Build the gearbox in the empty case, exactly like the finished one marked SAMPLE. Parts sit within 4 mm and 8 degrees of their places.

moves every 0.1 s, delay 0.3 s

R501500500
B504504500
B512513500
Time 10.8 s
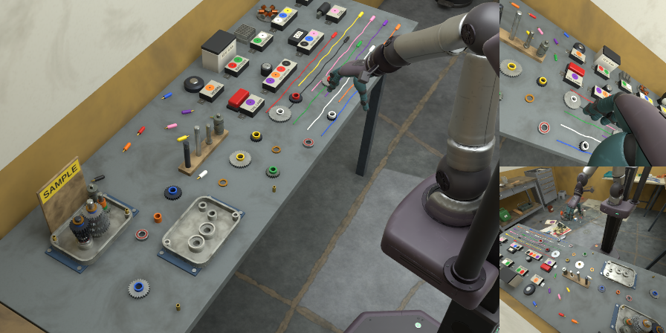C548 R568795583500600500426500567096t515488623i521606624m504606625r487607622l472604602e615684506

R499499499 B524524500
B533533500
B537537500
B535535500
B527527500
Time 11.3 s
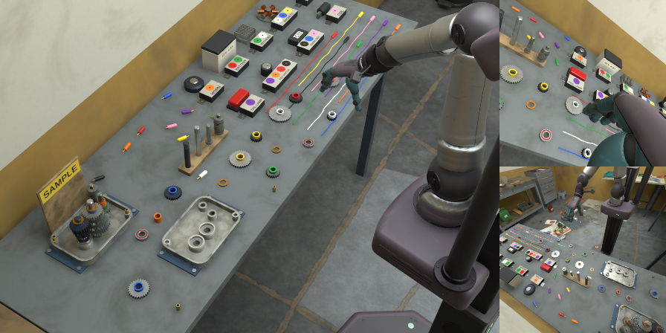C548 R557794582500600500426500567096t515488623i521606624m504606625r487607622l472604602e603684505

B516515500
hold
hold
hold
hold
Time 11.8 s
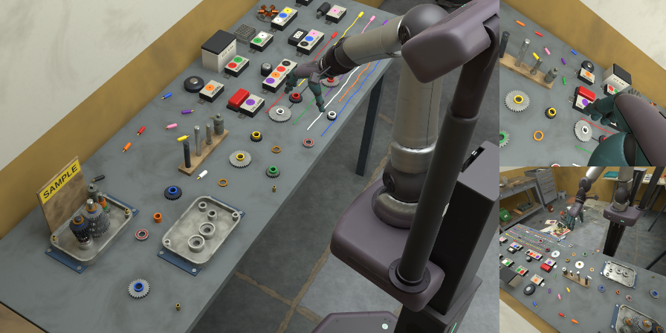C548 R539795581501600500426500567096t515488623i521606624m504606625r487607622l472604602e586684504

hold
hold
hold
hold
hold
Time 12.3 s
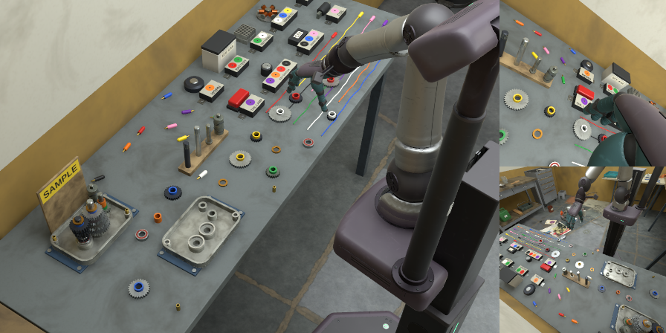C548 R540795581500600500426500567096t515488623i521606624m504606625r487607622l472604602e587684504

Ri499500500m500493500r500499500
Ri497500500m500467494r500480501l501492504
Ri495500500m501445473r501448487l503463506
Ri495500500m502450457r502438457l507439486
Rm502474461r502460447l506448460
Rl504475456
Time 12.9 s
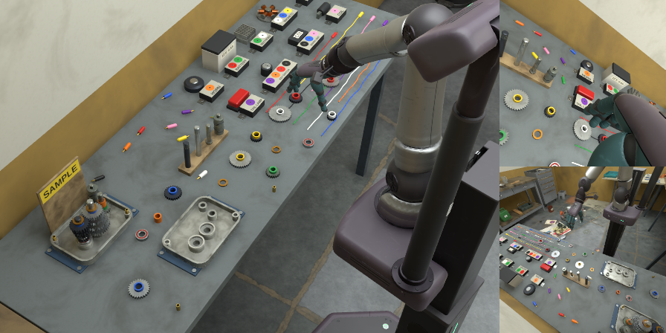C548 R540795581500600500426500567084t515488623i518605624m504570617r488580621l473590608e586684504

Rm500498493r501499488
Rm500499495r500500498
Rr500500498
Rr500500498l501500498
Rr500500498
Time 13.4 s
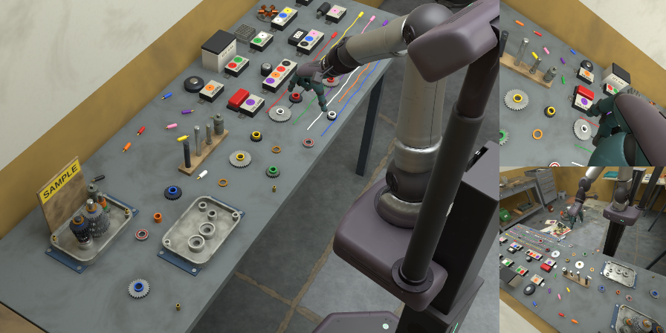C548 R540795581500600500426500567071t515488623i515605624m506544578r490540570l479538564e586684504

Rr500500498l500500498e501504496
R501499500e502509492
Rl500500499e503514488
R501498499e504517486
Re505520485
Re506522484
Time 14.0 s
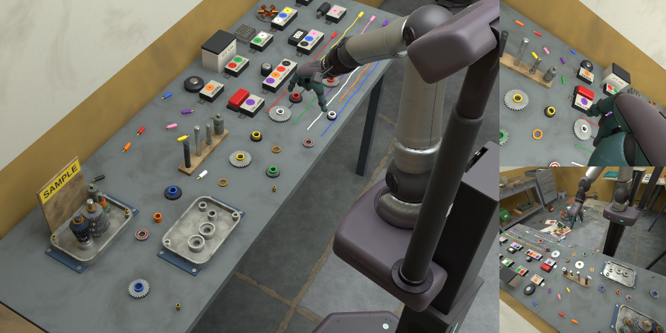C548 R540795581500600500426500567071t515488623i515605624m506543574r490540566l479539561e587686502

Re506523485
R501499500e506522487
R501500500e505521489
Re504518491
Re503514493
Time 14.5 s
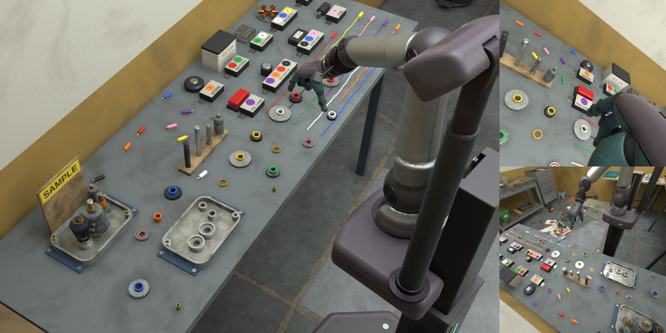C548 R540794581500600500426500567071t515488623i515605624m506543574r490540566l479539560e589693497

hold
hold
hold
hold
hold
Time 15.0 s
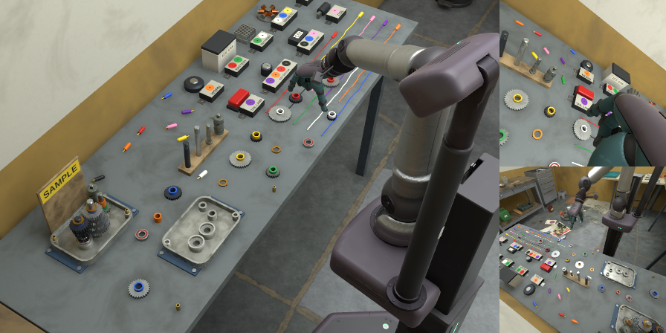C548 R540794581500600500426500567071t515488623i515605624m506543574r490540566l479539560e591701493

R500501499
R500503499e500504500
R500508500e500509500
R501515500e500516500
R501522500e500521500
R501528500e500525502
R501530500e499526502
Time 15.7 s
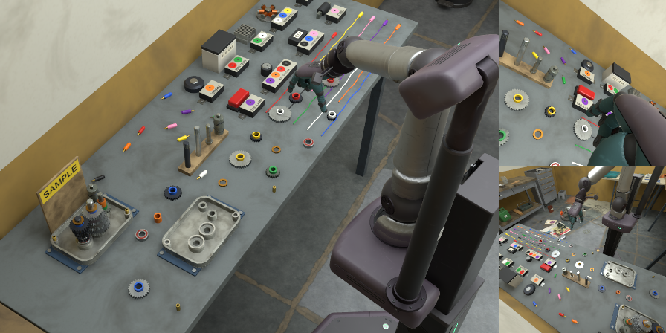C548 R540796581500600500426500567071t515488623i515605624m506543574r490540566l479539560e591703493

R501530500e499526502
R501528499e499526501
R501525499e500526500
R501524500e501526499
R501524500e501526499
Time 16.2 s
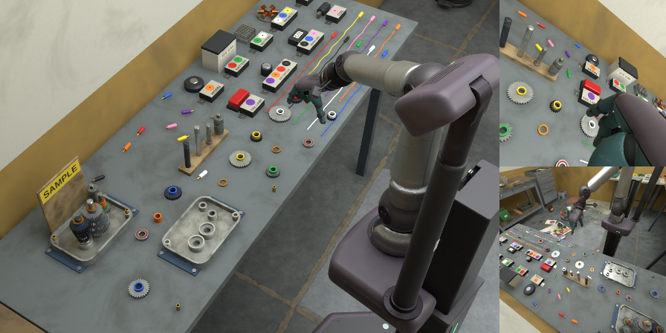C548 R540807581500600500426500567071t515488623i515605624m506543574r490540566l479539560e590712494

R501526500e500526500
R501526499e500526500
R501526499e500526500
R501525500e500526500
R501525500e500526500
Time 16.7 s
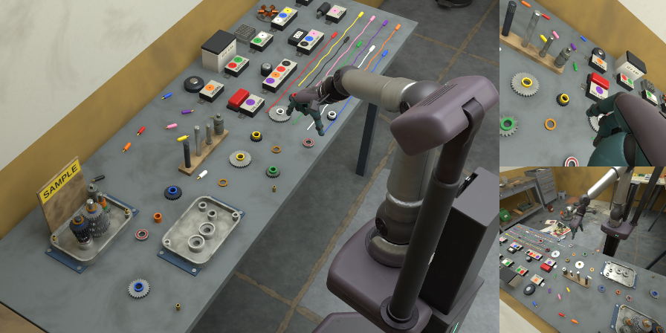C548 R540819581500600500426500567071t515488623i515605624m506543574r490540566l479539560e590725494

R500524500e500526500
R500525499e500526500
R500524500e500526500
R501522500e501526498
R501516500e501523497
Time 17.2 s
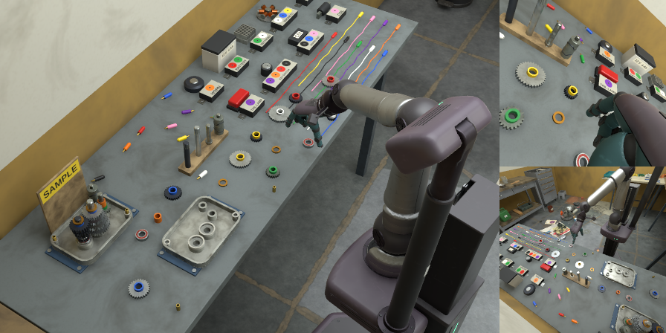C548 R540831581500600500426500567071t515488623i515605624m506543574r490540566l479539560e590737494

R501509500e501515497
hold
hold
hold
hold
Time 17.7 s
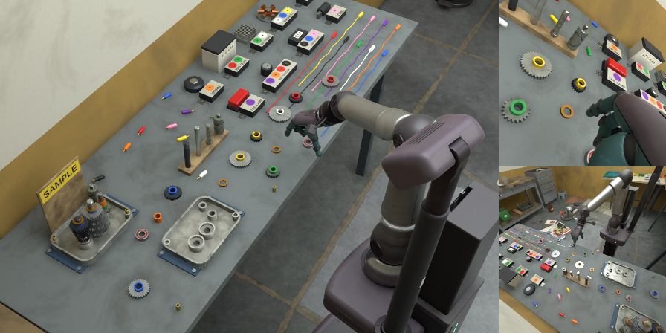C548 R540838581500600500426500567071t515488623i515605624m506543574r490540566l479539560e591745493

hold
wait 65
R501496500500502500500t500505502i500490502
R502493503500504500500t500512501i500483498
R505495510500509500500i500484496
R507501517500513500500t500511499i500487488
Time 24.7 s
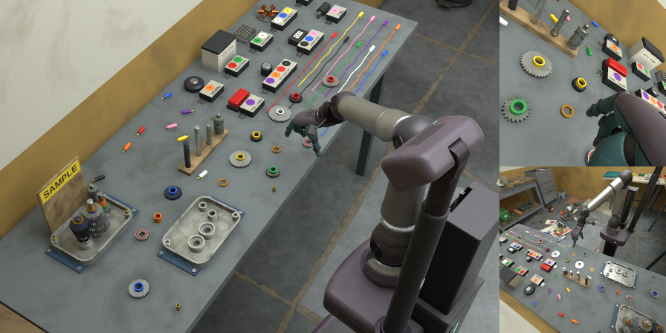C548 R540838581500600500426500567069t515489623i515603624m506543574r490540566l479539560e591745493

R509510521500517500500t500510494i501488485
R509517522500519500500t500512487
R509521521500521500500t501511484i501497494
R509524520500521500500t501508490i500502500
R508524520501521500500t499508499i501492498m500500498r500500499l500501498
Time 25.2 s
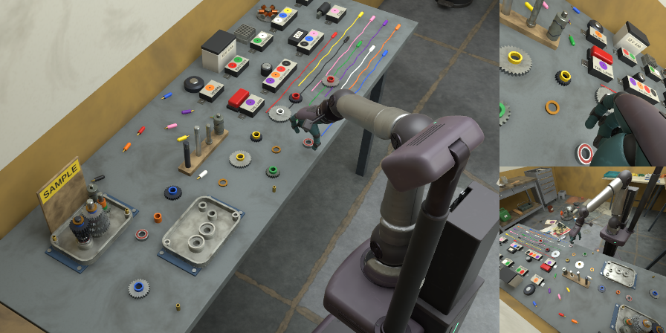C548 R543840588500600500440500580036t516509618i516577609m506543574r490540566l479539560e589745496

R509524521501520500500t500502499i500499500m500501500r500501500l500500499
R507522518501517500500t500505497i501494498m500500499r500500499l500500499
R506518514500512500500t501512494i502490496m500500497r500500497l500500498
R504512508500507500500t500499498i500503500m500500501r500500501l500500501
Ri499507502
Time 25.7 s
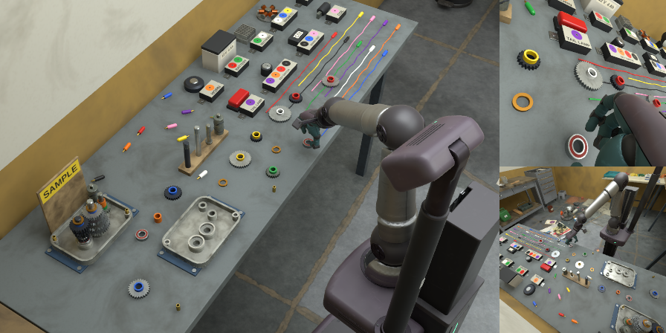C548 R546849596500600500465500594025t516519609i517573607m506544574r490540566l478539559e583746503

Rt500492501r500500502
hold
hold
hold
hold
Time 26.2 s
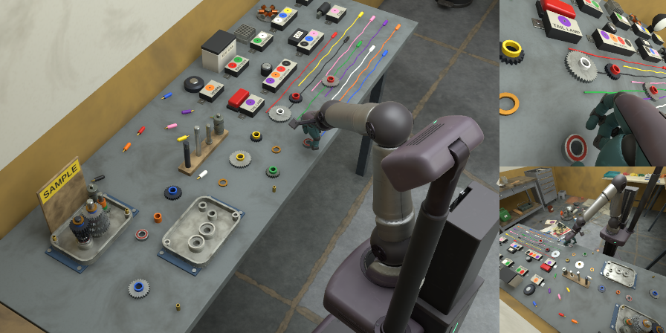C548 R547853599500600500473500596027t516518606i516576607m506544575r490540566l478539560e578748507

R501499499
R502499499
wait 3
R500503500
R500506501
R500510501
R500511500
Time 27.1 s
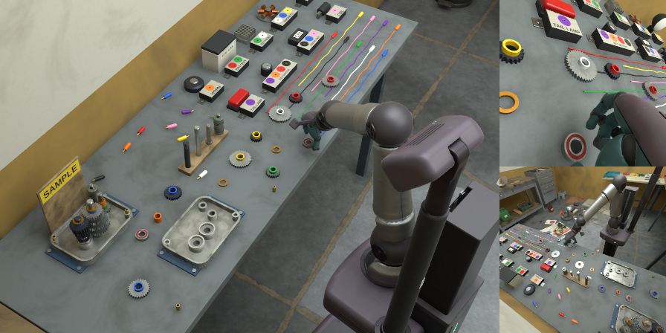C548 R547853599500600500473500596027t516518606i516576607m506544575r490540566l478539560e578748506

R500511499
R501508500
R501505500
hold
hold
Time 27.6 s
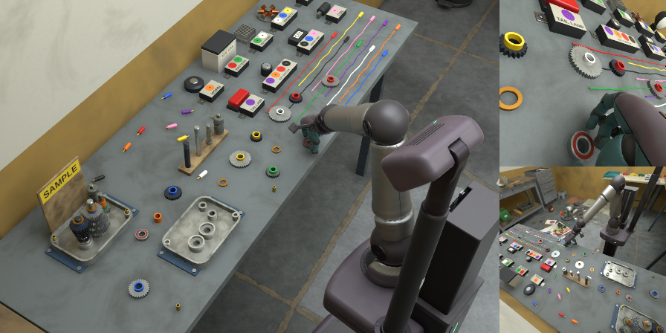C548 R547858599500600500473500596027t516518606i516576607m506544575r490540566l478539560e577749509

hold
Rt500505500i500495500
hold
Ri500495500
Ri501495500
Ri501495500
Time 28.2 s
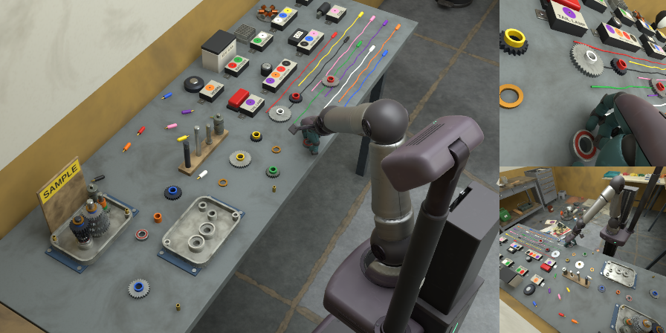C548 R547858599500600500473500596023t516520606i516573607m506544575r490540566l478539560e577749510

Rt500498500i500499500
Rt500503499i500496498m500500498r500500498l501500498
Rt501508497i501493496m500500497r500500497
Rt501510497i502491496m500500497r500500497l501501497
Rt501511497i502489496m500500497r500500497
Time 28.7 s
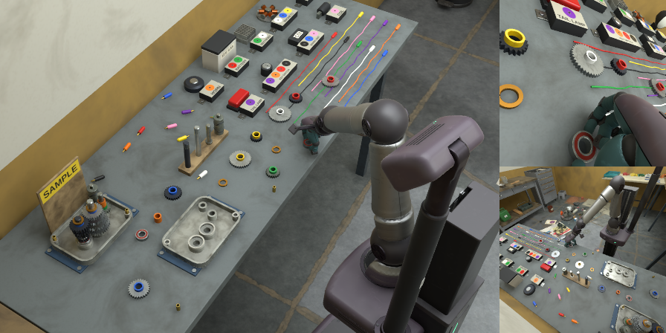C548 R547858599500600500473500596020t516521606i517568608m506544574r490540566l478539560e577749510

Rm500500497r500500497l501500497
Rm500500497r500500497l500500498
Rm500500497r500500497l500500498
Rm500500497r500501497l500500498
R501498499
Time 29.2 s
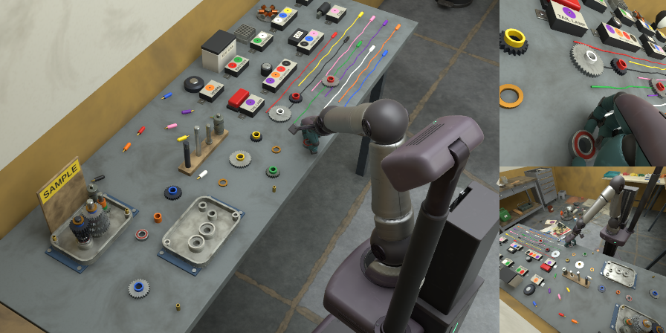C548 R547858599500600500473500596017t517524606i517568607m506544569r490540561l479539556e577749510

R501494499m500500497r500501498l500501498
R500489498
R497481495
R492476489m500501498r499501499l500501499
R483474478
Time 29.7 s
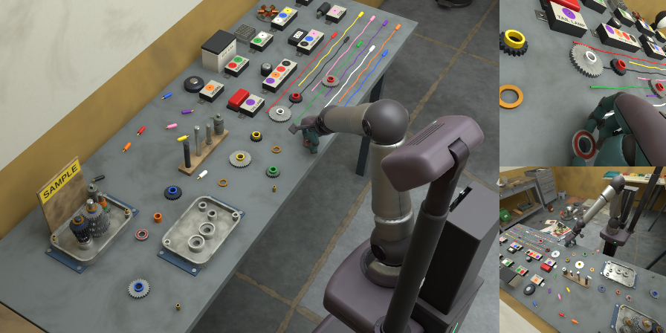C548 R547857599500600500473500596017t517524607i517568608m506544565r490541557l478540552e577748509

R474477467
R467482457i502488495r500501499
R463486452
R461489450
R460492449
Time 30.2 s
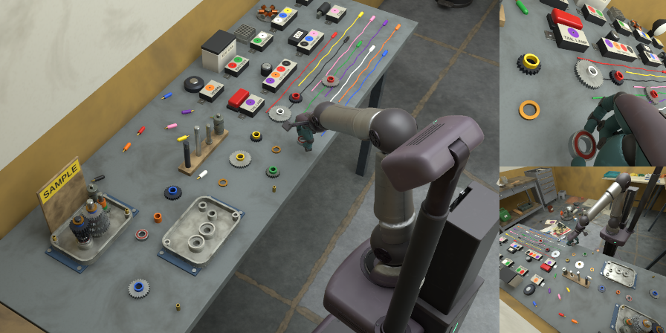C548 R540848591500600500473500596018t517524607i517568608m506545563r490542557l478541552e579746500

R459494448
R459496448
R459496448
R460497449
R460498449
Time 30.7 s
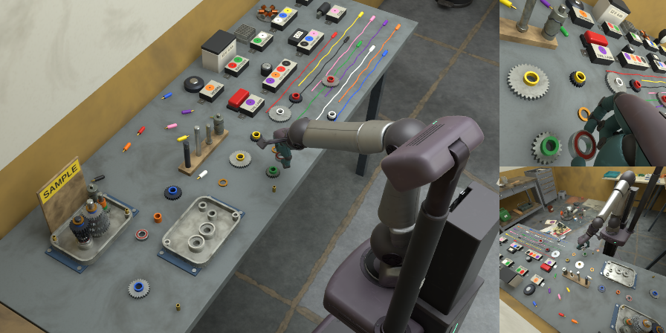C548 R523844569500600500473500596018t517524607i517568608m506545563r490543556l478541551e585745491

R460499448
R459499448500499500500
R459499448
R460499449
R460500449
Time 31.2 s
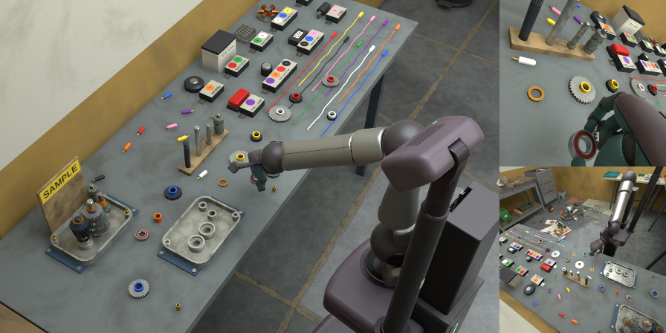C548 R503843545500600500473500596018t517524607i517568608m506545563r490543556l478541551e583745489

R460500449
R460501449
R460502449
R461503449
R463505452
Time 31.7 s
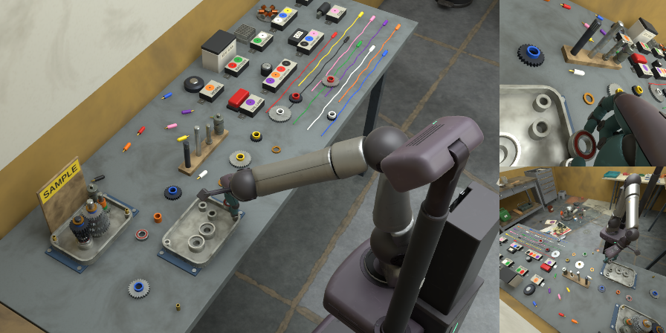C548 R485844523500600501472500596018t517524607i517568608m506545563r490543556l478541551e571747485

R468507458
R477511469
R486513481
R494510492
hold
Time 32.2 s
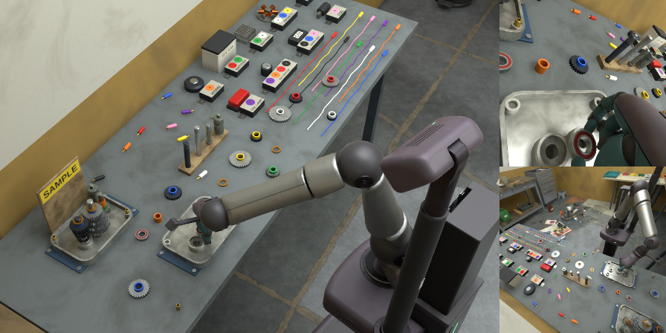C548 R470846503500600500472500596018t517524607i517568608m506545563r490543556l478541551e558752479

hold
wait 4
R502498501
hold
hold
hold
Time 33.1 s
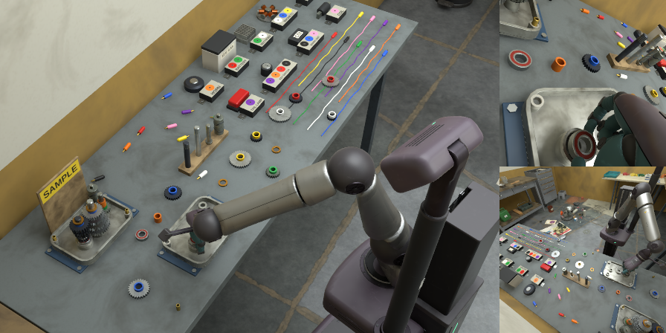C548 R468849501500600500472500596018t517524607i517568608m506545563r490543556l478541551e555754478

hold
R501500500
R500501501
R500501502
R500501502
R501501501
R501502500
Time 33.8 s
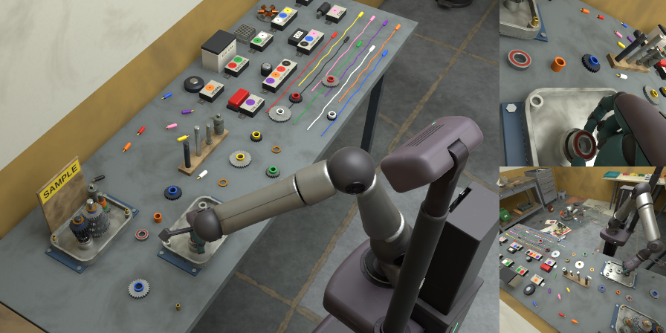C548 R468849501500600500472500596018t517524607i517568608m506545563r490543556l478541551e555754478

R501503500
R501503500
R501504500
R502504500
R502504500
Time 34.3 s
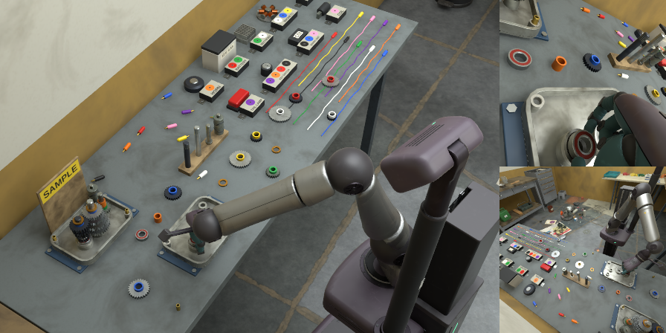C548 R468851501500600500472500596018t517524607i517568608m506545563r490543556l478541551e554754478

R501499500
hold
hold
hold
hold
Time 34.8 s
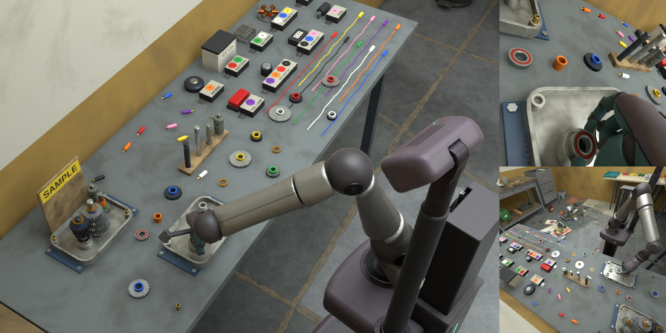C548 R468851501500600500472500596018t517524607i517568607m506545563r490543556l478541551e554754478

hold
R502499500t499508497i501491497
Rt500503499i501497499
Rt500499500i500501500
Rt500496500i500503500
Rt499495500i499504500
hold
Rt500499500
Ri500502500m500500501r500500501l500500501
Ri500501500m500499505r500500503
R501497500t500501500m500499506r500499503l501498505
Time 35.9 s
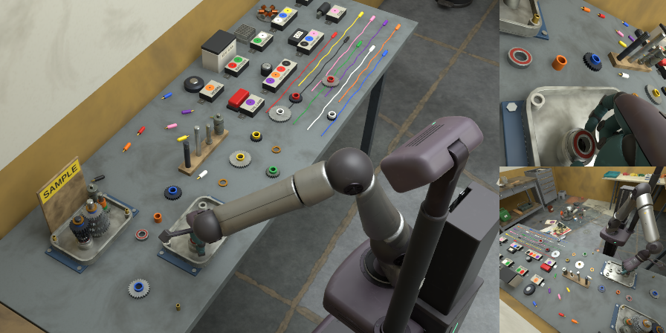C548 R468851501500600500472500596024t517519607i517572607m506545563r490543556l478541551e555754478

R501494500m500500506r500498507l501499503
R501490500m500500506
R501489501m500500505r500500504l501498503
R501492501r500500502l501498503
Rm500500502r500500502
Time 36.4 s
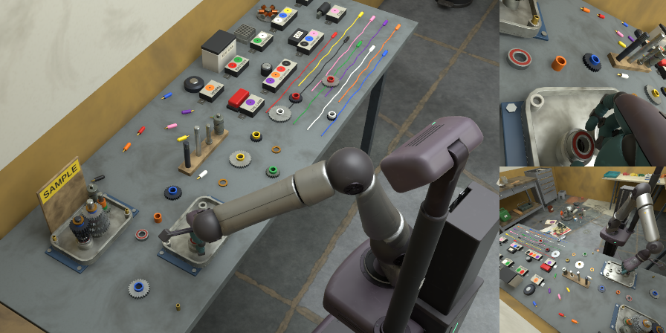C548 R468850501500600500472500596024t517520607i517574608m506544569r490541562l478540555e555754478

Rl500500501
Rl500500501
Rl500501501
Rt500506500i500494500l500501501
Rt501512499i501488500
Rt500508500i500496500
Rt500502499i500499499m500500499r500500499l500500499
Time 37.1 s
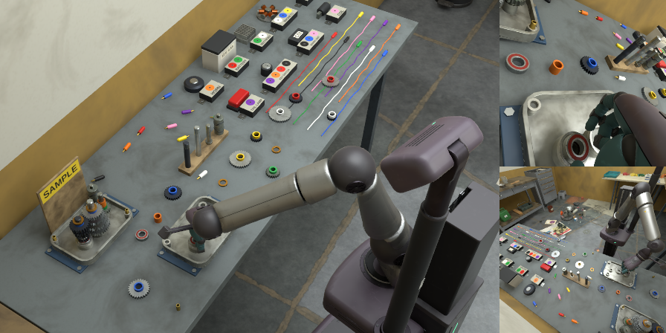C548 R468848502500600500472500596022t517521607i517572608m506544574r490540566l479539559e556753479

Rt500497500i501496500m500499500r500499500l501500500
Rt500501500i500499500r500500501
Rt500501499i501494498m500500499r500500499l500500499
Rt500503500i500497500m500501500r500501500l500500501
Rt500500499i500499500l500500501
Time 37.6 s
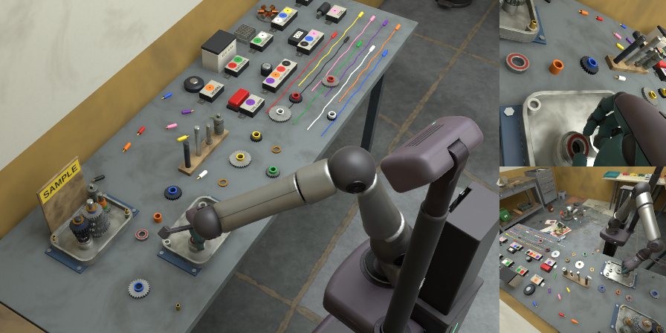C548 R468848502500600500472500596011t517528606i518564608m506543574r490540566l479539559e556753479

Rt501505499i501496499m500500499r500500499l500500499
Rt501500500i500499500m500500501r500499500l501500500
Rt501504499i501495499m500500499r500500499l500500499
Rt500500501i500500501m500500501r500500501l500500501
R501502500i499502501
R501506500i499503501
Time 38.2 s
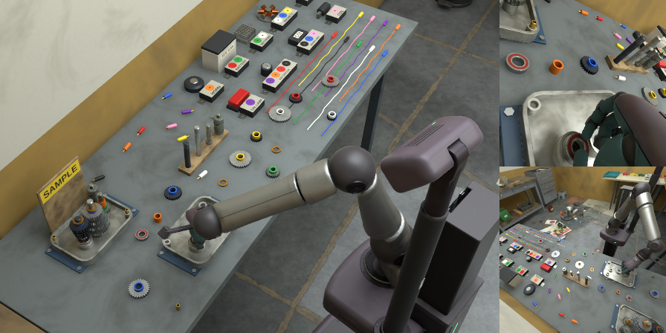C548 R468848502500600500472500596003t518533605i519559607m506544573r490540565l479539559e556753479

R501509500
R502510500
R502512499
R502514499
R503515499i500501502
R503516499t499499502
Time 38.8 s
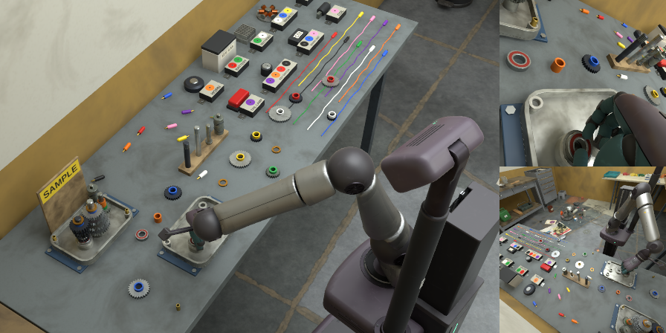C548 R468850502500600500472500596004t518533605i518561607m506544574r490540566l479539560e555754478

R503518499i499502503
R503520499499500499500t500503501i500498501m500500499r500500499l500500499
Rt501507499i501494499m500500497r500500497l501500497
Rt501509498i501492499
Rm500500497r500500497l501501497
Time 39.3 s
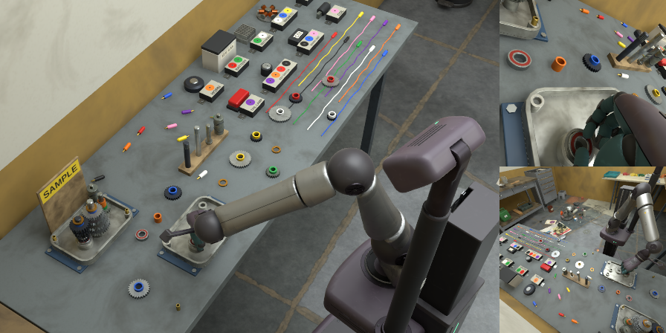C548 R468851501498600501472499596004t518534604i518562605m506544574r490540566l478539560e554754478

Rt500502501m500500497r500500497l501500498
R503516495i500496503m500500497r500500497l500500498
R503514495t500499502i500497503l500500498
R503504495t500494505i499502505m500499500r499500500l500501500
R502492495t498485506i497511507m500499503r500500503l500500503
R493479497500501498500t496478506i497518507m500499504r500500504l500499504
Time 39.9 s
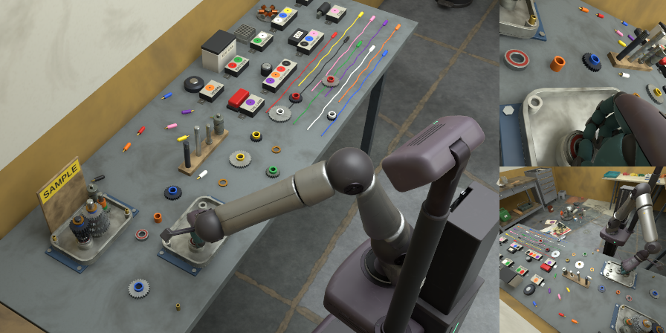C548 R468852503498600500473499596000t518542601i519557601m506544568r490540560l479540555e554754478

R481471503500504499500t497480504i497518504r500500504l500499504
R463476510500508500500t500487502m500501503l500500502
R449489514500511500500t501495500i500503500r500500502l500500501
R440503515500513500500i500499500m500501502
R437510516500513500500t500500499
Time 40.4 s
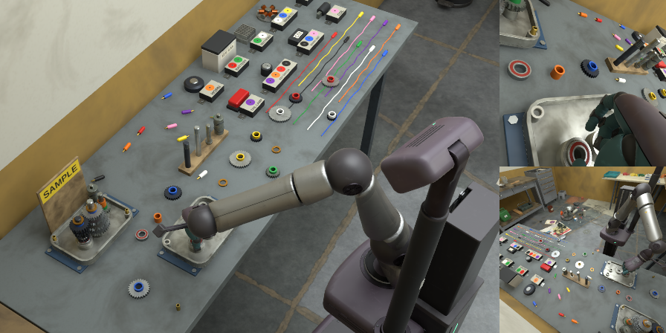C548 R464845502500600500475500597023t515521607i516575608m506542572r490540565l479539559e554754478

R442514515500512501500
R449515514500511501500
R464517509500508501500
R478517506500505501500
R491512502
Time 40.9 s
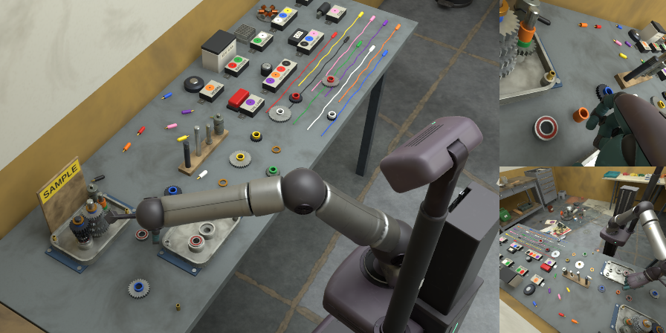C548 R436848509500600500495500600027t516518607i516576608m506544574r490540566l478539559e527775479

R497505501
hold
hold
hold
R501503500
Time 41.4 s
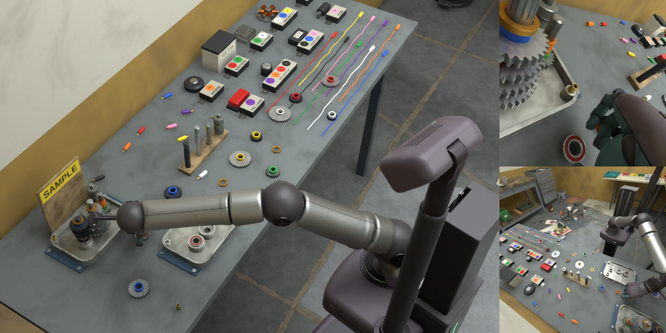C548 R430853511500600500500500600027t516518607i516576608m506544574r490540566l478539559e520783480

R501507500
R501511500
R502512500
R502511500
R502508500
R501504500
R501501500
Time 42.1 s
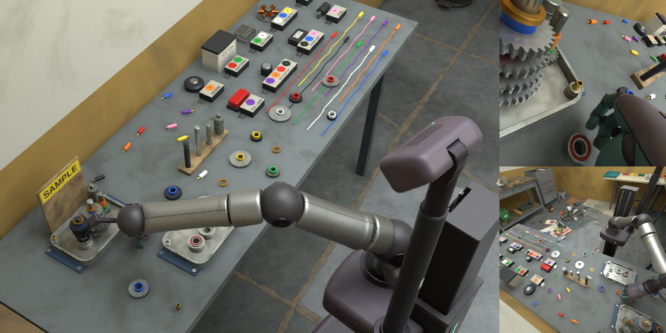C548 R430856511500600500500500600027t516518607i516576608m506544574r490540566l478539559e520785479

hold
hold
Rt501505500i501495500
hold
Ri501495500
Ri500495500
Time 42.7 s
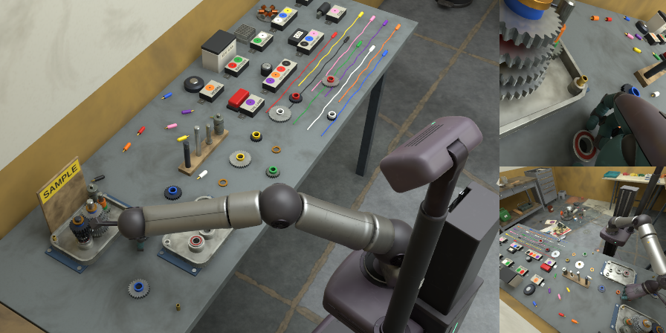C548 R430858511500600500500500600025t516519607i516575608m506544574r490540566l478539559e519785479

Ri500495500
Rt499499499i500498499
Rt500504498i501496497m500500498r500501498l501500498
Rt500509497i501492496m500500497r500500497
Rt501509498m500500497r500500497l501501497
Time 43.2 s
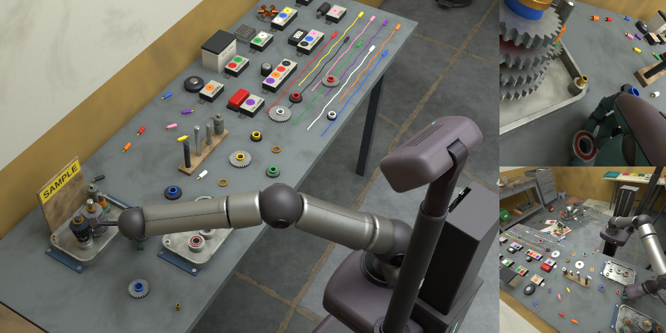C548 R430858511500600500500500600019t517521607i517568608m506544574r490540566l478539559e519785479

Rt501511497i502489496m500500497r500500497
Ri502488496m500500497r500500497l501500498
Rm500500497r500500497l500500498
Rm500500497r500500497l500500498
hold
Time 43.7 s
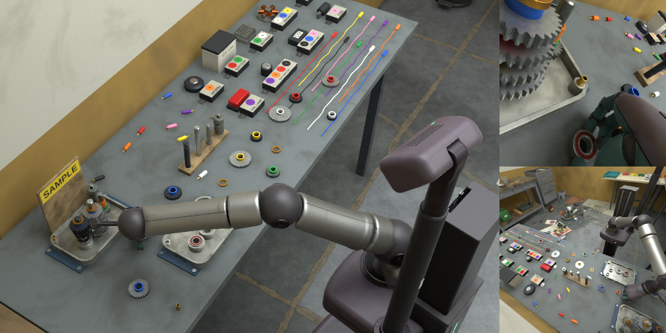C548 R430858511500600500500500600017t517524606i517568607m506544570r490540562l479540556e519785479

R501497500m500500497r500501497l500501498
R502492500
R505486500500499500500m500500497l500501498
R511479500500497500500m500501498r499501499
R522476501500495500500
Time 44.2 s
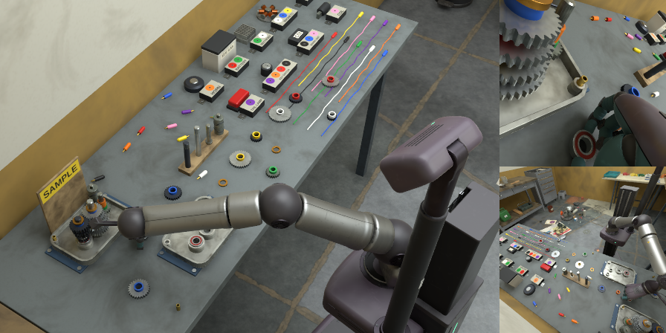C548 R430858511500600500500500600017t517524607i517568608m506544566r491541558l479540553e519785479

R535475501500493500500
R548478502500491500500m500501499r500501499l500501499
R557482502500489500500
R562486502500488500500
R564489501500488500500
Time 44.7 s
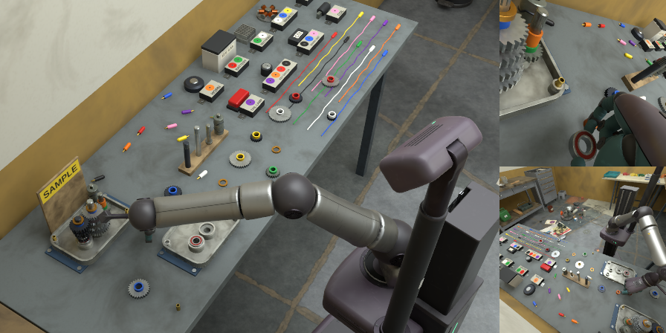C548 R438850511500600500493500600018t517524607i517568608m506545563r490542557l478541551e526776479

R563494502500489500500
R558499502500490499500
R547506502500492499500
R531512501500495499500
R516513500500497500500
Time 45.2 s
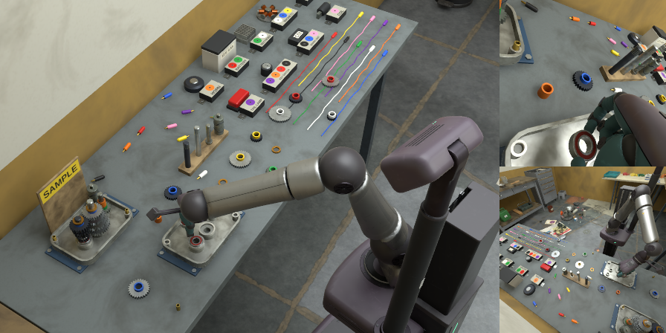C548 R464845512499600500476500597018t517524607i517568608m506546562r490542556l478542551e551756480

R507509500
hold
hold
hold
hold
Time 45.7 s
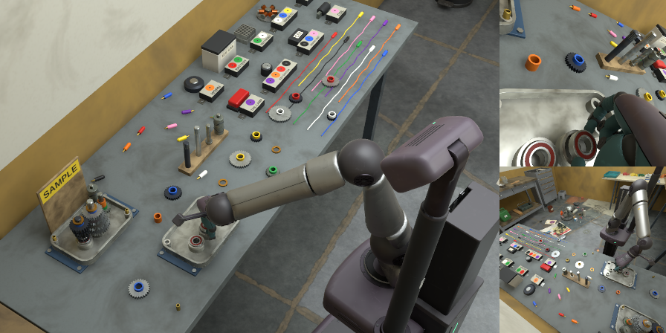C548 R474849512500600500470500595018t517524607i517568608m506546562r490542556l478542551e561751481

R500500501501500499500
hold
R500501500501500499500
R501502500
R501502500
R501503500
R501503500
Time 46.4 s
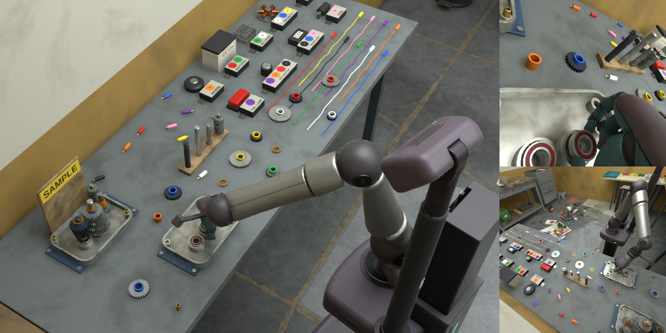C548 R474850512501600501470499595018t517524607i517568608m506546562r490542556l478542551e560751481

R501504500
R502504500
R502504500
R501499500
hold
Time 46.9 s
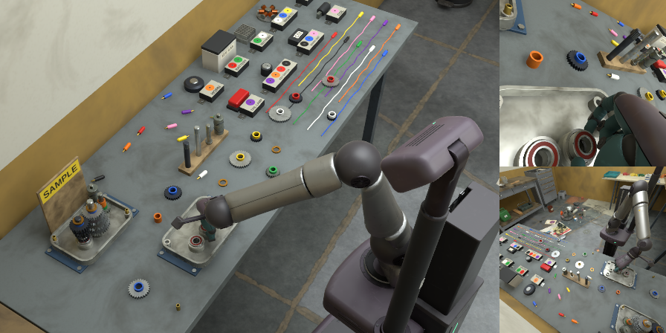C548 R474851512501600501470499595018t518524607i517568608m506546562r490542556l478542551e559752481

hold
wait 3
Rt499510496r500501500
Rt499505499i501494498
R502500500t500499500i500500501r500499500
Rt501497500i500502500r500499500
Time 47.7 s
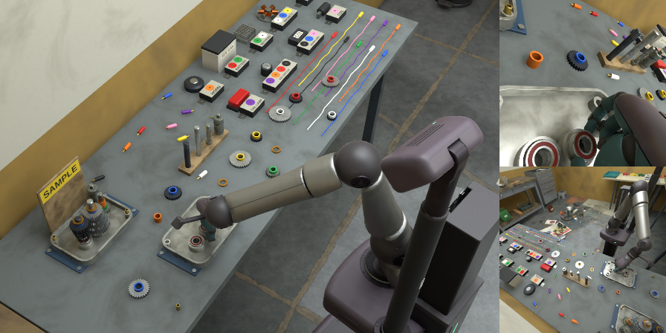C548 R474851512501600501470499595018t518524607i517568608m506546562r490542556l478542551e559752481

Rt500495500i499505500
R501500501
hold
Rt500500499i500502500
Rt500501500i500502500m500499502r500500501l500499501
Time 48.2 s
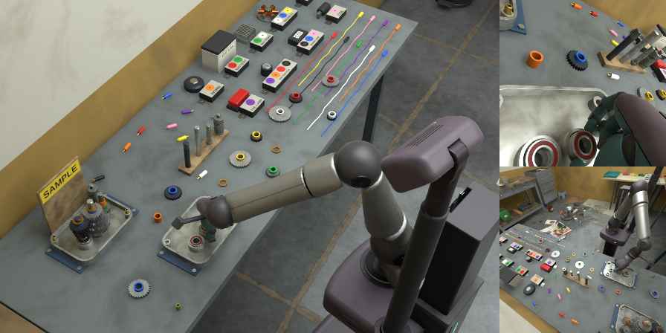C548 R474851512501600501470499595022t518521607i517570608m506546562r490542556l478542550e559752481

R502497500t500501500i500501500m500498506r500499502l501497503
R502495500m500498507r500499506l500499504
R502492500499500501500m500500506
R501490501m500500505r500500503l500500502
R501491501t499501500m500500504r500500502l500500502
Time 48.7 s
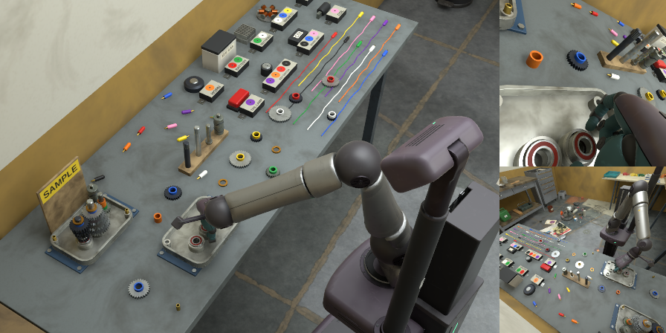C548 R474851512501600501470499595025t517519607i516574608m506544565r490542557l478541552e559752481

Rr500500502
R501497500l500500502
Rm500500501r500500502
Rr500500502l500500502
Ri500498500r500499502l501499503
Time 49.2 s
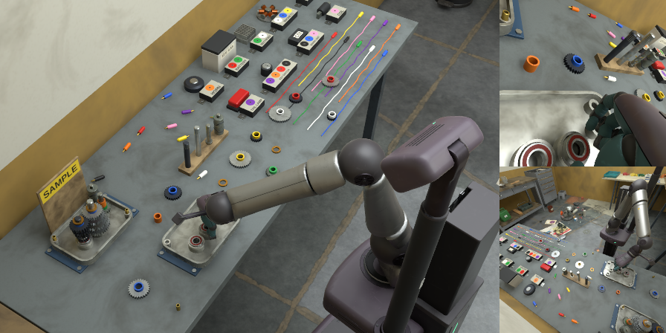C548 R474848512500600500470500595024t516520607i516574608m506543573r490541563l478540556e561751482

Rt501511500i501488500l501499502
Ri501490500
Rt501503499i501498499m500500499r500500499
Rt500499499i500496499m499500500r500501500
Rt500499500i500498500
Rt500500499i501493498m500500499r500500499l500500499
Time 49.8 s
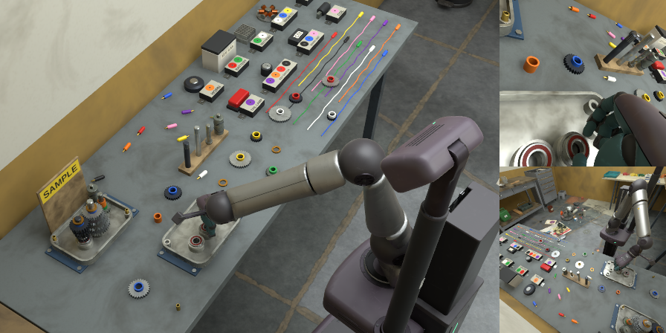C548 R474848512500600500470500595010t517529607i517565608m506543574r490540566l479539560e561751482

Rt500503500i500498500m500500501r500499500l501500500
Rt500502500m500500501l500500501
Rt501505499i501497499m500500499r500500499l500500499
Rt501503500i500500501m500501500r500501500l500500501
Rt501503499i501496499m500501500l500500499
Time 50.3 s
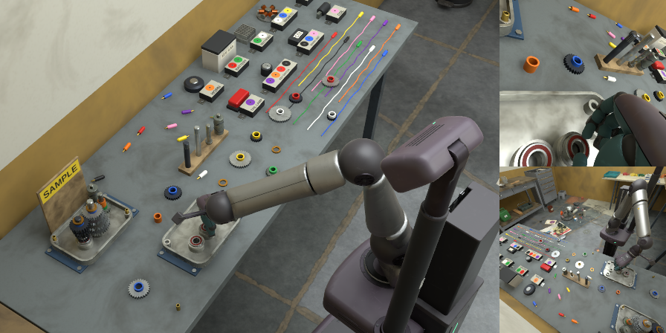C548 R474848512500600500470500595008t517529606i518562607m506543574r490540566l479539559e561751482

Rt500500501i500501501m500500501l500500501
R502501500i499501500m500500501
R502505500
R502508500
R501510500
R502511500
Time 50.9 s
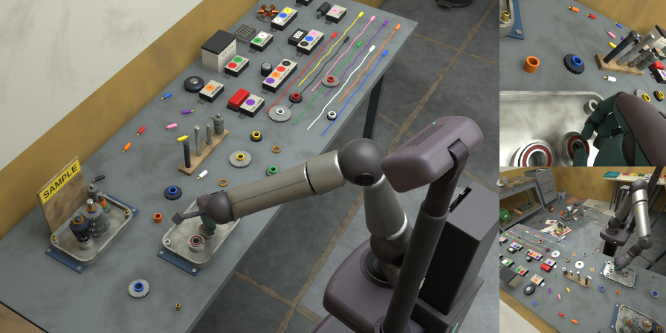C548 R474848512500600500470500595004t518532606i518560608m506543574r490541566l479539560e561751482

R502514500
R502517499i500501501
R503518499t500498503
R503519499i499501503
R503519499t501500502i500500502m500500499l500500499
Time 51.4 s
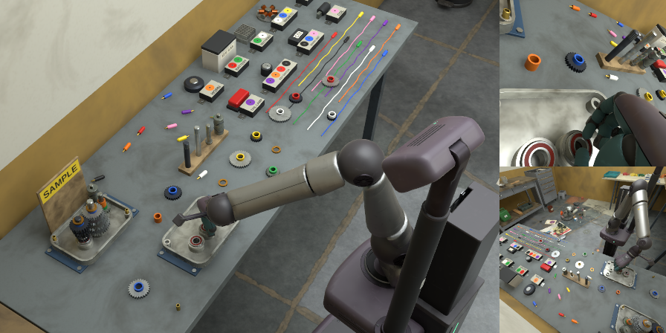C548 R474850512499600500470500595003t517534604i518561606m506544574r490541566l479539560e560751481

R503520499t501504500i500496501m500500497r500500498l500500497
Rt501508498i501493499r500500497l501500497
Ri501492500m500500497
Ri500494501m500500497r500500497l501501497
Ri500496503m500500497
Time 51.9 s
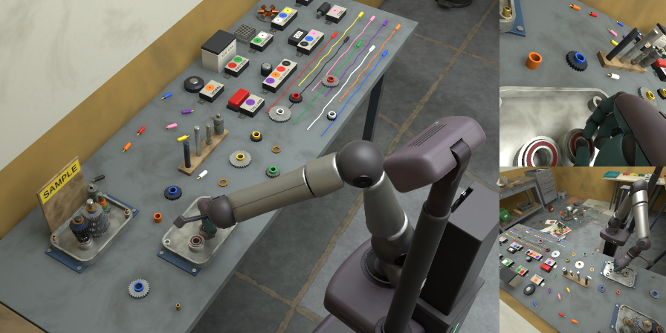C548 R474851512498600501470499595000t517536602i519560603m506544572r490541565l478539558e559752481

Rt501500502
R504509495t501499503i500498504
R504497495t500494504i499502505m500500502r499500502l500500502
R502485489499497498500t499490505i498505506m500501504r499500504l500499504
R499473481500493499500t499489505i498506506r500500505
R494471470500487500500t500493502m500500502r500500502
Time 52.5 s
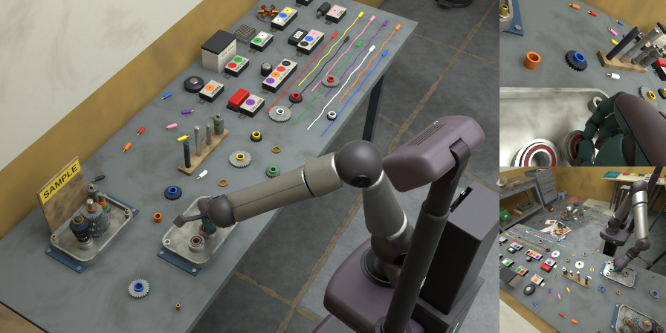C548 R474852513499600500471499596000t518542601i520558601m506544568r491541561l479540555e560752481

R490479460500482500500m500500502r500500501l500500501
R488491453500479500500t500499500l500500501
R487498451500478500500m500500502
R488501453500477500500
R488502455500477500500
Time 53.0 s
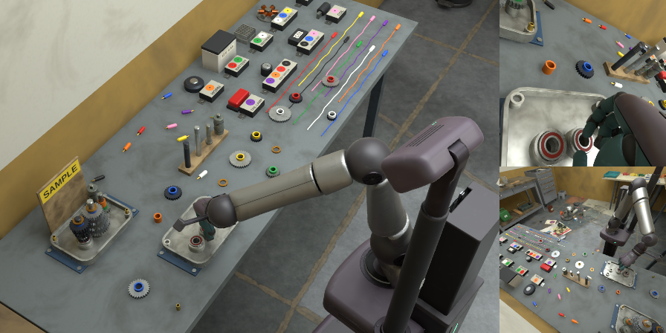C548 R472843501500600500456500590008t518530606i518564608m506544573r490540566l479539559e565750481

R488502455500477501500
R489503455499477501500
R489504454499477500500
R488505454499477500500
R487507454500478500500
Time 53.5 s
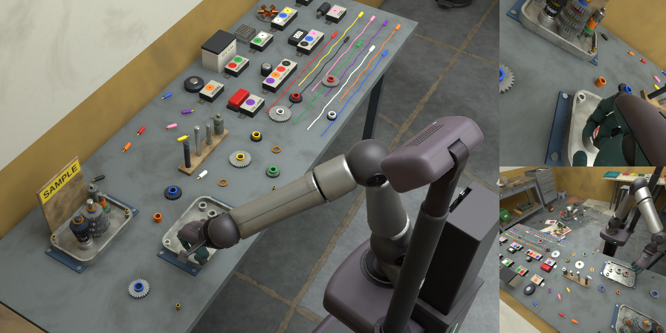C548 R466843483500600500431500572009t518530606i517564608m506544574r490540566l479539559e565750480

R488509453500479501500
R490512460500483501500
R494515472499488501500
R497513485499493500500
hold
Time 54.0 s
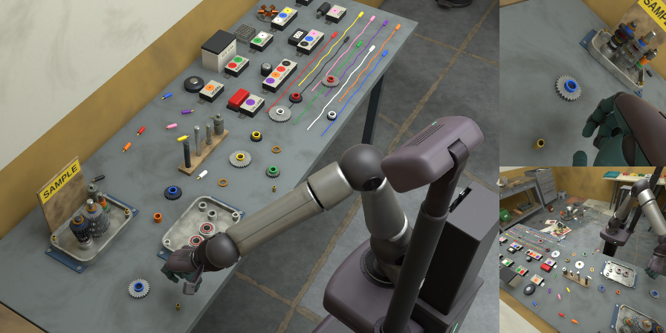C548 R460847461500600500409500542009t518530606i517564608m506544574r490540566l479539559e559752477

R500502499500499500500
hold
hold
hold
hold
R502503500
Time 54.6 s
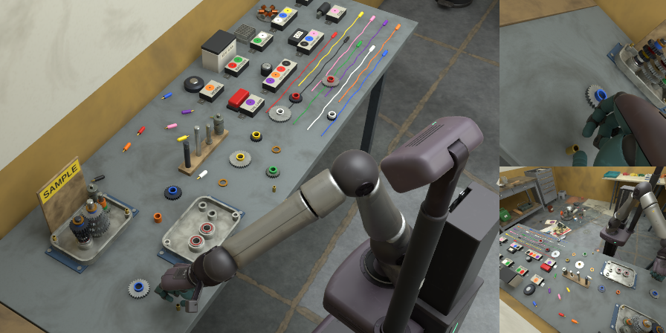C548 R459851456500600500406500534009t518530606i517564608m506544574r490540566l479539559e557753476

R502507500
R502511500
R502512500
R501511500
R501508500
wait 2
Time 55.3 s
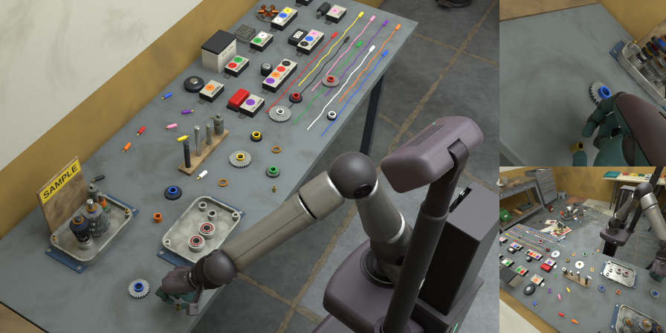C548 R459855455500600500406500534009t518530606i517564608m506544574r490540566l479539559e555754474

R501500500
hold
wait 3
Rt500505500i501494500
hold
Ri501494500
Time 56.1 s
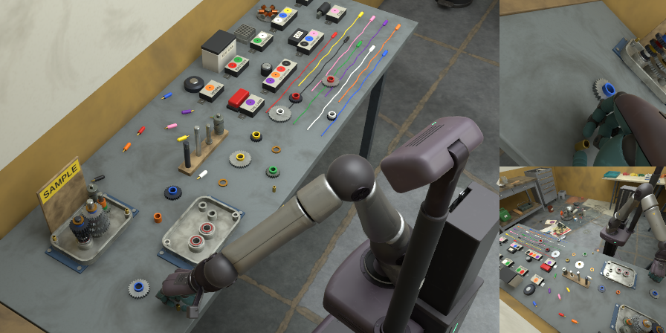C548 R459856455500600500406500534009t518530606i517564608m506544574r490540566l479539559e555755474

Ri501494500
Ri501494500
Rt500498499i500498498
Rt500503497i500497496m500500498r500500498l500500499
Rt501507495i501494495m500500497r500500497l501500497
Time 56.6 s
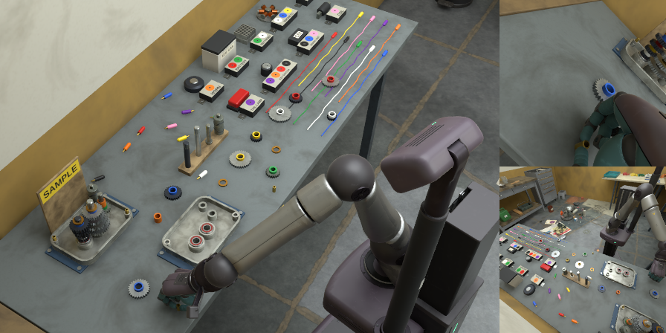C548 R459856455500600500406500534000t517534607i519556609m506544574r490540566l479539559e555755474

Rt501508496m500500497
Rt501509496i501491496m500500497r500500497l501501497
Rt501505498i501494498m500500497r500500497
Rt501503499i501496499m500500497l500500498
Rm500500497r500500497l500500498
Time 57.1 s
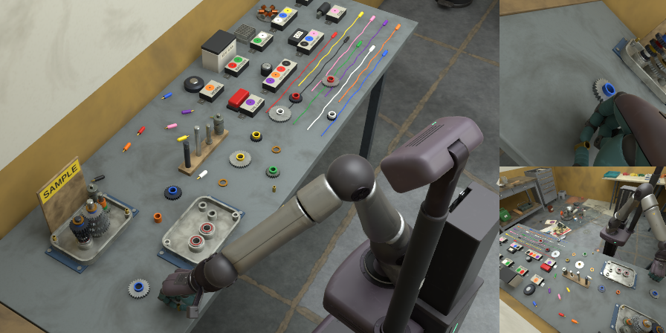C548 R459856455500600500406500534000t518535605i519556608m506544571r490540563l479539556e555755474

Rm500500497l500500498
R501497501m500500497r500501497l500501498
R501493501t500505498i501495497m500500497
R500486504500498501500
R499480508500495501500m500501498r500501499l500501499
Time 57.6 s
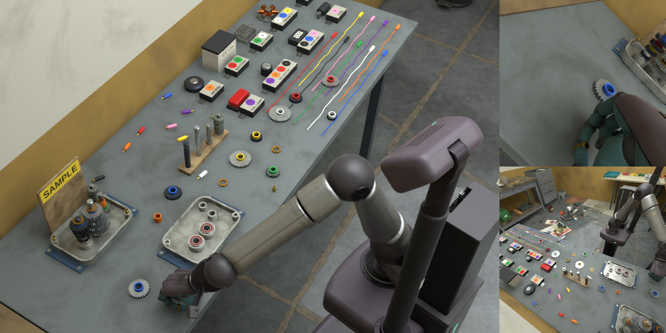C548 R459856455500600500406500534000t518535606i519555608m506544566r490540559l479540553e555755474

R497476519501491501500
R494476530501488501500l500501499
R491478541501485502500r499501499
R489481548501482502500
R488483553501480503500
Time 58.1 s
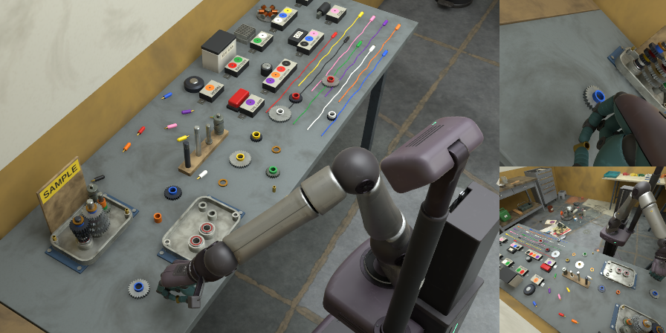C548 R458849461499600501403499526000t518535606i519555608m506545563r490542557l478542551e558752480

R488485555502479503500
R488488555502479503500
R487492556502479503500t501506498i500494497
R488498554502481503500
R489506549501483503500
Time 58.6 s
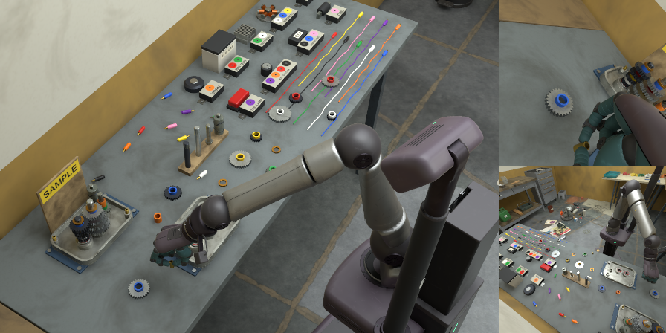C548 R452842483496600502400496498000t518535606i519555608m506545563r490543556l478542551e560751497

R493513537501487502500t501505498
R496518522501491501500
R499517510501495501500i501495497
hold
hold
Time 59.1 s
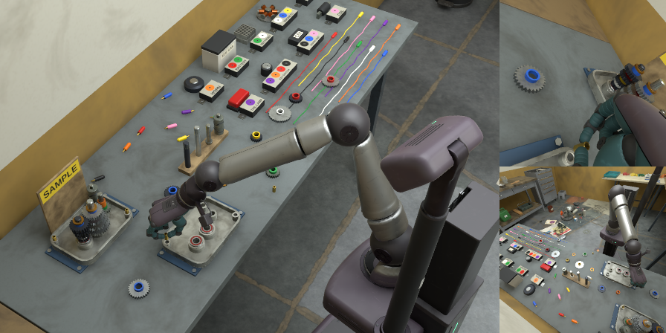C548 R447844500492600502403493476000t518535606i519555609m506545563r490543556l478542551e558756515

R502500500
hold
hold
R501500499502500500500
R502501498505500499500
R502501497507500499500
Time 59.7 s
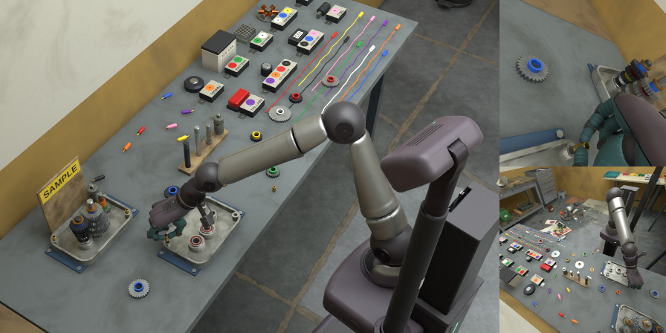C548 R447848502491600503404493473000t518535606i519555609m506545563r490543556l478542551e556759519

R502501498
R501501500
R501502501
R501503501
R501504500
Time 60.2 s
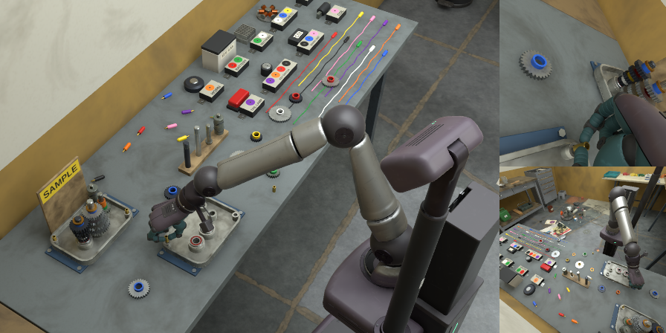C548 R447849501493599509404495472000t518535606i519555609m506545563r490543556l478542551e555757515

R501504500
R501505500
Rt500505498
R502504500t500506497i501494497
Rt500507497i501493496
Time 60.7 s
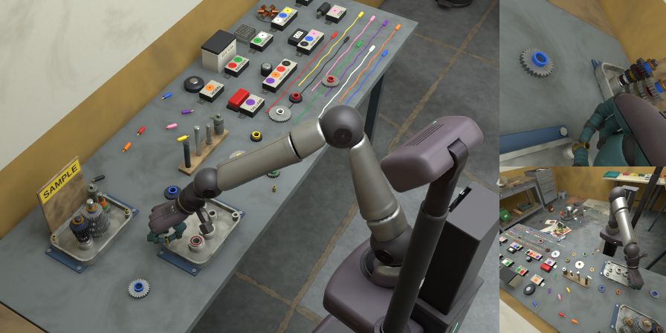C548 R447850502492599510404495472000t518535606i519555608m506545563r490543556l478542551e554758515

Rt501508497i502492496
Rt501509496i502491495
R501499500t501510496i502490495
hold
Ri501490494
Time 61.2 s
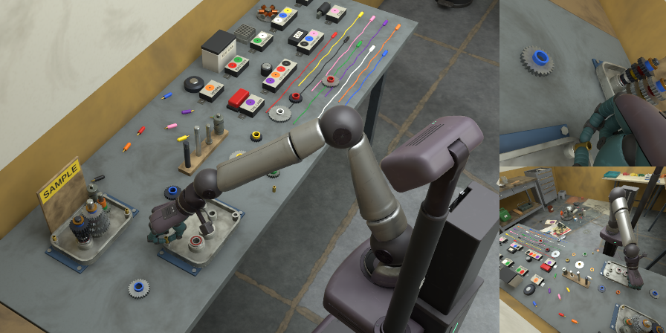C548 R447851502492599510404495472000t518535606i520555608m506545563r490543556l478542551e554758515

R502499499t501510495
hold
hold
R502501499
R502503499t502514492i501486490
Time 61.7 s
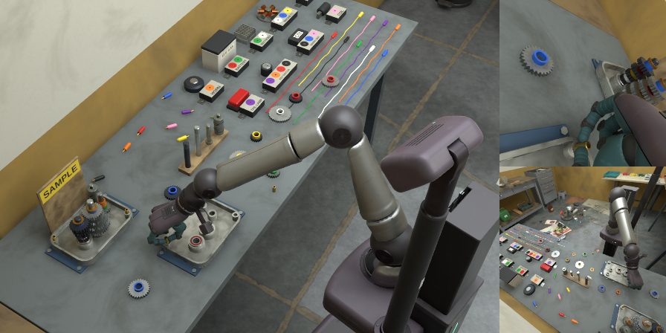C548 R447851502492599510404495472000t518535606i521555609m506545563r490543556l478542551e554758515

R503505499t503518489i502483487
R503506500
R503508500t504519489i504482487
R503508500t503519489
R503509500
hold
R502505500
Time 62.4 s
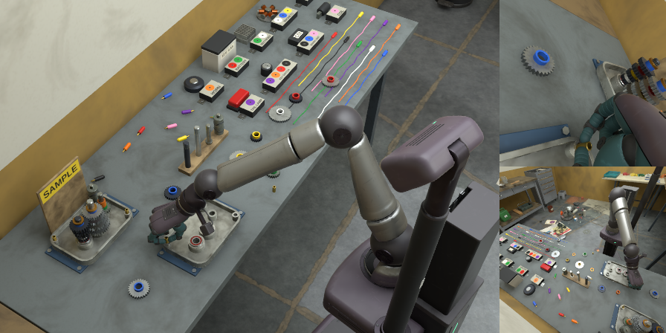C548 R447851501492599510404495472000t517535606i519555608m506545563r490543556l478542551e554758515

R502502500
R502501500
hold
hold
R501499500
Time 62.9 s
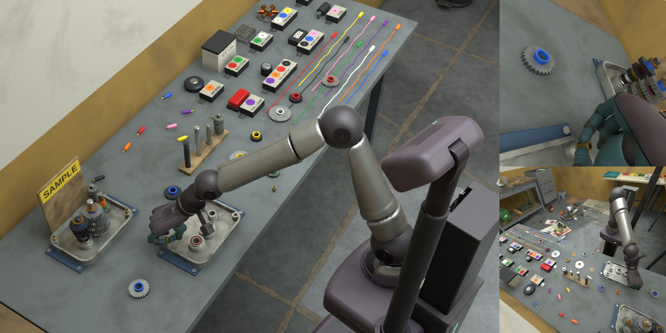C548 R447851502492599509404495472000t518535606i519555609m506545563r490543556l478542551e554758515

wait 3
Rt503516491i504484489
Rt501507497i501493496
Rt500499500i500501500
Rt500497500i500503500
Rt500495501i499505500
Rt500495501
Rt500499500i499505500m500499503r500499502l500499502
Rt500502499i500503499m500499506r501497503
Ri500501499m500500506r500498506l501498505
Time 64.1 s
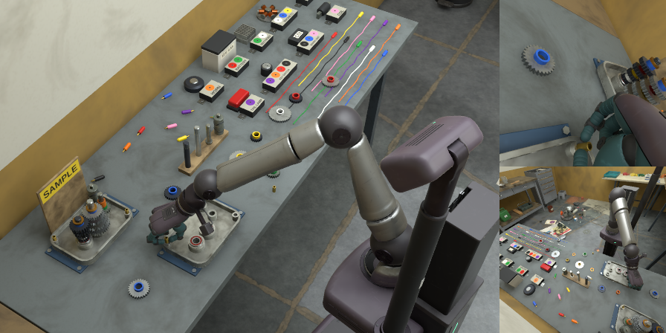C548 R447851502493599509404495472007t518531607i518559609m506545563r490543556l478542551e554758515

R502497500498500499500t500501500m500500506l500499504
R502493501495500497500m500499505r500500503l500500503
R502489502493500495500r500500502l500500502
R502486502492499494500m500500502r500500502
R502489501494499495500r500500502l501500502
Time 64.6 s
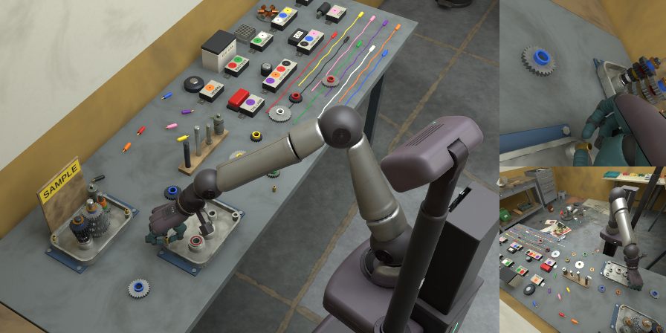C548 R447851501494600507404496472005t518532606i518562608m507544572r490540562l478540556e554758516

R502493500r500500502
R502497500r500500502l501500501
Rl500499501
hold
Rt500503500i501496500
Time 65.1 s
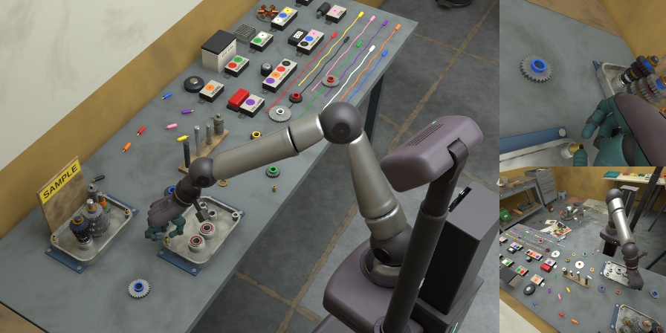C548 R448847502500600500404500472005t518532607i518562608m507544574r490540566l479540559e554760520

Rt500505500i501495500
Ri501495500
Ri500495500
Ri500495500
Rt500501500i500495500
Rt500502500
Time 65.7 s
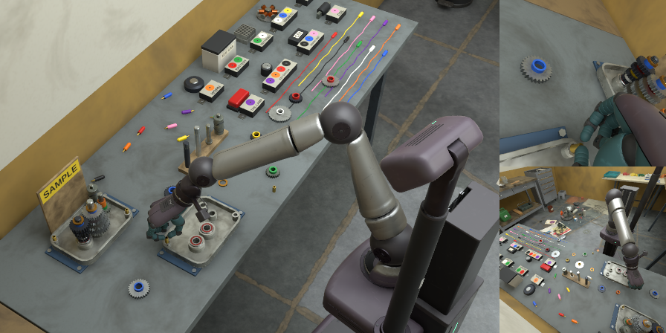C548 R448847502500600500404500472000t518537607i519556608m507544574r490540566l478539560e554760520

Rt500504500
Rt500505500
R501501501t500501499i500498499
R501504501t500502498i501496498m500500498r500501498l501500498
R501507501m500500497r500500497
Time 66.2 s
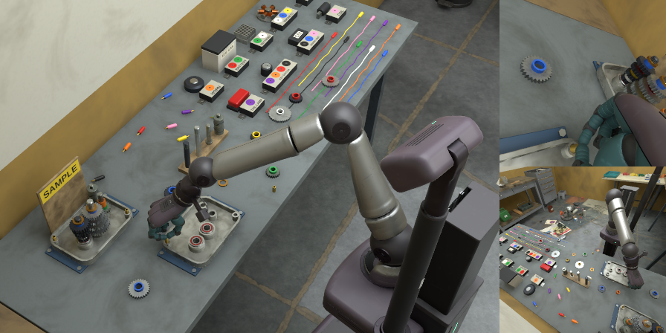C548 R448847502500600500404500472000t517540607i519552609m507544574r490540566l478539560e554760520

R502509500m500500497r500500497l501500497
R503511499m500500497r500500497
R504514499t501507497i501494497r500501498l500501498
R504516500t502514493i502488493m500500498r500501498
R504518501t503518490i503484490m500500497r500500497l500501498
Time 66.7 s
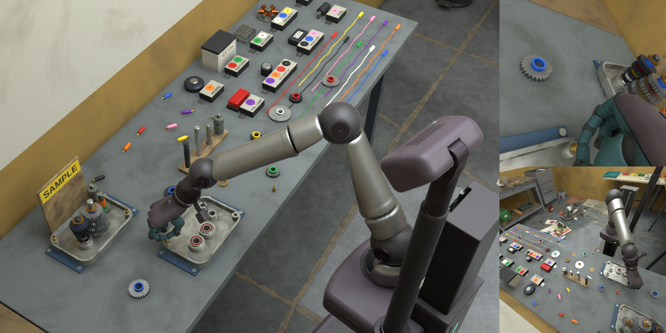C548 R448848502499600500404499472000t517540605i520550607m507544570r490540563l479539557e554760521

R504519501m500500497r500500497l500501498
R504520502i503485490m500500497l500501498
Rm500500497r500501498l500501498
Rr500501498l500501498
Ri503484491m500501498r500501498
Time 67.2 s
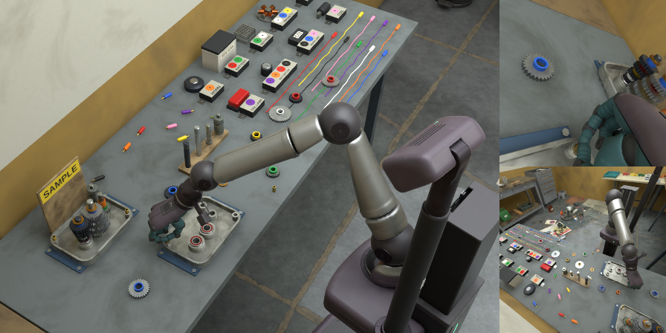C548 R448850501498600500404498472000t517540604i520550606m507544566r490541559l478541554e553761521

Rl500500499
Rr500501499
hold
R504509501t502513494i502489494m500500501r500500501l500499501
R505498502t501502500i500501500m500499506l500500503
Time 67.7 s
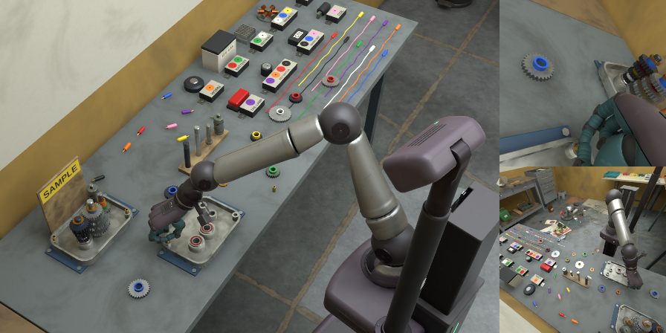C548 R448850501498600500404498472000t517540604i520551605m507545563r490542556l478542551e553761521

R511486506t500492502i498511502m500499509r500499505l501498507
R520474513500501499500t500489503i498512503m499501507l501499504
R533472522i498510502m500500502r500498504
R545481531500502500500i499504501m500500502r500498504l500500502
R553493537
R555499539500502500500
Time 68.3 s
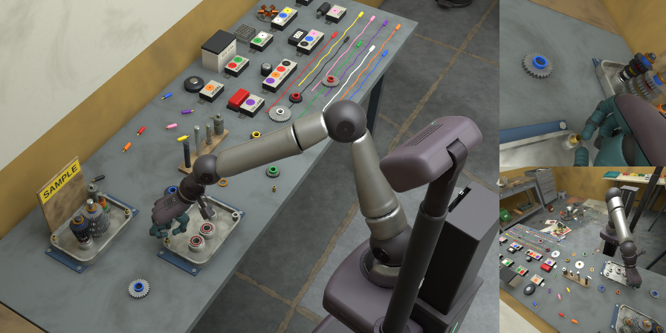C548 R452845504500600500404500472005t517533606i518562607m506545572r490541561l478540557e557759521

R556501538500502500500m500500502r500501501
R556502538500502500500r500501501l501499501
R556503539500502500500
R556504539500502500500
R555505539500502499500
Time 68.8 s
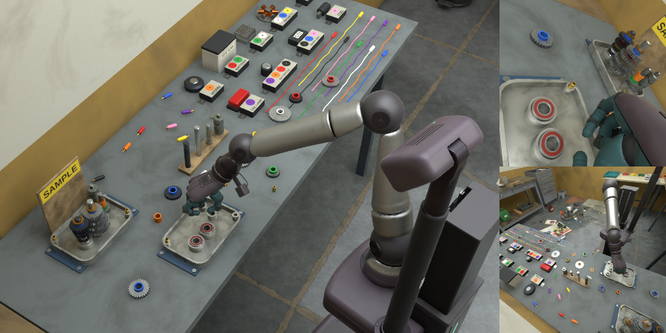C548 R476842521499600500403500475009t517530607i518564608m507544574r490540565l479539559e581752521

R555505539500502499500
R556506539499502499500
R556506539500502500500
R553508537500502500500e531503499
R548509533500502500500e528505503
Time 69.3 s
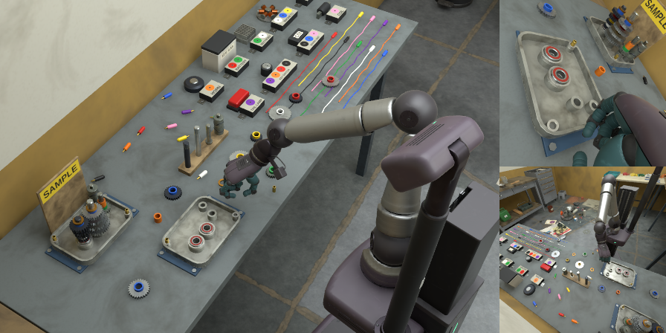C548 R500844538500600500402500478009t517530607i518564608m507544574r490540566l479539560e597750519

R536513525
R524515516
R512512508
R506507503
hold
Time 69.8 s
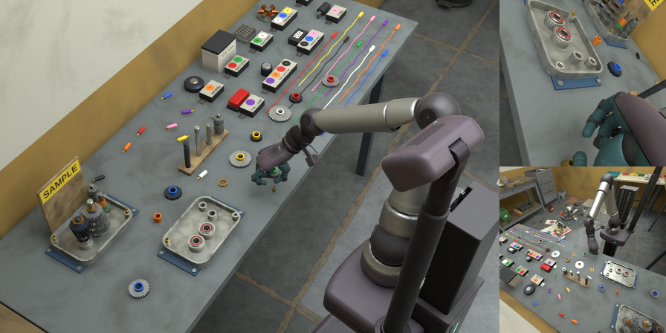C548 R517848551499600500402499480009t517530607i518564608m507544574r490540566l479539560e608751519

hold
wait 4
R499500499
hold
hold
hold
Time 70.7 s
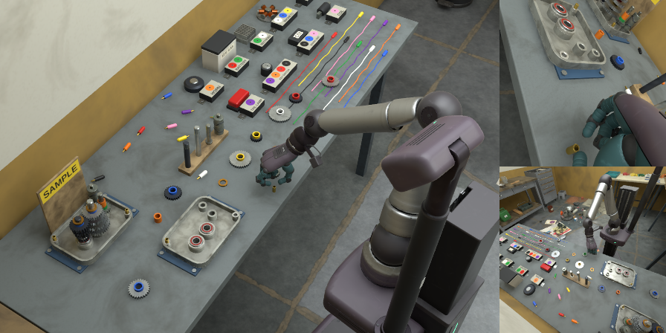C548 R519851552500600500402500480009t517530607i518564608m507544574r490540566l479539560e609752521

R502503500
R503507500
R503511500
R502512500
R501511500
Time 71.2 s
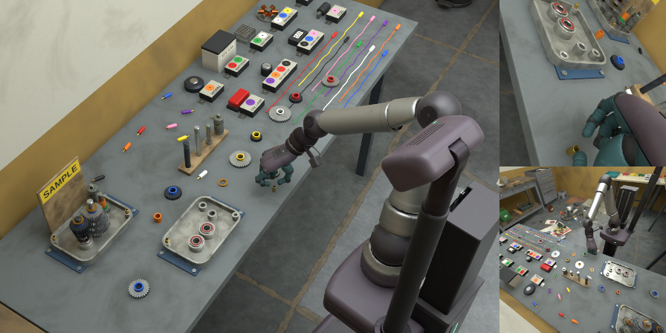C548 R519852552500600500402500480009t517530607i518564608m507544574r490540566l479539560e609753522

R500508499
hold
hold
R501500500
hold
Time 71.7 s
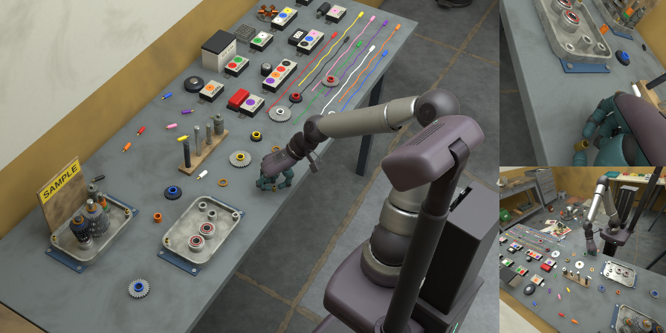C548 R520856552500600500402500480009t517530607i518564608m507544574r490540566l479539560e609754526

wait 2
Rt501505499i501495500
hold
Rt500504500i500495500
Ri501495500
Rt500501500i501495500
Rt500502500i500499500
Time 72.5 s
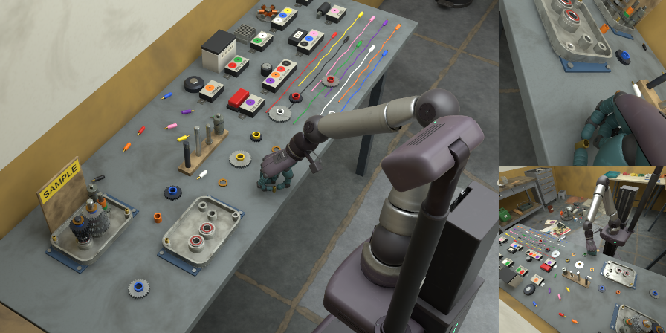C548 R520856552500600500402500480002t518534606i518559608m507544574r490540566l479539560e609754526

Rt500500498i500498498m500500499
Rt500503497i500496497m500500497r500500498l500500498
Rt501505496i501494496r500500497
Rm500500497l501500497
Rt501506498i501493497m500500497r500500497
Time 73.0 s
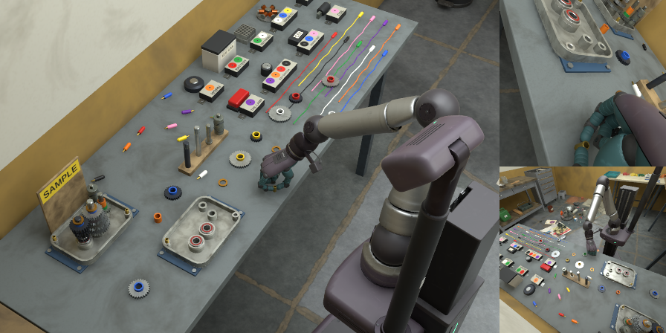C548 R520856552500600500402500480001t517535606i519556608m507544574r490540566l479539560e609754526

Rt500503499i500496499m500500497r500500497l501501497
Ri501496499m500500497
Rm500500497r499500497l500500498
R500499499i501496498m500500497l500500498
R500494499
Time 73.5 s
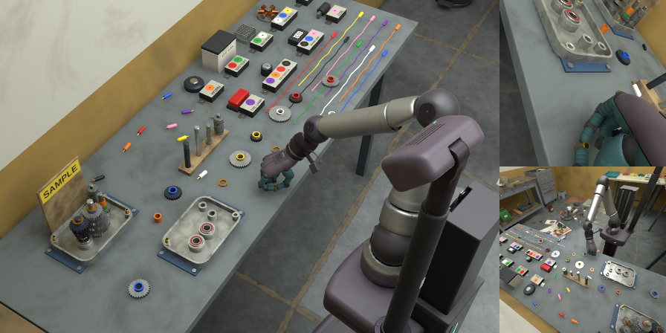C548 R520856552500600500402500480000t518535606i519555608m507544568r491540561l480540555e609754526

R499488498m500500497r500501498
R495481494m500501498l500501499
R488476487501500501500
R476475476501500502500
R466477465501500503500r500502499l500501499
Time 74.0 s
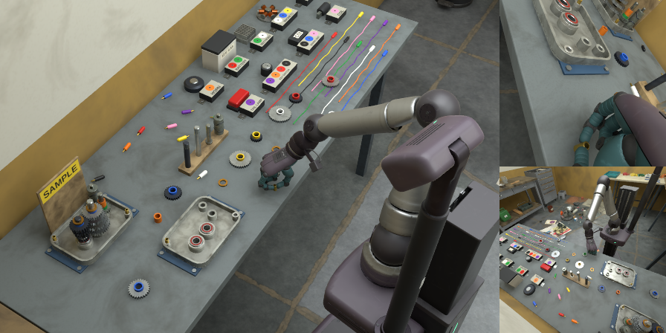C548 R519854552500600500402500480000t518535606i519555608m507544564r490540558l479540553e609754525

R458482458501500504500
R454487454502499504500
R455494455502499504500
R459500459
R470508470501500503500t501504499i501495497
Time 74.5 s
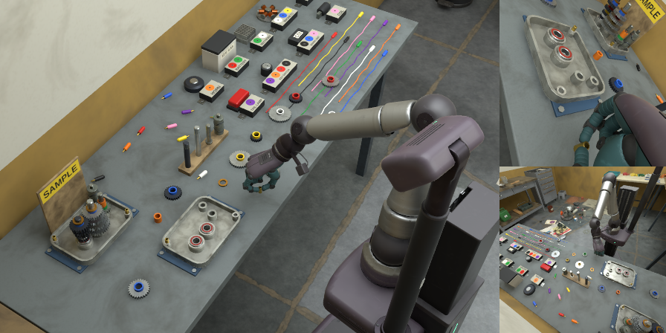C548 R507845539496600501402497481000t518535606i519555608m507545564r490542556l478542552e604750516

R482514481t501503499i501496497
R493512491t501504499
R498507497t500503499
hold
hold
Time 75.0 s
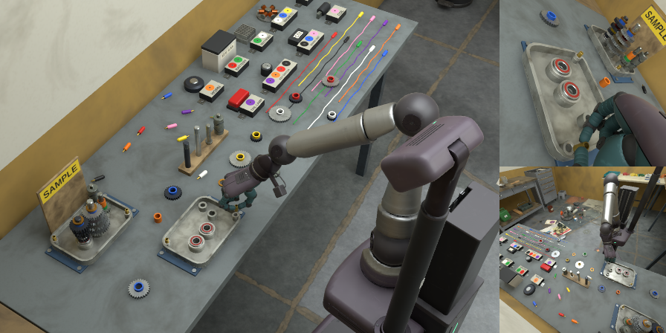C548 R492847525493600504402494480000t518535606i519555608m507545564r490542556l478542551e595749516

hold
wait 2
R501499499502500500500
R501500498505500501500
R501501497507500501500
hold
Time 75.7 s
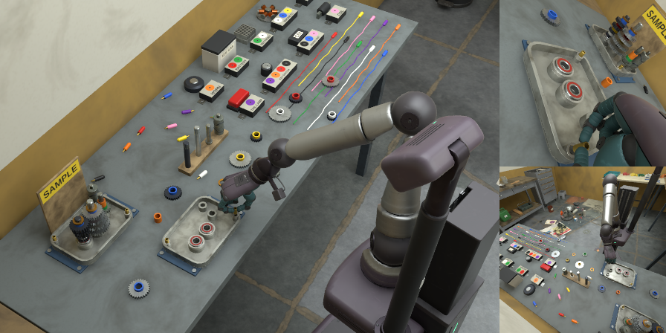C548 R492848525492600504402493480000t518535606i519555608m507545564r490542556l478542551e594749517

R501502499
R501502500
R501503500
R501504500
R501505500
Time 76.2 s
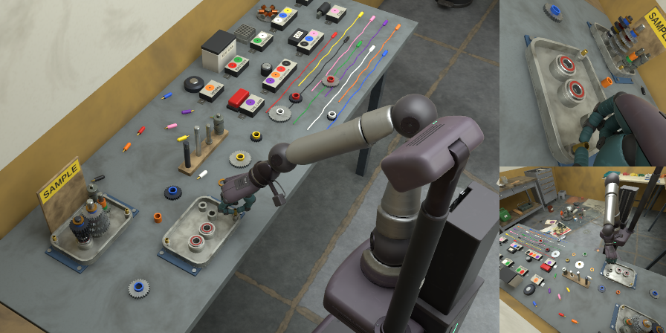C548 R492849525492599510402494479000t518535606i519555608m507545564r490542556l478542551e593748514

R501506500t501504498i500497498
hold
Rt502505498i500496498
R501502499i501495498m500500499
Rt502507497i501494497
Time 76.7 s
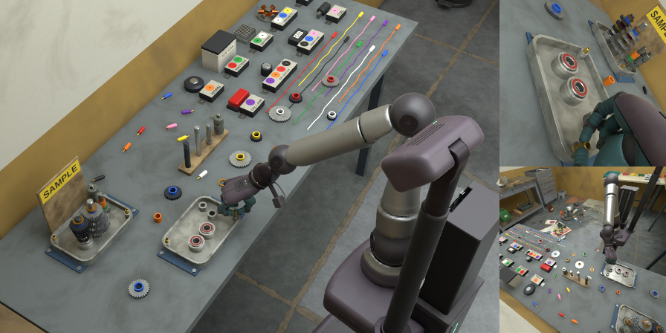C548 R492851525492599510402494479000t518535606i519555607m507545564r490542556l478542551e592749515

Ri501493497
Rt501509496i501492496r499501499
R501502500t502514493i503488493r499501500
R501503500t503518490i504485490
R502505499i504484490
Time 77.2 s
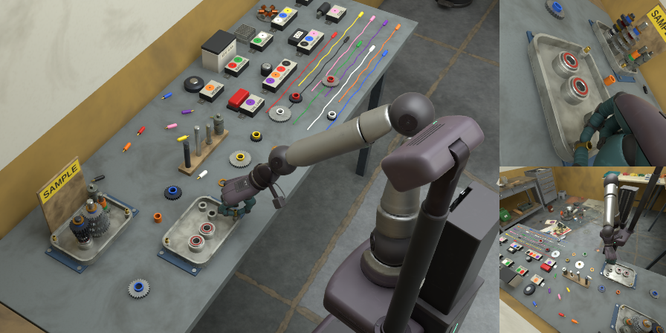C548 R492851525491599510402494479000t518535606i519555607m507545563r490543556l478542551e592749516

R502506499
R502507499r500500499
R502509499
R502508499
R502509499
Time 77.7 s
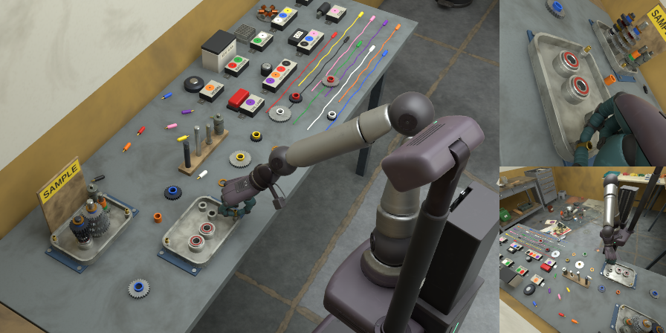C548 R492852525491599510402494479000t518535606i519555607m507545563r490543556l478542551e592749517

R502507499
R502504499
R501502499
hold
hold
Rt502518489i504483489
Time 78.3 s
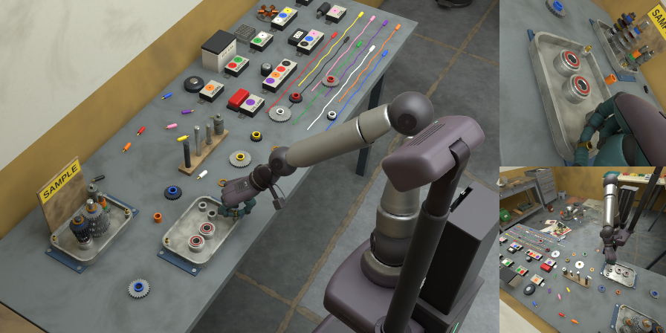C548 R492852525491599510402494479000t518535605i519555607m507545563r490543556l478542551e592749517

hold
hold
R500500500
hold
hold
R501500500
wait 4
R501499500
hold
hold
hold
Rt501515491i503486491
Rt500506497i501494497
Rt500499500i500501500
Rt500497500i500503500
R501500500t500495501i499505500
Rt500496500
Rt500500499i499504500m500499503r500499502l500499501
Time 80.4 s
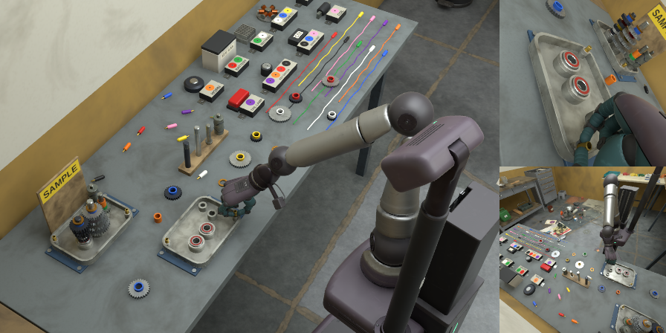C548 R492852525492599510402494479001t518534606i519555608m507545563r490543556l478542551e592749517

Rt500502500m500499504r500498502
R501499500t500502500m500499506r500499504l501497503
R501497500498500498500m500500506r500499503l501499505
R501493500495500496500m500500505
R501488501493500494500m499500504r500500502l500500503
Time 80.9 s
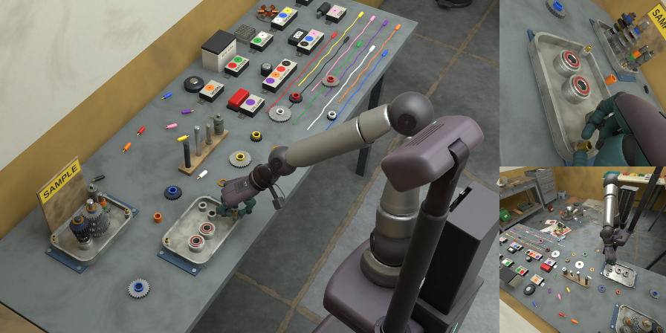C548 R492852525492599510402494479005t518532606i518562608m507544567r490541558l478540553e592749517

R502485501492500493500r500500502
R502487501494500495500m500500502r500500502l500500502
Rr500500502l501500502
Rm500500501r500500502
Rr500500502
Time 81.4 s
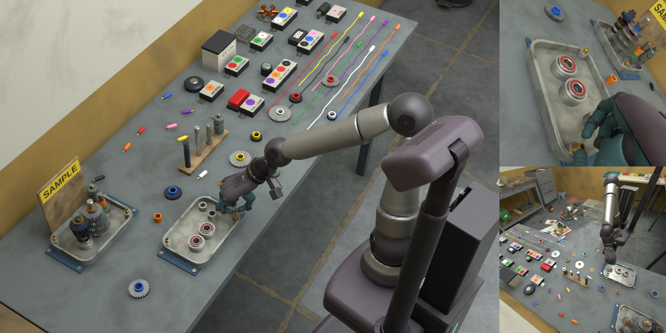C548 R492848525499600501402500480005t518532606i518562608m506543573r490541562l478539558e591749515

Rr500500502
Rt500504500i501495500r500499502
Rt500505500
Ri501495500
Ri500495500
Ri500495500
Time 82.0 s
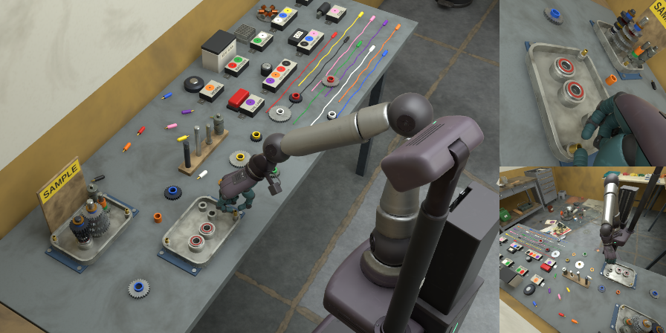C548 R492847525500600500402500480002t518534606i518560608m506543574r490540566l479539559e591749515

Rt500501500i501495499
Rt500502500
Rt499504500
Rt500504500i500499500
R501502500t500504500
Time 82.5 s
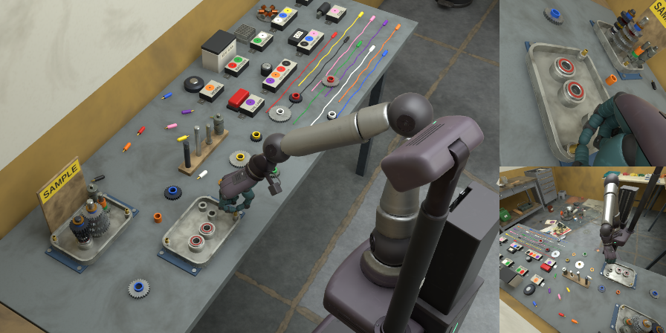C548 R492847525500600500402500480000t518538606i520552608m506543574r490540566l479539559e591749515

R501505500t500501499i500497499r500500499
R501509500t500502498m500500497r500500497l500500498
R502509499l500500497
R503511499t501505498i501495498m500500497r500500497
R503513499t502512494i502490494m500500497r500501498l500501498
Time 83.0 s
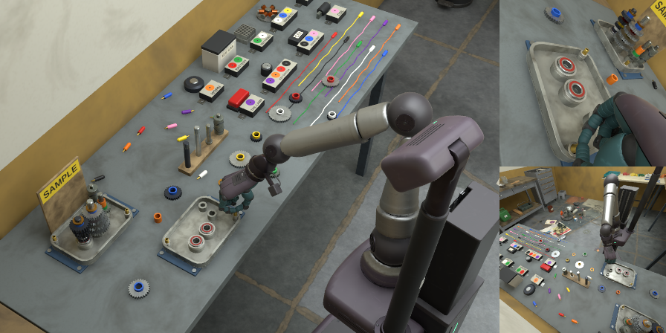C548 R492848525500600500402500480000t517540607i519552608m506543574r490540566l479539559e591749516

R503515500t503517490i503485490m500500497r500501497l501501498
R504516501t503518490i503484490m500500497l501501498
R504518501m500500497r500500497l501501498
R505519501i503484491m500500497l500500498
R505519500m500500497r500501497l500500498
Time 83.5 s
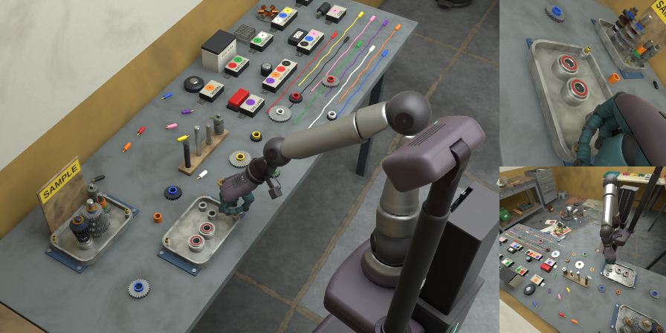C548 R492850524499600500402499480000t517540604i520551605m506544568r490541561l479540555e590749518

Rl500500498
R504519500t503517492i503484492m500501498l500501498
Rr500501499
Rl500501499
R504517500r499501499
R505508500r499501499
R505496500
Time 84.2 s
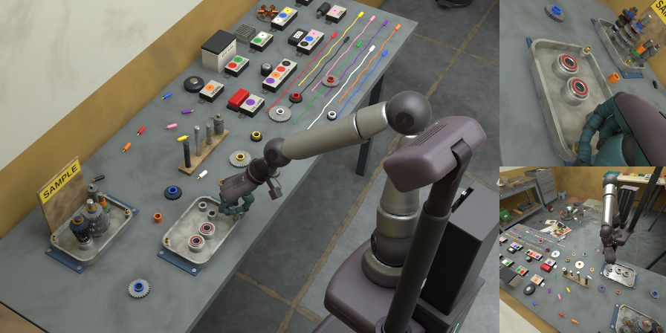C548 R492850525499600501402499480000t517540603i520551604m506545563r490542557l478542551e590750518

R504484500499499499500
R503476500t503517490
R501477500i503484488
Ri504484488
R501495500t503518488
hold
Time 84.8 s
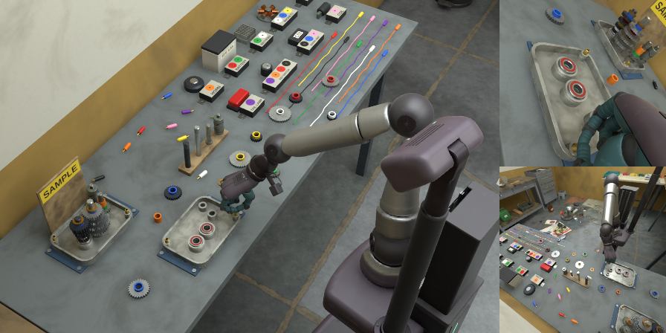C548 R493846525500600500402500479000t517541606i519550607m506545563r490543556l478542551e592749514

R501499500
hold
Rt503515489i503487491m500501498r500501499l500500499
R501499500t502508498i501496501m500499503
Rt500492513i499514516m499496522r500500501l500500501
Rt499466519i500540520m498524555
Rt498450514i503549512m500550556r501496506l501498505
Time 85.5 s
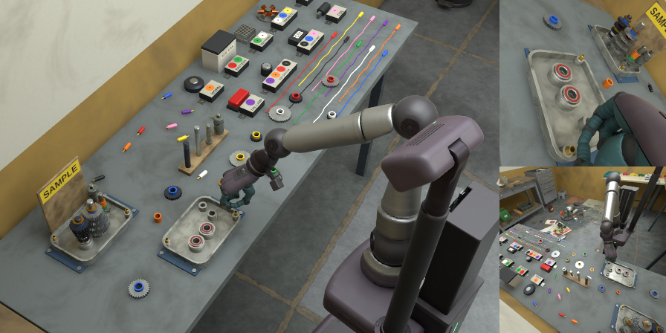C548 R493843525500600500402500479000t517541606i519550607m506545562r490543555l478542550e593748512

Rt498457503i505539499m501562535r500497509l501498505
hold
Rt500491498m501519500r500500504
Rr500500502l500500502
hold
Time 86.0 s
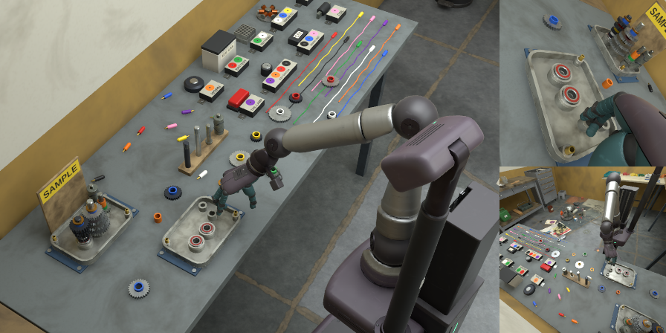C548 R493843525500600500402500479082t515496625i522600626m506587625r490540561l478540555e593748512

Rt500503501i501499500m500497500l501499503
R500497501t500512502i501490500m500488500
R498493503
R493489510500501500500t500513501i500493499m500489500
R488486517500502500500t500510500i500492499m500488500
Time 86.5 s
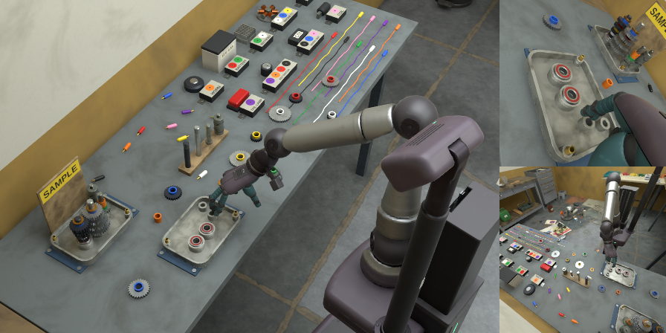C548 R493842525500600500402500479093t515491624i524598627m506601626r490540566l479539559e593748512

R481484527500503500500t500509500i500489500m500488500
R475482535500503500500t500509500i500489500m500488500
R469480542500504500500t500509500i500488500m500488500
R466479546500504500500t500508500i500488500m500488500
R464478548500505500500t500509500i500493500m500494500
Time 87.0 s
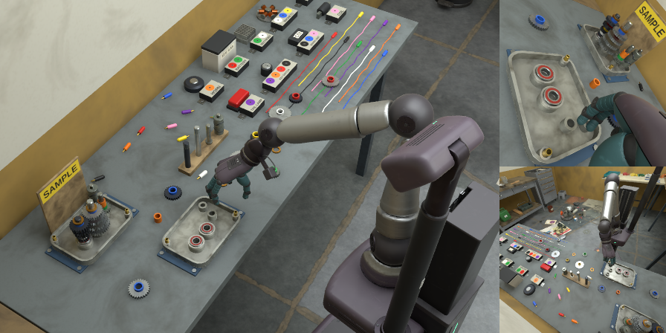C548 R487837533500600500402500482058t515509625i524582626m506582626r490540566l479539559e590749517

R464478549501505500500t500510500i500494500m500495500
R464479549501505501500t500501499i500497499m500497499
R464480549501505501500t501510498i499492499m500492498r500501498l500500499
R465483547501505501500t500504499i500498500m500498500r500501500l500500501
R467487543500504500500t501516497i499494499m500495499r500501498l500500499
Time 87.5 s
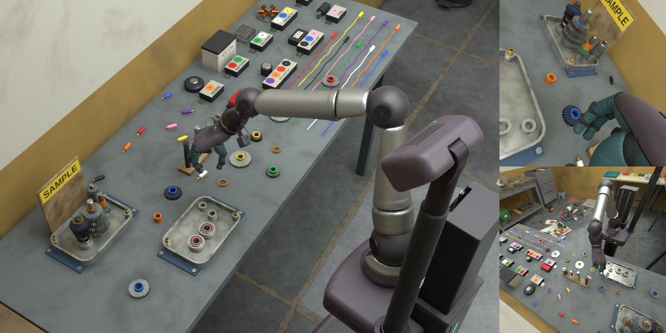C548 R472828551501600499401500488033t515521625i524570626m506570626r490540566l479539559e581754528

R475494534500503500500t499500501i500503501m500503501r500500501l500500501
R483501524t499497501
R491504513
R497502505501501501500
R500500501
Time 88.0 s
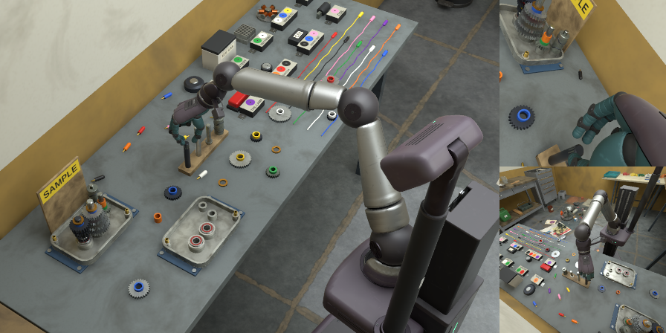C548 R458823571501600499400501494024t515528624i523567626m506567625r490540566l479539560e565766539

hold
hold
R501504500
R502509500
R502515500
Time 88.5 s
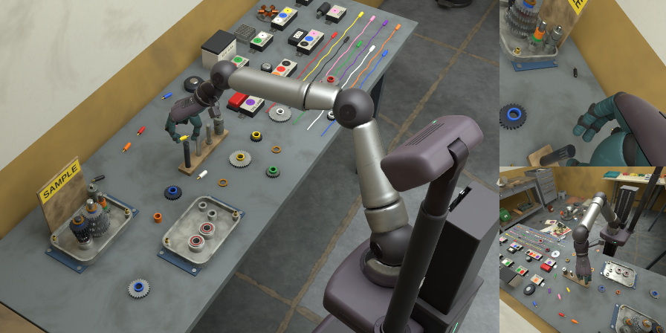C548 R457824572500600500400500495027t515526624i523568626m506568625r490540566l479539560e564766540

R502519500
R501520500
R501518499
R501514499
R501510500
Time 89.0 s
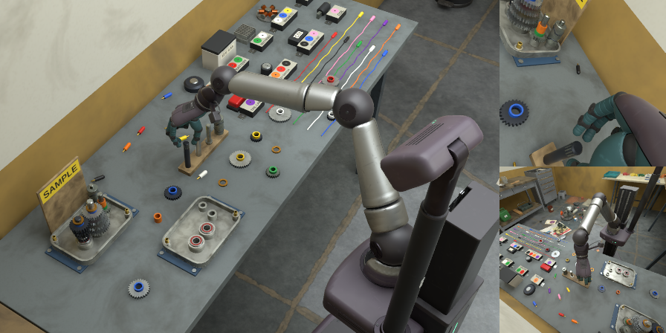C548 R457829572500600500400500495027t515526624i523568626m506568625r490540566l479539560e564767540

R501506500
hold
hold
hold
hold
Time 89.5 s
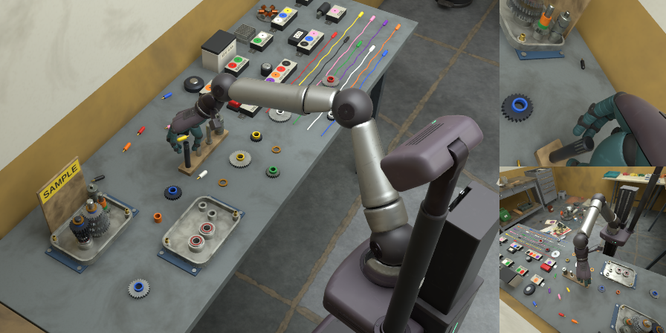C548 R457835572500600500400500495027t515526624i523568626m506568625r490540566l479539560e564768542

hold
hold
R502498500
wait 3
Rt500505500i500493500m500495500
hold
Rt500505500i500493499m500495500
Rt500504500i500493499m500495500
Rt500504500i500494500m500495500
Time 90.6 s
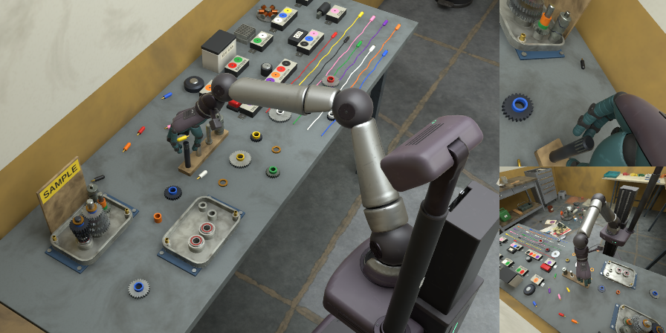C548 R457835572500600500400500495025t515527624i523567626m506567625r490540566l479539560e564768542

Rt500504500i500495500m500495500
Rt500499500i500501500m500494500
Rt501505499i499497499m500498499r500500499
Rt501513496i499494498m500496497r500500497l500500498
Rt501516495i499493497m499496497l501500497
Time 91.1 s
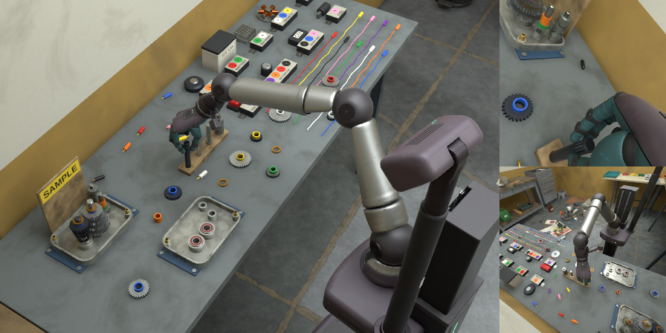C548 R457834572500600500400500495011t515532625i524557626m506559626r490540566l479539560e564768542

Rt501514495i499493497m499495497r500500497
Rt501513496i498492497m499493497r500500497l501501497
Rm500493497r500500497
Rr500500497l500500498
Rr500500497l500500498
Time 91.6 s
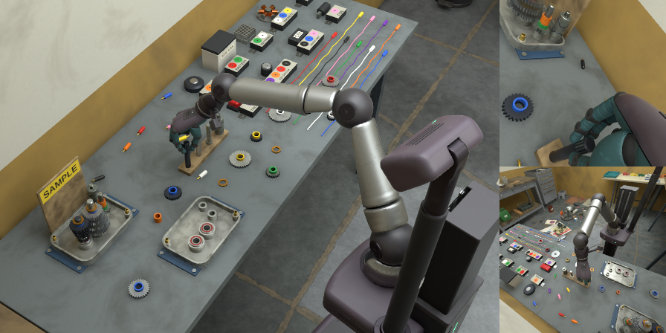C548 R457835572500600500400500495008t515534624i524556625m506559625r490540563l479539557e564768542

hold
Rr500501497l500501498
R501496500
R501493500
R501488500r499501499l500501499
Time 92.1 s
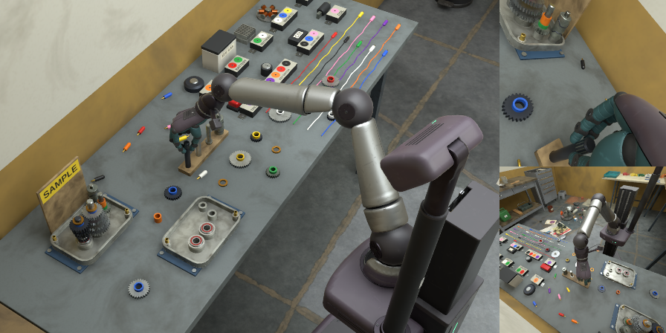C548 R457835572500600500400500495008t515534624i524556625m506559625r490540558l479540553e564768542

R501484499
R501480499t501514495r500501499l500501499
R502477496t502516495i498491497m500492497r500502499
R503475487t502518494i498490497m500491496
R505476474
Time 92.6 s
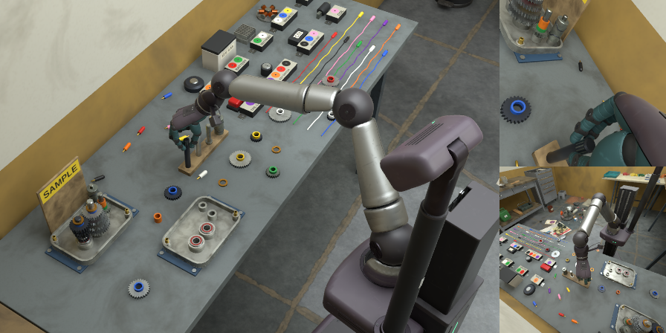C548 R457830572500600500400500495008t515534624i524556625m506559625r490542556l478541551e564767541

R507480459i498490496
R509485448
R510490441500500501500
R511494438
R511497437500501501500
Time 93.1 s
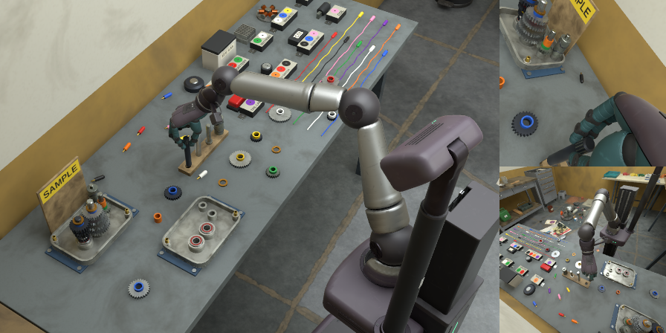C548 R459822560500600500400500495008t515534624i524556626m507559625r490543556l478542551e568760533

R511499437
R511500437
R511500438499501501500
R511500437
R511501438
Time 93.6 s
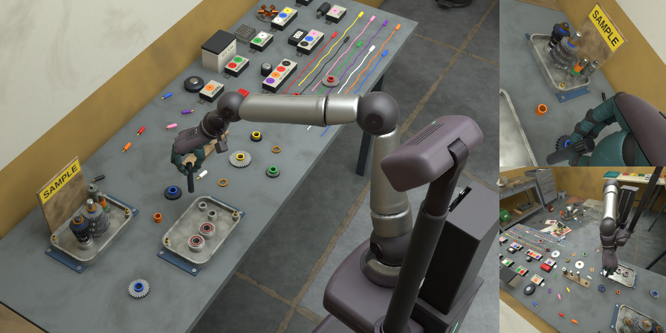C548 R463821533499600501400499496008t515534624i524556625m507559625r490543556l478542551e575751517

R510502442
R509503450
R507505463
R505507475
R504506488
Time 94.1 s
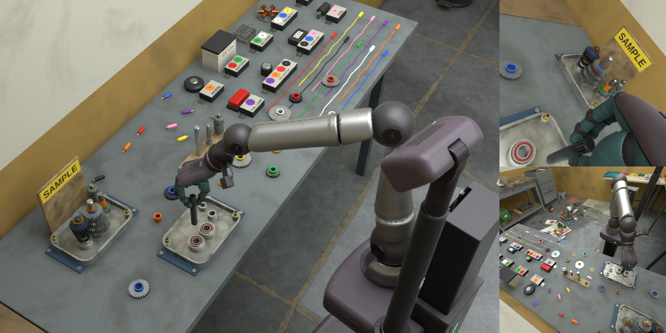C548 R466822510498600500400498497008t515534624i524556625m507559625r490543556l478542551e580747506

hold
hold
hold
R501499499
hold
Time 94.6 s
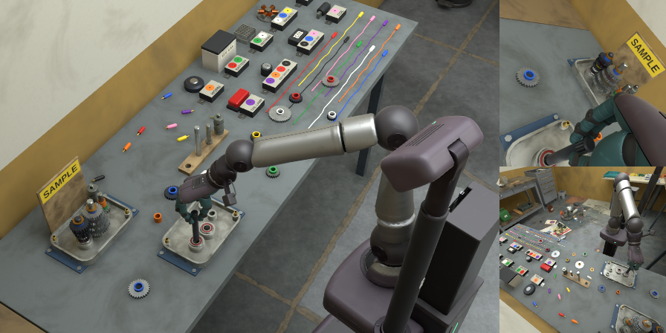C548 R468824501498600500400498497008t515534624i524556625m507559625r490543556l478542551e581746502

R501500498501500501500
R501500499
R501501499
R501501500
R501502500
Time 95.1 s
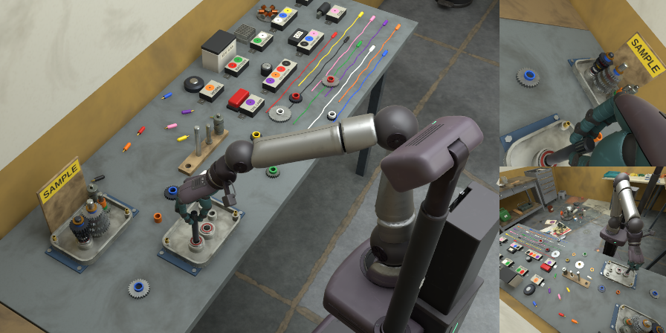C548 R467825501497600500400497497008t515534624i524556625m507559625r490543556l478542551e581746503

R502502500
R502504500
R502504501
R501505501
R501505500
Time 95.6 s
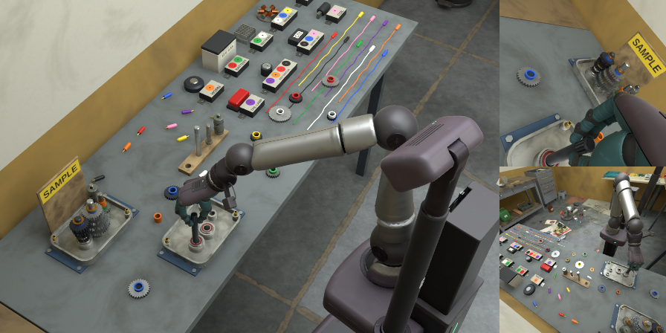C548 R467826501497600500400497497008t515534624i524556625m507559625r490543556l478542551e580747503

R501505500
R502505500500501500500
R502505500
R502505500
R501505500
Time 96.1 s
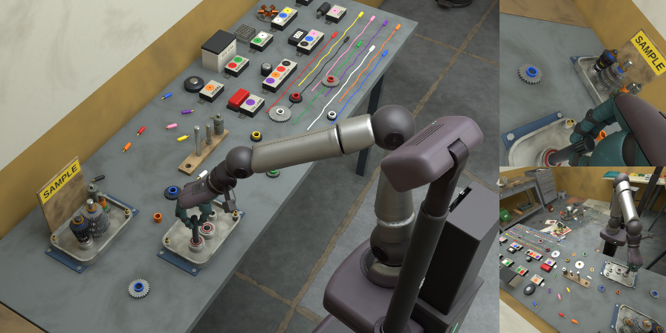C548 R467829501497600500400497497008t515534624i524556625m507559625r490543556l478542551e579747503

R501505500
R501505500
hold
hold
hold
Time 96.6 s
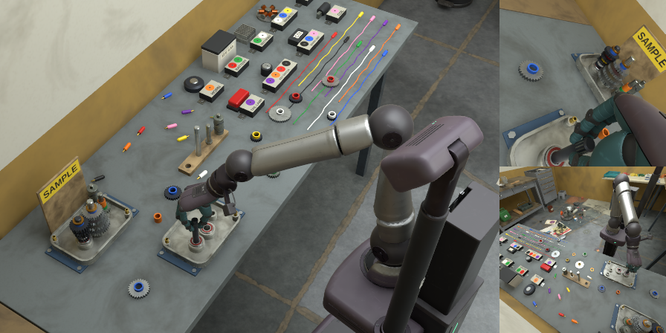C548 R467832501497600501400497497008t515534624i524556625m507559625r490543556l478542551e578747504

hold
Rt503518494m499490496
R502499500t502509497i499495498m499495498
Rt499500500i500499500m501500500
R502498500t500498500i500502500m501502500
Rt500496500i500504500m500505500
R501495500t500491500i500513500m500510500r500499502l500499501
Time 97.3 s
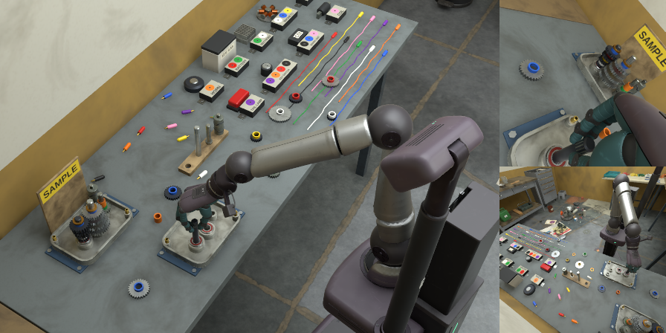C548 R467832501497600501400497497008t515534624i524556626m506558625r490543556l478542551e578747504

R501491500i500512500m499508500r500496504l500500503
R501484504t500497500i500507500r500499505l500499504
R501478510m500501500r500499503
R501475523500501500500r500501504l501498505
R500477537500502500500l501498503e504501510
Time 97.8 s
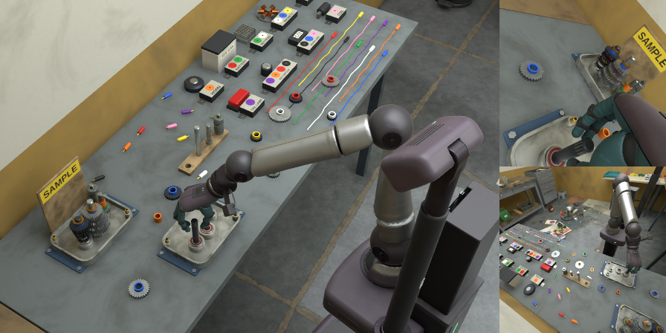C548 R467831501497600501400497497027t515525624i524567626m507568626r490542558l478541552e578747504

R499482551500503500500r500501503l501499503
R499487560500504499500r500500502
R499491565500504499500l500500501
R498492566500504499500r500499501l500500501
R498494567500505500500r500499501
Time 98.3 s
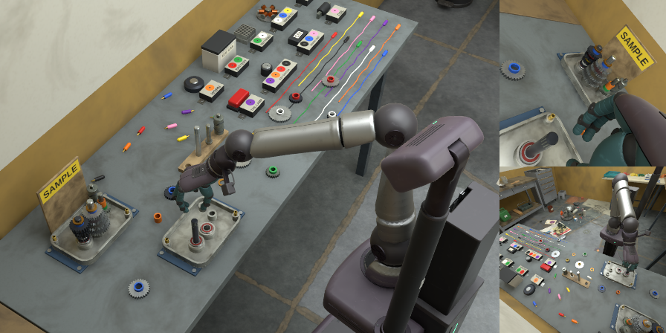C548 R467822514497600501400497500028t515525624i524569626m507569626r490542564l479539558e580747508

R498495567500505500500
R499495567500505500500
R499496567500504500500
R499496567500504500500
R499498566500504499500
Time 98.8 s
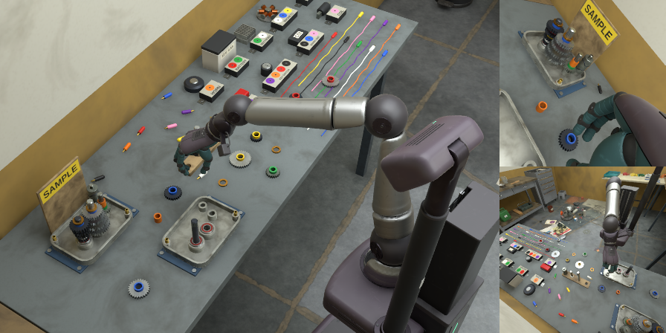C548 R465819543499600500400499507028t515525624i524569626m507569626r490540566l478539560e576751519

R499498564500504499500
R499500560500504500500
R499502550
R499506536500502500500
R500506521
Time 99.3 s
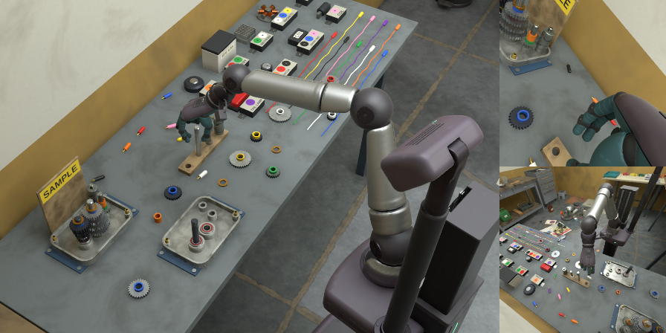C548 R464818571500600500401500513028t515525624i524569626m507569626r490540566l478539560e570759533

R500504509501501500500
hold
hold
hold
R501504499
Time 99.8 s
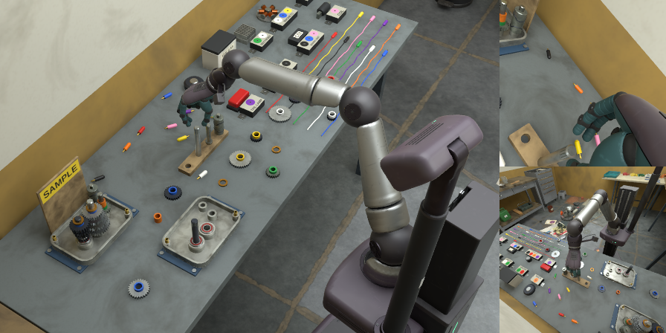C548 R464820584500600500401500515028t515525624i524569626m507569626r490540566l478539560e568764538

R502509499
R502515499
R502519499
R501520500
R501518499
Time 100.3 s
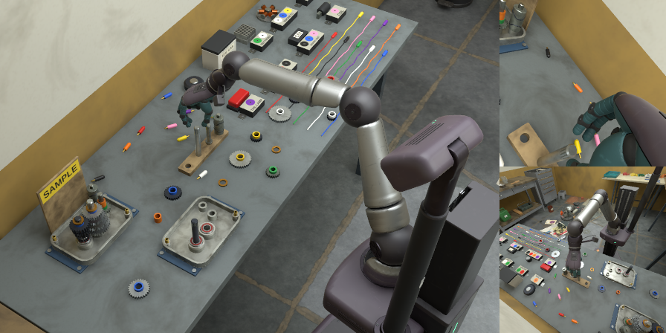C548 R464822584500600501401500515028t515525624i524569626m507569626r490540566l478539560e568764538

R501514500
R501510499
hold
hold
hold
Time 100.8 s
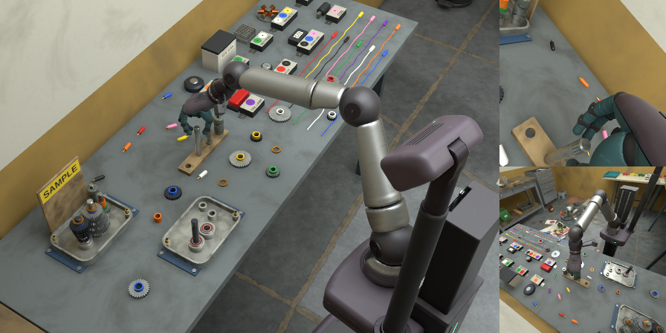C548 R464829584500600500401500515028t515525624i524569626m507569626r490540566l478539560e568765539

hold
Rt500505500i500494500m500494500
hold
Rt500505500i500494500m500494500
Rt500504500i500494500m500494500
Rt500504500i500494500m500494500
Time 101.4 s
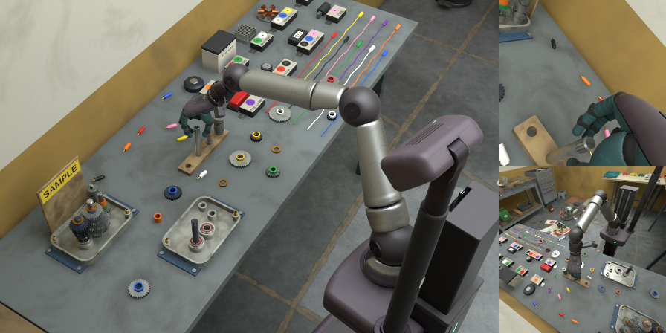C548 R464831584500600500401500515023t515528624i524566626m507566626r490540566l478539560e568765539

Rt500504500i500493499m500494499
Rt500499500i500493499m500499499
Rt500505498i499497499m499497498
Rt501514495i498496498m499494497r500500498l501501498
Rt502516495i498496498r500500497
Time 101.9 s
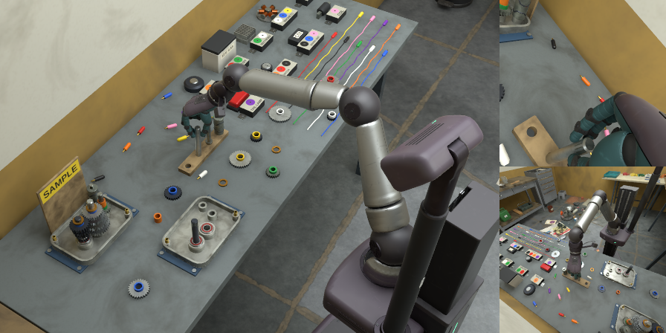C548 R464831584500600500401500515011t515531625i525556626m507558626r490540566l478539560e568765539

Rt502514496i499494498m500494498r500500497l501500497
Rr500500497l501500498
Rr500500497l500500498
Rr500500497l500500498
hold
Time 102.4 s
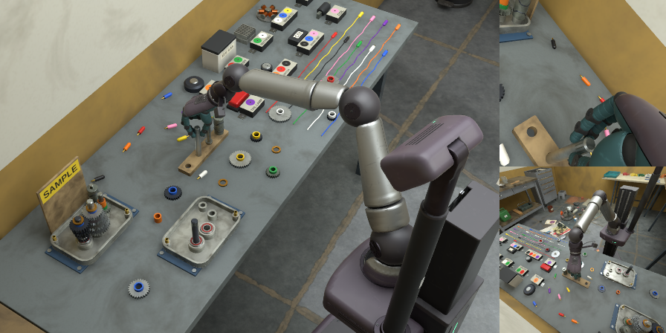C548 R464831584500600500401500515009t515534624i524557626m506558625r490540563l479539557e568765539

Rr500501497l500501498
R501498500
R501495500r500501498l500501498
R501491500
R501486499i498493497m499493497r499501498l500501498
R501481499t502515495i498492497m499492496
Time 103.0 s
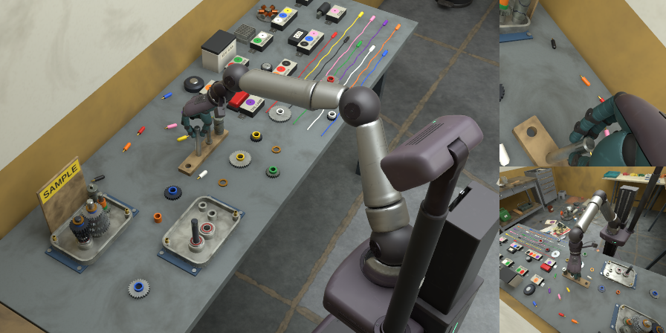C548 R464831584500600500401500515009t515534624i525557626m507558625r490541558l479541553e568765539

R501477498t502517494m499491496r500501499
R502475492t502518494i498492497r500501499
R504475481
R506478466
R508482452500501501500
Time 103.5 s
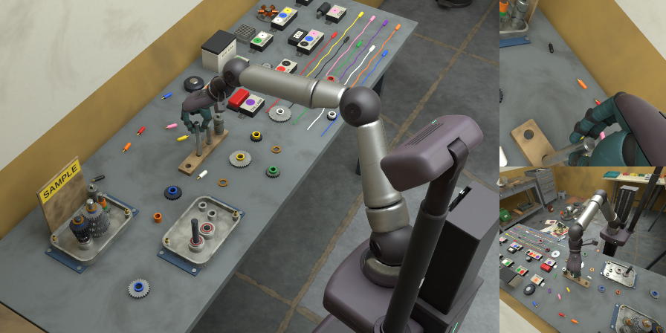C548 R464824584500600500401500515008t515534624i524556625m506558625r490542556l478542551e568763538

R509488443
R510493438
R510496437
R510498437500501500500
R510499437
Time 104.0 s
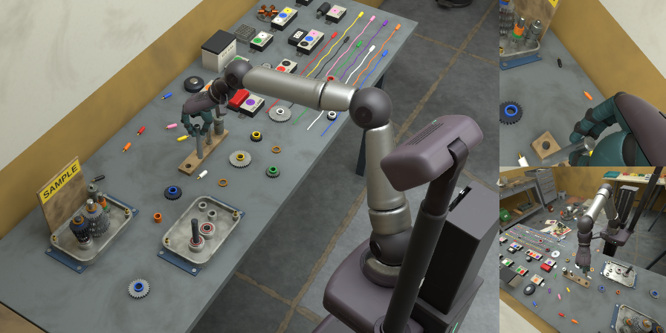C548 R466817566499600501401499516007t515534624i524556625m505558625r490543556l478542551e575754524

R510500436499501501500
R511500437
R510501437500501501500
R510501440
R509502444
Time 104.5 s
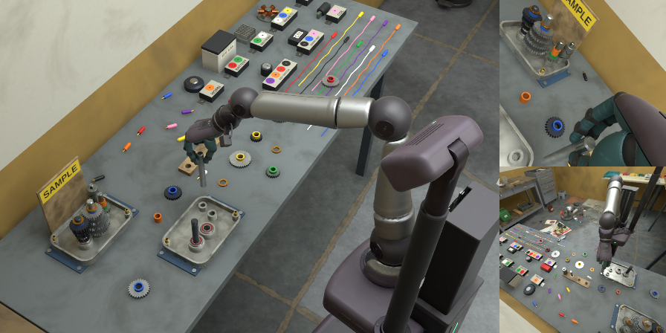C548 R470817542498600501402498517007t515534624i524556625m505558625r490543556l478542551e580748511

R508504455
R506507468
R504507481t501516494i497491496
hold
R502501497
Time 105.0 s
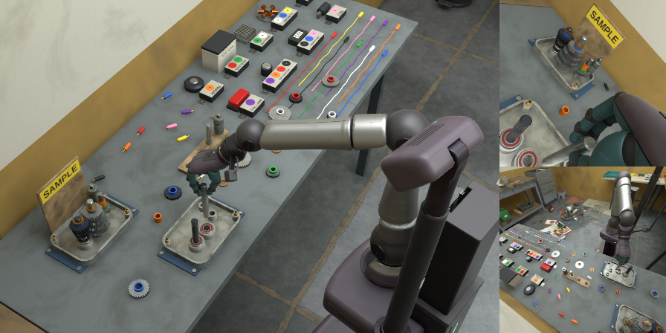C548 R474818515498600501402497518007t515534624i524556625m505558626r490543556l478542551e587745496

hold
hold
R501499500500500501500
R501500500502500502500
R501501499
R502501499502500502500
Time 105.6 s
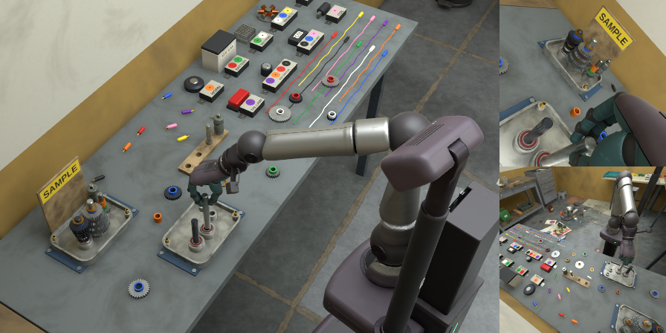C548 R474820511498600501402498518008t515534624i523556625m505558626r490543556l478542551e587745496

R502501500
R502501501
R501502501t500517494i499491497
R501504500
R501505500
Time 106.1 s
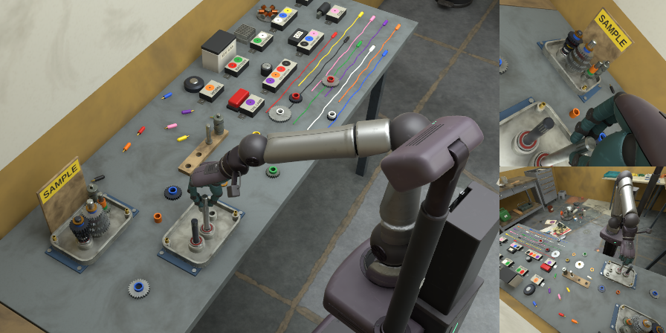C548 R474821511496600503402495518008t515534624i523556625m505558626r490543556l478542551e588745495

R502505500
R502505500
R502505500
R501505500
R501505500m500490495
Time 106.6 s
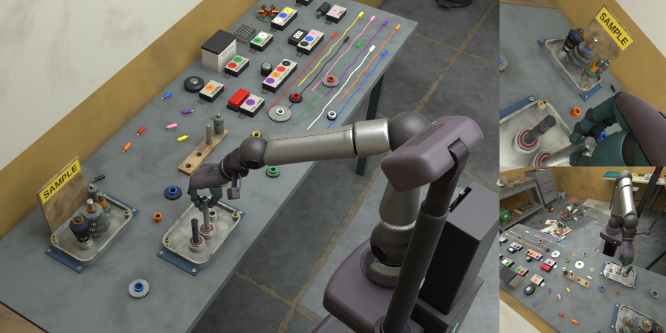C548 R474824511495600503402495518007t514534624i524556625m505558626r490543556l478542551e587745496

R501505500
R502505500
R501505500
R501505500
R501504500
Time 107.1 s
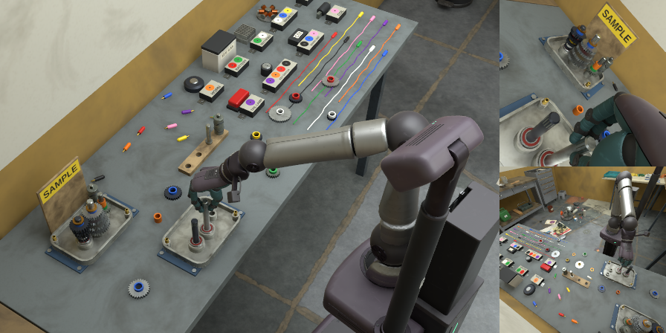C548 R474827511495600503402495518007t514534624i524556625m505558626r490543556l478542551e586745497

hold
hold
Rt501513496i498494498m500492497
Rt500504499i499498499m500497499
R502499500t500499500i500501500m500501500
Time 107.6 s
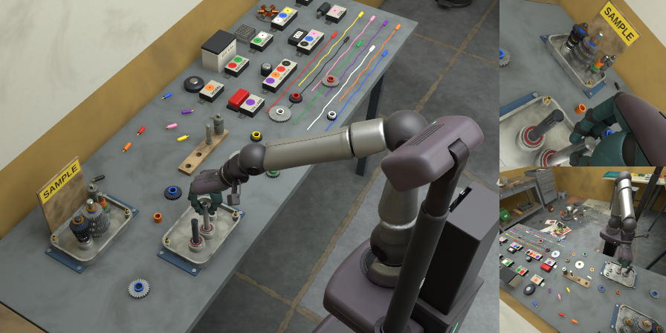C548 R474829511495600503402495518007t514534624i524555625m505558625r490543556l478542551e585745498

R502498500t500497500i500503500m500503500
R502493500t500496500i500505500m500505500
R501487501t501491500i501512500m500510499r500500503l501498502
R501478505t501494500i500510500m501508499r500499503l501497503
R501472512500501500500t501497500m501504500r500498507l500499504
R500471528i499501500r500499504l500499503
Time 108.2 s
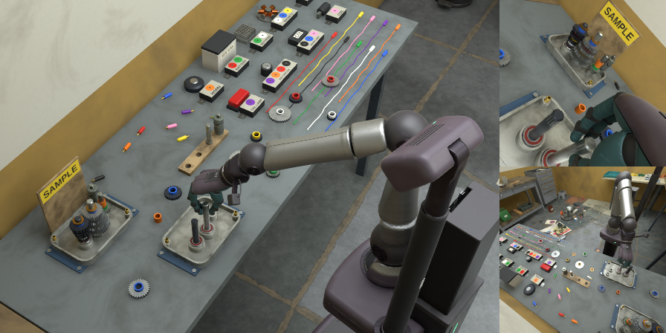C548 R474828511495600503402495518014t514531624i524559625m505561626r490543556l478542551e586745497

R500476544499501499500
R499486558499501499500r500500502l500500502e492503523
R499495565499501499500l501500502
R499503568r500500502
R499507569499501499500r500500502l501500502
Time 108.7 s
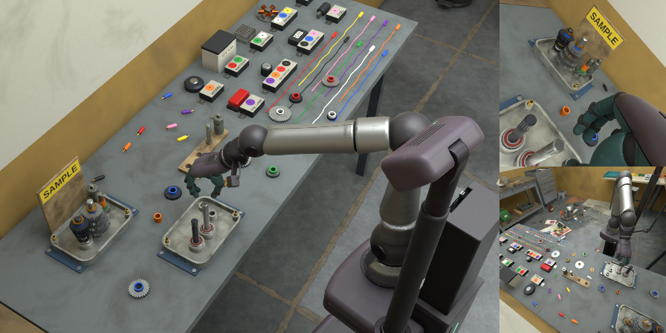C548 R473817522496600503402496519028t515525624i524568625m506568626r490541562l478539556e586745499

R499509569r500500502
R499510568499502499500l500500502
R499512568r500499501l500500501
R499512568500502499500
R499513568
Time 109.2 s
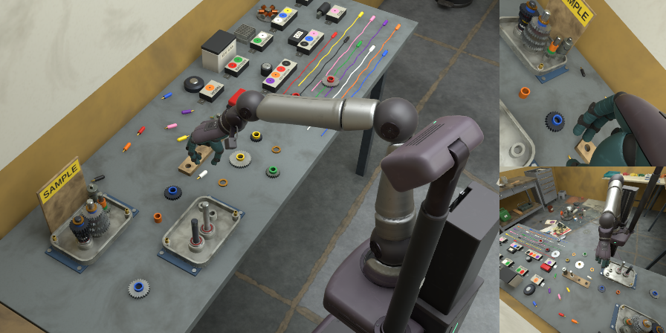C548 R472819551498600501402498521028t515525624i524568625m506568626r490541565l479539559e580750516

R499513566500501500500
R499512563500501500500
R500511557500501500500
R500511544500501500500
R500511530
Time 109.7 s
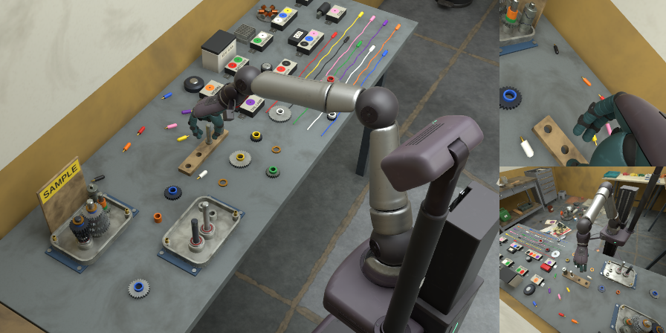C548 R472824577499600500403499522028t515525624i524568625m506568626r490540566l479539560e575757530

R500508515500501500500
hold
hold
hold
hold
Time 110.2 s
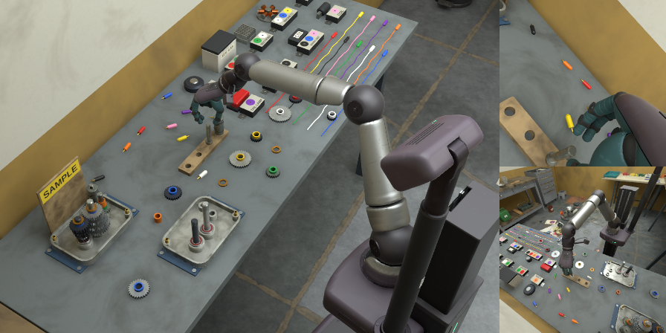C548 R471829596500600500403500524028t515525624i524568625m506568626r490540566l479539560e570765541

hold
R501503499t500502500i500499500m500498499
R501508499t501508498i499496499m500495498r500501498l500500498
R501515499t500503500i500499500m500498500r500501500l501500500
R501519500t501508498i500496499m500496499r500500498l500500498
R501519500t500499500i500501500m500500501r500500501l500500501
R501517500t500496501i500501501m500502501
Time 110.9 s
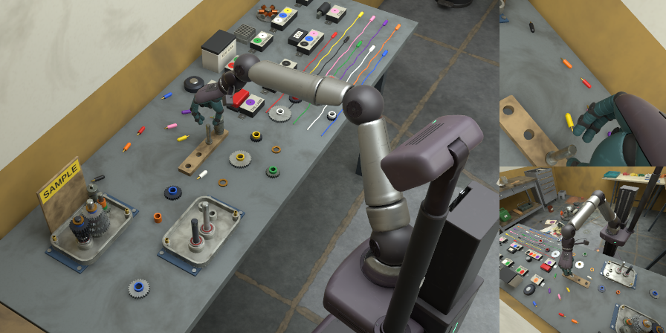C548 R471830596500600500403500524023t515528624i523567625m506566624r490540566l479539559e570766542

R501513499
R501510499
R501506499
hold
hold
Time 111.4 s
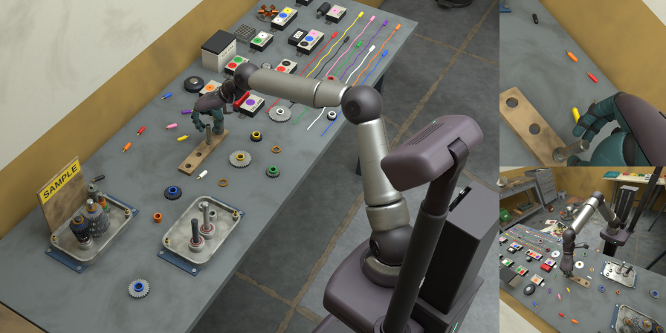C548 R471838596500600500403500524023t515528624i523566626m506566625r490540566l479539559e570767543

hold
Rt500505500i500494500m500495500
hold
Ri500493499m500494499
Rt500504500i500493499m500494499
Rm500495500
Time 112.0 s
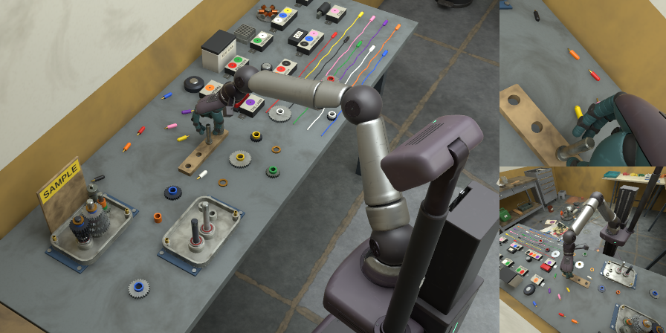C548 R471840596500600500403500524019t515530624i524563626m506564626r490541566l479539560e570767544

Rt500504500i500496500m500496500
Rt499500500i500501500m500501500
Rt500506498i499498499m500498499r500500499l500500499
Rt501511496i499495498m499495497r500500497l501500497
Rt502515495i499493498m499492497
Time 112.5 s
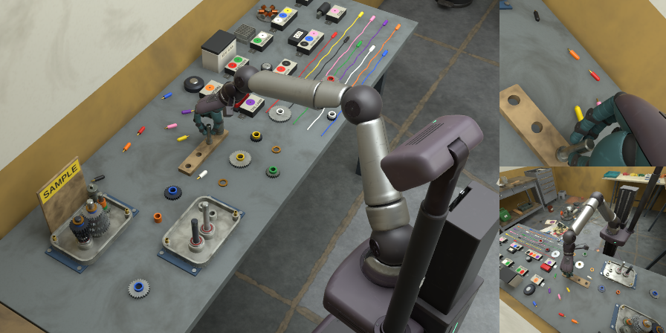C548 R471840596500600500403500524008t515533625i524556625m507557625r490541566l479539560e570767544

Rr500500497l501501497
Ri498492497r500500497l501500497
Rt501513496l500500498
Rr500500497l500500498
Rl500500498
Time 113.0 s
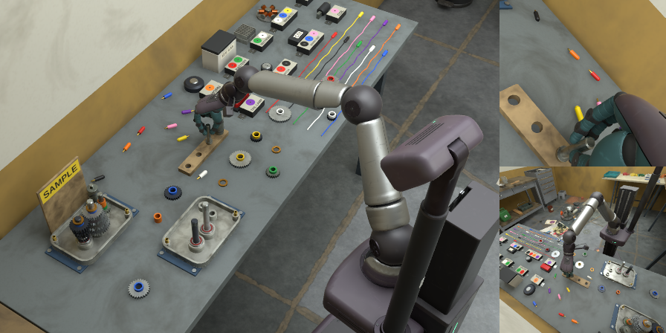C548 R471840596500600500403500524005t516536624i524556625m506556625r490540562l479540556e570767544

Rr500501497l500501498
hold
R501496500
R501493500m500494497r499501498l500501499
R501488500
R501484499
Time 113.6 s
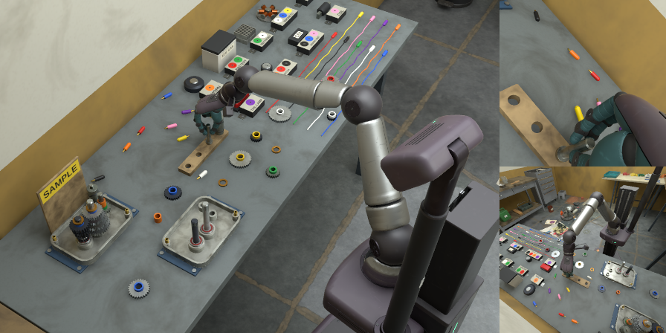C548 R471840596500600500403500524005t515536624i524556625m506556625r490541558l479540552e570767544

R501480498
R501477496
R502475487
R503476475
R504480459
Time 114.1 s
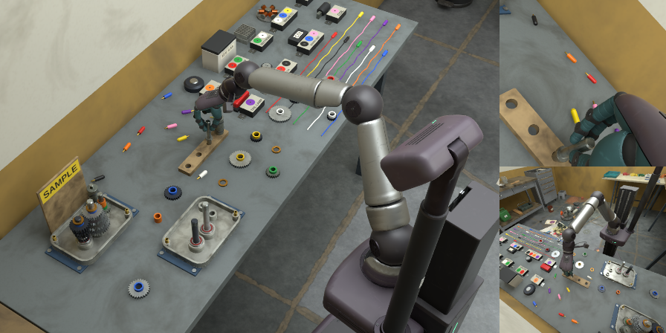C548 R471835596500600500403500524005t515536624i524556625m506556625r490542556l478541551e570766542

R505485448500500501500
R506490441
R507494438
R507497437500500501500
R506498436
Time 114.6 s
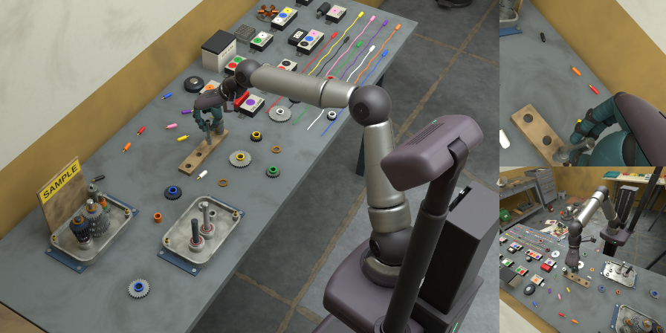C548 R472826581499600500403499524005t515536624i524556625m506556625r490542556l478541551e575757530

R506499437
R506500436500500501500
R507502437
R507503438501500501500
R506505443
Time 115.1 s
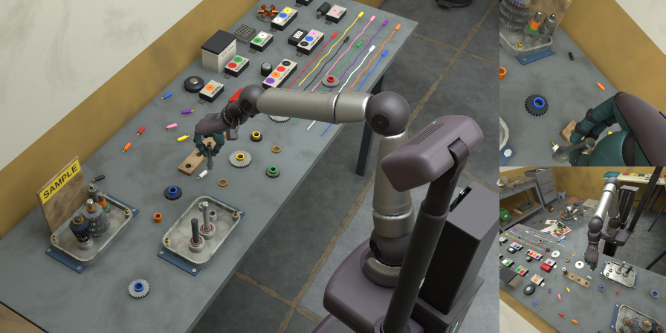C548 R474825554498600500403498524005t515536624i524556625m506556625r490542556l478541551e581749513

R505508450500500501500
R504512464
R504514479
R502510491
hold
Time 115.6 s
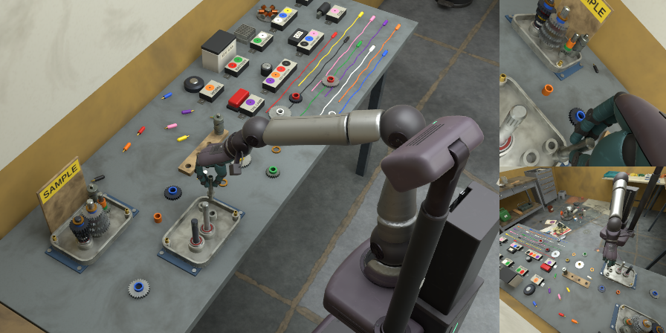C548 R476828529496600501403496524005t515536624i524556625m506556625r490542556l478541551e585746500

hold
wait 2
R501499500
R501500500501500499500
R501501500
R501501500
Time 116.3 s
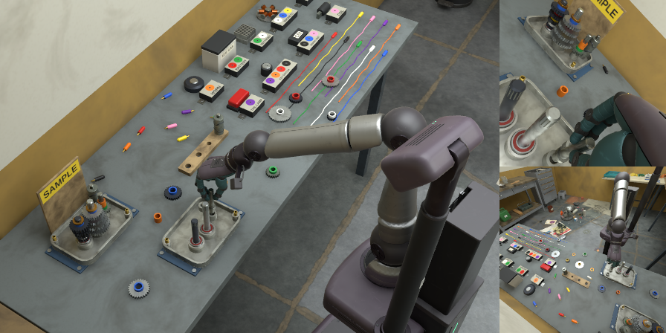C548 R477831525496600501403496524005t515536624i524556625m506556625r490542556l478541551e585746500

R501502500
Rt500513496r500501499l500501499
R501503499
R502503500
R502505500
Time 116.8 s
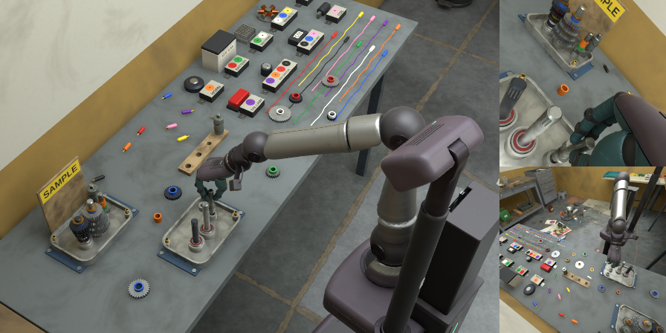C548 R477832525497600502403497524005t515536624i524556625m506556625r490542556l478541551e584746501

R502504500
R501505500
R501504500
R501505500
R501505500
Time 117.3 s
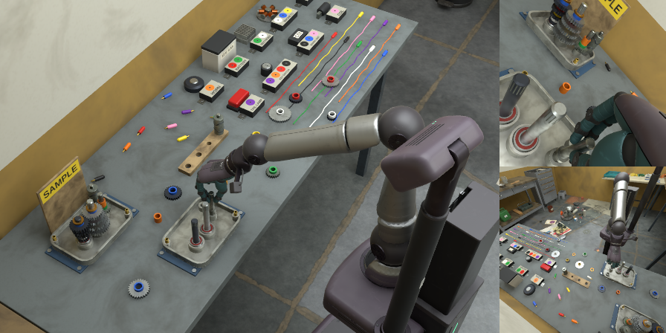C548 R477835525497600502403497524005t515536624i524555625m506556625r490543555l478542550e583746501

R501505500
R501505500
hold
R502501500
R502500500
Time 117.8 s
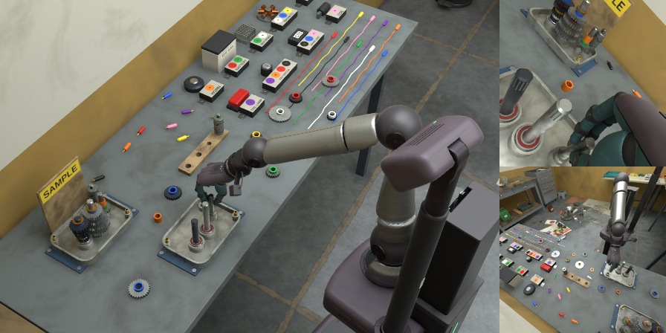C548 R477837525497600502403497524005t515536624i524555625m506556625r490543555l478542550e582746502

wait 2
Rt500506498i499496499m500497499
R501499500t501500500i500499500m500499500
Rt500498500i500502500m500502500
R501498500t500496500i500504500m500504500
R501495500t500492500i500510500m500510500r500499502l500499501
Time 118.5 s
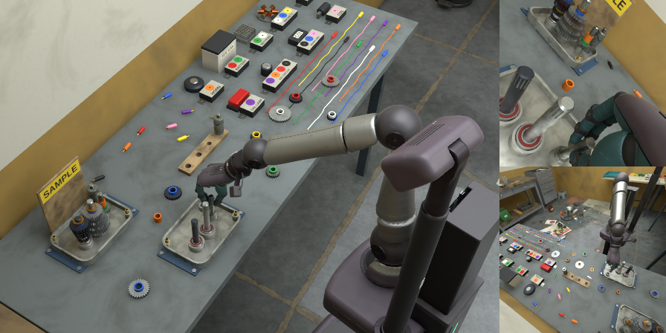C548 R477838525497600502403497524006t515535624i524556625m506557625r490543555l478542550e582746503

R501491500t500492500i500510500m500509500r500498506l501498505
R501485500t500496500i500506500r500499505l500498504
R502480500m500501500r500499503l501498505
R502476500r500499505l501499504
R501477500l501499504
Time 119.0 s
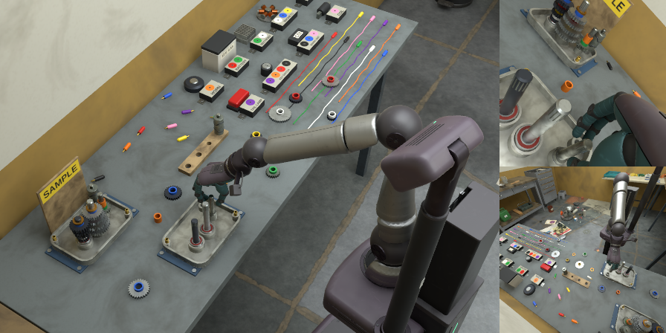C548 R476835525497600502403497524025t515527624i524567625m506567625r490541560l478540554e583746502

R501483500r500501503l500500502
Rr500500502l500500501
Rr500500501
hold
hold
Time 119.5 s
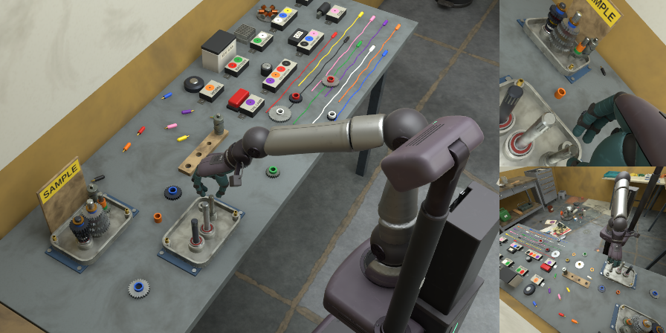C548 R477827525497600502403497524025t515527624i524567625m506567625r490540565l478539559e586745499

hold
hold
R502500501
hold
hold
R501500500
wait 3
Rt500496501i500506501m500497498
Rt500484503i498519503m499484486
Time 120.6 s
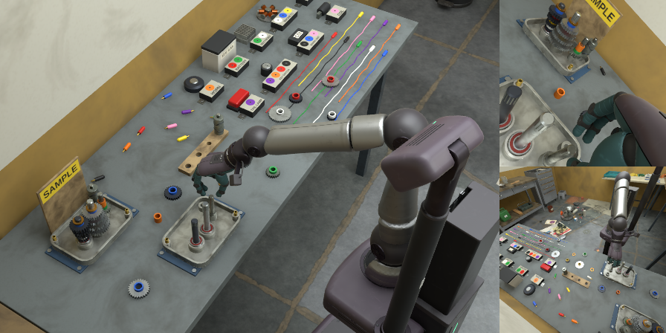C548 R477828526497600502403497524025t515527624i524567625m506567625r490540566l478539559e586745499

Rt500471501i496531501m499479469
Rt501468498i493530497m501482461
Rt501477496i494519495m501492469
Rt500488497m501500482
Ri498503499m500501492
Rm500501496
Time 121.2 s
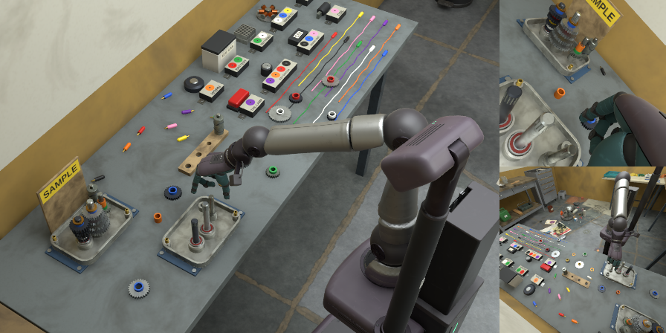C548 R477828526497600502403497524061t515495625i518601626m505543587r490540566l478539559e585745499

hold
Ri500502499
hold
hold
hold
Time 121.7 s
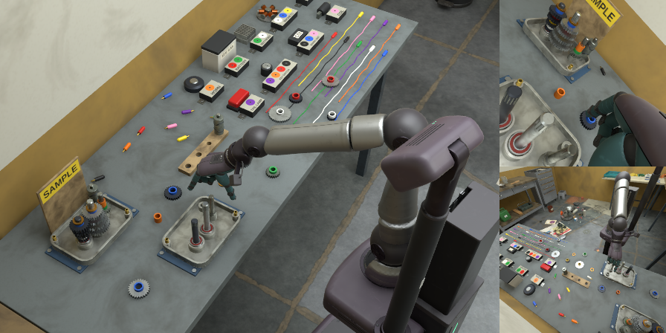C548 R477828526497600502403497524071t515488623i515605624m506544574r490540566l478539559e585745499

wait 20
R504496503t500515501i499489500
R507493506t500516500
R514492514499500500500t500514497i500490498
R521494522498500500500t500510492i500490487
R530498534497500501500t501512484i501488483
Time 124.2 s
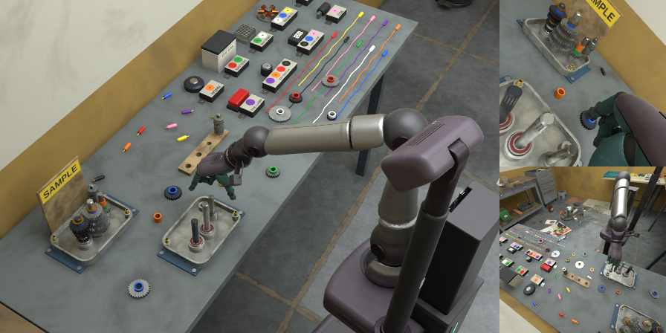C548 R477827526497600502403497524058t515496624i515595626m506544574r490540566l478539559e586745499

R536501542496500501500t501510486i501490486
R542504548496500501500t501511491i502490494
R544506551495500501500t499500499i500500501
R546508552495500501500t500505498i501495498m500500498r500500499l500500499
R546509553495500501500t500503499i500497499m500499500r500500501l500500501e504502518
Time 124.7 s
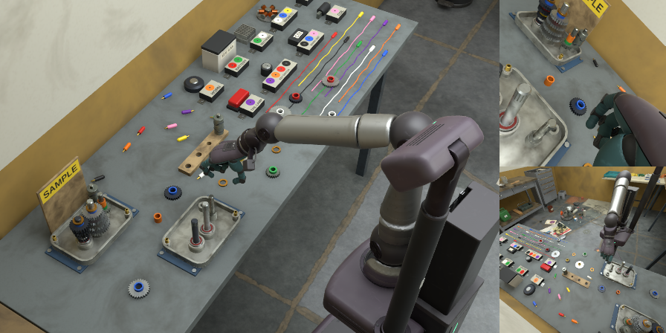C548 R488826538496600498403497524029t516516608i516577608m506544574r490540566l478539559e590745496

R546510553495499501500t501504499r500500501
R546511552494499501500t501500500i500500501m500500501
R546512552494500501500t500501499i500497499m500500499r500500499l501500499
R546512552494500501500t500501500i500499500m500501500r500500499l501500500
R546512552494500501500t500502500i501497499l500500499
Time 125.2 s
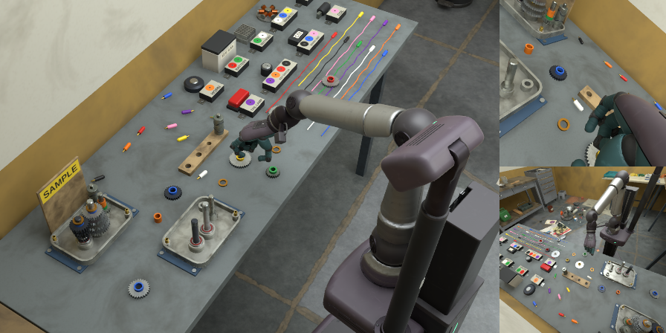C548 R505829558495599491403497525020t516522606i517571607m506543574r490540566l478539560e591745500

R546512552494500501500i500501500m500500501l500500501
R546513552494500501500
R546513552495500500500r500500501
R545513551495500500500
R545513551495500501500l500500499
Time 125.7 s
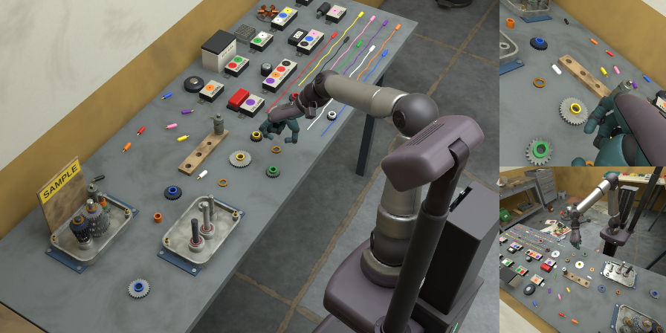C548 R526835583493598481403498524018t517524606i517570607m506544574r490540566l479539560e595750520

R545513551495501501500
R545514551495500501500
R545514551495500501500
R545514550495500501500
R543514548496500500500
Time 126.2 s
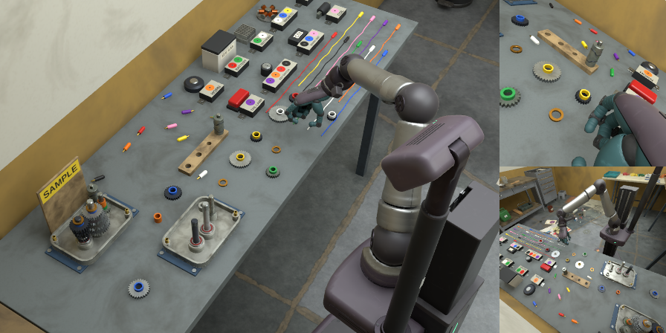C548 R544840603492596474403499525018t517524606i517570607m506544575r490540566l478539560e600758536

R538514542496500500500
R528515531
R518515520
R509511509500500500500
hold
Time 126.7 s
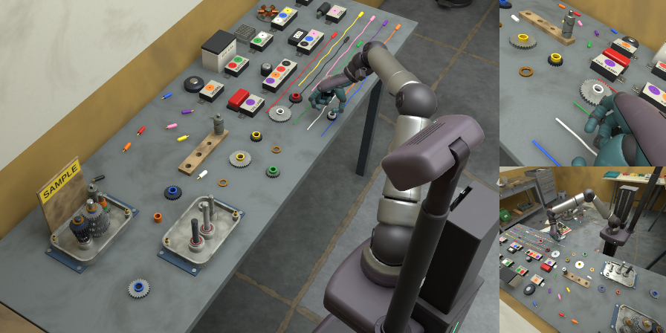C548 R562847624491594467403500525018t517524606i517570607m506544575r490540566l478539559e606775554

hold
hold
hold
hold
R499499498
R498498498
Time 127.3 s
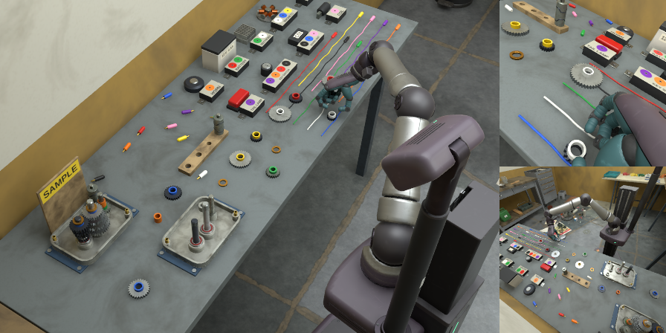C548 R567851630491593465403500525018t517524606i517570607m506544575r490540566l478539559e607782559

hold
R499498498
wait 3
R500503499
R501507499
R501511498
R501511498
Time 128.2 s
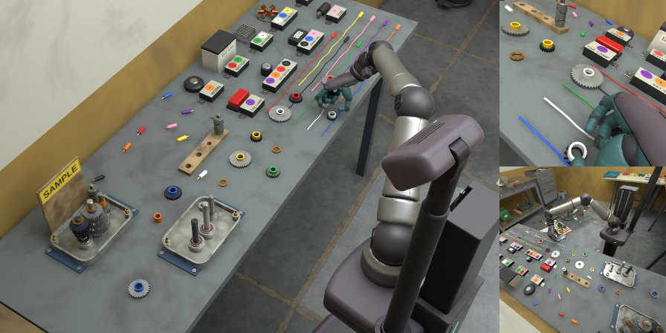C548 R567851629491593465403500525018t517524606i517570607m506544575r490540566l478539559e607781559

R500510498
R500508499
hold
hold
hold
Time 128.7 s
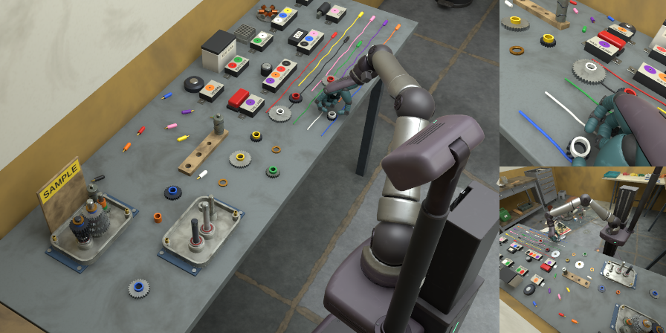C548 R567855629491593465403500525018t517524606i517570607m506544575r490540566l478539559e607783560

hold
Rt500505500i500496500
hold
Rt501504500i501496500
Ri501496500
Ri500496500
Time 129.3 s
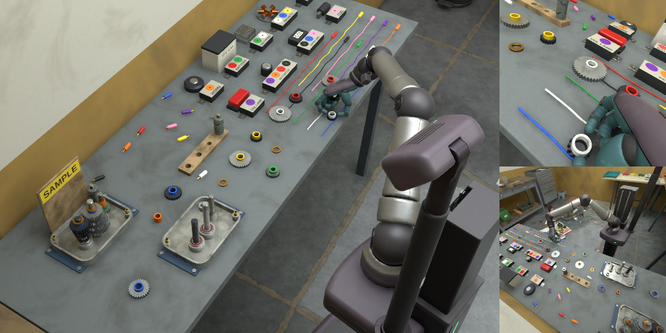C548 R567856629491593465403500525015t517526606i517569607m506544575r490540566l478539559e607783560

Rt500502500i500496500
Rt500499500i500499500
Rt500503498i501497498m500500498r500501498l501501499
Rt500506497i501494497m500500497r500500497l501500497
Rt500507497i501493497m500500497r500500497l501500497
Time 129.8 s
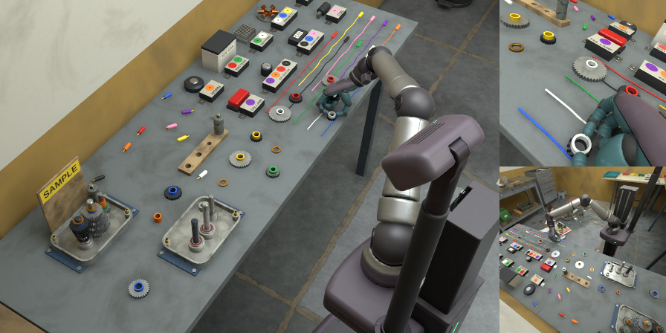C548 R567856629491593465403500525010t518529607i518564608m506543574r490540566l478539559e607783560

Rt500508497i501492497m500500497r500500497l501500497
Rm500500497r500500497
Rt501508497m500500497r500500497l500500498
Ri502491496m500500497r500500497l500500498
Rm500500497l500500498
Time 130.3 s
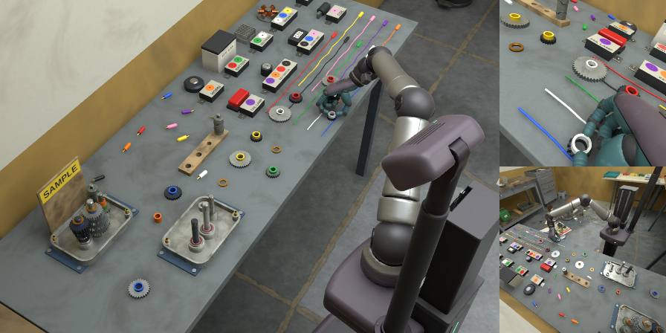C548 R567856629491593465403500525009t517530606i518564607m506543570r490540562l479539555e607783560

Rm500500497r500501497l500501498
R500497499
R500492499m500501497l500501499
R497484495500498500500r499501499l500501499
R492476489500495500500
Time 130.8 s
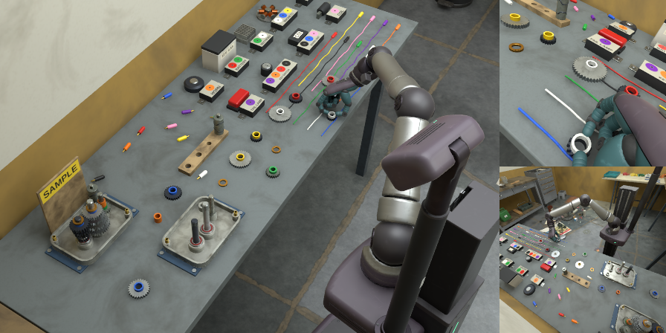C548 R567856629491593465403500525008t518530606i518564608m506544565r490541558l479540553e607783560

R484472480500491500500
R476472469500488500500r500501499l500501499
R468473459500485500500
R463475452500483500500
R460477448500481500500
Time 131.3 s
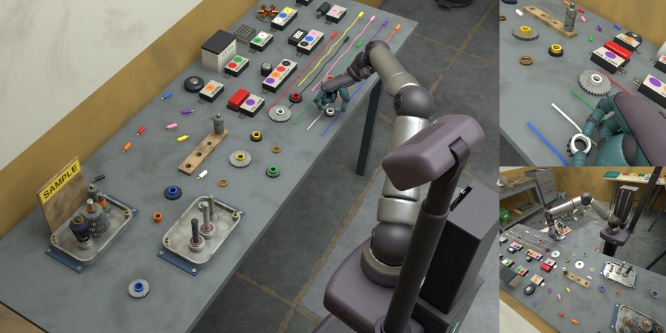C548 R562847624494593465401500516009t518530606i518564608m506545563r490542557l478541551e605778557

R459479447500480500500
R459480447500479500500
R458481446499479500500
R458481446499478500500
R458482446499478500500
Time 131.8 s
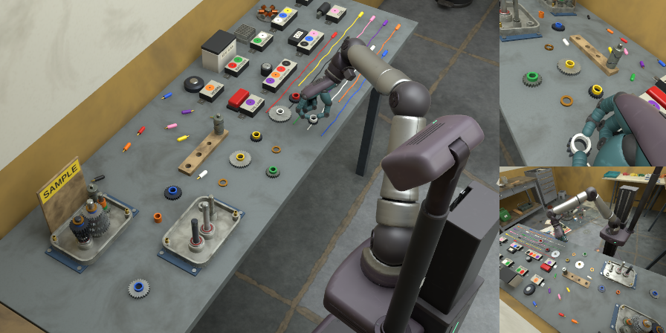C548 R548839605503594465400500491009t518530606i518564608m506545563r490542556l478542551e600769549

R459482446500477501500
R458483446500477501500
R459483446500477500500
R459483447500477500500
R459484446500476500500
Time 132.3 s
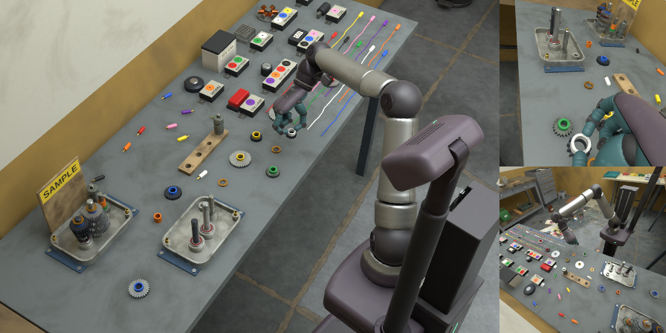C548 R528830580516593468410500456009t518530606i518564608m506545563r490542556l478542551e591761541

R459485446500476500500
R459485446500476500500
R459485446499477500500
R459485446499477500500
R459486445499478500500
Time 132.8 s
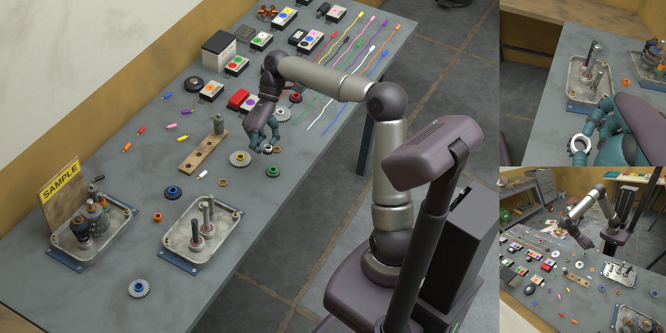C548 R510824557526593476431501427009t518530606i518564608m506545563r490542556l478542551e581760538

R459487445500478501500
R459488445500478501500
R459490445500479501500
R459491445500480500500
R459493444500480500500
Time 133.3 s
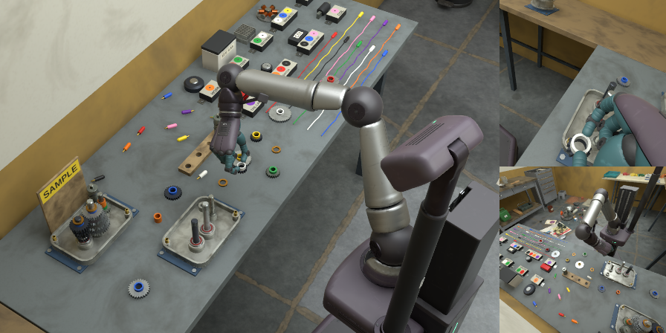C548 R492818534533593486460500408009t518530606i518564608m506545563r490542556l478542551e565764537

R460496444500481500500
R462503447500482500500
R466511452500484501500
R474519464500488501500
R484523478499492501500
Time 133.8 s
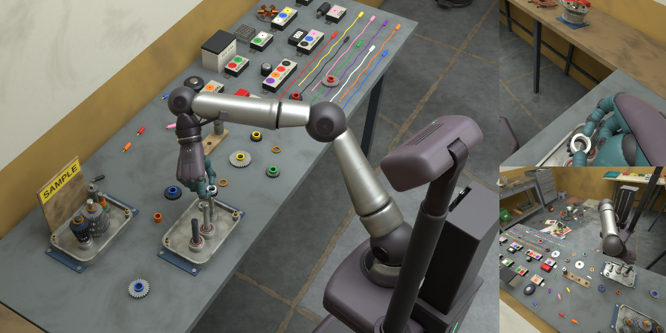C548 R476816513536593495486500401009t518530606i518564608m506545563r490542556l478542551e547771532

R494519490499495500500
R499511497
R501504499
hold
hold
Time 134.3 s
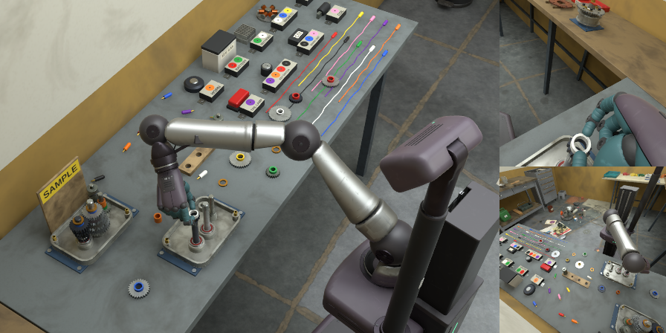C548 R467824501536593500502499400009t518530606i518564608m506545563r490542556l478542551e532780526

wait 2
R502499501
R503499502
hold
R503499501
hold
R502499500501500500500
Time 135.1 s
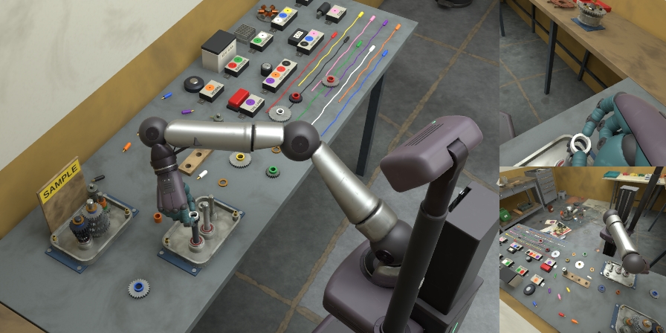C548 R467824501536593500502499400009t518530606i518564608m506545563r490542556l478542551e532780526

hold
hold
R501500500501500499500
R500502500
R500503500501500499500
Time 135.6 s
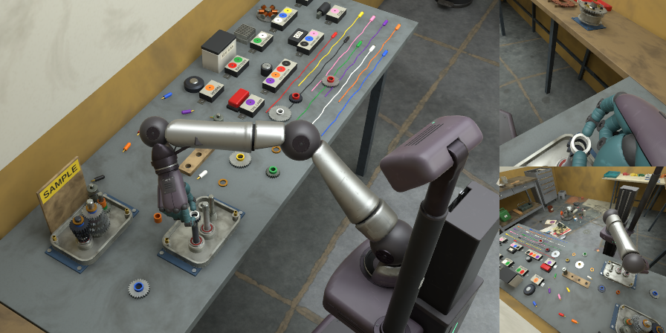C548 R467824501536593501502500400009t518530606i518564608m506545563r490542556l478542551e533780526

hold
R501502500
R502502500
R502503500
R502504500
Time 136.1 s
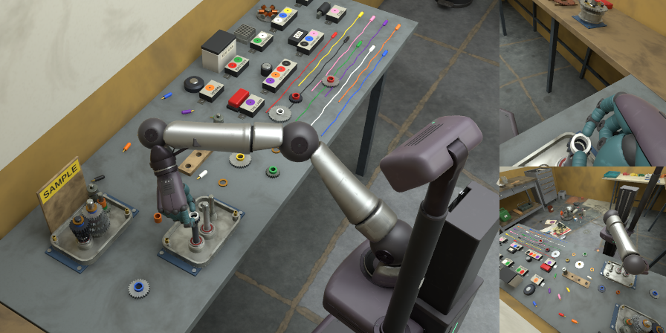C548 R467825501537593502502501400009t518530606i518564608m506545563r490542556l478542551e532781526

R501504500
R501504500
hold
hold
hold
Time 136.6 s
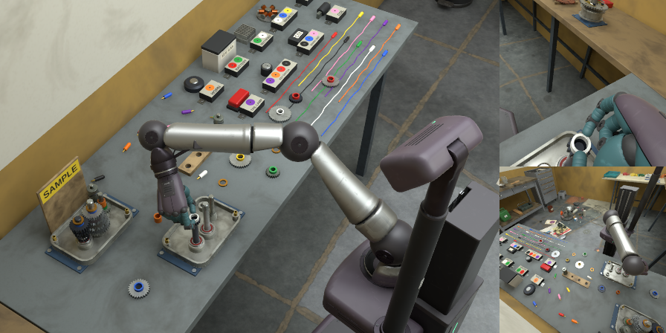C548 R467827501537593502502501400009t518530606i518564608m506545563r490542556l478542551e532781526

R502506500
R502513500
R502522501
R501528500
R501531500
R501531500
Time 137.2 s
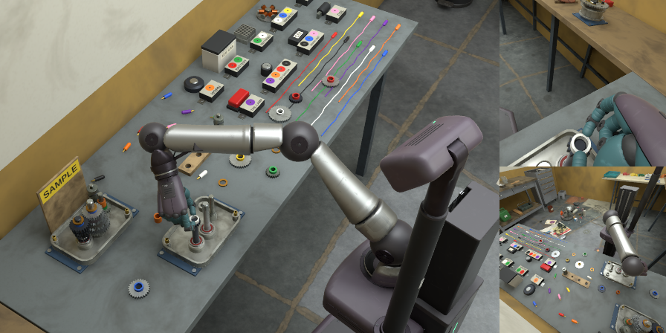C548 R467830501537593502502501400009t518530606i518564608m506545563r490542556l478542551e532782527

R502527500
R502523500
R502517500
R501512500
hold
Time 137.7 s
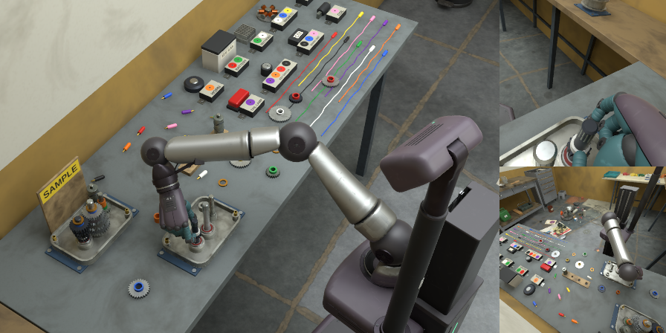C548 R467843501537593502502501400009t518530606i518564608m506545563r490542556l478542551e531784529

hold
hold
Rt500505498i500493497r500501500
Rt500502499i500498499r500501500
R501498500t500499500i500501500r500499500
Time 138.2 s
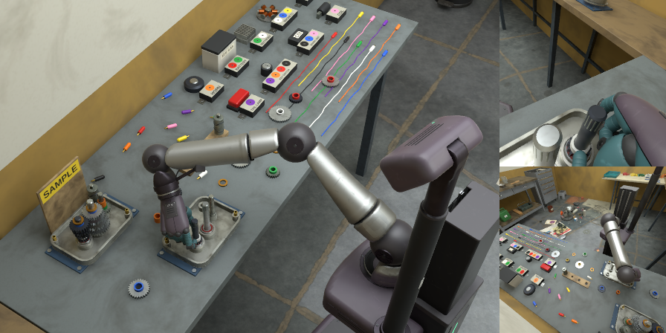C548 R467847501537593502502501400009t518530606i518564608m506545563r490542556l478542551e530785529

R501497500t500496500i501503500r500499500
R502492500t499494500i500505500
R502487500t499494500i499506500m500499505r500499504l500498504
R502477501500503500500t499497500i499504500m500500506l500499503
R502467501500506500500m500500506r500499507l501498506
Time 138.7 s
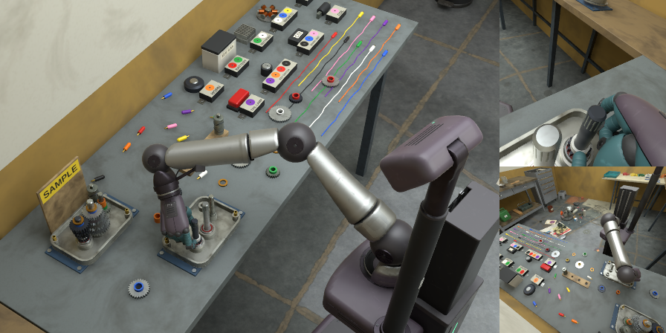C548 R467847501537593502502501400013t518527606i518566608m506545563r490542556l478542551e530785529

R502455503500510500500m500500506l501499503
R503445505500513501500m500499505r500500504l500500503
R505438509500515500500r500500502l500500502
R508435514500517500500r500500502
R511437522500519500500
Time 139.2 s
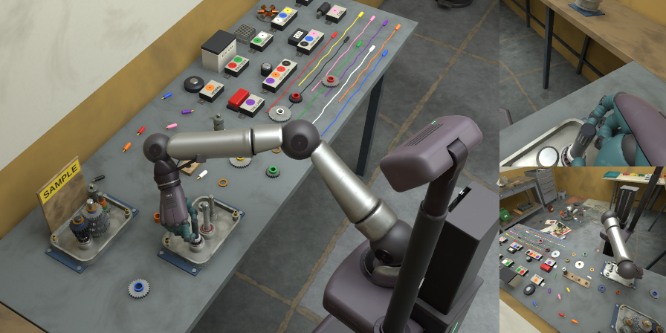C548 R467837501537593500496502400019t517523606i517571608m506544571r490540563l479540556e533781529

R515442530500520500500l500500501
R520453542499520500500
R525465551499521500500
R528480558500521500500
R530492561500522500500
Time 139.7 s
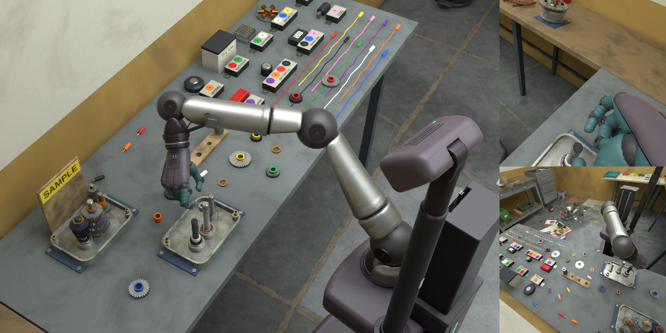C548 R470808510535593489467502406019t517523606i517571608m506543574r490540566l478540559e546770530

R530504562500523500500
R530511563500523500500
R530517561500523500500
R529520560500523500500
R529523559500523500500
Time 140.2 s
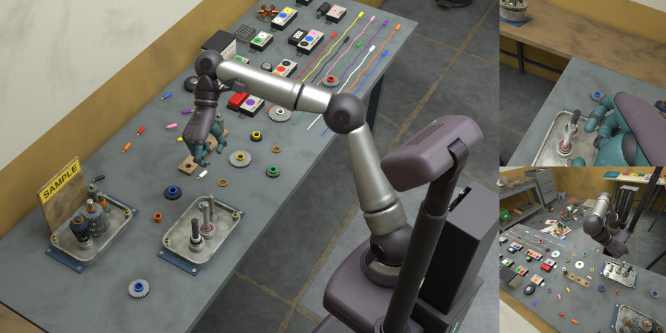C548 R482803535529593478438501421019t517523606i517571608m506543574r490540566l478540559e563764536

R528525558500523500500
R528527557500524500500
R527528556500524500500
R528528556500523500500
R528529556501523500500
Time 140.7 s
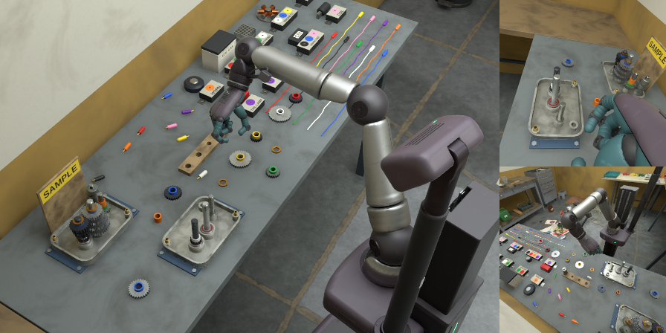C548 R493812560520593469415500447019t517523606i517571608m506543574r490540566l478540559e575763540

R527530556501523501500
R527530556501523500500
R527530555500522500500
R528530555500521500500
R528530555500520500500
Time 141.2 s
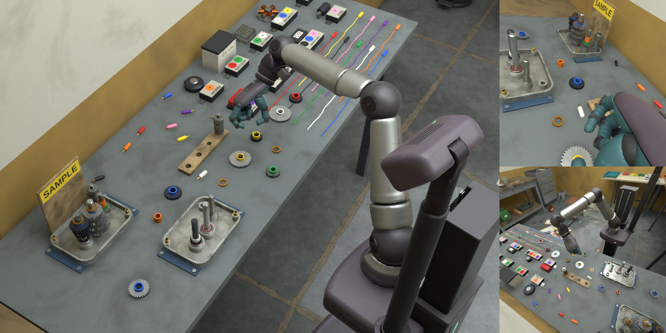C548 R504825585508593464402500480019t517523606i517571608m506543574r490540566l478540559e583766546

R527530555500520500500
R527530556500519500500
R527528555501519501500
R526525553501517500500
R523522547501515500500
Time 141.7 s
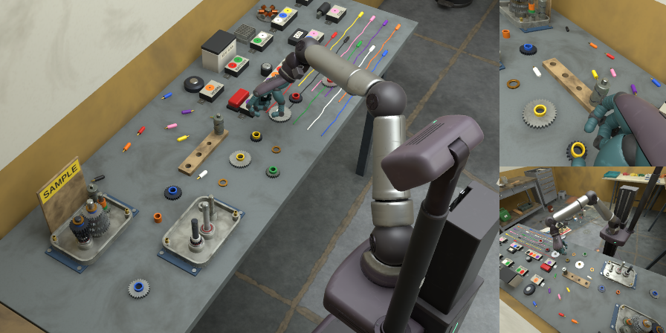C548 R515837607497593462400500508019t517523606i517571608m506543574r490540566l478540559e587772552

R518519537501511500500
R512515525501507500500
R507509513
hold
hold
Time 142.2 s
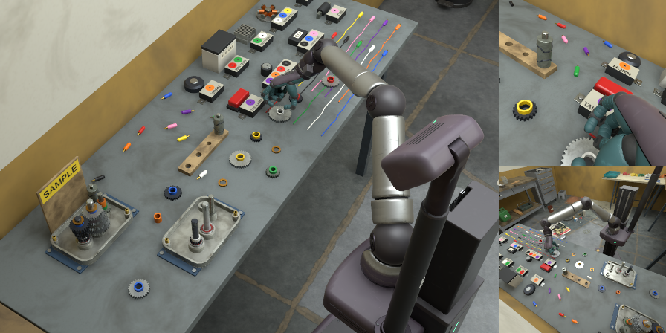C548 R525849630488593465406500533019t517523606i517571608m506543574r490540566l478540559e589784562

R500499498500500500500
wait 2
R500502498
R499506498
R500511498
R500512499
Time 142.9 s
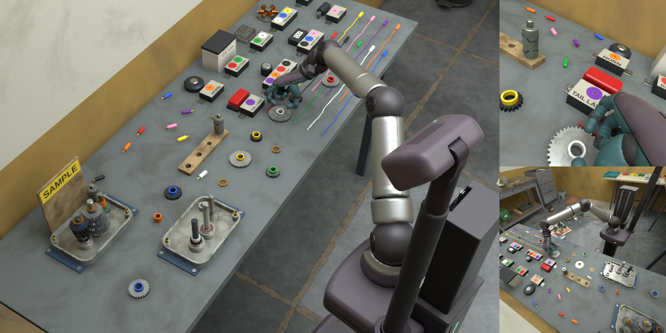C548 R526850632487593465406500535019t517523606i517571608m506543574r490540566l478540559e589785563

R500511499
R500508499
hold
hold
hold
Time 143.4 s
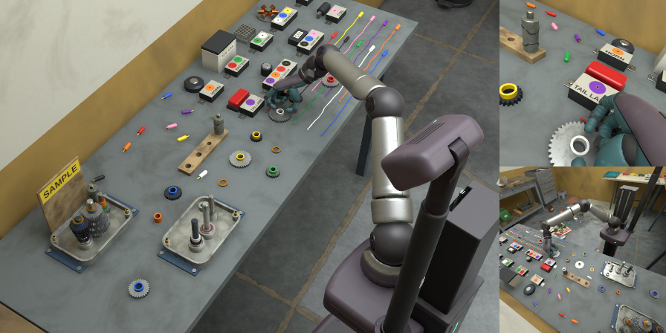C548 R526855632487593465406500534019t517523606i517571608m506543574r490540566l478540559e590786564

hold
hold
R500500498
R499500498
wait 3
Rt500505500i500495500
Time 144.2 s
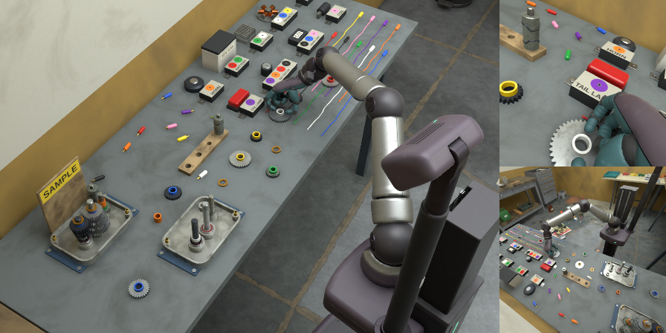C548 R526856632487593465406500535019t517523606i517571608m506543574r490540566l478540559e590786564

hold
Ri500495500
Ri500495500
Rt500501500i500495500
Rt501502500i501495500
Rt501502499i501496498
Rt501511495i502489493m500500498r500500498l501500498
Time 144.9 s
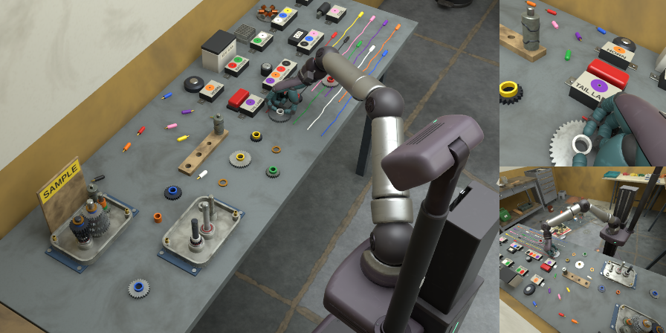C548 R526856632487593465406500535011t517528606i517565608m506543574r490540566l478540559e590786564

Rt502518491i504483489m500500497r500500497
Rt502520490i504481488m500500497r500500497l501501497
Rt502522488i505479487m500500497r500500497
Rm500500497r500500497l500500498
Ri505478487m500500497r500500497l500500498
Rm500500497r500500497l500500498
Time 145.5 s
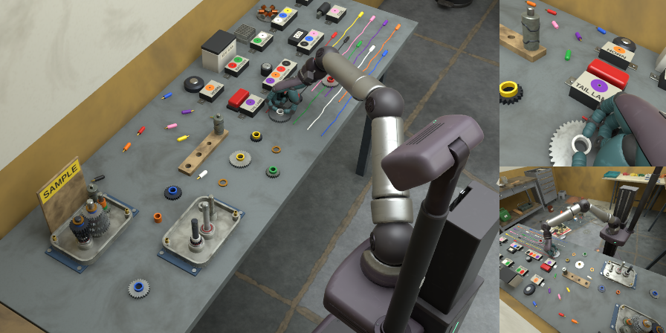C548 R526856632487593465406500535009t519529607i518563608m506543571r490540563l479540556e590786564

hold
Rt501522487m500500497r500501497l500501498
R500499498
R500494498
R499489496i505478486m500501498r499501499l500501499
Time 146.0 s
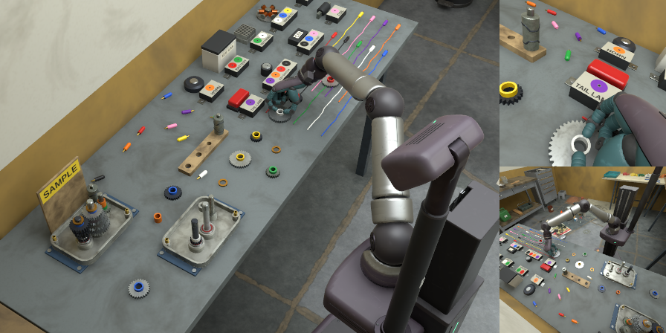C548 R526856632487593465406500535008t519529607i518563608m506543566r490540559l479540553e590786564

R496482489500498500500
R492477479500497500500
R486474466500495500500m500501500r500501499
R480474455500494500500
R476475447500492500500
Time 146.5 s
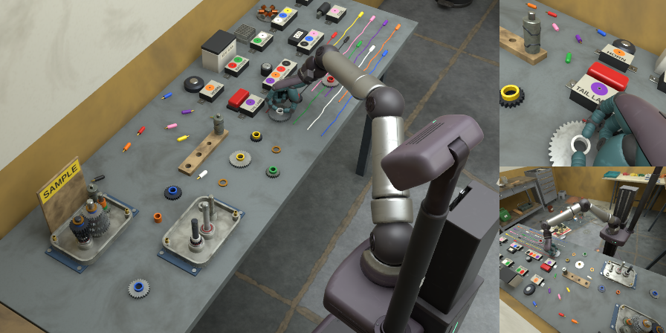C548 R525853631487593465406500534009t519529607i518562609m506544563r490542557l478542551e590785563

R474476442500491500500
R474477440500490500500
R474477439500489500500
R474478439500489500500
R473479439500489500500
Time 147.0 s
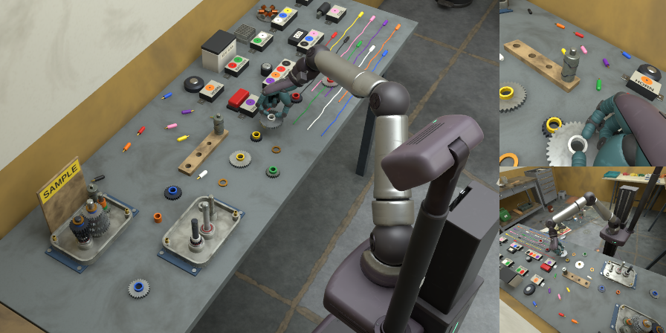C548 R517844612491593464403500525008t518530607i518562609m506545563r490543556l478542551e589772553

R473479439500489500500
R474479439500488500500
R474479439499488500500
R474479439499488501500
R474480439499489501500
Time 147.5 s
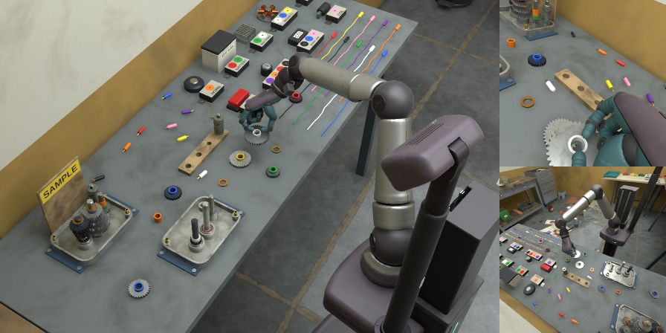C548 R506835586497593463400500509008t518530608i518562609m506545563r490543556l478542551e587761540

R474480439500489500500
R474480439500489500500
R473481439500489500500
R474482439500489500500
R474483439500490500500
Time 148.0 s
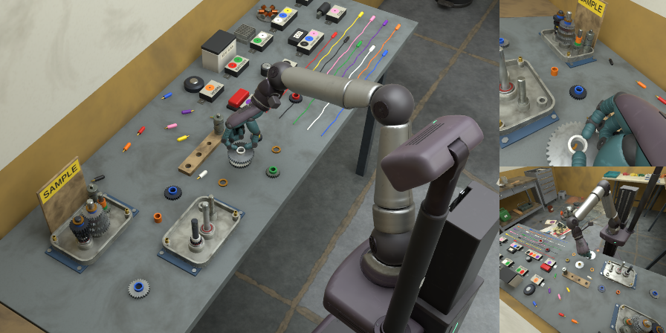C548 R494826560503593463400500492008t518530608i518562609m506545563r490543556l478542551e584755530

R474484438500490500500
R474486439499491500500
R475490442499492500500
R478494448500493501500
R484502460500495501500
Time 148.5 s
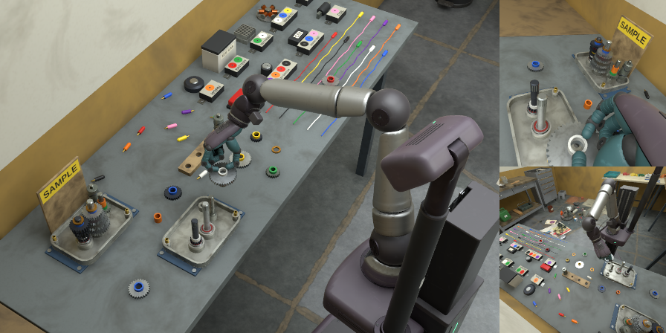C548 R481819531510593464403500474008t518530608i518562609m506545563r490543556l478542551e579752521

R490508474500496501500
R496508488
R499504496
hold
hold
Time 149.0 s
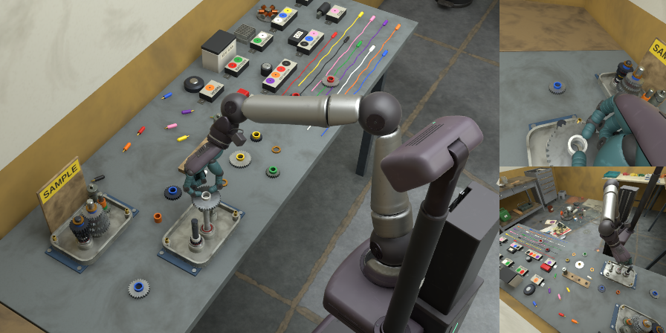C548 R474818513513593465406500466008t518530608i518562609m506545563r490543556l478542551e575752520

hold
hold
R502498501
R503498502t500521487i505478485
hold
R502499501
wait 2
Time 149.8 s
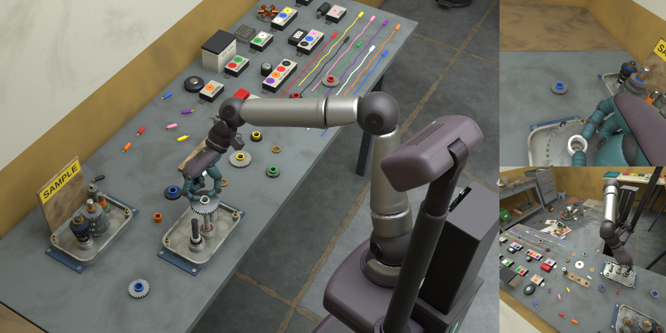C548 R473820512513593465406500465008t518530608i518562609m506545563r490543556l478542551e574752520

R501499501498500498500
R501499502496500496500
R500499503495500495500
hold
R501499501
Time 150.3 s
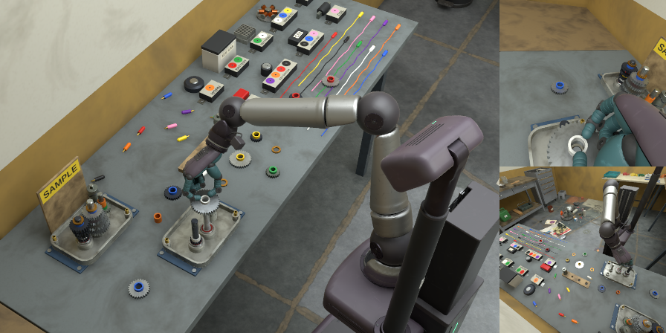C548 R473820512514592464406500465008t517530608i518562609m506545563r490543556l478542551e574753521

R501500500499500500500
R501501500
R501503500
R501503500
R502503500
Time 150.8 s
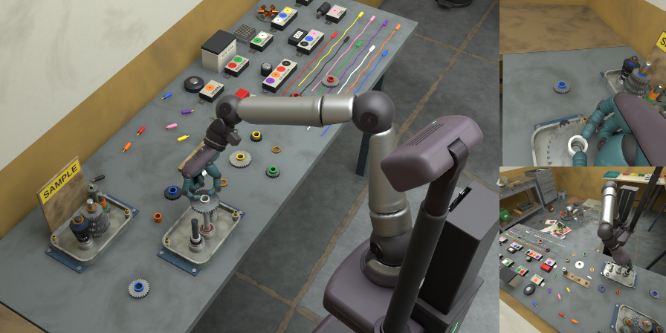C548 R473820513517590460406503465008t517530608i518562609m506545563r490543556l478542551e572754523

R502502500
hold
hold
hold
R501504501
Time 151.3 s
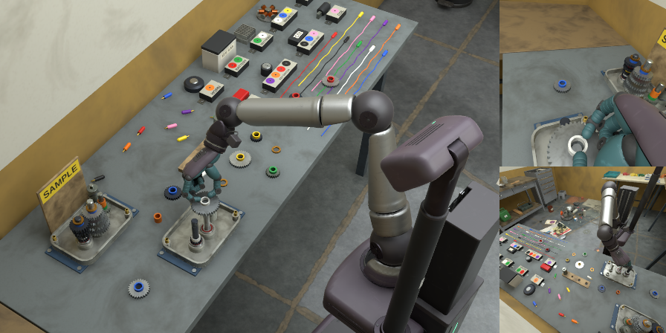C548 R473822513517590460406502465008t517530608i518562609m506545563r490543556l478542551e572754524

R501511501
R501520500
R501526500
R501530500
R501532500
R502531500
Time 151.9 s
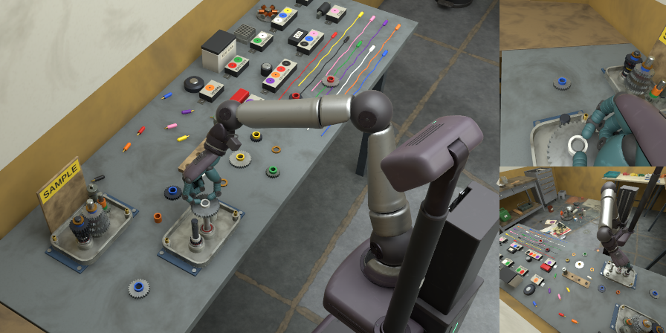C548 R473827513517590460406503465008t517530608i518562609m506545563r490543556l478542551e571756526

R502529500
R501524500
R501519500
R501513500
R501509501
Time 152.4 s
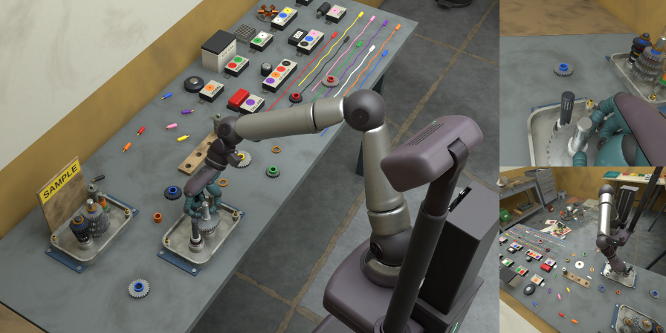C548 R473839513517590460406503465008t517530608i518562609m506545563r490543556l478542551e568758529

hold
hold
R501499500
R501499500
hold
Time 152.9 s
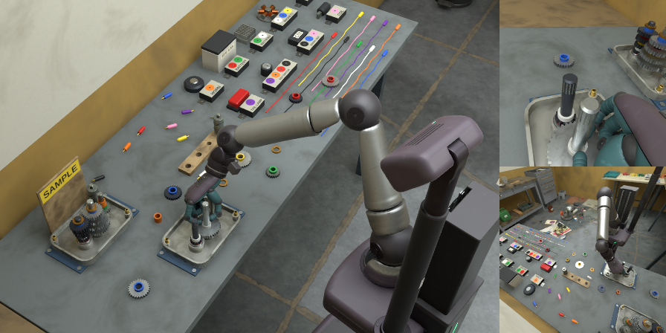C548 R473846513517590460406502465008t517530608i518562609m506545563r490543556l478542551e567760532

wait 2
Rt501512494i503488494
Rt500500499i500499500
R501498500t500498500i499502500
R501497500t500495500i499504500
R502493500t500491500i499510499m500499503r500499502l500499501
R502487500t500495500i499507499m500499507r500497503l501497503
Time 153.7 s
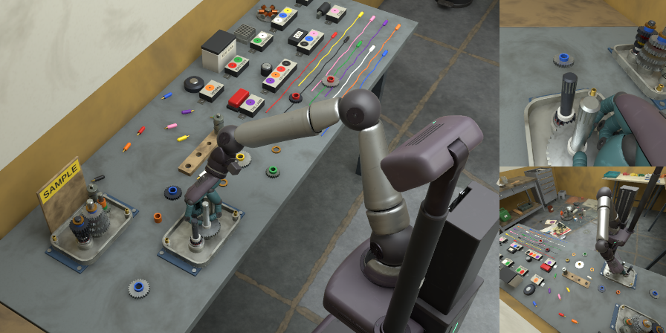C548 R473846513517590460406502465009t517530608i518562609m506545563r490543556l478542551e566760532

R502478502t500498499m500498507r500498506l500499503
R503470506501500500500m500500506r500499504l501499505
R507465517502501501500m500500504r500500503
R513464530m500500503r500500502l501499504
R518472545503501502500m500500502r500500502
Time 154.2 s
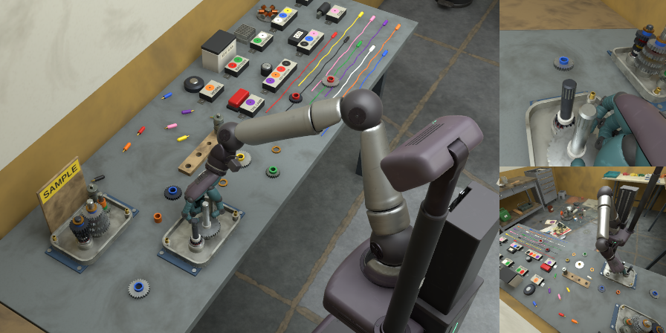C548 R473841513517590460406502465019t517523607i517571608m506543570r490540561l478540554e568758530

R521482555r500500502
R523493561503500501500r500500502l500500501
R524500563503500501500r500500502
R525505562504500502500
R525508561504500502500
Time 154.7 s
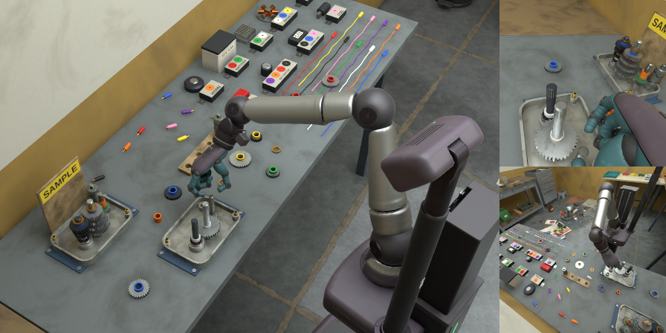C548 R479829529515592463406502467019t517523607i517571608m506543574r490540564l479539559e575757530

R525510562504500502500
R524511562504500502500
R524513561504501502500
R524514561504501502500
R523515560504501501500
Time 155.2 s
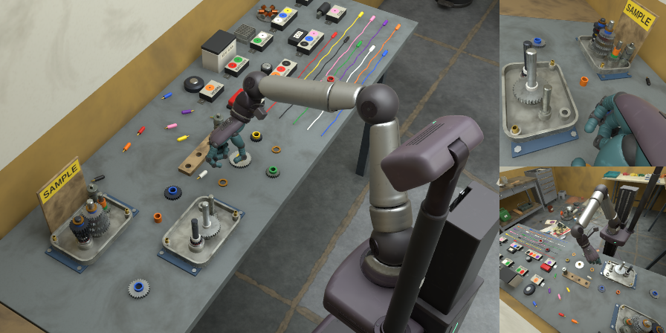C548 R489832557512594468406501467019t517523607i517571608m506543574r490540566l479539559e578761539

R523515560504500501500
R523517560503500501500
R523518559503500502500
R522520555503501502500
R518521547
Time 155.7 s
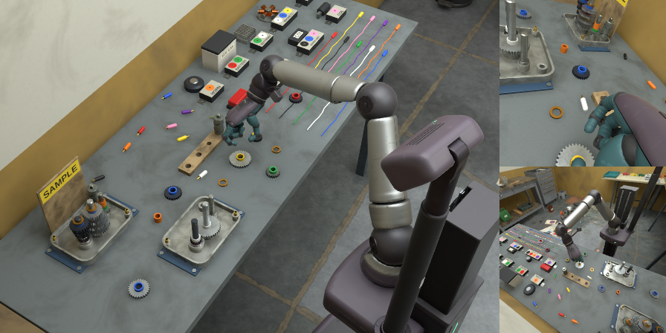C548 R499839583510596473405501468019t517523607i517571608m506543574r490540566l479539559e579771550

R513522532502500501500
R508522519502500500500
R504515507
hold
hold
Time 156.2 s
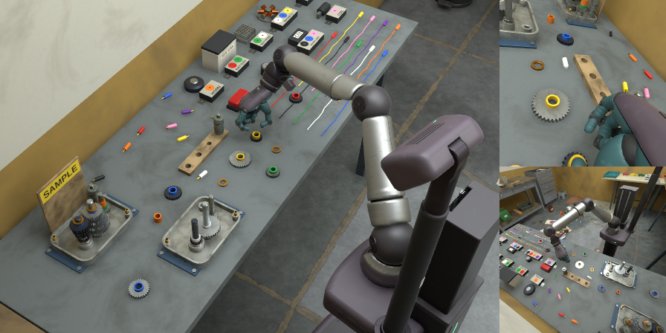C548 R506847604508597476405500468019t517523607i517571608m506543574r490540566l479539559e579781559

R500499499
hold
R500500499
R500503499
R500507499
R500510499
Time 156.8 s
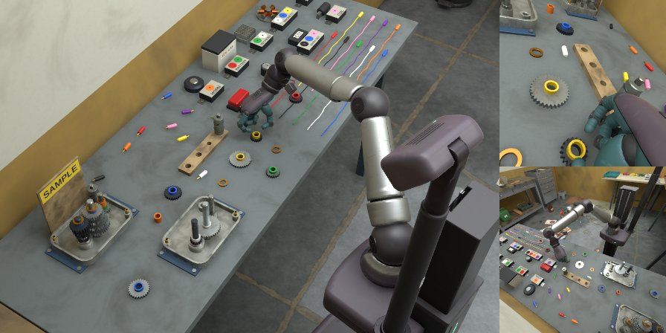C548 R507851606508597477405500468019t517523607i517571608m506543574r490540566l479539559e579783560

R501511499
R501510499
R501508500
hold
hold
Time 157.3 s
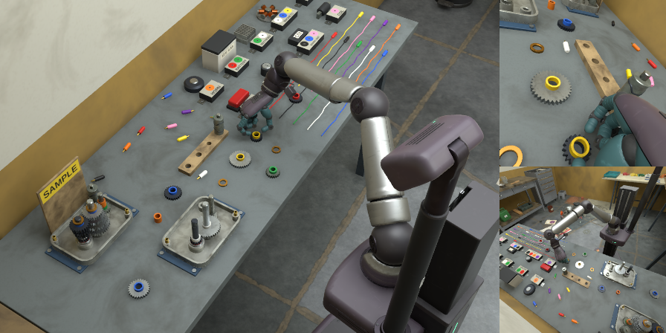C548 R507855606508597477405500468019t517523607i517571608m506543574r490540566l479539559e579784561

R500500499
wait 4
R500499498
hold
R500499498
hold
hold
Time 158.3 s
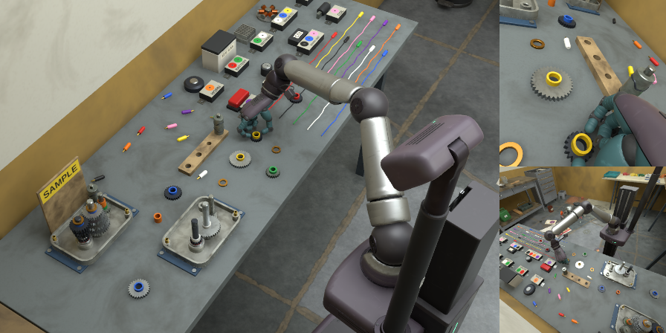C548 R507856606508597477405500468019t517523607i517571608m506543574r490540566l479539559e579784561

Rt501505500i501494500
hold
Ri501494500
Rt500502500i501494500
Ri501494500
Rt499498500i500499499
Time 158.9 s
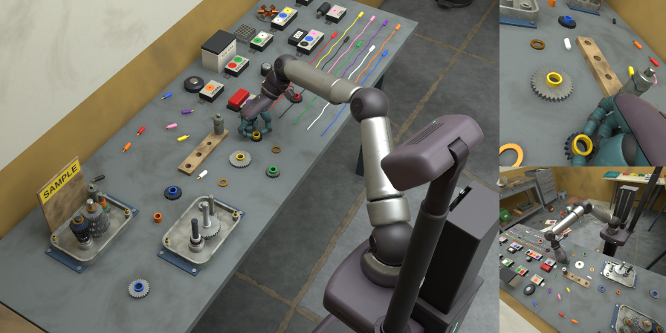C548 R507856605508597477405500468013t518527607i518566608m506543574r490540566l479539559e579784561

Rt500502498i500497497m500500499r500501499l500500499
Rt501507497i501494496m500500497r500500497l500500497
Rt501510496i502491495l501500497
Rt500508497m500500497r500500497
Rt500509496i501489495m500500497r500500497l501501498
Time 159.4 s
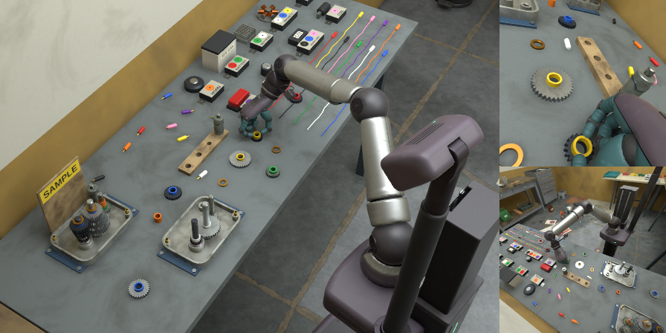C548 R507856605508597477405500468010t517527606i518562607m506543573r490540565l479539559e579784561

Rt500509496i501489495m500500497l500500498
Rm500500497r500500497l500500498
Ri502488495m500500497l500500498
Rm500500497r500501497l500501498
hold
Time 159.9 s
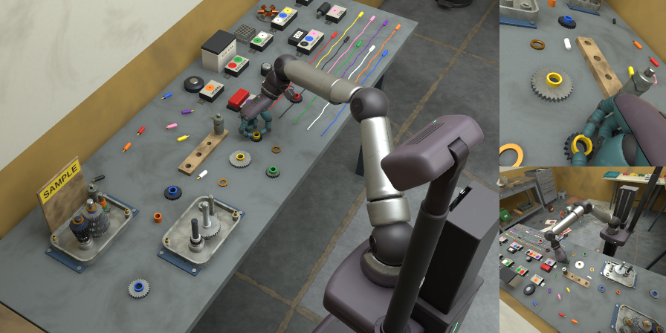C548 R507856605508597477405500468009t518529607i518563608m506544568r490540560l479540555e579784561

R500497498m500501498r500501498l500501498
R500493498500499500500
R498488492500497500500
R494483483500495500500m500501499r499501499l500501499
R489481470500492500500
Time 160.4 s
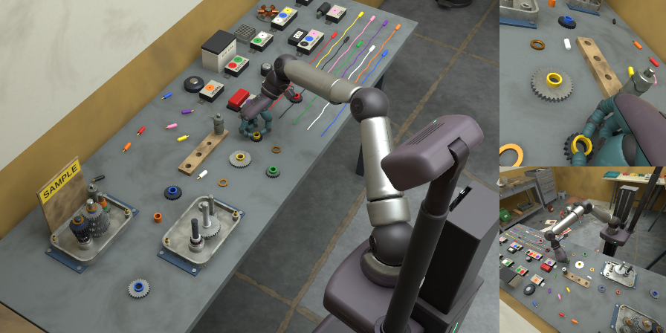C548 R507856605508597477405500468009t518529607i518563609m506544564r490541557l478541552e579784561

R485478459500489500500
R481477451500486500500r500502499
R479475445500483500500
R478474442500481500500
R478473441500480500500
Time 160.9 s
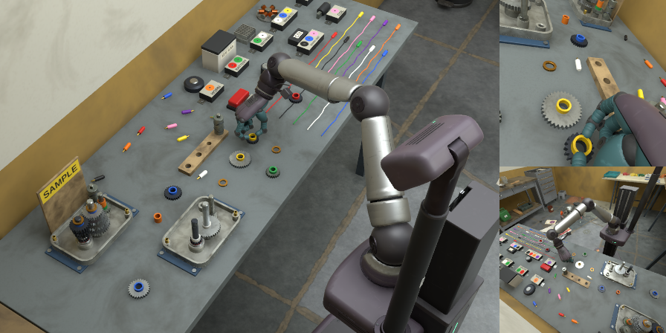C548 R502848593511597478410500456010t518529607i518563609m506545563r490542556l478542551e577778556

R478473441500479500500
R478473441499478500500
R478473440499478500500
R478473440499478500500
R479473441500478500500
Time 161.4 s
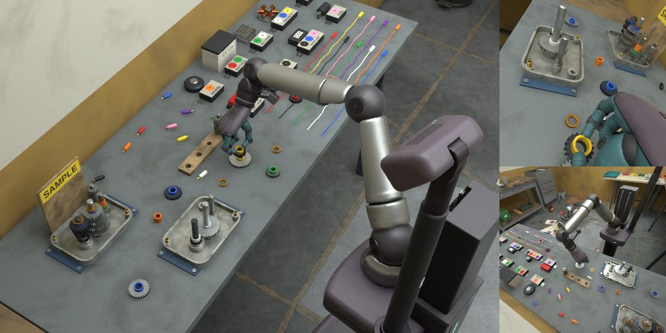C548 R492837568517597483427500432010t518529607i518563609m506545563r490543555l478542551e572771548

R478474441500477500500
R478475441500478500500
R478476440499478501500
R479477440499479500500
R479479439500479500500
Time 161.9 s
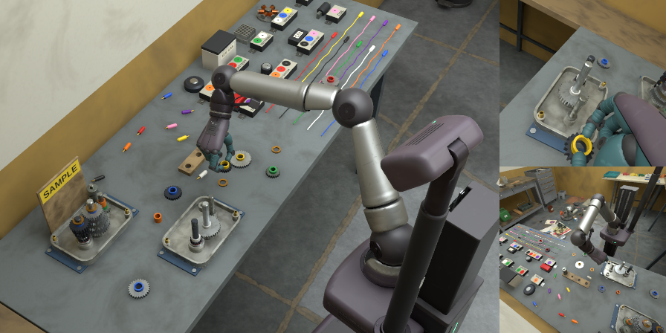C548 R483827545521597488451500413010t518529607i518563609m506545563r490543555l478542551e564769543

R478482439500480500500
R478486438500480500500
R479494441499482500500
R482505446499485500500
R486516460500488500500
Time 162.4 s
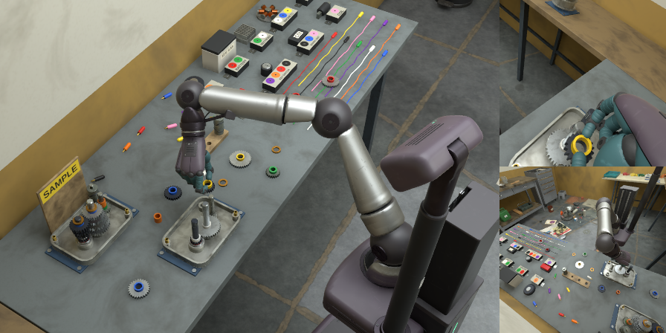C548 R474818519524597496481500402010t518529607i518563609m506545563r490543555l478542551e551770535

R493521476500492501500
R498519490500495501500
R501511497
hold
hold
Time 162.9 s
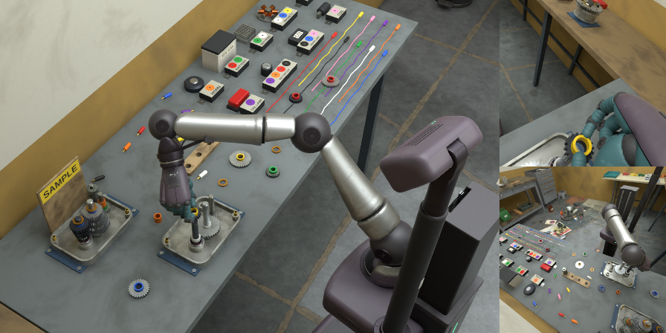C548 R467823501524597500501500400010t518529607i518563609m506545563r490543555l478542551e538775528

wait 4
R502499501
hold
hold
R502499501
hold
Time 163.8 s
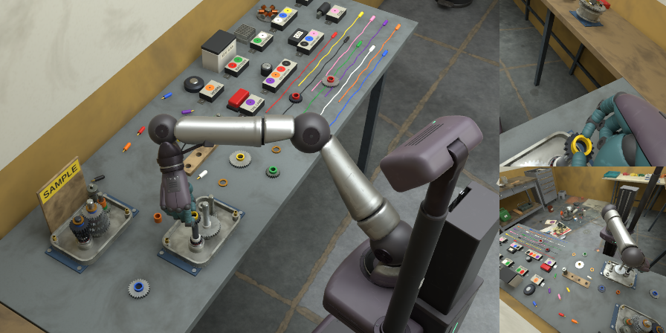C548 R467824501524597500501500400010t518529607i518563609m506545563r490543555l478542551e538775528

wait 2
R502500500500500499500
R502501500
R502502500
R502502500
R502502500
R501502501
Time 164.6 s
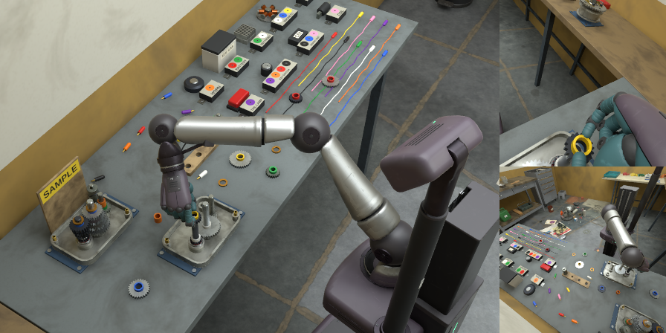C548 R467825501525597500501500400010t518529607i518563609m506545563r490543555l478542551e538776528

R501503501
R501504500
R502504500
R502503500
hold
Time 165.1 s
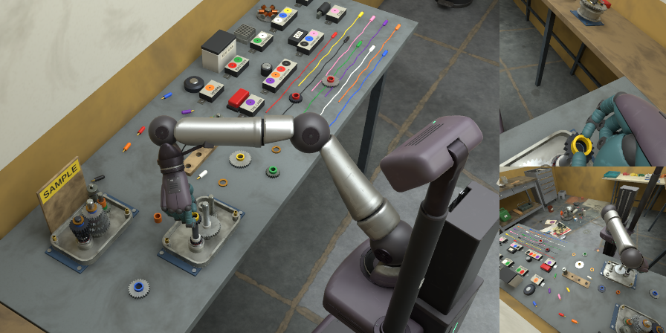C548 R467826501525597500501500400010t518529607i518563609m506545563r490543555l478542551e538776528

hold
hold
R501505500
R501511500
R501518500
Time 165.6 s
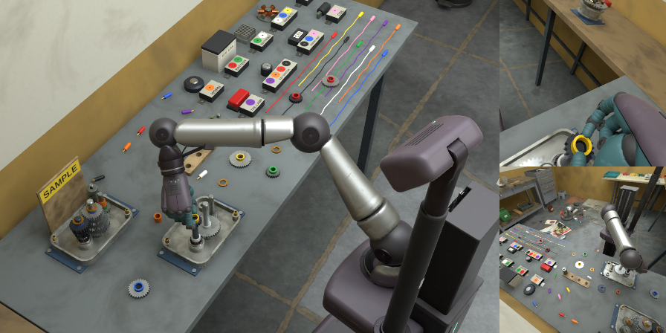C548 R467827501525597500501500400010t518529607i518563609m506545563r490543555l478542551e538776529

R502521500
R502523500
R502523500
R501521500
R501518500
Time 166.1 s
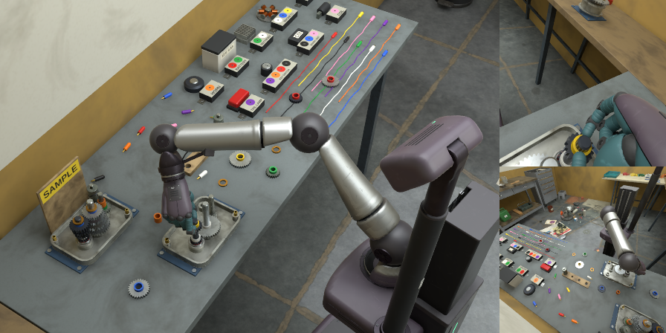C548 R467834501525597500502500400010t518529607i518563609m506545563r490543555l478542551e538777530

R501513500
R501508500t499509495
R501504500
hold
hold
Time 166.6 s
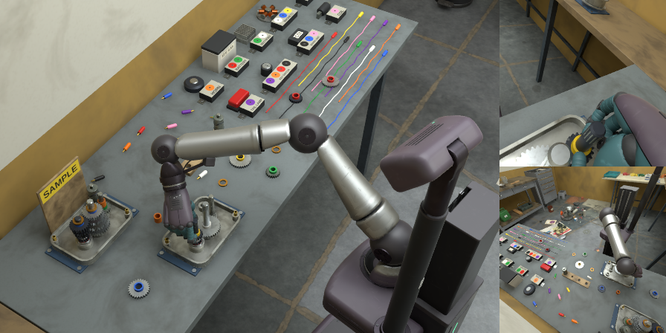C548 R467842501525597500502500400010t518529607i518563609m506545563r490543555l478542551e537779531

Rt500507496i502491495
R501499500t500502499i501497499
R501498500t500499500i500501500
R502497500t499496500i499503500
R502493500t499494500i499505500
R502487500t499493500i499508499m500499505r500498504l500498504
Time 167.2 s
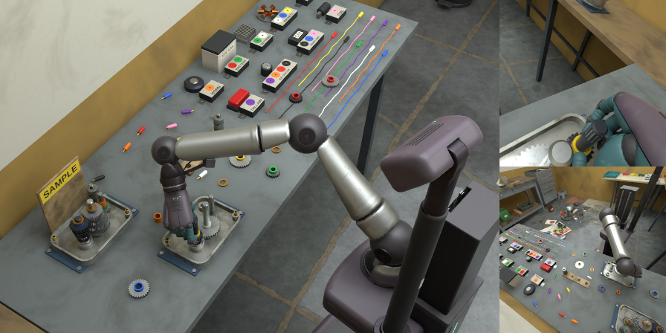C548 R467843501525597500502500400010t518529607i518563609m506545563r490543555l478542551e537779531

R501477501500503500500t500497500i500505499m500498507l500499503
R502468502500506499500i500502499m500498508r500498507l501498506
R503456506500510499500t500501500m500500506r500500504l501500503
R505449512499514499500m500500504r500500504l500500503
R509448524499517499500l500500502
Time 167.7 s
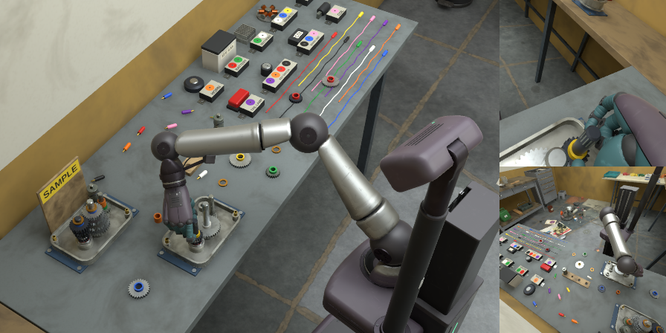C548 R467836501525597500499500400020t517522607i517571608m506543570r490541560l478540555e538777531

R514454537499519499500r500500502
R519472550499521498500
R522490558499522498500t500501499r500499501l501500501
R523508561499523498500r500499501
R522518560499523498500
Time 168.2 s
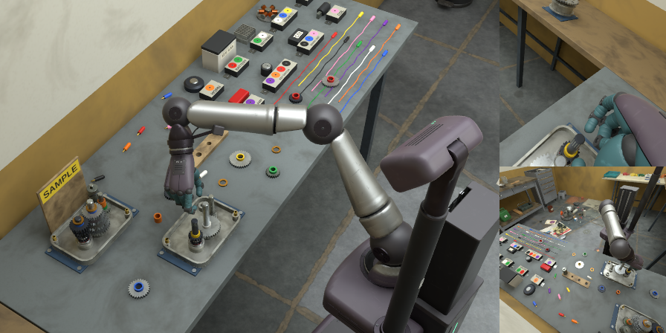C548 R470818510526596493477499403019t517523607i517571608m506543574r490541565l478540558e546771531

R521524558499523498500r500500501l500499501
R521527556499523499500
R520530555499523499500
R521532555499523499500
R521533555499523498500
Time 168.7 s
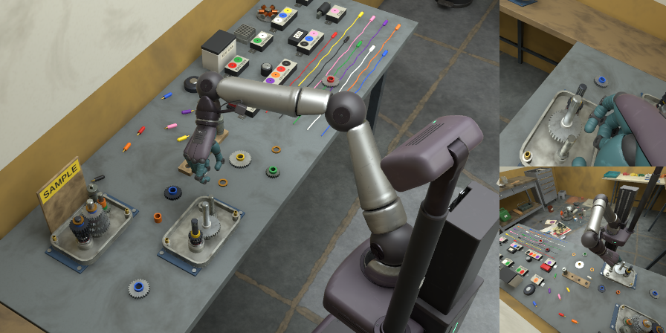C548 R479824537524595481443498418018t517524606i517571608m506543574r490540566l479539560e562768540

R521533556499523498500
R521533556500522499500
R521533556500521499500
R520530553500518499500
R518526548500515499500
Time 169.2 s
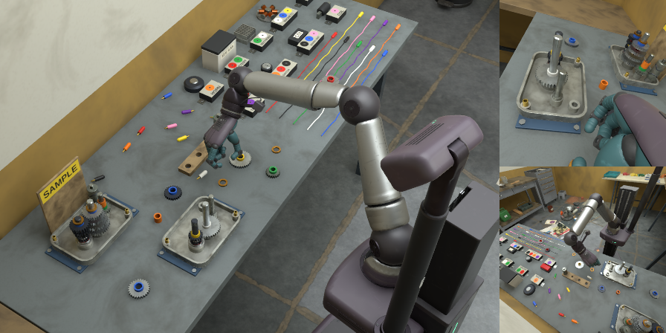C548 R487836559519594473420499440018t517524606i517571608m506543574r490540566l479539560e569769545

R514521537500511499500
R510516525500508500500
R505510513
hold
hold
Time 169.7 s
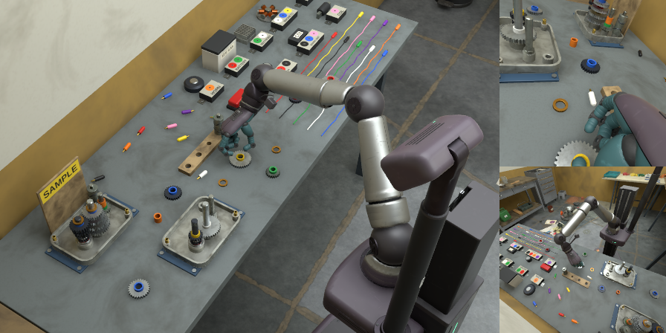C548 R494848579513594468408500460018t517524606i517571608m506543574r490540566l479539560e574775553

hold
hold
R501499499
R501499498
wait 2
R500499499
hold
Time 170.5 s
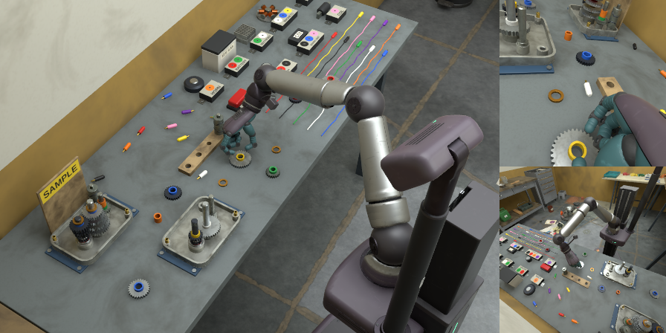C548 R495850582512594468407500463018t517524606i517571608m506543574r490540566l479539560e575776554

hold
R501503500
R501507500
R501512500
R501513500
R501511499
R501508499
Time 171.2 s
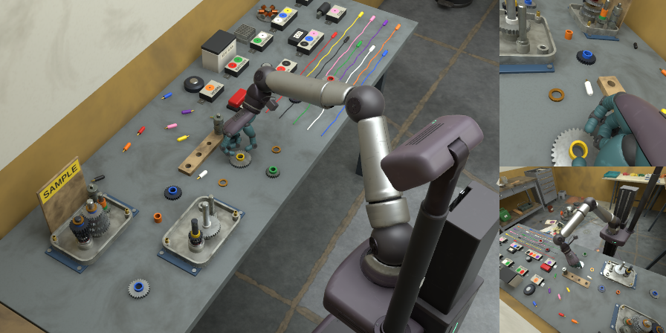C548 R495852582512594468407500463018t517524606i517571608m506543574r490540566l479539560e574777555

hold
hold
hold
R500500499
hold
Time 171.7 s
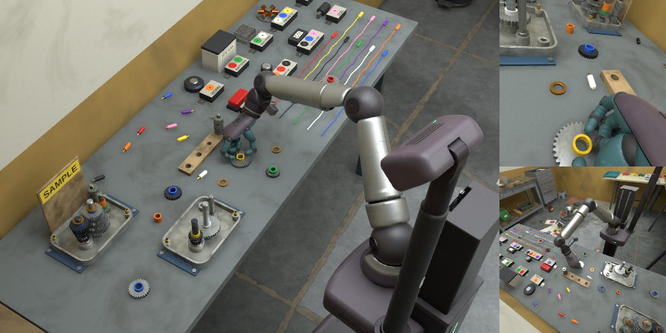C548 R495856582512594468407500463018t517524606i517571608m506543574r490540566l479539560e574778556

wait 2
Rt501504500i501495500
hold
Rt501504500i501495500
Ri500495500
Rt500502500i500495500
Rt500502500i499500500
Rt500504498i501494497m500500499r500500499l500500499
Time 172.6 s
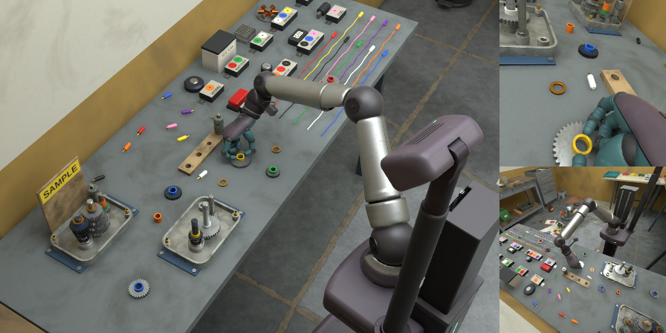C548 R495856582512594468407500463011t518528606i518565608m506543574r490540566l479539560e574778556

Rt501511495i503487493m500500497r500500497l501500497
Rt502517492i504482489
Ri503483490m500500497r500500497l501501497
Rt502519491i504481489m500500497r500500497l501501497
Rm500500497r500500497
R501499500500500500500i501480488m500500497r500500497l500500498
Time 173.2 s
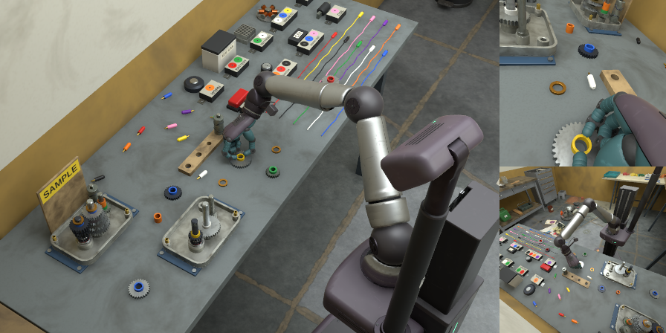C548 R495856582512594468407500463009t518529606i518563608m506543571r490540564l479539557e574778556

hold
Rm500500497r500501497l500500498
R501500499
R501497499
R501493498m500501498r499501498l500501499
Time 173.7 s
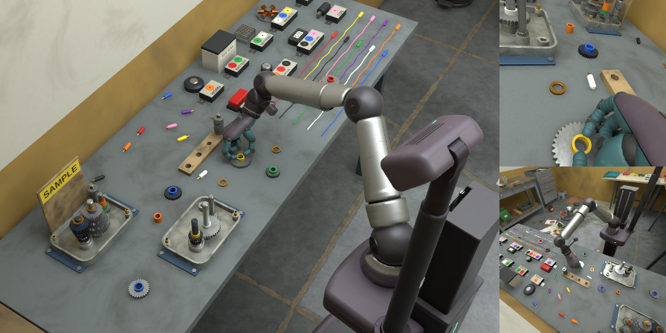C548 R495856582513594468407500463008t517530606i518563608m506543567r490540560l479540554e574778556

R499487493
R496481485
R492477473m500501499r500502499l500501499
R489472463
R487469455500501500500
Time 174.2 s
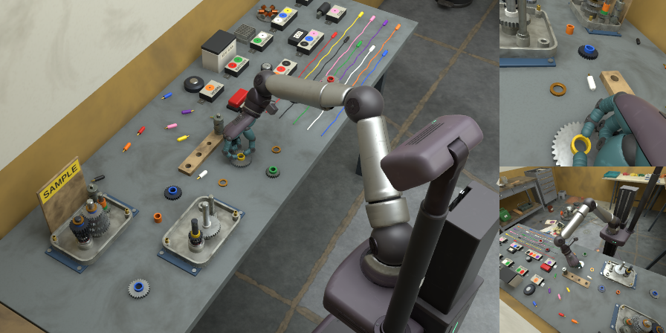C548 R495854581513594468407500463009t517530607i519563609m506544563r490542556l478541552e574776554

R485466450
R485464448
R484463446
R484463447500501500500
R485463446
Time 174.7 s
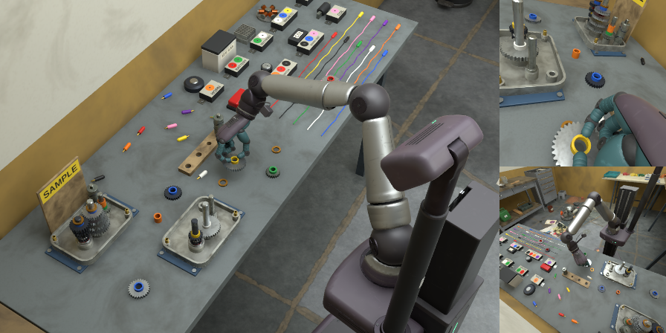C548 R489842564512594468407500463009t517530607i519563609m506545563r490543556l478542551e576765543

R485464446
R485464446
R484466445
R484469444500501500500
R484476444
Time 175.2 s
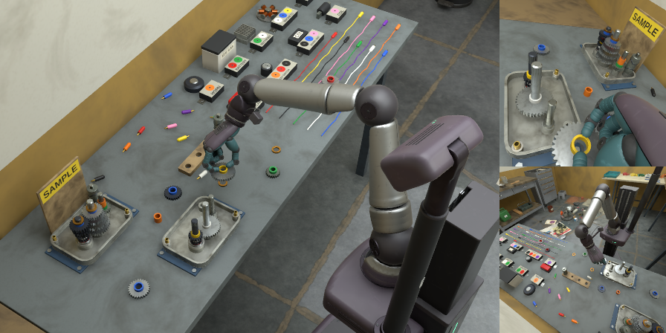C548 R482826540512594468407500464009t517530607i519563609m506545563r490543556l478542551e576756529

R485486447
R488498458
R493510473499500500500t504519489i503481488
R497513487
R500510496
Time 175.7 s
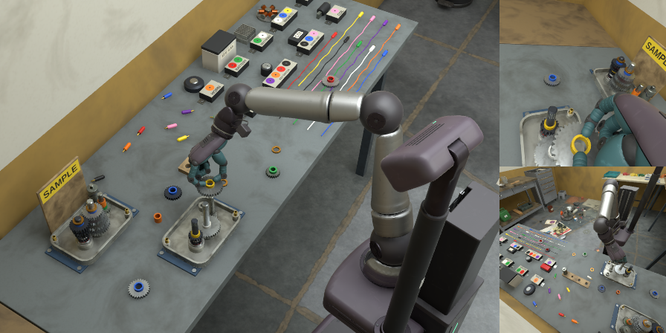C548 R475816517512594469406500465009t517530607i519563609m506545563r490543556l478542551e576752519

hold
hold
hold
hold
hold
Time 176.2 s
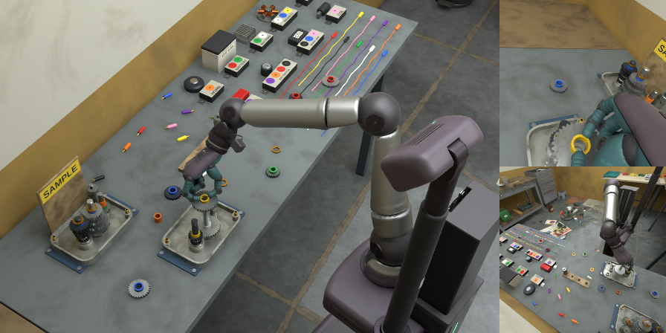C548 R473820512512594468406500465009t519530607i518563608m506545563r490543556l478542551e575752519

hold
R502499501
hold
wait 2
R501498501
hold
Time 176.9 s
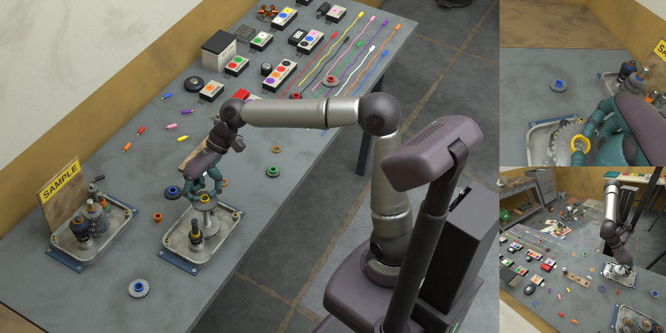C548 R473820512512594468406500465009t519530607i518563608m506545563r490543556l478542551e575752519

R501499501
R501500501
R501501501t500519490
R501502500
R502502500
R502503500
R502503500
R501504500
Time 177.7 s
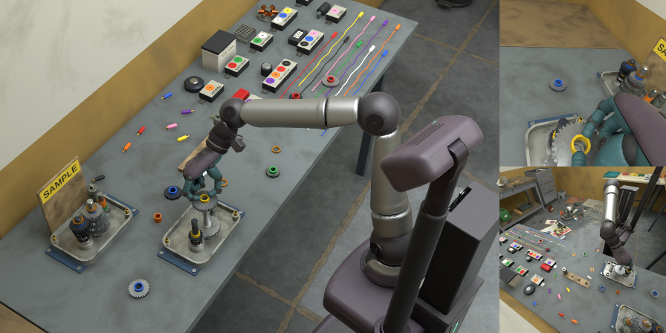C548 R473821512512594468406500465009t517530607i518563608m506545563r490543556l478542551e574752520

R501503500
R501502500500500499500
hold
hold
hold
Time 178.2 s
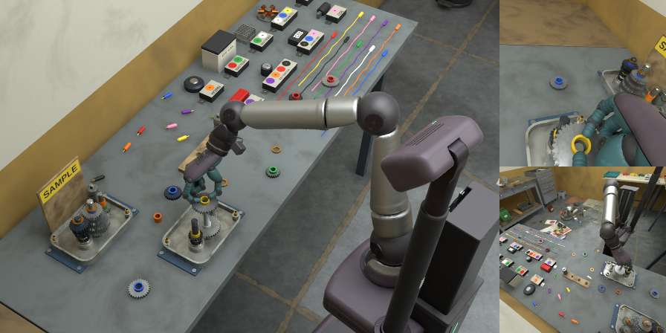C548 R473823512512594468406500465009t517530607i518563608m506545563r490543556l478542551e574752520

R501505500
R501512500
R502522500
R502527500
R502530500
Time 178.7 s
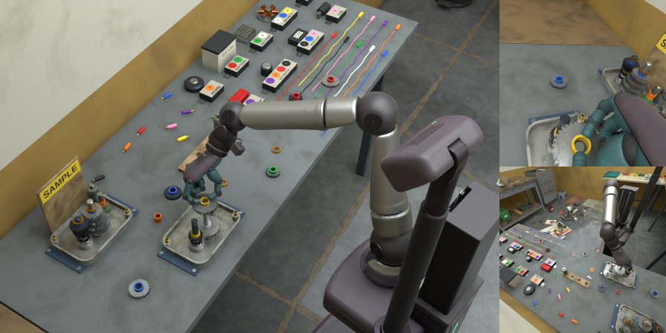C548 R473825512513594468406501465009t517530607i518563608m506545563r490543556l478542551e573753521

R501530500
R501526500
R501522500
R501515500
R501510500
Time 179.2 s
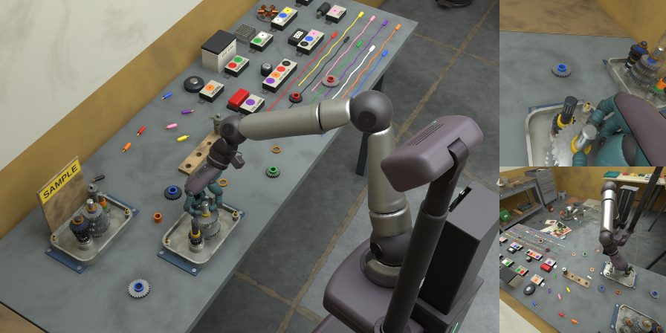C548 R473838512513594468406501465009t517530607i518563608m506545563r490543556l478542551e571755525

R501505500
hold
hold
Rt502515493i503485492
Rt501505498i501495498
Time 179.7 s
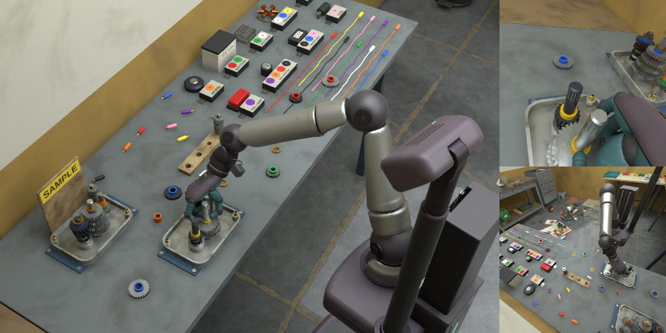C548 R473842512513594468406501465009t517530607i518563609m506545563r490543556l478542551e569757527

Rt500499500i500501500
R501498500t499496500i499503500
R501493500t499494501i499505500
R502486500500501501500t499493500i499508499m500499505r500498504l500499504
R502476501500503501500t500497499i500505499m500498507r500499503l500499503
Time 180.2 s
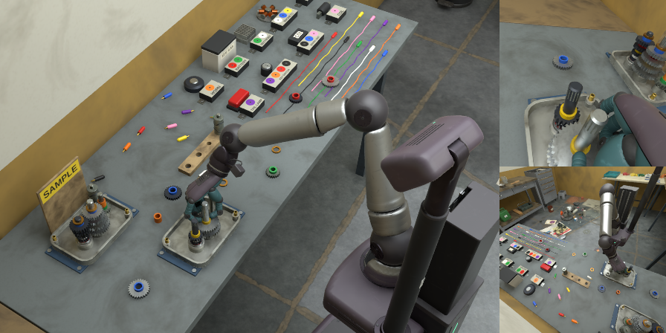C548 R473843512513594468406501465010t518529607i518564609m506545563r490543556l478542551e569757527

R503467502500505500500i500502499m500498507r500498506l501498506
R505456508500508500500m500500506r500499504l500499503
R509449516501511499500m500500504r500500504l500500503
R516450530501514499500m500500503r500500502l500500502
R522456541501516499500m500500502r500500502
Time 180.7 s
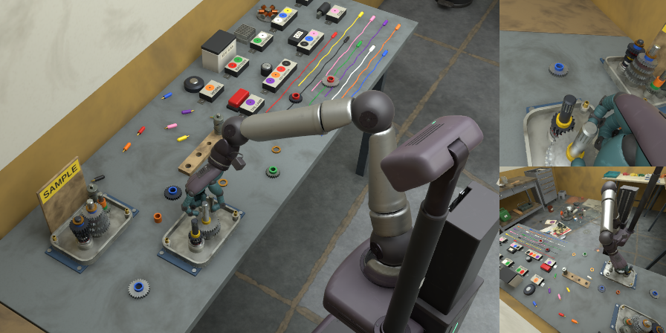C548 R474832513511594467405501470019t517523606i517571608m506543571r490541562l478539556e574753522

R527469553501517500500r500500502l501500501
R530480558501518500500r500500502l501500501
R532492562501518499500r500499501
R532499562501519499500r500499501
R532504562502519499500
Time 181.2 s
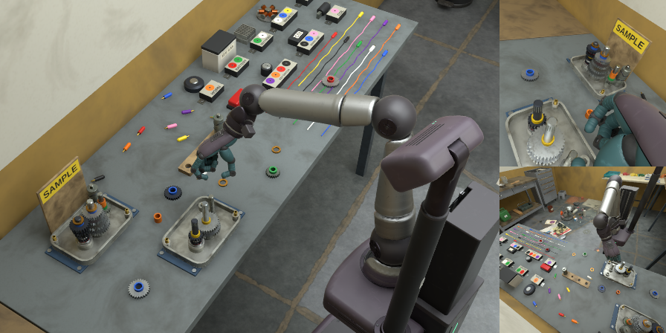C548 R481816528505594467400502491019t517523606i517571608m506543574r490541565l478540558e582749513

R532507562502520499500
R532510561502520499500
R532512561502520499500
R532514561502520500500
R531515560502521500500
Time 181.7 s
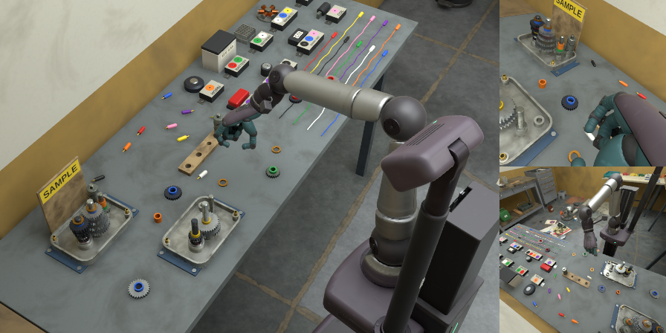C548 R494816555496595469402503519019t517523606i517571607m506543574r490540566l479539559e587748511

R531516560502521499500
R531516559502521499500
R531517559502521499500
R531517559502521500500
R531518559502521499500
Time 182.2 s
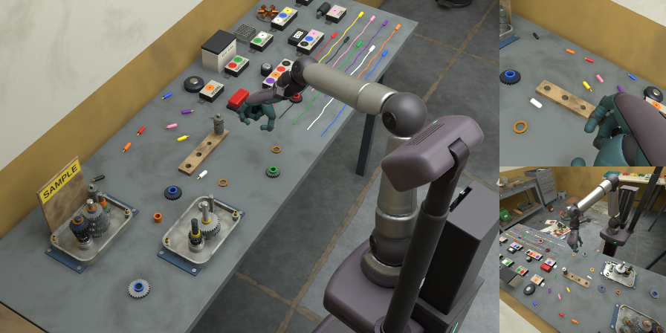C548 R507823582488596473413503549019t517523606i517571607m506543574r490540566l479539559e588749516

R530519559502520499500
R529519559502519499500
R529519559502519499500
R530519558502519500500
R530519558502518500500
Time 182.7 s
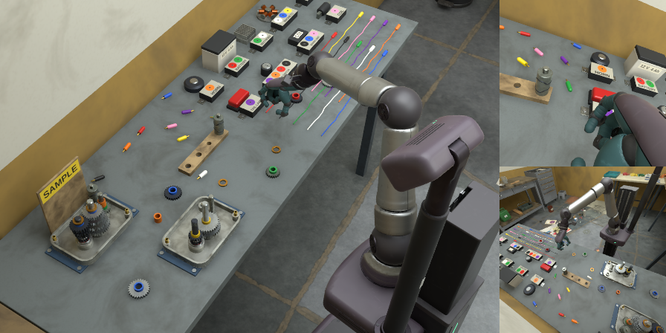C548 R519831608482596480431502573019t517523606i517571607m506543574r490540566l479539559e587752525

R530521558502517499500
R529521558502516499500
R526522553502515499500
R524522547502513500500
R518523534501510500500
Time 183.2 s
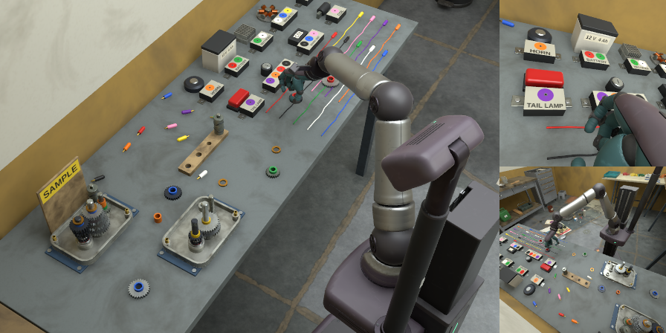C548 R533841637478597488456501590019t517523606i517571607m506543574r490540566l479539559e585762541

R512521521501507500500
R505514509
hold
hold
hold
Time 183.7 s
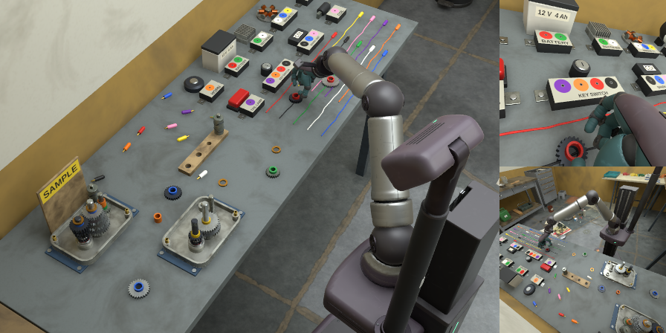C548 R540850652477597492469500595019t517523606i517571607m506543574r490540566l479539559e583770550

hold
hold
R500499498
R499499497
hold
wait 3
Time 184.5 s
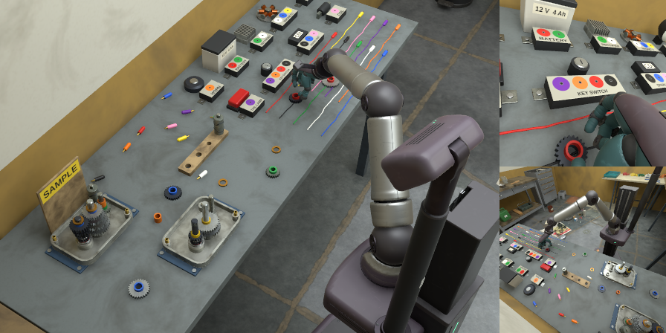C548 R540850652477597493469500595019t517523606i517571607m506543574r490540566l479539559e583770550

R500503499
R500507499
R500511499
R500512499
R500510499
R500508499
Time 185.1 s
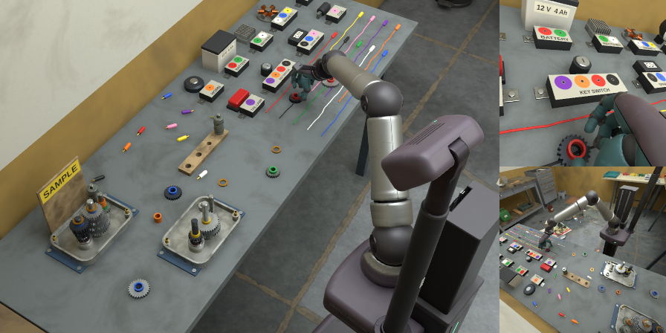C548 R540853651477597492469500595019t517523606i517571607m506543574r490540566l479539559e583770550

hold
R501502499
hold
hold
hold
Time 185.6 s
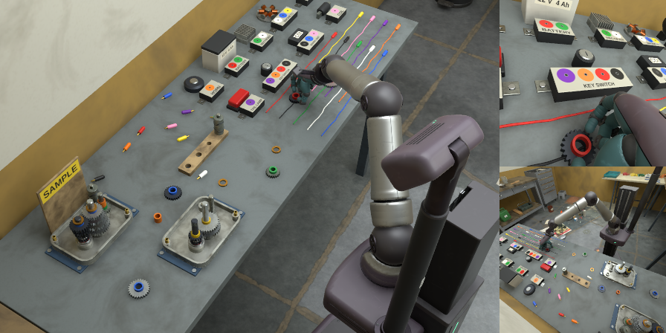C548 R540856651477597493469500595019t517523606i517571607m506543574r490540566l479539559e584771551

Rt500505500i500495500
hold
Ri500495500
R500499499t500502500i500495500
Ri500495500
Rt500502500i500498500
Rt500500499i500498499
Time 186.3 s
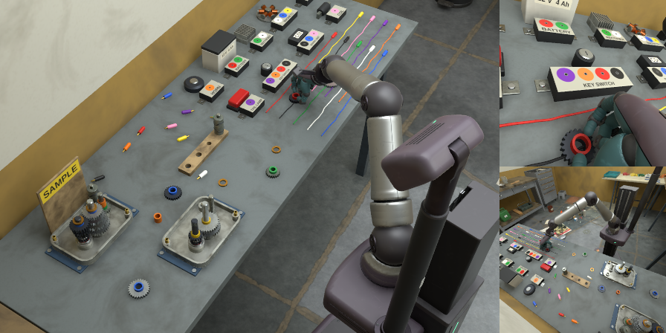C548 R540856651477597493469500595012t517528606i517565608m506543574r490540566l479539559e584771551

Rt500504498i501495497m500500498r500500498l500500499
Rt501508497i502491496m500500497r500500497l500500497
Rt501509497i502491496m500500497r500500497
Rt501511496i502489495m500500497r500500497l501501498
Ri502488495m500500497r500500497l501501498
Rm500500497r500500497l501501498
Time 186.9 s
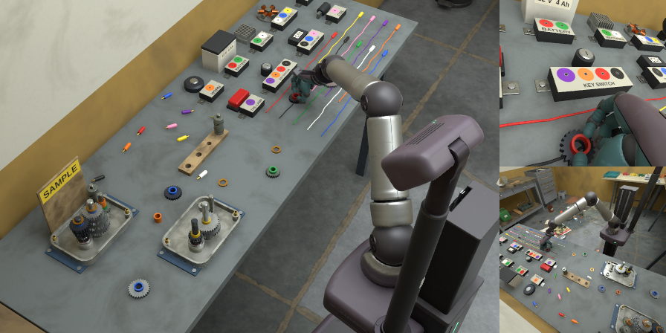C548 R540856651477597493469500595009t517529606i518563608m506543572r490540564l479540557e584771551

Ri502488494m500500497r500500497l500500498
Rt501507497i501491496m500500497r500500497l500500498
Rt500505498i500493497m500500497l500500498
R500499499m500500497r500501498l500501498
R500495499t500507497i501492496
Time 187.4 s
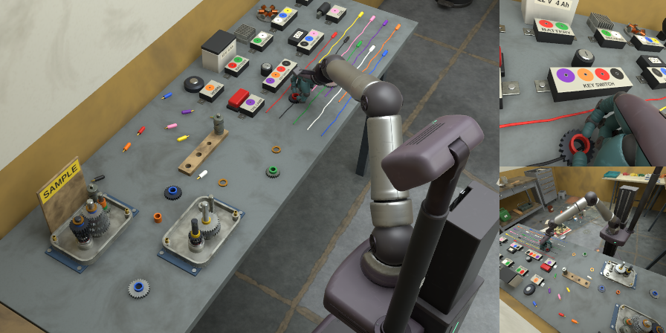C548 R540856651477597493469500595008t517529607i518563608m506543567r490540560l479540554e584771551

R499489498500499500500m500501498l500501499
R496479492500498500500t501507496i502491496r499501499
R492472483500495500500m500501499
R486469469500493500500r500501499
R480472457500490500500t500508496i501490495r500502499
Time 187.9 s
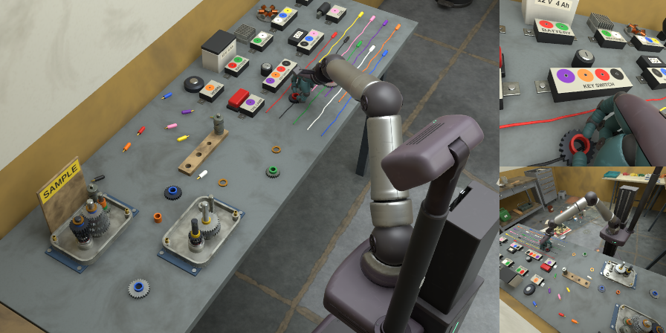C548 R539854651477597492468500595009t517529607i518563608m506544563r490541557l478542551e584770550

R475474448500488500500t500510495i502489494
R473476443500487500500t500511495i502488494
R471478440500486500500t501511494i503487493
R471479439500485500500
R471481439500484500500
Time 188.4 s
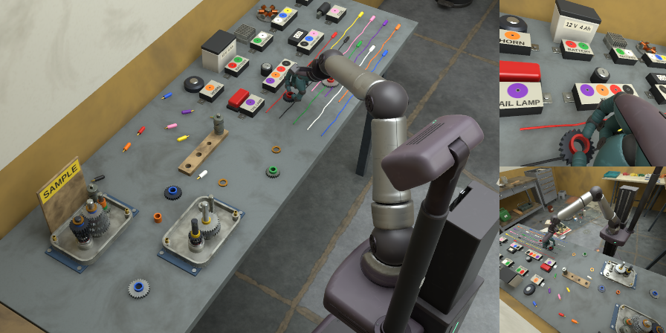C548 R532843636478597490456500590009t518530607i518563609m506545563r490543556l478542551e585760538

R471481439499484500500
R470482438499484500500
R470482438499483500500
R470483439500483500500
R471483439500483500500
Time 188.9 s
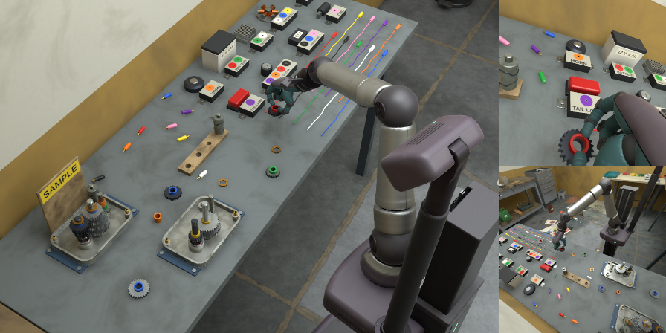C548 R521835612481597486439500579009t518530607i519563609m506545563r490543556l478542551e586753526

R471484439500483501500
R471484438499482500500
R471484439499482500500
R470484439499483500500
R470485438500483501500
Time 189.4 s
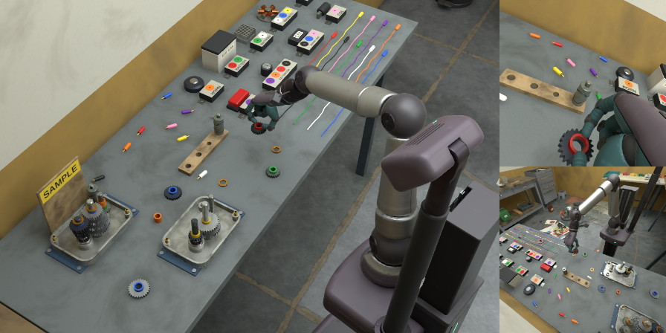C548 R506827583486597481420500560009t518530607i519563609m506545563r490543556l478542551e588748511

R471486438500483500500
R471486438500483500500
R470486438499483500500
R470487439499484500500
R471488438499484500500
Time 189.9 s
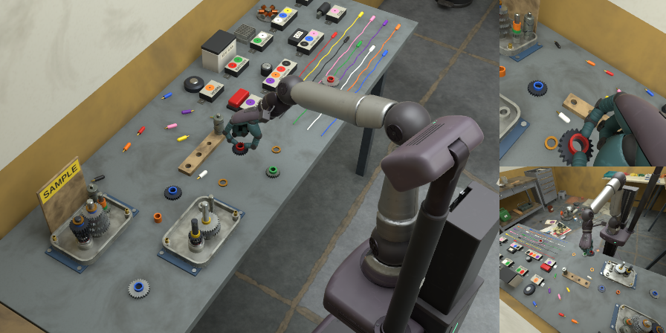C548 R493821556491597478407500537009t518530607i519563609m506545563r490543556l478542551e588746504

R471490438500485501500
R471491437500485501500
R470495437500486501500
R470498438500486500500
R473507443500488500500e483505515
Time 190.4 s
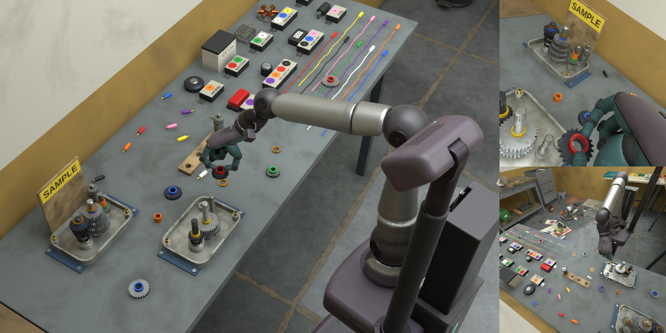C548 R480817529497597476401500514009t518530607i519563609m506545563r490543556l478542551e586746502

R477514450500489500500
R485521466499492500500
R492521481499495501500
R498515494
R501507498
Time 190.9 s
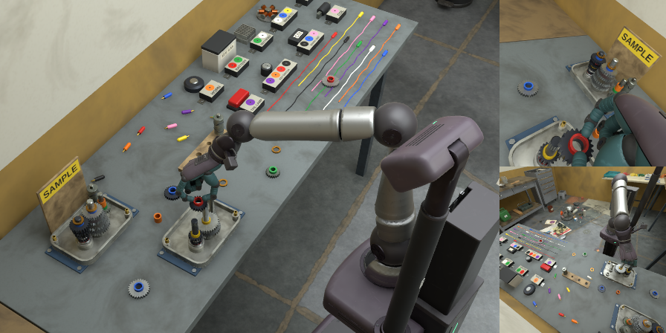C548 R469818506502597477400501496009t518530607i519563609m506545563r490543556l478542551e580747506

R502501500
hold
Rt502511495
hold
hold
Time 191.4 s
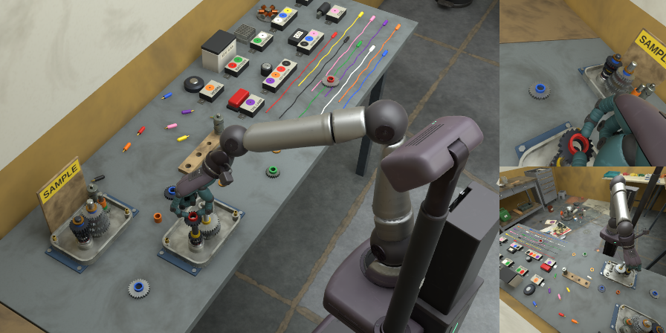C548 R466824501502597476400500492009t518530607i519563609m506545563r490543556l478542551e577749509

R502499501
R503499502
hold
hold
hold
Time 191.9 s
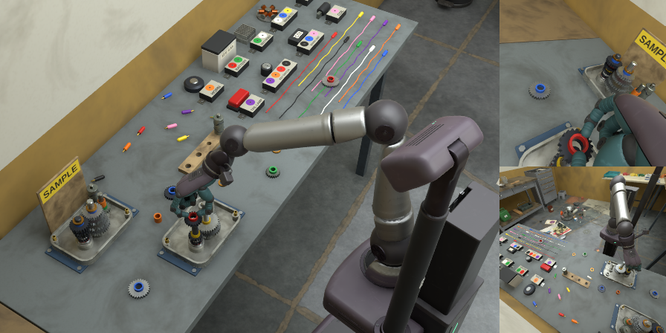C548 R466824501502597476400500492009t518529607i519563609m506545563r490543556l478542551e577749509

hold
R501500501500500499500
R501500503499500499500
R501501503
R501501502
R501501500
R502502500
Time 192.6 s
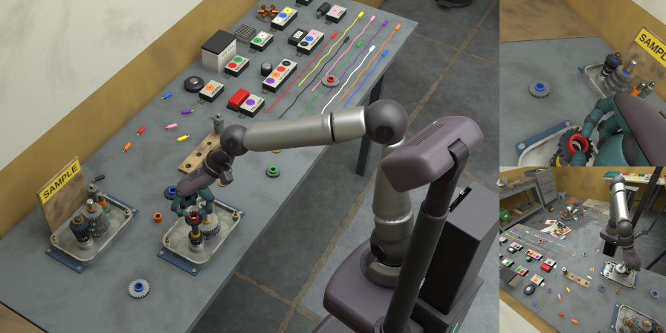C548 R467825502503597475400501492009t518529607i519563609m506545563r490543556l478542551e576749510

R502503500
R502504500
R501504500
R501504500
hold
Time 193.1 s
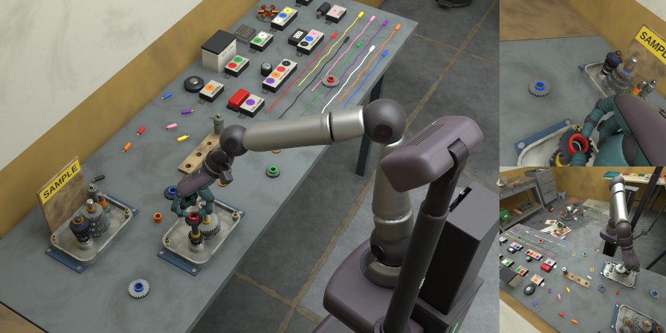C548 R467826503503597475400501492009t518529607i519563609m506545563r490543556l478542551e576749511

hold
R502499500
hold
hold
R502504500
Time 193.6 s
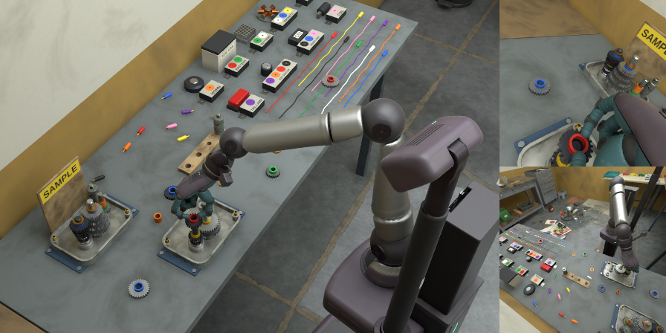C548 R467827503503597475400501492009t518529607i519563609m506545563r490543556l478542551e575749511

R502510500
R501517500
R501520500
R501520500
R502517500
R502512500
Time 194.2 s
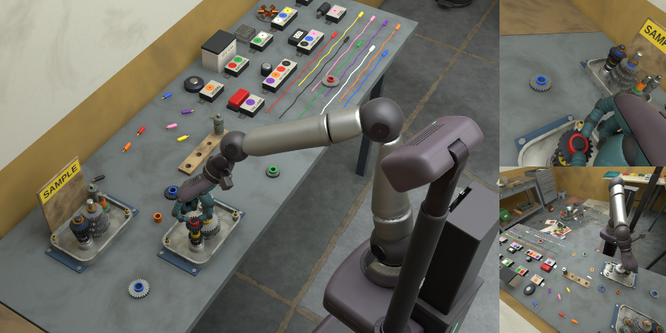C548 R467831503503597475400501492009t518529607i519563609m506545563r490543556l478542551e575750512

R501509500
Rt502512494
hold
hold
Rt500506497i500493497
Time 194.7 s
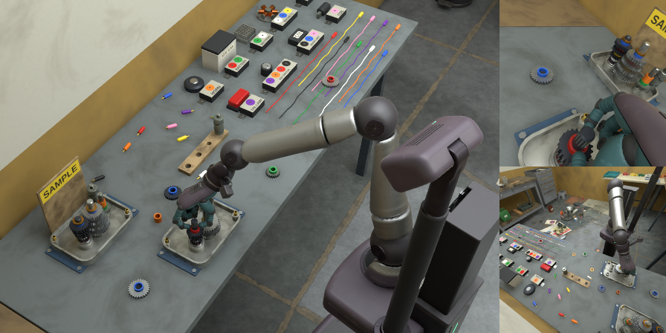C548 R467838503503597475400501492009t519529607i519563609m506545563r490543556l478542551e572751515

R502499500t499500500i500500501
Rt499498500i500502500
R502497500t499495500i500505500
R501493500t499492500i499509499m500499503r500499502l500499501
R501486500t499495499i499507499m500499506r500497503l500500503
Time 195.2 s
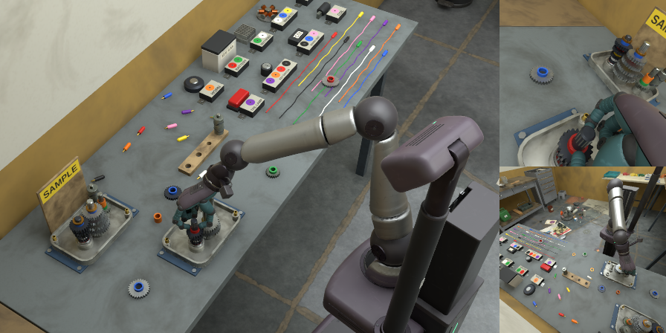C548 R467838503503597475400501492010t519529607i519563609m506545563r490543556l478542551e572751515

R503477502500502500500t499499499i499503499m500500506r500499505l500499504
R505468506500504500500i499500500m500500506r500499503
R511461516500506500500m500500505r500500502l501498505
R518459528500508500500m500500504r500500502l501498503
R527465541500510500500r500500502l501499503
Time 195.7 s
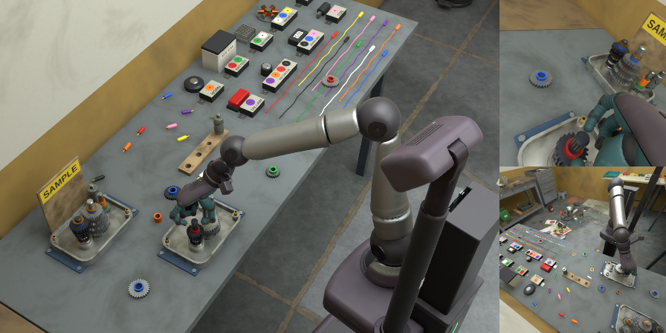C548 R467833503503597475400501493020t518523606i518571608m506544569r490541560l478541555e574750513

R532474551500512500500r500500502
R536485557499512500500m500500501r500500502
R537493559499513500500r500500502l500500501
R538499559500513500500r500500502
R538502559500514500500
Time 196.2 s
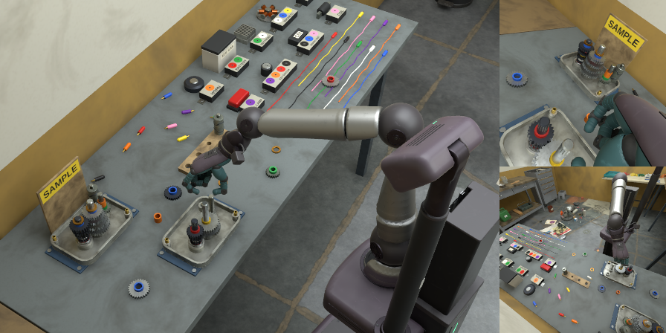C548 R477818520499597475400501509019t517523606i517571608m506544574r490541564l479539559e585746503

R538504559500514501500
R538506559500514501500
R538507559500515500500
R537508559500515500500
R537509558500515500500
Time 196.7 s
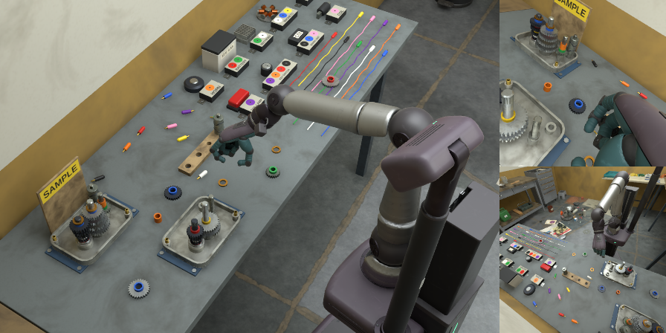C548 R493819546492596475404500529019t517523606i517571608m506544574r490541565l479539560e589745500

R537510558500515500500
R537511558500516500500
R537512559500516500500
R537513558500516500500
R537512558500516501500
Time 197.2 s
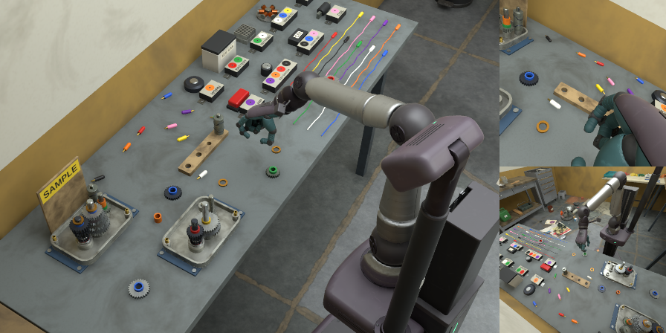C548 R507823569487596476412500548019t517523606i517571608m506544574r490541565l479539560e590746503

R537512557500516501500
R537513557500516501500
R537513557500516500500
R536513557500516500500
R536513557501516500500
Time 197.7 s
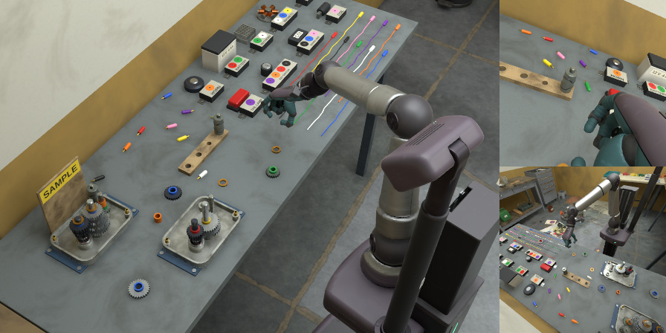C548 R522828595481596480426500567019t517523606i517571608m506544574r490541565l479539560e590748513

R536514557501515500500
R537514557500515500500
R537514557500515500500
R536513556500515501500
R536513556501514500500
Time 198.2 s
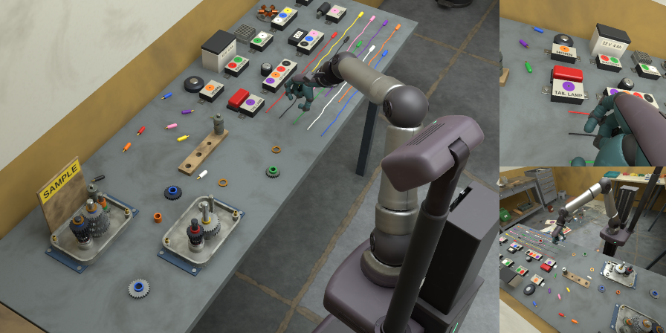C548 R539835623476596485445500584019t517523606i517571608m506544574r490541565l479539560e591755530

R536513556501514500500
R535514557500513500500
R535514557500513501500
R535514556500512501500
R534514552501511500500
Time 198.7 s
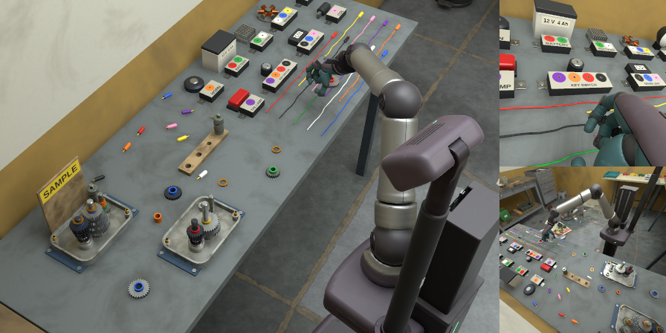C548 R555841648473596490464500593019t517523606i517571608m506544574r490541565l479539560e592765545

R531514547501510500500
R523515535501508500500
R515514524
R507510511
R503504504500501500500
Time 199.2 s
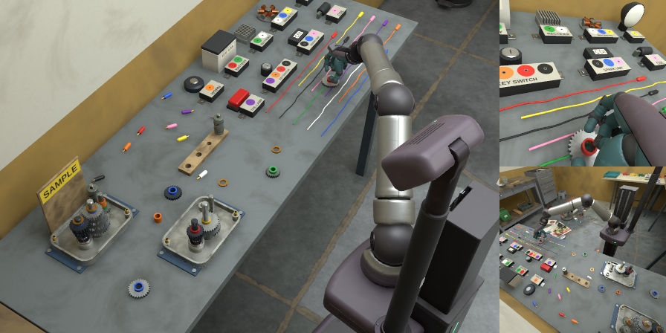C548 R568848670471596494480500598019t517523606i517571608m506544574r490541565l479539560e593781560

hold
hold
hold
hold
hold
R499498497
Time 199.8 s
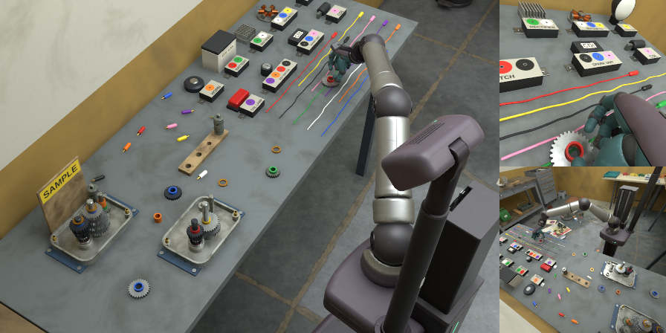C548 R570850673471596494482500598019t517523606i517571608m506544574r490541565l479539560e594785563

R498498497
hold
R499499498
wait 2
R500503499
R500507499
R500511499
R500512499
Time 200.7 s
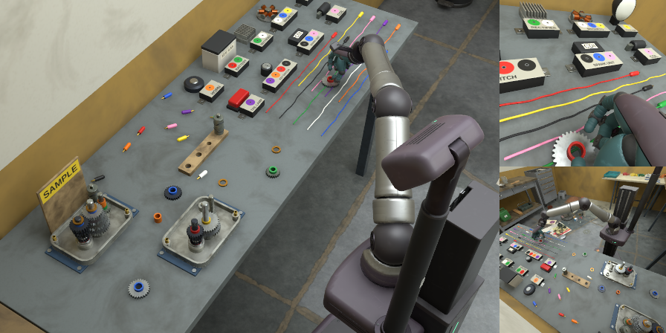C548 R570850673471596494482500598019t517523606i517571608m506544574r490541565l479539560e593784562

R500510499
R500508498
hold
hold
R500499499
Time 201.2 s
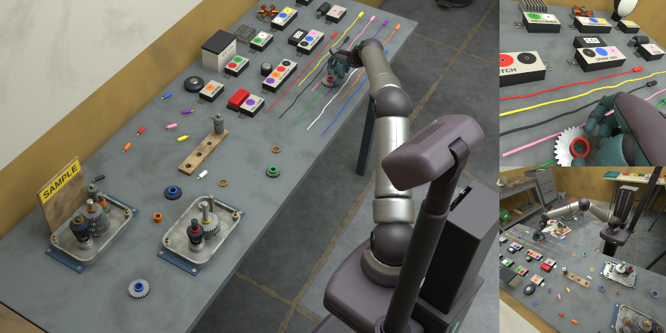C548 R569855673471596494482500598019t517523606i517571608m506544574r490541565l479539560e594786563

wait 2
Rt500505500i500495500
hold
Ri500495500
Ri501495500
Rt500501500i501495500
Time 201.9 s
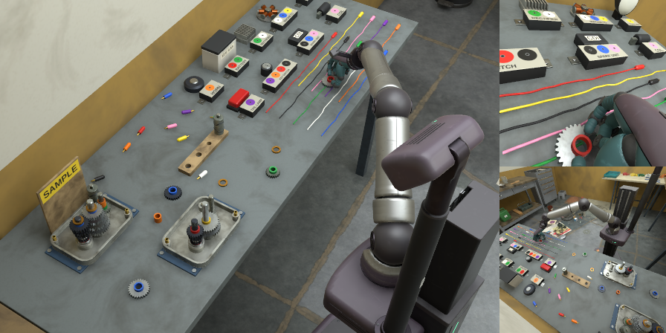C548 R569856673471596494482500598015t517526606i517568608m506544574r490541565l479539560e594786563

Rt500497500i500499499
Rt500504498i501495497m500500499r500500499l500500499
Rt501511496i502489494m500500497r500500497l501500497
Rt502515494i503485492
Rt501514494m500500497r500500497l501501497
Rt501516493i502484492m500500497r500500497l501500497
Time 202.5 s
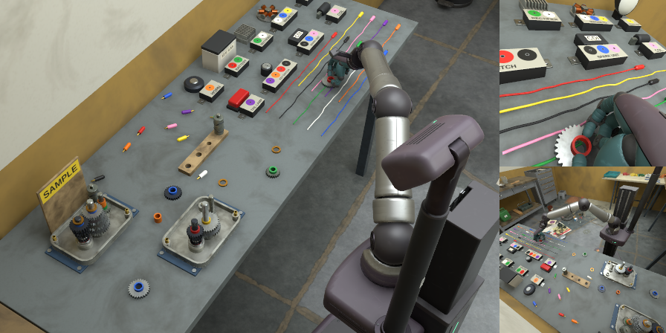C548 R569856673471596494482500598011t517527606i518563607m506544574r490541565l479539560e594786563

Ri502483491m500500497l500500498
Rm500500497r500500497l500500498
Rt501516492m500500497l500500498
Rm500500497r500501497l500501498
hold
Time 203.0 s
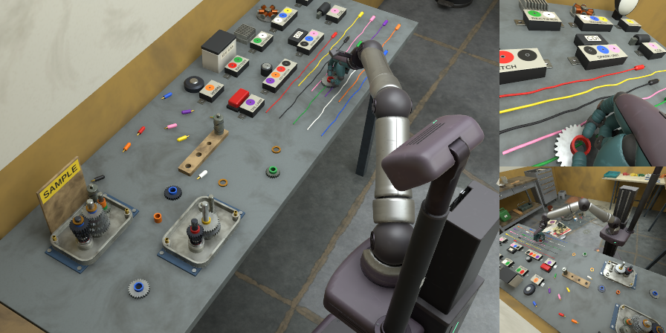C548 R569856673471596494482500598009t518529607i518563608m507544569r490540560l479539555e594786563

R500497499m500500497l500501498
R500492499r499501499
R498485495501498500500
R494476489501496500500
R488472478501494500500
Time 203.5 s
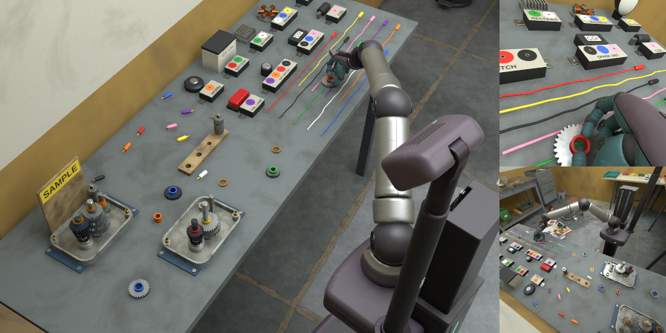C548 R570856673471596494482501598009t518529607i519563609m507544564r490541557l478541552e594786563

R480472466500491500500
R474474456500489500500
R470477448500487500500
R467480445500486500500
R466482443500485500500
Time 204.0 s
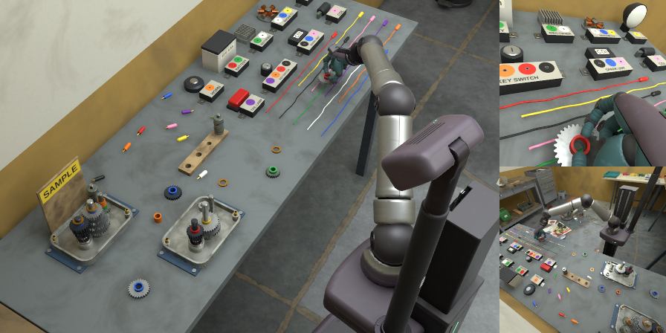C548 R564845663472596492472500596009t518529607i519563609m507544563r490542556l478541551e594775556

R466483443500484500500
R466484443499483500500
R466485443499483500500
R466486443499483500500
R466486442500483500500
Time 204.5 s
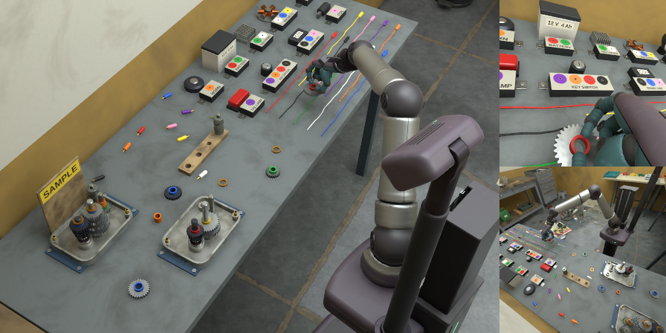C548 R551839641474596487454499589009t518529607i519563609m507544563r490542556l478541551e594764544

R466486442500482500500
R466486443500482500500
R466486443499481500500
R466486443499481500500
R465487442499481500500
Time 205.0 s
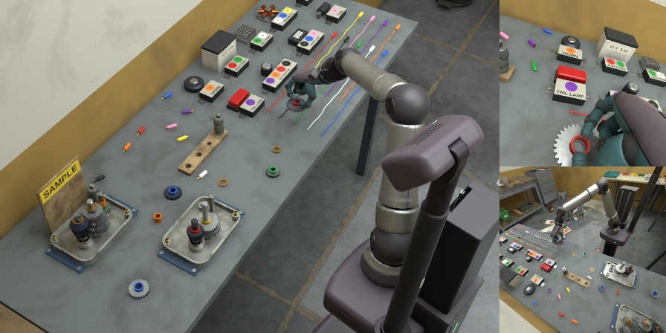C548 R534833614479596481431500572009t518529607i519563609m507544563r490542556l478541551e593754528

R466487443500482501500
R466488443500482501500
R466487443500481500500
R466488442500481500500
R466488442500482500500
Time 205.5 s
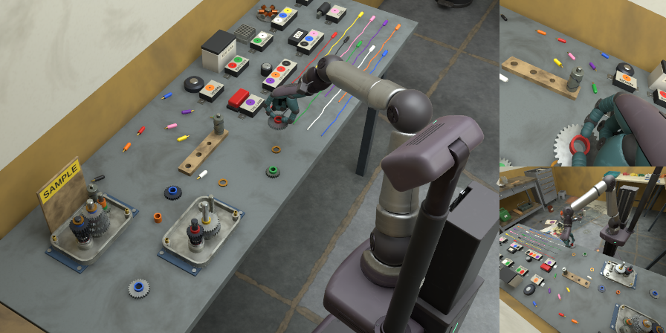C548 R521828592485596476415500552009t518529607i519563609m507544563r490542556l478541551e592750520

R466489442499482500500
R465488442499482500500
R466489443499482500500
R466489443500483500500
R466489443500484500500
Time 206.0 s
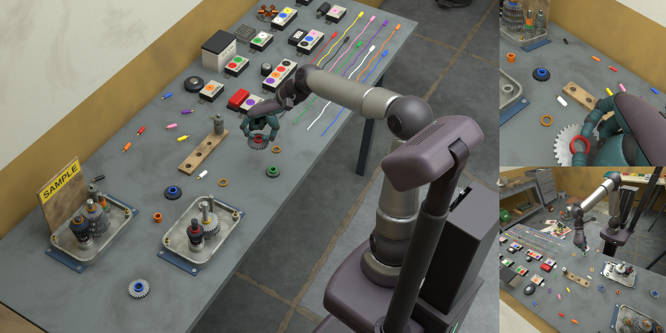C548 R504823565493596472403500524009t518529607i519563609m507544563r490542556l478541551e589748511

R466490442500484500500
R466491442499484501500t503516491m500501499r500501499l500501500
R467492442499485501500
R467493442500486501500
R467495443500487500500
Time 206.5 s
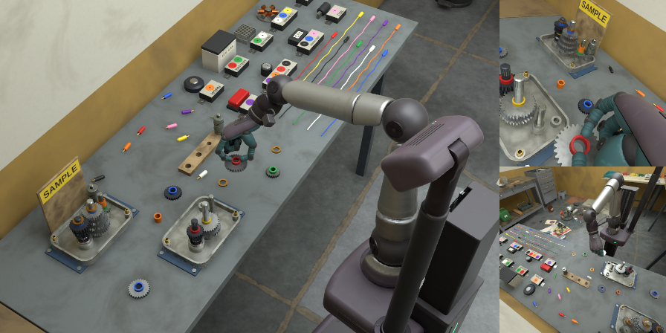C548 R489819540501596471400501500009t518529607i519563609m507544563r490542556l478541551e586747509

R469497447500488500500e485505512
R475502457500491500500
R484508471500493501500
R492509483
R497506493
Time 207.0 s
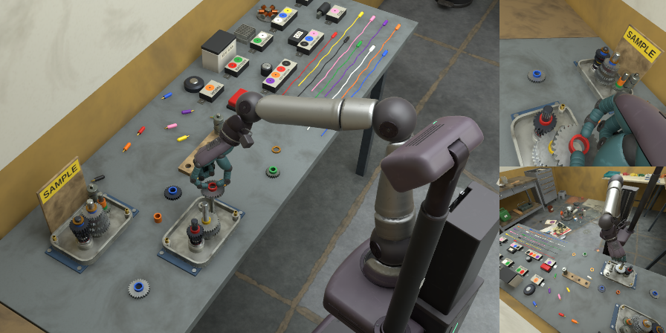C548 R475818516506596472402501480009t520529607i519562609m507545562r490543556l478542551e580749513

hold
hold
hold
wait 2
R503499502t499516491
hold
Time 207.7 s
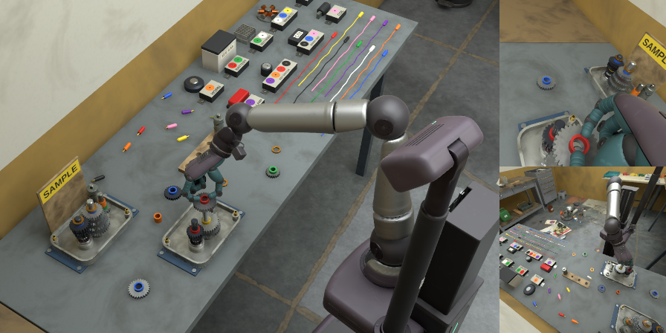C548 R473820512507596472403500477009t520529607i519562609m507545562r490543556l478542551e578750514

hold
hold
hold
hold
R500499501499500499500
R500499502
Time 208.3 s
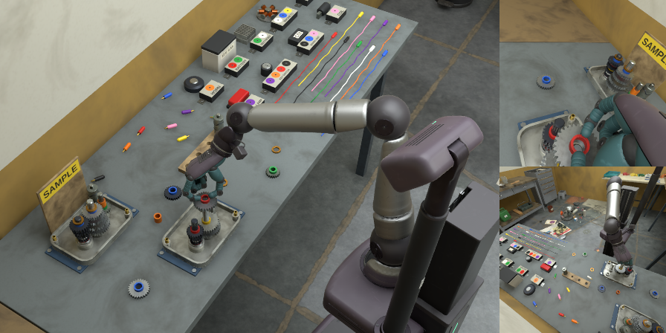C548 R473821512507596472403500477009t519529607i519563609m507545562r490543556l478542551e579749514

R500500502
R501501501
R502502500
R502503500
R502503500
R501503500
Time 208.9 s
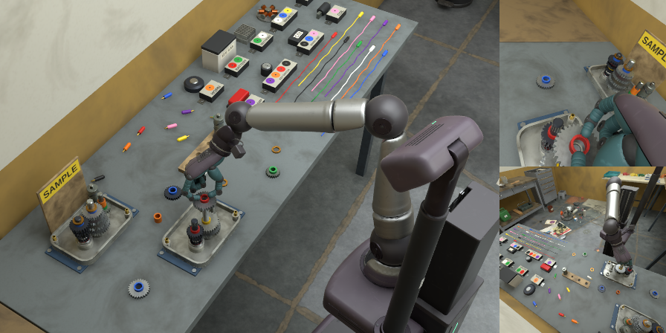C548 R473821513508595471403501477009t519529607i519563609m507545562r490543556l478542551e578750515

R501503500
R501503500
hold
hold
hold
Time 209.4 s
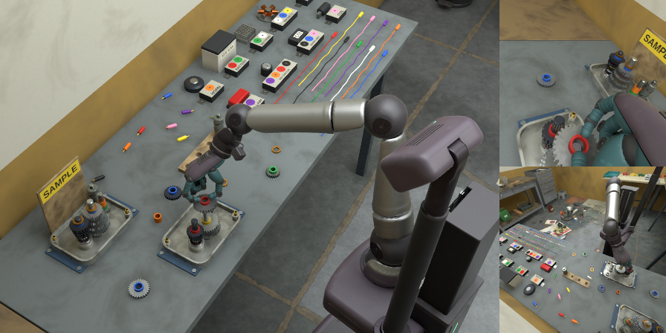C548 R473823513508595471403501477009t519530607i519562609m507545562r490543556l478542551e578750516

R502506500
R502514500
R502523500
R502527500
R502527500
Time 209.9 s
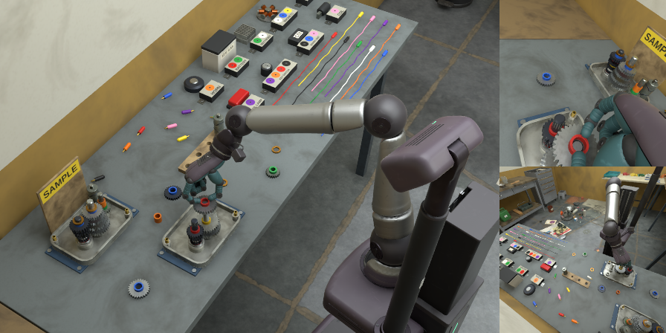C548 R473825513508595471403501477009t519530607i519563609m507545562r490543556l478542551e577750516

R502524500
R502518500
R502512500
R502506500
hold
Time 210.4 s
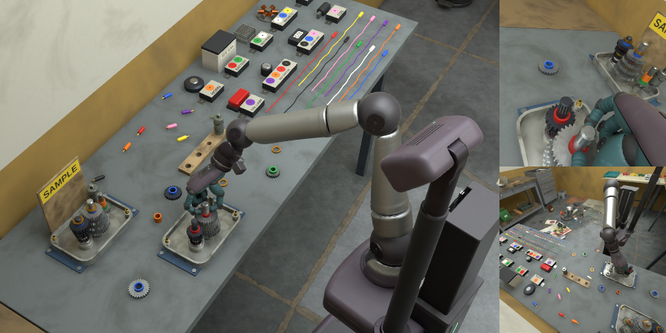C548 R473836513508595471403501477009t519530607i519563609m507545562r490543556l478542551e575752520

R501501500
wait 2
Rt500508496i500491495
Rt499500500i500499500
R502500500t500498500i500502500
R502499500t500495500i501504500
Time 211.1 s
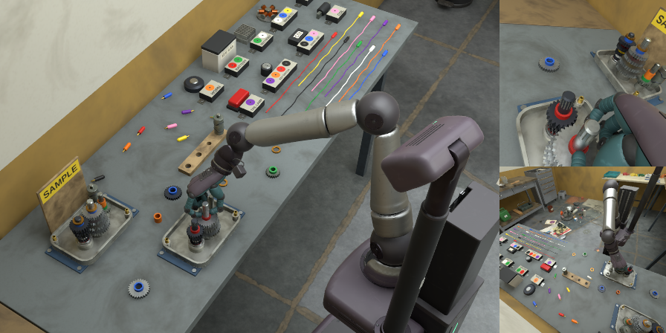C548 R473838513507595471403501477009t519530607i519563609m507545562r490543556l478542551e574753521

R502494500t499492500i500509499m500499503r500499502l500499501
R501487500t498495500i498508499m500499506r500497503l500500503
R497479505i498504500m500500507r500498506l500499504
R491475513501501501500t499501500m500500506r500499504
R481481528i500499500m500500505l501498505
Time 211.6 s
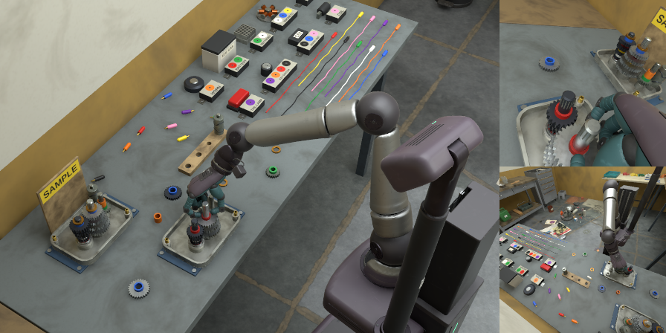C548 R473837513508595471403501477018t518523607i519569608m507544564r490542557l478541552e575752520

R472490540502502501500m500499504r500500502l501498503
R466504549502503500500r500500502l501499503
R463513553502503500500r500500502
R463521553502503501500i499499500m500500501r500500502
R465527551502503501500r500500502l500500501
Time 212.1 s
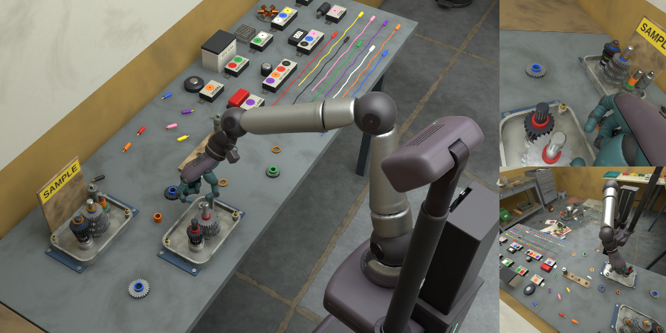C548 R466830523506596473402500479019t517523607i517571608m507543573r490540563l478539558e569756525

R470533544502503501500r500500502
R476538535502503501500
R485536522502502501500
R493530511
R498518503501501501500
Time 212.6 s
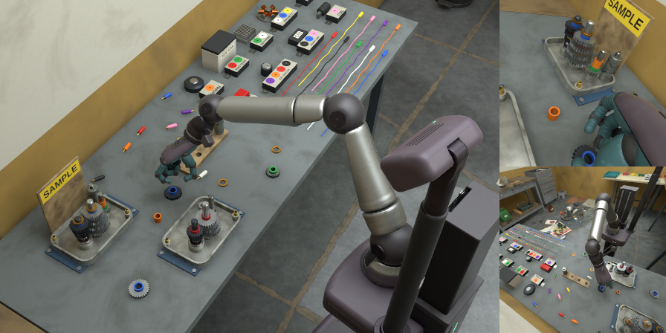C548 R450841544505597475401501483018t517523607i517570608m507543574r490540566l478539560e554770538

hold
hold
hold
hold
hold
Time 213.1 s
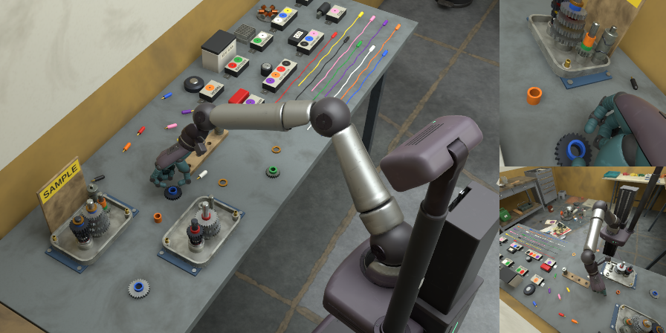C548 R447851549504597476401500485018t517523607i517570608m507543574r490540566l478539560e551774541

R502503500
R502506500
R502510499
R501511499
R501510499
R501508500
hold
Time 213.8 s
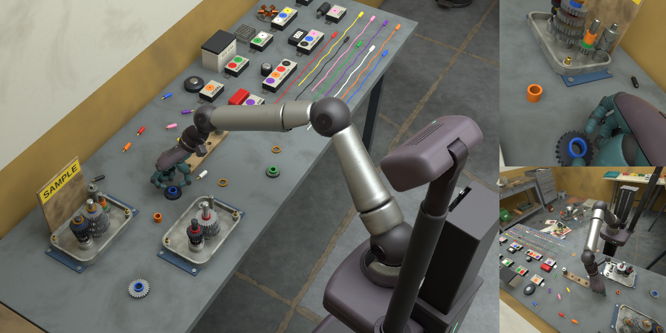C548 R447853549504597476401500485018t517523607i517570608m507543574r490540566l478539560e551775541

hold
hold
hold
Rt501505500i501495500
hold
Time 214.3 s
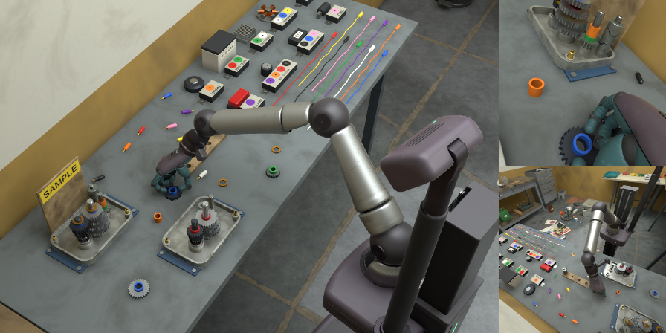C548 R447856549504597476401500485018t517523607i517570608m507543574r490540566l478539560e551776542

Ri501495500
Ri500495500
Rt500501500i500500499
Rt499498499i500499499
Rt500503498i501495498m500500498r500500499l501500499
Rt501508496i502490496m500500497r500500497l501500497
Rt501512495i502488494m500500497
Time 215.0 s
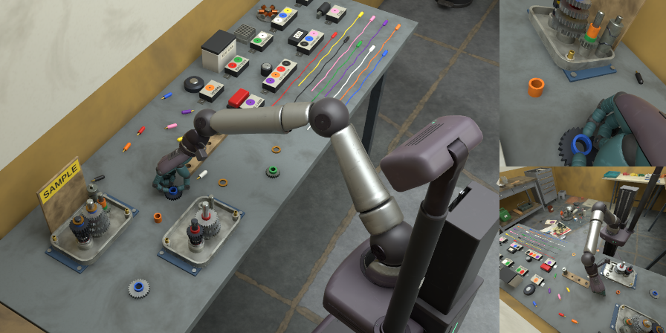C548 R447856549504597476401500485011t518528607i518565608m507543574r490540566l478539560e551776542

Rm500500497r500500497l501500497
Rt501513495i502487494m500500497r500500497l501500497
Rm500500497
Rm500500497r500500497l500500498
Ri503486493m500500497l500500498
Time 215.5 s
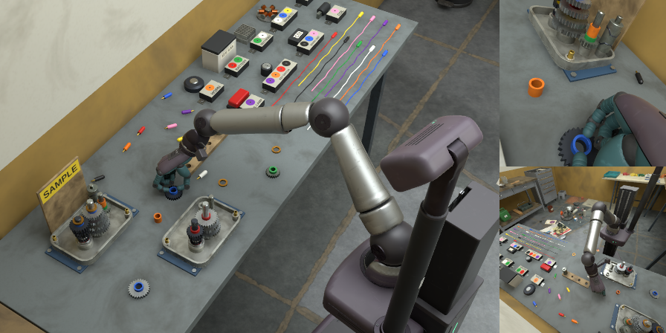C548 R447856549504597476401500485009t518529606i518563608m507543570r490540562l479539556e551776542

Rm500500497r500501497l500501498
hold
R501498500m500501498l500501499
R502494499
R503487495m500501498r500501499l500501499
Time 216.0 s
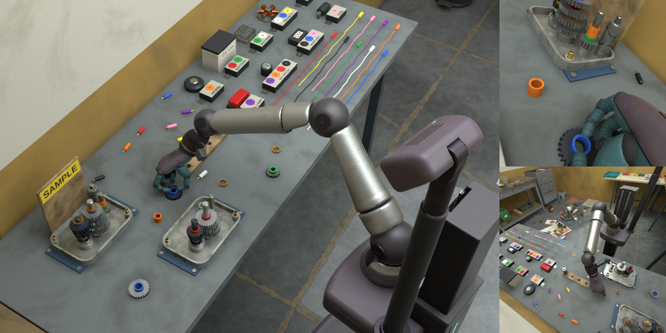C548 R447856549504597476401500485008t518529607i519563608m507543565r490540558l479540553e551776542

R506481489
R509475480
R513470472r499501499l500501499
R515464465
R518459461
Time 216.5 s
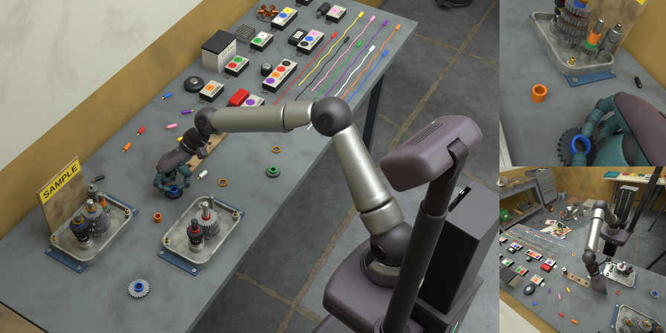C548 R448852546504597476401500485009t518529607i519563608m507545563r490541557l478541551e552774540

R519456459
R519455458
R519456458
R519457458
R519459456
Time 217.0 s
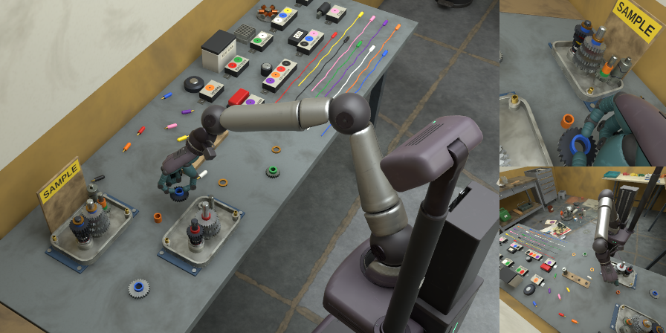C548 R455836531503597476401500485009t518529607i519563608m507545563r490542556l478542551e561762530

R521462453
R521476454
R519495459
R514512470
R508520483
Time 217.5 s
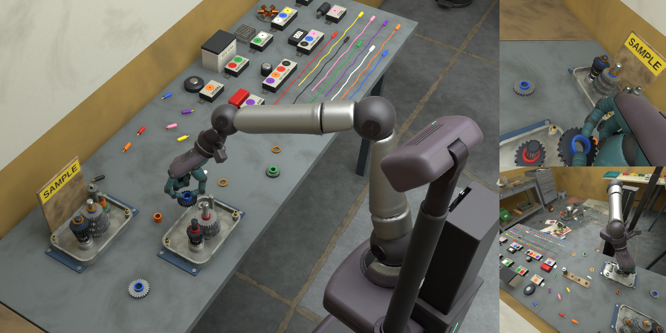C548 R464818510503597476401500485009t518529607i519563608m507545563r490542556l478542551e574750512

R504518493
hold
hold
hold
R502499500
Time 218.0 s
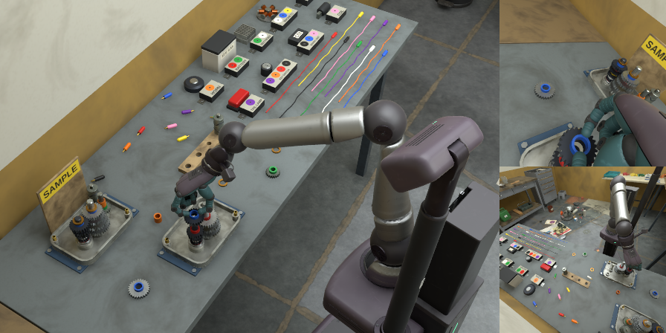C548 R467824502504597476401500485009t518529607i519563608m507545563r490542556l478542551e576749509

hold
R501500501500501500500
R501500501500501499500
R500501502
R501501501
R501501501
R502501500
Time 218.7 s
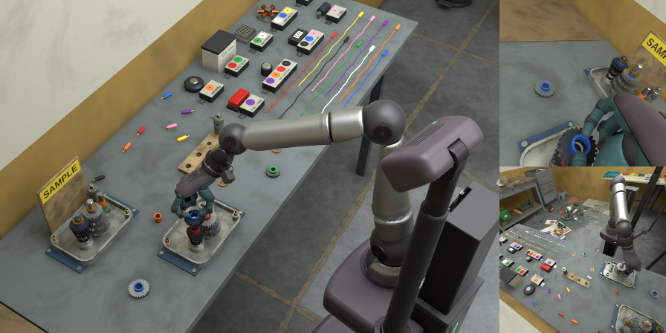C548 R467825502504597476401501486009t518529607i519563608m507545563r490542556l478542551e575749510

R501502500
R501504500
R501505500
R502506500
R502506500
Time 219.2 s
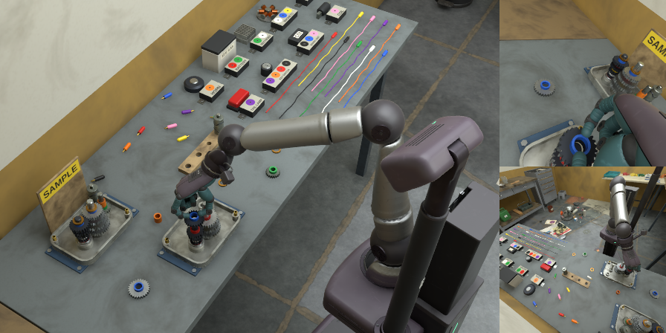C548 R467826502504597476401501486009t518529607i519563608m507545563r490542556l478542551e575749510

R502506500
R501506500
R501506500
R501506500
R501505500
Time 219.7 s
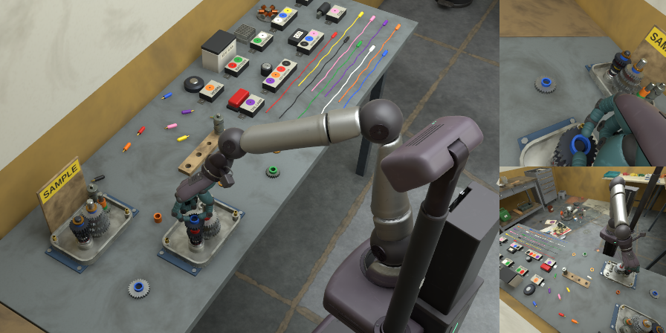C548 R467829502504597476401501486009t518529607i519563608m507545563r490542556l478542551e574750511

R501505500
R501505500
R502506500t502512494r500501500
R502506500
R502504500
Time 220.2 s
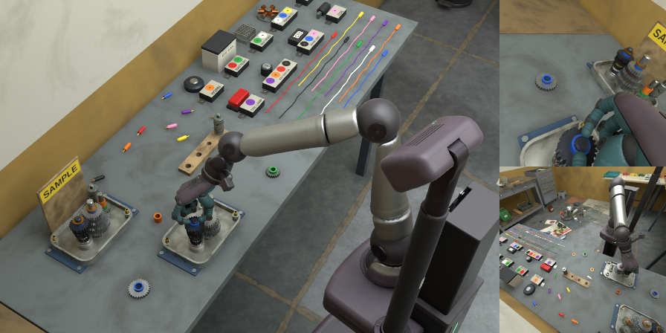C548 R467832502505597476401501486009t518529607i519563608m507545563r490542556l478542551e573750512

R501502501
hold
hold
hold
hold
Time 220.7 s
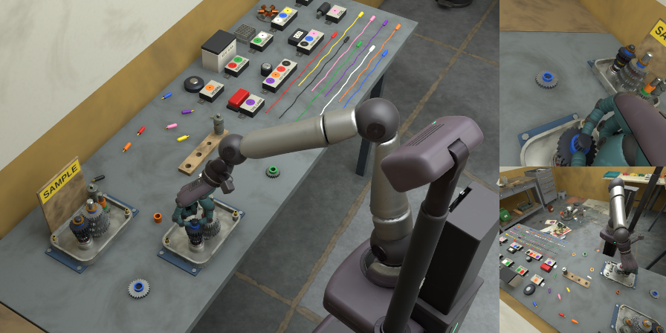C548 R467834502504597476401501486009t519529607i519563608m507545563r490543556l478542551e573750513

Rt500506497i500493496
R502500499t499500500i500499500
R502499499t500498500i500502500
R502498500t500495500i501504500
R501494500t499492500i499508500m500499503r500499502l500499501
R501488500t498494500i498507500m500499506r500497503l501497503
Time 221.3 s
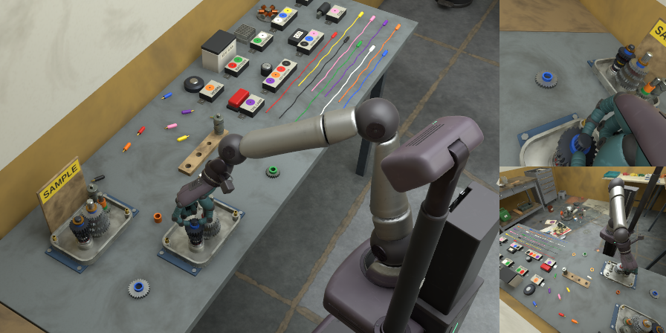C548 R467834502504597476401501486010t519528607i519564608m507545563r490543556l478542551e573750513

R498481497t498499499i498504499m500500506r500498506l500499504
R494477492i499500499m500500506r500499504l500499503
R483483483499500500500m500500506r500500503l501499505
R474492473r500500502
R465506465r500500502l501500504
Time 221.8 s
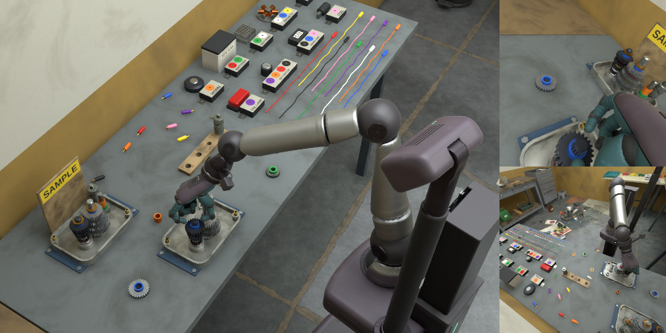C548 R466829501504597476401501486020t517523606i517571608m507544570r490540561l478540555e573750511

R462515461499500501500r500500502l500500502
R461523461499501501500r500500502
R461527461499501501500r500500502
R462529461499501501500
R463530463499501501500
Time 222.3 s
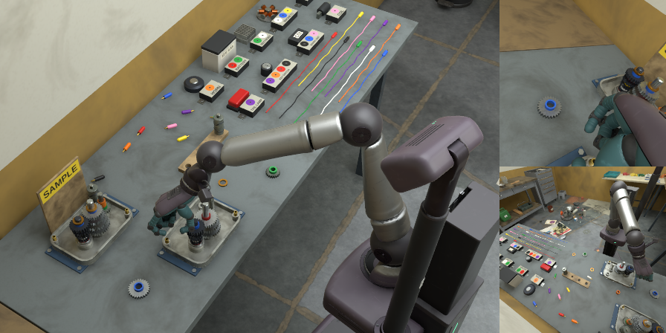C548 R453830489505597475401501486019t517523606i517571607m507544574r490540564l479539559e564753512

R467530467
R473530472
R482527481
R491523490
R497514497
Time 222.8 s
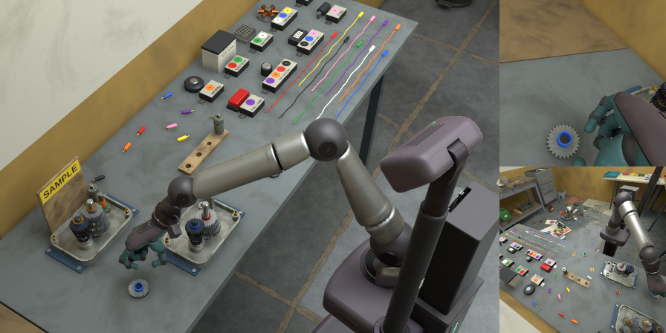C548 R435844472504596473401501487019t517523606i517571607m507544574r490540566l479539560e542763507

hold
R501501500
R502499500499500500500
hold
hold
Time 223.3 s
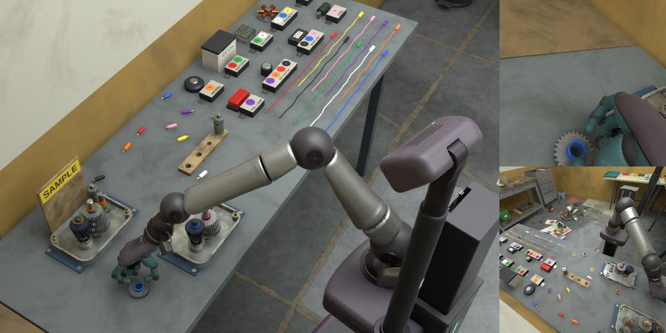C548 R433851469504596473401500487019t517523606i517571607m507544574r490540566l479539560e537766506

R501503500
R501507499
R501510499
R502511500
R502510500
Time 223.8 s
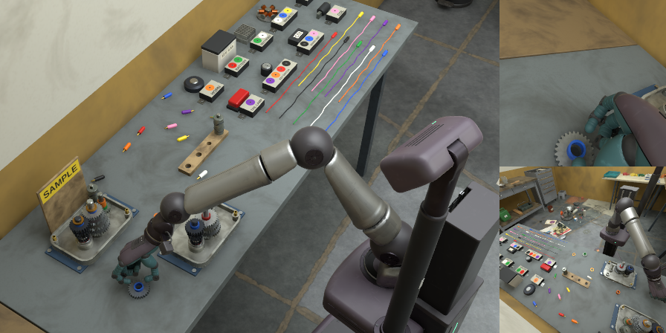C548 R433852469504596472401500487019t517523606i517571607m507544574r490540566l479539560e537767507

R502508500
R501504500
hold
hold
hold
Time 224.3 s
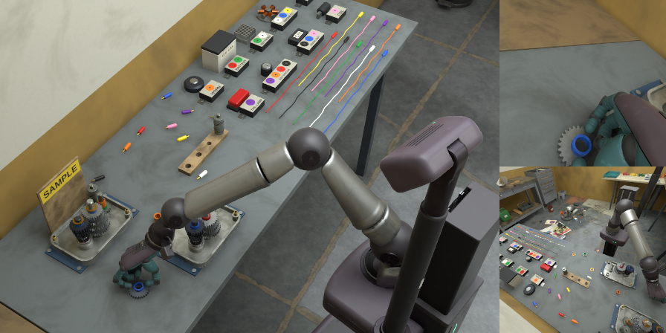C548 R433856469504596472401500487019t517523606i517571607m507544574r490540566l479539560e536768507

Rt500504500i500495500
hold
Rt501504500i501495500
Ri501495500
Rt500502500i500495500
Rt500502500i500501500
Rt500501500i500498499
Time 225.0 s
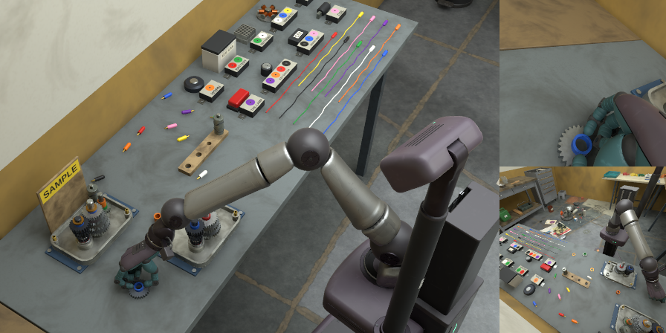C548 R433856469504596472401500487012t517527606i518565608m507544574r490540566l479539560e536768507

Rt501506497i502492496m500500498r500500498l500501498
Rt501511495i503487493m500500497r500500497l501500497
Rt501513494i503487493m500500497r500500497l501501497
Rt501514494i502485493m500500497r500500497l501501497
Rm500500497r500500497
Rm500500497r500500497l500500498
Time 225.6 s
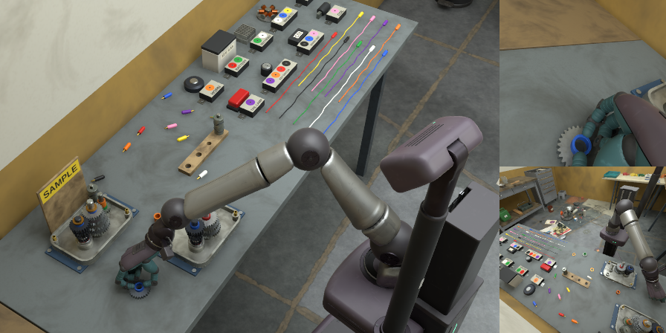C548 R433856469504596473401500487009t518529606i519563607m507544572r490540564l479539557e536768507

Rt501514493m500500497r500500497l500500498
hold
Ri503485492m500500497r500501497l500501498
hold
R502495500
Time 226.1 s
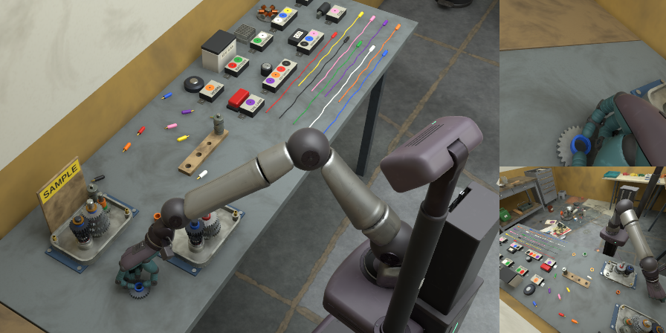C548 R433856469504596472401500487009t518529607i518563608m507544567r490540559l479540554e536768507

R502489500m500501498r500501499l500501499
R503478502500501501500
R505468504500502501500
R511459511r499502499
R519454519500502500500
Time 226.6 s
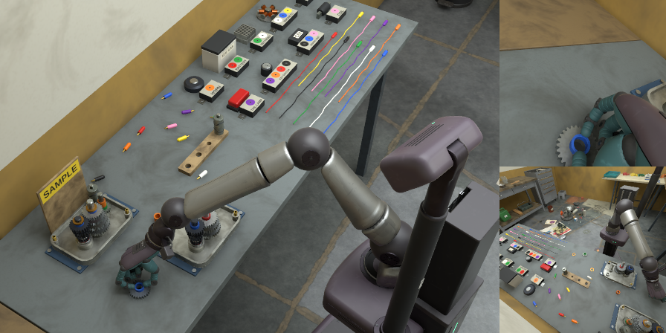C548 R433854469504596473401500487009t518530607i520563609m507544564r490541557l478542552e537767507

R527454529500503500500
R534457534500504500500
R539461539500504500500
R541464541500503500500
R542467543500503500500
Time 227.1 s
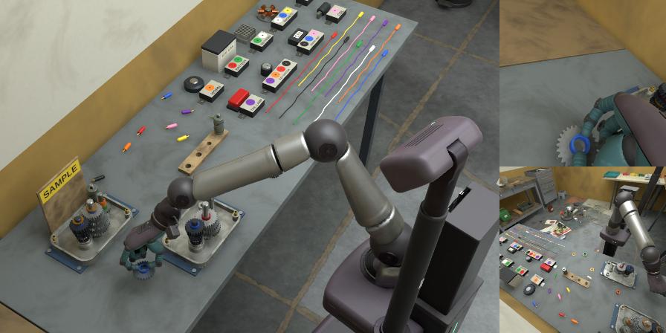C548 R438839475502596472400500490009t518530607i520563609m507545563r490543556l478542551e547760508

R543470544500503499500
R544473545500504499500
R544476545500504499500
R542482543500503500500
R538489539500502500500
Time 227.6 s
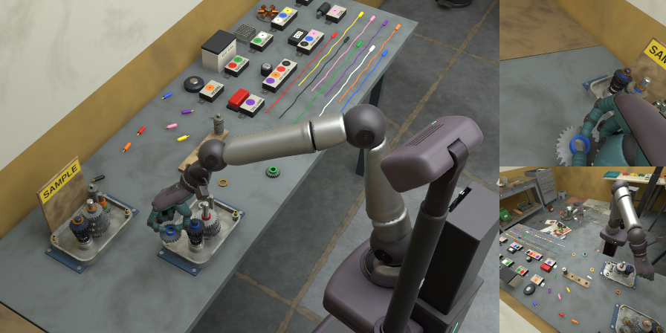C548 R457823494501596472400500496009t518530607i520563609m507545563r490543556l478542551e571749508

R529500530
R519508519500501500500
R509509509
hold
R502501501
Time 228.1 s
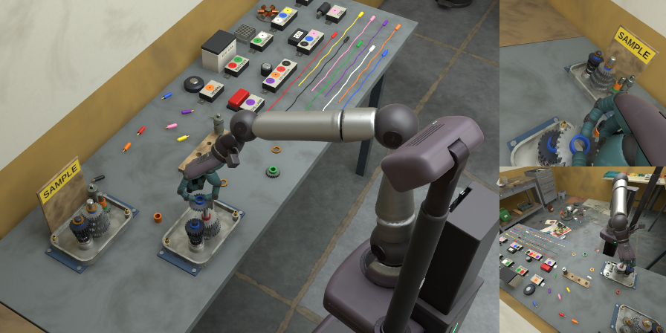C548 R472818510500596473400500500009t518530607i520563609m507545563r490543556l478542551e582747504

R502499500500500499500
R502499500
Rt502514493
R501499500
R501499501
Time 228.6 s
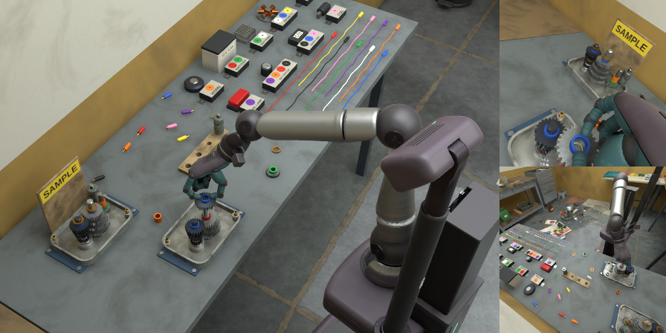C548 R474820512500596472400500501009t518530607i520563609m507545563r490543556l478542551e582747504

R500500501
hold
R501501501
R502501501
R502502500
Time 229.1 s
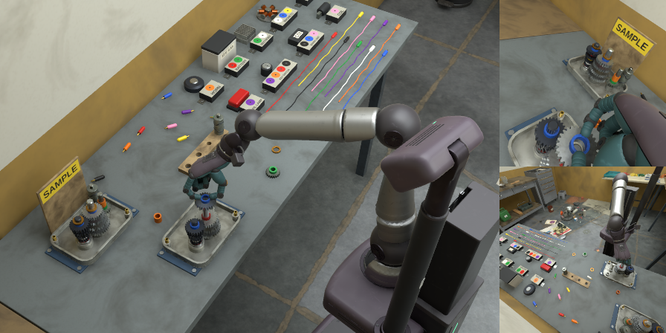C548 R474820512500596472400501501009t519530607i520563609m507545563r490543556l478542551e582747504

R502503500
R501504500
R501504500
R501504500
hold
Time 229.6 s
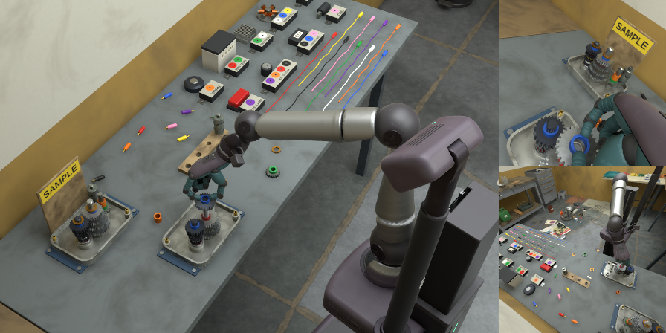C548 R474822513500596472400500501009t519530607i520563609m507545563r490543556l478542551e582747505

hold
hold
R502504500
R502510500
R502516500
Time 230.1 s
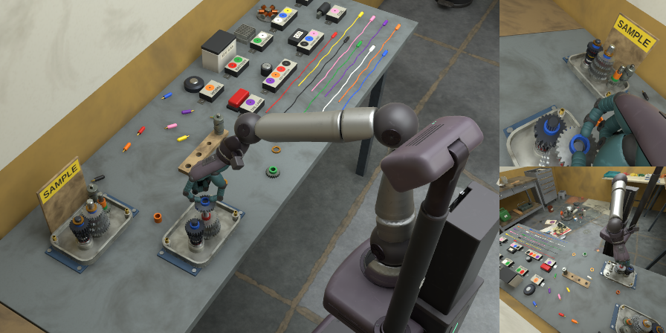C548 R473823513500596472400501501009t519530607i520563609m507545563r490543556l478542551e581747505

R502518500
R502518500
R502516500
R501512500
R501509500
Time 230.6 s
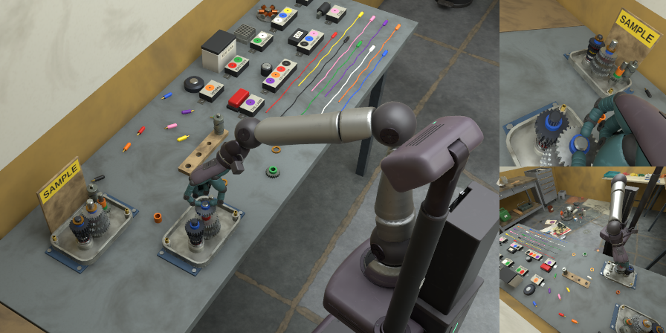C548 R474829513500596472400501501009t519530607i520563609m507545563r490543556l478542551e580748507

R501504500500500500500
hold
hold
Rt501507496i500492496
R502499500t499500500i500499500
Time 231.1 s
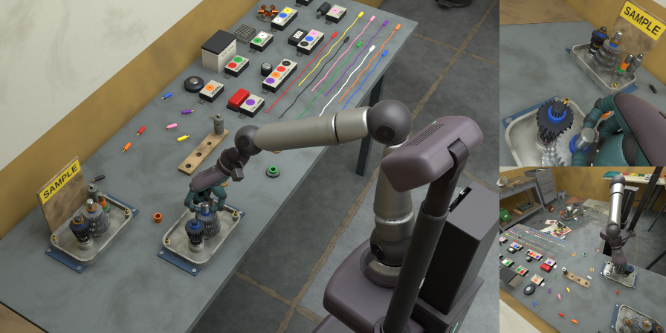C548 R474834513500596472400501501009t519530607i520563609m507545563r490543556l478542551e579748509

R502498500t500498500i500502500
R502497500t499495501i500504500
R501493500t499491500i499510499m500499503r500499502l500499501
R502489501t499493499i498509499m500500506r501496503l501498505
R506485508t499497499i498505499m500500506r500499505l500499503
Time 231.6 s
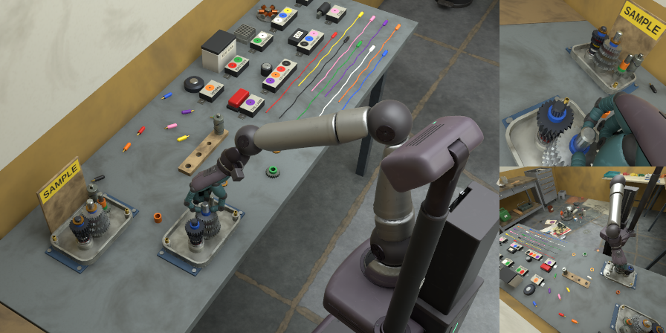C548 R474833513501596472400501501012t519527607i520565609m507545563r490543556l478542551e579748509

R512485517i498500500m500500506r500499503l501498503
R520491531t499501500i499499500m500499505r500501505l501498503
R527498541m499499504
R531505549r500501503
R534509553m500500501r500500502l500500501
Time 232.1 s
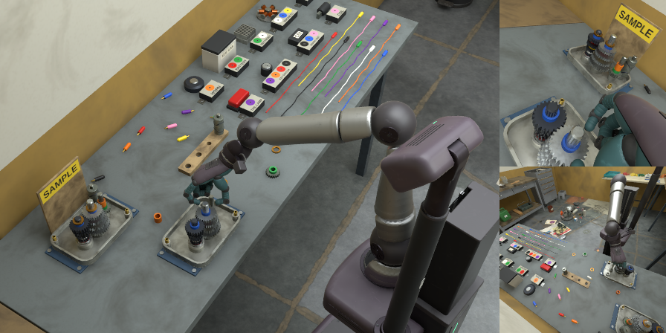C548 R477829518500596473400501501022t517521607i517572608m507544572r490541562l479539556e581747507

R535513555l500500501
R536515556r500499501
R535515555501500500500r500499501l500501501
R535516555
R535516555
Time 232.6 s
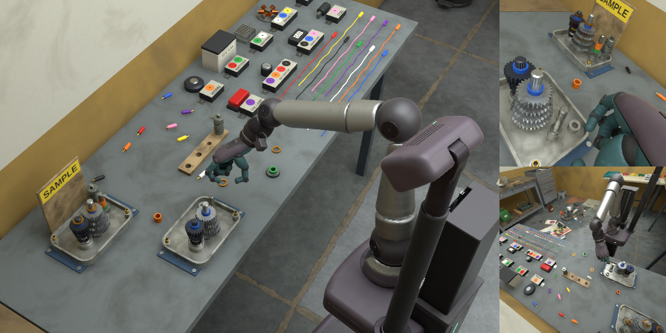C548 R490833540500596472400501501021t517522607i517572608m506543574r490541565l479538558e584748512

R535517555
R534518555501501500500
R534518554
R534518554
R534518553
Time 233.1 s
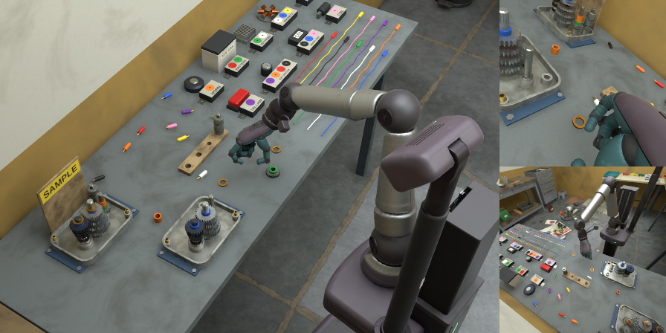C548 R505840564500596473400500501021t517522607i517572608m506543574r490540566l478539559e586752523

R532518550
R529518544501500501500
R521518533
R514516521
R506511509
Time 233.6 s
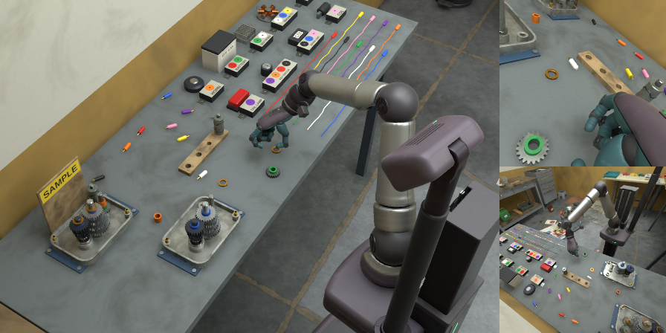C548 R518847585500596473400500502021t517522607i517572608m506543574r490540566l478539559e588757535

R503505503
hold
hold
hold
hold
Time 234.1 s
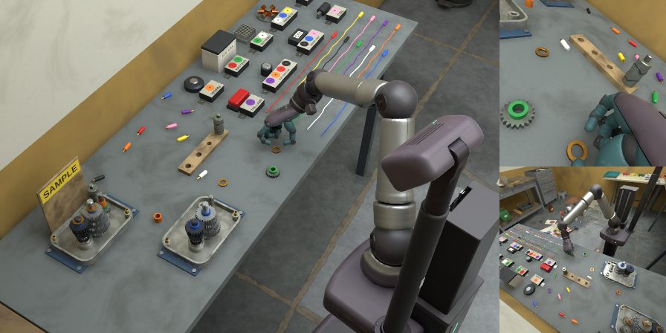C548 R522853592499597474400500502021t517522607i517572608m506543574r490540566l478539559e590762542

R500500498
R499500498
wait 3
R501503499
R501507499
R501510499
R501511499
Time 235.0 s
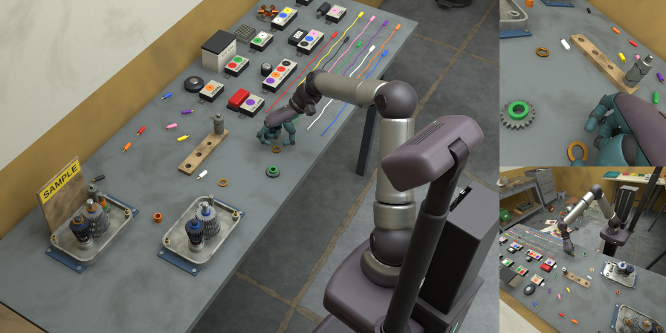C548 R522853592499597474400500502021t517522607i517572608m506543574r490540566l478539559e590762542

R501510500
R501508500
hold
R500502499
hold
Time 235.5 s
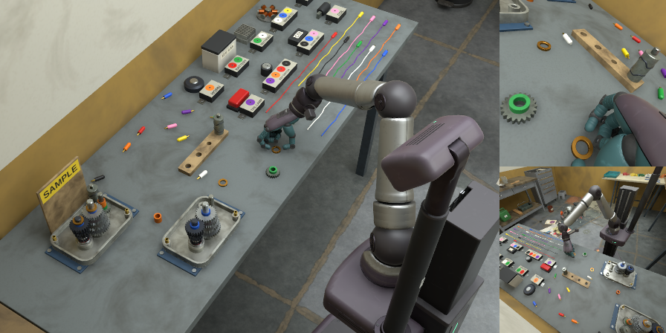C548 R522857592499597474400500502021t517522607i517572608m506543574r490540566l478539559e590763543

hold
hold
Rt500505500i500495500
hold
Ri500495500
Rt501502500i501495500
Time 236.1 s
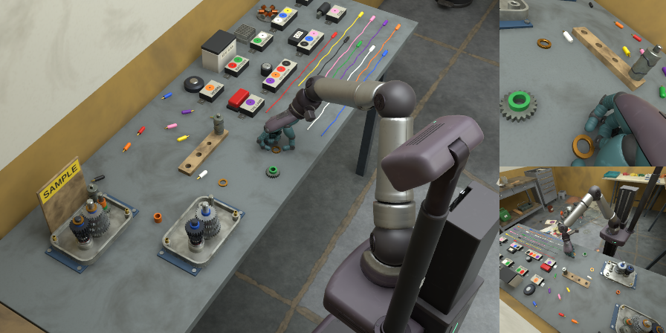C548 R522858592499597474400500502019t517523607i517571608m506543574r490540566l478539559e590764544

R501499499i501495500
Rt501502500i501495500
Rt499500499i500498499
Rt500506497i501494496m500500498r500500498l501500498
Rt500510495i501490494m500500497r500500497
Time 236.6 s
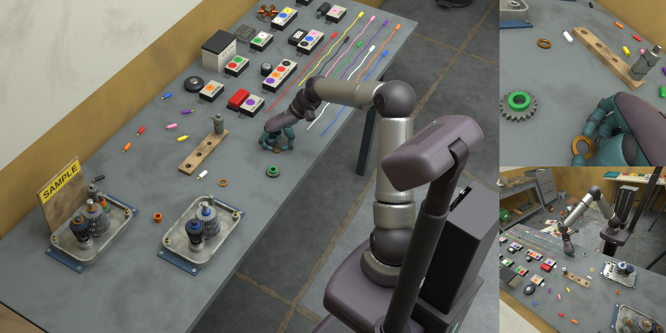C548 R522858592499597474400500502012t518526607i518565608m506543574r490540566l478539559e590764544

Rt501511495i502489494m500500497r500500497l501500497
Rt500512495i502487494m500500497r500500497
Rm500500497r500500497l501500498
Rm500500497r500500497l500500498
Rm500500497r500500497l500500498
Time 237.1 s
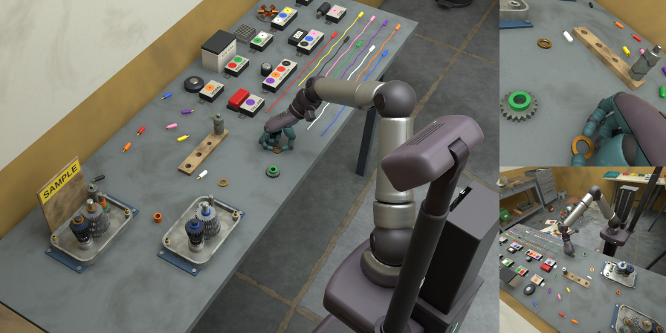C548 R522858592499597474400500502012t518527607i517565608m506543570r490540563l479539556e590764544

hold
Rm500500497r500501497l500501498
R500499499
R500494498
R498489496m500501498r499501499l500501499
R493484488500499500500
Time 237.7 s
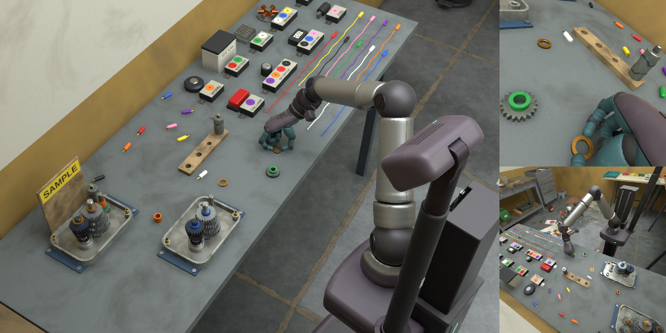C548 R522858592499597474400500502012t518527607i517565608m507544565r490540558l479540553e590764544

R487481477
R480478464500498500500r500501499l500501499
R474476455500498500500
R470474449500498500500
R468473446500497500500
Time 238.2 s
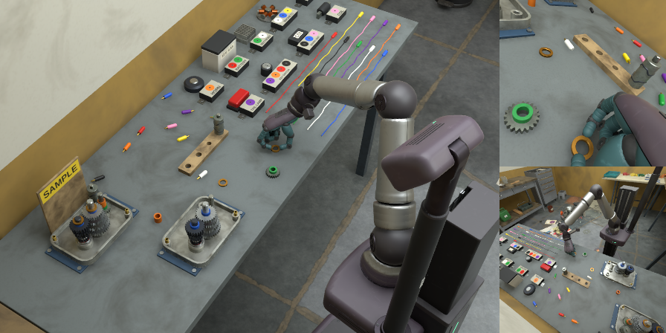C548 R520854589499597474400500501012t518527607i517564608m507545563r490541557l478541552e589761541

R468471444500497500500
R468471444499497500500
R467471444499497500500
R467471444500497500500
R467471444500497500500
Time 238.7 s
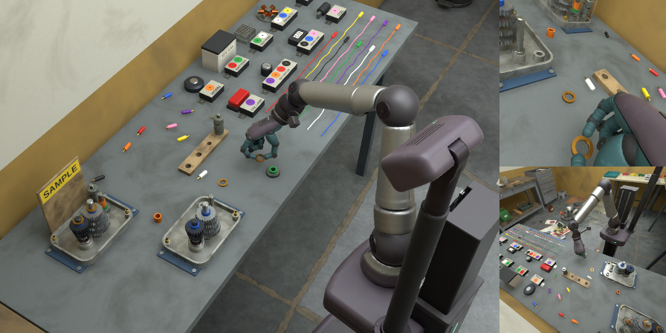C548 R506842565501597474400500497012t518527607i517564608m507545563r490542556l478542551e586752524

R468472444500497500500
R468473444500497500500
R467473444500497500500
R467474443500497501500
R467476442499497501500
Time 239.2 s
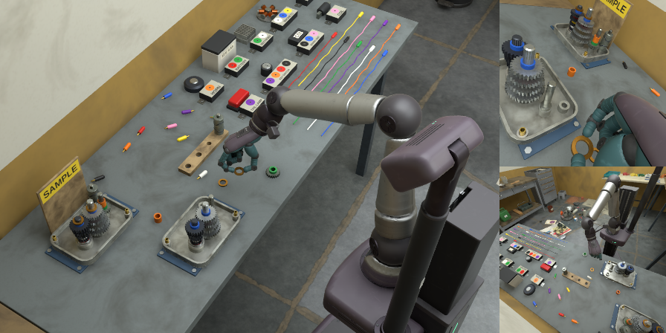C548 R492830541502597474400500493012t518527607i517564608m507545563r490542556l478542551e584748512

R467480442499497501500
R466485442499497500500
R469498446500497500500
R473509452t499512494r500501500
R482519467
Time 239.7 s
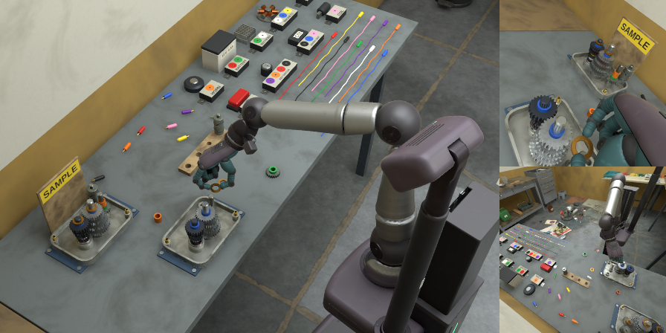C548 R477820516503597474401500488012t518527607i517564608m507545563r490542556l478542551e581747507

R491522483
R498516495
hold
R502501500
hold
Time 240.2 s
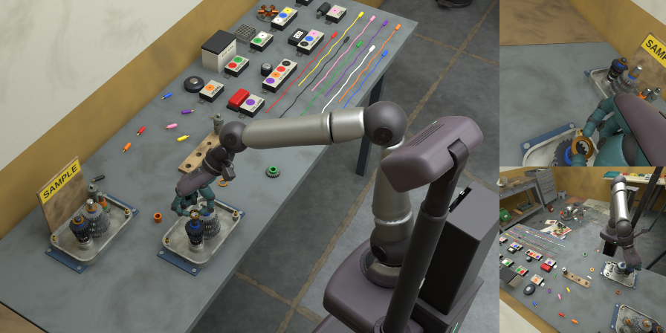C548 R467824501504597474401500486012t518527607i517565608m507545563r490543556l478542551e575749508

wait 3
R502499501
hold
R502499501
R502499501
hold
hold
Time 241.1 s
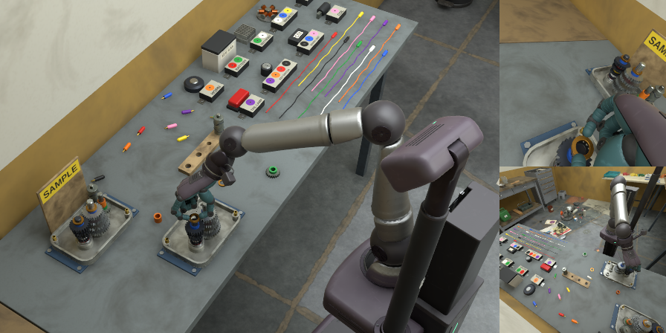C548 R467826501504597474401500486012t518527607i517565608m507545563r490543556l478542551e575749509

R502499500500499500500
R501499500499499499500
R500500499498500498500
R500501500
R501502500
R502502500
R502502500
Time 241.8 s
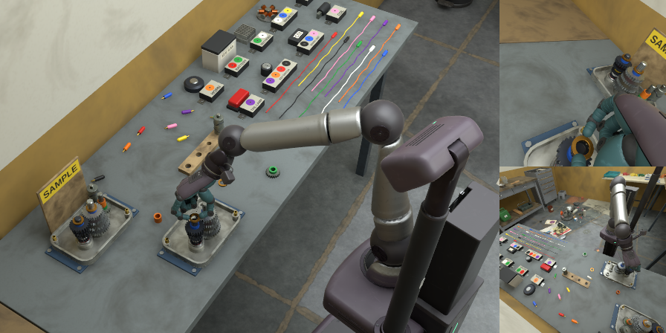C548 R467826501505596473401501485012t518527607i517565608m507545563r490543556l478542551e574749510

R501503500
R501504500
R502505500
R502504500
R502504500
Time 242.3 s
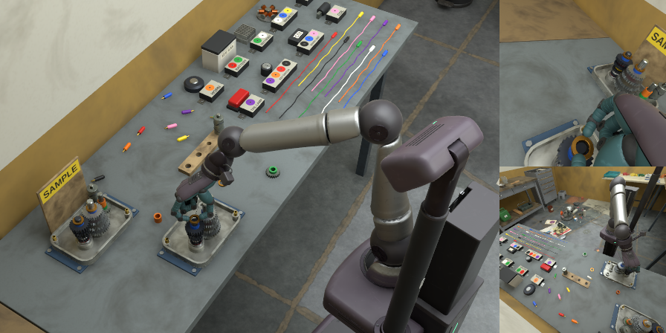C548 R467828501506596473401502486012t518527607i517565608m507545563r490543556l478542551e574749510

R501505500t498512493
R501505500
R501505500
hold
hold
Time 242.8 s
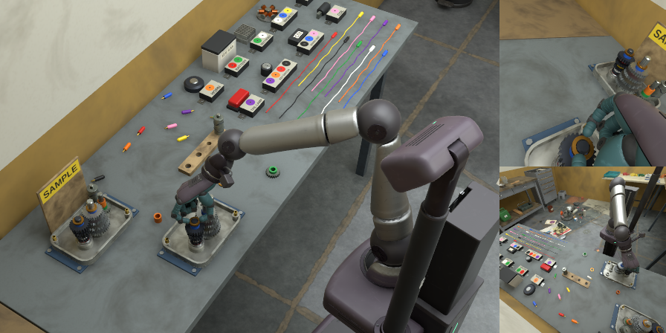C548 R467831501506596472401502486012t517527607i517565609m507545563r490543556l478542551e573750511

hold
R502499500t500509496i502489496
R502498500t500503499i501496499
Rt500499500i500501500
R502497500t500496500i500503499
R501493500t499494500i499506499
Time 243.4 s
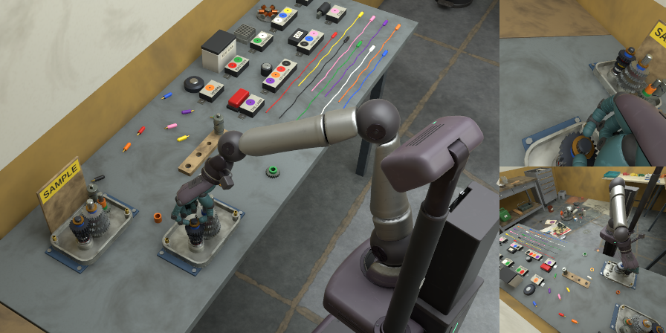C548 R467831501506596473401502486012t516527607i517565609m507545563r490543556l478542551e573750511

R502487501t500495500i499507500m500499505r500498504l500498504
R502478503i499504500m500500506r500499503l500499503
R504472509500502500500m500500507r500498507l501498506
R508473524500504500500i500500499m500500506l501500503
R512481540500505500500m500499505r500500504l500500503
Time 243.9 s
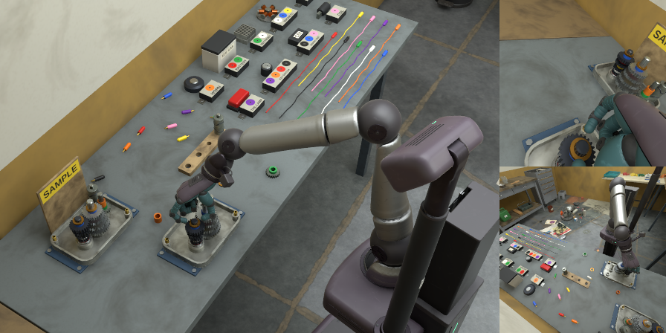C548 R467829501506596473401502486021t516522607i517571608m507544566r490542558l478541553e573750511

R516496554500506501500r500500502l500500502
R517509560500507501500t500501499r500500502
R519520561501508500500
R518525560501508500500r500500501l500500501
R518529558501508500500
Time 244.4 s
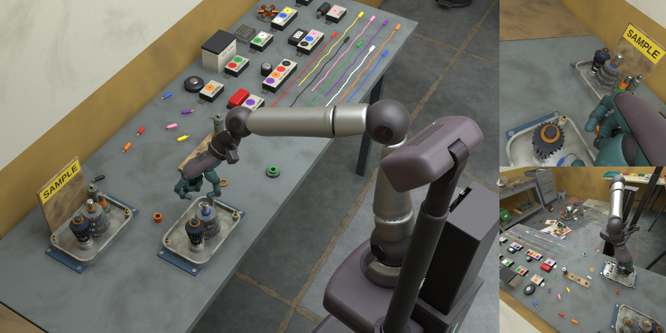C548 R472822518503596473400501493021t516521607i517572607m507543574r490540565l478540558e578749510

R517531558501508501500
R517534556501508501500l501499501
R516536554501508501500
R515538547501507500500
R512539537501506500500
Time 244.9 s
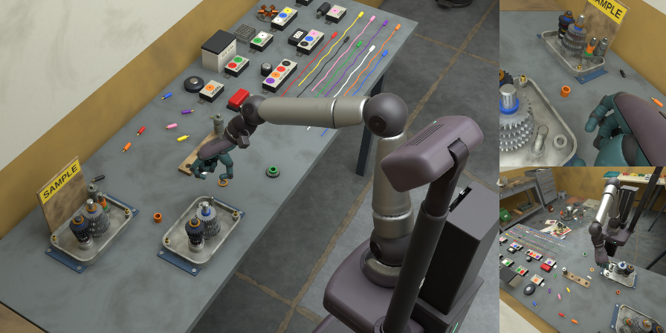C548 R478833541500596473400501504020t516522606i517572607m507543574r490540566l478540559e578751517

R508535523501505500500
R504529512
R502518504
hold
hold
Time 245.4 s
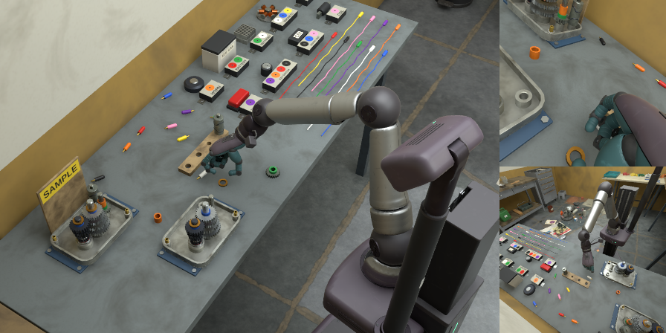C548 R483850558497597474401500514020t516522606i517572607m507543574r490540566l479539560e576756530

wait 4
R500499499
hold
hold
hold
R501503500
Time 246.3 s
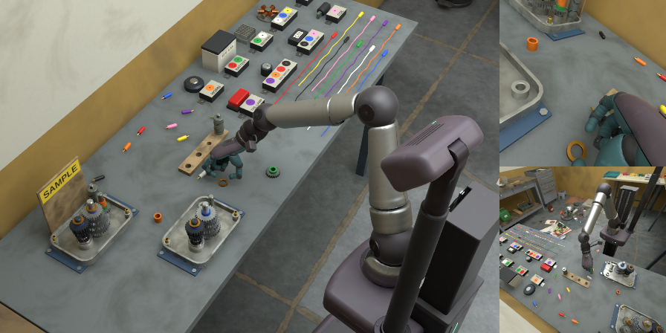C548 R483853558497597475401500514020t516522606i517572607m507543574r490540566l479539560e576757531

R501507500
R501511500
R501512500
R501511499
R501508499
hold
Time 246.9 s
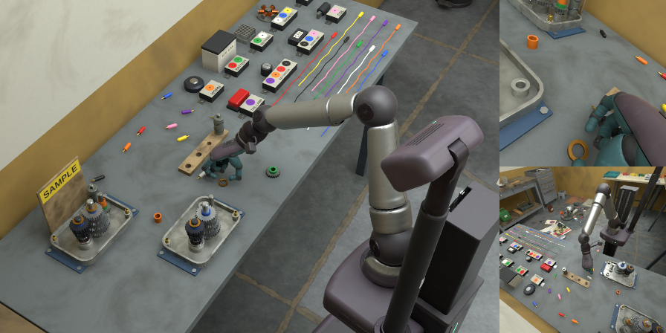C548 R483855559497597475401500514020t516522606i517572607m507543574r490540566l479539560e575758533

R501502500
R501500500
hold
hold
Rt501505500i501495500
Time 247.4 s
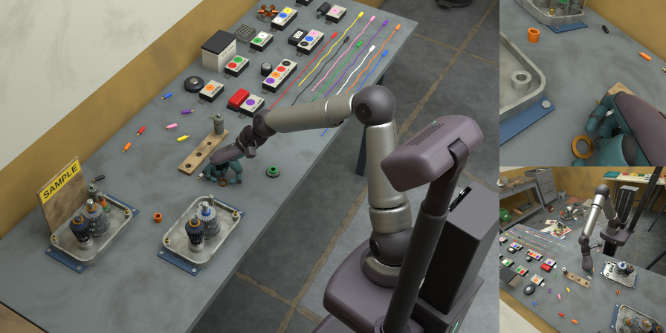C548 R483858558497597475401500514020t516522606i517572607m507543574r490540566l479539560e575759534

hold
Ri501495500
Ri500495500
Rt500501500i500495500
Ri499500500
Rt500502499i501497498r500500499l500500499
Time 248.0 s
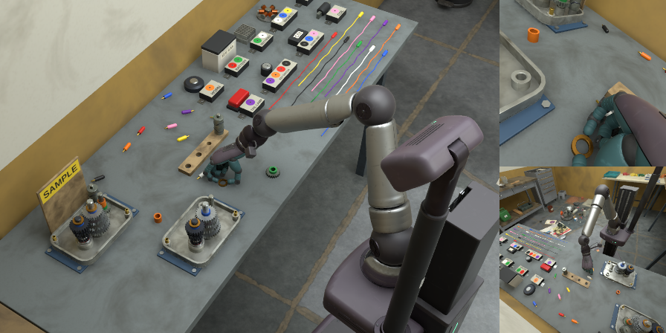C548 R483858558497597475401500514012t517527606i518566608m507543574r490540566l479539560e575759534

Rt500507497i501493496m500500497r500500497l500500497
Rt501510496i502489495l501500497
Rm500500497r500500497
Rt500511495i502487494m500500497r500500497l501501497
Rm500500497
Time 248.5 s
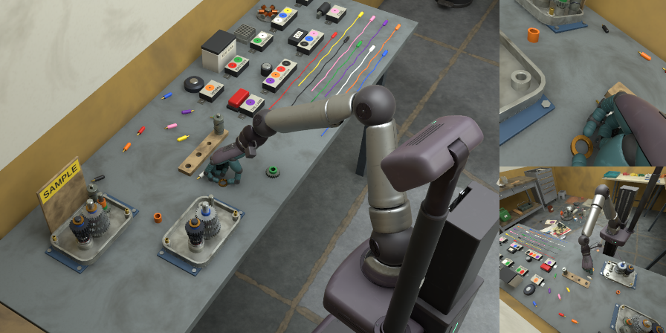C548 R483858558497597475401500514012t518527606i517565608m507543572r490540564l479539558e575759534

Rm500500497r500500497l500500498
Rm500500497r500500497l500500498
R501499499
R501495499m500500497r500501498l500501498
R501489499
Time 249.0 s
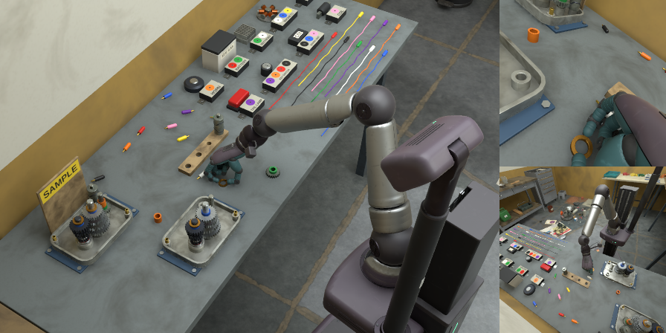C548 R483858558497597475401500514012t518527607i517565608m507543567r491540559l479539554e575759534

R500479496
R499471491500501501500m500501499r499501499l500501499
R497463480
R496459470
R493457459500501500500m500501499r500501499
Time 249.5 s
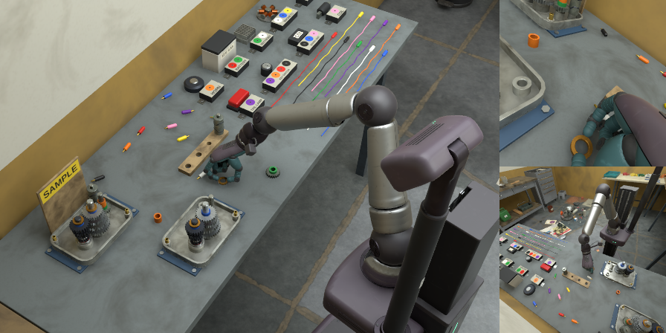C548 R482852557496597475401500514012t518527607i517565608m507543564r490541557l479541552e576757531

R492457453
R491457449500502500500
R491458448
R491460446
R491463446499501500500
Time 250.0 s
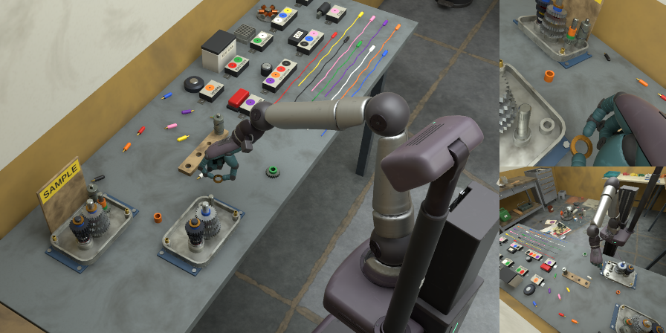C548 R479835541495597475401500516012t518527607i517565608m507545563r490542556l478541551e580749514

R491470447
R492479450
R494494462500501500500
R497506476
R499509489
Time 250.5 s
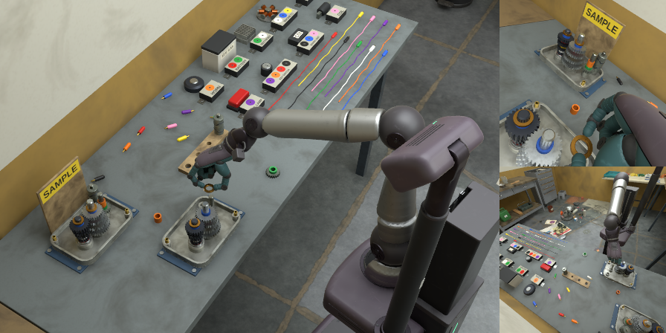C548 R475821520495597475402500518012t518527607i517565608m507545563r490542556l478541551e584746502

hold
hold
hold
hold
hold
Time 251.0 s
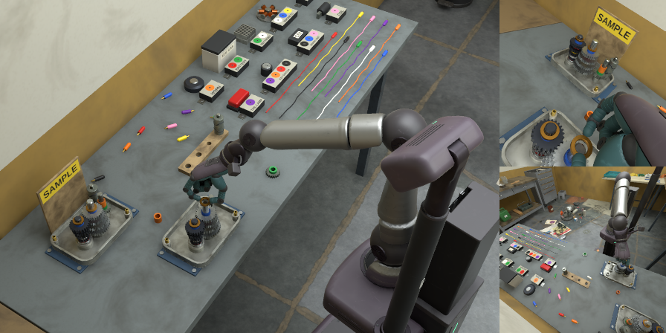C548 R474822511495597475402500519012t518527607i517565608m507545563r490542556l478541551e585746499

R502499501
hold
R502499501
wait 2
R501500500500500499500
hold
R501500500500500498500
R501501501
R501502501
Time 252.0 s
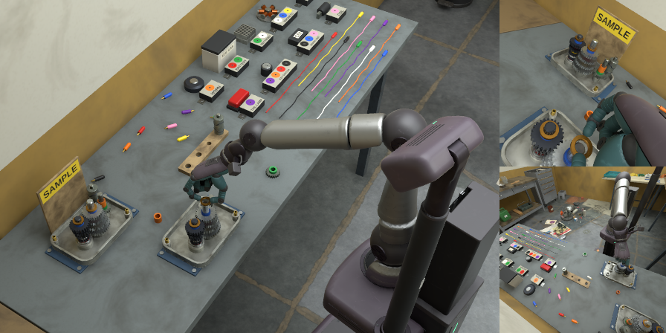C548 R474822512495597475402500519012t518527607i517565608m507545563r490542556l478541551e585746499

R501502501
R501503500
R502504500
R502505500t499512494
R502505500
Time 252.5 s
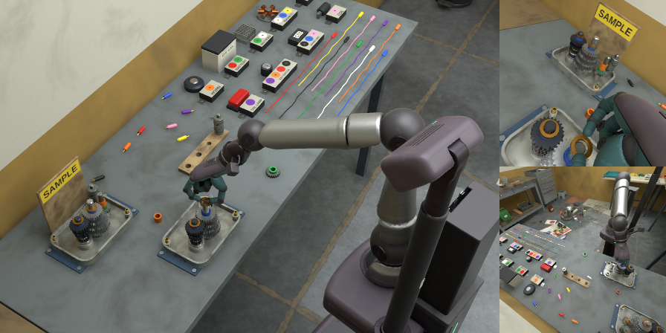C548 R474823512497597475402502519012t518527607i517565608m507545563r490542556l478541551e584746500

R501505500
R501506500
R501506500
R501506500t499509496i502488495r500501499
R501506500t499506497i502492497
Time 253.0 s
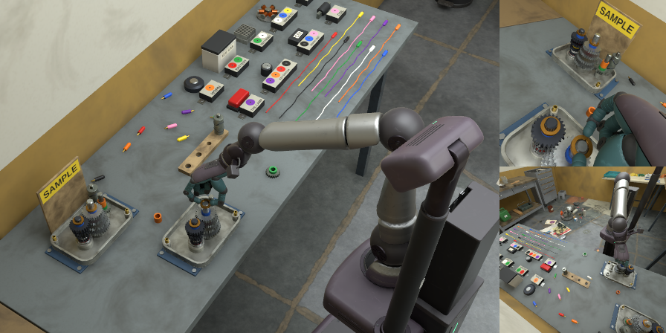C548 R474825512497597475402502519012t517528607i517565608m507545563r490542556l478541551e583746500

R502506500t498505497i501493497
R502505500l500501500
R502505500
R501505500
R501506501
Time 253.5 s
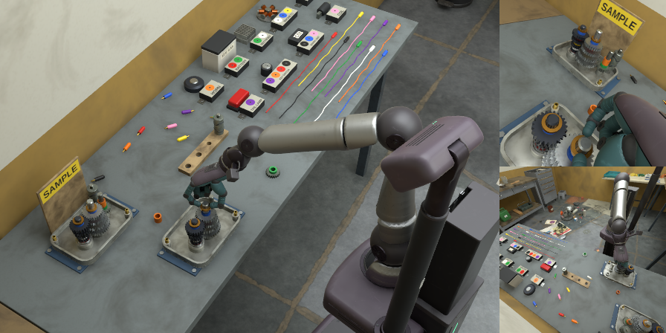C548 R474828512497597475402502519012t517528607i518565608m507545563r490543556l478541551e582746501

R501504500
hold
R501500500
hold
hold
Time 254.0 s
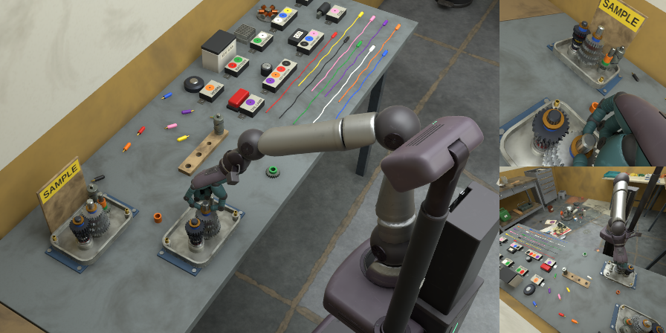C548 R474831512497597475402502519012t516528607i517565608m507545563r490543555l478542551e582746502

Rt500502499i501496499
R502498500t499500500i500499500
Rt500498500i500502500
R502497500t499495501i499505500
R501493500t500494500i499507500m500499503r500499502l500499501
R502487502i499505499m500499507r500496504l501498505
R507481507i500502499m500498507r500499505l500499503
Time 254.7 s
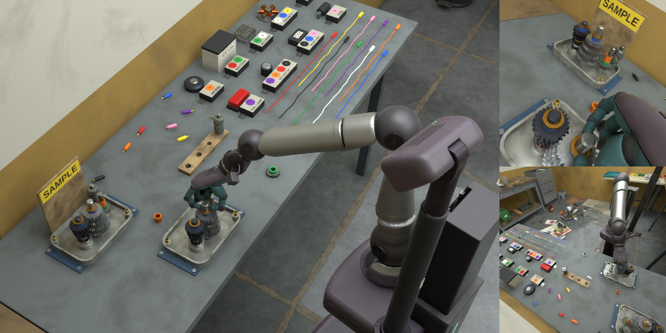C548 R474831512497597475402502519014t516527607i517566609m507545563r490543555l478542551e582746502

R514479516t501500499m500500506r500499503l501498505
R524486529t501500500m500500505r500501505l500499504
R532498540
R539511548500499501500l500500502
R541519551r500500502
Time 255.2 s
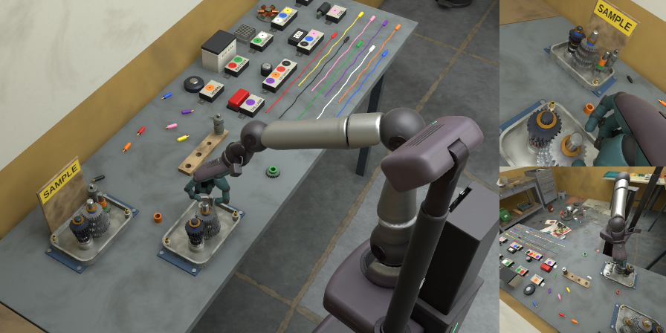C548 R477824516497597475402502519021t516521606i517572608m507543572r490541562l478539557e585746499

R542524551l501500501
R541526551r500499501
R542528550501499500500r500499501
R541528551
R541529551
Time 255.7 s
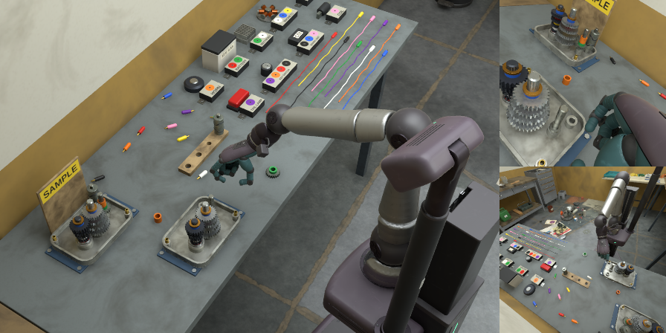C548 R492831535496597475402501518021t517521607i517572608m507543574r490541565l479539559e588745500

R541528550
R539526548
R536523543
R528520533501500501500
R520516523
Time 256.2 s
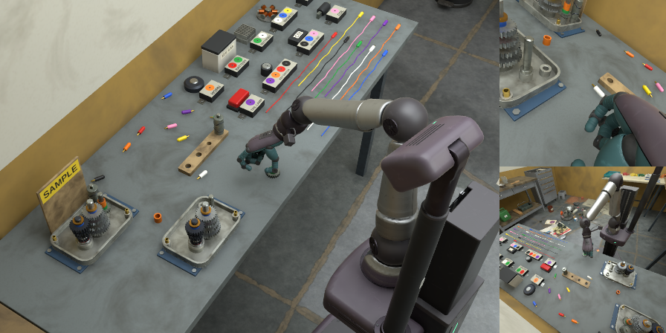C548 R510843558496597475401500517021t517521607i517572608m507543574r490540566l479539559e587747510

R511510512
hold
hold
hold
hold
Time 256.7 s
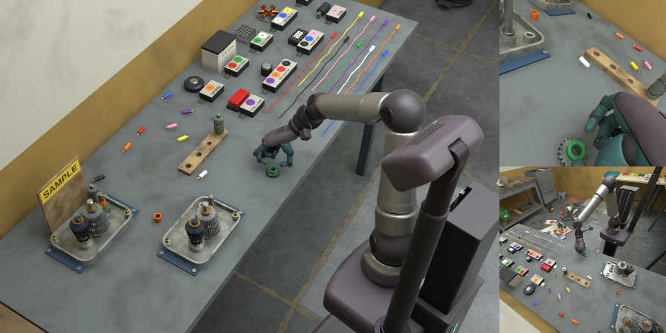C548 R519851570495597476401499517021t517521607i517572608m507543574r490540566l479539559e588751521

hold
R500499498
hold
R500499498
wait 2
R501503499t500502499i500498499
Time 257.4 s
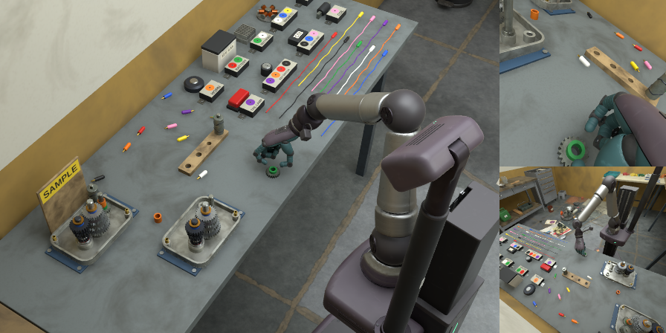C548 R519851569495597476401500517021t517521607i517572608m507543574r490540566l479539559e588751520

R501507499t501506498i501494498m500500498r500500498l500500499
R501511499t500503499i500498499m499500500r499500500l500499500
R501512499t501506499i501495499m500500498r500500498l500500498
R501511500t500498501i500503501m500500502r500500501l500500501
R501508500
Ri499503501
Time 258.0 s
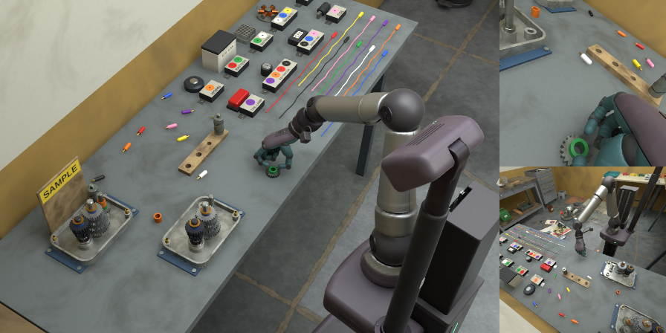C548 R519854569496597476401500517014t517526605i517568606m506543573r490540565l479539559e588751522

hold
hold
Rt500505500i500495500
hold
Ri500495500
R500500499i500495500
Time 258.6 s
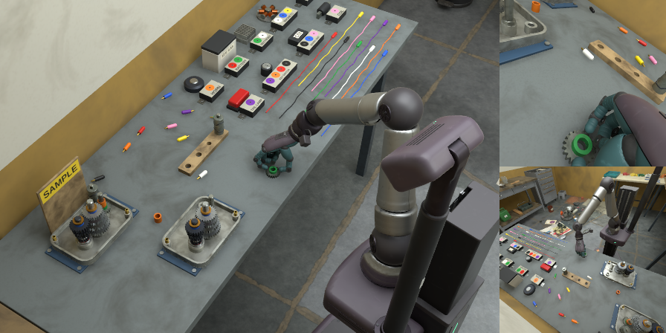C548 R519856569495597476401500517018t517524606i517570607m506543575r490540566l479539560e588752524

Rt500501500
Rt500498500i500499500
Rt501502498i501497498m500500499r500500499l500500499
Rt501507497i501493496m500500497r500500497l501500497
Rt501510496i502491495
Rm500500497r500500497l501500497
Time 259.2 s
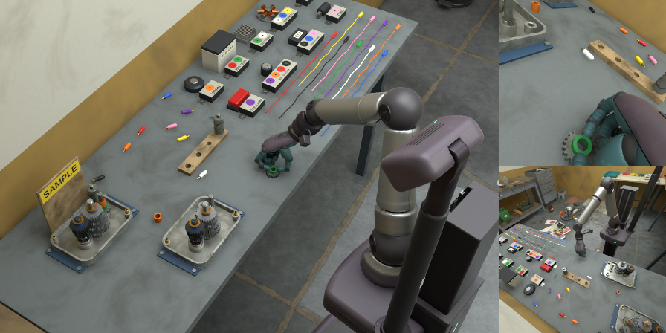C548 R519856569495597476401500517011t517528606i518564608m506543575r490540566l479539560e588752524

Rt501510497i502489496m500500497r500500497l501500497
Rm500500497r500500497
Rm500500497r500500497l500500498
Rm500500497r500500497l500500498
R501499500
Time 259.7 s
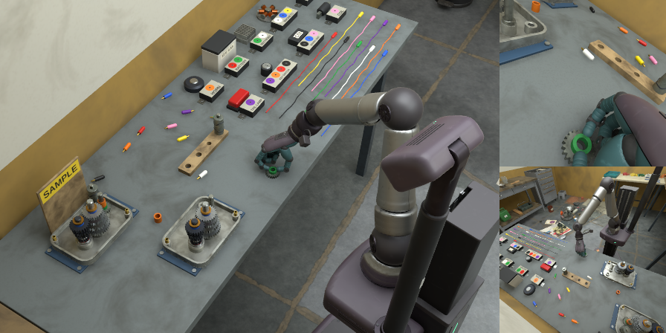C548 R519856569495597476401500517009t518530606i518563608m506543570r490540561l479539555e588752524

R501495499t500510495m500500497r500501498l500501498
R499490497500499500500
R492483490
R484479482i502489494m500501498r499501499l500501499
R474474472
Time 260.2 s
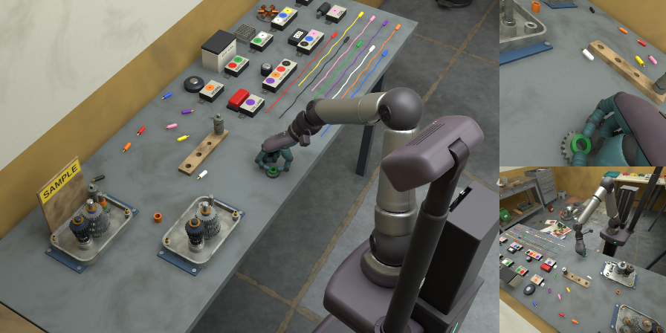C548 R519855569496597476401500517009t518529607i518563608m506544565r491540558l479540552e588752523

R467471465500499500500
R461468459r500502499l500501500
R458467457500498500500
R458466456
R458466456500498500500
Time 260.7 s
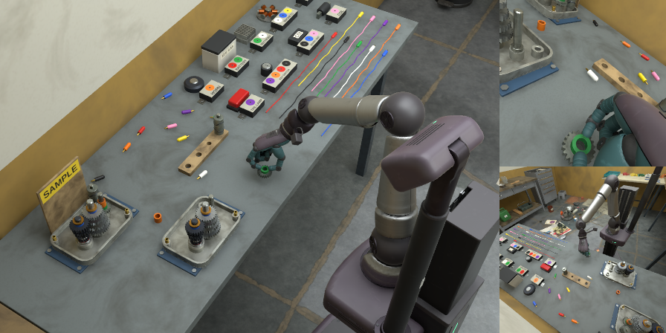C548 R511847561496597476401500516009t517530607i518563608m506545563r490541557l478541551e587749515

R457468454
R457470454
R458476455500499500500
R461483459
R471496470
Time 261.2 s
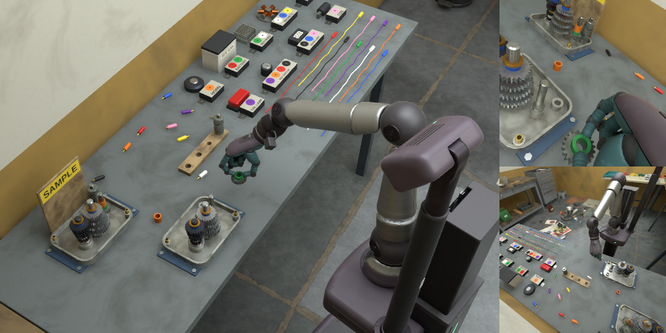C548 R493833542497597476401500514009t517530607i518563608m506545563r490543556l478542551e585747505

R482506480
R492509491
R498505496500499501500
hold
hold
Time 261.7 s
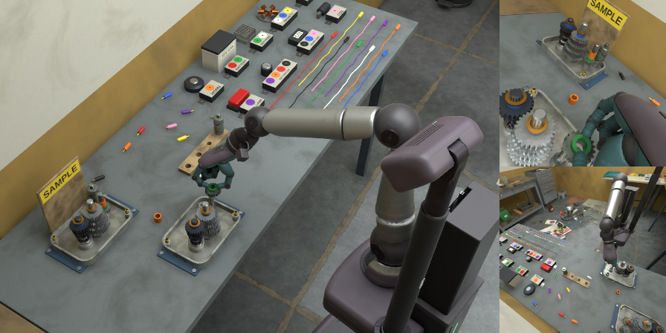C548 R477828527498597476401501513009t517530607i518563608m506545563r490543556l478542551e582747505

hold
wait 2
R502499501
R503499501
hold
hold
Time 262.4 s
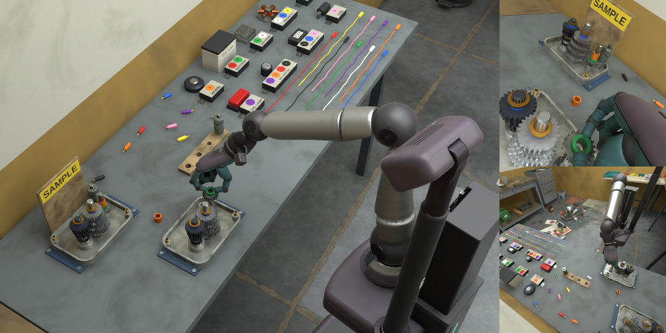C548 R476829526497597476401500512009t517530607i518563608m506545563r490543556l478542551e581747505

R501499500
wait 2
R501499500498500500500
R501500501496500500500
R501500501495500500500
R501501501
R501501500
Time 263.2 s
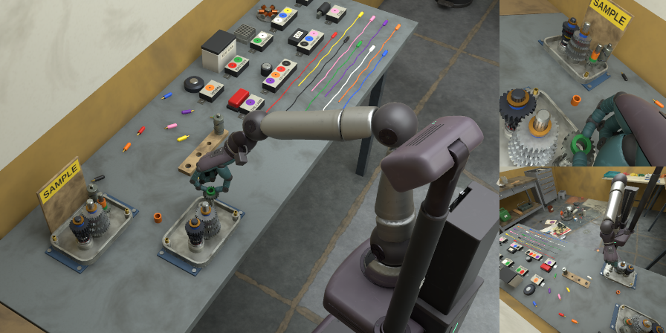C548 R476829526497597476401500512009t517530607i518563608m506545563r490543556l478542551e581747506

R501502499
R502503499
R502503500
R501504500
R501504500
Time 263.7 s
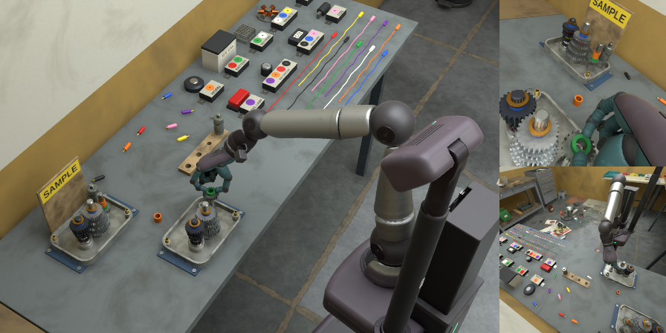C548 R476830526497596472401501512009t517530607i518563608m506545563r490543556l478542551e580748507

hold
R502501500
R502500500
hold
hold
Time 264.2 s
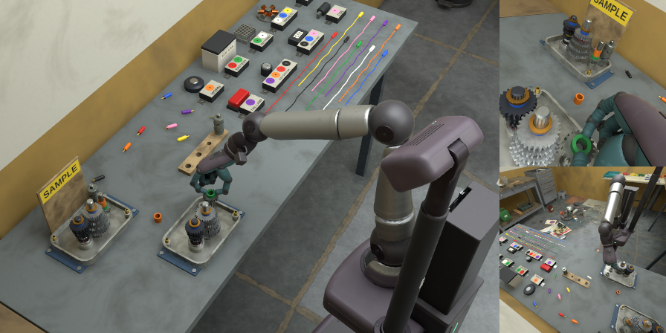C548 R476832526497596472401501512009t517530607i518563608m506545563r490543556l478542551e580748508

R501506500
R501514500
R502523500
R502527500
R502527500
R501524500
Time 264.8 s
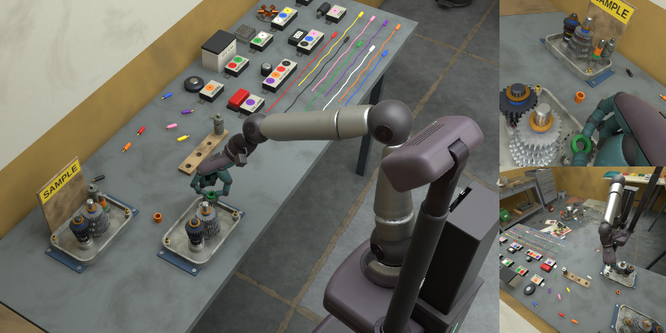C548 R476834526497596471401501512009t517530607i518563608m506545563r490543556l478542551e579748509

R501518500
R501513500
R502507500
hold
hold
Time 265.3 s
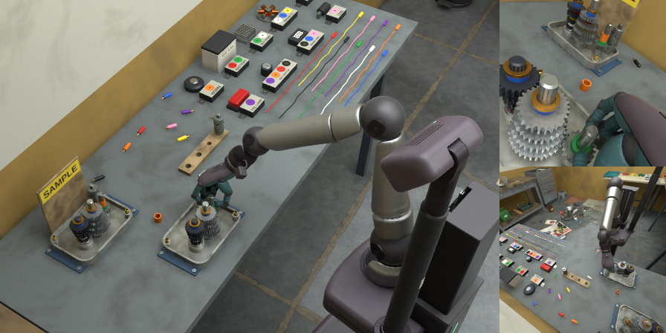C548 R476846526497596471401501512009t517530607i518563608m506545563r490543556l478542551e575750515

hold
R501500500t501507497i502491496
R501499500t500502499i500497499
Rt500499500i500501500
R501497500t499496500i499503500
R501493500t499494501i499505500
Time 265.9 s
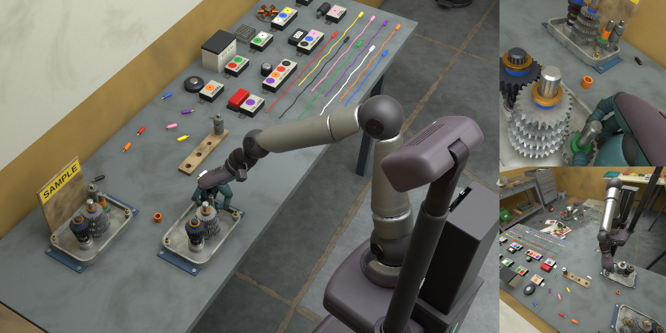C548 R476847526497596472401500512009t518530607i518563608m506545563r490543556l478542551e575750515

R501488500t499494500i499507499m500499505r500498504l501498502
R501480499500499500500t500497500i500505500m500500506r500499504l500499503
R501471500501498500500m500500506r500498507l501498505
R499460499501496500500i500499500m500500506l500499503
R496452499502495500500i500499500m500499505r500500503
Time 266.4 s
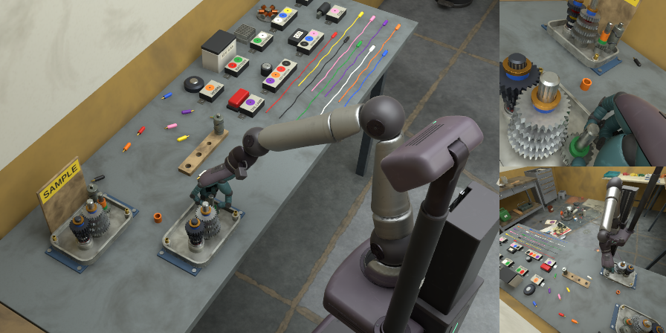C548 R476845526497596472401501512019t517523607i517570608m506544566r490542558l478541552e576750514

R488447499502493500500r500500502l500500502
R479449499502492500500r500500502
R466471499502491500500
R457499498503491500500r500500501l500500502
R454527498503491501500r500500501
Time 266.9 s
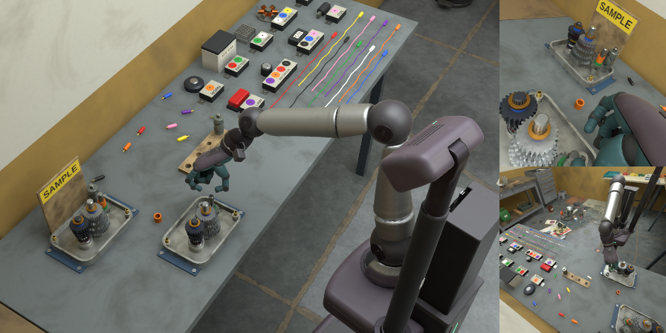C548 R473824526499597474400500503019t517523607i517570608m506543574r490540565l478540557e578748509

R456541497503491501500
R460547498502491501500l501500501
R462548498502491501500m500500501
R464545498502493501500
R467539498502494501500
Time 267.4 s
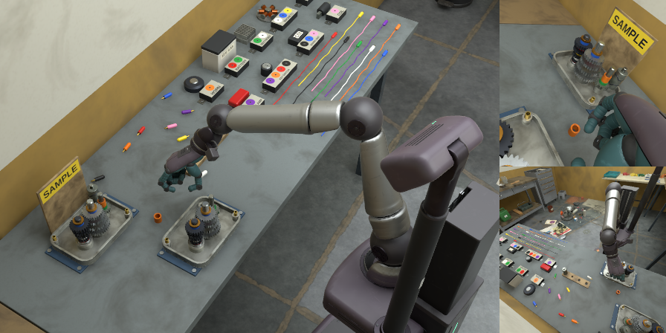C548 R456831525503597478400501491019t517523607i517570608m506543574r490540566l478539559e565754518

R474530498502496501500
R482521499
R491512499501499501500
R497505500
hold
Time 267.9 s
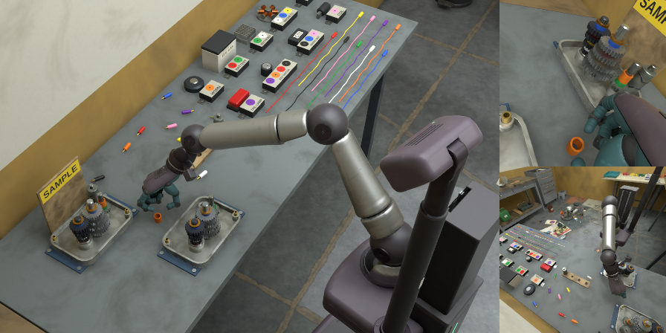C548 R440849525504598481402501481019t517523607i517570608m506543574r490540566l479539560e546768527

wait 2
R501502500t500502499i500498499
R501506500t500505498i500495498m500500498r500500498l500500498
R501510500t500502499i500498499m500500499r500500499l500500499
R501511500t500500501i500501501m500501500r500500501l500499500
R502510500r500500501
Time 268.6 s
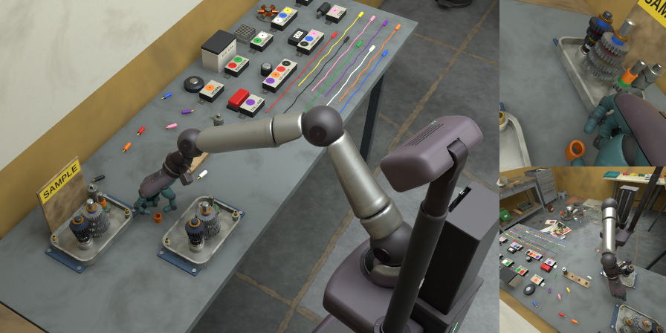C548 R439851525504598481402500481017t517524606i517569607m506543574r490540566l479539560e545770528

R502507500m500500501l500500501
R502504500
hold
R501500500
hold
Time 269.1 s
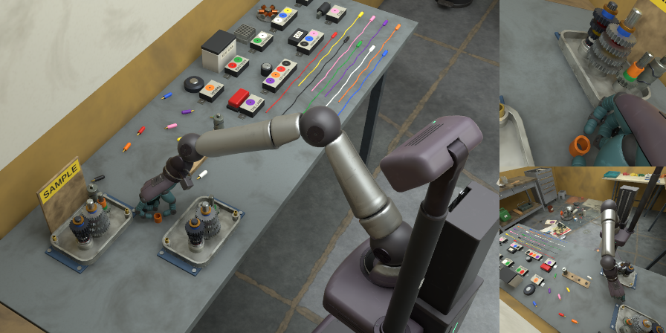C548 R439856525504598481402500481016t517525607i517569608m506544574r490540566l479539560e544771529

hold
Rt500505500i500495500
hold
Ri501495500
Ri501495500
Rt501501500i501495500
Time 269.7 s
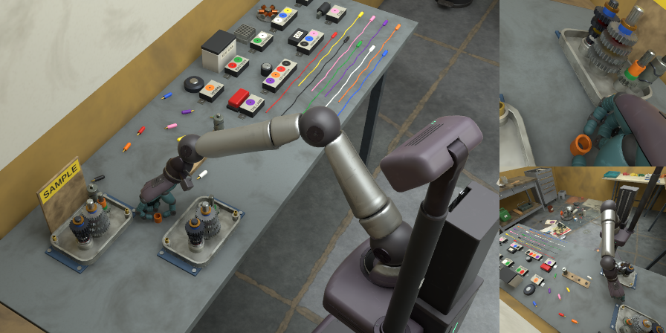C548 R439856525504598481402500481012t517527607i517566608m506543574r490540566l479539560e544771529

Rt500498499i500499499
Rt500502498i500497498m500500499r500500499l500500499
Rt501506496i501494496m500500497r500500497l501500497
Rt501509496i501492496
Rm500500497r500500497l501500497
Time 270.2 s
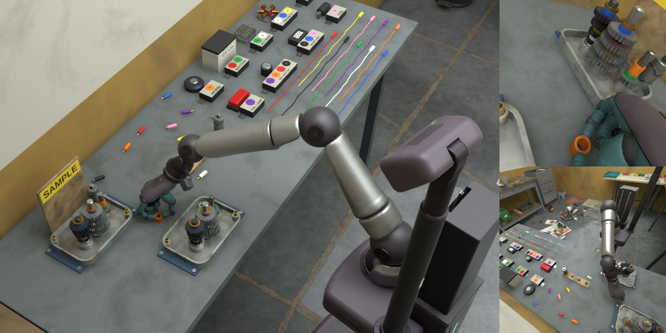C548 R439856525504598481402500481009t517529606i518562608m506543574r490540566l479539560e544771529

Rt500509497i502490496m500500497r500500497l501500497
Rm500500497r500500497
Rm500500497r500500497l500500498
Rm500500497r500500497l500500498
hold
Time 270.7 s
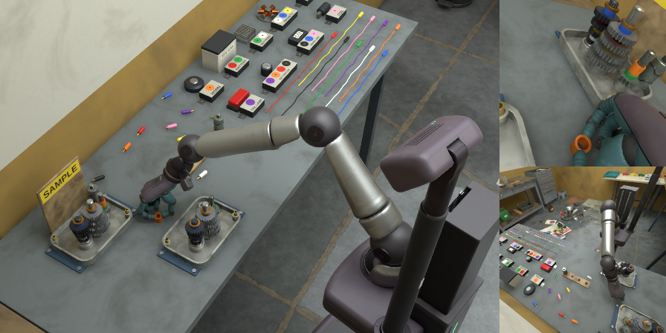C548 R439856525504598481402500481007t518531606i518562608m506543570r490540561l479539555e544771529

Rm500500497r500501498l500501498
R501496500
R501492500
R503484500m500501498r499501499l500501499
R506475500
R514467501500501500500
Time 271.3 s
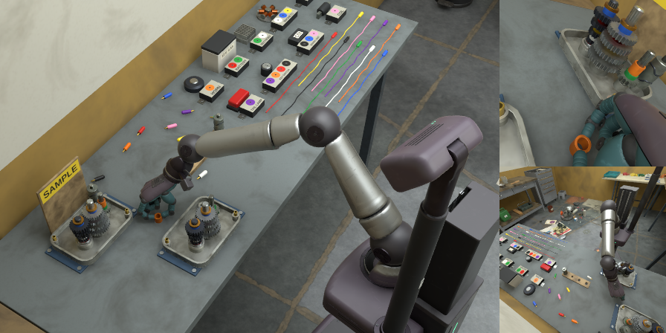C548 R439856525504598481402500481006t517531607i518561608m507543565r491541557l479540552e544771529

R525461501500502500500r500501499l500501500
R536459502500503500500
R545458502500503500500
R551460502500503500500
R555462502499503500500
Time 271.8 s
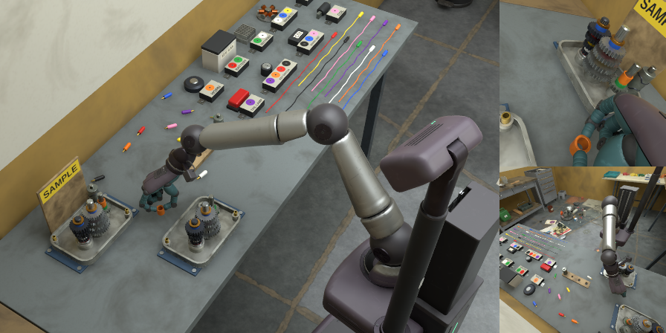C548 R443846525504598481402500482007t517531607i518561608m507544563r490542557l478541551e549766526

R555468502
R554477502500502499500
R545490502500502499500
R531504501
R517510501
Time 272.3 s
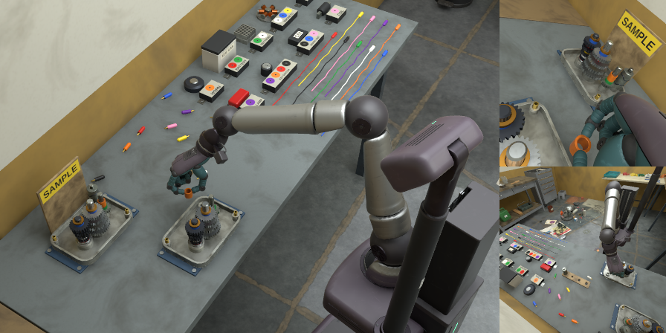C548 R466828526502598481401500487007t517531607i518561608m507544563r490542556l478542551e574751515

hold
hold
hold
hold
R501500500499500500500
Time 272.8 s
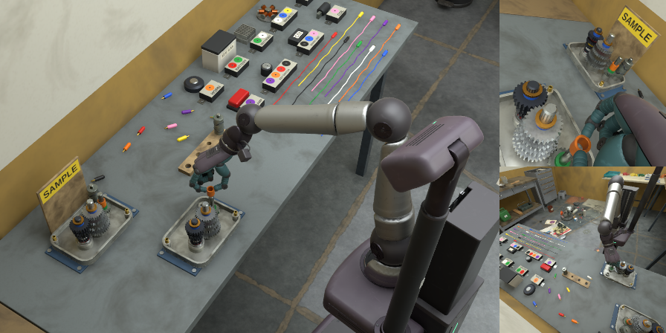C548 R476829526503598481401500488007t517531607i518561608m507544563r490542556l478542551e579749511

R502501500497500500500
R502501501496500501500
R502502501
R501502500
R501502500499500500500
R501502500
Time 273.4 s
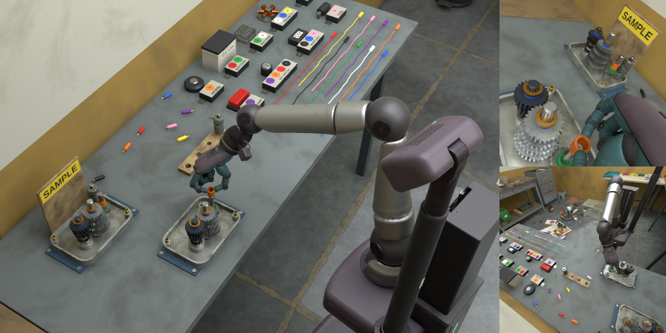C548 R476830526502597478401500488007t517531607i518561608m507544563r490542556l478542551e579749513

R501503500
R501504500
R501505500
hold
R501502500
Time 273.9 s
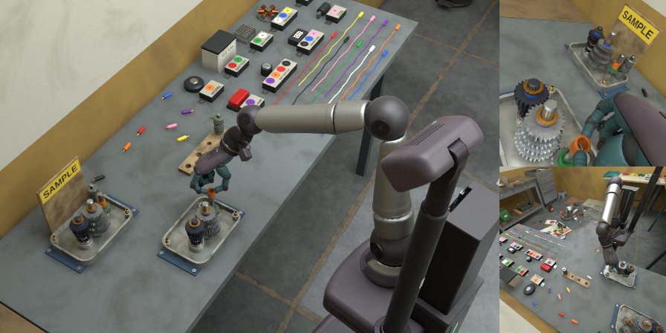C548 R476831526502597477401500488007t517531607i518561608m507544563r490542556l478542551e578749513

hold
hold
hold
R502504500
R502510500
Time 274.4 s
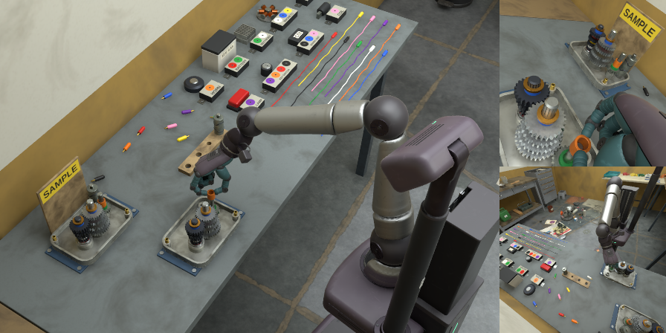C548 R476832526502597477401500488007t517531607i518561608m507544563r490542556l478542551e578750514

R502516500
R501519499
R501519499
R501517499
R501513500
R502509500
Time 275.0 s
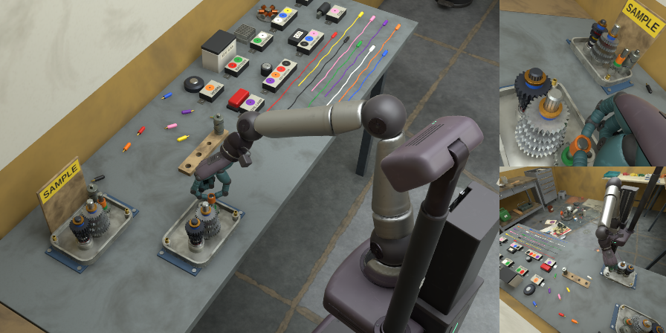C548 R476837526502597477401500488007t517531607i518562608m507544563r490542556l478542551e577750516

hold
Rt501508496i502489494m500501500r500501499
hold
hold
R501499500t500504498i500494497
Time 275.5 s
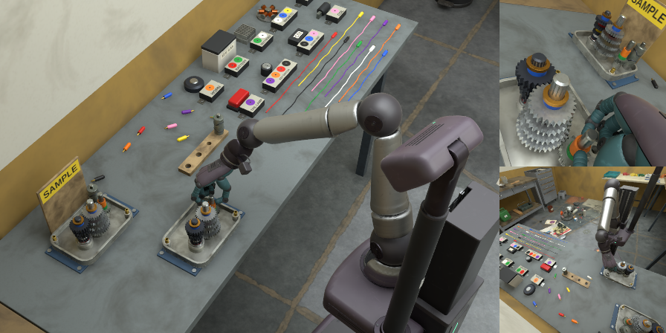C548 R476843526502597477401500488007t517531607i518562608m507545563r490542556l478542551e575752518

R501498500t499500500i499500500m500499500r500499500
Rt500498500i500502500
R501497500t500495500i500504500
R501493500t500493500i500507499m500499503r500499502l500499501
R501487500i499506499m500499506r500499503l501498505
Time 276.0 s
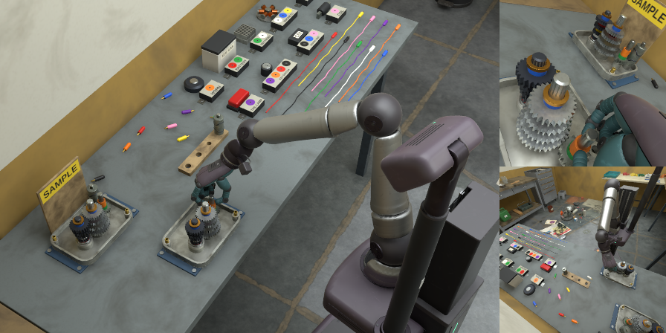C548 R476843526502597477401500488008t517531607i518562609m507545563r490542556l478542551e575752518

R501477500t500498500i499503500m500499507r500499507l500499503
R501469500t500501500m500500506r500499506l501498503
R501465500m500500505l501498503
R501467500r500500502
R502477499m500500502r500500502l500500502
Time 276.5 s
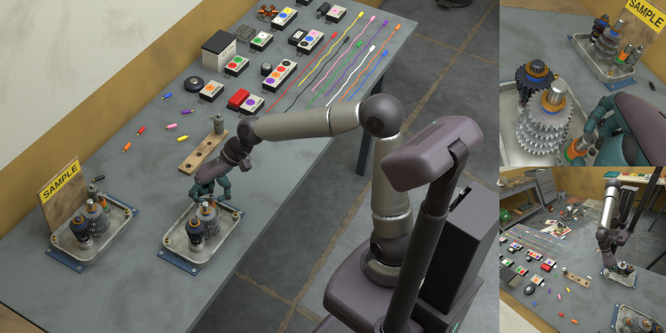C548 R476839526502597477401500488018t517524607i517569608m507543568r490541560l478540555e576751517

Rr500500502
Rl500500501
R501499500l500500501
Rl500500501
hold
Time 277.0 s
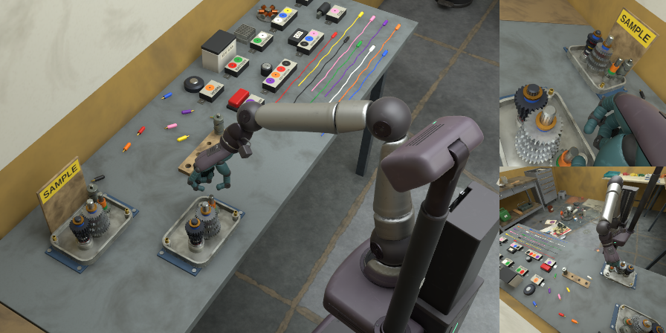C548 R476828526502597477401500488016t517525607i517569608m506543574r490540565l479539558e579749512

hold
Rt500499501i500501502m500500502
Rt501494508i500508510m499501512
Rt500481516i501522516m498514534
Rt499470515i504529513m499544546
Rt500472508i507525505m501557536
Rt498482500m502546515
Rt498492498i503505499m501524501
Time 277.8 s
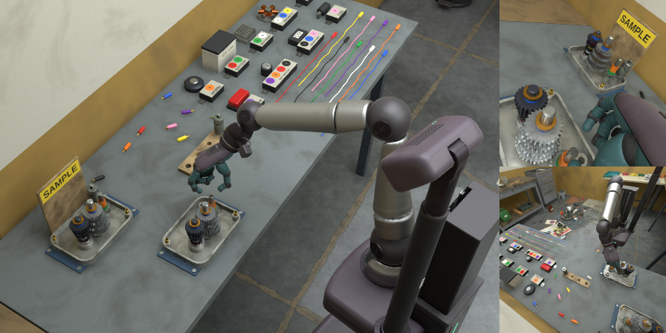C548 R476828526502597477401500488040t518512620i517586623m505549600r490540566l479539559e579749512

Rt498497499m500509499
hold
hold
R501495503501500500500t500512501i500488501m500488500
R501492508
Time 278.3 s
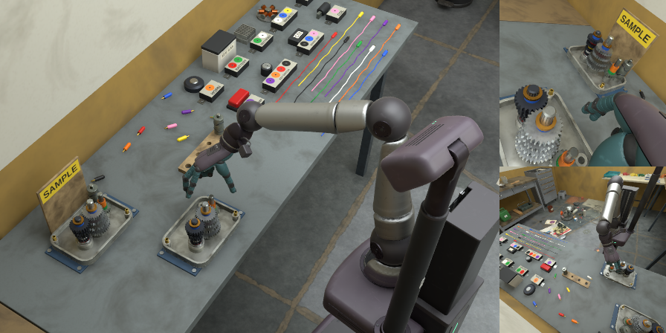C548 R476828526502597477401500488096t515488623i524606624m506606625r490540566l479539559e579749512

R502490519502500500500t500514501i500488500m500488500
R502491530502500500500t500512500i500489500m500488500
R502493544503500501500t500513500i500488500m500488500
R502495554504501501500t500512500i500488500m500488500
R503498563505501501500t500505500i500494500
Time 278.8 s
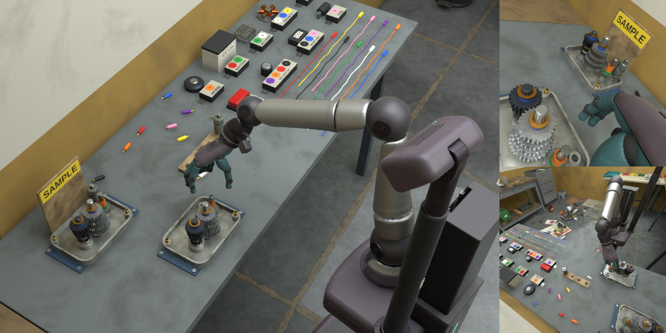C548 R476825531503598479401500488071t515504625i524590625m506590625r490540566l479539559e579749513

R503500567506501500500t500504500i500498500m500498500
R503501569506501501500i500496500m500496500
R503502569506500501500t500503500m500496500
R503502569507500501500t500501500i500499500m500499500
R503503569507501501500t500508499i500497499m500497499r500500499l500501500
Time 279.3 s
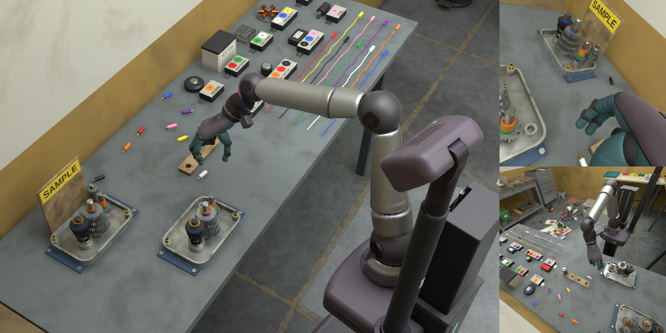C548 R477824558502599485401500489048t515515624i524578625m506579625r490540566l479539559e575754524

R503503569507501500500t500502500i500499500m500499500r500500501
R503504568506501501500t500505500i500496500m500496500r499500500
R503504565505500500500t500498500i500500501m500500501r500500501
R503505559505500501500
R502507546t500498500i500501500
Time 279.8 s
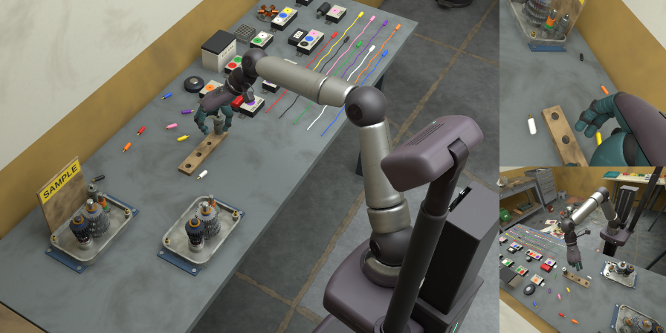C548 R478825585501600494401500490040t515520624i524575625m506575625r490540566l478539559e571761536

R502509531503501501500
R501507516
hold
hold
hold
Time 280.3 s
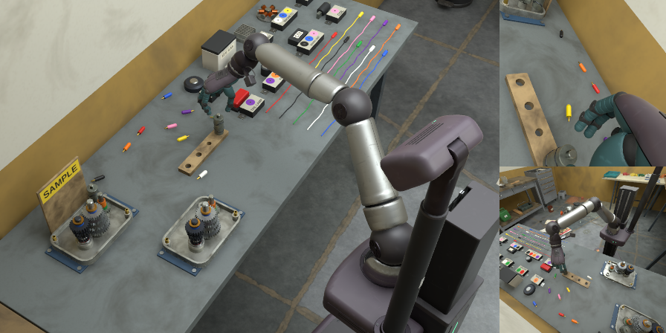C548 R478829607500600499400500490040t515519624i524574625m506575626r490540566l478539559e565774549

hold
hold
R500499498
hold
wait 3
R501504499
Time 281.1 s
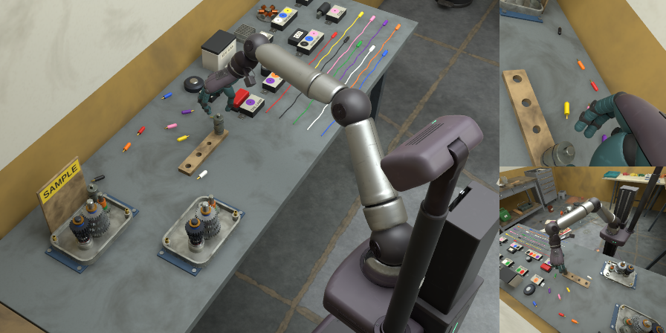C548 R478829608500600500400500490040t515519624i524574625m506575626r490540566l478539559e565774549

R502510499
R502518499
R502523499
R501525499
R501523499
R500518499
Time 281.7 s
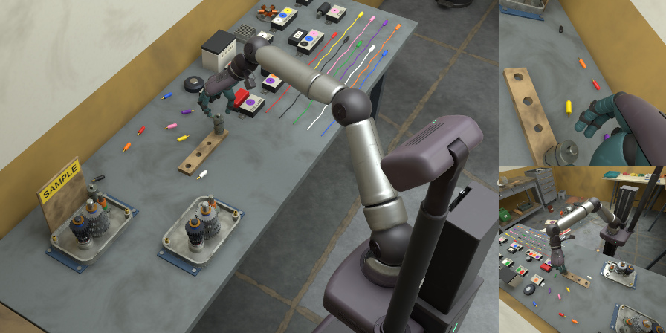C548 R478833607500600500400500490040t515519624i524574625m506575626r490540566l478539559e565775549

R501513499
R501507499
hold
hold
hold
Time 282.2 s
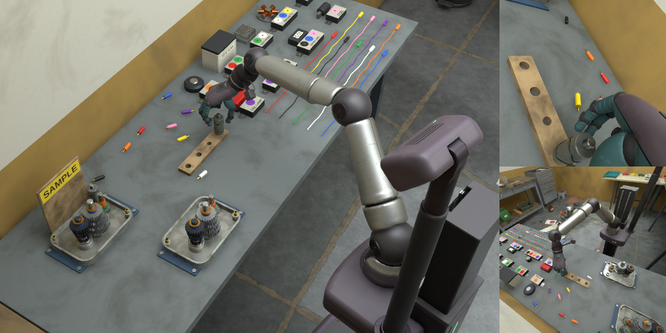C548 R478841607500600500400500490040t515519624i524574625m506575626r490540566l478539559e565776550

Rt500505500i500495500m500494500
hold
Rt500505500i500495500m500494499
Rt500504500i500495500m500494499
Rt500503500i500495500m500495500
Rt500504500i500495500m500495500
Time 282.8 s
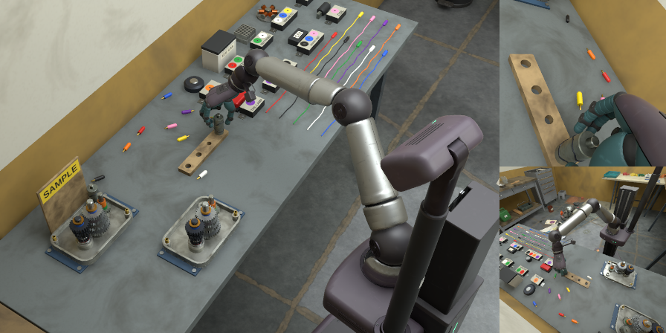C548 R478842607500600500400500490031t515523624i524570625m506570626r490540566l478539559e566776551

Rt500499500i500494500m500501500
Rt500505499i500497499m500498499r500500499
Rt501514497i499494498m500494498r500500497l501500498
Rt501518495i499494497m500492497
Ri499493498r500500497l501500497
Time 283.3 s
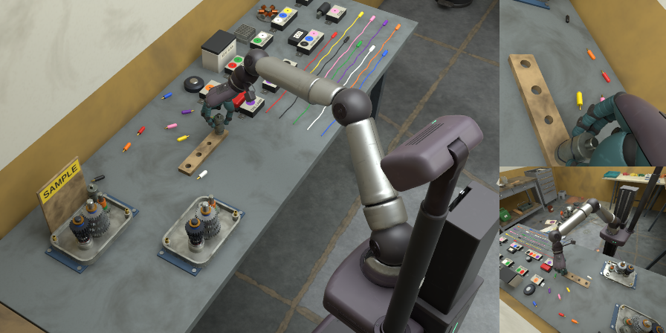C548 R478842607500600500400500490025t515525625i524565626m506565626r490540566l478539559e566776551

Ri499491498m500491497r500500497
Rl500500498
Rt501516496r500500497l500500498
hold
Ri498491497r500500497l500501498
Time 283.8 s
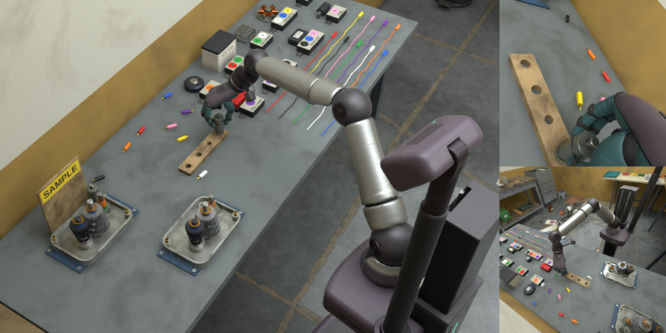C548 R478842607500600500400500490022t515527624i524565626m506565625r491540562l479540556e566776551

hold
Rt502517495r499501498l500501498
R501498499
R501495499
R501491499r500501499l500501499
R500486500t502518495
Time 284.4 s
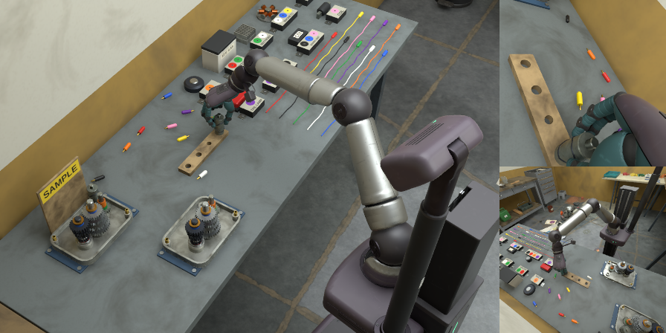C548 R478842607500600500400500490022t515527624i524564625m506564625r490541558l479541552e566776551

R500480499t502521494i498490497m499490496r500501499
R500475498t503523493i498488496m499489495r500502499
R500473490
R499473478
R497477462
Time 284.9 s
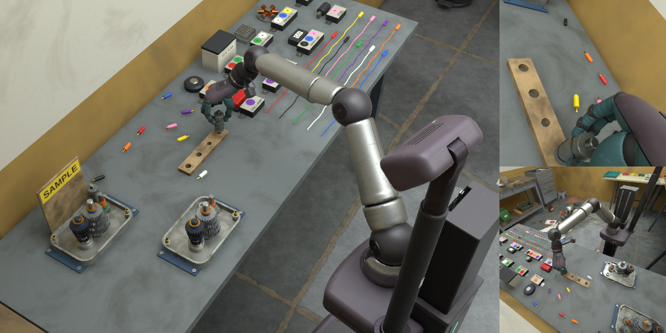C548 R478837607500600500400500491022t515527624i524564625m506564625r490542556l478542551e566775550

R495482449
R494488440
R494492436
R494495434
R494497434
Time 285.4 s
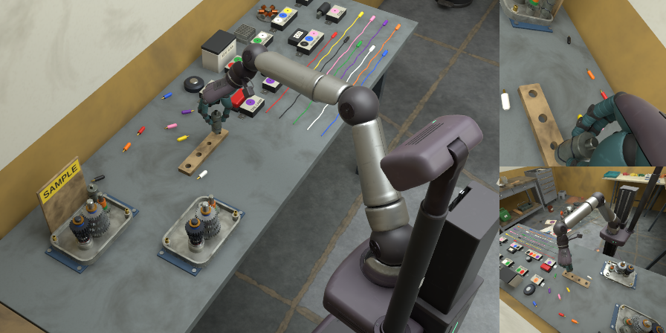C548 R477829594500600500400500490022t516527624i524564625m505564625r490543556l478542551e568767542

R494498434500501500500
R494499434
R494500434
R494502434
R494504437
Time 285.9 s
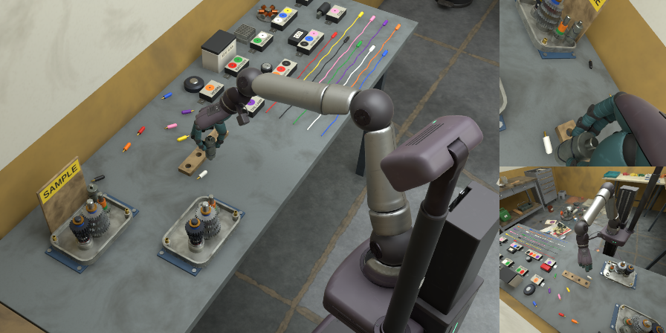C548 R473828563500600500400500491022t516527624i524564625m505564625r490543556l478542551e573754523

R495506442
R496509453
R498513469
R500512483
hold
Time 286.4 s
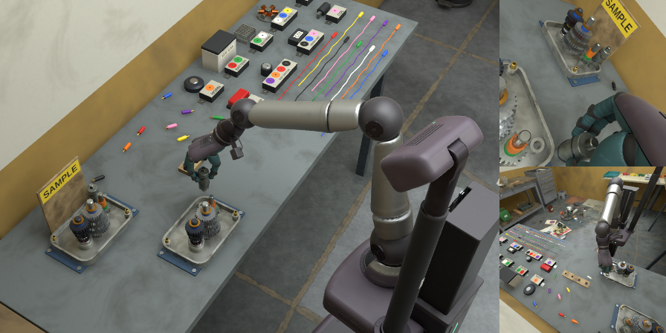C548 R470830539500600500400500491022t516527624i524564625m505564625r490543556l478542551e575750513

Rt501523493
hold
hold
hold
hold
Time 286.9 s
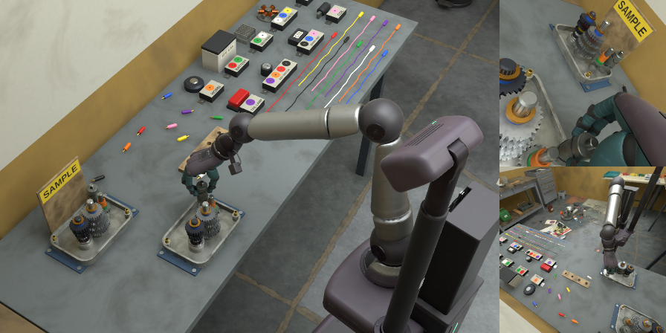C548 R470834533499600500400500492022t515527624i524564625m505564625r490543556l478542551e575749511

R502499501
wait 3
R501498500
R500499500499501499500
R499500501498501498500
R499500501
R500500501499500499500
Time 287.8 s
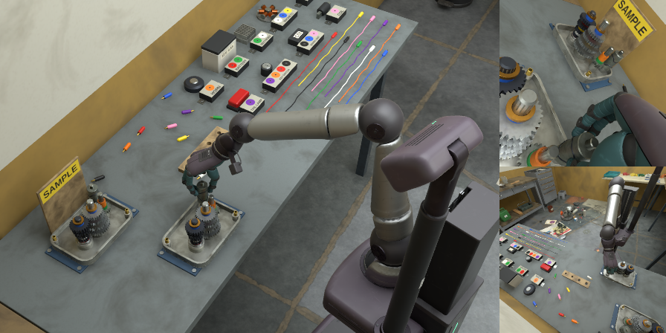C548 R470834533500600500400500491022t515527624i524564625m505564625r490543556l478542551e575749511

R501500500
R501501499
R501502499
R501503500
R501504500
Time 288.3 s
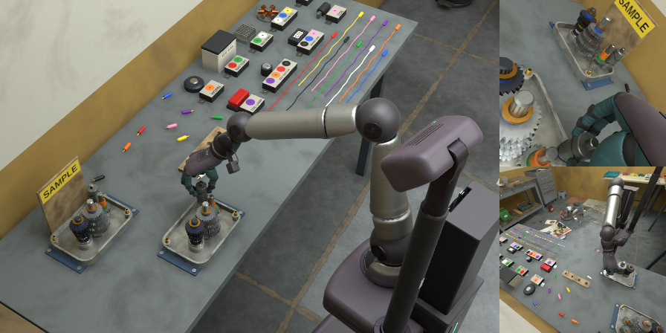C548 R469835533502600498400502492022t515527624i524564625m505564625r490543556l478542551e573750512

R501505500
R501505500
R502504500
R502504500
R501504500
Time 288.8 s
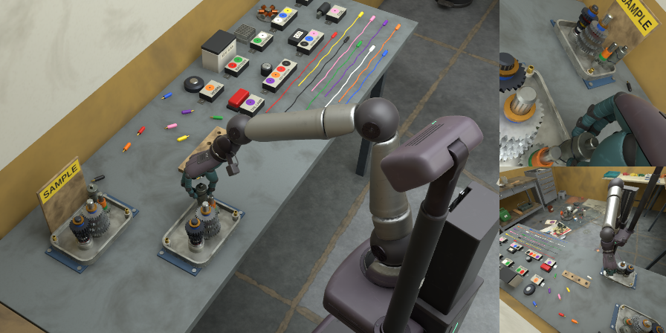C548 R469837533502600498400502492022t515527624i524564625m505564625r490543556l478542551e573750513

hold
R501500500
hold
hold
Rt501512497i499494498m500495498
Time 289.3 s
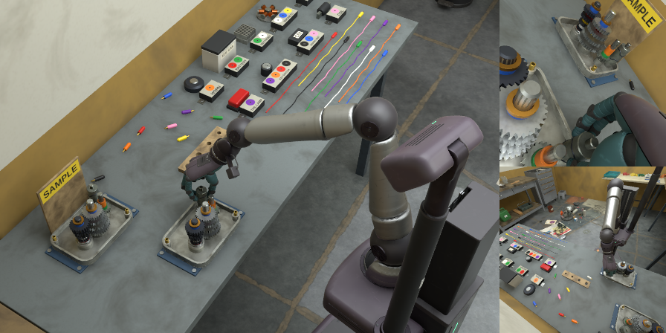C548 R469840533502600498400502492022t515527624i524564625m505564625r490543556l478542551e572751514

Rt500501500i500500501m500500501
R501499500t500498500i500502500m500502500
R501497500t500496500i500504500m500504500
R501493500t500491499i500511499m500511499r500499502l500499501
R502487500t500482500i500519500m500519500r500497503l500500503
R503477500t500487500i500515500m501515500r500499505l500499503
R505468499t500493500r500499503l501498506
R514459495r500500502
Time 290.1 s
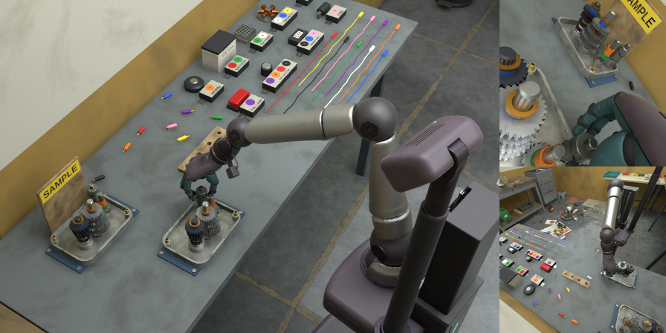C548 R469839533502600498400502492033t515522624i524569626m505569625r490543556l478542551e572751514

R525454491r500500502l500500503
R534449488r500500502l500500502
R537446488r500500502
R536447488r500500502
R534453488r500500502
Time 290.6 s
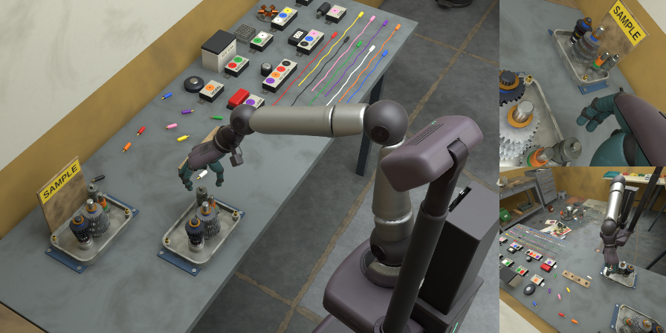C548 R474823531501600498400501492060t515509624i524584626m506584625r490541562l478540558e581747504

R530468489r500500502
R525482492
R516493495r500499501
R508497498
hold
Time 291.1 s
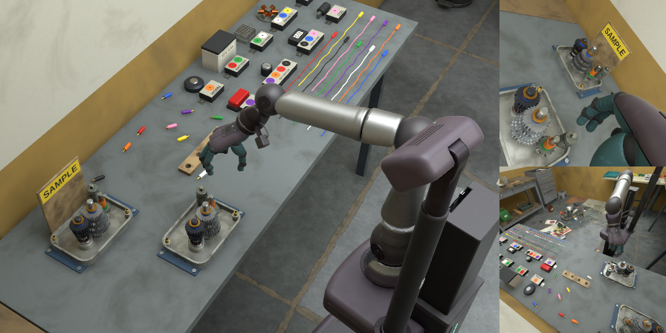C548 R489804526501600498400501492060t515509624i524584626m506584625r490541565l478539559e593745489

hold
hold
hold
hold
hold
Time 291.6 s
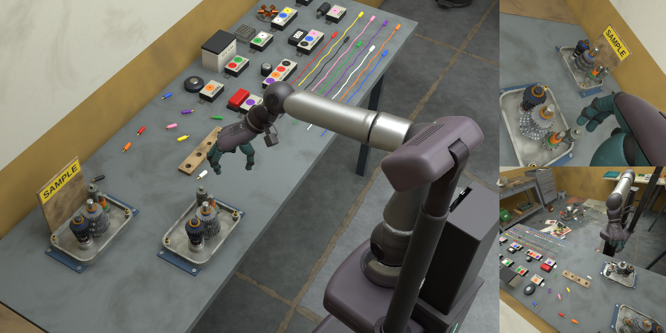C548 R491803525502600498400501492060t515509624i524584626m506584625r490540566l478539559e594745487

hold
hold
hold
hold
hold
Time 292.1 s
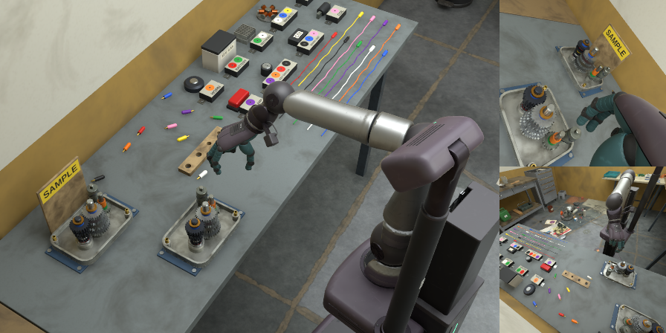C548 R491803525502600498400502492060t515509624i524584626m506584625r490540566l478539559e594745487

done
